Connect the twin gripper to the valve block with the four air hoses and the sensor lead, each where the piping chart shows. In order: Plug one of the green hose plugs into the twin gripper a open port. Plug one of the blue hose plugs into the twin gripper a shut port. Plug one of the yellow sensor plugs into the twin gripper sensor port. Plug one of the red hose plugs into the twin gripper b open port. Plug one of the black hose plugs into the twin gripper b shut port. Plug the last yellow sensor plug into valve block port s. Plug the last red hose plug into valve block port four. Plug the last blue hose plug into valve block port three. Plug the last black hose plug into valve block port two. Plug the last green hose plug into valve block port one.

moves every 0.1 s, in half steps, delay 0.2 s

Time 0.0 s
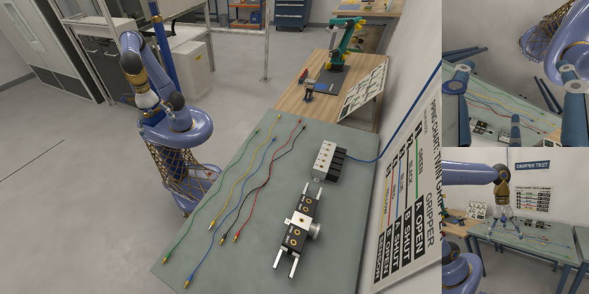C545 R416632427500600501550500586142t500418647i571541647m429541647e393575504

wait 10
R500494500
R500482500e500482500
R500466500e500464500
R500454500e500456500
R500450500e500458500
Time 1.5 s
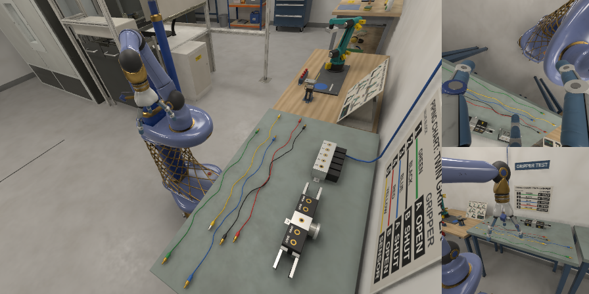C545 R416629427500600501550500586142t500418647i571541647m429541647e393573504

R500450500e502458500
R500458500e500458500
R500462500e500458500
R500466500e500460500
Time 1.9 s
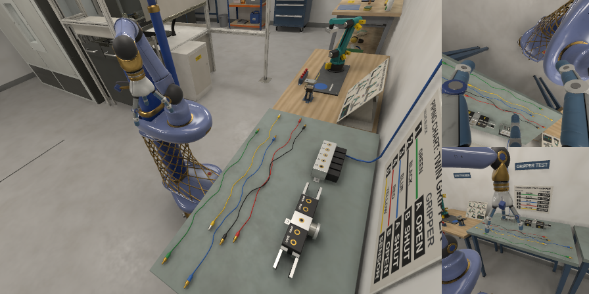C545 R416618427500600501550500586142t500418647i571541647m429541647e393564504

R500478500e500468500
Re498484500
hold
hold
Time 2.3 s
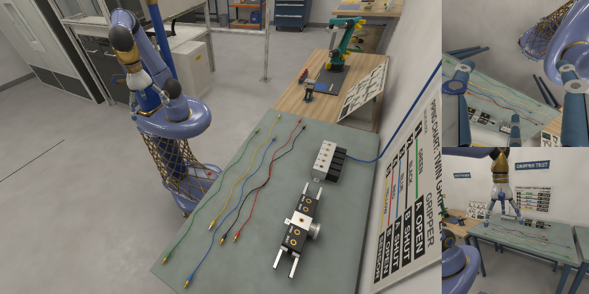C545 R416613427500600501550500586142t500418647i571541647m429541647e393555504

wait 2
B502499500
B508495500
R502500498 B516490500
B524486500
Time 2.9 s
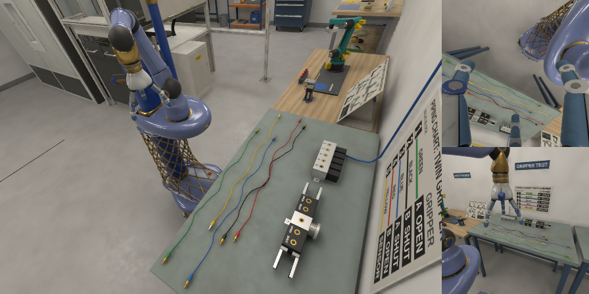C545 R416613427500600501550500586142t500418647i571541647m429541647e393555504

B531482500
B537478500
B542475499
B545474499
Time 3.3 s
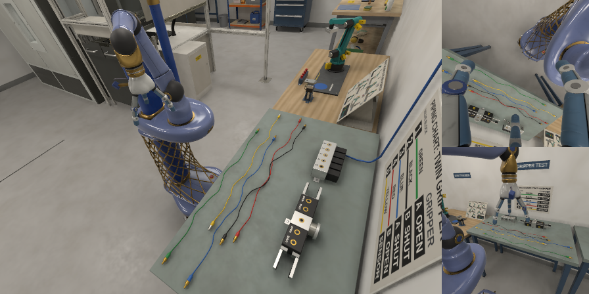C545 R421613417500600500550500586142t500418647i571541647m429541647e398555494

B546473500
B546472500
B544474500
B541476500
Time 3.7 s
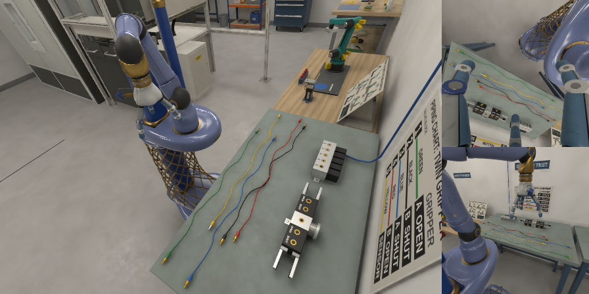C545 R432613397500600501550500586142t500418647i571541647m429541647e409555474

B536479500
B530482500
B523487500
B514492500
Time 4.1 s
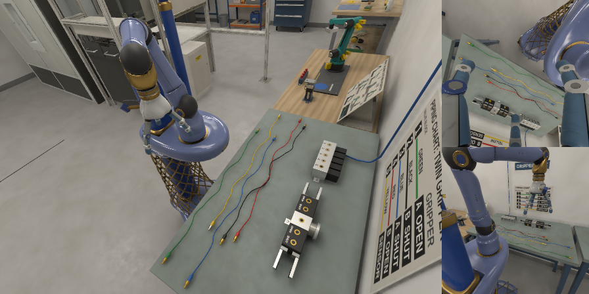C545 R442613378500600501550500586142t500418647i571541647m429541647e419555456

hold
hold
hold
hold
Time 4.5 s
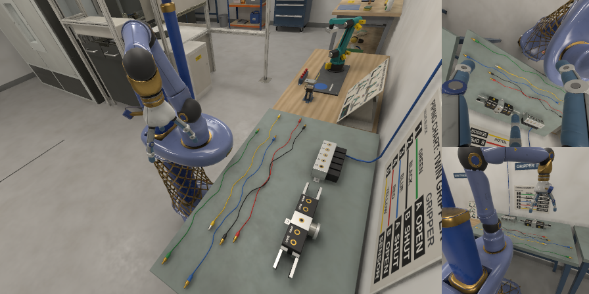C545 R446613371500600501550500586142t500418647i571541647m429541647e423555449

hold
hold
R499510494498500502500t500503500i498499500m502499500
R497522486496500502500t500508500i493496500m507496500
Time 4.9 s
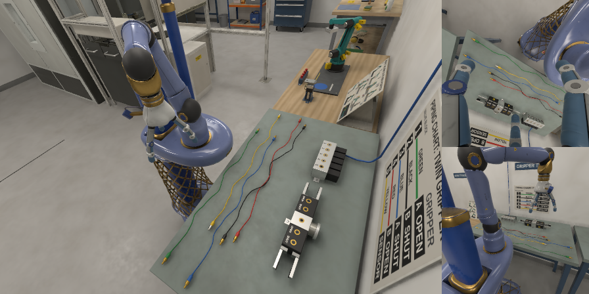C545 R446613372500600501551500586142t500418647i571541647m429541647e423555449

R494534477494500503500t500512500i490494500m510494500
R493542471494500503500t500510500i491495500m509495500
R493546467491502505500t500508500i491495500m509495500
R493548467491502505500t500506500i491495500m509495500
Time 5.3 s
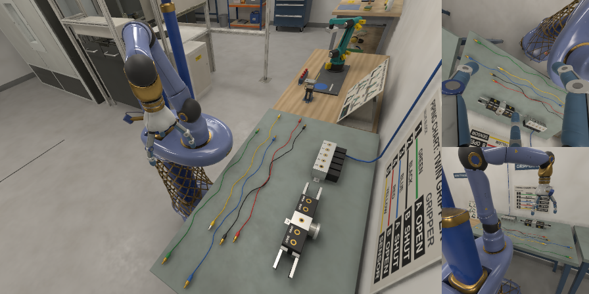C545 R445617369498600498550503586131t500426647i564537647m436537647e424555448

R493548469491500505500t500505500i491495500m509495500
R493548469489500505500t500506500i491495500m509495500
R493546467489500505500t500507500i491495500m509495500
R491546467491500505500t500508500i491494500m509494500
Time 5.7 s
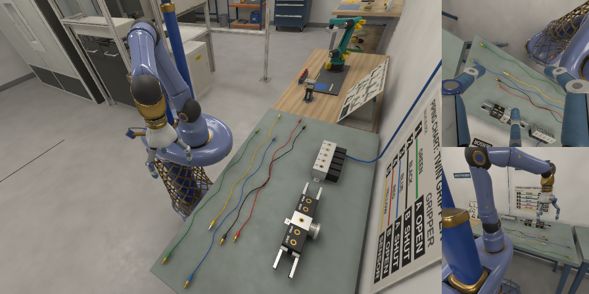C545 R443628362495600494551508586108t500436647i553530647m447530647e430553444

R493548467491502505500t500508500i490494499m510494499
R493550467490502503500t500508500i490494495m510494495
R493548467490500503500t500508499i489494490m511494490
R493546467489500505500t500508499i489494487m511494487
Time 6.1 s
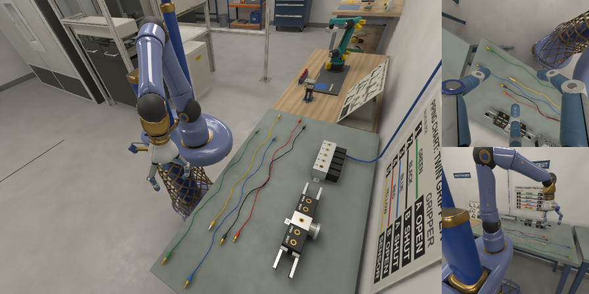C545 R442639355491599488551515585084t500445647i542524647m458524647e440552439

R493546465489500507500t500510495i490495491m510495491
R491548467491500505500t500511490i491495495m509495495
R489550467491502505500t500513488i491495499m509495499
R491550467489502505500t500512491i495497499m505497499e524514458
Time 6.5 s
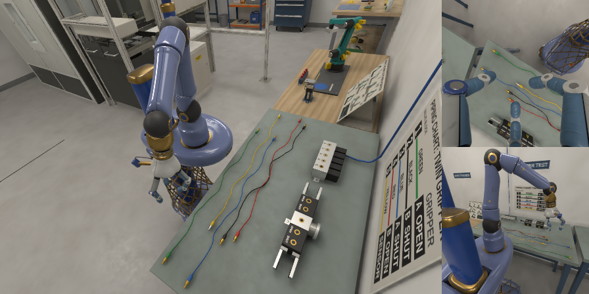C545 R440649348488598481550522584055t500456645i527516634m473516634e459553432

R493548469489500505500t500509496i495497500m505497500e506512460
R491548471492500503500t500506499e502512460
R493550469492500503500t500504500e498514458
R493548467489500505500t500504500e496516457
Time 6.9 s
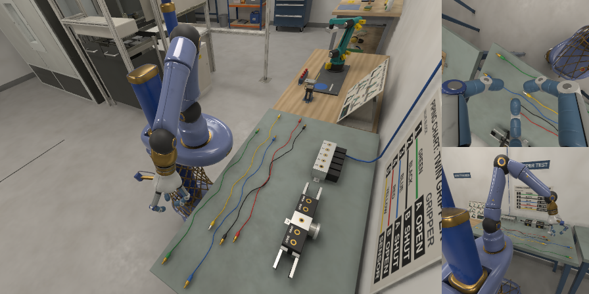C545 R438660341484596476550529582033t500472633i519511633m481512633e466556422

R493548469489500505500e496516457
R495548471492502503500t500504498i497498498m503498498e494518457
R495550471492500503500t500502500i500500499m500499500e492520455
R493550471490500503500t500502499i498499499m502498499e494522455
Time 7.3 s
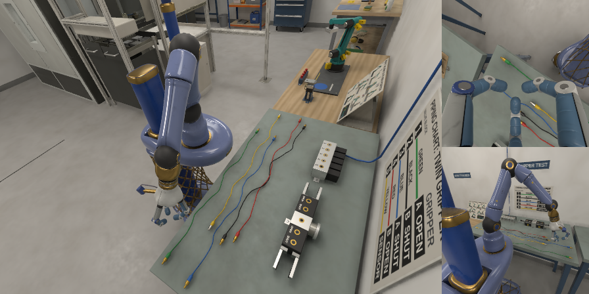C545 R436671334481594470549535580026t500477633i517510633m483510633e466560412

R493550473491500505500t500501501i501501501m499501501e502526454
R495552473491500505500t500501500e508532455
R494554477492500503500
R494552483492500503500
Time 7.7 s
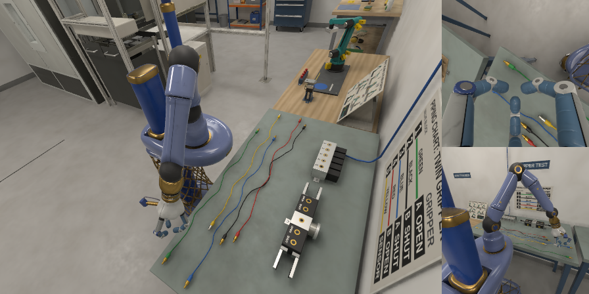C545 R435682327477591465548541577022t500480632i516509632m484509632e466565401

R495544489492502503500
R497534494494500503500
R498522496496500502500
R498512498
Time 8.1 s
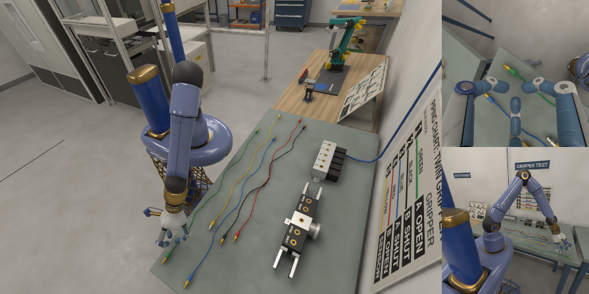C545 R433693323475588461547547575023t500480632i517510633m483510633e468572393

R500504500
R500502500
hold
hold
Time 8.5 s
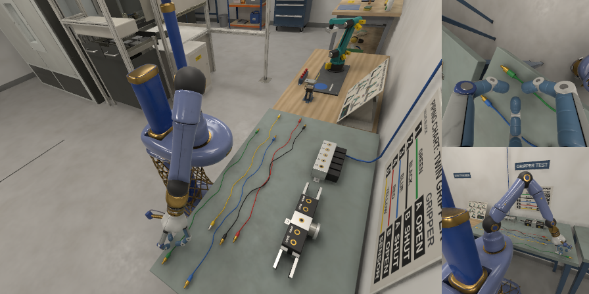C545 R433696323474587459547549574023t500480632i517510633m483510633e469575390

hold
R493506491
R484514480
R477522470500498500500
R473528465
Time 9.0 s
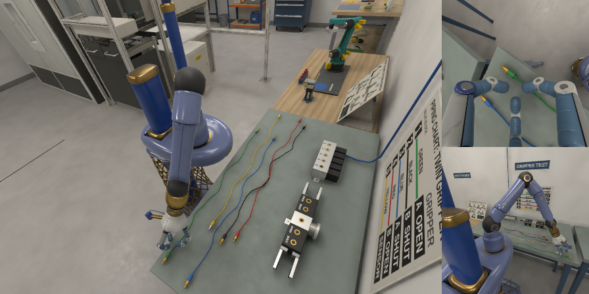C545 R433697322474587459547549574023t500480632i517510633m483510633e469575389

R480530476
R489526489
R496518498
R500512498t500502500i499499500m501499500
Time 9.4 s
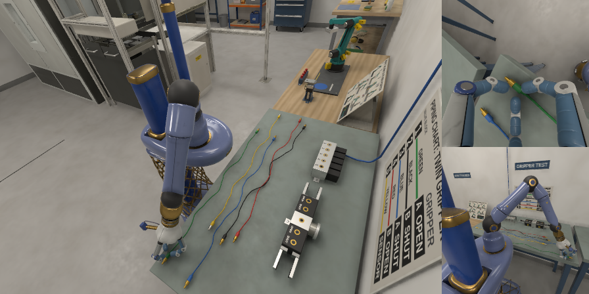C545 R428703315474588459546548574023t500480632i517510633m483510633e464581382

R500506498t500502499i497498498m503498498
R500508498t500504498i495497497m505497497
Rt500504498i494497497m506497497
hold
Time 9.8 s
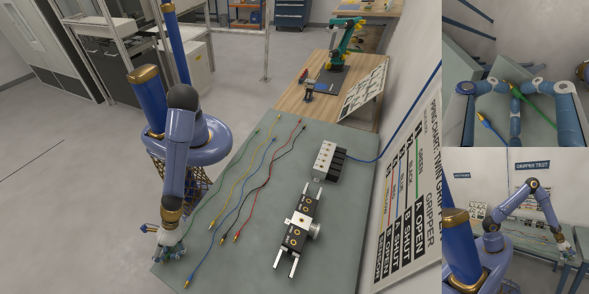C545 R427706315474587459546549574020t500481632i516508632m485508632e463583381

hold
R500506502t500503500
hold
hold
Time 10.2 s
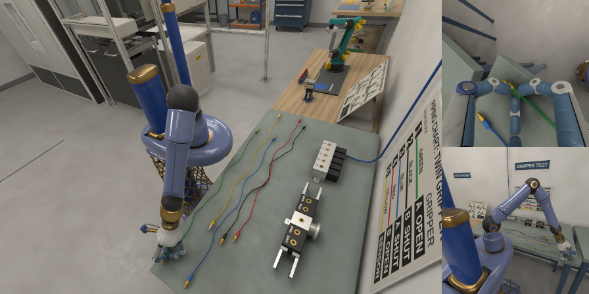C545 R427706315474587458546549574014t500484630i513506630m487507631e463583380

hold
hold
hold
hold
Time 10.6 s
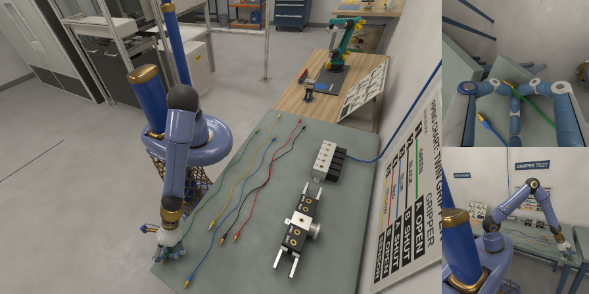C545 R427706315474587458546549574013t500485629i512506630m487507631e463583380

R500502500
R500496500
R500482502
R500468502
R502468500
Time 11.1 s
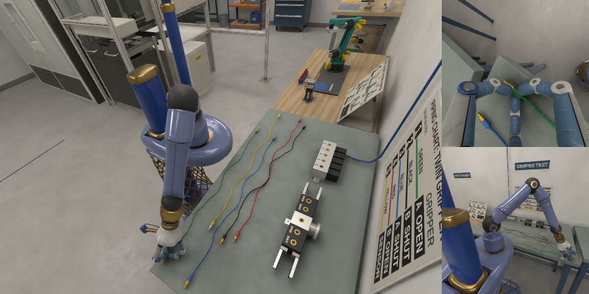C545 R427705315474587459546549574013t500485630i513506630m487507631e463583381

hold
hold
R498500500
hold
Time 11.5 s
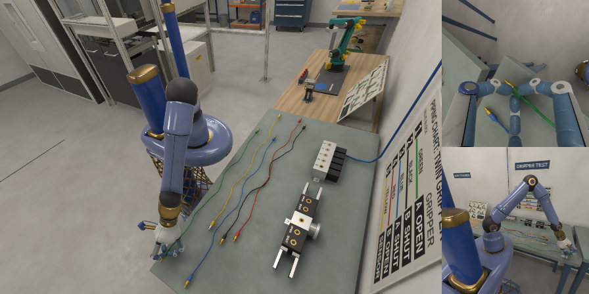C545 R427700315474587459546549574012t500486630i513506630m487507631e463579384

hold
R525482506506502497500t500501499i495499497m505498497
R553462515513506491500t500502499i494498497m506497497
R572448521517510490500
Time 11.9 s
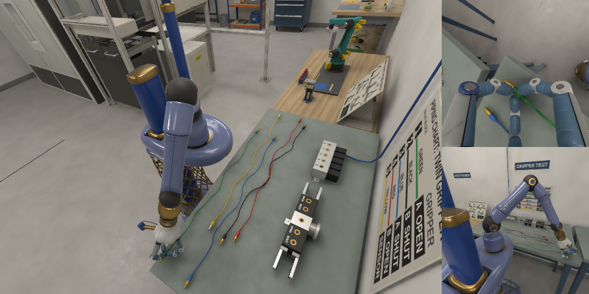C545 R428700315475588459547548574012t500486630i513506630m487507631e463579384

R580444522519510488500m506498496
R584442522519510486500i494498496
R586442524522512484500
R590448525522512484500
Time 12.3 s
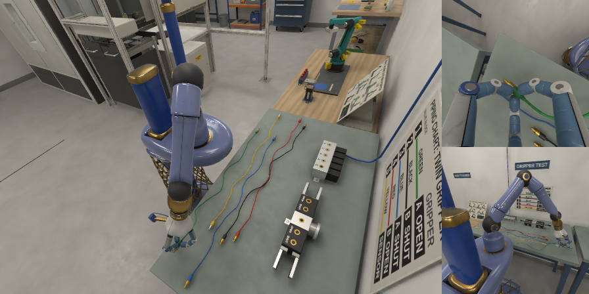C545 R444689320480594472555535576011t500487629i512506631m487506631e468573392

R592456525520510484500
R596462527520510482500
R598468527520512482500
R600474528520512482500
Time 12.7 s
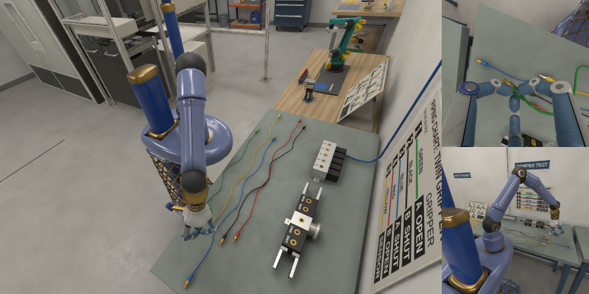C545 R463678326489599487565517575011t500487630i513506631m487506631e470568399

R602480528520510482500
R602484528518510482500
R602488528518510482500e520510496
R600492530518510480500e521512494
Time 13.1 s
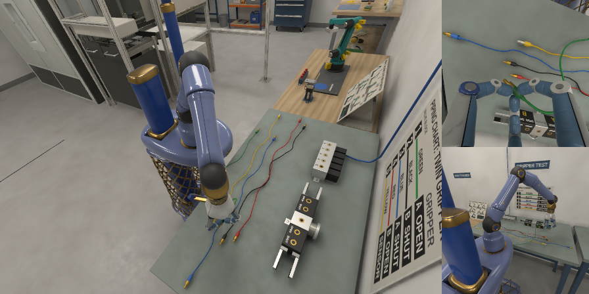C545 R485673333501600501572498570011t500487630i513505631m487506631e473568400

R602494530518512480500
R602496530516512479500
R602500530516510479500
R602500530516510477500
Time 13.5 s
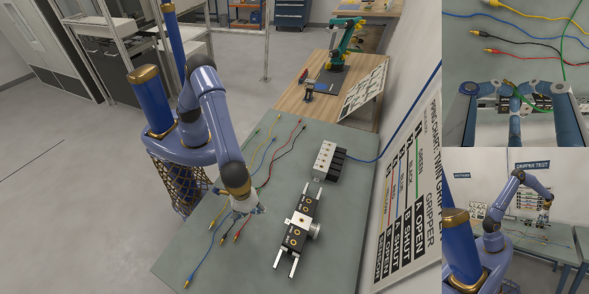C545 R508671339515598513576480562011t500487630i513505631m487506631e477570400

R602502528514512477500
R602502528514512477500
R604502530514512477500
R602504530512512477500
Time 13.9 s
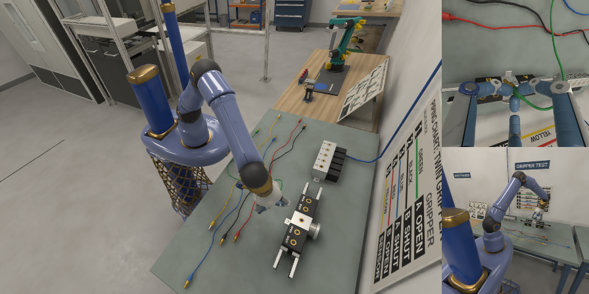C545 R530671346531593522576462553011t500487630i513505631m487506631e481573398

R599506532512512477500
R601512532512512475500
R596518529512510477500e525526488
R572530525510510481500i494499496
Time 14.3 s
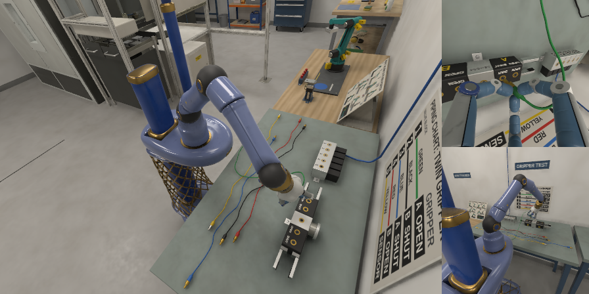C545 R553672353547584527573446542011t500487630i513505631m487506631e485578395

R544542518506508484500
R519534508503504490500
R506520503
R502508502
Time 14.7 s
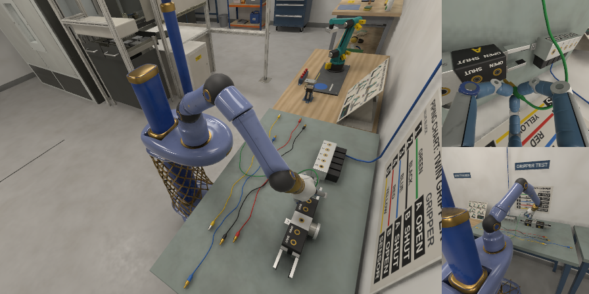C545 R566679358558576529568435534011t500487630i513505631m487506631e489583392

R498504500
hold
R500500500
hold
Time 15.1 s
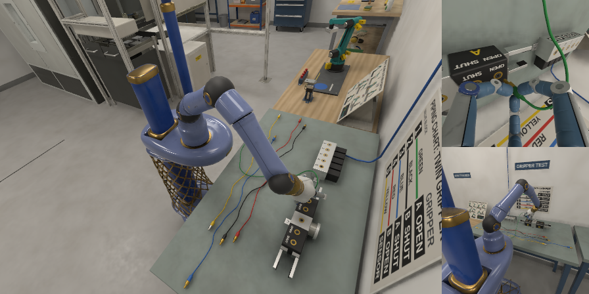C545 R567681358559575529568434533011t500487630i513505631m487506631e489585391

Rm506498497
hold
R496508496
R493520493502500498500
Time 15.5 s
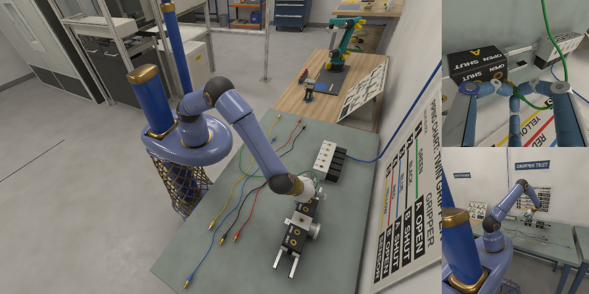C545 R567681358559575529568434533011t500487630i513506631m487506631e489585391

R497520494
R504512496m506498496
R504508500
R500508502
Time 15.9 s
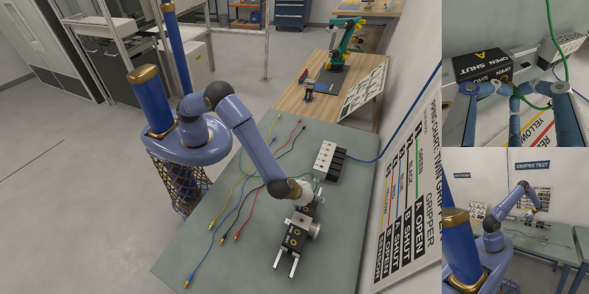C545 R566684357559575530567433533011t500487630i513506631m487506631e489587389

R498504502498500504500
R498502500493500511500
R500500500490500521500
R498500500487500527500
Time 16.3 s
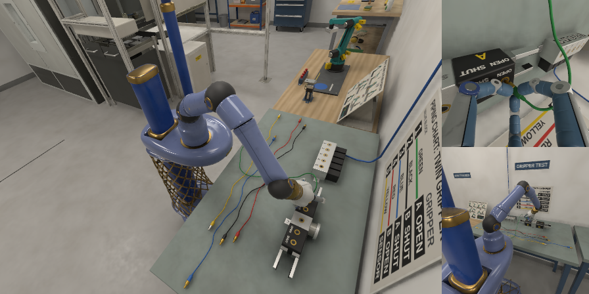C545 R566686357558576529569435534011t500487629i513506630m488506631e490588389

R498500498485502531500
R498500498485500533500i494498497
R498500500485500533500
R498500500490500521500
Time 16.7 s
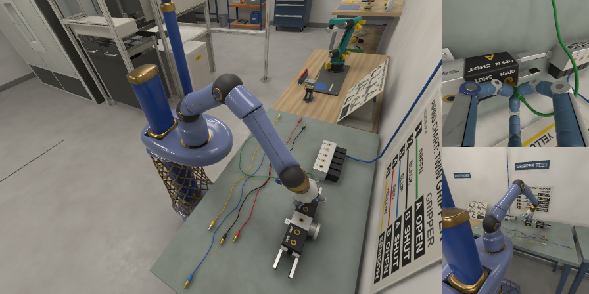C545 R565686357541589521580454539011t500488629i513506630m488506631e496586396

R500500500495500508500
hold
hold
R500500500
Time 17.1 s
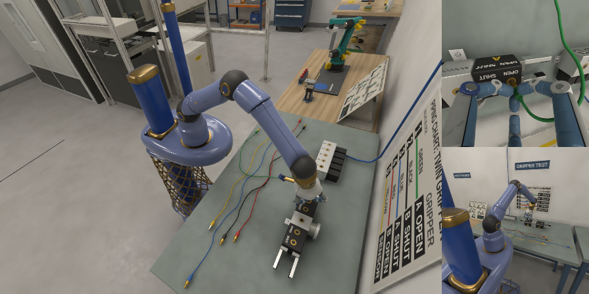C545 R565686356529594515585467541010t500488629i513505630m488505630e502586402

hold
hold
hold
R500500500500500502500
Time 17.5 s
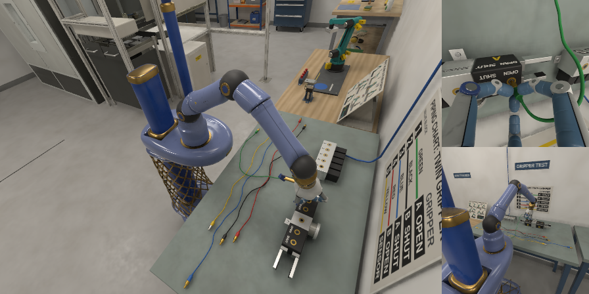C545 R565686356529594515585467541010t500488629i513505630m488505630e502586402

R500504500495500514500t500503498i490496493m510496493
R498510498488500525500t500504497i489496492m511495492
R498512500488500523500i489496492m512496492
R500514500492500515500i489496493
hold
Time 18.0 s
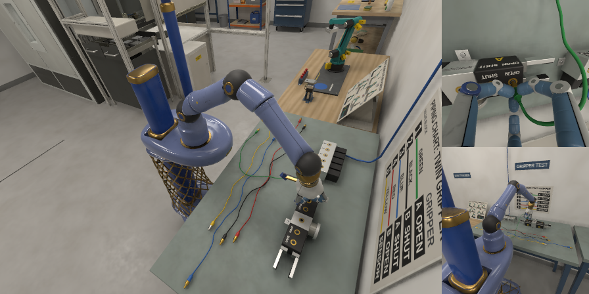C545 R564686356521597511587477543009t500489628i512504629m488504630e505588404

hold
R498508500t500503499
hold
hold
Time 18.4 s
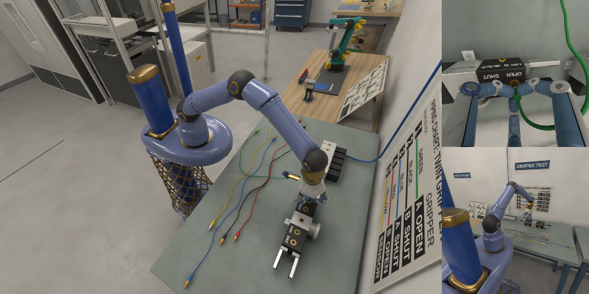C545 R564687356514599507589484544009t500489628i512504629m488504630e508589406

R500500500500500500500
hold
hold
hold
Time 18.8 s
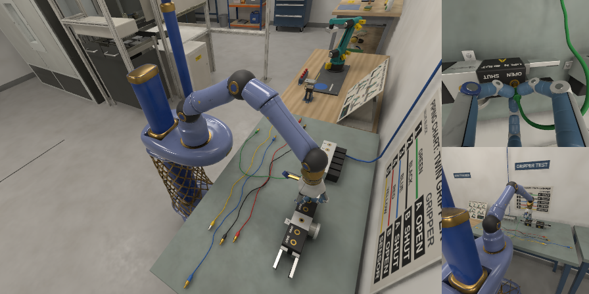C545 R564687356514599507589484544008t500490628i512504630m488504630e508589406

R500504500500500504500t500502499i493498496m507497496
R500506500497500508500t500501500i499499500m501499500
R504506502492500515500t500499500i501500500m499500500
R506504505488500521500t500498500i501501500m499501500
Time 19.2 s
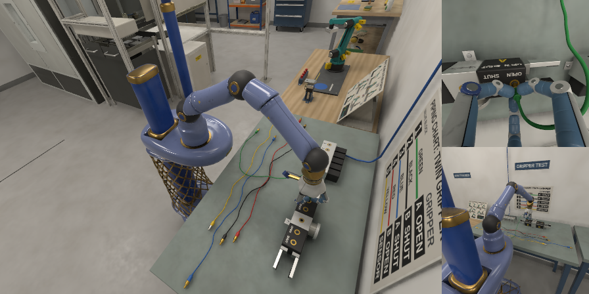C545 R564687356513599507589486544009t500490628i512505630m488504630e508589407

R506500505490500517500i501501500
R504498502
R502498500498502502500
hold
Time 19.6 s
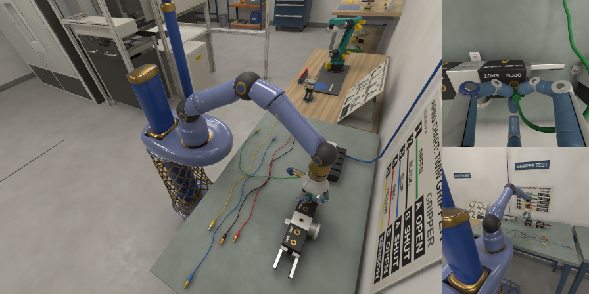C545 R565688356501600501590499544012t500488628i514505630m486505630e513593410

hold
Ri499500500
Rt500496505i499502503m501502503
R500498500i497501503m503501503
R500496500t500497503m503500502
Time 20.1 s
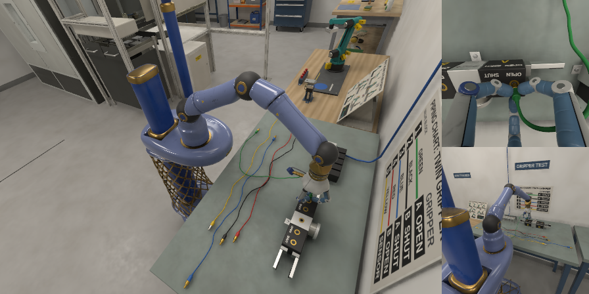C545 R565688356500600500590500543012t500487629i514505630m487505630e514593411

Ri496498500m504498500
Ri495498500m505497500
Rt500505498i494497496m505497496
Rt500513492i485492487m515492487
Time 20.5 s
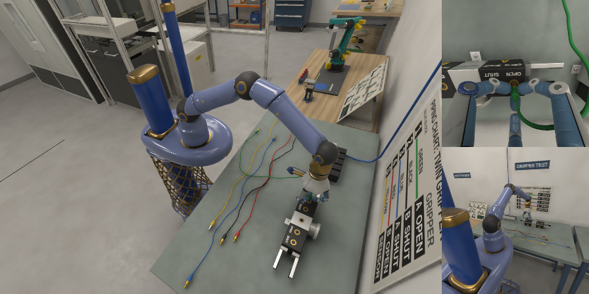C545 R565687356500600500590500543012t500484633i511506633m489506633e513593411

R498502498t500519486i477487476m523488476
R496502498t500520485i475486474m525487474
R498508498t500519486i475486475
R498514498m525486474
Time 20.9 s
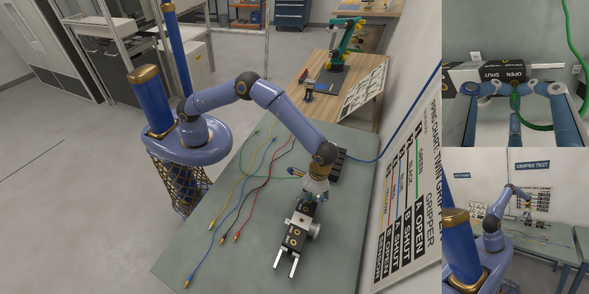C545 R565688356500600500590500543007t500487631i510505632m491505632e513593411

R500520498
R500526498
R500528500
R500526500
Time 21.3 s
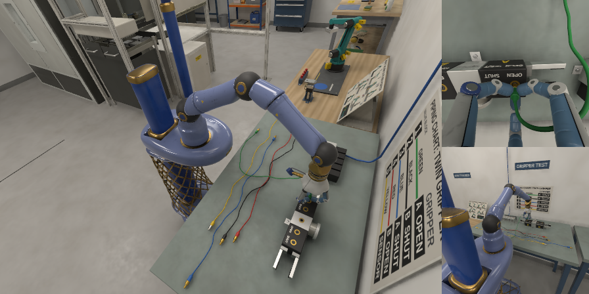C545 R565688356501600500590499544007t500488631i510506632m491505632e514593411

Ri476486477m524486477
R500522500
hold
hold
R500518500t500516489i478487480m522487480
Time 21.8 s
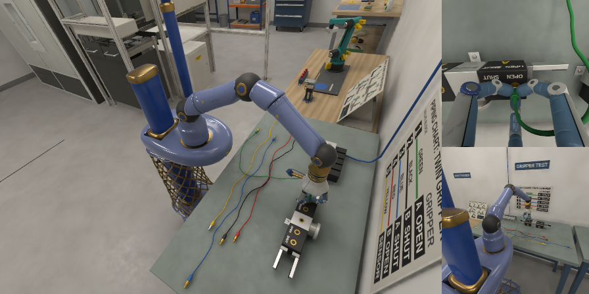C545 R565690356501600499590500543006t500488630i509505631m491505631e514594410

R500514500t500507495i489493491m511493491
R500510500t500496501i503501500m497502500
R498506500t500493502i508505502m492505502
Rt500492503i509506503m490506503
R500500500i511506505m489506505
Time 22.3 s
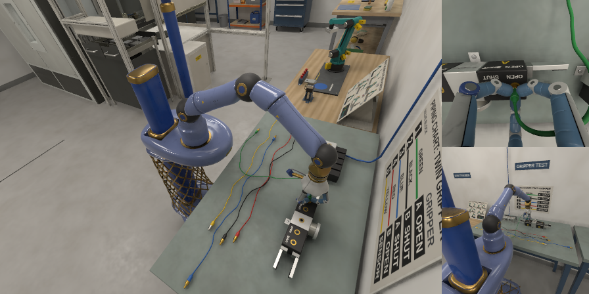C545 R565690356500600500590500543008t500486630i510505629m491505629e514594410

R500498502t500498501i511505505m494503502
R498494500i502501501m499500500
R494486497t500501500i498499500m501499500
R492476495m502499500
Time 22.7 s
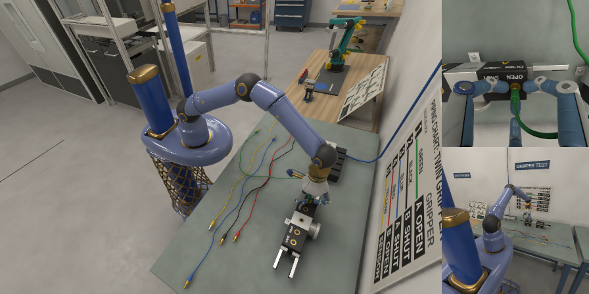C545 R565690356500600500590500543028t500479633i520511633m481511633e514594410

R481462490
R467452485500498502500
R444450475497494506500
R425456465495490510500
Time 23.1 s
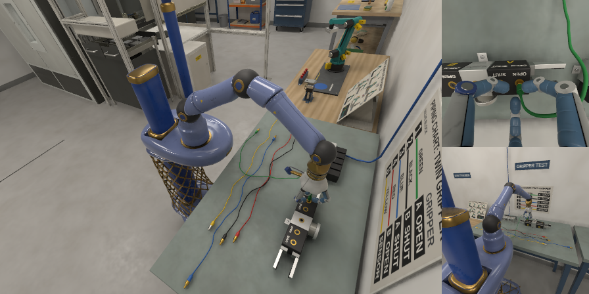C545 R561683354500600500590500544024t500480633i518510633m483510633e512591410

R414472458495486512500
R406488455495486512500e476478496
R404498455493486511500
R402504456493486513500
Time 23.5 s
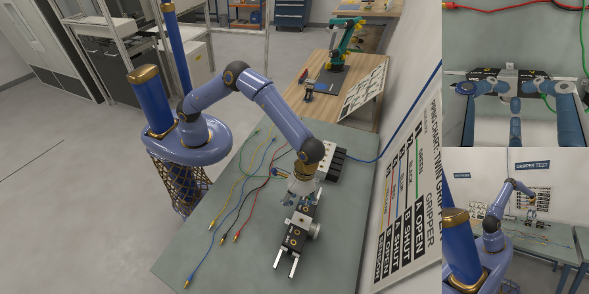C545 R545676346495600496586507551024t500480633i517510633m483510633e505583410

R404508457493486513500
R406508455493486511500
R404510457491486511500
R404512457491488511500
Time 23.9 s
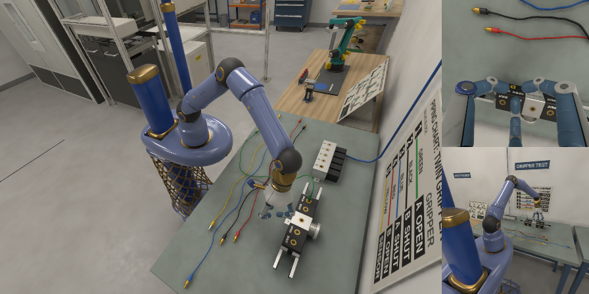C545 R523677336487599490579517560024t500480633i517510633m483510633e499579408

R406512457491488509500
R404514457491486509500
R404514457491486511500e484500482
R404516457491486511500e484502480
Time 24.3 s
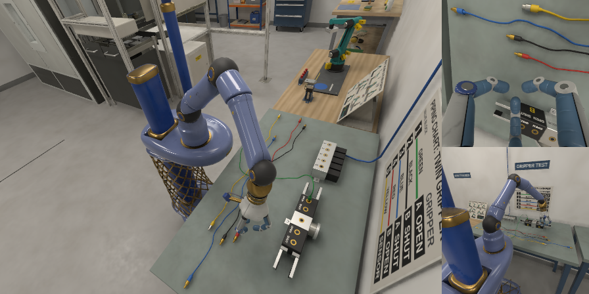C545 R502679326482597482571525566024t500480633i517510633m483510633e494577404

R406518457489486509500e478502476
R404518457489486509500e474504473
R404520457489486509500e473508471
R408524457489486507500
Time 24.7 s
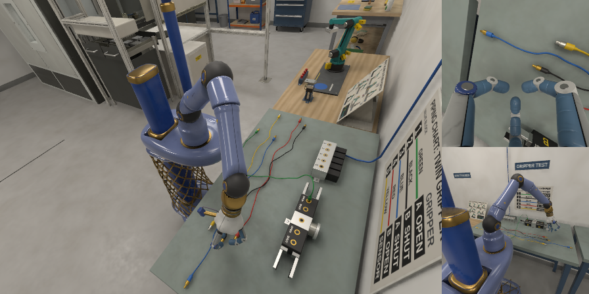C545 R480683316477594474561535571024t500480633i517510633m483510633e489577399

R408530455489486507500
R415536460489488509500
R445544471489490507500
R475548484492492503500
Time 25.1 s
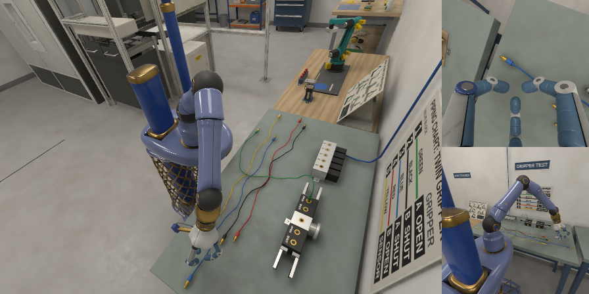C545 R460689306475590465551543574024t500480633i517510633m483510633e481579391

R493538491494494501500
R496522496
R500510500
hold
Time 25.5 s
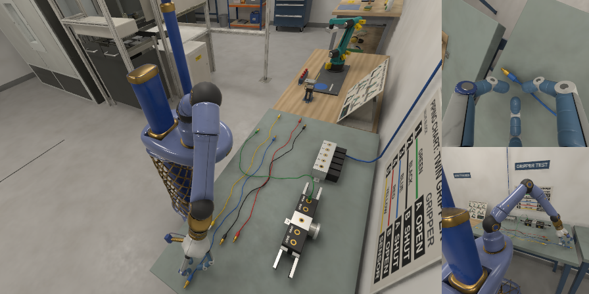C545 R454698302475588459546548575024t500480633i517510633m483510633e479585385

R500500500
hold
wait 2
R490508483
R481516466
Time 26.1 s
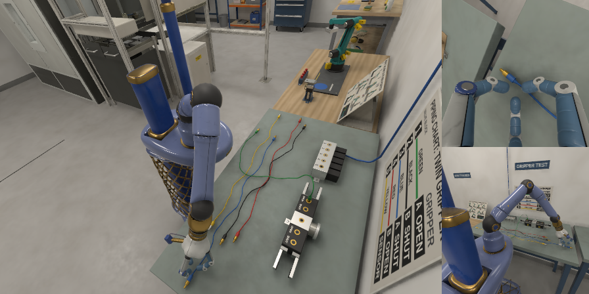C545 R454699302475588459546548575024t500480633i517510633m483510633e479586384

R481526468
R486530479
R491524489
R497516494t500502500i498499500m501499500
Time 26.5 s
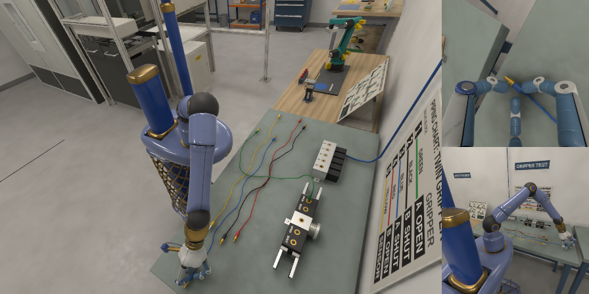C545 R451703297475588459546548575024t500480633i517510633m483510633e477590380

R500510498t500501499i497498498m503498498
R500510500t500503498i495498497m505497497
Ri496499498m504498498
Rt500504498i496499498m504498498
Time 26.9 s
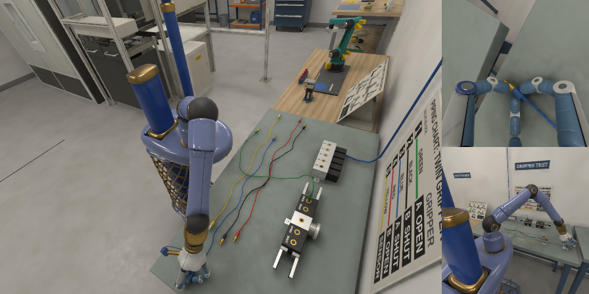C545 R450706295475588459546548575020t500481632i515508631m485508631e476593377

Rt500504499i497499499
R500508500i497499499m504499498
R500508500
hold
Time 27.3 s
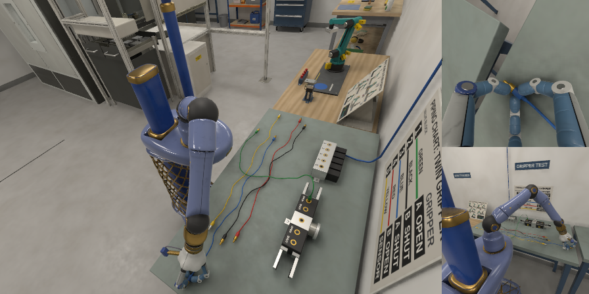C545 R450706295475587458546548575015t500483630i513506630m487507630e476593377

hold
hold
hold
R500500500
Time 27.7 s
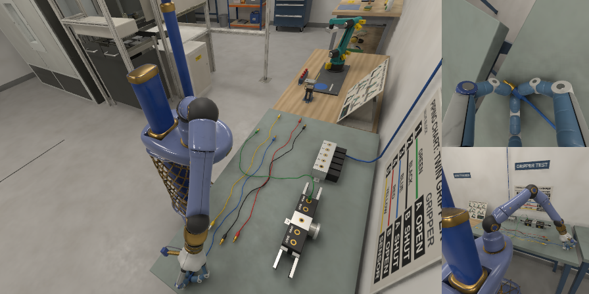C545 R450706295475588459546548575014t500484629i513506630m487506630e476593377

R500492500
R500476500
R500464500t500501500i496499498
R500476502
hold
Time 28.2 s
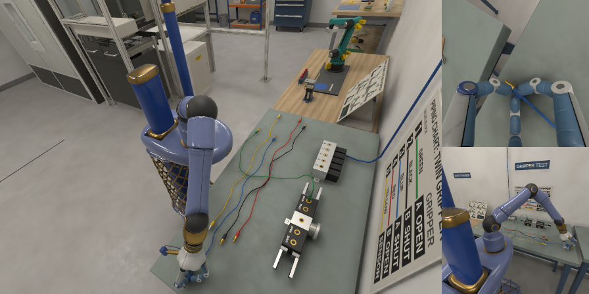C545 R450703295475588458546548575013t500485630i513506630m487507630e475591378

hold
R523478510506504497500t500501500i495499498m505498498
R546458521515508491500t500502499i494498497m506497497
R564444528519510488500e502468524
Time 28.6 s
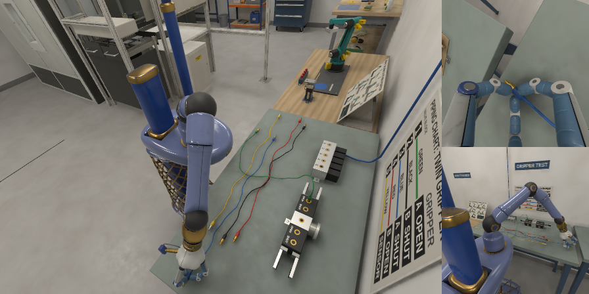C545 R450700296475588459546548575013t500485630i513506630m487507630e475589379

R573438531524512484500m506498496e502470524
R577438534524514482500
R581438536524514480500i493499496m507498496
R585446538524512480500i494499496m506498496
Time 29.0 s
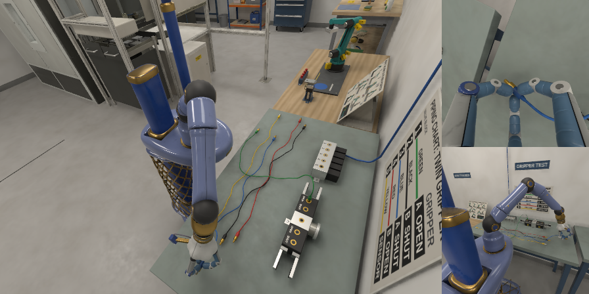C545 R465688302481595474556532576011t500487629i513505631m488506631e475583384

R589456539524512480500
R591466541524512480500
R594472543524514480500
R594478543522514478500
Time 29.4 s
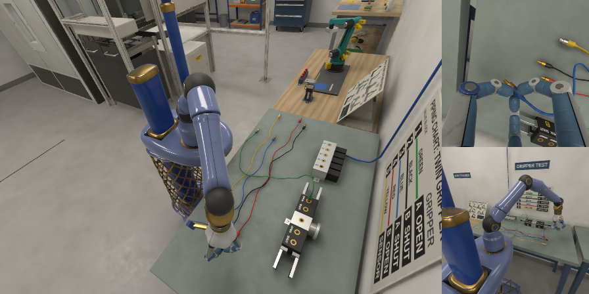C545 R484677311493599492567511574011t500487629i513505630m487505631e475579388

R594484543522512478500
R594490543520512478500
R596494545520514476500e514510497
R598496546520514476500
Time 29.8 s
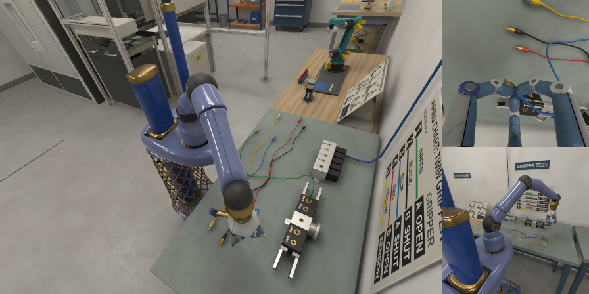C545 R504673321508599507574489567011t500487629i513505630m487505631e477579388

R596498543518512476500
R596500543519512474500
R596502545519514474500
R596504545517514473500
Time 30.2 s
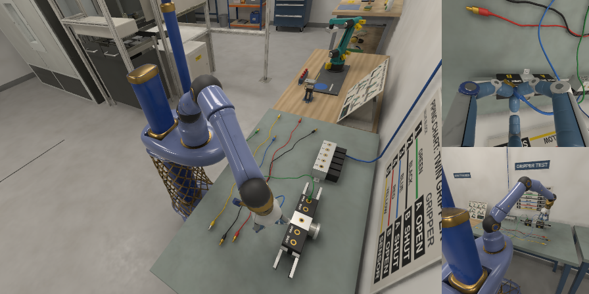C545 R526672331526595519576468556011t500487629i513505630m487505631e480581388

R594506545515512473500
R594512545515514473500
R590518543515514473500
R569532533512510477500
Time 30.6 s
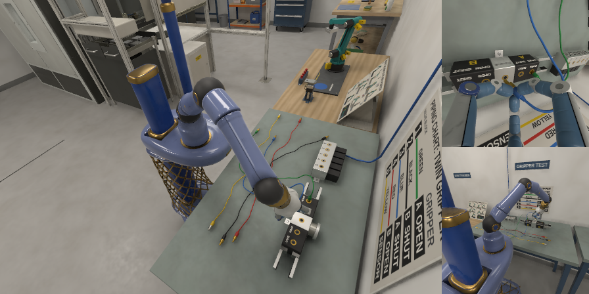C545 R547674341545585526573448544011t500487629i513505630m487505631e482583388

R542542520508508483500
R519534510
R504520504502502496500e506508497
R500508500e506504501
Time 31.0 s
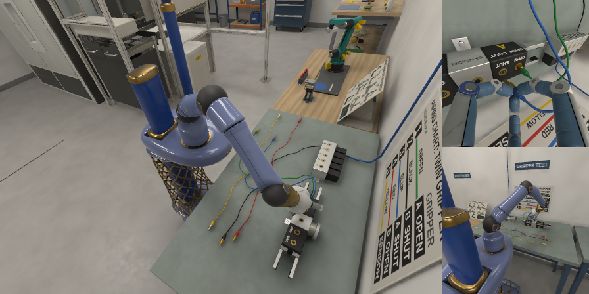C545 R560681347558576529568435534011t500487629i513505630m487505631e484588385

R500504498e500502500
hold
hold
hold
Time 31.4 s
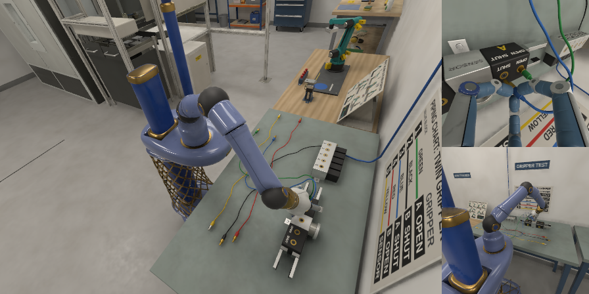C545 R560682348559575529568434533011t500487629i513505630m487505631e485589384

R504504504500500498500
R507508507m506499496
R506510503500500498500
R502510500
R502510500
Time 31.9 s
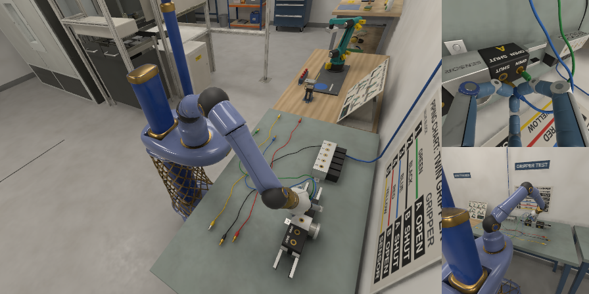C545 R561683348559575529567434533011t500487629i513505630m487505631e485590384

R506510501
R504508500
R500506500
R498506500497500506500
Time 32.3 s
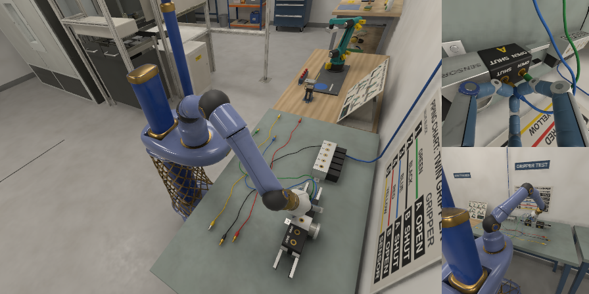C545 R562686348560574530567433533011t500487628i512505630m487506631e485591383

R498504500493500513500t500499502m507498496
R498502500490500523500m506498496
R498502500487500529500
R498502500485500531500
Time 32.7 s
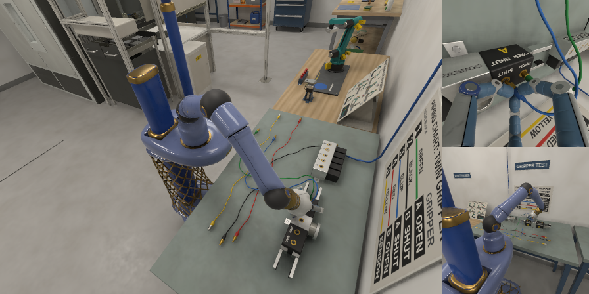C545 R562686348556578528569437535011t500488628i512506630m487506631e487591384

R498502498483500533500
R498500498483502533500t500501500
R500500498485502531500
R498500500490500519500m506498497
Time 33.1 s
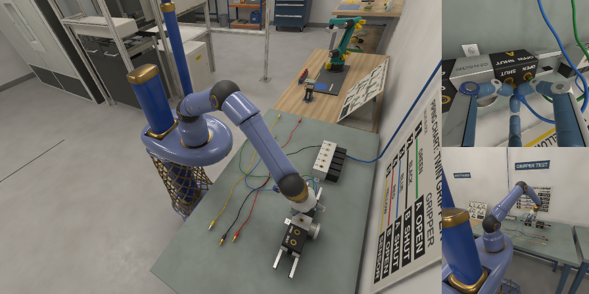C545 R561687348538591519581458541011t500487630i513506630m488506630e495589392

hold
hold
R500502500i494498497
R500500500
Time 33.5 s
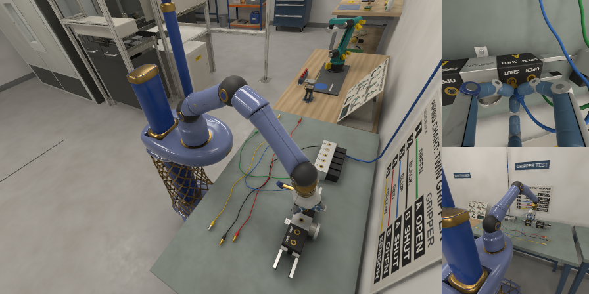C545 R560687348525596512586473543010t500488629i513506630m488505630e500589397

hold
hold
hold
hold
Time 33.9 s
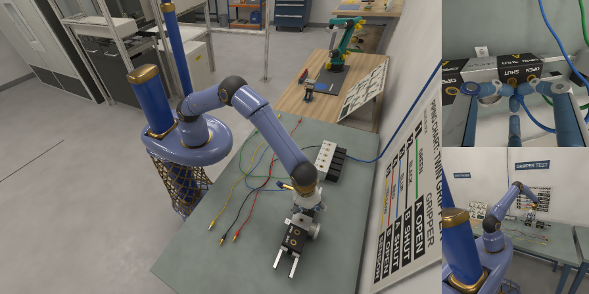C545 R560687348525596512586473543010t500488629i513506630m488505630e501589397

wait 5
R496504500495500508500t500501499i492497496m507498496
R494510497492500517500t500504497i489495493m511496493
R494514497492500515500i489495492m511495492
R498516500495500510500
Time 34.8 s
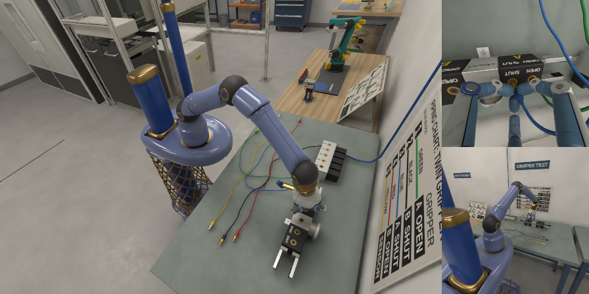C545 R560687348521597510587477543010t500489629i512506630m488505630e501589398

R498514500497500506500
hold
R498508500
hold
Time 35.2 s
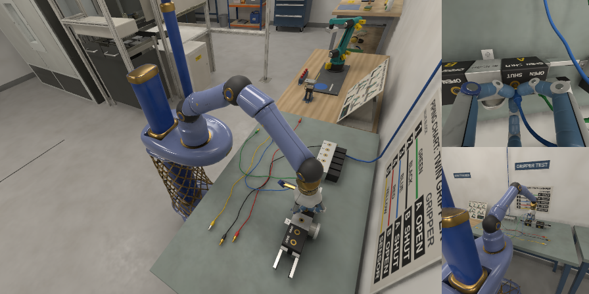C545 R559688347515599506588484544009t500490628i512505629m487504629e504590400

hold
hold
R498506500500500504500t500501500i494498497m507498497
R500504500497500508500t500501500i499500500m501500500
R502500502494500516500t500499500i501500500m499500500
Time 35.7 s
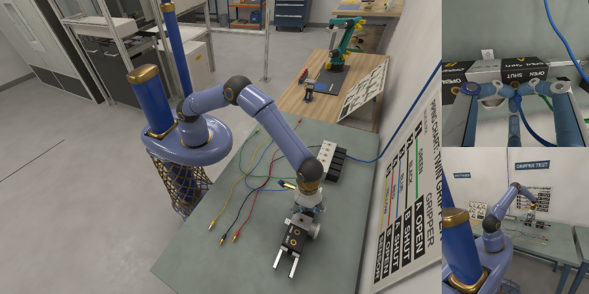C545 R559688347515599506588484544009t500490628i512505629m487504629e505590400

R506496503490500521500
R506496503492500517500
R504496502495500510500i500501500
Rm500501500
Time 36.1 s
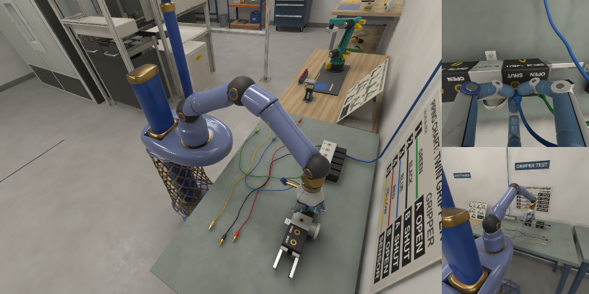C545 R559688347505600502589495544011t500489628i513505630m486504629e508593403

hold
hold
R500498502t500496504i498501503m502502503
R500496502
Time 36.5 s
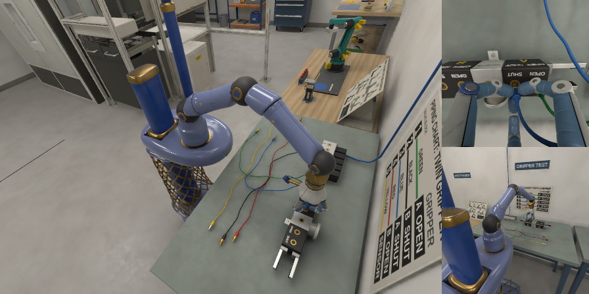C545 R560688347500600500590500544012t500488628i514506630m486505629e510594404

Ri497500502m503501502
R500498500i496498500m504499500
Ri495498500m504498500
Rt500504498i495497496m505497496
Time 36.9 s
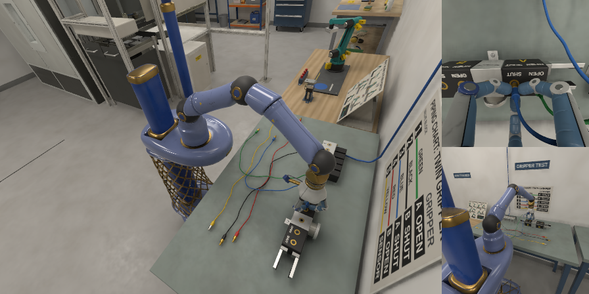C545 R560687348500600500590500545013t500484632i512507633m488507632e510594405

R498502498t500512493i485492487m514492488
R496506498t500518487i478488477m522488477
R498508498t500517487i477488476m523488477
R498514500m523487477
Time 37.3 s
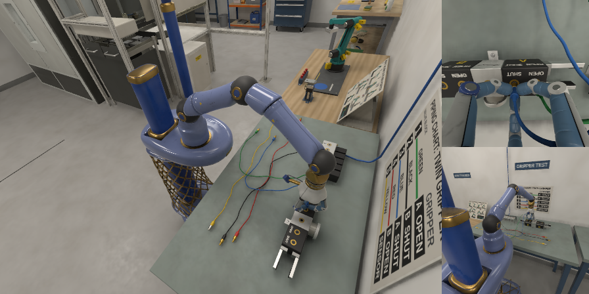C545 R560687348500600500590500545008t500487631i510505632m490505632e510594405

R498522500
R498526500
R498528498
R498524498
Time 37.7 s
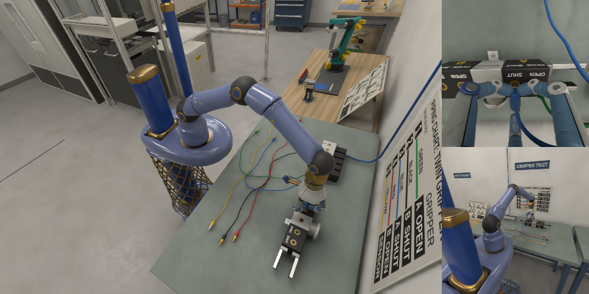C545 R559688348501600499589500545008t500488630i510505631m490506631e510594404

hold
hold
R498524500
hold
hold
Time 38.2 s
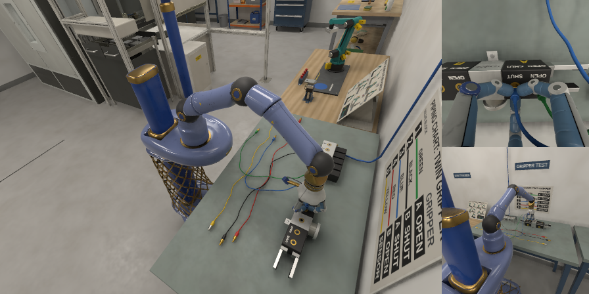C545 R559689348501600499589499545008t500488630i510506631m490506631e510594404

R498518500t500509494i487492490m513492490
R498514500t500500501i499500500m501500500
R498510498t500499500i501500500m500500501
R498506500t500498500i501501500m499501500
R500500500t500497500i502501500m498501500
R500496500t500497500i502501500m498501500
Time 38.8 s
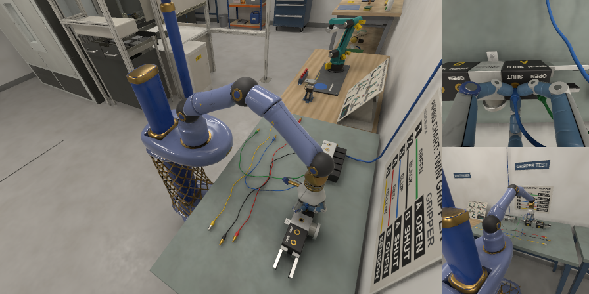C545 R559690347501600500589500545009t500487630i511506631m489506631e510595404

R498496498t500497500i503502500m497502500
R496494498i504502500m497502500
R496486498t500498501i503502501m497502501
R492476497t500498502i503502501
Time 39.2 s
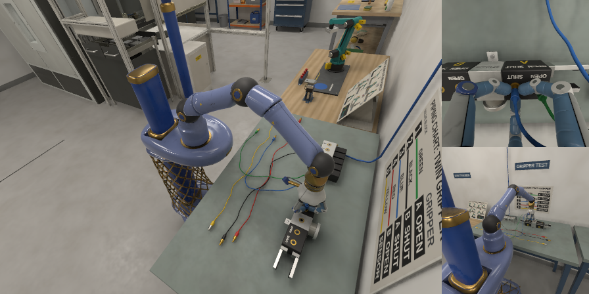C545 R559690347500600500590500545015t500483630i513507631m487508631e510594404

R481462492i502501501m498501501
R465450485500498502500i501501501
R439448484497492508500t500499501
R419456490495486514500
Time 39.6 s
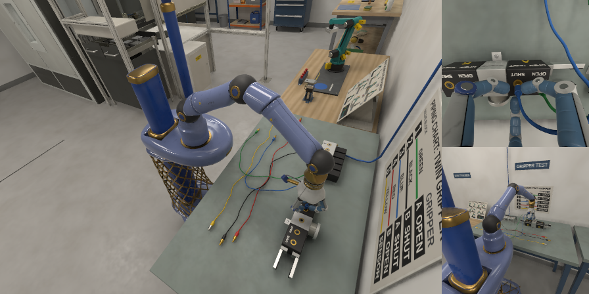C545 R557684346500600500590500545022t500481632i517509632m484509632e508591404

R402474499492482515500
R395494504491482515500e473452534
R393508510490482517500
R392514514490482517500
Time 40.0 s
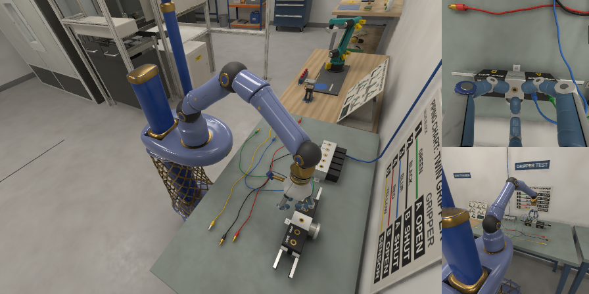C545 R540675344494600495585508553023t500480633i517510632m483510632e501580408

R390516514489482515500
R392520514489482515500
R394522516489482515500
R394524516489482515500
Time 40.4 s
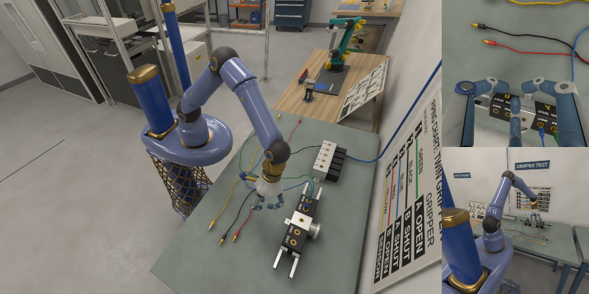C545 R516678346485598486575521562023t500480633i517510632m483510632e494571414

R394528516487482515500
R394532514487482515500
R396540512487482515500
R407546509485482513500
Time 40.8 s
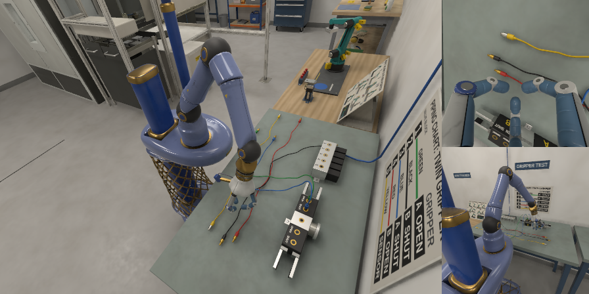C545 R493683349478594475563534570023t500480633i517510632m483510632e489566419

R437552504487484509500
R472552497491488507500
R490540495493494505500
R496522498
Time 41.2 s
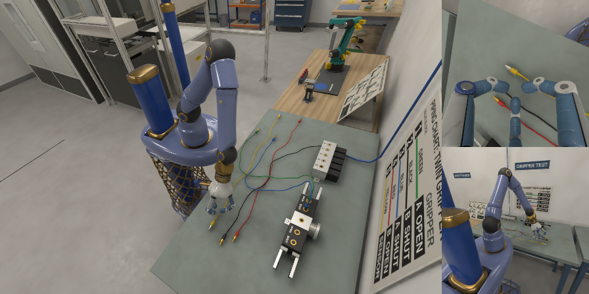C545 R473693350475589463551545573023t500480633i517510632m483510632e494569418

R498510500
hold
hold
R500500500
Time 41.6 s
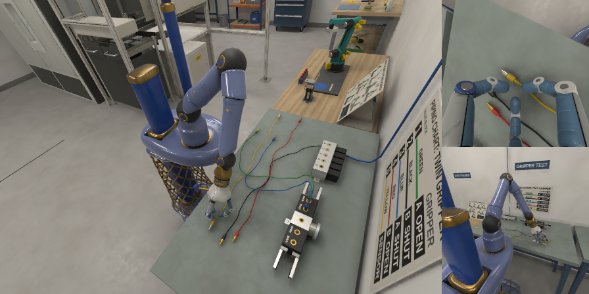C545 R472699350474588459548548573023t500480633i517510632m483510632e501575417

hold
hold
R490506483500496500500
R479514470500494500500
R479524470500494500500
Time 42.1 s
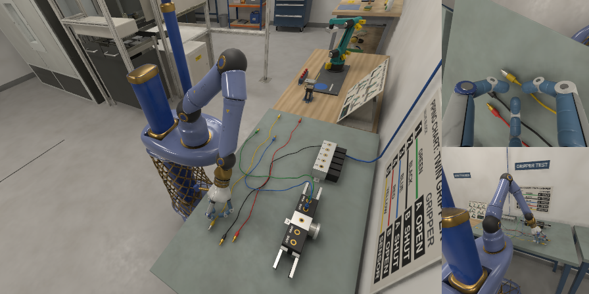C545 R472699350474588459548548573023t500480633i517510632m483510632e501575417

R486528479500496500500
R491524489
R496516496500498500500t500502500i499499500m501499500
R500508498t500503499i497498499m502499499
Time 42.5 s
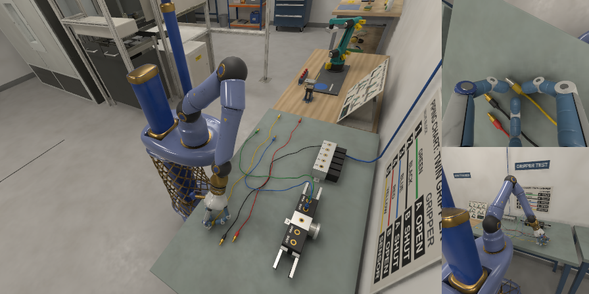C545 R468704344475588459545548575023t500480633i517510632m483510632e501580409

R500508498t500505498i495498498m505498498
hold
Rt500504499i496498498m504498498
Rt500504499m503498498
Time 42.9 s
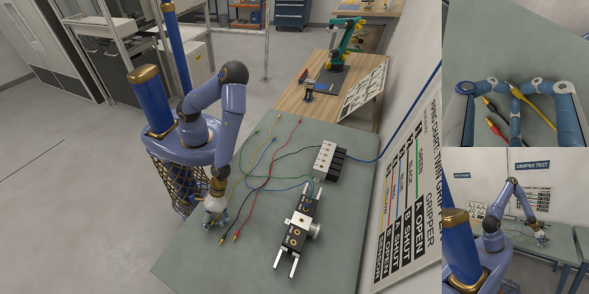C545 R468706343475588458544548575019t500481632i514508631m485508631e502581407

hold
Rm503499498
R500508500i497499499
Rt500502501
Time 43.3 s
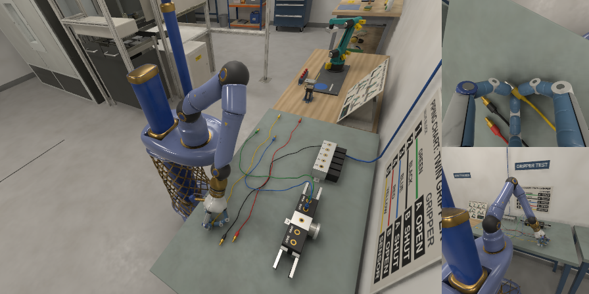C545 R468706343475588458544548575014t500484629i513506630m487507630e502582407

hold
hold
hold
R500502500
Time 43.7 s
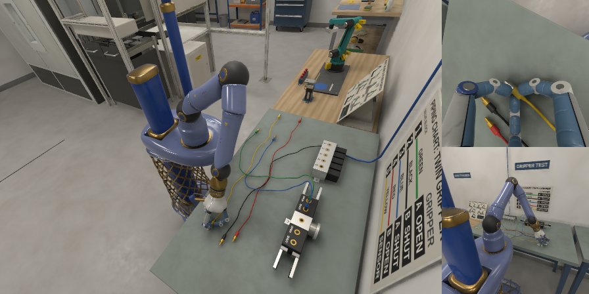C545 R468706343475588458544548576013t500485629i512506630m487507630e502582407

R500496500
R500482500
R500468500i497499498
R500470500t500501500
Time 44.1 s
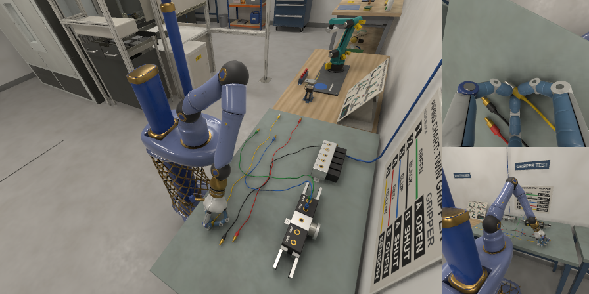C545 R468705343475588459544548576013t500486629i513506631m487507630e501581407

R500484500
hold
hold
hold
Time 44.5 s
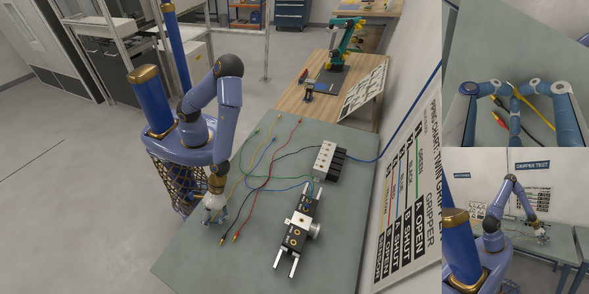C545 R468700343476588458544548576012t500487630i513506631m487507630e498577410

R518482498507506495500t500501500i496499498m505498498
R537462495515510489500t500502499i495498497m506497497e423448491
R547446492521512486500e405446489
R555438493526514482500i494498496e409458489
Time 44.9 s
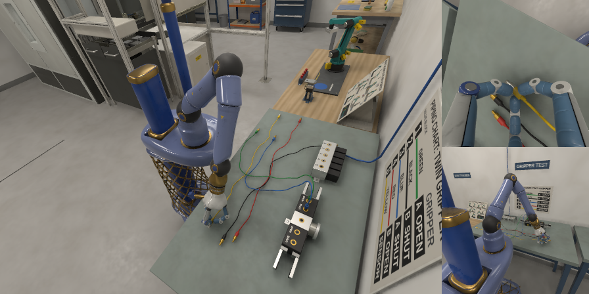C545 R469699343476589461546546576012t500487630i513506631m487507630e495574410

R561434492528514481500
R565438492526514478500
R571446491526514478500
R575456491526514478500
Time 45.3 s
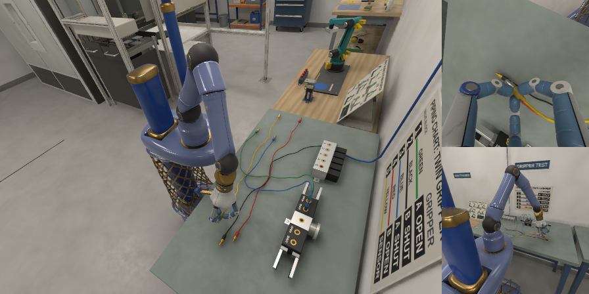C545 R481686342483596479558527577011t500488629i513506631m487506631e477565408

R579466490524514476500
R582474488525516474500
R584480488525516474500
R584486488523514474500
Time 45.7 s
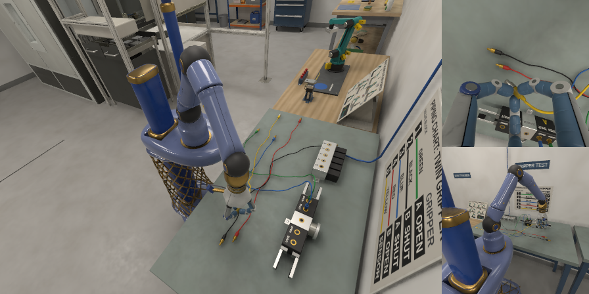C545 R497677341497600497569504573011t500488629i513506631m487506631e474566403

R586492488521514474500
R584498486521514474500
R584500486519514474500m506498496
R586502488519516472500
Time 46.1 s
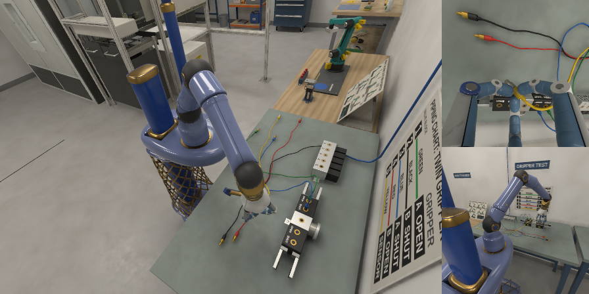C545 R516673339516598513575479563011t500488629i513505631m487506631e475573395

R585504490519516472500
R585510490517516471500
R583516494515516469500
R576524501515516469500
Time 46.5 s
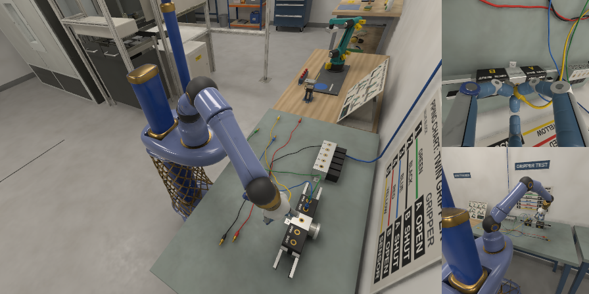C545 R535673337535590525576457550011t500488629i513505631m487506631e477583386

R556534505512512475500
R533538507508510483500
R515530508503506488500
R504518502
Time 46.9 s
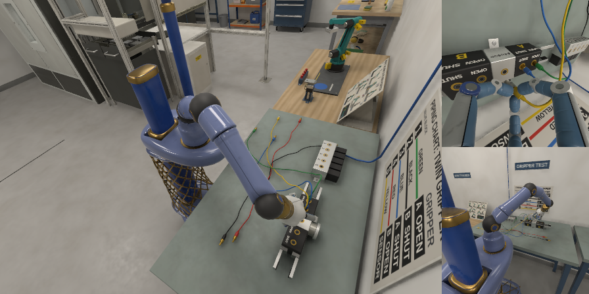C545 R552678337554579529570438536011t500488629i513505631m488506630e478592379

R502510500
hold
hold
hold
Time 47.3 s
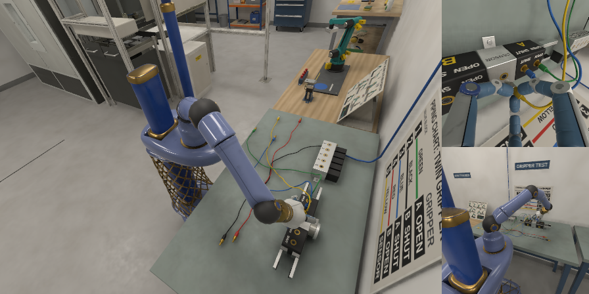C545 R554683337559575529568434534011t500488629i513505631m488506630e477594377

hold
hold
R500506502500500498500
R500514504e504506496
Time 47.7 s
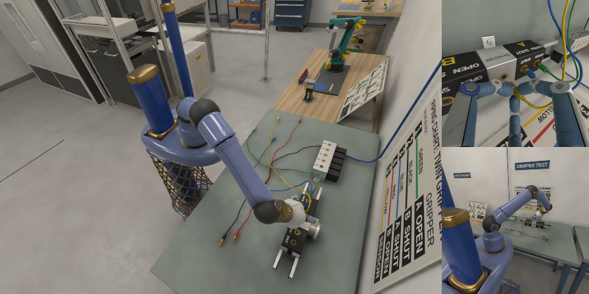C545 R554683337559575529567434534011t500488629i513505631m488506630e477594377

R502514502502500498500e506508499
R506510501
R504506500
R500504500498500502500
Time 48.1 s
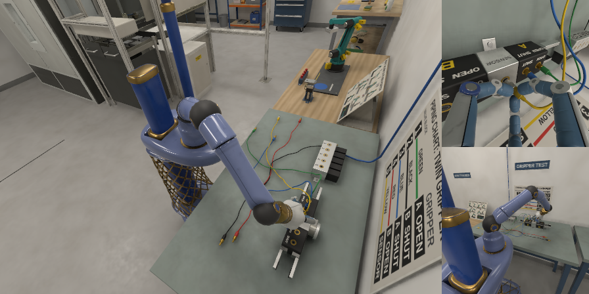C545 R554685338560574530567433533011t500488629i513505631m487506630e478595377

R498504500495500506500
R498502500493500513500t500500501
R498500500490500521500
R500500500487500529500
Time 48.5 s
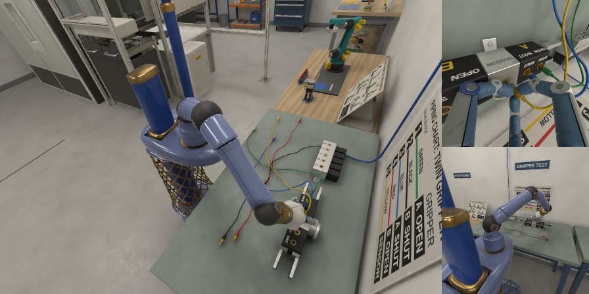C545 R554686338559576529568435534011t500488629i513506631m488506630e479596377

R500500500485500531500t500501500
R498500500485500533500
R498500500487500527500
hold
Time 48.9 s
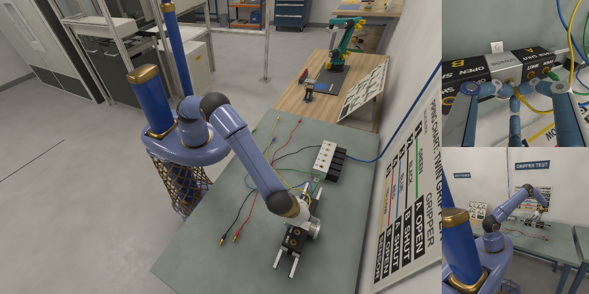C545 R554687338543588521578452539010t500488630i513505630m488506630e486592383

hold
hold
R500500500m505498497
hold
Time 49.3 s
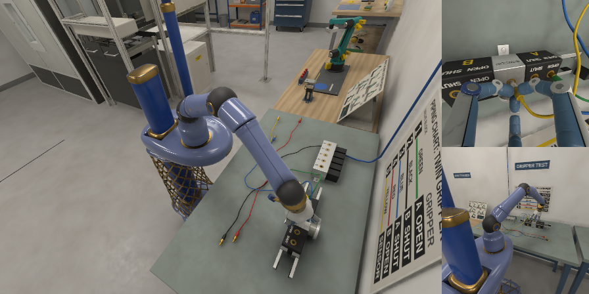C545 R553687337532593516583464542010t500489629i513505630m488506630e491591387

hold
hold
R500502500495500508500t500501499i493498496m507497496
R498502498492500515500t500504497i489496493m511496493
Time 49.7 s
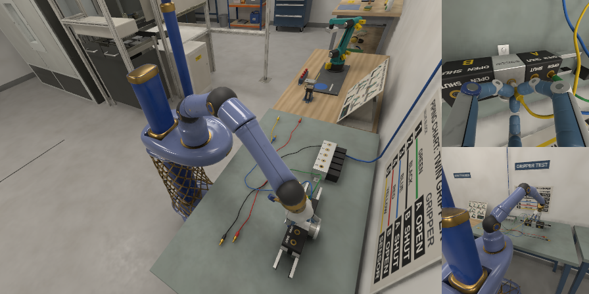C545 R553687337532593516583464542010t500489629i513505630m488506630e491591387

R498504498492500519500t500504497m511495493
R498506498490500519500i489496493
R498510500490500517500i489496492
R498512500493500513500
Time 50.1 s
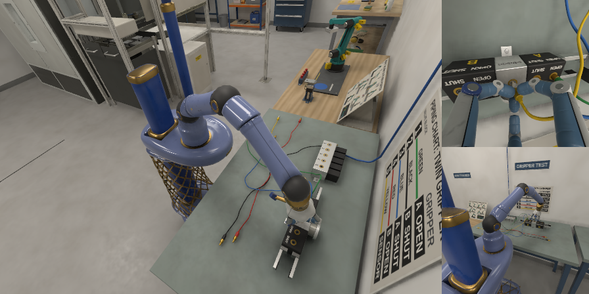C545 R553687337524596512586473543008t500490628i513505630m488505630e495592389

R498510500497500508500
Ri489496493
R500508498m511496492
hold
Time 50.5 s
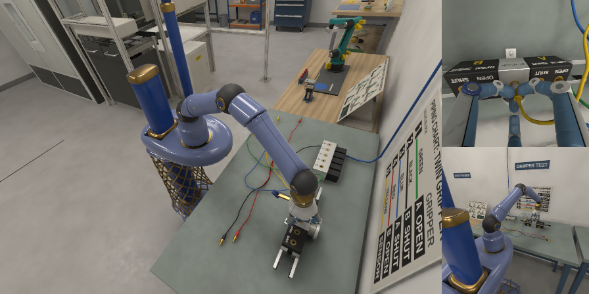C545 R552688337515599507588483544008t500490628i512505629m487505630e499593392

R498508500
hold
hold
R500500500
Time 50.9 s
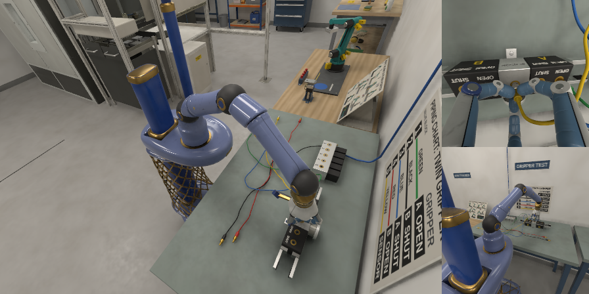C545 R552688337515599507588484544008t500490628i512505629m487505629e499593392

hold
Rm512496493
hold
Rt500502499i491496494m510497494
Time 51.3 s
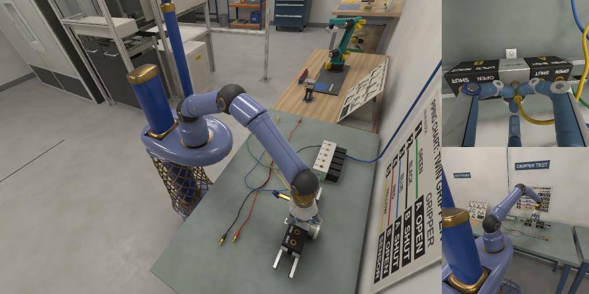C545 R552688337515599507588484544008t500490628i512505630m487505629e499593392

R500504500500500502500t500501500i496498498m504499498
R500506500497500506500t500499500i500501500m499500500
R504504502495500514500i501501500m499501500
R508502503490500521500t500498500m499501500
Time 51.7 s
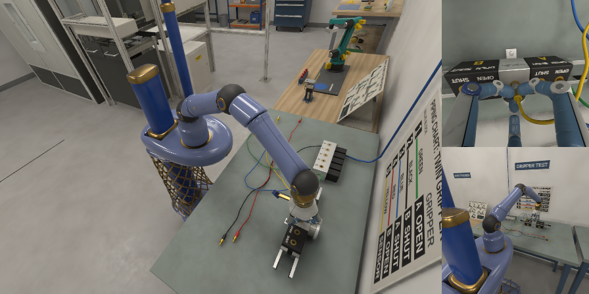C545 R552688337514599507588484544008t500490628i512505630m488505630e499593392

R506498503490500519500
R504498502495500512500
R500498500
hold
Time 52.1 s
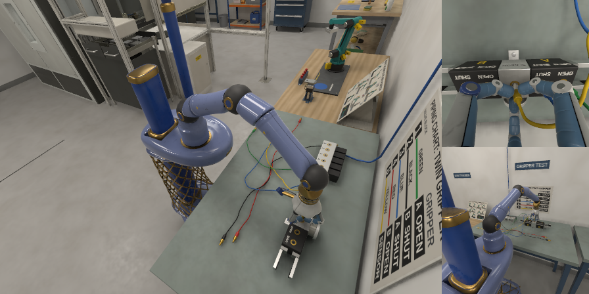C545 R553688337502600501589498545012t500489628i514506630m486506630e504595395

Rm501499500
hold
Rt500497505i501502503m499502503
R502498500t500500505i498501503m502501503
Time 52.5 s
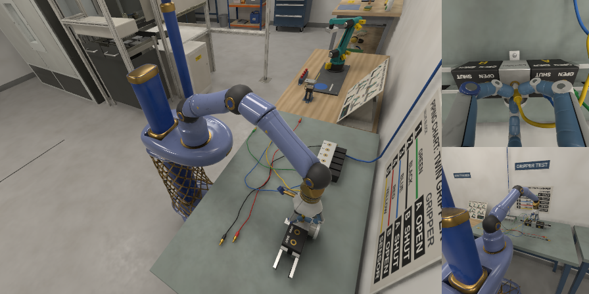C545 R553688337500600500589500545012t500488628i514506630m486506630e505596396

R504496500t500502503i497500502m503500502
R504496500t500504500i496498500m504499500
Rt500500499i499500500m505498500
Rt500503498i496498497m504498497
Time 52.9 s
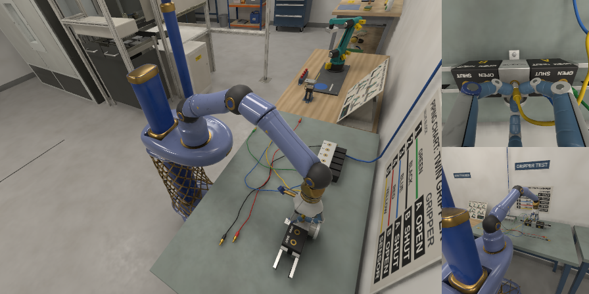C545 R553688337500600500589500545012t500488633i513507633m487507633e505596396

Rt500511493i486492489m513492489
R498502500t500515489i480489483m518490483
R496504500t500515488i480489482m518489482
R496508500t500517487i479488480m520489481
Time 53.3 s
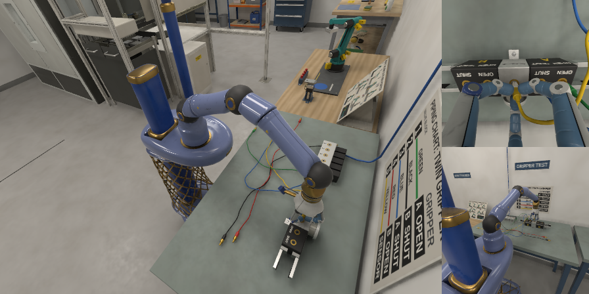C545 R553688337500600500589500545008t500489632i512506632m490506632e505596396

R498514500t500518485i477487477m522487478
R500518500t500519484i476486476m523487477
R500524502
R500526502t500519485i476486477
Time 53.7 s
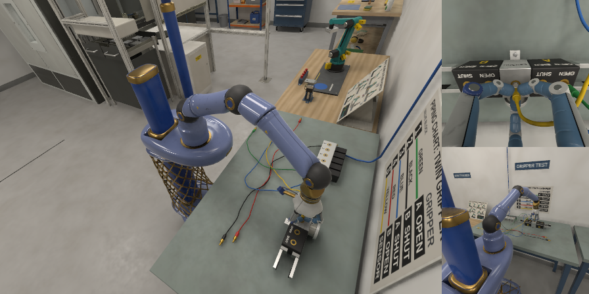C545 R553688337500600500589500545007t500490632i511506632m490506631e505596396

R500524502
Ri477486479m522487479
R502522502
hold
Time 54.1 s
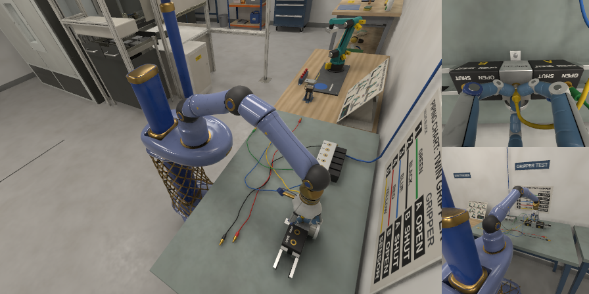C545 R552690337501600500589500545007t500490631i511506630m490506630e505597395

hold
R502518502t500512492i484491488m515491488
R502514502t500502499i496498499m503498499
R502510502t500499500i500500501m500500501
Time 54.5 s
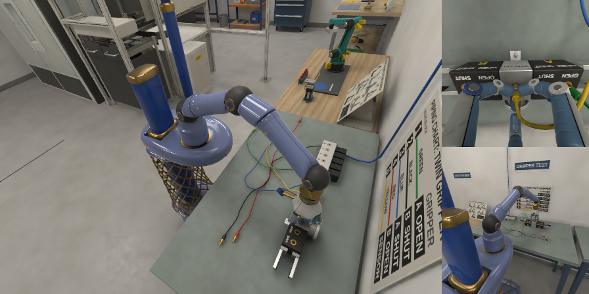C545 R553690337501600500589500545007t500490631i511506630m490506630e505597395

R500506502t500498500i501501501m499501501
Rt500498500i502502501m498502501
R500504500t500498500i503502501m498502501
R500500500t500494500i507504502m494505502
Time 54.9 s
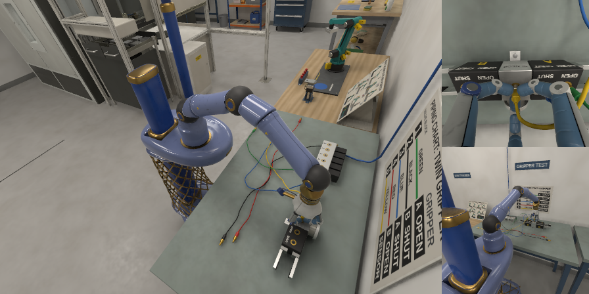C545 R553690337500600500589500545008t500487631i511506630m490505630e505597395

R500496500t500494501i509505504m492506504
R498486498i508505503m490506504
R492476497i502501502m496502502
R481464492i499500500m500500501
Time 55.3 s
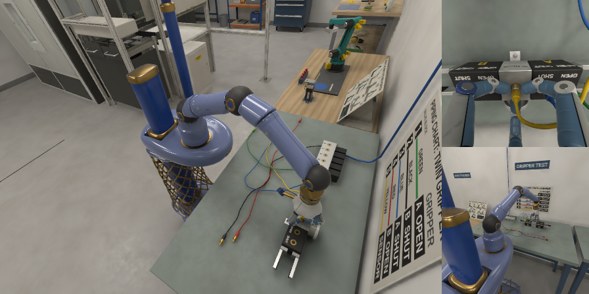C545 R553689337500600500589500545022t500482632i517510632m484510632e505597395

R467454487498498502500i498499500
R445448485495490510500m501499500
R425452487490482517500
R412476498488476519500
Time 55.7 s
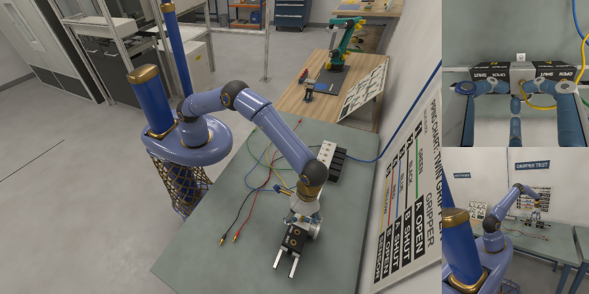C545 R547681334499600499589501546024t500481632i518510633m482511633e502592396

R403500509488474521500
R400516515486474521500
R402526519484474521500
R404532521484476521500
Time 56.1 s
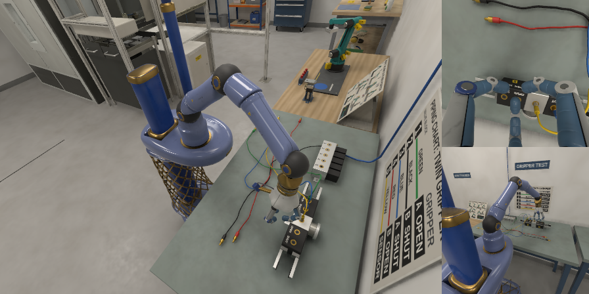C545 R527677334487598489578517560024t500481632i517510633m482510633e496581402

R406538519484476521500e500478538
R410550517482474518500e513490533
R420558514482474516500
R449558505485478513500
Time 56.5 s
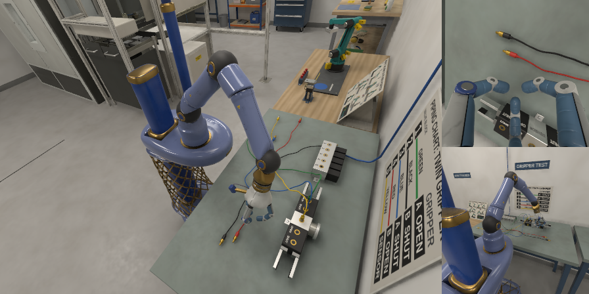C545 R506685337477594473562535571024t500481632i517510633m482510633e494573409

R478556498487484511500
R492540495491492507500
R498522498496496504500
R498510500
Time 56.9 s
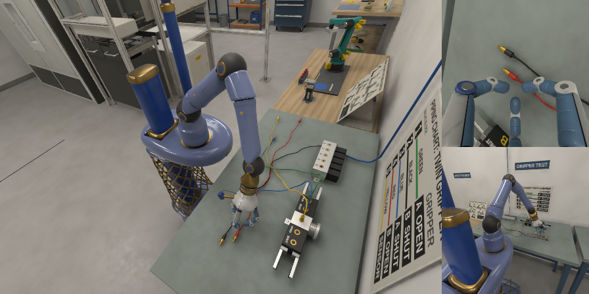C545 R496697338474588461547547574024t500481632i517510633m482510633e500577412

R500504500
hold
hold
R490506483500498500500
R479514468
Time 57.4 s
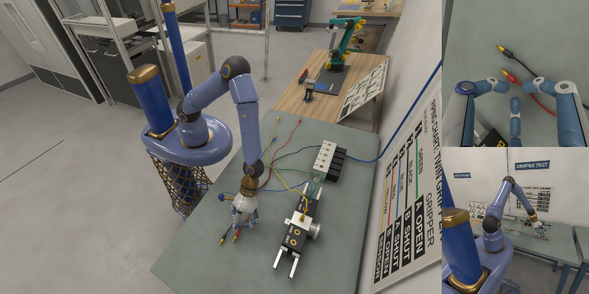C545 R496699338474588459546548574024t500481632i517510633m482510633e503580413

R479522468500498500500
R486526479
R493522489
R496516496500498498500t500501500i498499500m502499500
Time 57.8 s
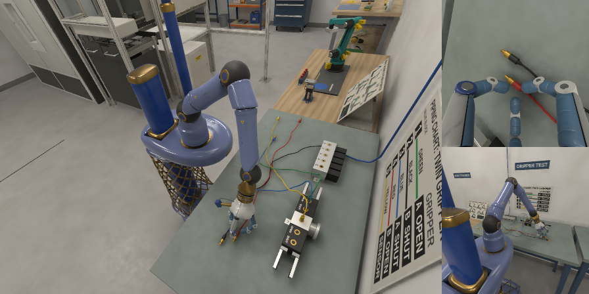C545 R493702332474588459545548575024t500481632i517510633m482510633e503582408

R498510500t500502499i497498498m503498498
R500506500t500501500i499499500m502499500
Rt500501499i498499499m502499498
R500504498t500500501i500501501m500500501
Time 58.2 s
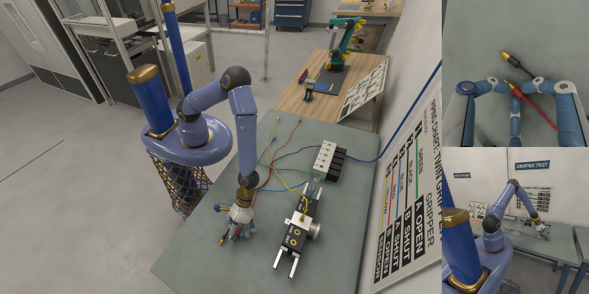C545 R492705331475588459545548575021t500481632i516509632m484509633e503585405

R498504498498500500500
Rt500502501i498501502m501499501
Rt500505500i497499501m504498500
R500506500i496499501m505498500
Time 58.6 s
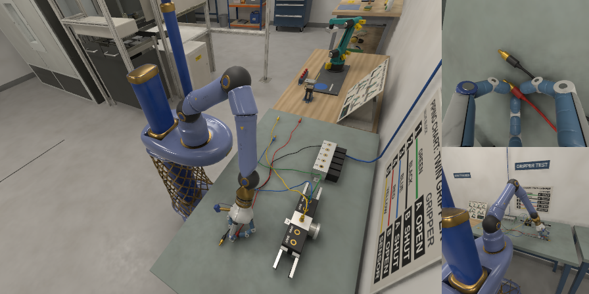C545 R492705331475588459545548575020t500482632i516508631m485509633e503585405

Rt500505500i495498500m502499500
Ri495498500m500500499
Rt500504500i495498500
Rt500504500i500501499
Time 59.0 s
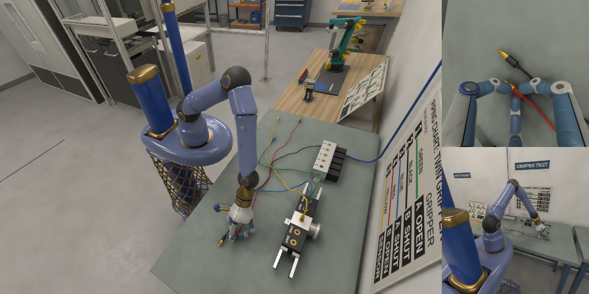C545 R492705331475588459545548575014t500485632i513506633m487507633e504585405

Ri500501499
Rt500504500
Rt500504500
hold
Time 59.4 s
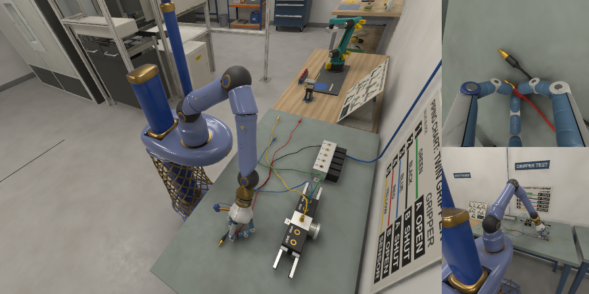C545 R491705331475587458545548575013t500486632i513506633m487507632e504585405

Rt500504500
Rt500501499i497499498m502499499
Rt500503498i494497496m505497497
Rt500504497i493496495m507497496
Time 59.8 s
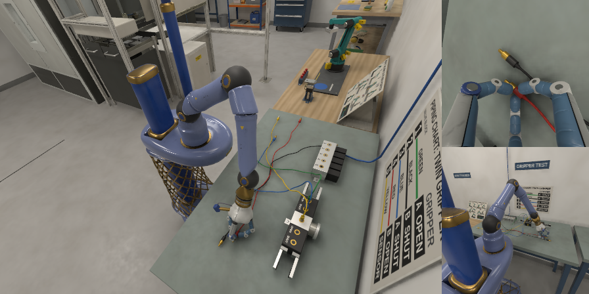C545 R491705331475587458545549575013t500487632i513507633m487507632e504585405

hold
Rt500504499
hold
R500506498
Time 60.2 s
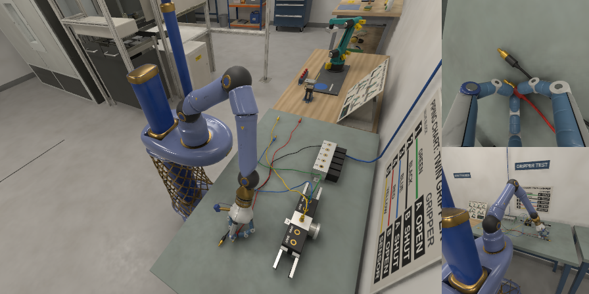C545 R492705331475588458545548575011t500488630i513505632m487506632e504585405

hold
R500504500
R500498500
R500490498
R500476500
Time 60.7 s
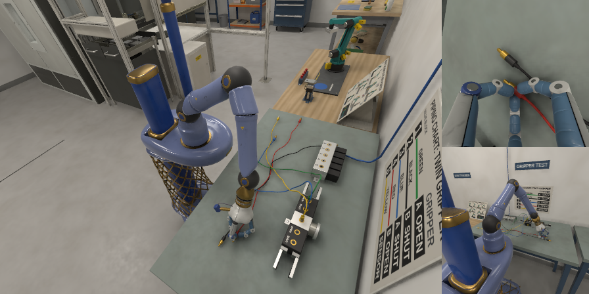C545 R492705331475588459545548575010t500489630i513505632m487506632e504585405

R500466500i492498496m506497496
R500474500
hold
hold
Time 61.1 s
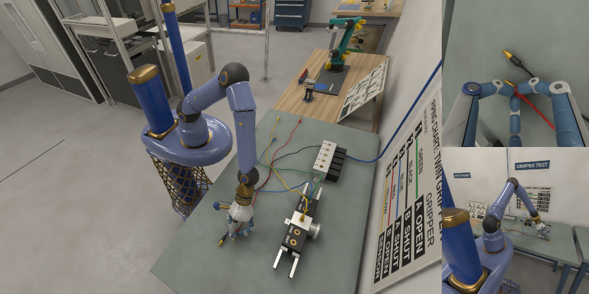C545 R492701331476588458545548575010t500489631i513505633m487506632e501582407

hold
R508484499508504497500t500504498i490497494m509496495
R518466496517510490500i490496493m509496494
R523454494521514486500
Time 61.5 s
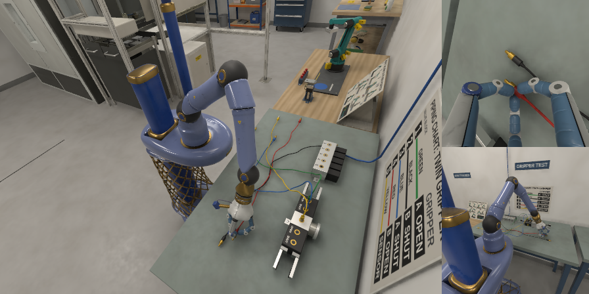C545 R492699331475588458545548575010t500489631i512505633m487506632e501581407

R529448495524514482500
R533444495526514480500
R531444493526514480500
R535446493526514478500
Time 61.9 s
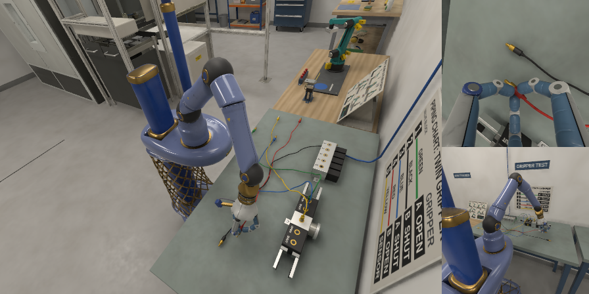C545 R497691331481595474556533576009t500490631i512505633m487506632e488575401

R539450494526514476500e474506475
R545458492524514476500
R551464489524514476500
R553472489524514476500
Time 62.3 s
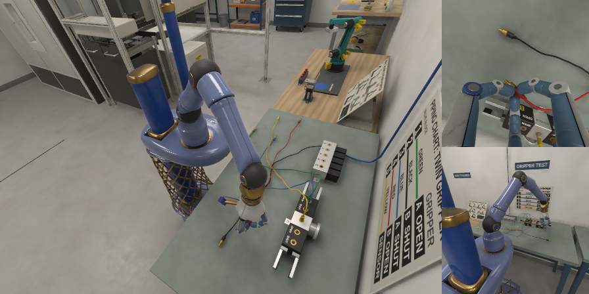C545 R505679330494600493567509574009t500490631i512505633m487506632e480574396

R553480489523516474500
R557488487521516474500
R559494488521514474500
R559500488521514474500
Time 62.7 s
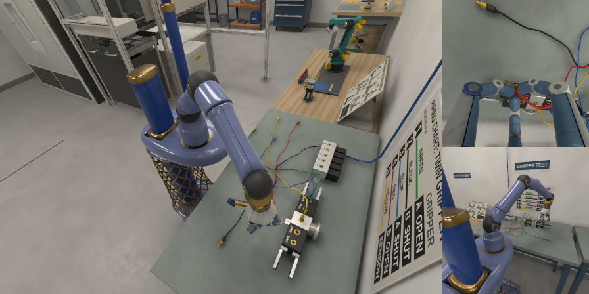C545 R517673328511599510574485565009t500490631i512505633m487506632e478579389

R557502487519516472500
R559506490517516471500
R559510492517516471500
R557520497517514471500
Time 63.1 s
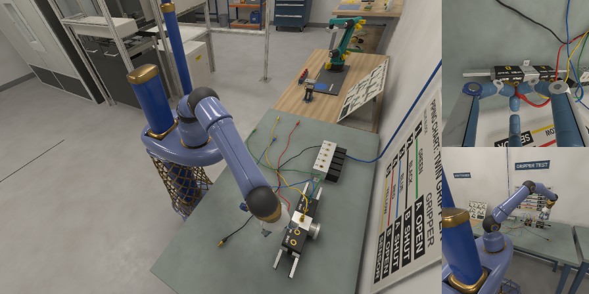C545 R531672326531593522576462553009t500490631i512505633m487506632e477588381

R548528503515514471500
R535534507512514475500
R521534508508510481500
R510526505
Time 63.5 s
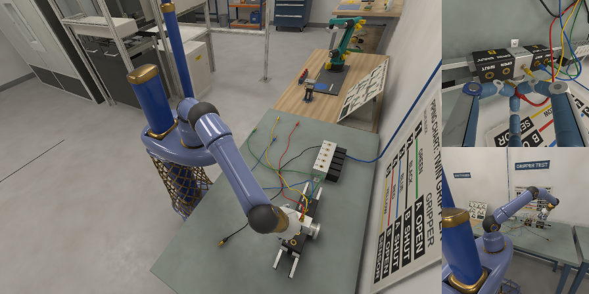C545 R544676326551581529571442539009t500490631i512505633m487506632e476597375

R502516500502502496500
R500508500
R500504500m510497493
hold
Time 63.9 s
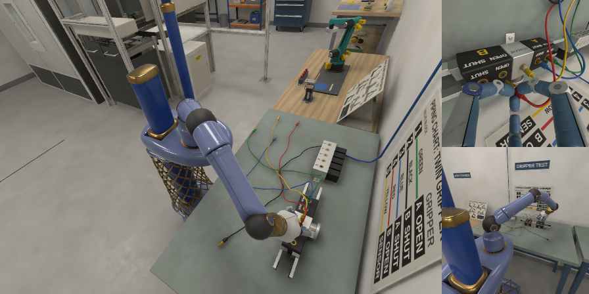C545 R547681327559576529568434534009t500490631i512505633m487506632e474600373

hold
hold
R502510502504502500500
R504520504506502501500
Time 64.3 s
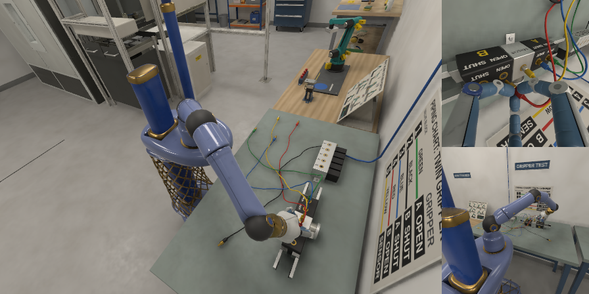C545 R547682327559575530568434533009t500490631i512505633m488506632e474600373

R506518503504500500500
R506512499502500500500
R504508498
R500508500
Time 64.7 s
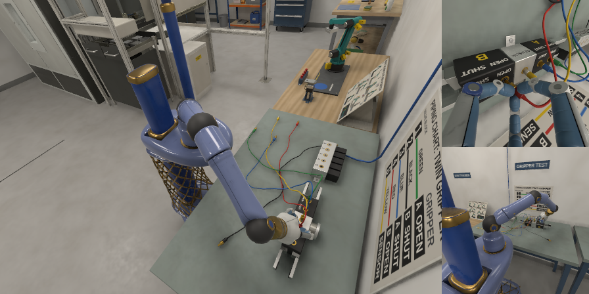C545 R548685327559575531568433531009t500490631i512505633m488506632e475603372

R498506500497500506500
R498502500493500513500t500501500i489496492
R500500500490500523500
R500500500487500529500
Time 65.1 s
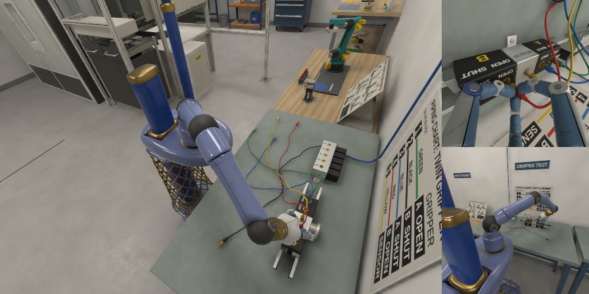C545 R548686327558576531569435531008t500491629i512505633m488507632e476604372

R500500500487500531500
R498500498487500533500
R498500498485500533500t500501500i489497493
R498500500485500531500
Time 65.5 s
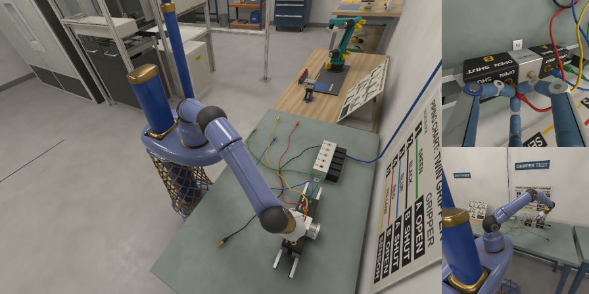C545 R547687327542588524580452536008t500491630i512504633m488507632e483600377

R498500500490500521500
R500502498495500512500i489498493
R498502498
hold
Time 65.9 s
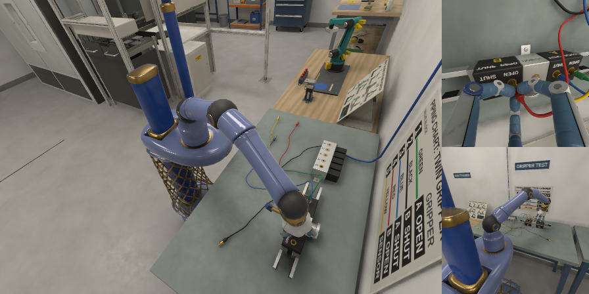C545 R546687327523596515588473539008t500491630i512504632m488506631e491599382

Rm509497495
hold
R500502500500500502500t500502499i487497491m511496493
R498506500497500508500t500505497i483495488m514494490
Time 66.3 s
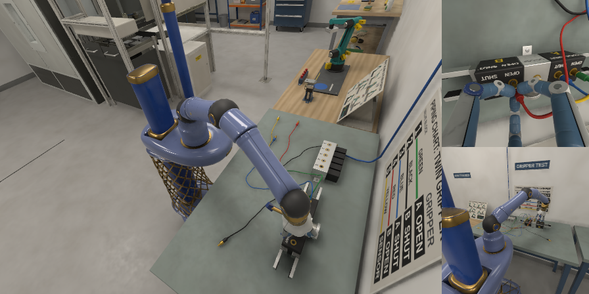C545 R546687326521597514588475540008t500491630i512504632m488506631e492599382

R496510500495500512500i483495487m515494489
R496514500495500512500
R498514500
R498512500500500504500m515494490
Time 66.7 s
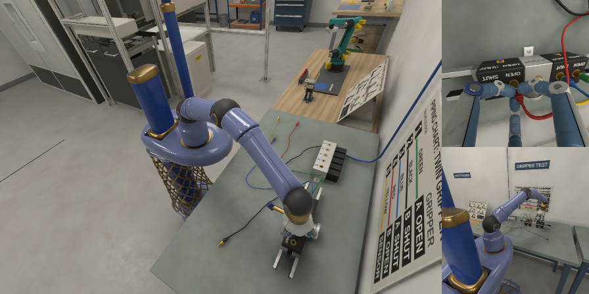C545 R546687326516598512589481540008t500492630i512505632m488506631e494600383

Ri483495488
hold
hold
R500508500500500502500t500502498i491497494m508497495
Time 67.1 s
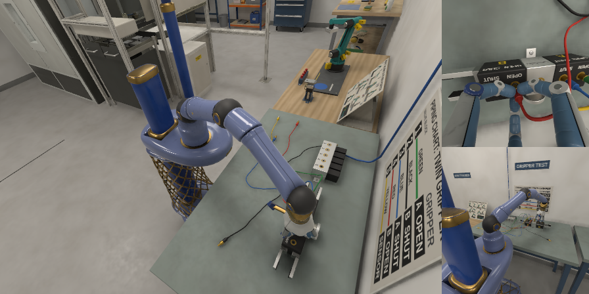C545 R546688326513599510590484540008t500492630i512505632m488506631e495600384

R500506500495500506500t500499500i499500500m501500500
R504504502489500513500i501500500m499500500
R508498505484500519500t500498500i501501500m499501500
R508496505489500515500t500497500i502501500m498501500
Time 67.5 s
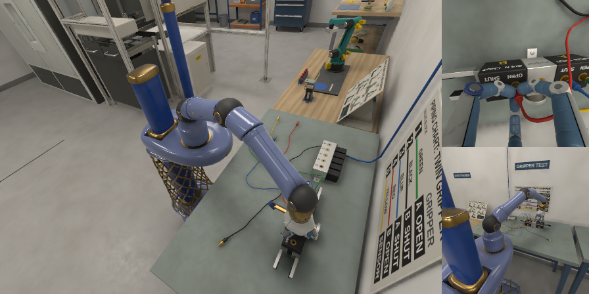C545 R545688326510599508591488541008t500491630i512505632m487506631e496600384

R504496502493500509500t500497500i502502500m498502500
Rt500497500i502502500m498502500
Ri501501500m500501500
Rt500497501i500501500
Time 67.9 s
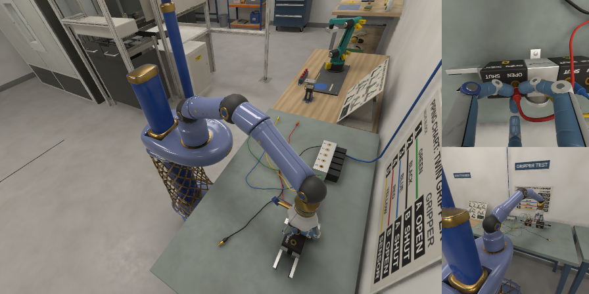C545 R546688326500600500591500541014t500488630i515506632m485508631e500600389

Rt500497502m500500501
Rt500501502i498500500m501500501
R502498500t500504502i496499501m503498501
R504496502t500504501m504498501
R504498502t500505500i496498500m504498500
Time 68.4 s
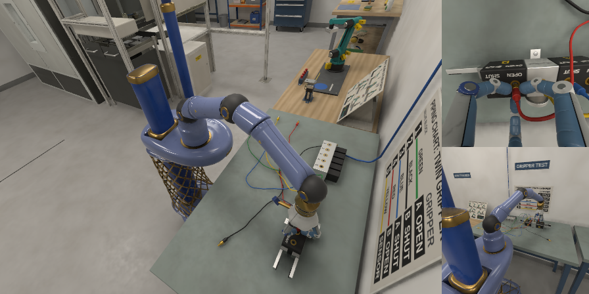C545 R546688326500600500591500541016t500486632i514507632m485508632e501600389

Rt500500499i499500500m505498500
Rt500501499i499500499m501500499
Rt500508494i489494492m510494492
R500502500t500516488i480489482m518490483
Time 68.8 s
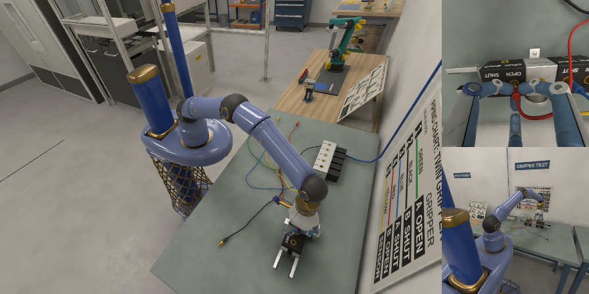C545 R547687327500600500591500541010t500488633i512507633m489506633e501600389

R498504498m518490484
R498508498t500516489m518489484
R498514500t500516488i480488482m519488482
R500520500t500518486i478487479m521487479
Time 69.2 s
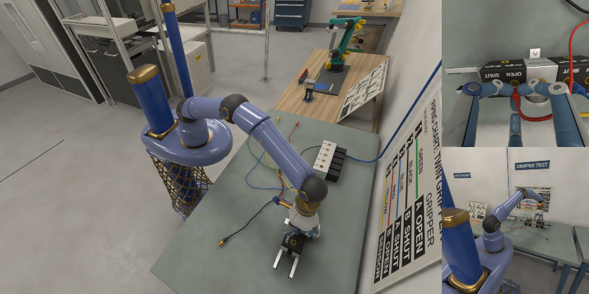C545 R546688326500600500591500541007t500489632i510506632m490506631e501600389

R500526500t500519485i476486477m523486477
R500528500i476486476
R500530500t500519485m524486477
R500524500
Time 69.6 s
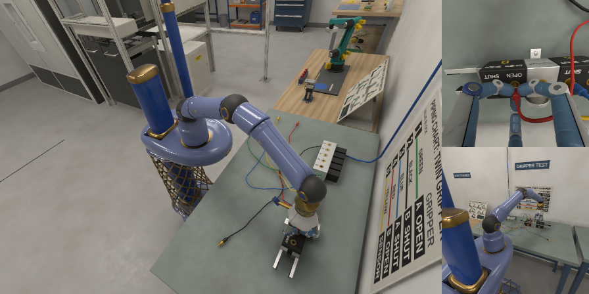C545 R546689326500600499591500541007t500489632i510506631m490506631e501600389

hold
hold
R500520500t500510493i486492490m514492490
R500514500t500500501i499500500m501500500
R500510500t500499500i500500501m499500500
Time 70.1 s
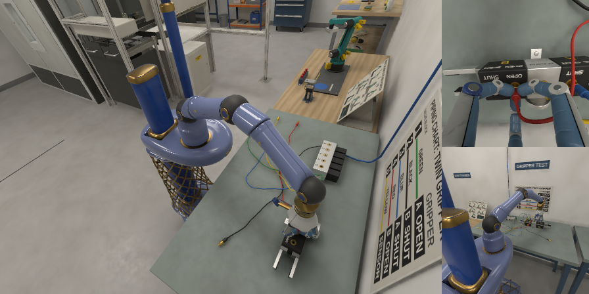C545 R546689326501600500591499541007t500489631i511506631m490506631e501601388

R500508500t500498500i501501500m499501500
R500504500t500497501i502501500m499501500
R500500500t500496502m498501500
Rt500492503i505503501m495503501
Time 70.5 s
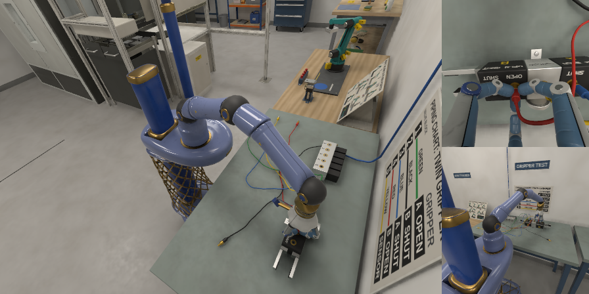C545 R546690326500600500591500541010t500489629i512507632m489507631e501601388

R496496500t500490503
R494486497t500490503
R492474495t500498501
R481462490
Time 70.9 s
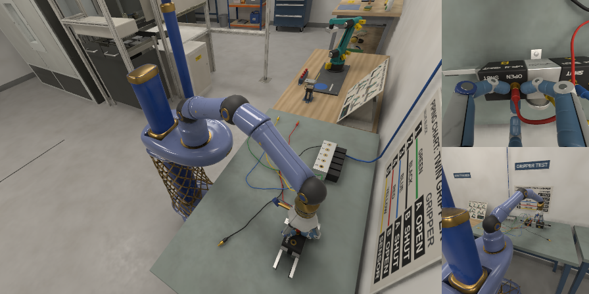C545 R546689326500600500591500541022t500480632i516509632m484509632e501601389

R465452487500500502500
R443448488497496510500
R422454493492492517500m499500500e486450525
R405478503490492521500e489446535
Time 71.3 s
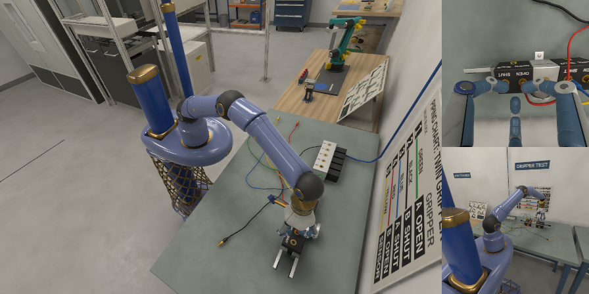C545 R540680324499600499591501542024t500479633i517510632m483510632e498596389

R398502514490492521500
R395518522490490523500
R399528526488490523500
R401534527488490523500t500501500
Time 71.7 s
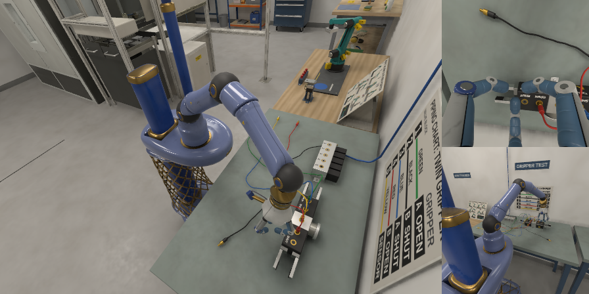C545 R519677325485599491587517547024t500480633i517510632m483509632e494584395

R401538527488492523500
R405546523488492523500
R416556518488490521500
R445560511488492517500
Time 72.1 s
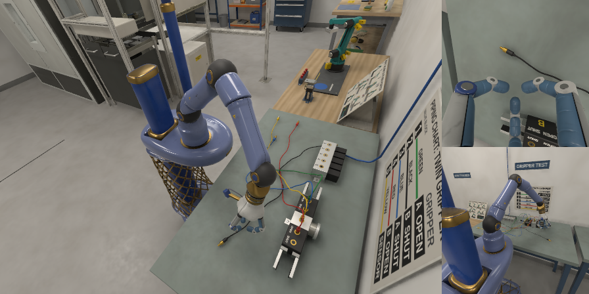C545 R497685330471594481579535550024t500480633i517510632m483509632e492577402

R474556501491494513500
R490540497495496510500
R496524498
R498512500
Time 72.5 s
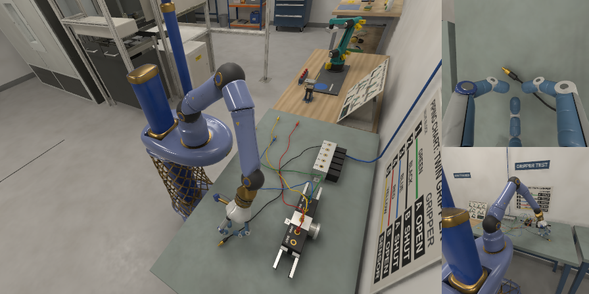C545 R486696331462588473572547551023t500480633i517510632m483509632e498581404

hold
hold
hold
R485508491
R470516479500498500500
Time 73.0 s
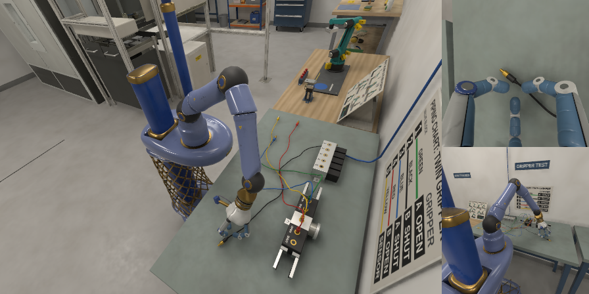C545 R486699331461588472571548551023t500480633i517510632m483509632e500584403

R470526479
R477530486500498500500
R489524493498498500500
R494516497t500502500i499499500m502500500
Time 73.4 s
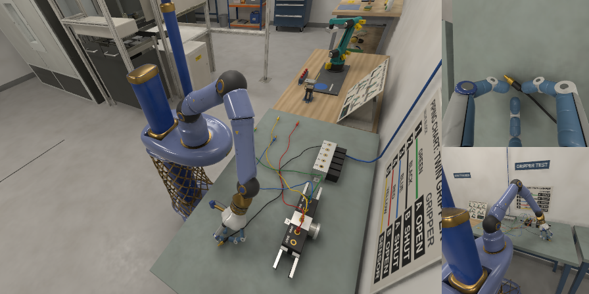C545 R481702328461588472571548552023t500480633i517510632m483509632e499586399

R500508500t500502499i497498499m503499499
R500510500t500504498i495498498m505498498
Rt500505498
Rt500505498i496498497m504498497
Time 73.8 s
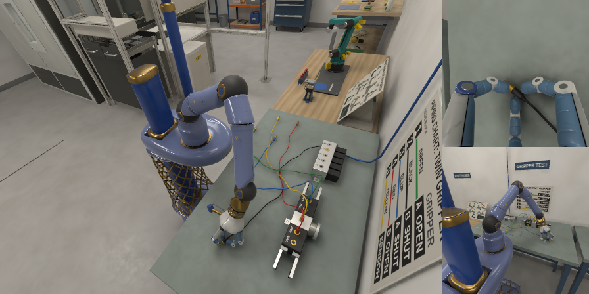C545 R479705327461588471570548552021t500481632i516508632m484509632e500588397

Ri497499499m504498498
R500508500
R500508500
hold
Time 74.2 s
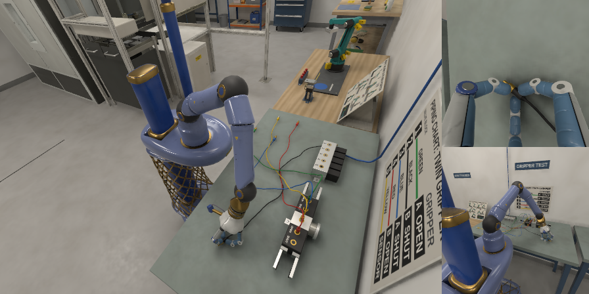C545 R479706327461588471570548552015t500484630i513506630m487507630e500589397

R500508500t500502501i497500499
hold
R500504500
R500496500
R500484500
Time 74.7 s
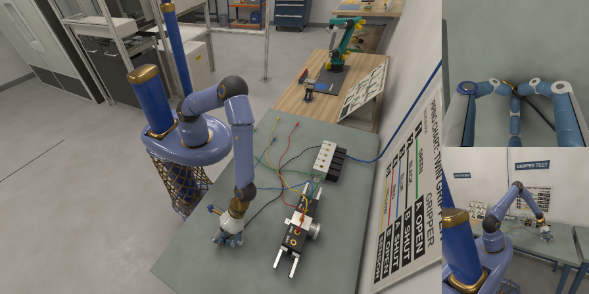C545 R479706327462588471570548552013t500485629i513506630m487507630e500589397

R500468500t500502500i496499498m504498498
R500468500t500502500
Rm505498498
R500498500
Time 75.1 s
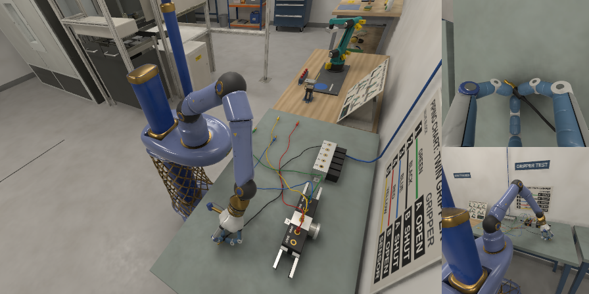C545 R479701327462588471570548552012t500487630i513506630m487507631e499586398

hold
hold
R512480499507502493500t500501500i494498497m505498497e480484496
R524460496514504483500t500502499i493497496m506498496e455468492
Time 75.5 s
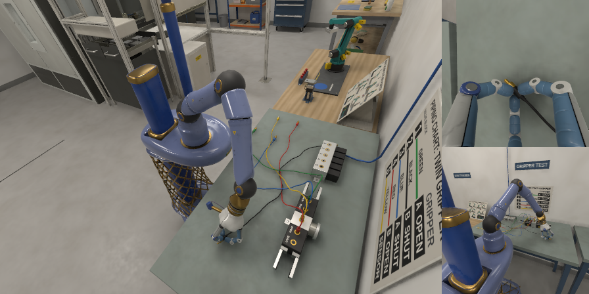C545 R479700327462588471570548552011t500488630i513506631m487506631e498585399

R531444493516504475500m507497496
R535438491519504474500
R541434490521506472500
R545438488521506470500
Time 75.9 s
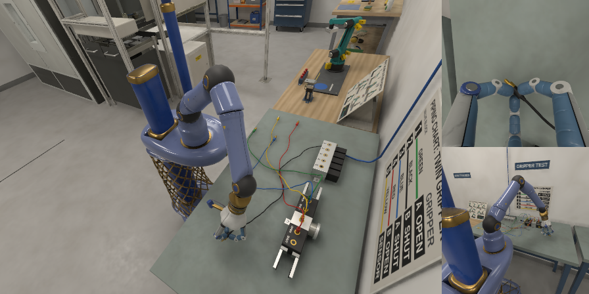C545 R485691326473594480577534554011t500488630i513506631m487506631e490579398

R550444487519504468500
R553450487519504468500
R562458484521504470500
R566470482521506470500
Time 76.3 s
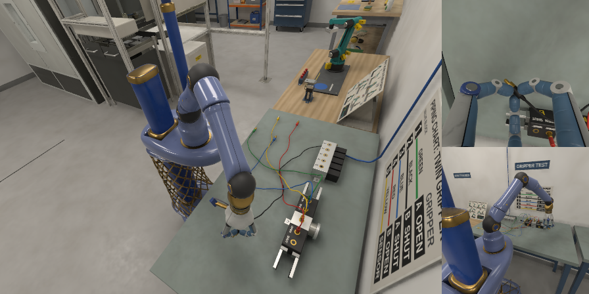C545 R496679324493600495583508554011t500488630i513505631m488506631e478575394

R568480480519506468500
R570486481517506467500
R572494481517506467500
R572502481517506467500
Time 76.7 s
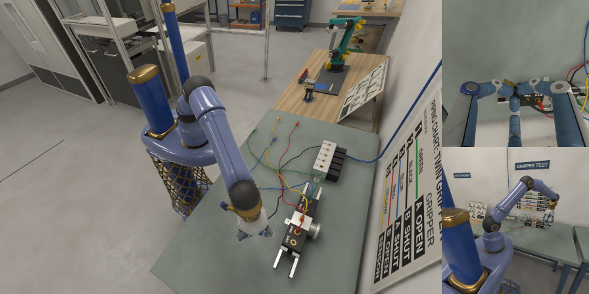C545 R512673321515598510585482550010t500488630i513505631m488506631e475580387

R570506483517504467500
R572508485517504466500
R569516489515506465500
R565528496515508467500
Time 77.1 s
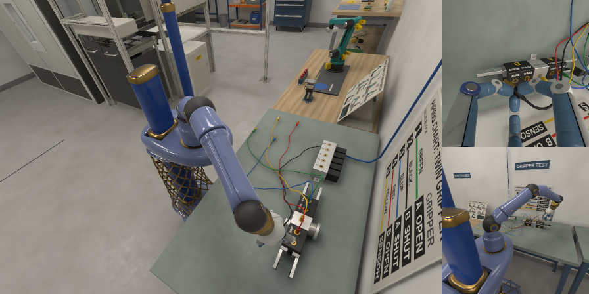C545 R528673318537590522579457543010t500488630i513505631m488506631e474592377

R548536503513506473500
R529538507508504479500
R514528505
R502516502
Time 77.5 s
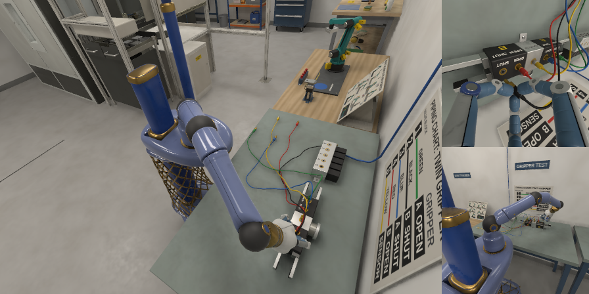C545 R541679318556578529570437535010t500488630i513505631m488506631e473604371

R500508500500500498500
R500504500
hold
hold
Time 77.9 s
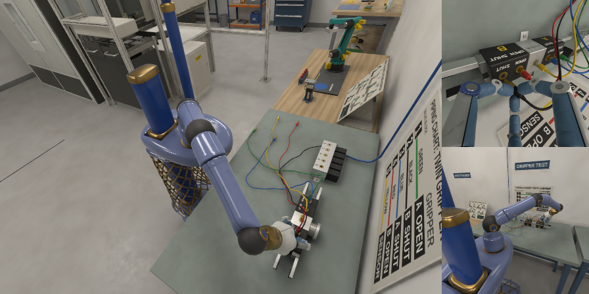C545 R542682318559575529568434534010t500488630i513505631m488506631e472607369

hold
R500506502502502498500
R500514502504502498500
R502514500
R506510499
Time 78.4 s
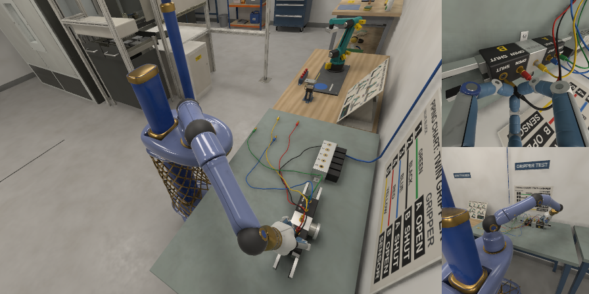C545 R542683319559575529567434533010t500488630i513505631m488506631e472607369

R504508500
R500506502i492498495
R498504502497500506500
R498502500495500514500
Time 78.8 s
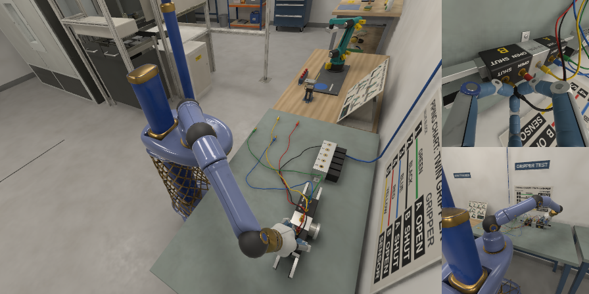C545 R543685319560574530567433532010t500488630i513505631m488506631e473610368

R498500500490500523500
R498500498487500529500
R498500500485500531500
R498500500485500533500i493498496
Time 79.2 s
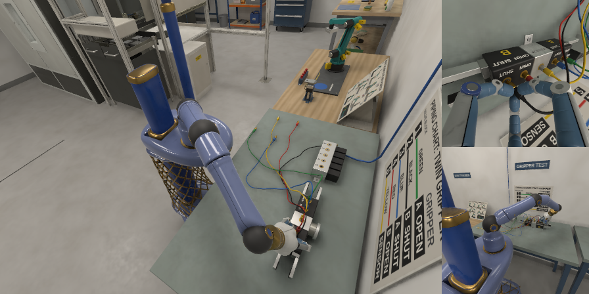C545 R542686319552581527573441535010t500489630i512506631m488506631e476607370

R498500498485500533500
R500500498487500531500
R500500500492500519500
R500500500495500508500
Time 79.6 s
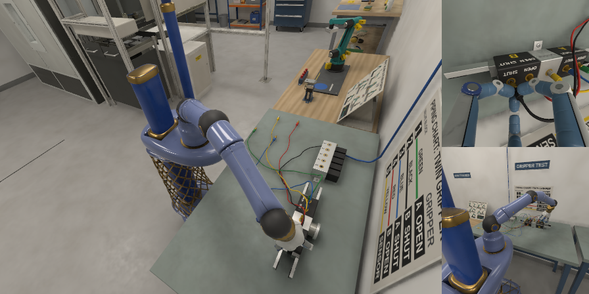C545 R541686318531593517584464540009t500490629i512505630m487505631e484603376

hold
hold
R500500500
hold
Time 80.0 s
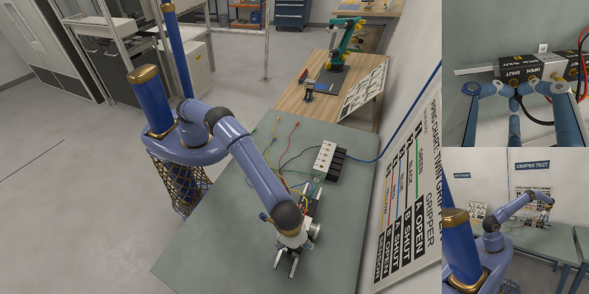C545 R541686318523596513587474541009t500490629i512505630m487505631e488603378

hold
hold
R500504500495500508500t500502499i492497495m509497494
R500510500492500515500t500504497i488495492m512495491
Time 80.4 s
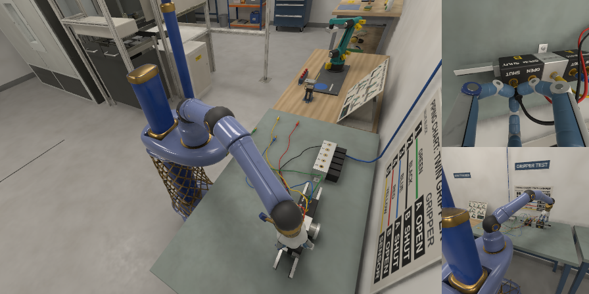C545 R541686318523596513587474541009t500490629i512505630m487505631e488603378

R502514500494500516500
R500516500497500510500t500504498
R498512500497500506500
R498510500
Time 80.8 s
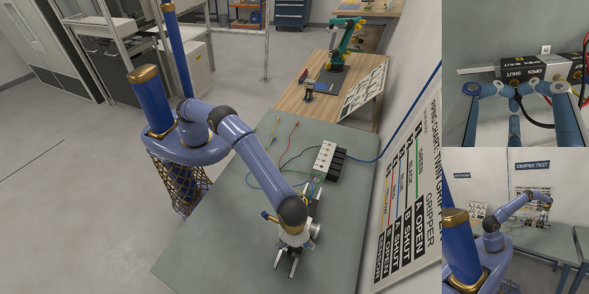C545 R541687318516598509589482542008t500490628i512505630m488505630e491604379

hold
Ri487495492
hold
hold
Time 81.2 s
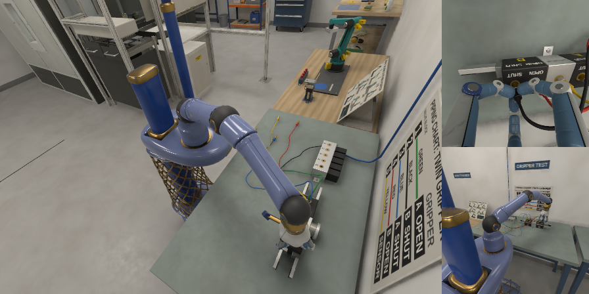C545 R541688318513599508589484542008t500491628i512505630m488505630e492604380

R500508500500500502500t500502499i493497496m506497496
R502508502497500506500t500500499i499500500m501500500
R504504502492500515500t500499500i501500500m499500500
R508500503488500521500t500498500i502501500m499501500
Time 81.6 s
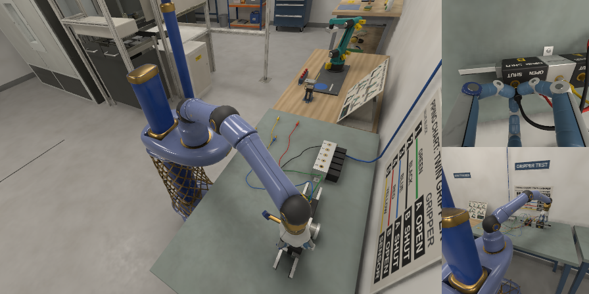C545 R541688318513599507589485542008t500491628i512505630m487505630e492604380

R508498503490500517500t500498501m499501500
R504498502493500509500m499501500
hold
Ri499500500m501500500
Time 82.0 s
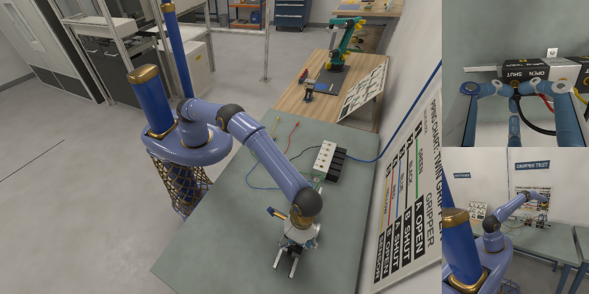C545 R541688318501600501590499543012t500488629i514506630m486506630e497605383

Rt500500499m501500500
hold
Rt500496503i499502502m501502502
R502498500t500496504i497501502m503501502
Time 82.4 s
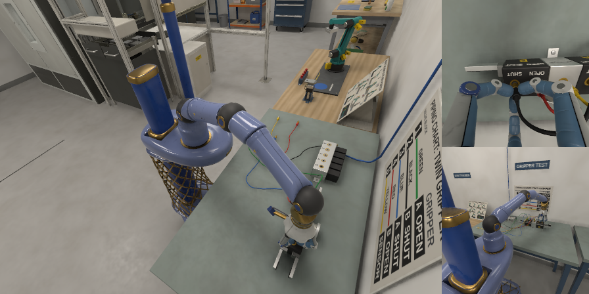C545 R541688318500600500590500543012t500488629i514506630m487506630e498604384

R502496500i497500502m503500502
Ri496498501m503498501
R500498500i496498500m504497500
Ri500500499m502499500
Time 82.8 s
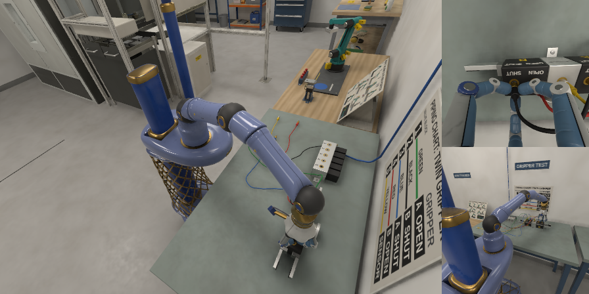C545 R542687318500600500590500543012t500484632i512507633m489507633e498604384

Rt500508496i490495492m510495492
R496502500t500515490i481489483m518490483
R494504499t500517488i479488480m521488479
R496508500i479488480
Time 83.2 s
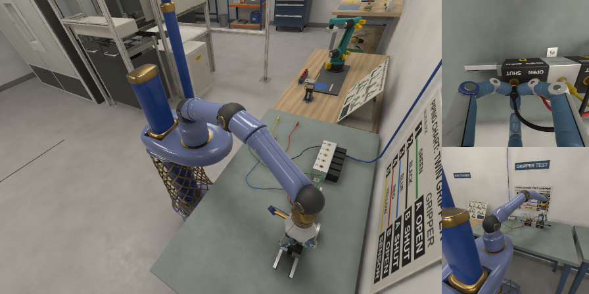C545 R542687318500600500590500543008t500486632i509505632m491505632e498604384

R498514500t500517487i478487478m522488478
R498522500t500518486i476486476m523487476
R498526500
R498528500
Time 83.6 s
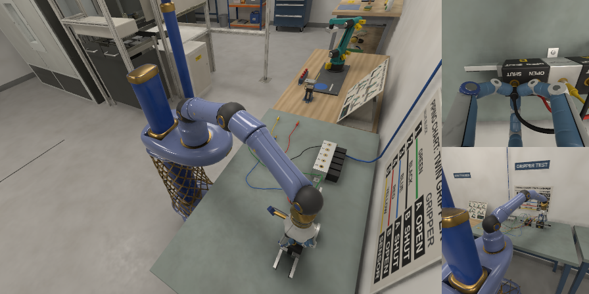C545 R541688318501600499590500543008t500486631i509506631m491505631e498604384

R498524498
R498524500
hold
R498524500
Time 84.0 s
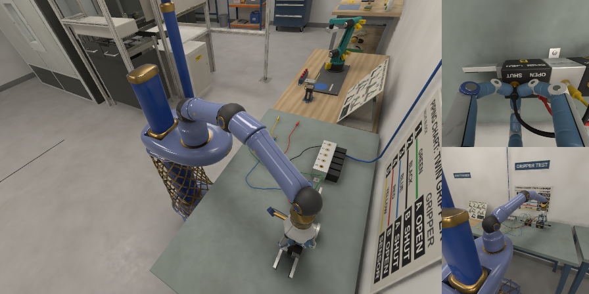C545 R541689318501600499590500543008t500487631i510506631m491506631e498605384

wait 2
R498520500t500509494i486492490m513492490
R498516500t500499500i499500500m501500500
R498512500i500500501m500500501
R498508500t500498500i501501500m499501500
R498500500t500498500i502501500m498501500
Rt500497500i502501499
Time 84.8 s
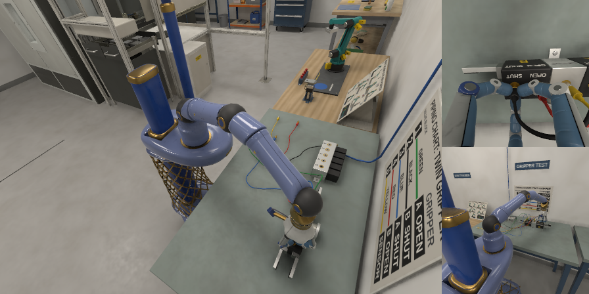C545 R541690318500600500590500543009t500486631i510507631m490506632e498605384

R498496500t500496501i506503500m494503500
R498494498i506502501m493503500
R496484498t500498501m495502500
R492476497t500499501m498501501
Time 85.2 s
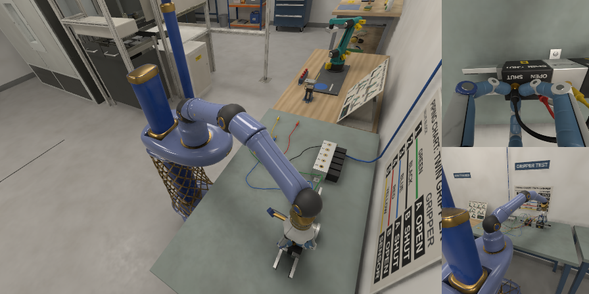C545 R541690318500600500590500543016t500482631i513508631m487508632e498605384

R481464492
R469452487500502500500
R450438493500506500500
R435432506502510500500
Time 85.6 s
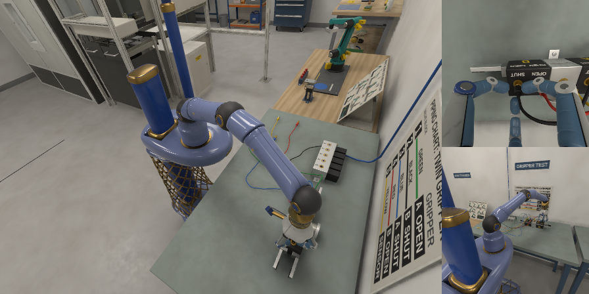C545 R539685317500600500590500543024t500480632i517510632m483510632e496602384

R427436527502514500500
R423446545500516502500
R424452559500516502500
R427458565502514502500
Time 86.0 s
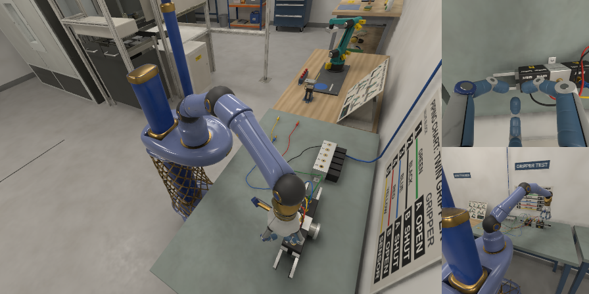C545 R526671318501600500593499536024t500480632i517510632m483510633e489588388

R433466574502514502500
R442474583502514500500t500497500i503502500m498501500
R457482592502516500500
R470492602504516502500
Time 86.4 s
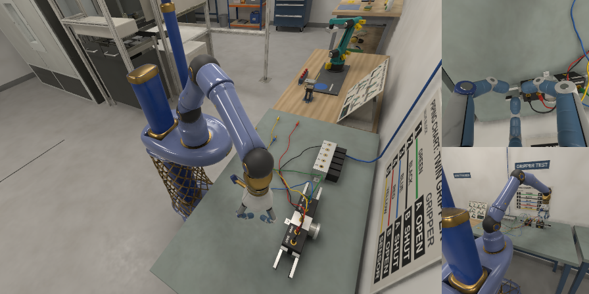C545 R510662332500600499597500526024t500480632i517510632m483510633e479569402

R484500605504514502500m499501500
R494504606502514500500
R502506607502514500500
R506510607502514502500
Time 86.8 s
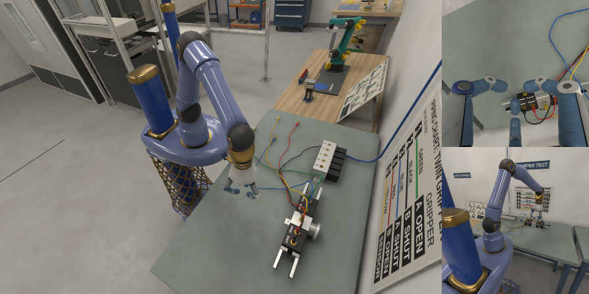C545 R503660353500600499599500515029t500477632i520512632m481511633e470558418

R512514608504516502500
R514514606504516500500
R518516606502514500500
R520518604502514500500
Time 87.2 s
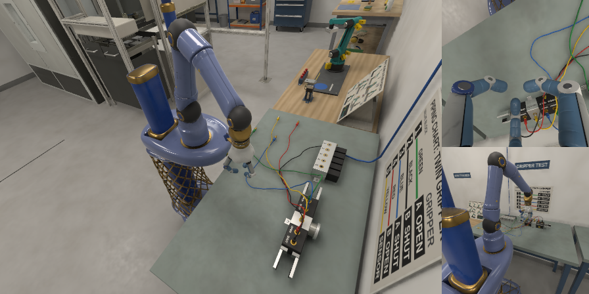C545 R503662377500600499600500503030t500477632i520512632m480511633e463553431

R522520605502514500500
R524520603502514498500
R524520603502514498500
R526520603504514500500
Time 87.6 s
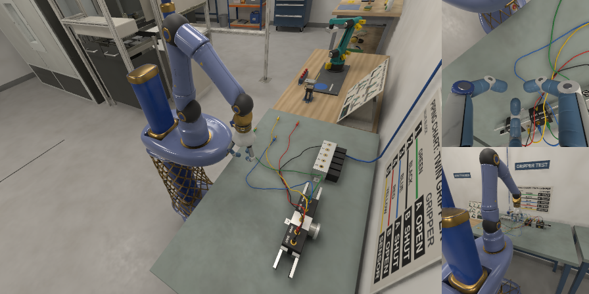C545 R507666400500600499600500492030t500477632i520512632m480512633e457552439

R528522603504514500500
R528524603502516500500
R528524603502516498500
R526524605504514498500
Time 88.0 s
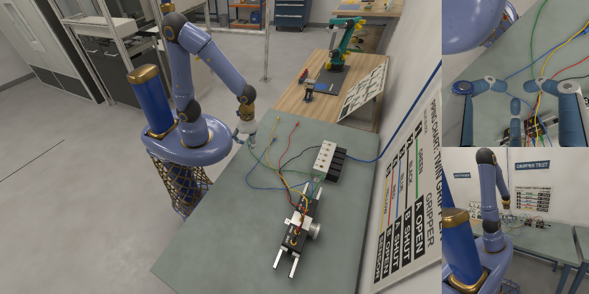C545 R512670422499600499598501482030t500477632i520512632m480512633e457551442

R526524603504514498500
R528524603502514498500
R528526603502514500500
R526528603504514500500
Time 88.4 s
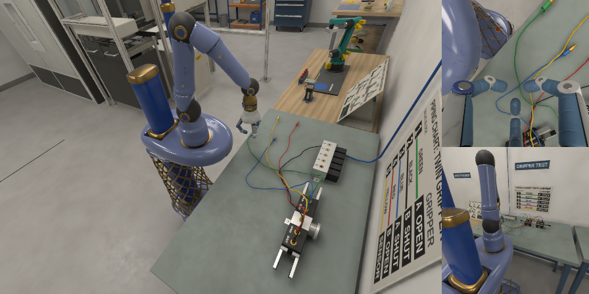C545 R518675444500600499595500470030t500477632i520512632m480512633e464552444

R526532603504514498500
R526536601502514498500
R527544597502516498500
R522550586502514498500
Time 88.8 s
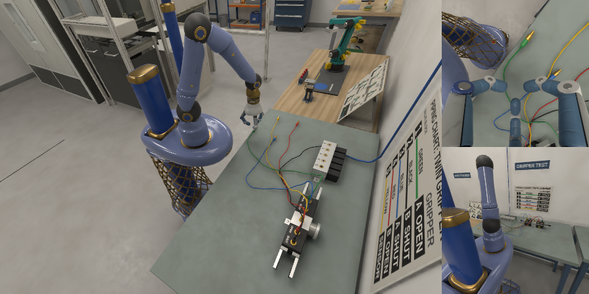C545 R523682466499600499592500460030t500477632i520512632m480512633e476555448

R513556553502512498500
R504556520502510500500
R502540504
R502522500502502498500
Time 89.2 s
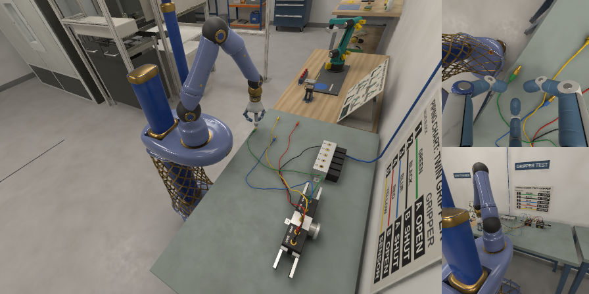C545 R527692483500600499587500451030t500477632i520512632m480512633e489562458

R500510500
hold
hold
R500500500
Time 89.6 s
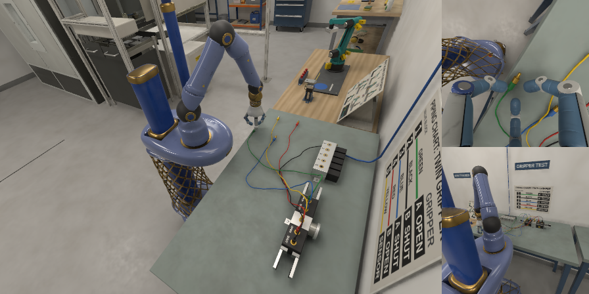C545 R528698483500600500586500449030t500477632i520512632m480512633e494565460

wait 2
R501518494
R501534490
R501534492
R498526496
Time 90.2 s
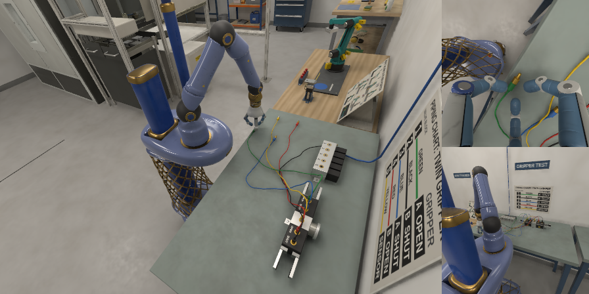C545 R528700483500600500586500449030t500477632i520512632m480512633e495566460

R498518500
R500510500
hold
hold
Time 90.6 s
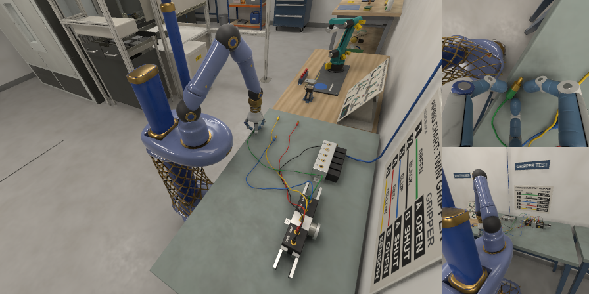C545 R527706482500600500586500449030t500477632i520512632m480512633e499570462

R500500500t500503500i498499500m502498500
R500502500t500509500i493496500m507496500
Rt500512500i490494500m510494500
Rt500502500i497498500m502499500
Rt500499499i499499498m501499498
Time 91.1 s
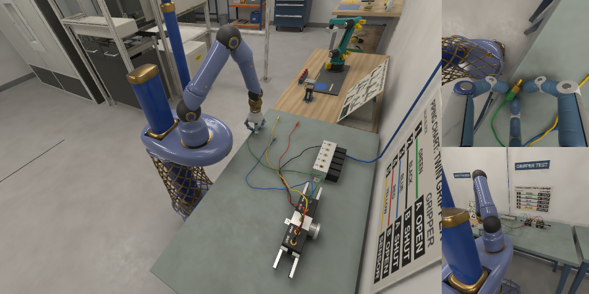C545 R528707482500600500586500449024t500481632i518510632m483510632e500570462

Rt500501497i497497496m502497496
Ri498497497
Rt500504498i497497498m503497498
R500502500
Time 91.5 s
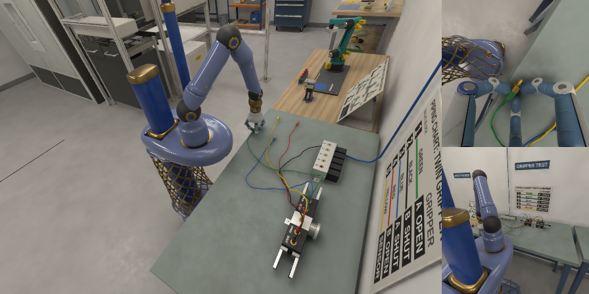C545 R528707482500600500586500449017t500483632i514509632m486508631e500570462

Rm502497499
hold
hold
hold
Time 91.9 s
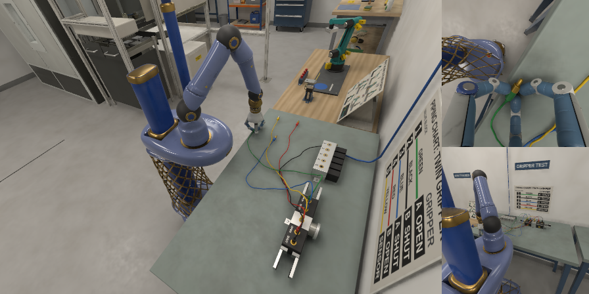C545 R528707482500600500586500449015t500483631i513508631m487508631e500570462

hold
R500498500
R500494500i499497500m502496499
R500490500
R500486498
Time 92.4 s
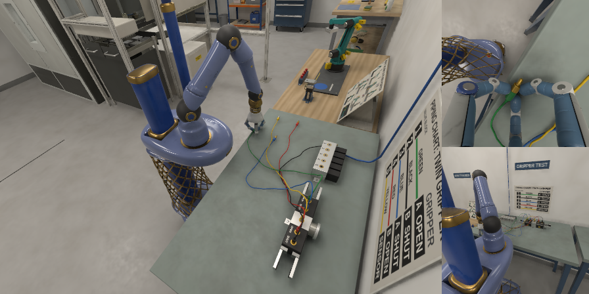C545 R528707482500600500586500449015t500483632i513508631m487508631e500570462

R500488498
R500492500
hold
hold
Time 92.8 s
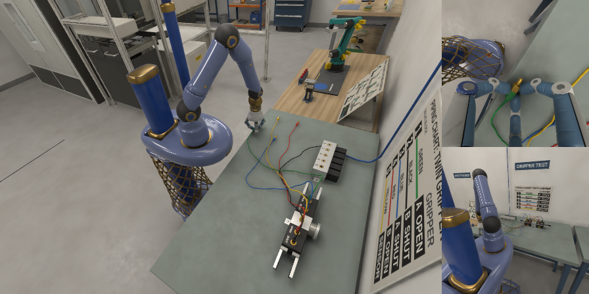C545 R528704481500600500586500449015t500483632i513508632m487507632e498569461

hold
R514500497
R533500495
R551502493
R561502490i500497499m501496499
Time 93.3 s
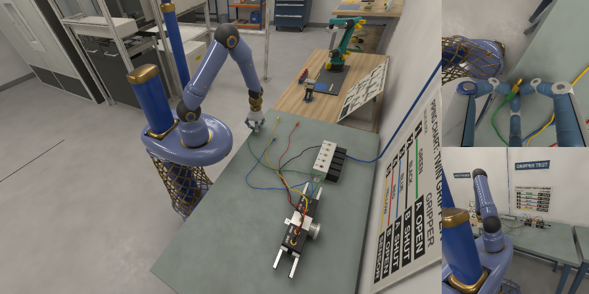C545 R529704481500600500586500449015t500483632i513508632m487507632e499569461

R547508492
R524512496
R510510499
R502506498t500503498m501497498
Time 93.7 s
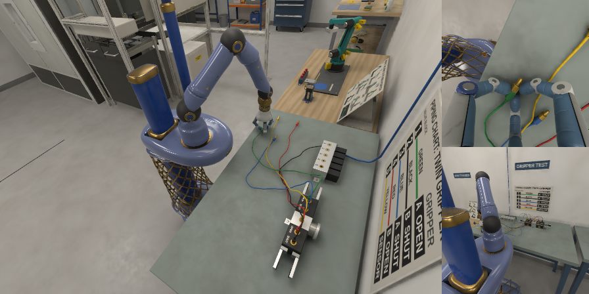C545 R540705480499600500586501449015t500483632i513508632m487507632e504573459

R500504500t500501500i500499500m500499500
Rt500499500i501500500m499500500
Ri501501500m499501500
Rt500498500i502501500m498501500
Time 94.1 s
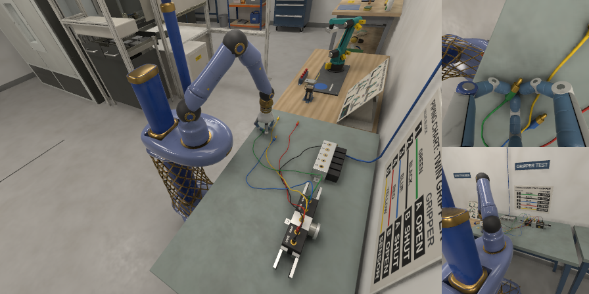C545 R541707480500600500586500449016t500483632i513508632m487507632e505574459

Rt500497500i503501500m497501500
Rt500496500i504502500m496502500
Rt500496500m496502500
Rt500496501i502501500m496502501
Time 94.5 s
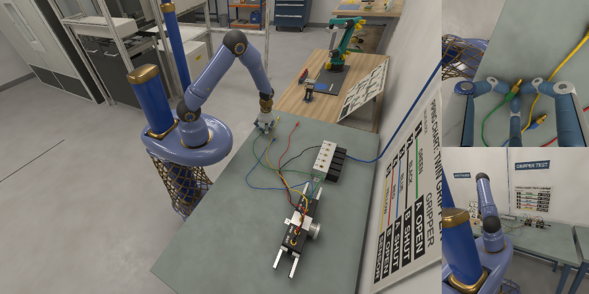C545 R541707480500600500586500449021t500480632i516509632m485508632e505574459

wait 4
R500500498
R500498498t500500501
R498490500m500500501
R498484500t500501500m501499500
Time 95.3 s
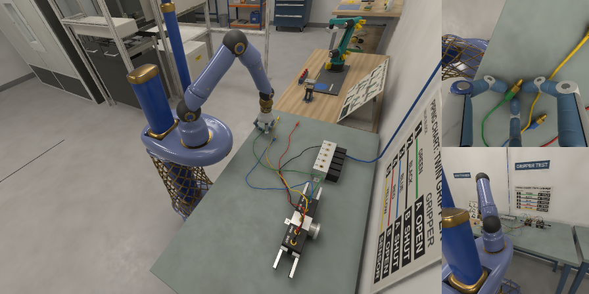C545 R541707480500600500586500449028t500476632i518510632m482510632e505574459

R500488500t500502500m500501500
Ri501500501m500501500
Rt500501500
hold
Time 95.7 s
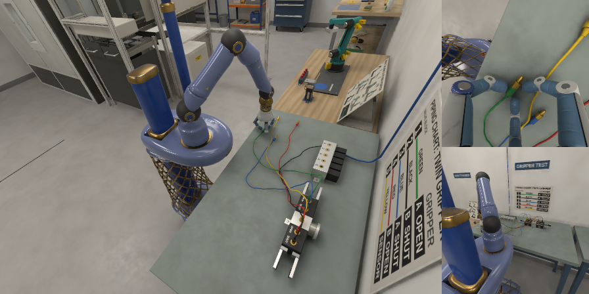C545 R541705480500600500586500449027t500477633i518510632m482510633e504573458

R500496500
R500480500502506502500
R500466500502514504500t500502500i498499500m501499500
R504466500503524506500t500502499i497499499m503498499
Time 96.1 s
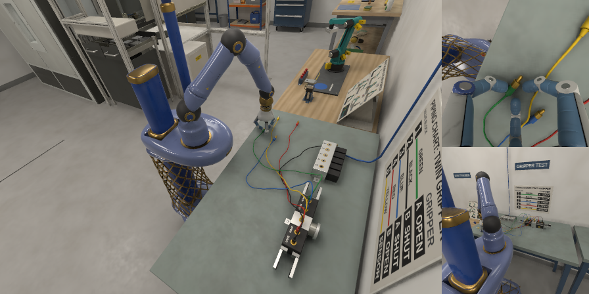C545 R541704480500600500586500448027t500478633i519510632m481511633e504573458

R510474505507532509500t500502500i499500500m501499500
R513480509509534509500t500501499i498499499m502499499
R517486514509534509500t500500501i500500501m500500501
R519490516509536509500
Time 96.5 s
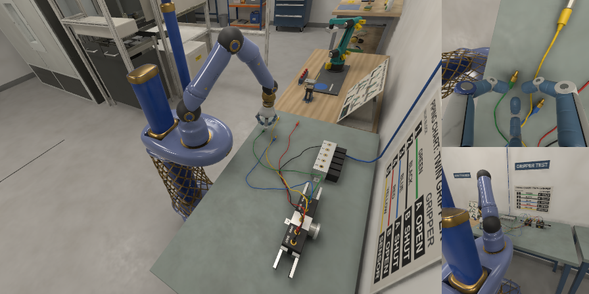C545 R542697481495600505573507432023t500480632i517510632m483510632e501570455

R521492514511536509500
R521492514511534507500
R521494516512534505500
R521496516512536503500
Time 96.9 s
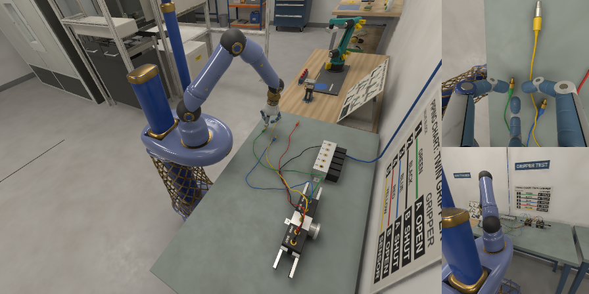C545 R547695484491599514552516416024t500480633i517510633m483510633e503571453

R519498516512536503500
R519498516512536503500
R521498514512534503500
R521498514512534501500
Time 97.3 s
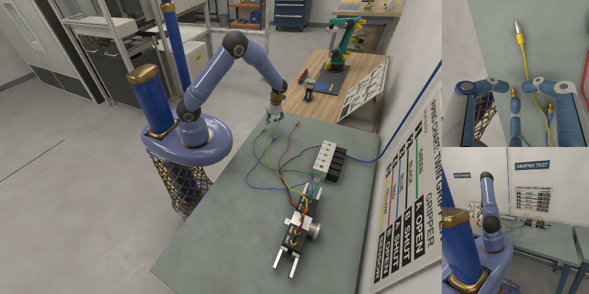C545 R551694488493597524527525407024t500480633i517510633m483510633e505573452

R519498516512536501500
R517500516514536499500
R519500516514536499500
R519500516512534497500
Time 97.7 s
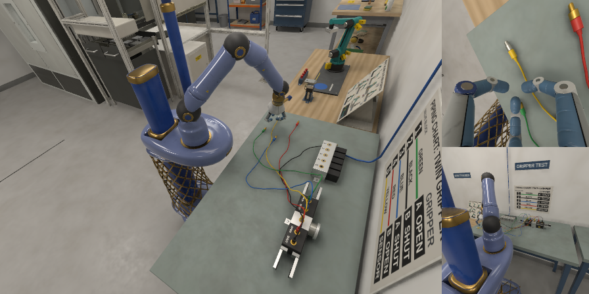C545 R555694492499594533501533406024t500480633i517510633m483510633e506574450

R519504516512534497500
R517508516512534497500
R515510513511534495500
R507514509509530495500
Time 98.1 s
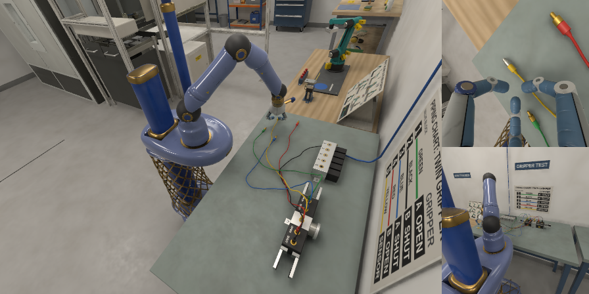C545 R560694496510591541477542412024t500480633i517510633m483510633e507574447

R502514504508522497500
R500512502504512498500
R502508502502506498500
R500506504
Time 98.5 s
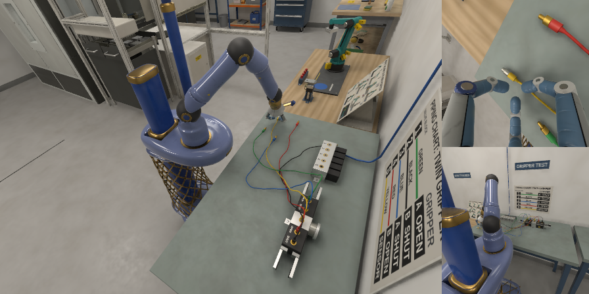C545 R562697498521588543461548421024t500480633i517510633m483510633e509576443

hold
hold
hold
R508508517500498500500
R517518534500496500500
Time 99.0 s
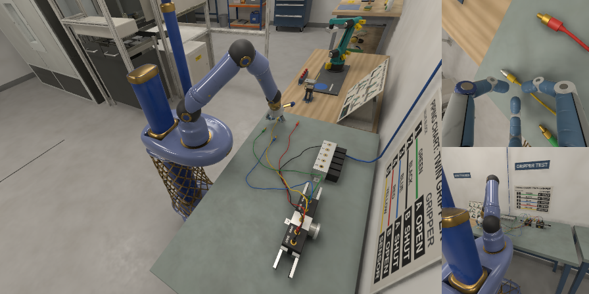C545 R562698498522587543460549422024t500480633i517510633m483510633e510578442

R517526534500494500500
R510530523
R505524511
R502516504t500501499i499499499m501499499
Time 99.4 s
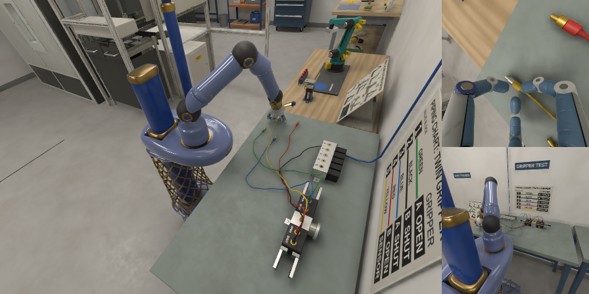C545 R564702504520587544463548421024t500480633i517510633m483510633e514581446

R500510502t500503498i496498498m504498498
Rt500505497i494497497m506497497
R500508500t500505498i494498497m506498497
Rt500503499i497499498m503499498
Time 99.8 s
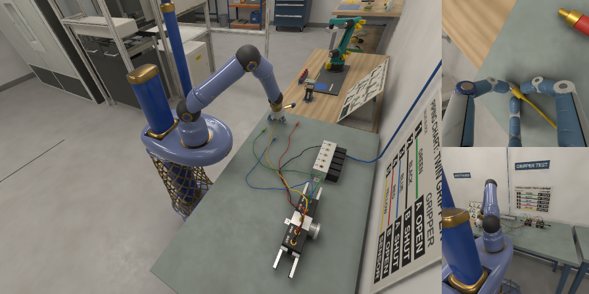C545 R565705505521587544463549421020t500481632i516508631m485508631e516585447

Rt500503500i497499499m503499499
R500508500
Rm504499499
Rt500503500i496499498
hold
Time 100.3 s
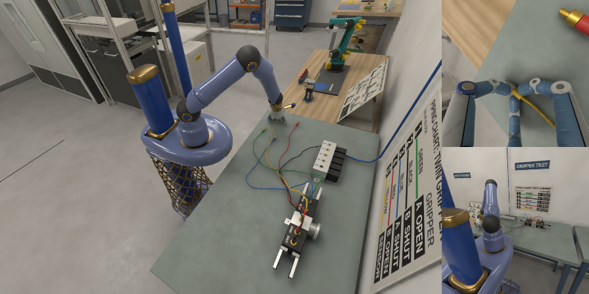C545 R565706505521587544463549421013t500484629i513506630m487506631e517585447

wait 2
R500504500
R500496500
R500484500
R500468500
R498468500
R498484500
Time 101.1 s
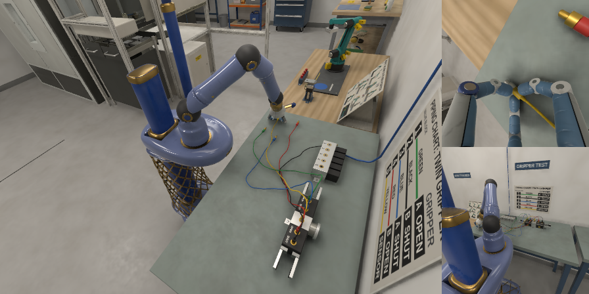C545 R565704505520587544463549421012t500486630i513506631m487506631e516584447

hold
hold
R506480478492496503500t500502499i494498496m506498496
R513456453483492508500m507498496
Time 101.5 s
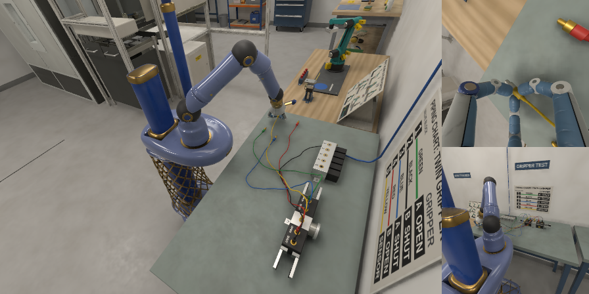C545 R565700505521587544463549421012t500487630i513506631m487506631e513580448

R516438437477490510500
R519430425471490511500i494498496
R520430418469490513500
R520436414469488513500
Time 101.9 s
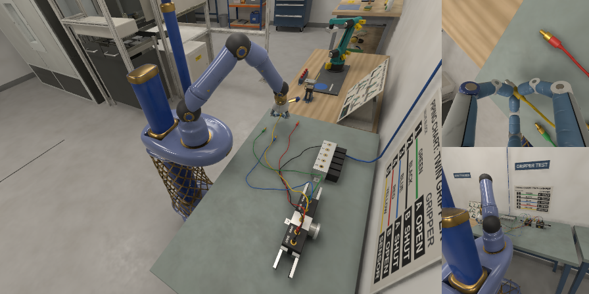C545 R567692497515592536465539415011t500488629i513506631m487505631e507575455

R523446408467488511500i493498496
R525456404467488511500
R526466400467490509500
R526474398467490509500
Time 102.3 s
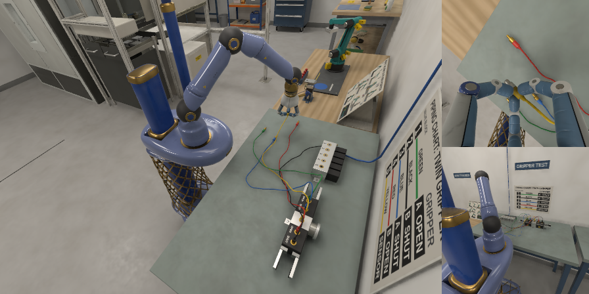C545 R572679477505599515471516406011t500488629i513506631m488505631e502571459

R526480398467488509500
R526486396467488507500
R526494396467488505500
R526498396467488505500
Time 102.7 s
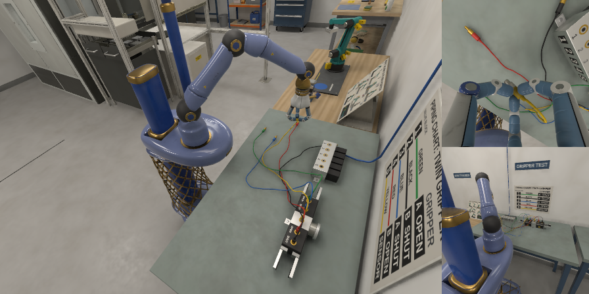C545 R577673455498600492478491403011t500488629i513506631m488505631e506574459

R526500396467490505500
R526502396465490505500
R526504396466488503500
R524506396466488503500
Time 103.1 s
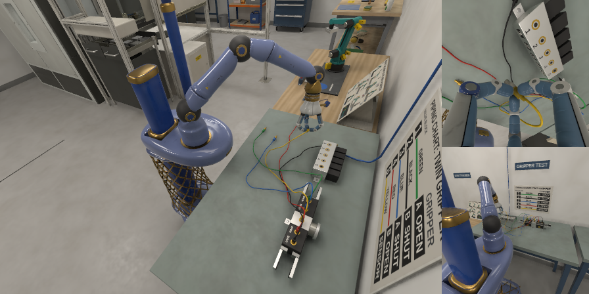C545 R583672432495595469487469406011t500488629i513506631m488505631e512580458

R522512396468488501500
R522520400468488501500
R513532423472490499500
R505542452480492500500
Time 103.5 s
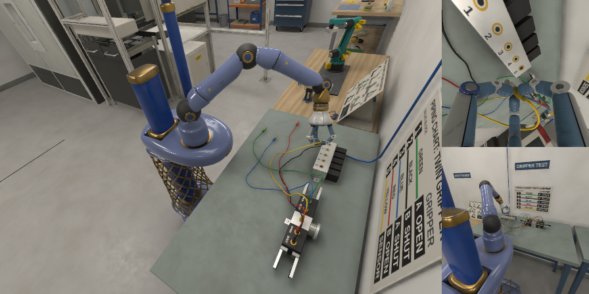C545 R589673409497585447496447415011t500488629i513506631m488505631e518588457

R500534476488494499500
R499520492
R498508498
R500504500
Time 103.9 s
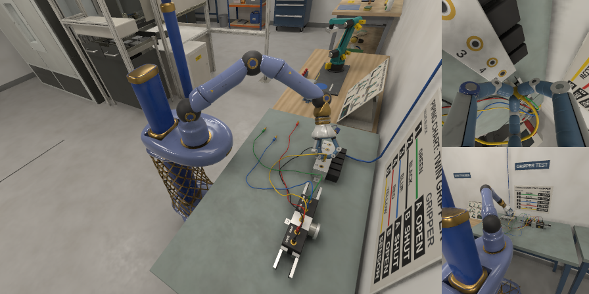C545 R591680396500576435500435424011t500488629i513506631m488505631e522595458

hold
hold
hold
hold
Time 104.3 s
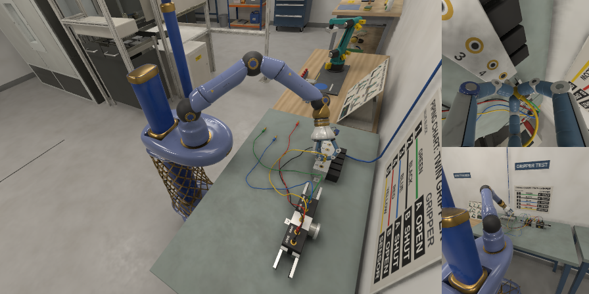C545 R591682396500576435500435424011t500488629i513506631m488505631e522595459

hold
R498506498498500502500
R498512496496500502500
R500514496
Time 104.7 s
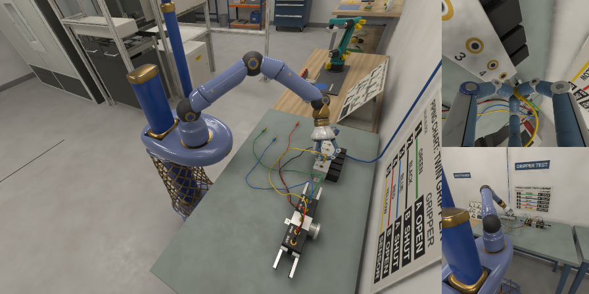C545 R591682396501576435500435424011t500488629i513506631m488505631e522595459

R500512498m506498496
R496510498
R494510495
R498508498
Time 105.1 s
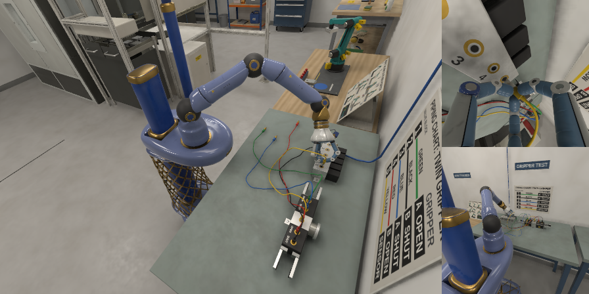C545 R590685395500574433501433426011t500488629i513506631m488505631e523598459

R500504500
R500502502508500501500
R500502502516500502500
R500500500524500500500
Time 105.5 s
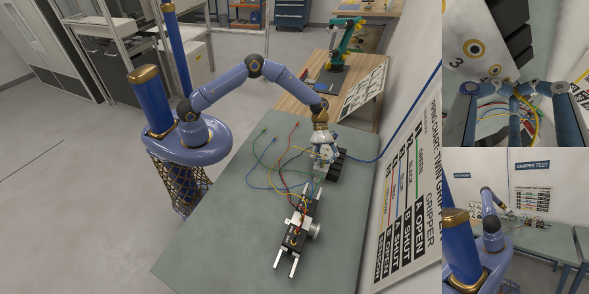C545 R590686395500574433501433426011t500488629i512506631m487505631e523598459

R500500502532500501500
R500500500534500501500t500502500i492497496m508498496
R500500500534500499500
R500500500528500499500t500502500m509498496
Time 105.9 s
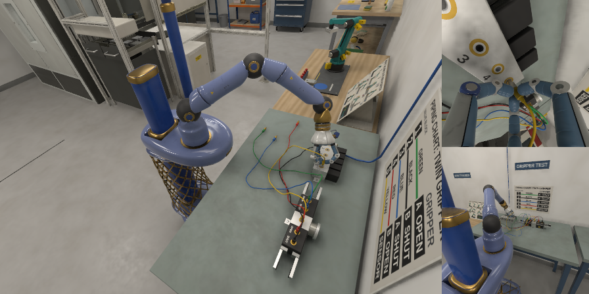C545 R590687396499585447501447415010t500488629i512506630m487505631e522594451

R500500500516500500500i492496496m509497496
Rt500501500
Rt500502500i491496495m509497495
Rm510497495
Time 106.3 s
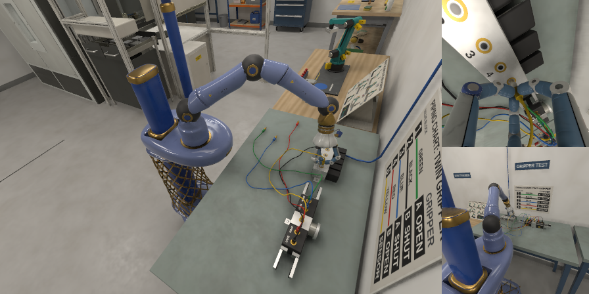C545 R590687396499593464501464407008t500490629i512505631m488505631e521592441

R500500500
Ri490496495
Rt500502499
hold
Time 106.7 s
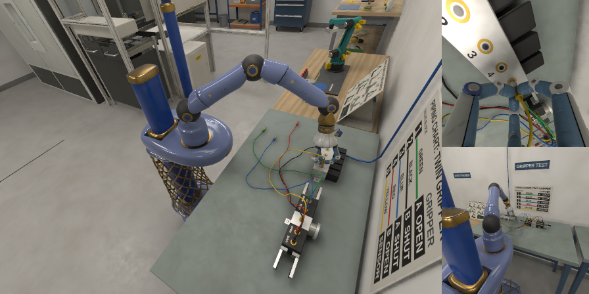C545 R590686397499593464501464407008t500491629i512505632m488504632e521592441

Rt500503499m511497494
R500502500502500500500t500505498i487494492m513495492
R500502500510500501500t500507496i484493489m516493489
R500504498518500500500i484492488m517493488
R500506500520500500500t500507495i483492488
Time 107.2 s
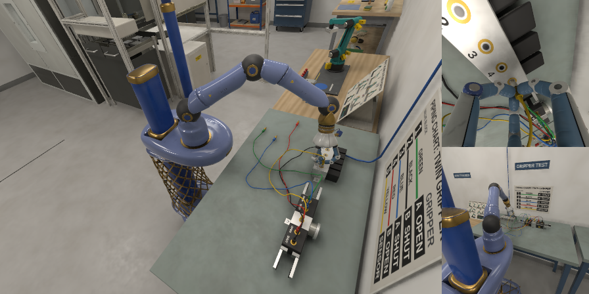C545 R590686397499594465501465406007t500491630i512505632m488505632e521592441

R500508502520500500500m517492487
R500510502518500500500
R500512500514500501500
hold
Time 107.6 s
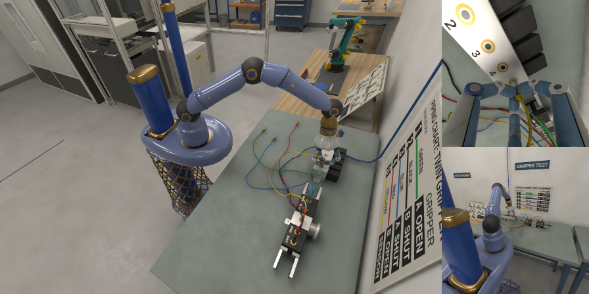C545 R590687397500598478501478402007t500492630i512506633m488505633e520592434

hold
R500508502502500500500
hold
hold
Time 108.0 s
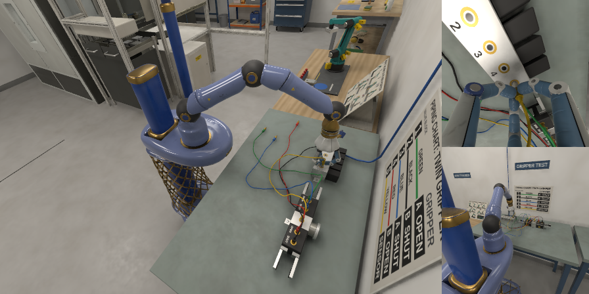C545 R590687397499599484501484401007t500493629i512506633m488505633e520593431

R500500500500500500500
hold
hold
hold
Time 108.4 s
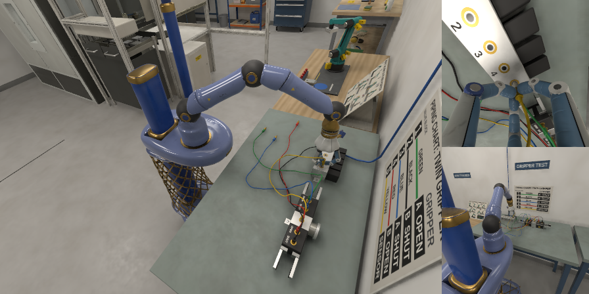C545 R590687397499599484501484401007t500493629i512505633m488505633e520592431

R500500500
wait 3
R500504500502500500500
R498508500508500501500t500504498i486493490m514494490
R498510498518500500500t500497501i494498495m506499495
R498508496524500498500t500491503i502502499m499503499
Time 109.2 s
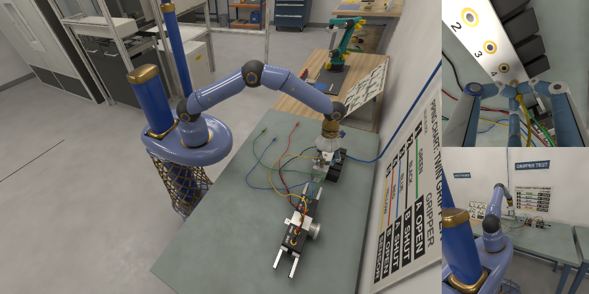C545 R590687397499599485501485401007t500493629i512505633m488505633e520592431

R500508496520500500500t500490504i503504500m497504500
R500504496510500499500i504504501m497505501
Rt500497501i503503501m497504501
Ri501501500m499502500
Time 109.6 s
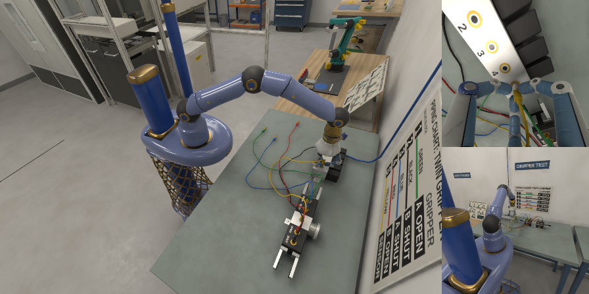C545 R590688397500600499501499400016t500484632i514508632m486507632e520595424

Rm500499500
Rm501499500
Rt500502500i498499500m501499500
R498498500t500505500i496497500m504497500
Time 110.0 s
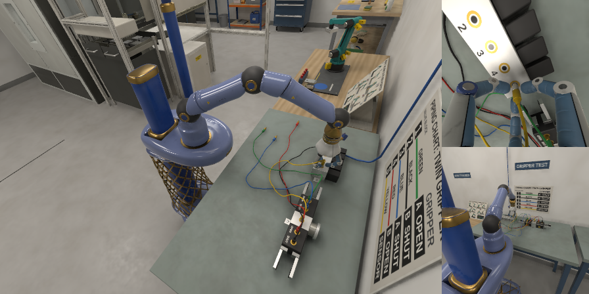C545 R590688397500600500501500400020t500482633i516509633m484509633e519595423

R498496498t500505500i496497500m504497500
Rt500504500i496497500m504497500
Rt500504500i495498500m505498500
Rt500504500i499500500m501500500
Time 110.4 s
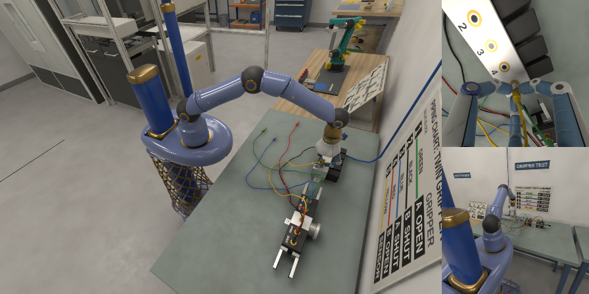C545 R590688396500600500501500400012t500487633i513507633m487507633e519594423

Rt500506496i491495493m509495493
R500502502t500514489i481489483m520489483
R500504504t500520483i474485473m527485473
R500508504i474485474
R500514502
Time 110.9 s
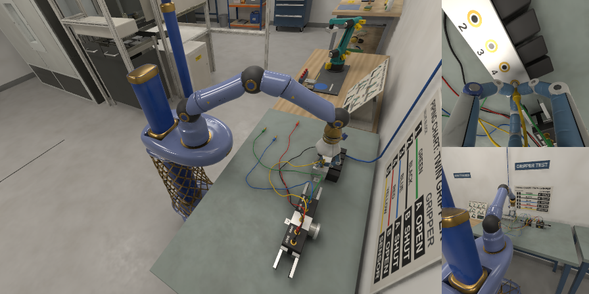C545 R590688397500600500501500400007t500489632i511506632m489506632e519594423

R500520500
R500526500
R500528500
R498524500
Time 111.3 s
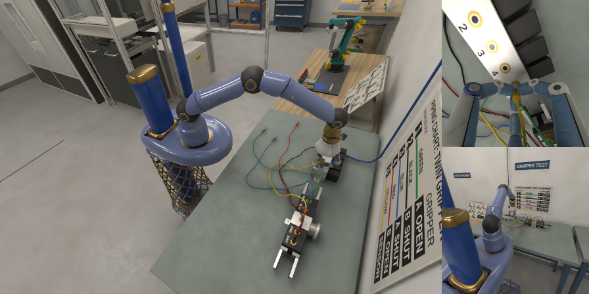C545 R590689397501600499501499400007t500490632i511506632m490506632e519595423

R498526500
hold
hold
R498520500t500518485i475485476m525486476
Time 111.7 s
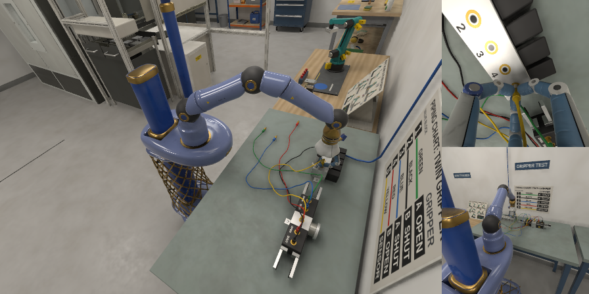C545 R590690397501600499501499400007t500490632i511506632m490506632e520595423

R498516500t500511491i483490485m517490486
R498512500t500498497i497498496m502499496
R498508500t500491501i506504501m494504501
R500504500t500490502i507505502m492505502
R500498502t500492502i507505502m492505503
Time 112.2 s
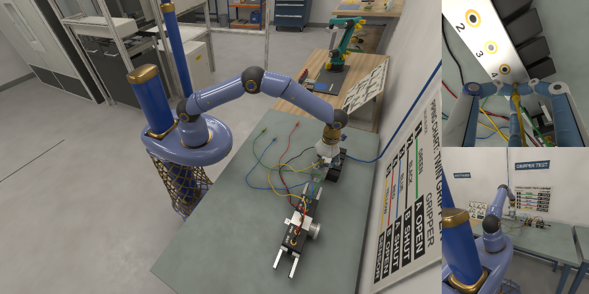C545 R590690397501600499501499400008t500489631i511506631m490505631e520595423

Rt500497500i503502501m496502501
R500494502t500501500m499500500
R500486504t500501500i499500500m501500500
R499474508
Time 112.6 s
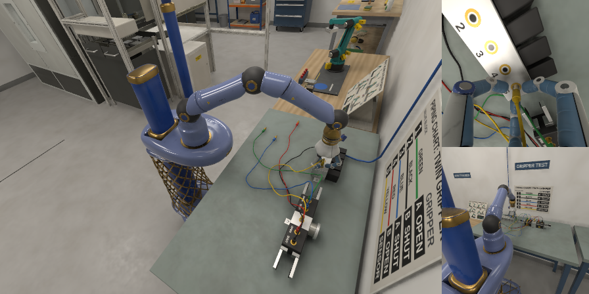C545 R590690397500600500501500400026t500479633i518510633m482510633e520595423

R500462520
R501452536502500500500
R498450560508508501500
R496454582514514501500
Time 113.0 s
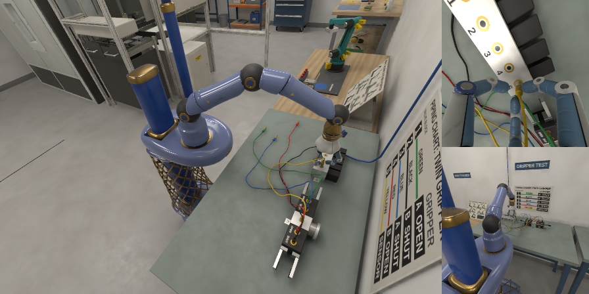C545 R590685399500600500501500400024t500480633i517510633m483510633e518592425

R495474596518518500500
R494494604518518500500
R494506606518518498500
R494512606518520498500
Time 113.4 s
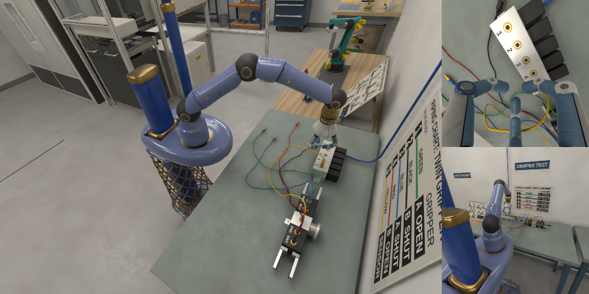C545 R589676416501600508492508401024t500480633i517510633m483510633e515585431

R494516604518520498500
R494520606518518496500
R494522604519518494500
R492522602519518494500
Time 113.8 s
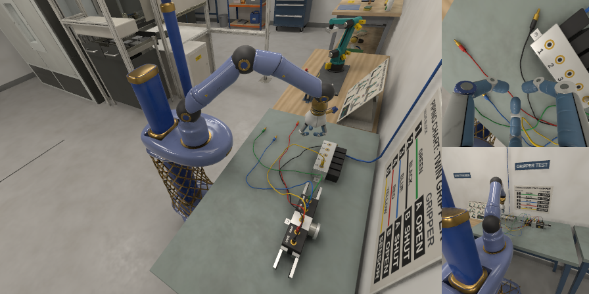C545 R588678440505598520478521405024t500480633i517510633m483510633e513581437

R492526602517518494500
R494530602517518494500
R494538600517518494500
R495546590517518492500
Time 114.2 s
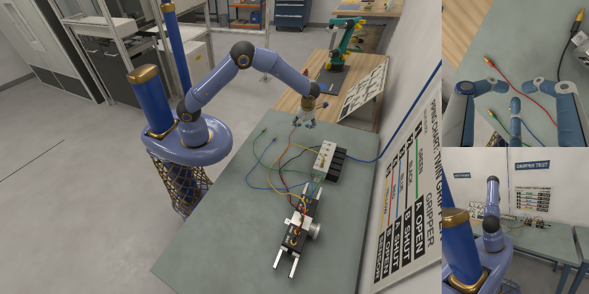C545 R586683463512594532466534412024t500480633i517510633m483510633e511579442

R498552560515516493500
R503550526511512495500
R503538508507506495500
R502522502
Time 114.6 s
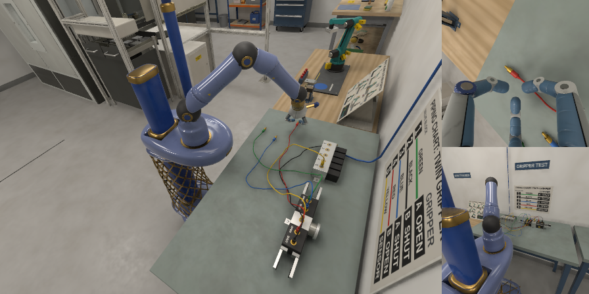C545 R586693482521589540457545422024t500480633i517510633m483510633e514582445

R500510500
hold
R500500500500502500500
R500500500
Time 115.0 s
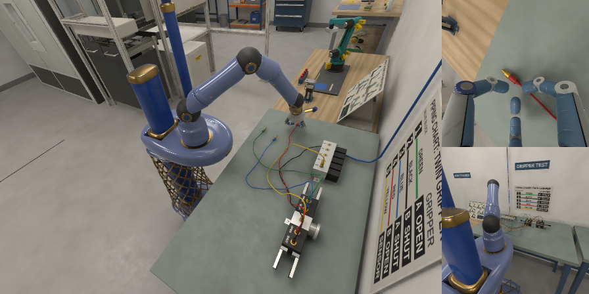C545 R586699484524588542456548424024t500480633i517510633m483510633e517585442

hold
hold
R509508515
R517516530
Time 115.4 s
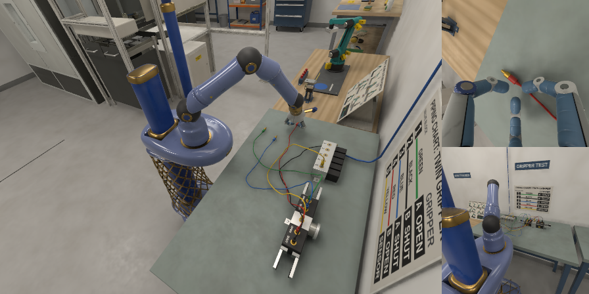C545 R586699484525588541455548425024t500480633i517510633m483510633e517585443

R515526528
R510530517
R505524509
R502516504t500502500i498499500m501499500
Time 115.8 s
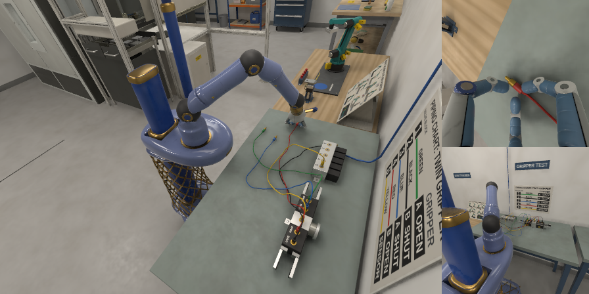C545 R589703489524588541455548425024t500480633i517510633m483510633e519589446

R500510502t500502499i498499499m502499499
R500510502t500504498i495498498m505498498
R500510500
R500510498t500504499i496498498m504498498
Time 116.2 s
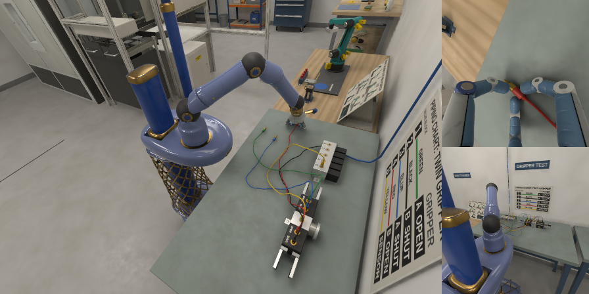C545 R590706490525588541455548425020t500481632i515508631m485508631e521592447

R500510498t500504499i496498498m503499499
Rm503499499
hold
R500510500
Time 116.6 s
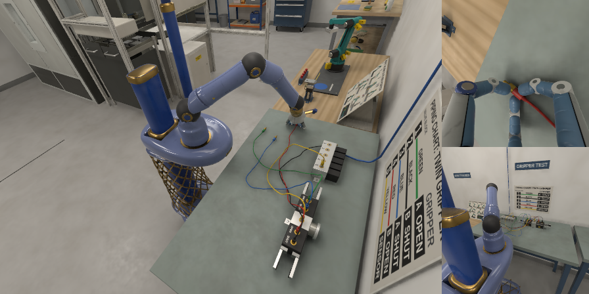C545 R590706490525587542455548425014t500483630i513506630m487506630e521592446

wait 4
R500506500
R500498500
R500486500
R500470500t500502500i496499498m505499498
R500468500t500502500
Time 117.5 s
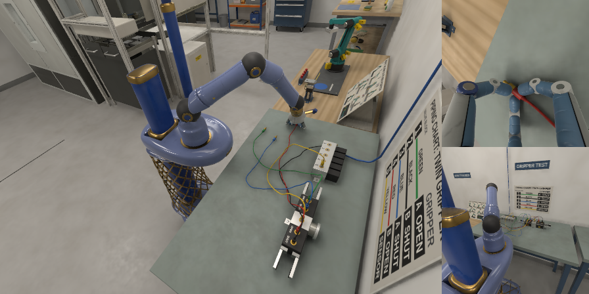C545 R590705490524588541455548425013t500485630i513506630m487506630e521592447

R498484500
hold
R500498500
hold
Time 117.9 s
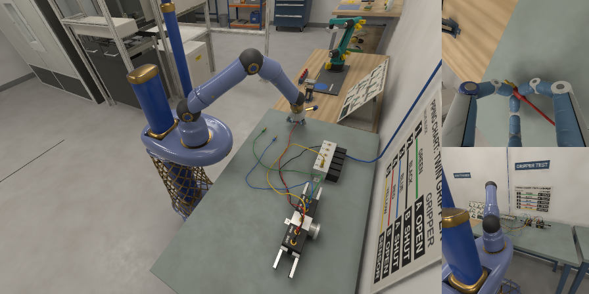C545 R590701490525588541455548425012t500487630i513506631m487506631e519588447

hold
R502478482491494505500i494498497m506498497
R504456462483490510500t500502500i493497496m507497496
R505440448475488514500
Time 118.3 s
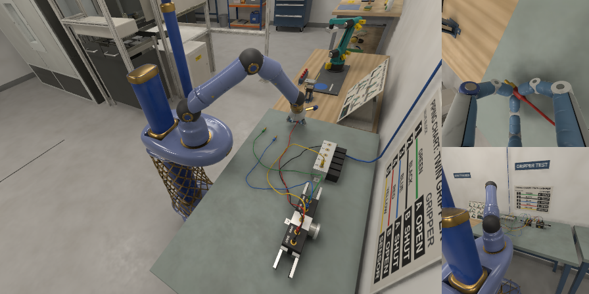C545 R590700489524588541455547424012t500487630i513506631m487506631e519588447

R506430440470486515500i492498495m507498495
R506430434468484515500t500501499i493498496m507498496
R505434428466484515500
R505446424464484515500
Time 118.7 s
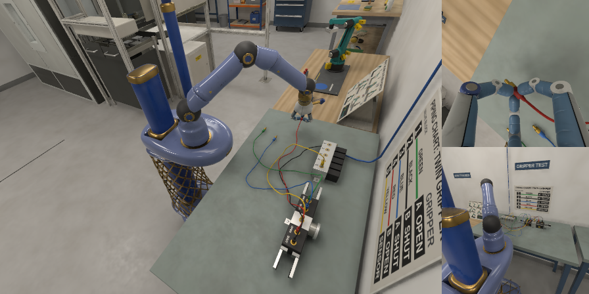C545 R591687477512596525460528413010t500488630i513506631m488505631e515584454

R506456418464484515500
R506466412465486513500
R507474408465486511500
R507484408465484511500
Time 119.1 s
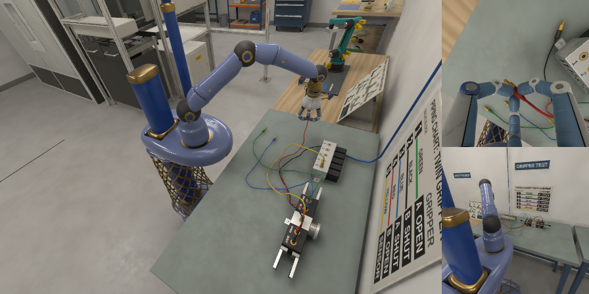C545 R592676459500600502470502405010t500488629i513505631m488505631e515584457

R507492406463484509500
R507496404463486507500
R505500404463486507500
R505504406463484507500t500501500
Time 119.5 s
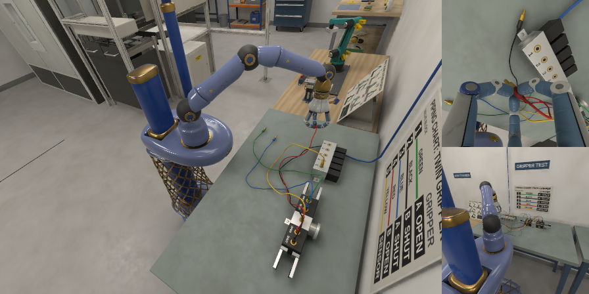C545 R593673438495597476481475405010t500488629i513505631m488505631e518588457

R505506406463484505500
R505512408464484503500
R504522412464484503500
R502534434468488501500
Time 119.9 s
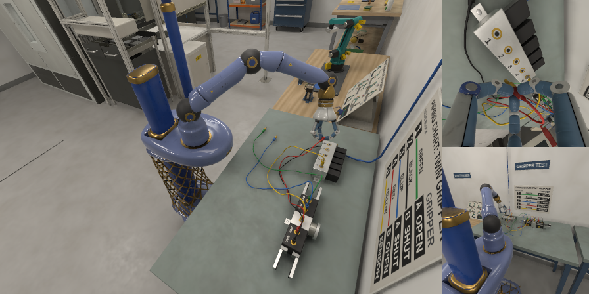C545 R595674417496587451493451413010t500488630i513505631m488505631e521592458

R500540458476490500500
R498532480
R499520494
R500510498498500500500
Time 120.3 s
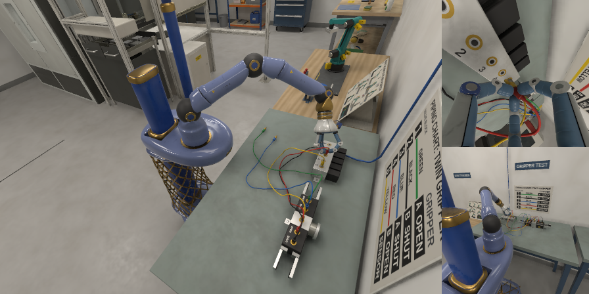C545 R595681404500576435500435424010t500488630i513505631m488505631e523598461

hold
hold
hold
hold
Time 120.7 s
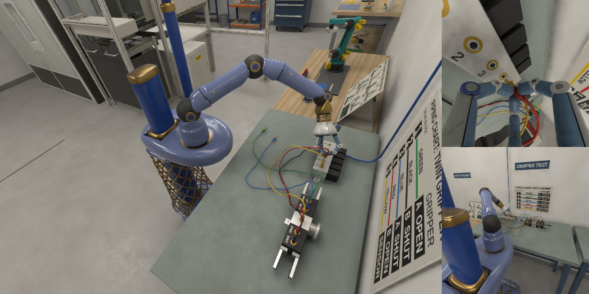C545 R595682404500575434500434425010t500488630i513505631m488505631e524600461

R500506500498500498500
R500512500496500498500
R498512498e504506498
R496510496e503502494
R498508496e502502496
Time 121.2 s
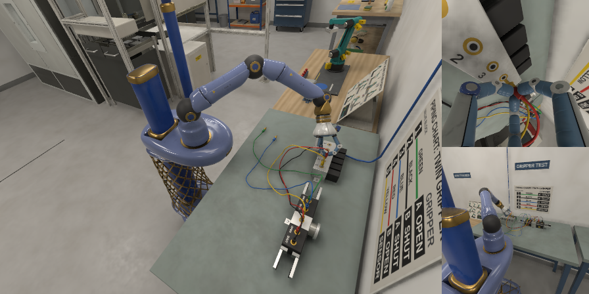C545 R595684403501575433500433425010t500488630i513505631m488505631e524601462

R500508500
R500504502508500501500
R500500502516500500500
R500500500524500500500
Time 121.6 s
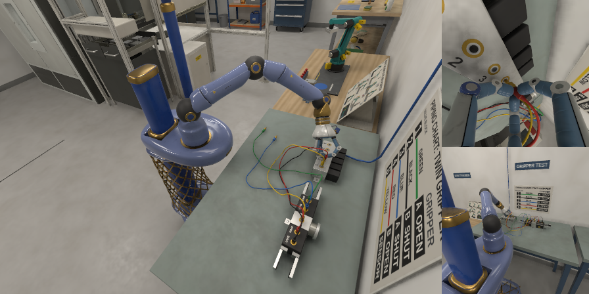C545 R595686403501574433500433426010t500488630i513506631m488505631e525601461

R500500500532500499500
R500500500534500499500
R500500500534500499500
R500500500534500499500
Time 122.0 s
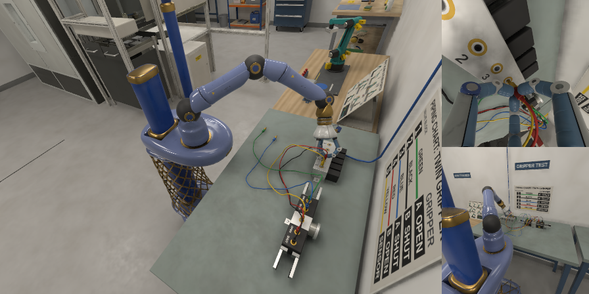C545 R595686404501585447500447415010t500489629i512506631m488505631e524597454

R500500500522500500500t500503500i491497496m509497496
R500500500t500503499m509497495
R500500502502500500500
R500502500t500502499i490496495
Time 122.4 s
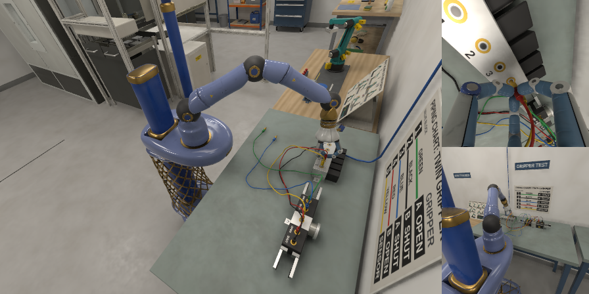C545 R595686404501594466500466406009t500490629i512505631m488505631e523594443

R500500500m510497495
R500502502508500501500t500505498i486494491m514494491
R500508504524500500500t500506496i485493489m516493489
R500512502528500499500i484493489
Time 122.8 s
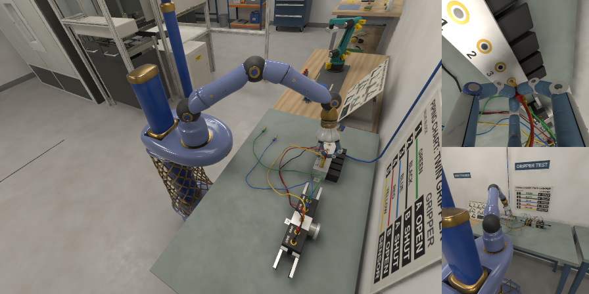C545 R595686404501594467500467406008t500491629i512505632m487505632e522594443

R500514500520500500500
R500512500510500501500t500506497
R500512502506500501500
hold
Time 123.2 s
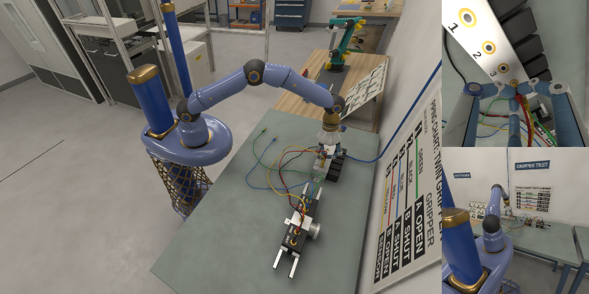C545 R595687405501598482500482402007t500492629i512505632m487505632e522594436

hold
hold
hold
R502500500500500500500
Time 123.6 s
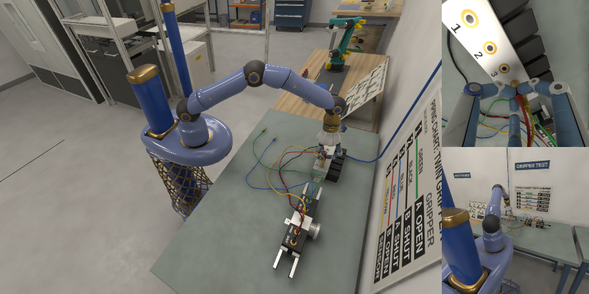C545 R595687405501599484499484401007t500492629i512505632m487505632e522594434

hold
R500502500t500506496i484492488m517492488
hold
R500500500
hold
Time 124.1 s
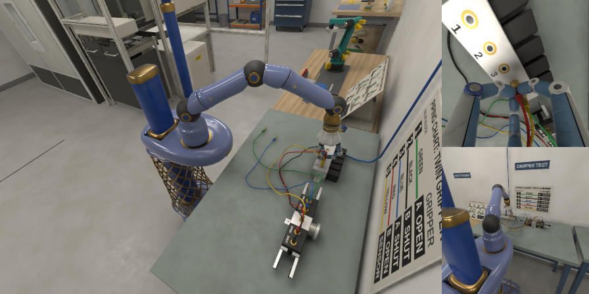C545 R595687405501599484499484401007t500492630i512505633m487505633e522594434

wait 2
Rt500507495i483492487
R500506500502500500500t500505496i485493489m515493489
R500510500508500501500t500499500i493498495m508498495
R498508498518500502500t500492502i501502499m500502499
R499506494524500502500t500491503i503504500m497504500
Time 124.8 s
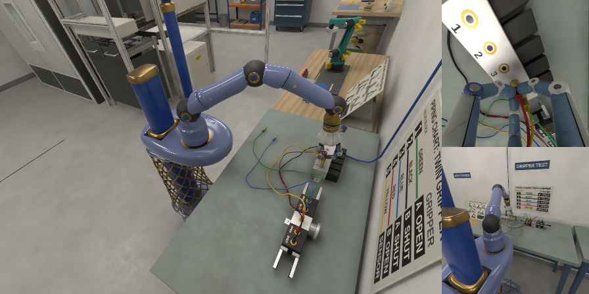C545 R595687405501599485499485401007t500492630i512505633m488505633e522594434

R501504492520500502500t500492503i503505501m496505501
R499500494510500501500i503504501m497504501
R498498498504500500500t500499500i501501500
hold
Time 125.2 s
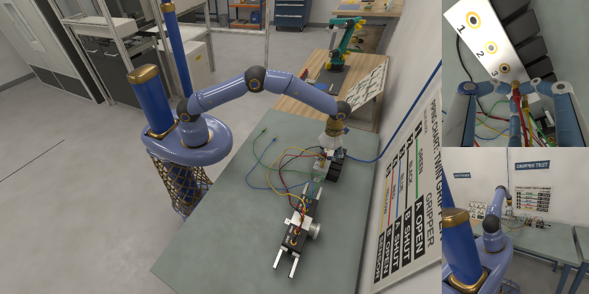C545 R595688405500600498500498400017t500483632i514508632m485508632e522597428

Rm501500500
hold
Rt500501500i499499500m501499499
Rt500505500i496497500m504497500
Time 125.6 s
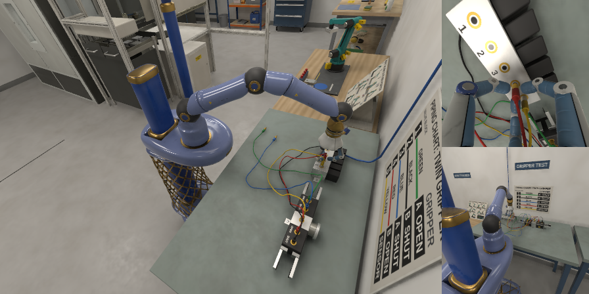C545 R595688405500600500500500400020t500482632i515509632m485510633e522597427

R500496498m504497500
Rt500504500i496497500m504497500
Rt500504500i496497500m504497500
Rt500499500i496498500m501500500
Rt500505497i493496495m508496495
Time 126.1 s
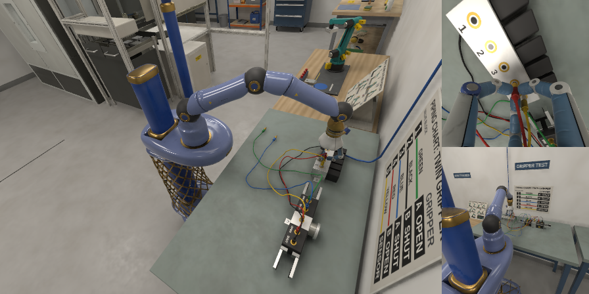C545 R595687404500600500500500400011t500487633i511506633m488507633e522597427

R500502502t500513491i483491486m518490485
R500504504t500516489i481489482m520488482
R500508502m519489483
R500514500t500516488i480488481m521488481
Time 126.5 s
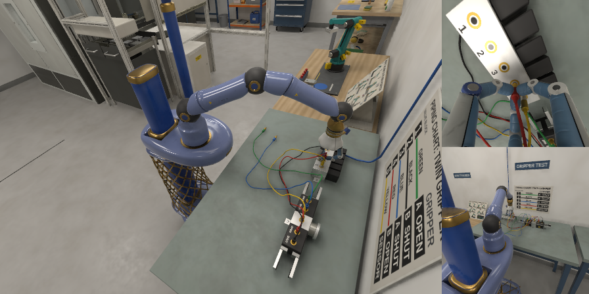C545 R595687405500600500500500400007t500488632i510506632m490506633e522597427

R500520500t500517486i478487478m523486477
R500526500t500519485i476486475m525485475
R500528500t500519485
R500524500
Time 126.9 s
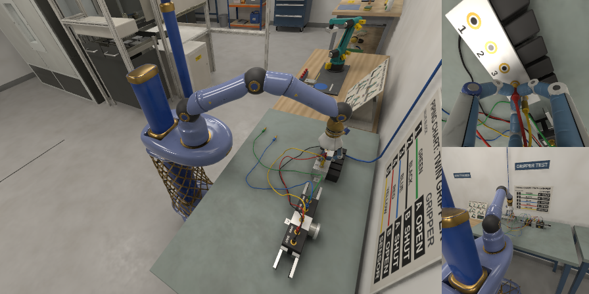C545 R595688405500600500500500400007t500489632i510506632m490506632e522598427

R498526500m525485475
hold
hold
R498520500t500518486i476486477m524485477
R498516500t500511492i484490486m517490486
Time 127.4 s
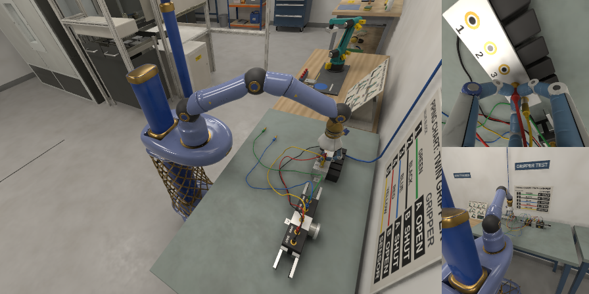C545 R595689405500600500500500400008t500489631i510506631m490507632e522598427

R498512500t500499498i498499496m502498496
R498508500t500492501i507504501m494503501
R500504500t500491502i508505502m492504502
R500500500t500492503i508505503m492505503
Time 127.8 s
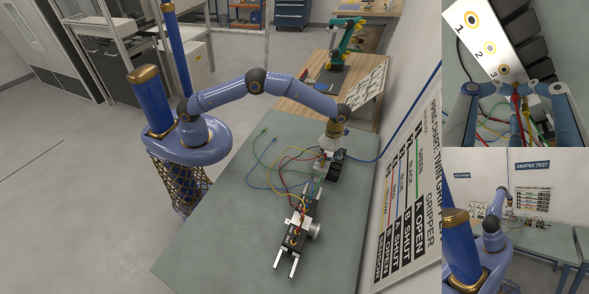C545 R595690405500600500500500400008t500487630i510506630m489506630e522598427

R500496502t500497501i503502501m496502501
R500494502t500501500m499501500
R500486504m501500500
R499474508t500501500
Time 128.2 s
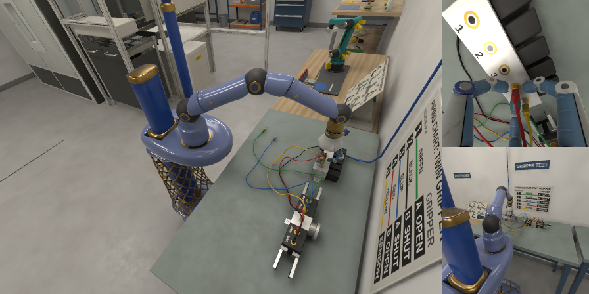C545 R595689405500600500500500400026t500479633i518510633m482510633e523598427

R498462520
R499456532500498500500
R500452540500490500500
R500454542500480500500
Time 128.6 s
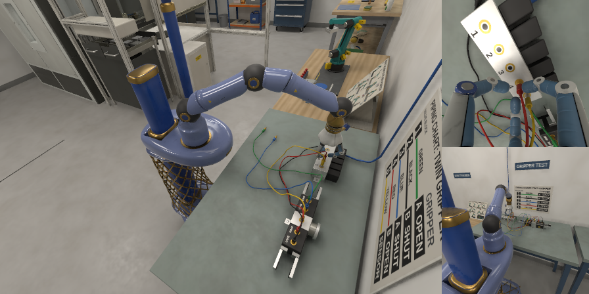C545 R595683408500600500500500400024t500480633i518510633m483510633e521595428

R498464542500472500500
R496476544500468500500
R496486546500466502500
R495492548500464502500
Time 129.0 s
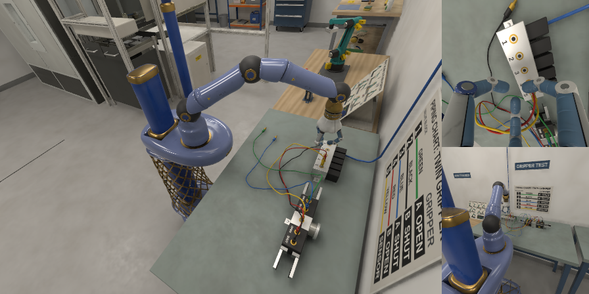C545 R595674417500600500516500401024t500480633i518510633m483510633e518589433

R493500548502466500500
R493504548502466500500
R494508546500466500500
R494514546500466500500
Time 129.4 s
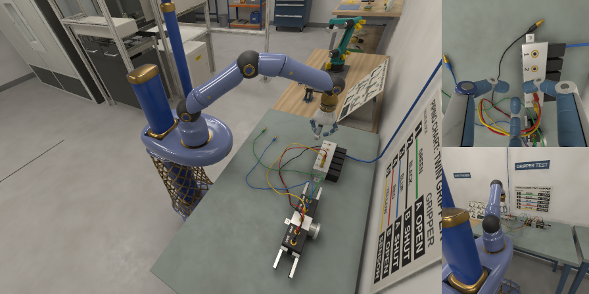C545 R593673428500600500542500409024t500480633i518510633m483510633e517586436

R494520544500466500500
R495528536500466500500
R497536528500466500500
R498542520500466500500
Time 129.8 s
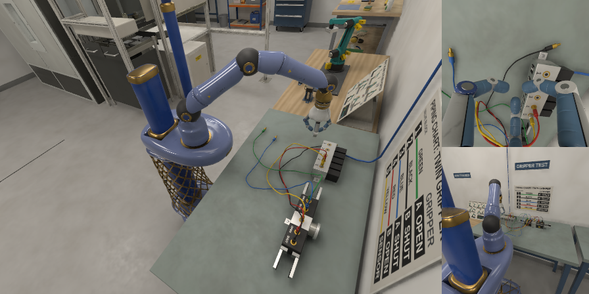C545 R592677438500600500564500423024t500480633i518510633m483510633e516585439

R499546512500466500500
R498548504500470500500
R498550500500480500500
R500548500
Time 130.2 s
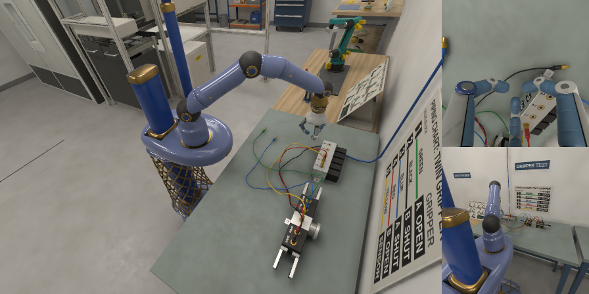C545 R592687441500600500582500443024t500480633i518510633m483510633e518588439

R500536500
R500520500
R500508500
R500502500
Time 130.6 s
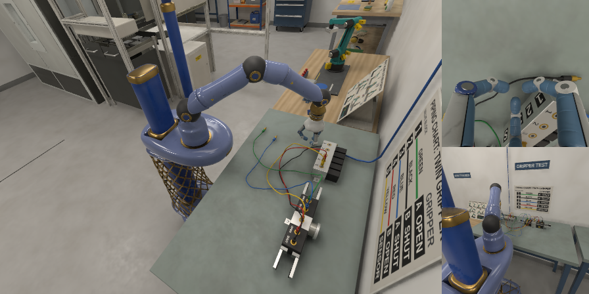C545 R592696441500600500585500447024t500480633i518510633m483510633e521592439

hold
hold
R507524495
R513548491
R513548493
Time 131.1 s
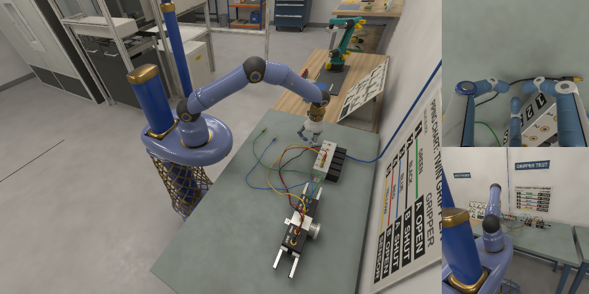C545 R592696441500600500585500447024t500480633i518510633m483510633e521593439

R504534496
R500520500
R500512500t500503500i498498500m503498500
R500506500t500505500i496497500m504497500
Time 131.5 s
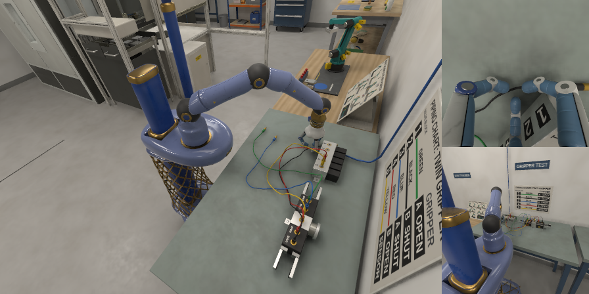C545 R594706440500600500585500447024t500480633i518510633m483510633e525600438

R498506500m504497500
R500506500t500504500i496498500m504497500
Rt500503500i496498500m504498500
R500506498t500503501i496498501m504498501
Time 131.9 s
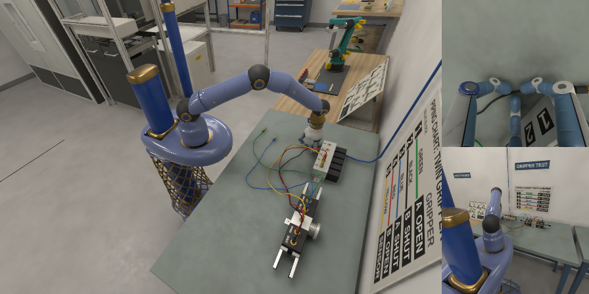C545 R594707440500600500585500447016t500485632i515508632m486508632e525600438

Rt500503501i496498501m504498501
R498508500t500503501i496498501m504498501
Rt500504500i496498500m504498500
Rt500504500i496498500m504498500
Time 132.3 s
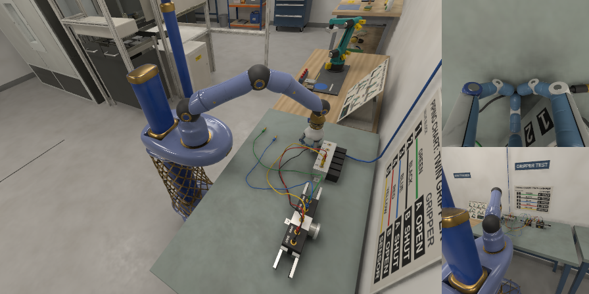C545 R594707440500600500585500447006t500489632i510506632m491505632e525600438

Rt500505500i496498500m501500500
R495510508t500501500i499500500
R490510517t500503497i495497496m505497496
R485510529t500506495i491494493m510493493
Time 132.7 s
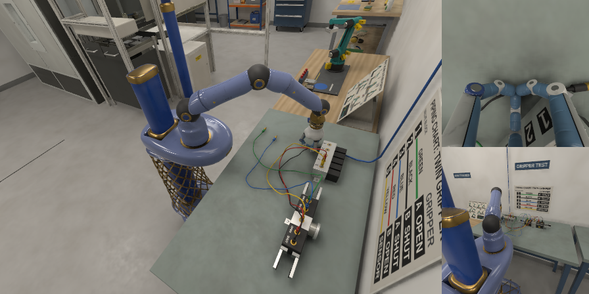C545 R594707440500600500585499447002t500492633i508505633m493505633e525600438

R480508538t500508494i489492491m512492491
R476508546t500508495
R473508548i489493492
R469508549
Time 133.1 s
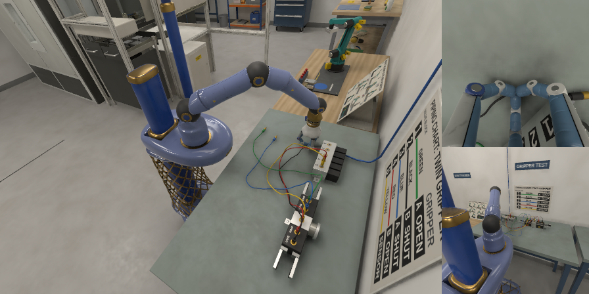C545 R591707445501600500585499447001t500492632i508505632m493505632e524598441

R461508547
R452508540
R447508529
R442508515
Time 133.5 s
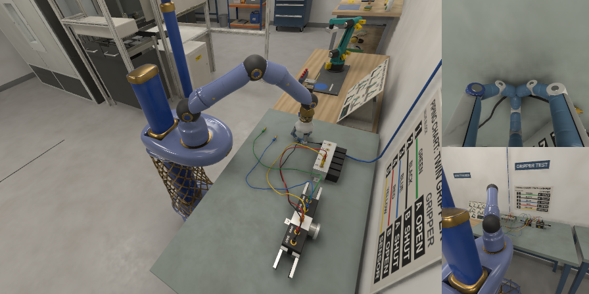C545 R585707455501600500585499447001t500493632i508505632m493505632e522593446

R440508502
R441508486
R444508473
R449508461
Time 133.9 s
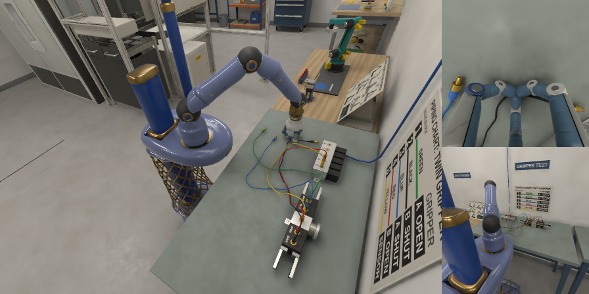C545 R574707459501600500585499447001t500493632i508505632m493505632e517586448

R456508456
R462508454m511493492
R466508457
R473508465
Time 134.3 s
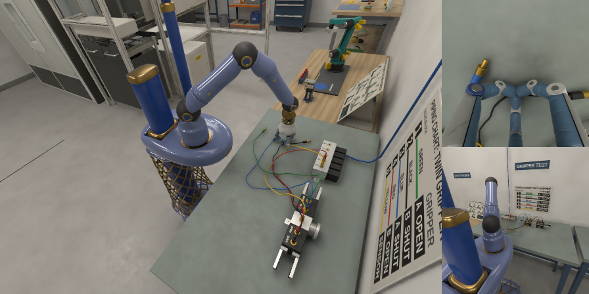C545 R564707452501600500585499447000t500493632i508505632m493505632e513580444

R478508474
R486508483
R491508489
hold
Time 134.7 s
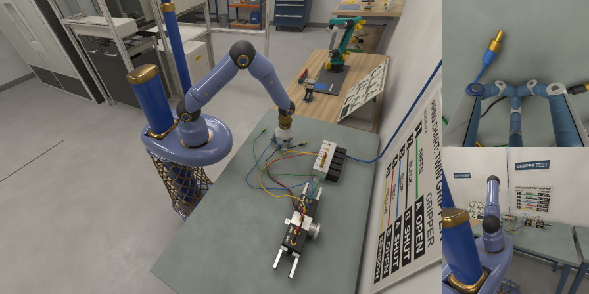C545 R558707444501600500585499447000t500493632i508505632m493505632e511578440

hold
hold
hold
Rt500506496i490494493m510494493
R496506498t500499498i497498497m503498497
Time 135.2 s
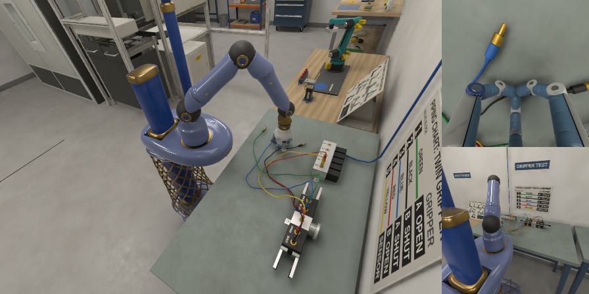C545 R558707443501600500585499447000t500493632i508505632m493505632e511578440

R496504498t500491500i506503500m494503500
R496500498t500488501i509505501m490505501
Rt500488503i510506502m489507502
R500496500t500491502i508505502
R500492500t500494501i504503501m496502501
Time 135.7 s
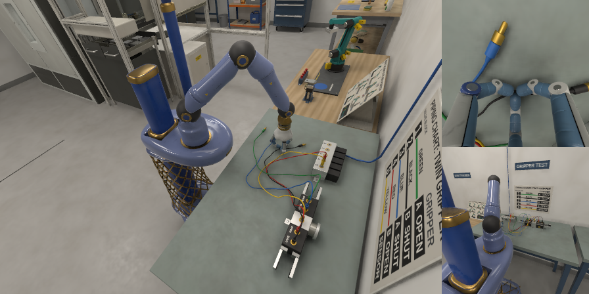C545 R557707443500600500585500447011t500486631i512507631m489506631e510578440

R500486500t500498500i501501500m499500500
R500476500502506502500t500502500i499499500m501499500
R500468500504514504500
R500470498505522507500t500503500
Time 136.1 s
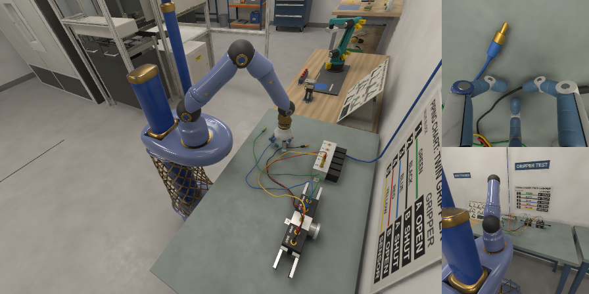C545 R557705443500600500585500447028t500477633i519511633m482510633e509577440

R498480500505530509500
R500484502507534509500e497500488
R498486504509536507500
R494488503509536507500
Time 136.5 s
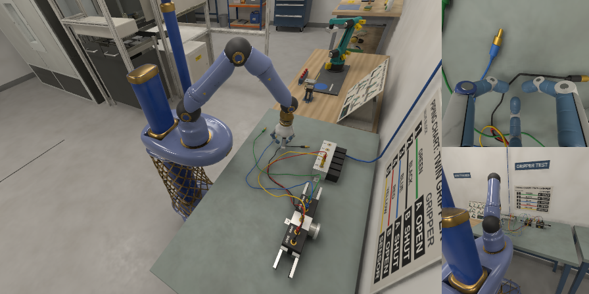C545 R557699443496600503575505434024t500480633i518510633m483510633e507574439

R493488507509534507500
R493490509509534507500
R491494507510536505500
R489496509510534505500
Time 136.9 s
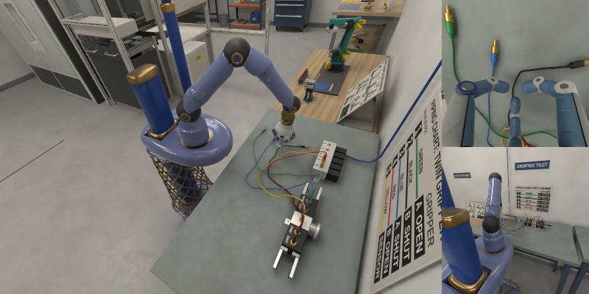C545 R556696445492599511554514417024t500481633i518510633m483510633e506574436

R489498511512534503500
R489498511512534503500
R491498509512534503500
R489500511512534501500
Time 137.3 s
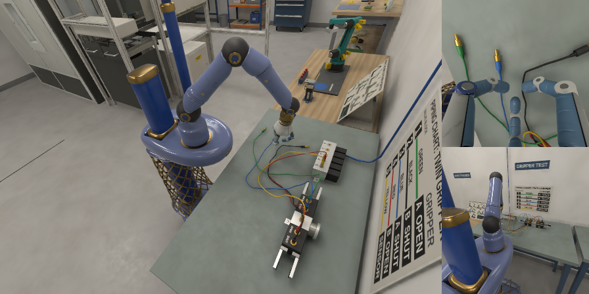C545 R554695447493598521530522407024t500481633i518510633m483510633e505573434

R489500511512536501500
R487500511512536501500
R489500511510534499500
R489500511510534497500
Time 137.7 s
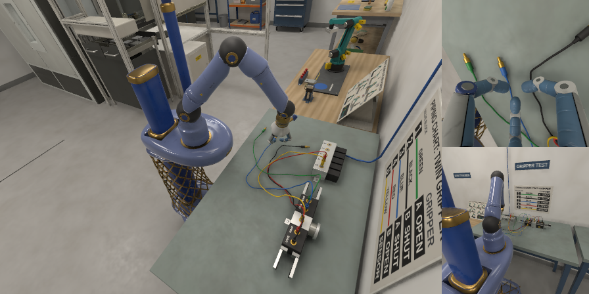C545 R552695450499595530504530405024t500481633i518510633m483510633e502571432

R487502509512536497500
R489504511512534497500
R489504511510534497500
R489506511510534497500
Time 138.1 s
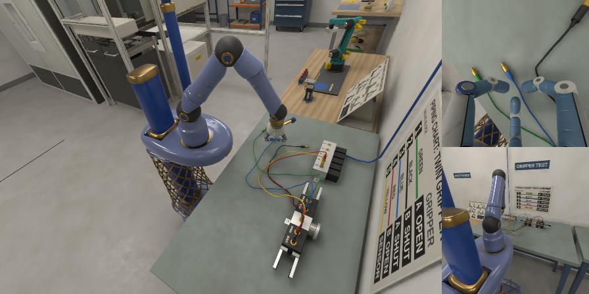C545 R549695452509593537479538410024t500481633i518510633m483510633e499569428

R491508509511534495500
R495508506509530495500
R498508504506522497500
R500508502504512498500
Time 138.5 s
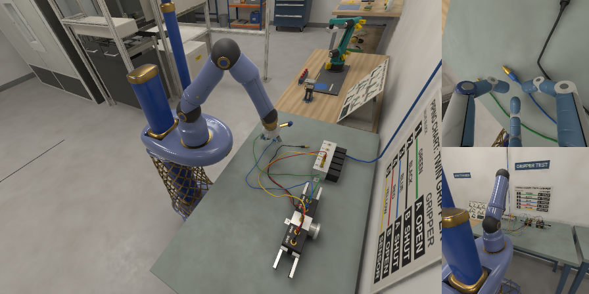C545 R548697455521589540458545421024t500481633i518510633m483510633e496570421

R502506502502504498500
R502506502
hold
hold
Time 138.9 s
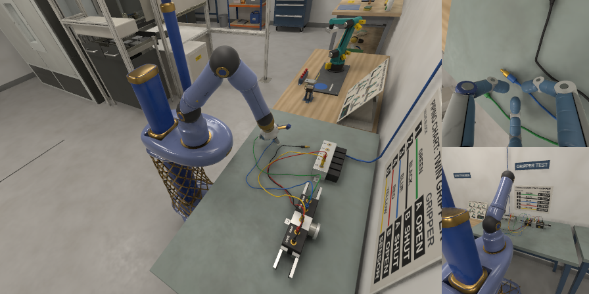C545 R548698456527588540450548428024t500481633i518510633m483510633e495572414

hold
R509508515
R519516530500498500500
R521524528
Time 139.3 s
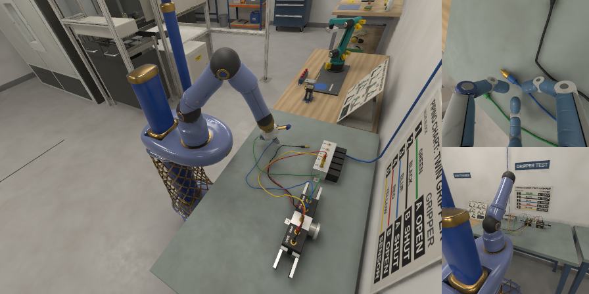C545 R548699456528587540450548428024t500481633i518510633m483510633e495573413

R514530519500498500500
R507524511
R504516504t500501500i498499500m501499500
R500510500t500502499i497499499m503499499
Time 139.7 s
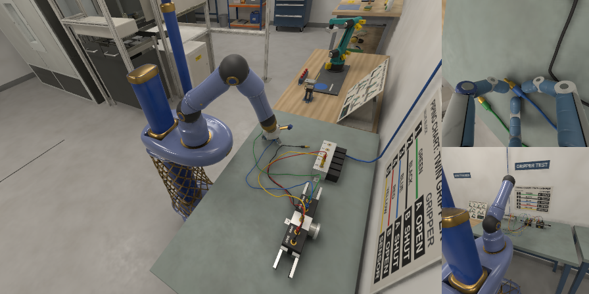C545 R552705461527588540451548427023t500481633i517510633m483510633e502579412

R500512500t500503498i495499498m504498498
Rt500504498i495498497m505498497
Rt500505499m504499498
R500510498
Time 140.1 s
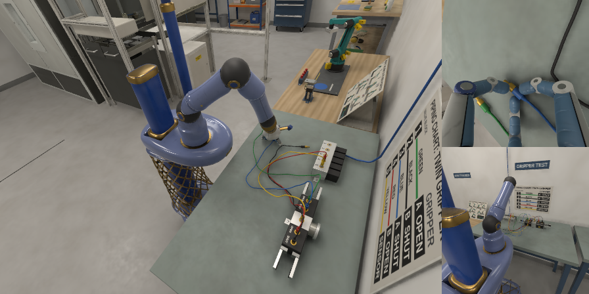C545 R552706462527587541452549427018t500481631i514507631m486507630e503581411

hold
Ri497500499m503500499
R500510498
hold
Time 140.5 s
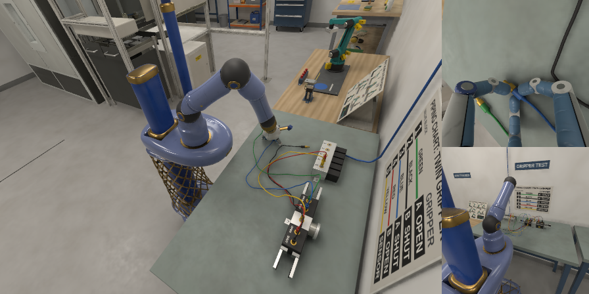C545 R552706462527587541452549427014t500483629i513506630m487506630e503581410

hold
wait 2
R500502498
R500492498
R500478498t500503501i496499499m504499499
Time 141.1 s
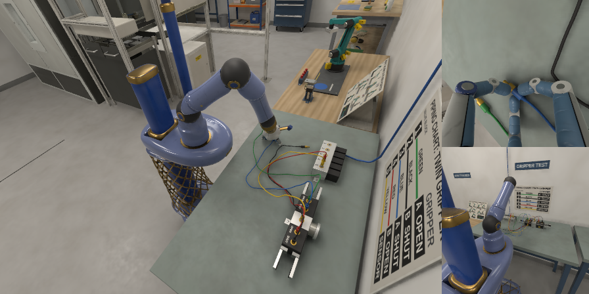C545 R552706462527587541452549427014t500483629i513506630m487506630e503581411

R500466500t500502500m504499498
R500474500i496498498
hold
hold
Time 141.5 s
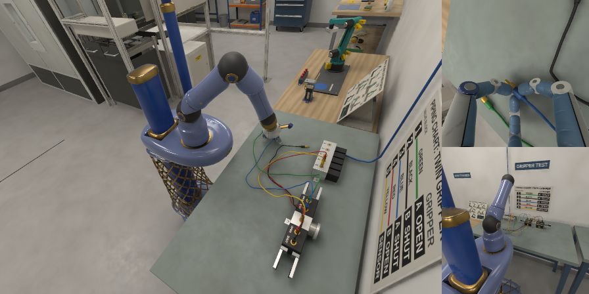C545 R552701462527587540451548427012t500486630i513507631m487506631e501576415

hold
R509484493491494505500i494499497m505498497
R520464484485490511500t500502499i493498495m507498496
R528446481479488512500
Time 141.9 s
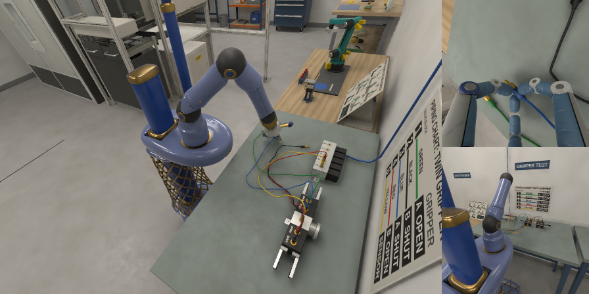C545 R552700462527587540451548427012t500486630i513506631m487506631e500575417

R533438473475486514500
R535436469470484515500
R535440469468484515500i494498496m506498496
R537444465468486515500
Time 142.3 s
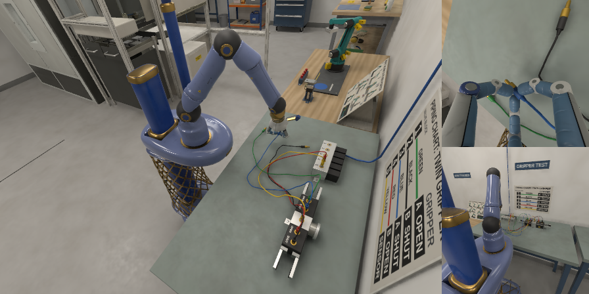C545 R557690457516594530455534417011t500488629i513506631m487506631e498567440

R544450462469486513500
R548460458469484513500
R550468457469486511500
R554476457467486509500
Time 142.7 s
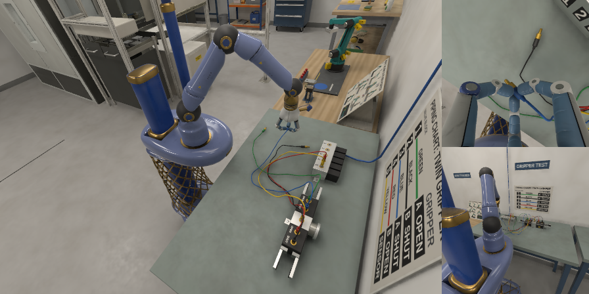C545 R565678449503600509463510408010t500488629i512506631m487505631e498567451

R555482455467484509500
R557490455467484509500
R559496453467484507500
R557500453467486505500
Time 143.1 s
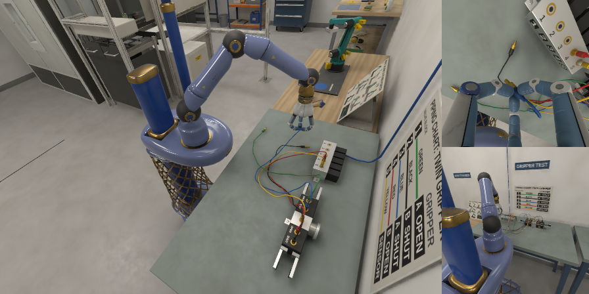C545 R576673438496599486474485405010t500488629i512506631m487505631e507575456

R557502453467486505500
R555506453467484505500
R553510451468482503500
R545518450468484501500
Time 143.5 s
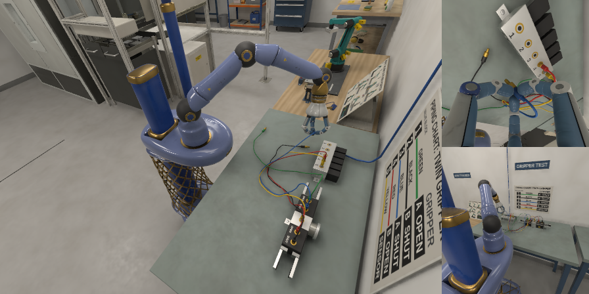C545 R589672427493593463486462409010t500488629i512506631m487505631e517587459

R537526449468484501500
R522534460474486500500
R507536473480490498500
R499528486488494499500
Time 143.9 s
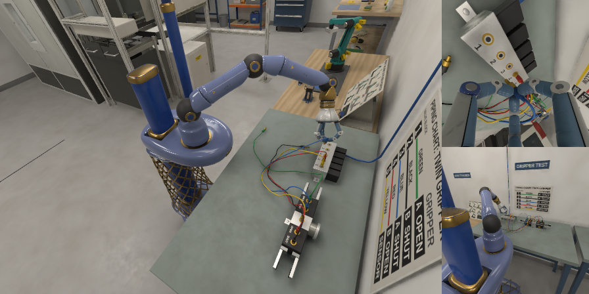C545 R599676416497581442497442419010t500488629i512506631m487505631e524600461

R500518496
R500510498
Rm507499496
hold
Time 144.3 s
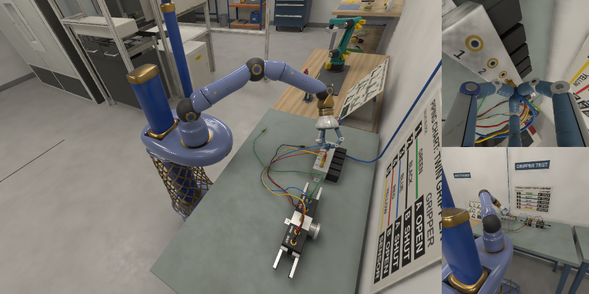C545 R600682412500576435501435424010t500488629i512506631m487505631e525604464

hold
R500510498498500500500
R500520498496500502500
R500520496
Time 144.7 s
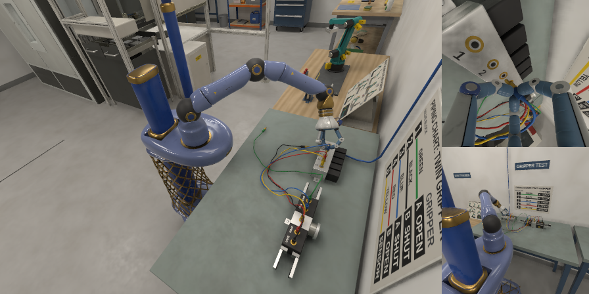C545 R600682412500575434501434425010t500488629i512506631m487505631e525604464

R497512494
R496508496
R500506500502500500500m506498496
R500504500508500501500
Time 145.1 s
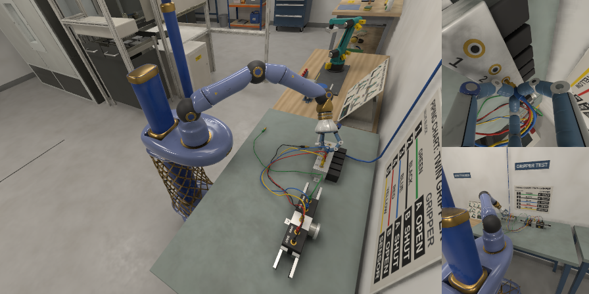C545 R600686411500574433501433426010t500488629i512506631m487505631e526607464

R500504500516500500500
R500502502524500500500
R500502502532500501500
R500502502534500501500
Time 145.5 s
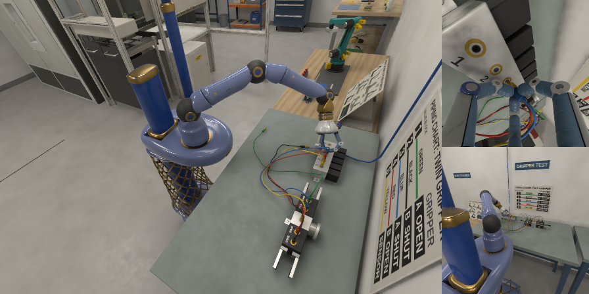C545 R600686411500579439501439421010t500489629i512506630m487505630e526606462

R500502500536500501500
R500500500536500499500
R500500500522500500500
Rt500502500i492497497m508498497
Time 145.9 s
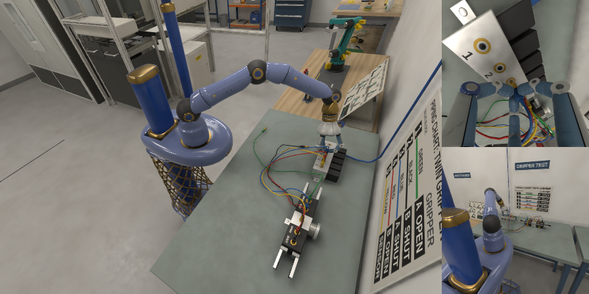C545 R600687412499592461501461408010t500488629i512506630m487505630e526601451

R502502502502500500500
Rt500502500
R500500500t500502500i492497496m509497496
hold
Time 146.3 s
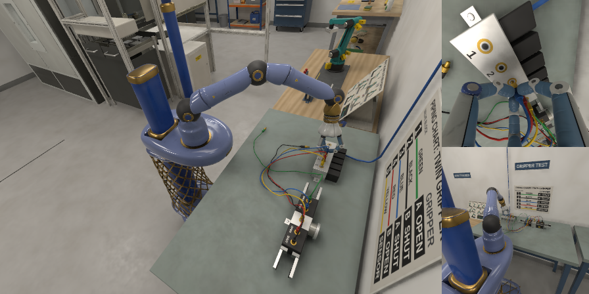C545 R600687412499594467501467406008t500490629i512505631m487505631e526600447

Rt500502499i491497495m510497495
Ri491496495
Rt500503499
Ri490496494
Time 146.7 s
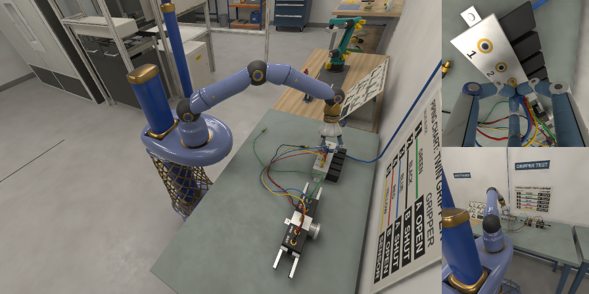C545 R600687412499595467501467405008t500490630i512505631m488505631e526600447

R500504500510500501500t500506496i486494490m515494490
R500510500524500500500t500507495i485493489m516493489
R500512500526500500500i484493489
R500514502518500500500
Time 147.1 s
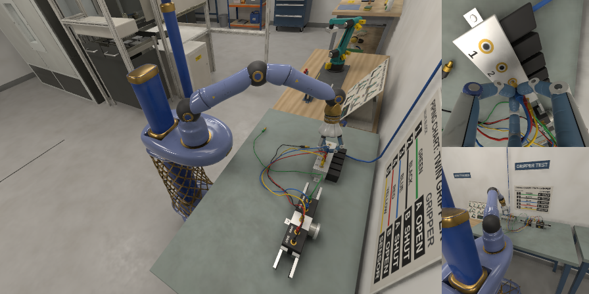C545 R600687413499596472501472404008t500491630i512505632m488505632e526600445

R500514502510500501500
hold
Rt500506497
hold
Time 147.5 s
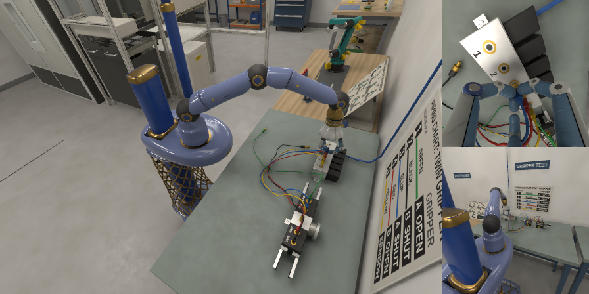C545 R600688413499599483501483401007t500492629i512506632m488505632e526600439

hold
R502500500500500500500
hold
hold
hold
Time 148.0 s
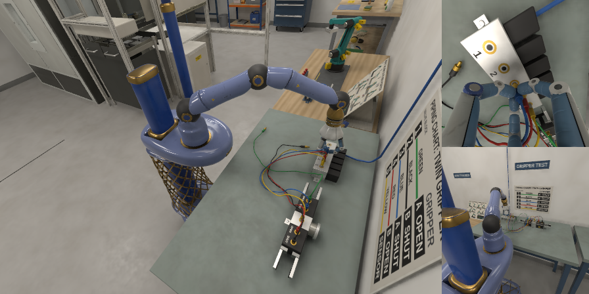C545 R600687413499599483501483401007t500492629i512506632m488505632e526600439

R500500500
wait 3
R500506500504500500500t500507496i484492488m517492488
R500510500508500499500t500504497i487494490m514494490
R498508496516500500500t500498500i495498496m506499496
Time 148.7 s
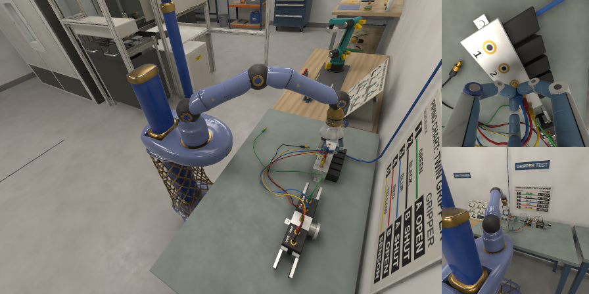C545 R600687413499599483501483401007t500492630i512505632m488505632e525600439

R499506494524500498500t500492503i502502500m499503500
R500504496520500498500t500491504i503504501m497504501
R500500498510500499500t500493503i504505502m496505502
Rt500497501m497504501
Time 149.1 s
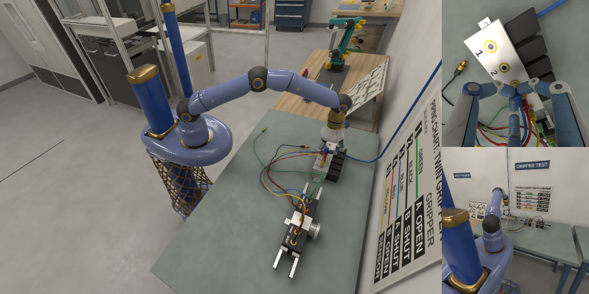C545 R600688413499600495501495400009t500489630i512505631m488505631e525601434

R500500498502500500500i501501500m498503500
hold
hold
Ri500499500
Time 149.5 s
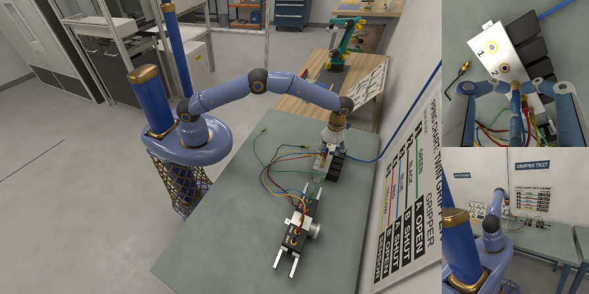C545 R600688413500600499501499400021t500482633i516509633m484510633e525601432

R498498500t500506500i496497500m504497500
R496496498
Ri495498500m504497500
R498498498t500505500i495498500m504497500
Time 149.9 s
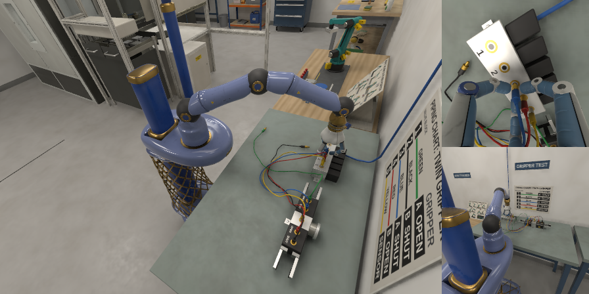C545 R600688412500600499501499400016t500485633i514508633m485509633e525601432

Rt500500499i498499500m504497500
Rt500501499i499499499m501499499
R500500500t500509494i488493491m511494491
R502502504t500517488i480488482m520489482
R502506504i480489482
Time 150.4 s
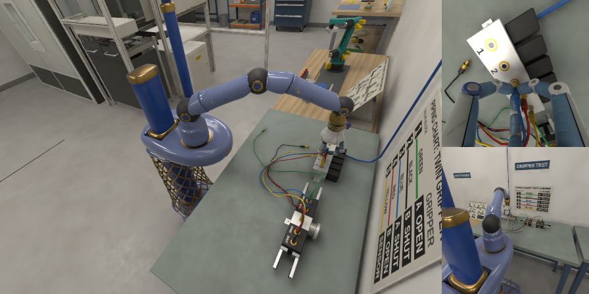C545 R600687412500600499501499400010t500487633i511506634m489506634e525601432

R502512502
R500518500t500516488i479488482m519489483
R500522500t500518486i477487479m521488480
R500526500t500519485i476485476m523486478
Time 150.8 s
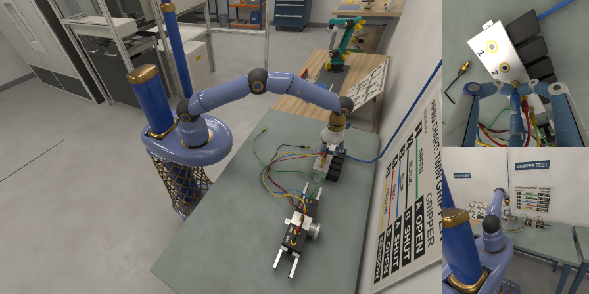C545 R600688413500600499501499400007t500489633i510506632m490506632e525601432

R500528500t500520483i475485474m524486476
R500524500
Rm524486477
hold
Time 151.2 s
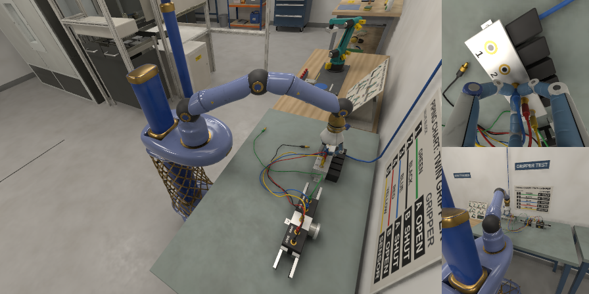C545 R600690413500600499501499400007t500489632i510506632m490506631e525602432

hold
R500520500t500518486i477486478m522487480
R500516500t500508493i487492489m511493491
R500512500t500496499i501500499m498501500
R500508500t500491501i507504501m493504502
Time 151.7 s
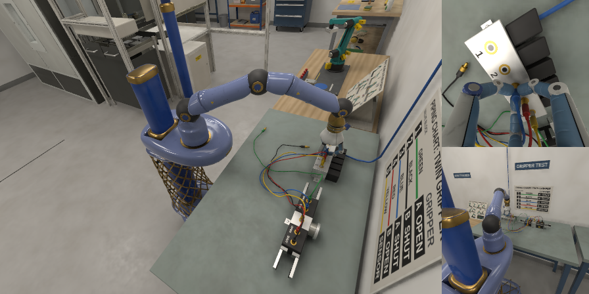C545 R600690413500600499501499400007t500489632i510506632m490506631e525602432

Rt500491501i508505501m492505503
R500500500i507505502m492505503
R500496500t500498500i502502501
R500492502m497502501
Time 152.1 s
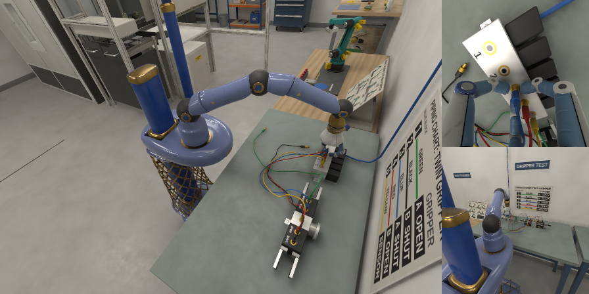C545 R600691413500600499501499400022t500480632i516509632m484509632e525602432

R500484504i499499500
R499476508t500501500
R498464520
R499454532m501500500
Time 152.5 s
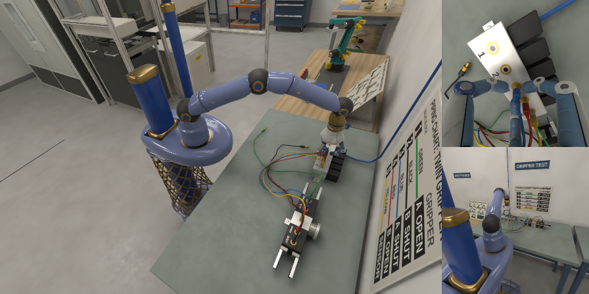C545 R600688414500600499501499400027t500479632i517510633m480511633e525601432

R494446546502506500500m502499500
R489444555504514500500m502499499
R479458556506522501500m502499499
R471474555510528499500
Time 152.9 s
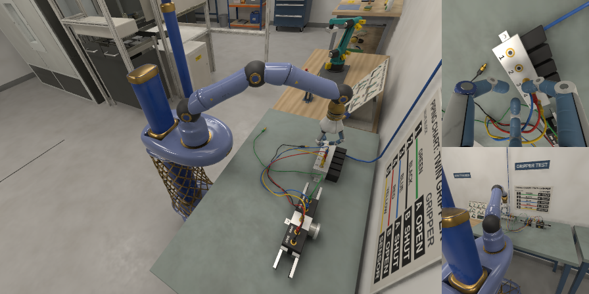C545 R599678422500600500498500400025t500480632i517510633m481511633e523595436

R463488553510532499500m501499500
R457496550510534499500
R455500550510534499500
R455502548508532499500
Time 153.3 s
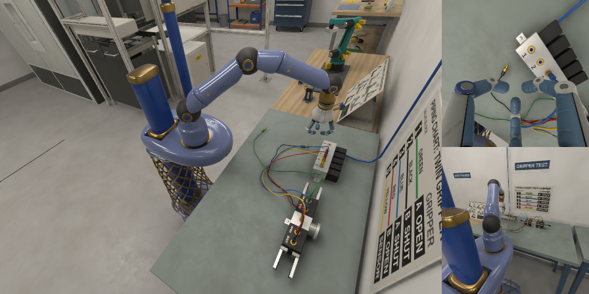C545 R592673434502600506476506403024t500480632i517510633m483510633e516585441

R462502541506526497500
R473502532506520499500
R484502519504510500500
R495500506
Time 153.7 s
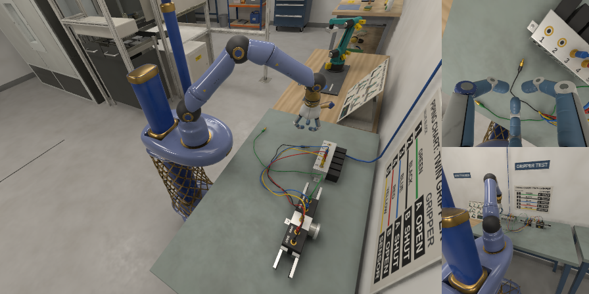C545 R583673444506599511455512411024t500480632i517510633m483510633e508575446

hold
hold
hold
hold
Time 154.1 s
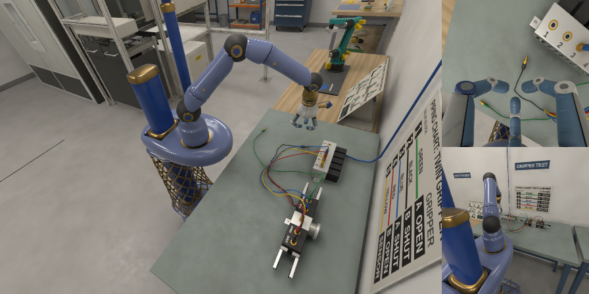C545 R582673445506599512453513413024t500480632i517510633m483510633e507574447

R498500498 B500501500
R498500496 B500502500
R498500496 B500503500
R497500494 B500503500
R495500491 B500504500
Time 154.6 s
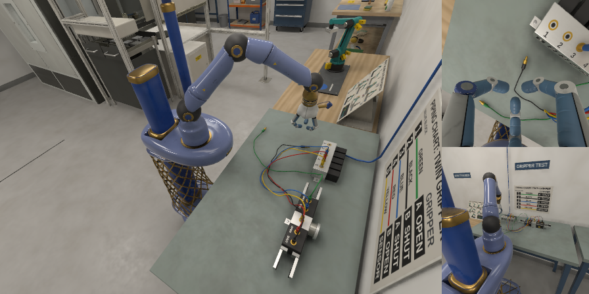C545 R582674445506599512453513413024t500480632i517510633m483510633e507574447

R495498489 B499505500
R497498492 B499506500
R495500489 B500506500
R493500487 B500507500
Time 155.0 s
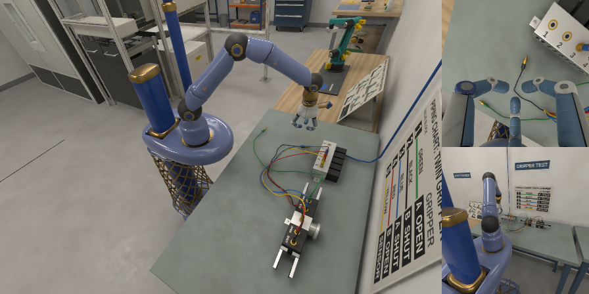C545 R582674445506599512453513413024t500480632i517510633m483510633e507573448

R491500485 B499508500
R491498485 B499508500
R494498483 B499509500
R492500481 B500510500
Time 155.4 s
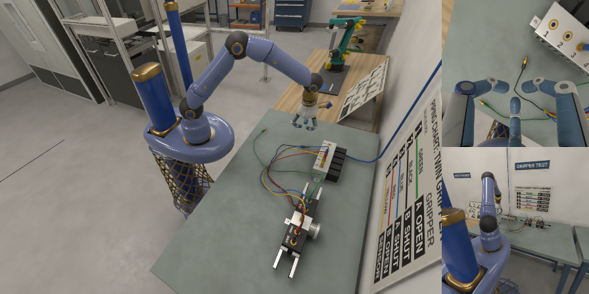C545 R582674445506599512453513413024t500480632i517510633m483510633e508573449

R490500483 B500510500
R490500481 B499510500
R490500479 B499511500
R490500479 B499512500
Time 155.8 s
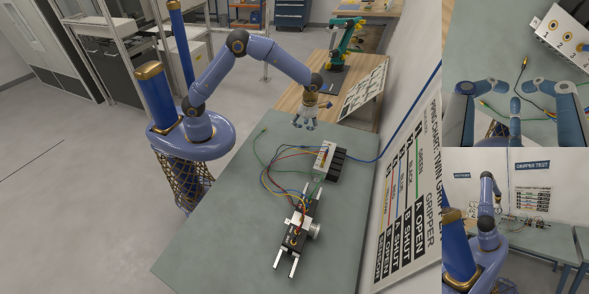C545 R582674445506599512453513413024t500480632i517510633m483510633e509572451

R490500477 B499513500
R486500477 B499513500
R486500477 B499514500
R488498475 B499514500
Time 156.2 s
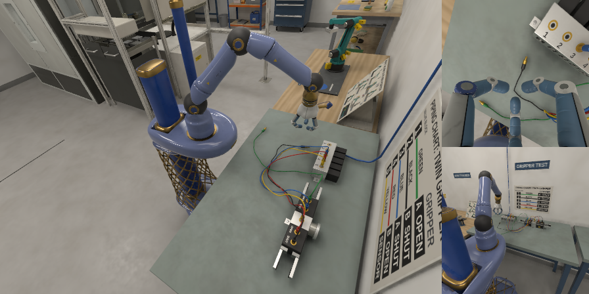C545 R582674445506599512453513413024t500480632i517510633m483510633e510571454

R486498475 B499514500
R485500472 B499515500
R487500473 B499515500
R489500473 B499515500
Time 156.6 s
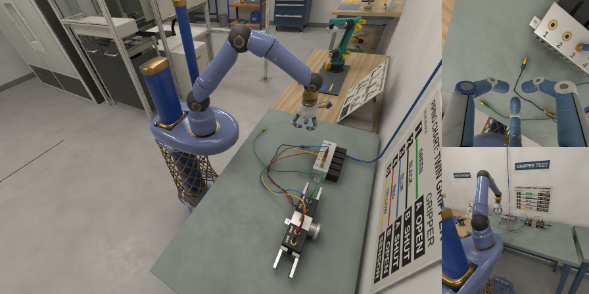C545 R582673445506599512453513413024t500480632i517510633m483510633e511570457

R485500470 B499516500
R485500472 B499517500
R485500472 B499516500
R485498470 B499516500
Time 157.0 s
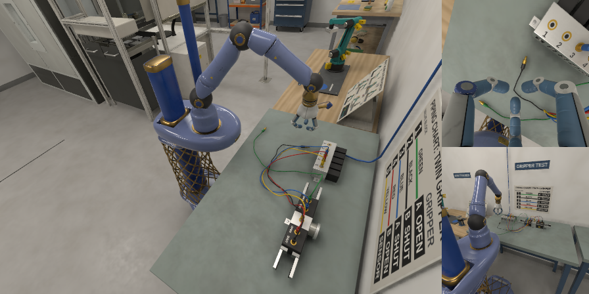C545 R582674445506599512453514413024t500480632i517510633m483510633e513569461

R485498468 B499517500
R485500470 B499517500
R485500470 B499517500
R483500468 B498517500
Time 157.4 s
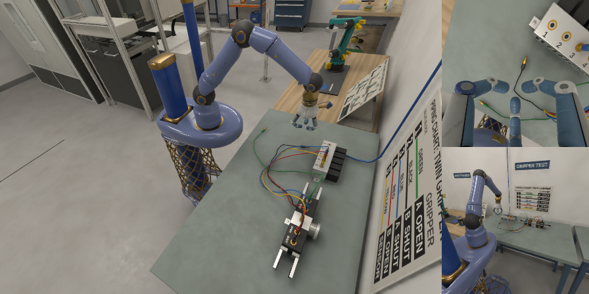C545 R582673445506599512453514413024t500480632i517510633m483510633e515568465

R483500468 B498518500
R483500470 B499518501
R485500470 B499517501
R485500468 B499517500
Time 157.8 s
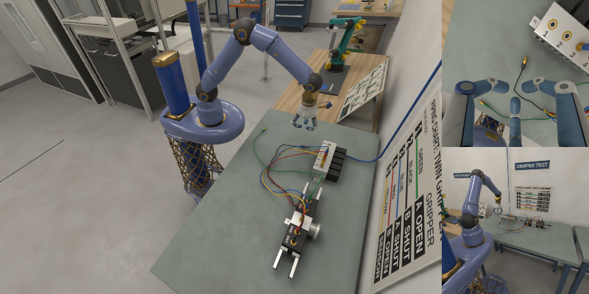C545 R582673445506599512453514413024t500480632i517510633m483510633e517568469

R483498468 B499517500
R485500470 B499517500
R485500470 B499517500
R485500470 B499517500
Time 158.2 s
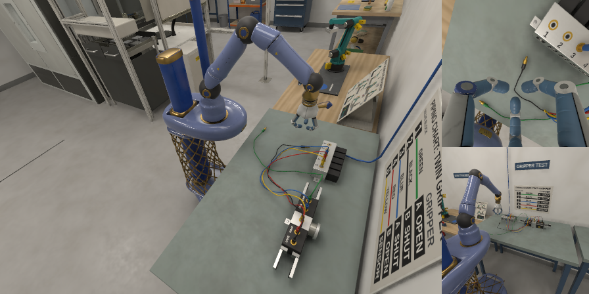C545 R582674445506599512453514413024t500480632i517510633m483510633e519568473

R485500468 B499516500
R485500470 B499516500
R485500470 B499516500
R487498473 B498516500
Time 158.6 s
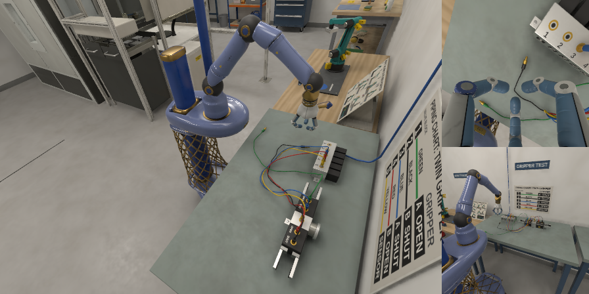C545 R582674445506599512453514413024t500480632i517510633m483510633e522568477

R487500473 B498516500
R486500475 B499515500
R486500475 B500514500
R486500475 B499514500
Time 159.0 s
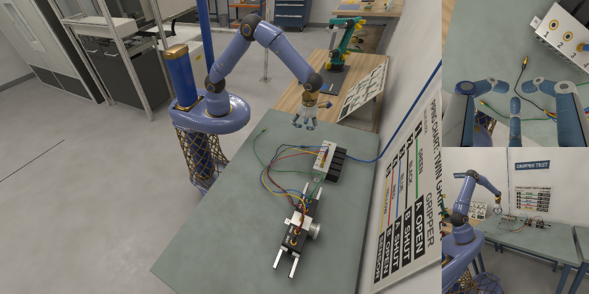C545 R582674446506599512453514413024t500480632i517510633m483510633e524568480

R488500477 B499514500
R486498477 B499514500
R490500477 B499513500
R490500477 B499512500
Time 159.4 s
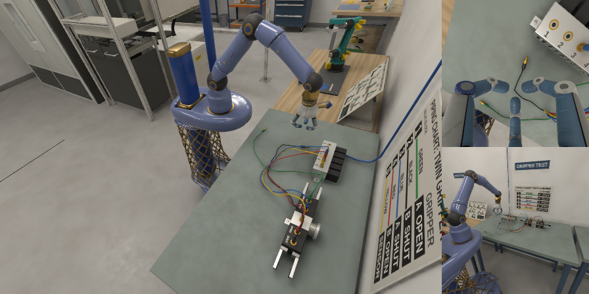C545 R582674446506599512453514413024t500480632i517510633m483510633e526569483

R488498479 B499512500
R490500481 B499511500
R490500481 B499510500
R490500481 B500510500
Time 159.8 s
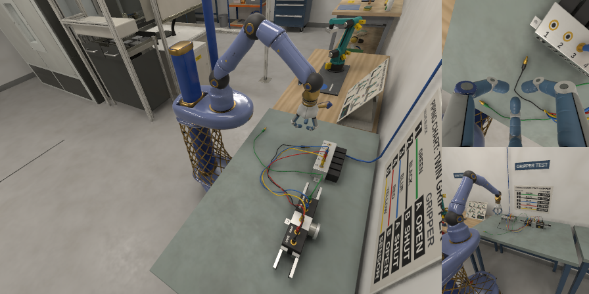C545 R583674446506599512453514413024t500480632i517510633m483510633e528569486

R492498483 B500509500
R493500485 B499509500
R491500485 B499508500
R493500487 B500507500
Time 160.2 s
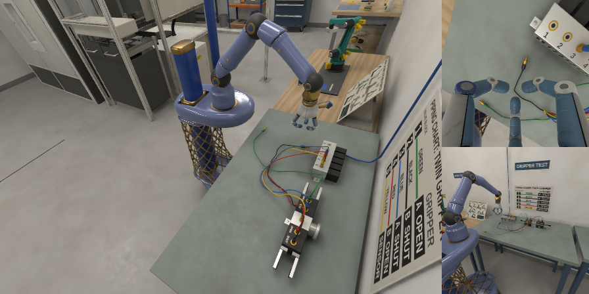C545 R583674446506599512453514413024t500480632i517510633m483510633e530570488

R495500487 B500507500
R495500489 B499506500
R495498491 B499505500
R495498491 B500504500
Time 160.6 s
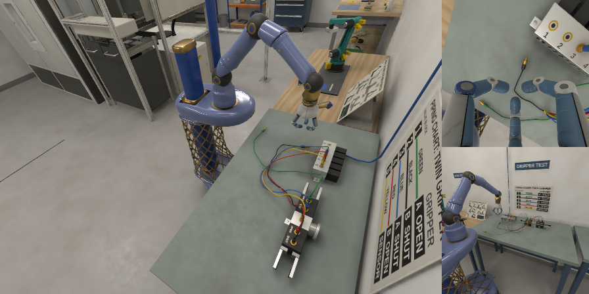C545 R583674446506599512453514413024t500480632i517510633m483510633e531571490

R497500494 B500504500
R497500494 B500503500
B500502500
R498500496 B500502500
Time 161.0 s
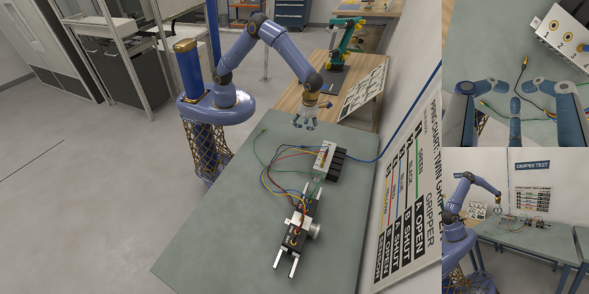C545 R583674446506599512453514413024t500480632i517510633m483510633e532571491

hold
hold
hold
hold
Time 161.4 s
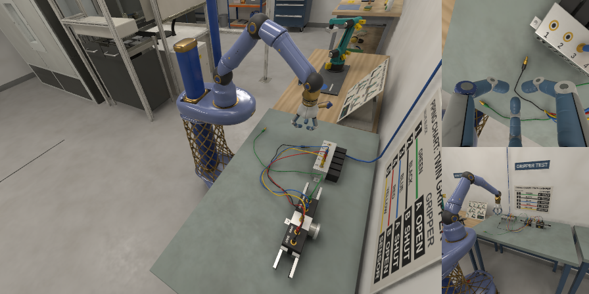C545 R583674446506599512453514413024t500480632i517510633m483510633e532571491

hold
R496506500502510498500
R494512497504520496500
R492518497507528495500
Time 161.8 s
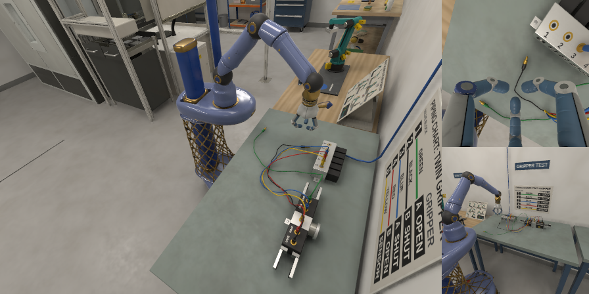C545 R583674446507599512452514413024t500480632i517510633m483510633e532571491

R490522499509532495500
R488522497509534493500
R488522497507536493500
R490522499507536493500
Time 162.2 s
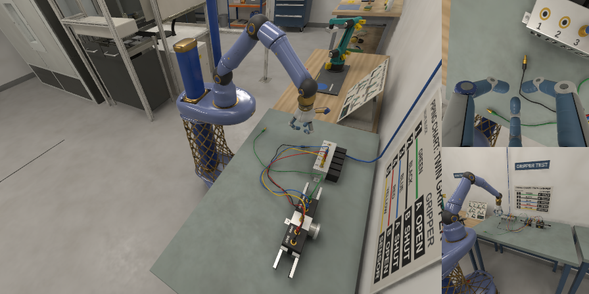C545 R581678445513598515435520427024t500480632i517510633m483510633e531571489

R490522499507536491500
R490522497505536490500
R490522497505536490500
R492524499505536490500
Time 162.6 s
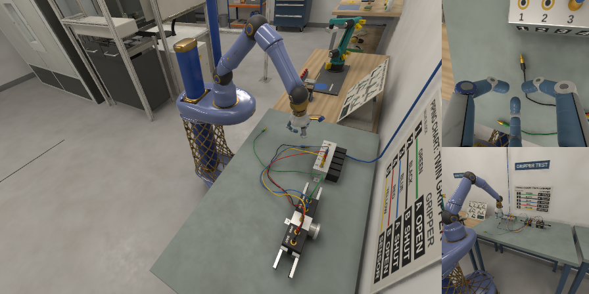C545 R579683445524596515419528449024t500480632i517510633m483510633e529571487

R494524499503536490500
R496524500503536490500
R496524502503534490500
R498524500501536490500
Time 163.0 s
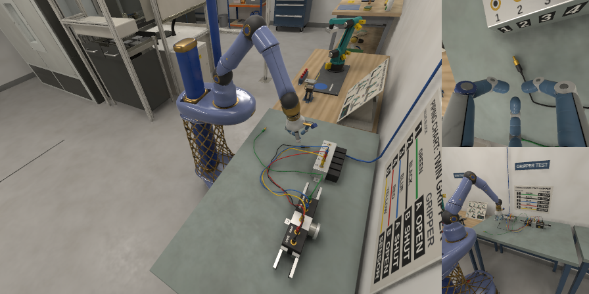C545 R578688445534593510410535473024t500480632i517510633m483510633e527571486

R502524500499536488500
R502524500499536488500
R502524500499534490500
R502518500499528492500
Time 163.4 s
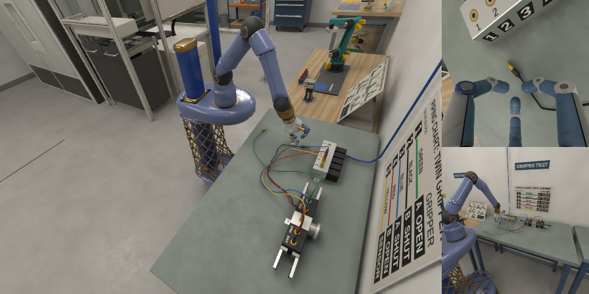C545 R578694444543590501410543499024t500480632i517510633m483510633e525571483

R502514502499522494500
R502510502500514496500
R500508500
R502506498
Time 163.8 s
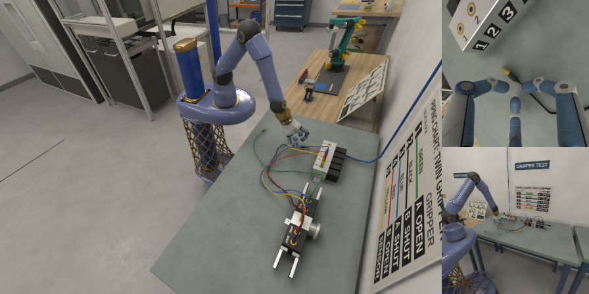C545 R579698444547588491414548516024t500480632i517510633m483510633e521572478

hold
hold
hold
R518506496
R537514491
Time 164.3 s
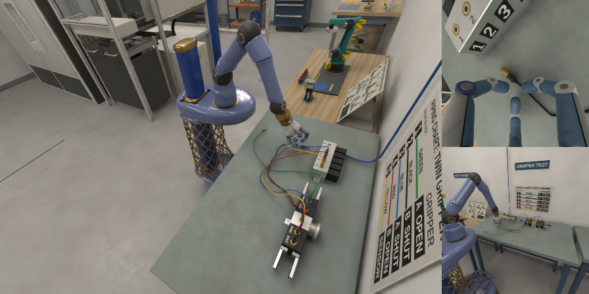C545 R579699444547588491414548517024t500480632i517510633m483510633e520573477

R537526491500502500500
R525528492
R512522497
R506514499t500502500i498499500m502499500
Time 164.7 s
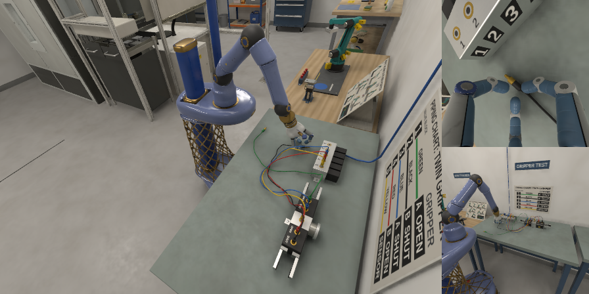C545 R585702443547588491414548518024t500480632i517510633m483510633e524577474

R502508500t500502499i497498498m503498498
R500508500t500504498i495498497m505498497
Rt500504498i494497497m506497497
R498508498i496499499m503499499
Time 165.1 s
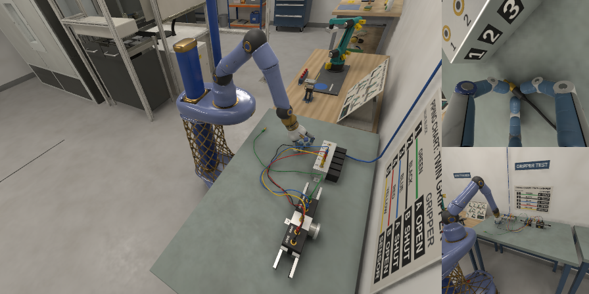C545 R587705442547588490414548518020t500481632i515508632m485508632e526579473

Ri497499499m503499499
Rt500503500i497499499
R500508500
hold
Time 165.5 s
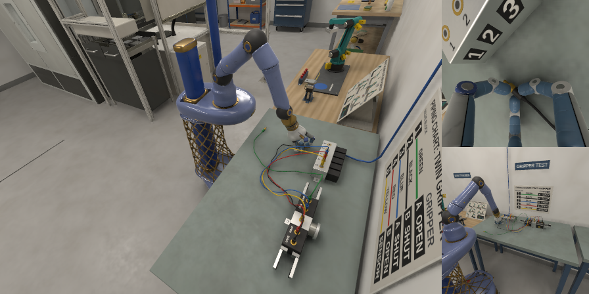C545 R587706442548587490414549518014t500483630i512506630m487506630e526580472

hold
hold
hold
R500504500
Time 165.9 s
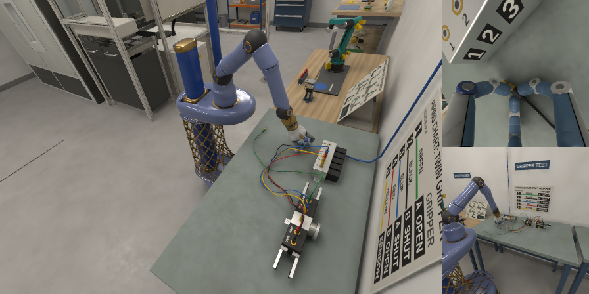C545 R587706442548587490414548518013t500484629i512506630m487506630e526580472

R500496498
R500484498500500500500
R498468500t500502500i496499498m504499498
R498468502t500501500
hold
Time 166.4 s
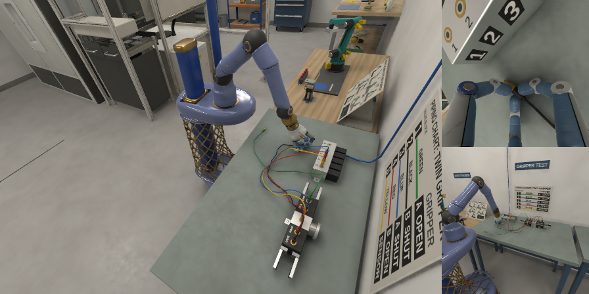C545 R587704442547588490414548518013t500485630i513506631m487507631e525579473

hold
hold
R500498500
hold
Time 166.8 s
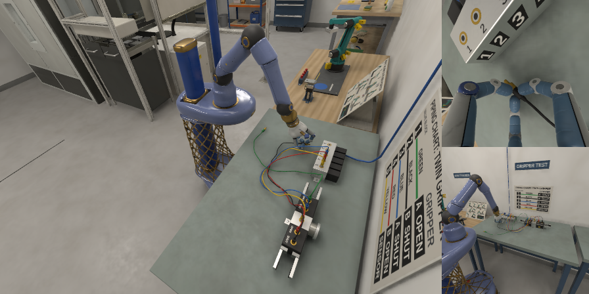C545 R587700442547588490414548518012t500486630i513506631m487506631e524576475

hold
R502490500502492504500t500502499i494498496m506498496
R506482501501482512500
R506478505502474518500m507498496
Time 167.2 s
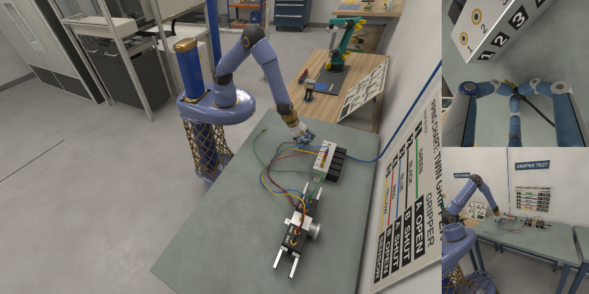C545 R587700442547588490414548518012t500486630i513506631m487506631e524576475

R506474505502472520500t500501500i493497496
R504472502500470522500
R504472502498470522500i494498496
R506472505498470522500
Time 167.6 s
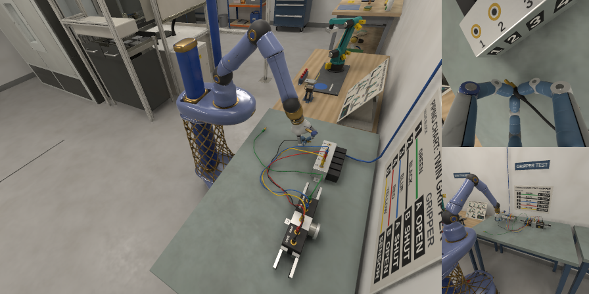C545 R588696443538592499408538503011t500488629i513506631m488506630e533575485

R508472505498472520500
R508472505496472520500m506498497
R506472505494470522500
R506474503494470522500m506498496
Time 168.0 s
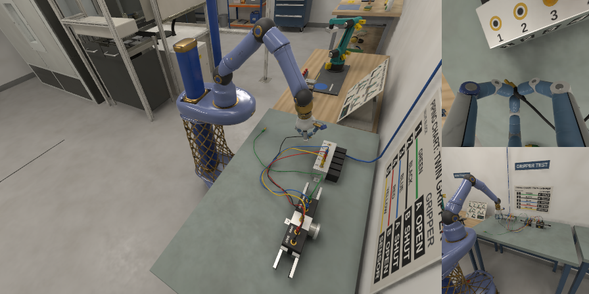C545 R588689444523597505405523481011t500488629i513506631m488506630e538575491

R508474503492470519500
R510472501490470519500
R510472501490470519500
R510476499490472517500
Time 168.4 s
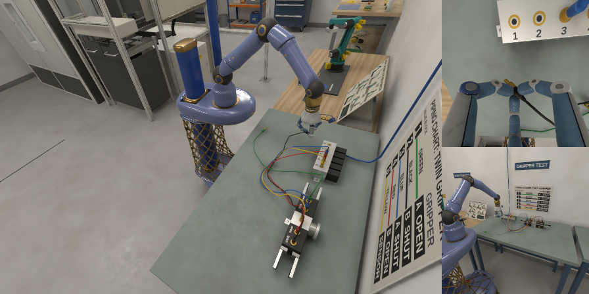C545 R589684444507600503409507459010t500488629i513505631m488505631e542577496

R512476497488472517500
R515476493486470517500
R517480492486470517500
R517486488487470515500
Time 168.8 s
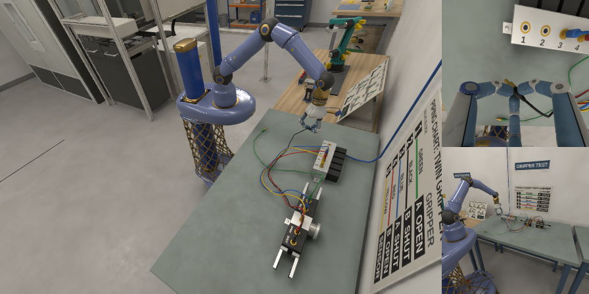C545 R591678444494600495421492439010t500488629i513505631m488505631e546578500

R519488486485470515500
R518490484483472512500
R520494484483470512500
R518498482483470510500
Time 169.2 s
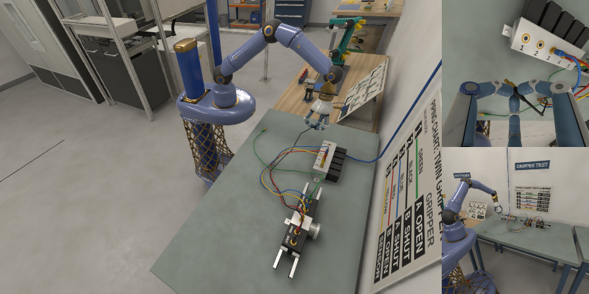C545 R594674441485597482438476425010t500488629i513505631m488505631e549581503

R518500482481470510500
R516502481479470508500
R518502482479470508500
R516502479479472506500
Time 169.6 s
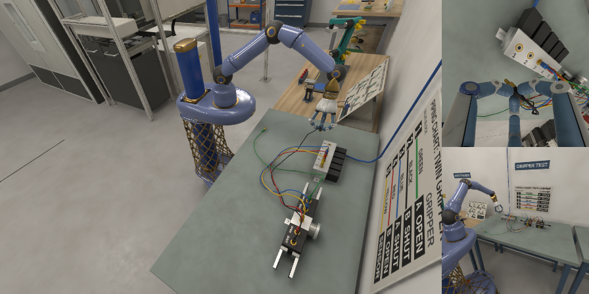C545 R598673436483592466459462417010t500488629i513505631m488505631e552583506

R514502479479470506500
R512504479480470504500
R510506479480472502500
R510510477480472502500
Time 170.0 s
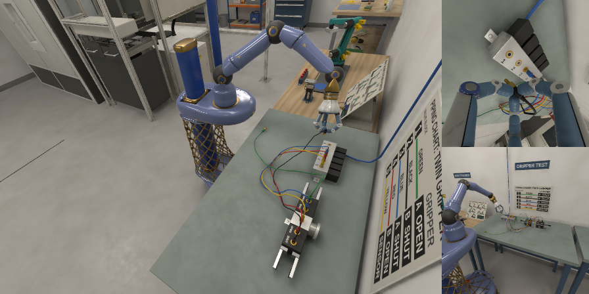C545 R602674431488585449481447417010t500488629i512505631m487505631e554585511

R509514471482474502500
R506524462488484501500
R502534460t500501499
R499528474
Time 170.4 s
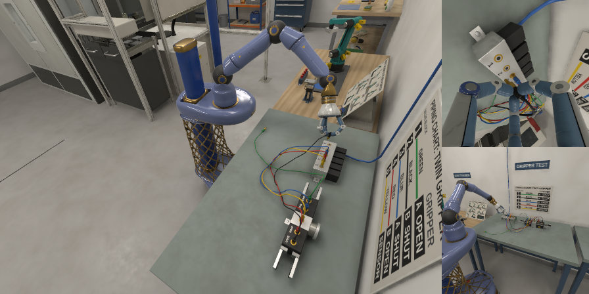C545 R605676425498577436499436423011t500488629i512505631m487505631e556586515

R499518492
R498508500
Rt500501500m507499496
hold
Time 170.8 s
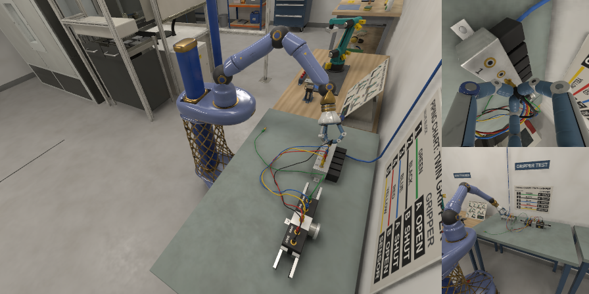C545 R605682420500575434501434425011t500488629i512505631m487505631e559591512

hold
R502510502498500502500
R504520502
R500518498498500502500
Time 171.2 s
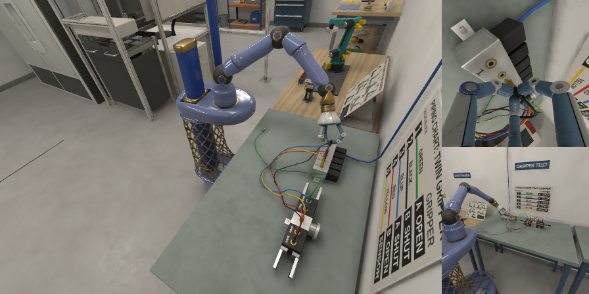C545 R605682420500575434500434425010t500488629i513505631m488505631e559591512

R496512496
R498508498
R500506502502500500500
R500506502508500501500
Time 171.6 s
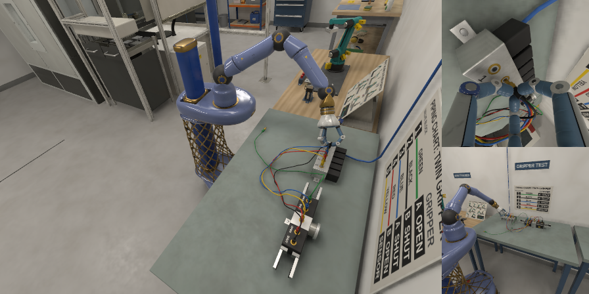C545 R605686419499574433501433426010t500488629i513505631m488505631e561594512

R500504500514500499500m506498496
R500502500524500500500
R500502502532500501500
R498502502536500501500
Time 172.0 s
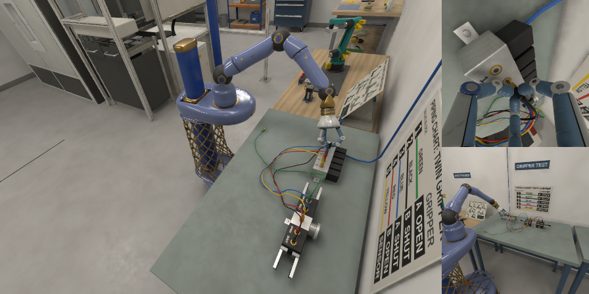C545 R605686420499578437501437422010t500489629i513506631m488506631e560593509

R498500502536500499500
R500500502530500499500
hold
hold
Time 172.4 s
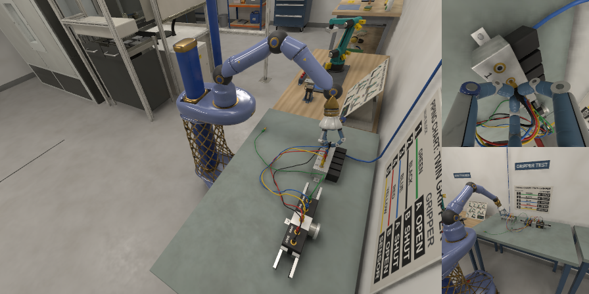C545 R605687421498591458502458409010t500489629i513506630m488505630e553590494

R500500500500500500500
hold
R500500500
hold
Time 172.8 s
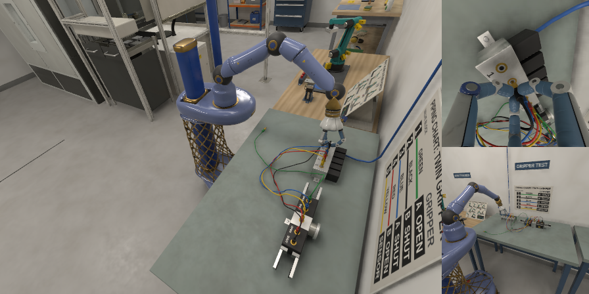C545 R605687421498593464502464407010t500489629i513506630m488505630e552591491

hold
hold
hold
hold
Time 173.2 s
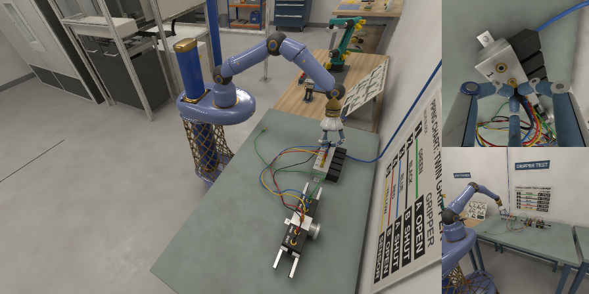C545 R605687421498593463502463407010t500489629i513505630m488505630e552590491

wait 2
R500502500508500501500t500501500i492497496m507498496
R500504500518500500500t500504498i489495493m511496493
R500506500522500500500i488495492m511495492
R500508502522500500500t500503498
R500512502520500500500
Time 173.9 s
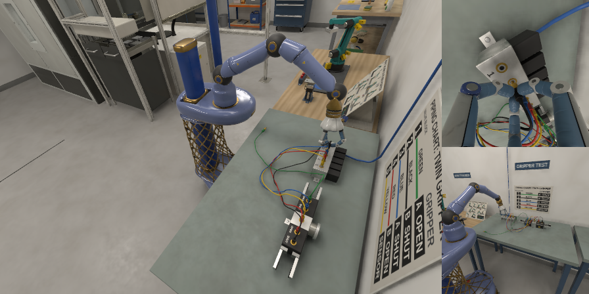C545 R605687421498595469502469405009t500490628i513505630m488505630e551591488

R498516500516500500500m511496493
R498514500510500501500t500505498i486494492m514495493
R500510502
Rt500505498
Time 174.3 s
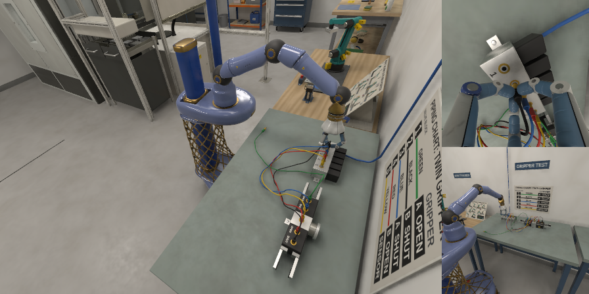C545 R605688421498598482502482402008t500490628i513505630m488505629e549595481

Rm514494491
hold
hold
R500510500504500500500t500503499i492497496m507497496
R500508500508500499500t500501500i499500500m501500500
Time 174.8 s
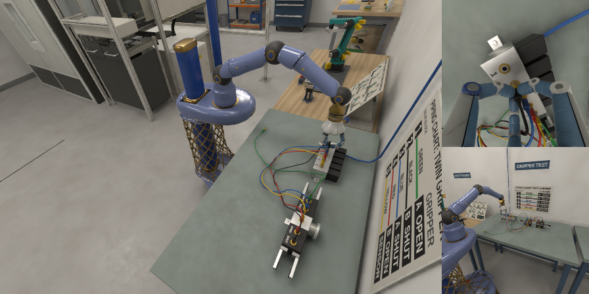C545 R605688421498599484502484401008t500490629i512505631m488505630e549596481

R500504496516500498500t500499500i501500500m499500500
R499500494524500498500t500498500i502501500m499501500
R499496494520500498500t500497500m499501500
R498496496510500497500
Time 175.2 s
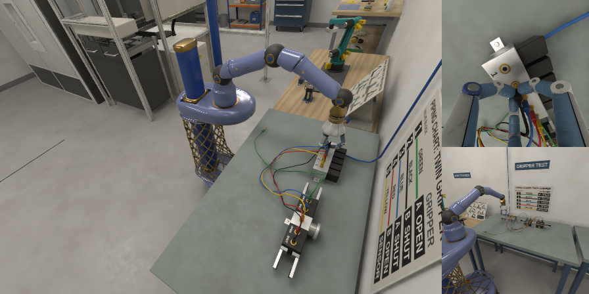C545 R605688421499600492502493400009t500490629i513505631m487505631e549598478

R500498500504500498500t500499500m499501500
hold
R500500500
Rt500499500
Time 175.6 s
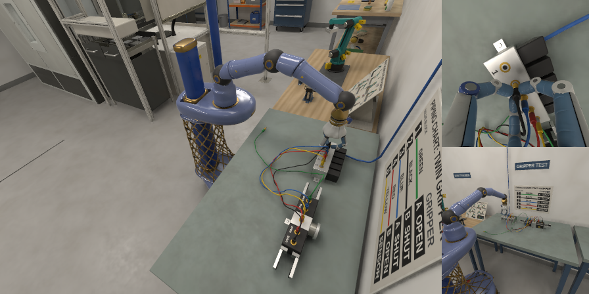C545 R605688421500600500502500400013t500487629i514506631m486506631e547602473

Rt500499504i499501502m501501502
R500498500t500501504i497500502m503500502
R502496500t500502502i496500501m504500501
Rt500504500i495498500m505498500
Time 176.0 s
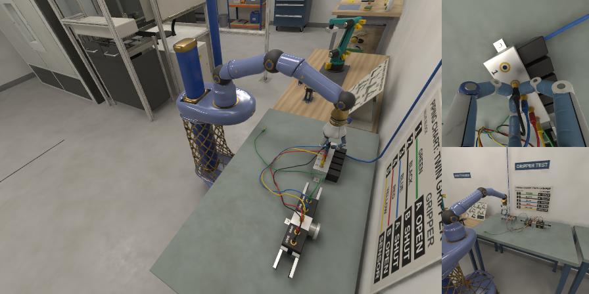C545 R605688421500600500501500400014t500487631i514507632m486507632e547602473

Rt500500499i499500500m501500500
Rt500508495i489494492m511494492
Rt500515489i480489482m520489482
R500500502t500520484i475486474m526486474
R500504502
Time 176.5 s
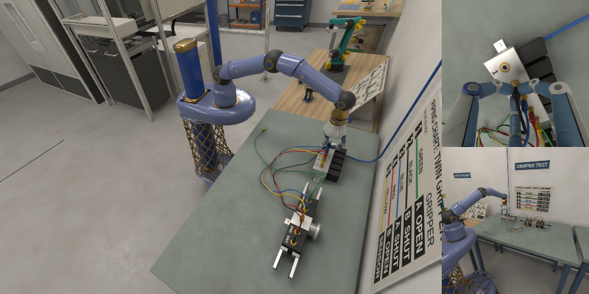C545 R606687421500600500501500400009t500489632i511506633m489506633e547602473

R500508502
R500516500t500519484
R500522500
R500526500
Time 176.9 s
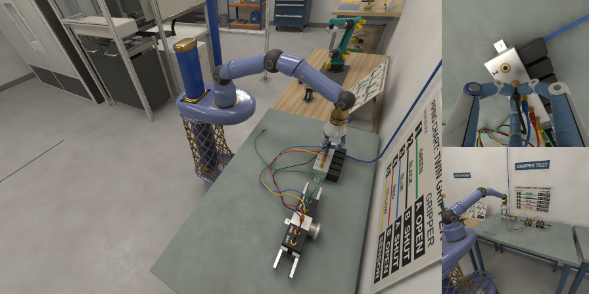C545 R605687421500600500501500400007t500490632i511506632m489506632e547601473

R500530500
R500526500
hold
hold
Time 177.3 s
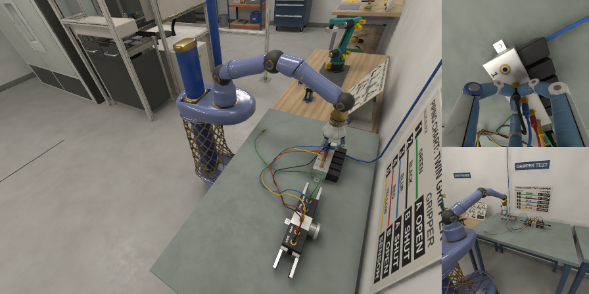C545 R605689421501600500502500400007t500490631i511506632m489507632e548602473

hold
R500520500t500517487i477487479m523486479
R500516500t500507494i488493490m513492490
R500512500t500495500i501500499m499500499
R500510500t500491501i507504501m494504501
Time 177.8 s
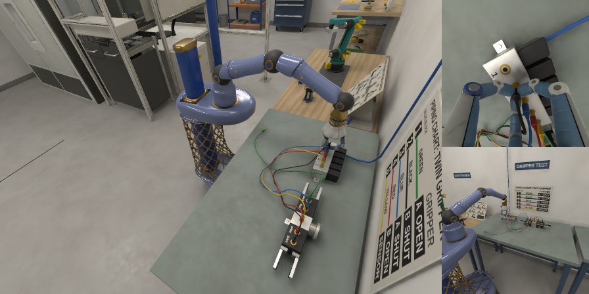C545 R605689421501600499501499400007t500490631i511506632m489507632e548602473

R500504500t500490502i508505502m492505502
R500498500m493505502
R500494500t500498501i502501501m497501501
R500494502
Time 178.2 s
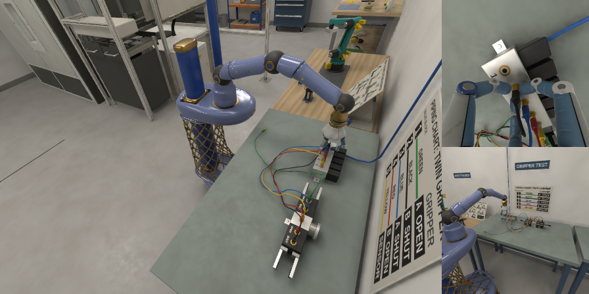C545 R606690421500600500502500400020t500482632i516509632m485509632e548603473

R500486504t500501500m501499500
R499476508i499500500
R498464520
R497454534
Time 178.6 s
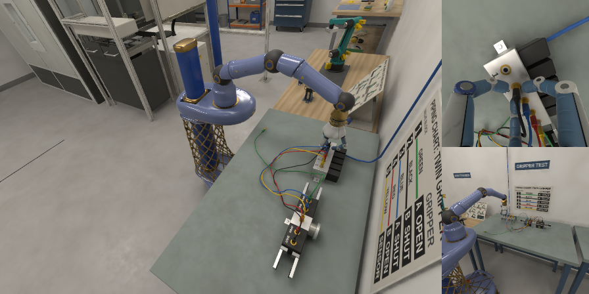C545 R606688422500600500502500400025t500480633i518510633m482510633e548601474

R481450550506508501500
R462452561512516501500
R440470563516520500500
R424490561518520500500
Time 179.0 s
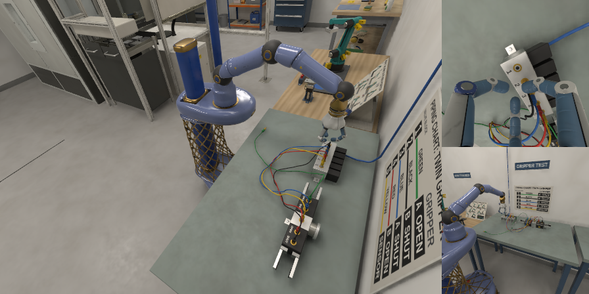C545 R604679429500600501499501400024t500480633i517510633m483510633e545591479

R414504556518520500500
R412510554518520498500
R413512552516520498500
R411514550516520498500
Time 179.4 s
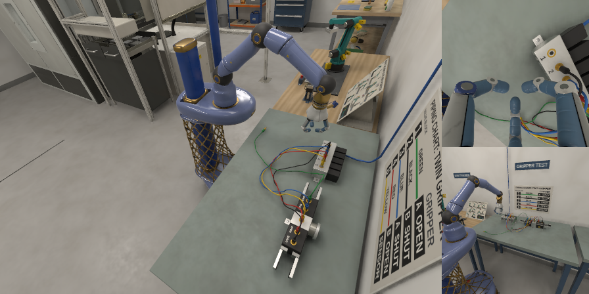C545 R588676443503599512484512402024t500480633i517510633m483510633e534576484

R411518550516520498500
R409520548517520496500
R411522548517520496500
R411522548517520496500
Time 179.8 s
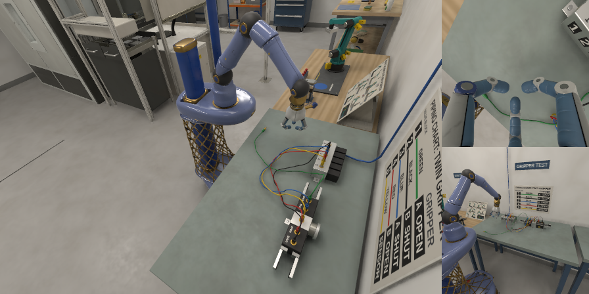C545 R569679454508597523470524408024t500480633i517510633m483510633e522567487

R411524548517520496500
R413528548515520493500
R417536548515520493500
R425544545515520493500
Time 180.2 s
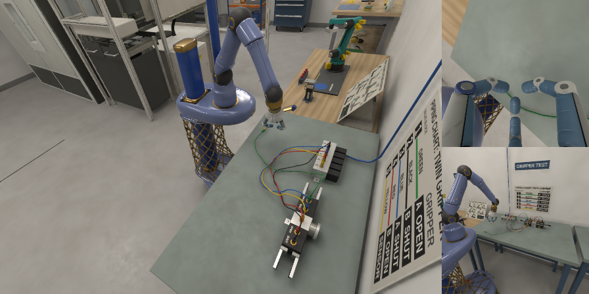C545 R550684465517593532458536417024t500480633i517510633m483510633e512562488

R455550532513516495500
R484552517508512497500
R501538508504506498500
R502520504
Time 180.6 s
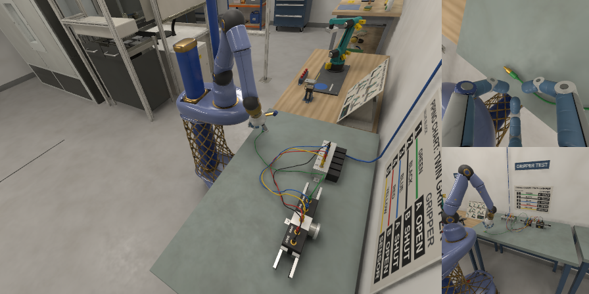C545 R535693475527589538449546428024t500480633i517510633m483510633e506563482

R502508502
R500504500
hold
R500500500500502498500
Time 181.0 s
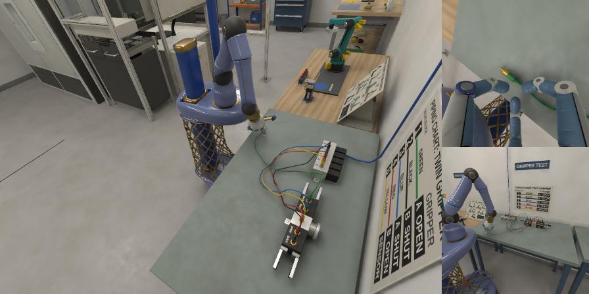C545 R536699476529588539447548430024t500480633i517510633m483510633e506567477

hold
R500500500500500500500
R502500502
R513506515
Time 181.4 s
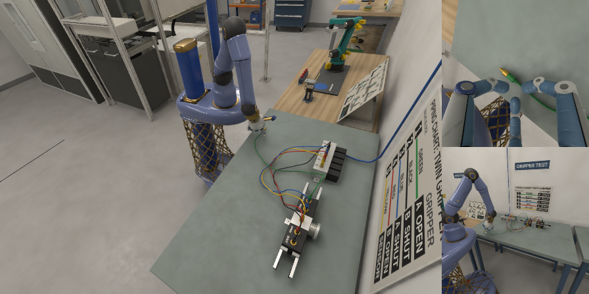C545 R536699476530587539447549430024t500480633i517510633m483510633e506567476

R523512528
R523522530
R516528524
R509524513
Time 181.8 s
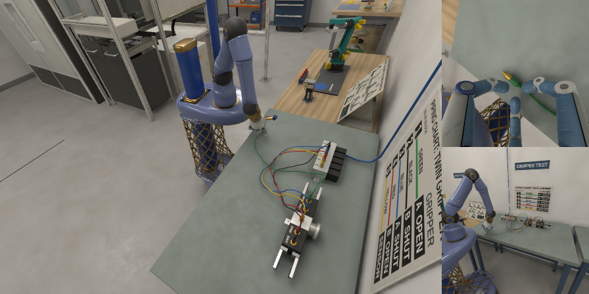C545 R538700479529587539447548430024t500480633i517510633m483510633e508568476

R504516504t500502500i499499500m502499500
R502510502t500502499i497498498m503498498
R502508500t500504498i495498498m505498498
R500508500i495498498
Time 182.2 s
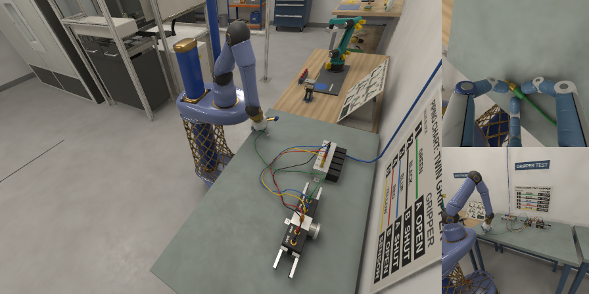C545 R540705482529587539447548430022t500481633i516509632m484508632e509571472

R500508498t500504499i496498498m504499498
R500508498i496499498m503499498
R500508500t500504500
Rm503500499
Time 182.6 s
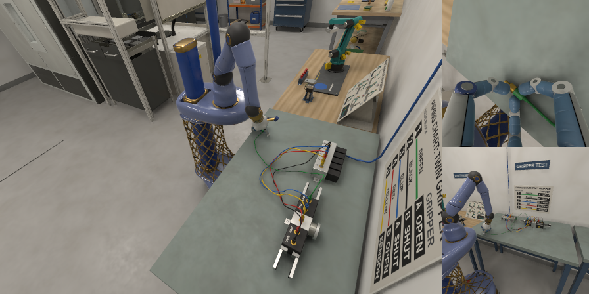C545 R541705482529587539448549430015t500482630i513507630m487506630e509572472

R500508500
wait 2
R500504500
R500496500
R500484500
R500470500i496498498
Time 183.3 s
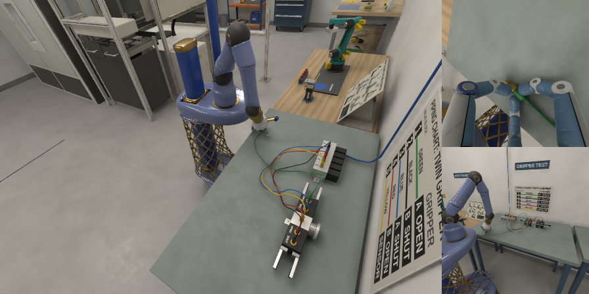C545 R541705482529587539447548430013t500485629i513507630m487506630e509571472

R500470500m504499498
R500484500
hold
Ri496499498
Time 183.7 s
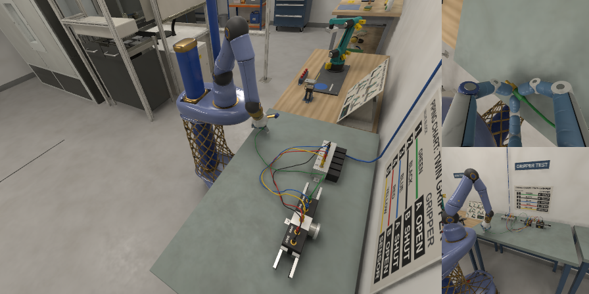C545 R541700482529588538447548430012t500486630i513506630m487506630e509568477

hold
R509488493496496504500t500502499i494498497m506498497
R524470482489492509500t500502498
R537452475483488512500m506498496
R545440470476486516500i493498496
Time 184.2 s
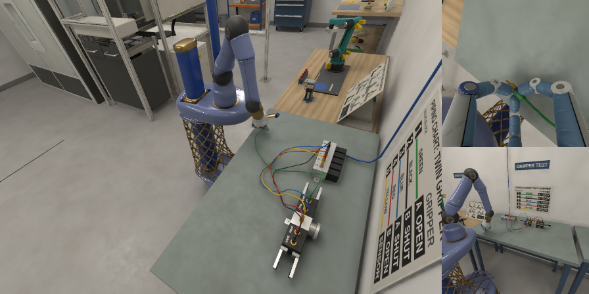C545 R541699482528588538448547429012t500486630i513506631m487506631e509567479

R552436465474484516500m507499496
R556438463472484515500t500500501
R560444462472484515500i493499496
R562452460472484515500
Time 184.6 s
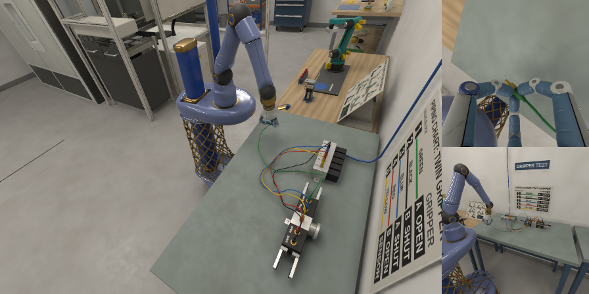C545 R550687475515596525452529417011t500488628i512506631m487505631e513560495

R566460456471484513500
R571470455471484511500
R573478455471484511500
R575486455471484511500
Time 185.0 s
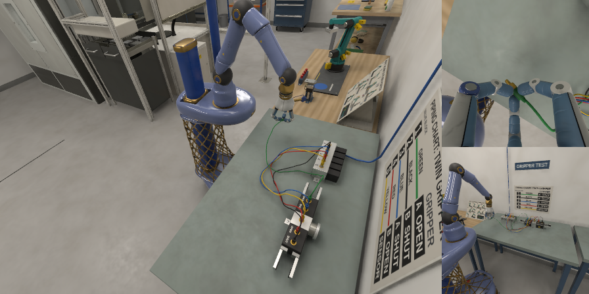C545 R564676465502600505461505408011t500488629i512506631m487505631e518559503

R575492455469482509500
R575496455467482507500i493499496
R575500455469484507500e556534507
R575502455469484507500e556540505
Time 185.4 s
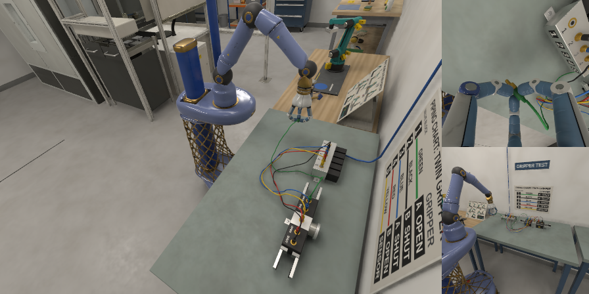C545 R580673454495598483473482405011t500488629i512506631m487505631e530564505

R575506453467482505500
R573508451468482503500m508500495
R567514448468482503500
R561522446468482503500
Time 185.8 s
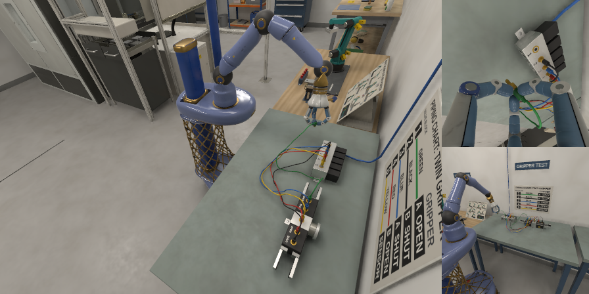C545 R596672443493591460486460410011t500488629i512506631m487505631e542573506

R545532450470484501500
R520542462476486500500
R502540476484490498500t500499501
R497528490
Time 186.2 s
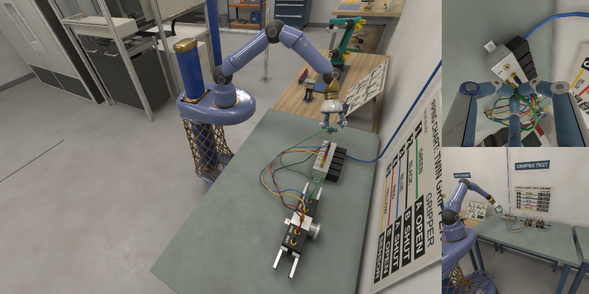C545 R610676432497580440498440420011t500488629i512506631m487505631e554584509

R496518498m509500495
hold
Ri492499495
hold
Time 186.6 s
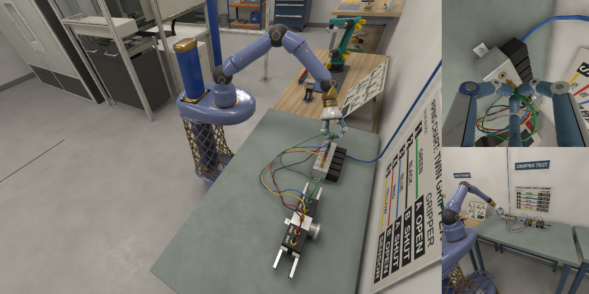C545 R611682428501576434500434424011t500487630i512506631m487505631e557589511

hold
R500512500497500506500
R500522500497498510500
R498520498497498508500
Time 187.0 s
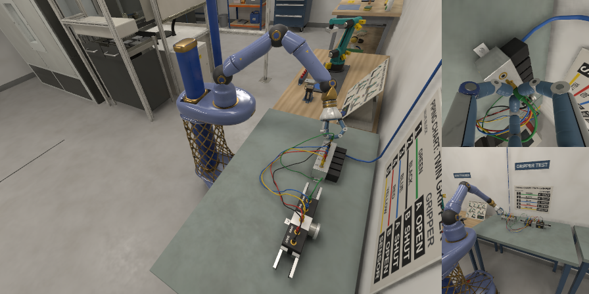C545 R610682428501576434500434424011t500487630i512506631m487505631e557589511

R497512494
R498508496
R500506500502500500500
R500504502508500501500
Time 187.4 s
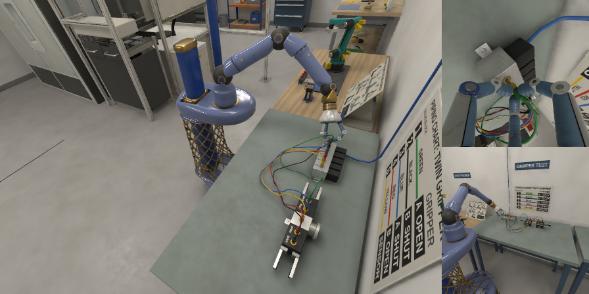C545 R610686428497574433505433426011t500487630i512507631m487505631e560592511

R500502502514500501500t500501499i494497496m506498496
R500502502524500502500
R500502502530500501500
R500502500522500500500
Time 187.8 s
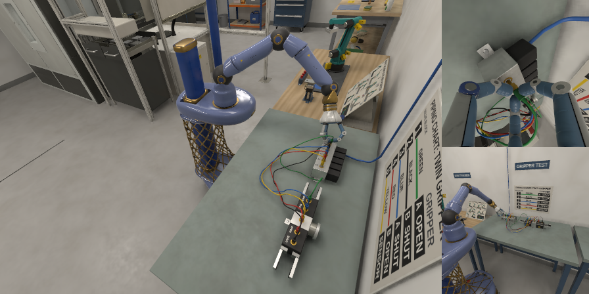C545 R610687428497578437505437422012t500487630i512508631m488506631e559592508

hold
hold
hold
R500500500502500500500
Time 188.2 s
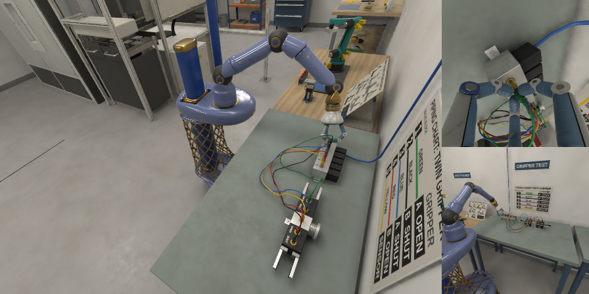C545 R610687428496586449505449414011t500488629i512507630m488506630e555590499

R500500500514500501500
R498502500528500501500
R498502498534500501500
R500500500534500501500
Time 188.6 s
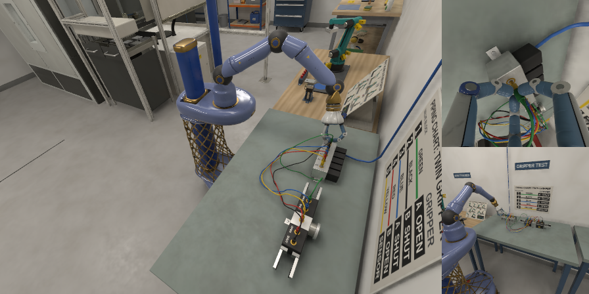C545 R610687429496588453505453412011t500488629i512506630m488505630e554590497

R500500502524500500500
R498502500512500501500t500502500i492496496m508498496
R498502500506500501500
Rt500502500m508498497
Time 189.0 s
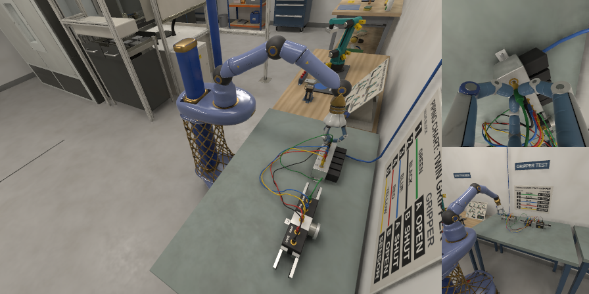C545 R610687429495596473506473404011t500488629i512506630m487505630e551593486

Rt500502500m508498497
R500502502
Ri491496496m508498496
Rt500502500i489495495m510497495
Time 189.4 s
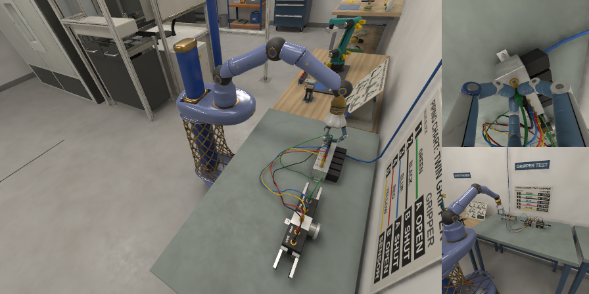C545 R610687429495597476506476403008t500490629i513506631m488504630e551594485

R502506502506500501500t500505497i485493491m514495491
R502510502512500501500t500506497i485493490m515494491
R500514500512500501500t500507496i484493489m515494490
R500516502510500501500
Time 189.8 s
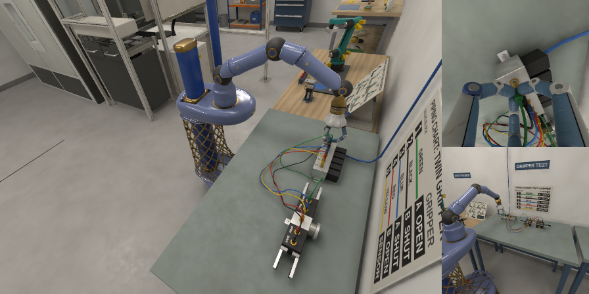C545 R610687430495597477506478403008t500491629i512506632m488504631e551594484

Ri484492489m516493489
hold
hold
R500510502504500500500t500505497i485492490m515494490
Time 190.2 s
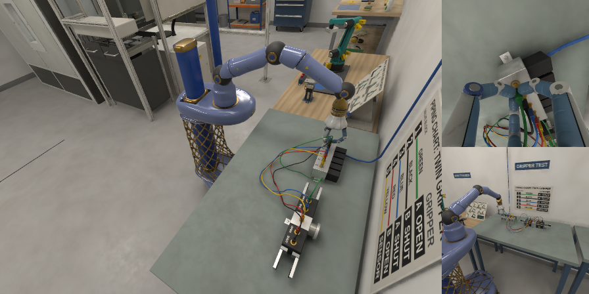C545 R610688430495599484506484401008t500492629i512506632m488505632e550597481

R500508500508500499500t500500499i491496495m509497495
R500504498517500496500t500494502i499501499m500502499
R498500496525500492500t500491503i503503501m497504501
R499498494521500492500t500492503m497505501
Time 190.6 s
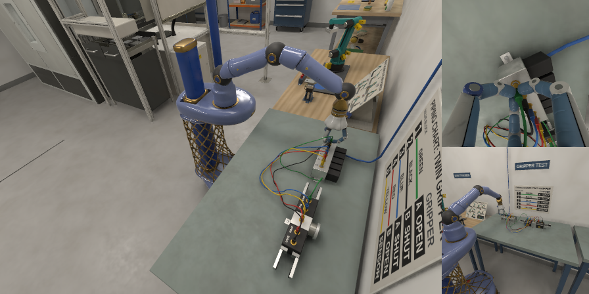C545 R610688430496599486506487401008t500491630i512506632m488504632e550597480

Ri504503501m497505501
R500500500504500498500i502501501m498503501
Rm499501500
R500498498500500500500i499500500m500499500
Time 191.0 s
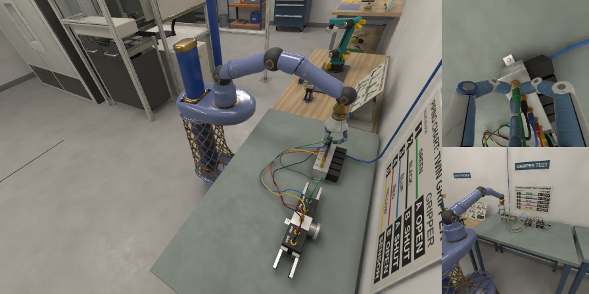C545 R610688429500600499506499400019t500483633i515509633m485509632e547600475

hold
Rt500502500i498499500m501499500
Rt500505500i495497500m504498500
R500498498t500505500m504498500
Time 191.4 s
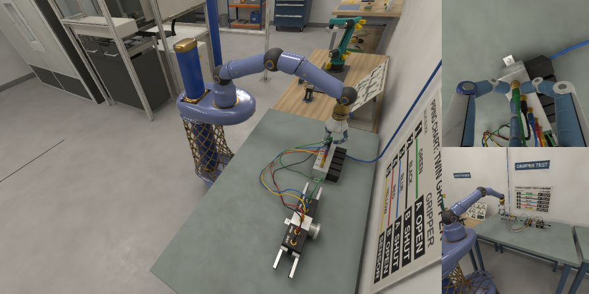C545 R610688429500600500506500400020t500482633i515509633m484509632e547600474

R500496498t500505500i495497500m504498500
Rt500504500i495497500m504498500
Rt500501499i497498498m503499499
Rt500510493i486492489m514492490
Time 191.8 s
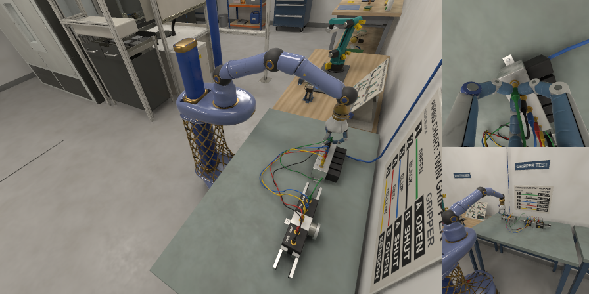C545 R611687429500600500506500400011t500487633i511507633m487507633e547601474

R500502502t500517486i477487477m523487479
R500504502t500520483i474485472m526485473
R500508502m525486474
R500514502t500520484
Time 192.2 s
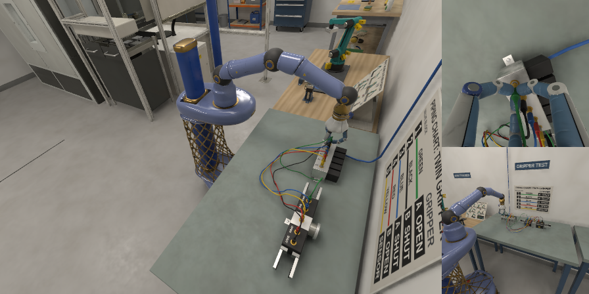C545 R611687429500600500506500400007t500489632i509506633m489506632e547600474

R500520502i474485473
R500526500m525485475
R500530500
R500526500
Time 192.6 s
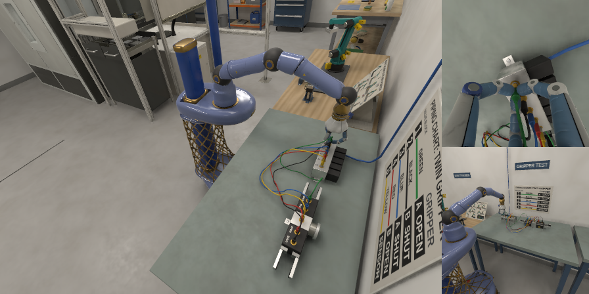C545 R611688429501600500505500400007t500489632i510506633m489507632e547601474

R498524500
hold
hold
R500520500t500518486i476487477m523486478
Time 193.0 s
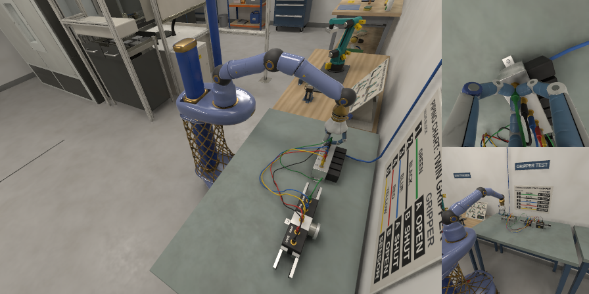C545 R611689429501600499506499400006t500489631i509505632m489506631e548601474

R500514502t500510493i485492487m515491488
R500512502t500497499i500500498m501499498
R500508500t500491501i508505501m494504501
R500504500t500490502i509506502m493504502
Rt500491503i510507504m492505503
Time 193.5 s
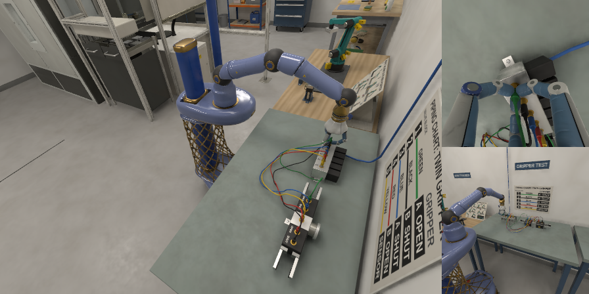C545 R611690429500600500505500400007t500488630i510505630m489506630e548601474

R498498502t500497501i505503502m496502501
R498494502t500500501i501500501m499500501
R500484504i499499500
R501474508t500501500
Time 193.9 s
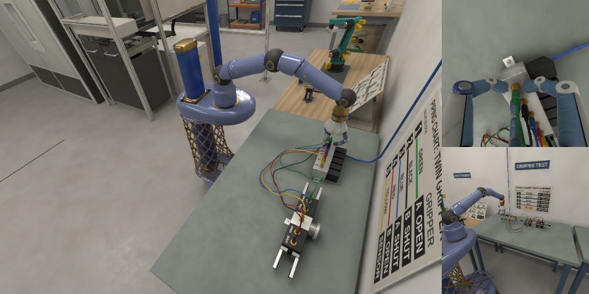C545 R610690429500600500506500400027t500479633i519511633m482511633e548601474

R500462520m501500500
R497452536
R483442553
R466438565
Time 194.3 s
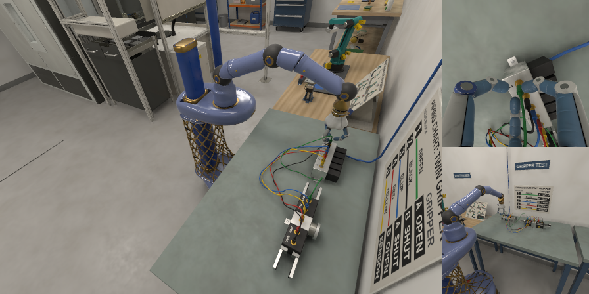C545 R610683433500600500506500400025t500480633i518510633m482510633e547597476

R443448569
R427464565t500497500i502501500m497501500
R416474562t500492500i507504500m493504500
R412480562t500488501i512507502m488507502
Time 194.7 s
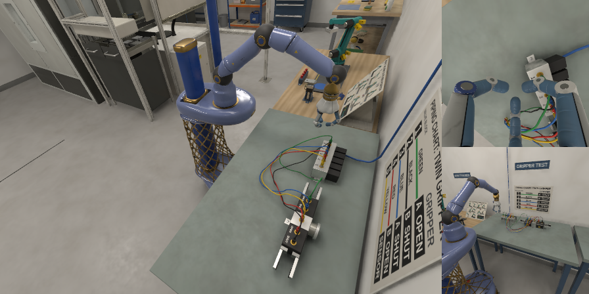C545 R601672447501600499506499400025t500480633i518510633m483510633e539580485

R410482562t500487506i515509509m485509509
R410484562t500487510i512507510m488507510
R410486560
R410488558
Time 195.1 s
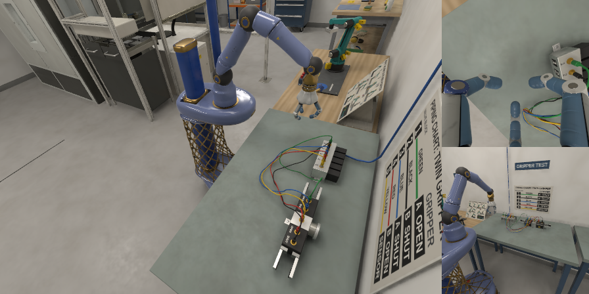C545 R582667460501600499506499400055t500466637i531518639m469518639e524564496

R423490549t500497502
R440492536t500499500
R461494524
R477496514
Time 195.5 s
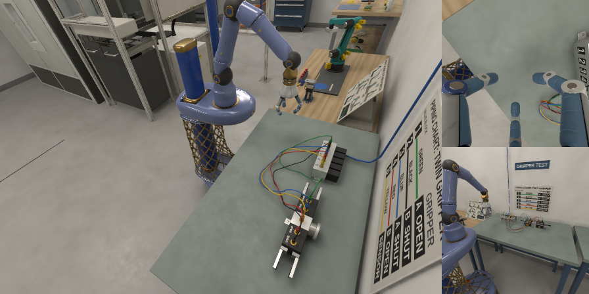C545 R564665472501600499506499400067t500458644i536520643m464521643e509555507

R489498507
hold
hold
hold
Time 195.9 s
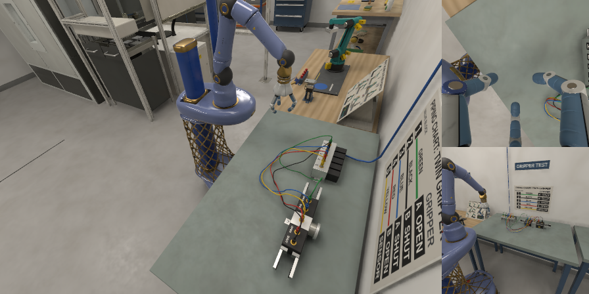C545 R559664474500600500506500400066t500459643i536520643m464521643e504554511

hold
hold
hold
hold
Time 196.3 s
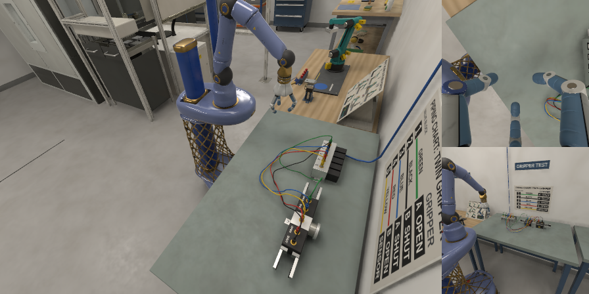C545 R559664474500600500506500400066t500459643i536520643m464521643e504554511

hold
hold
hold
hold
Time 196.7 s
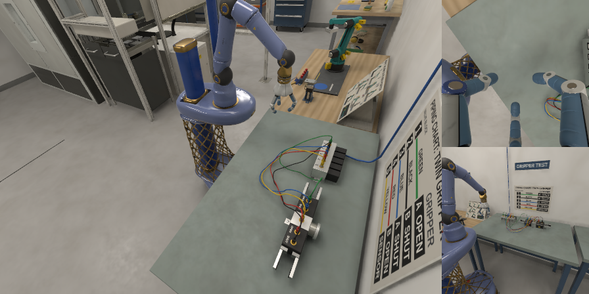C545 R559664474500600500506500400066t500459643i536520643m464521643e504554511

done
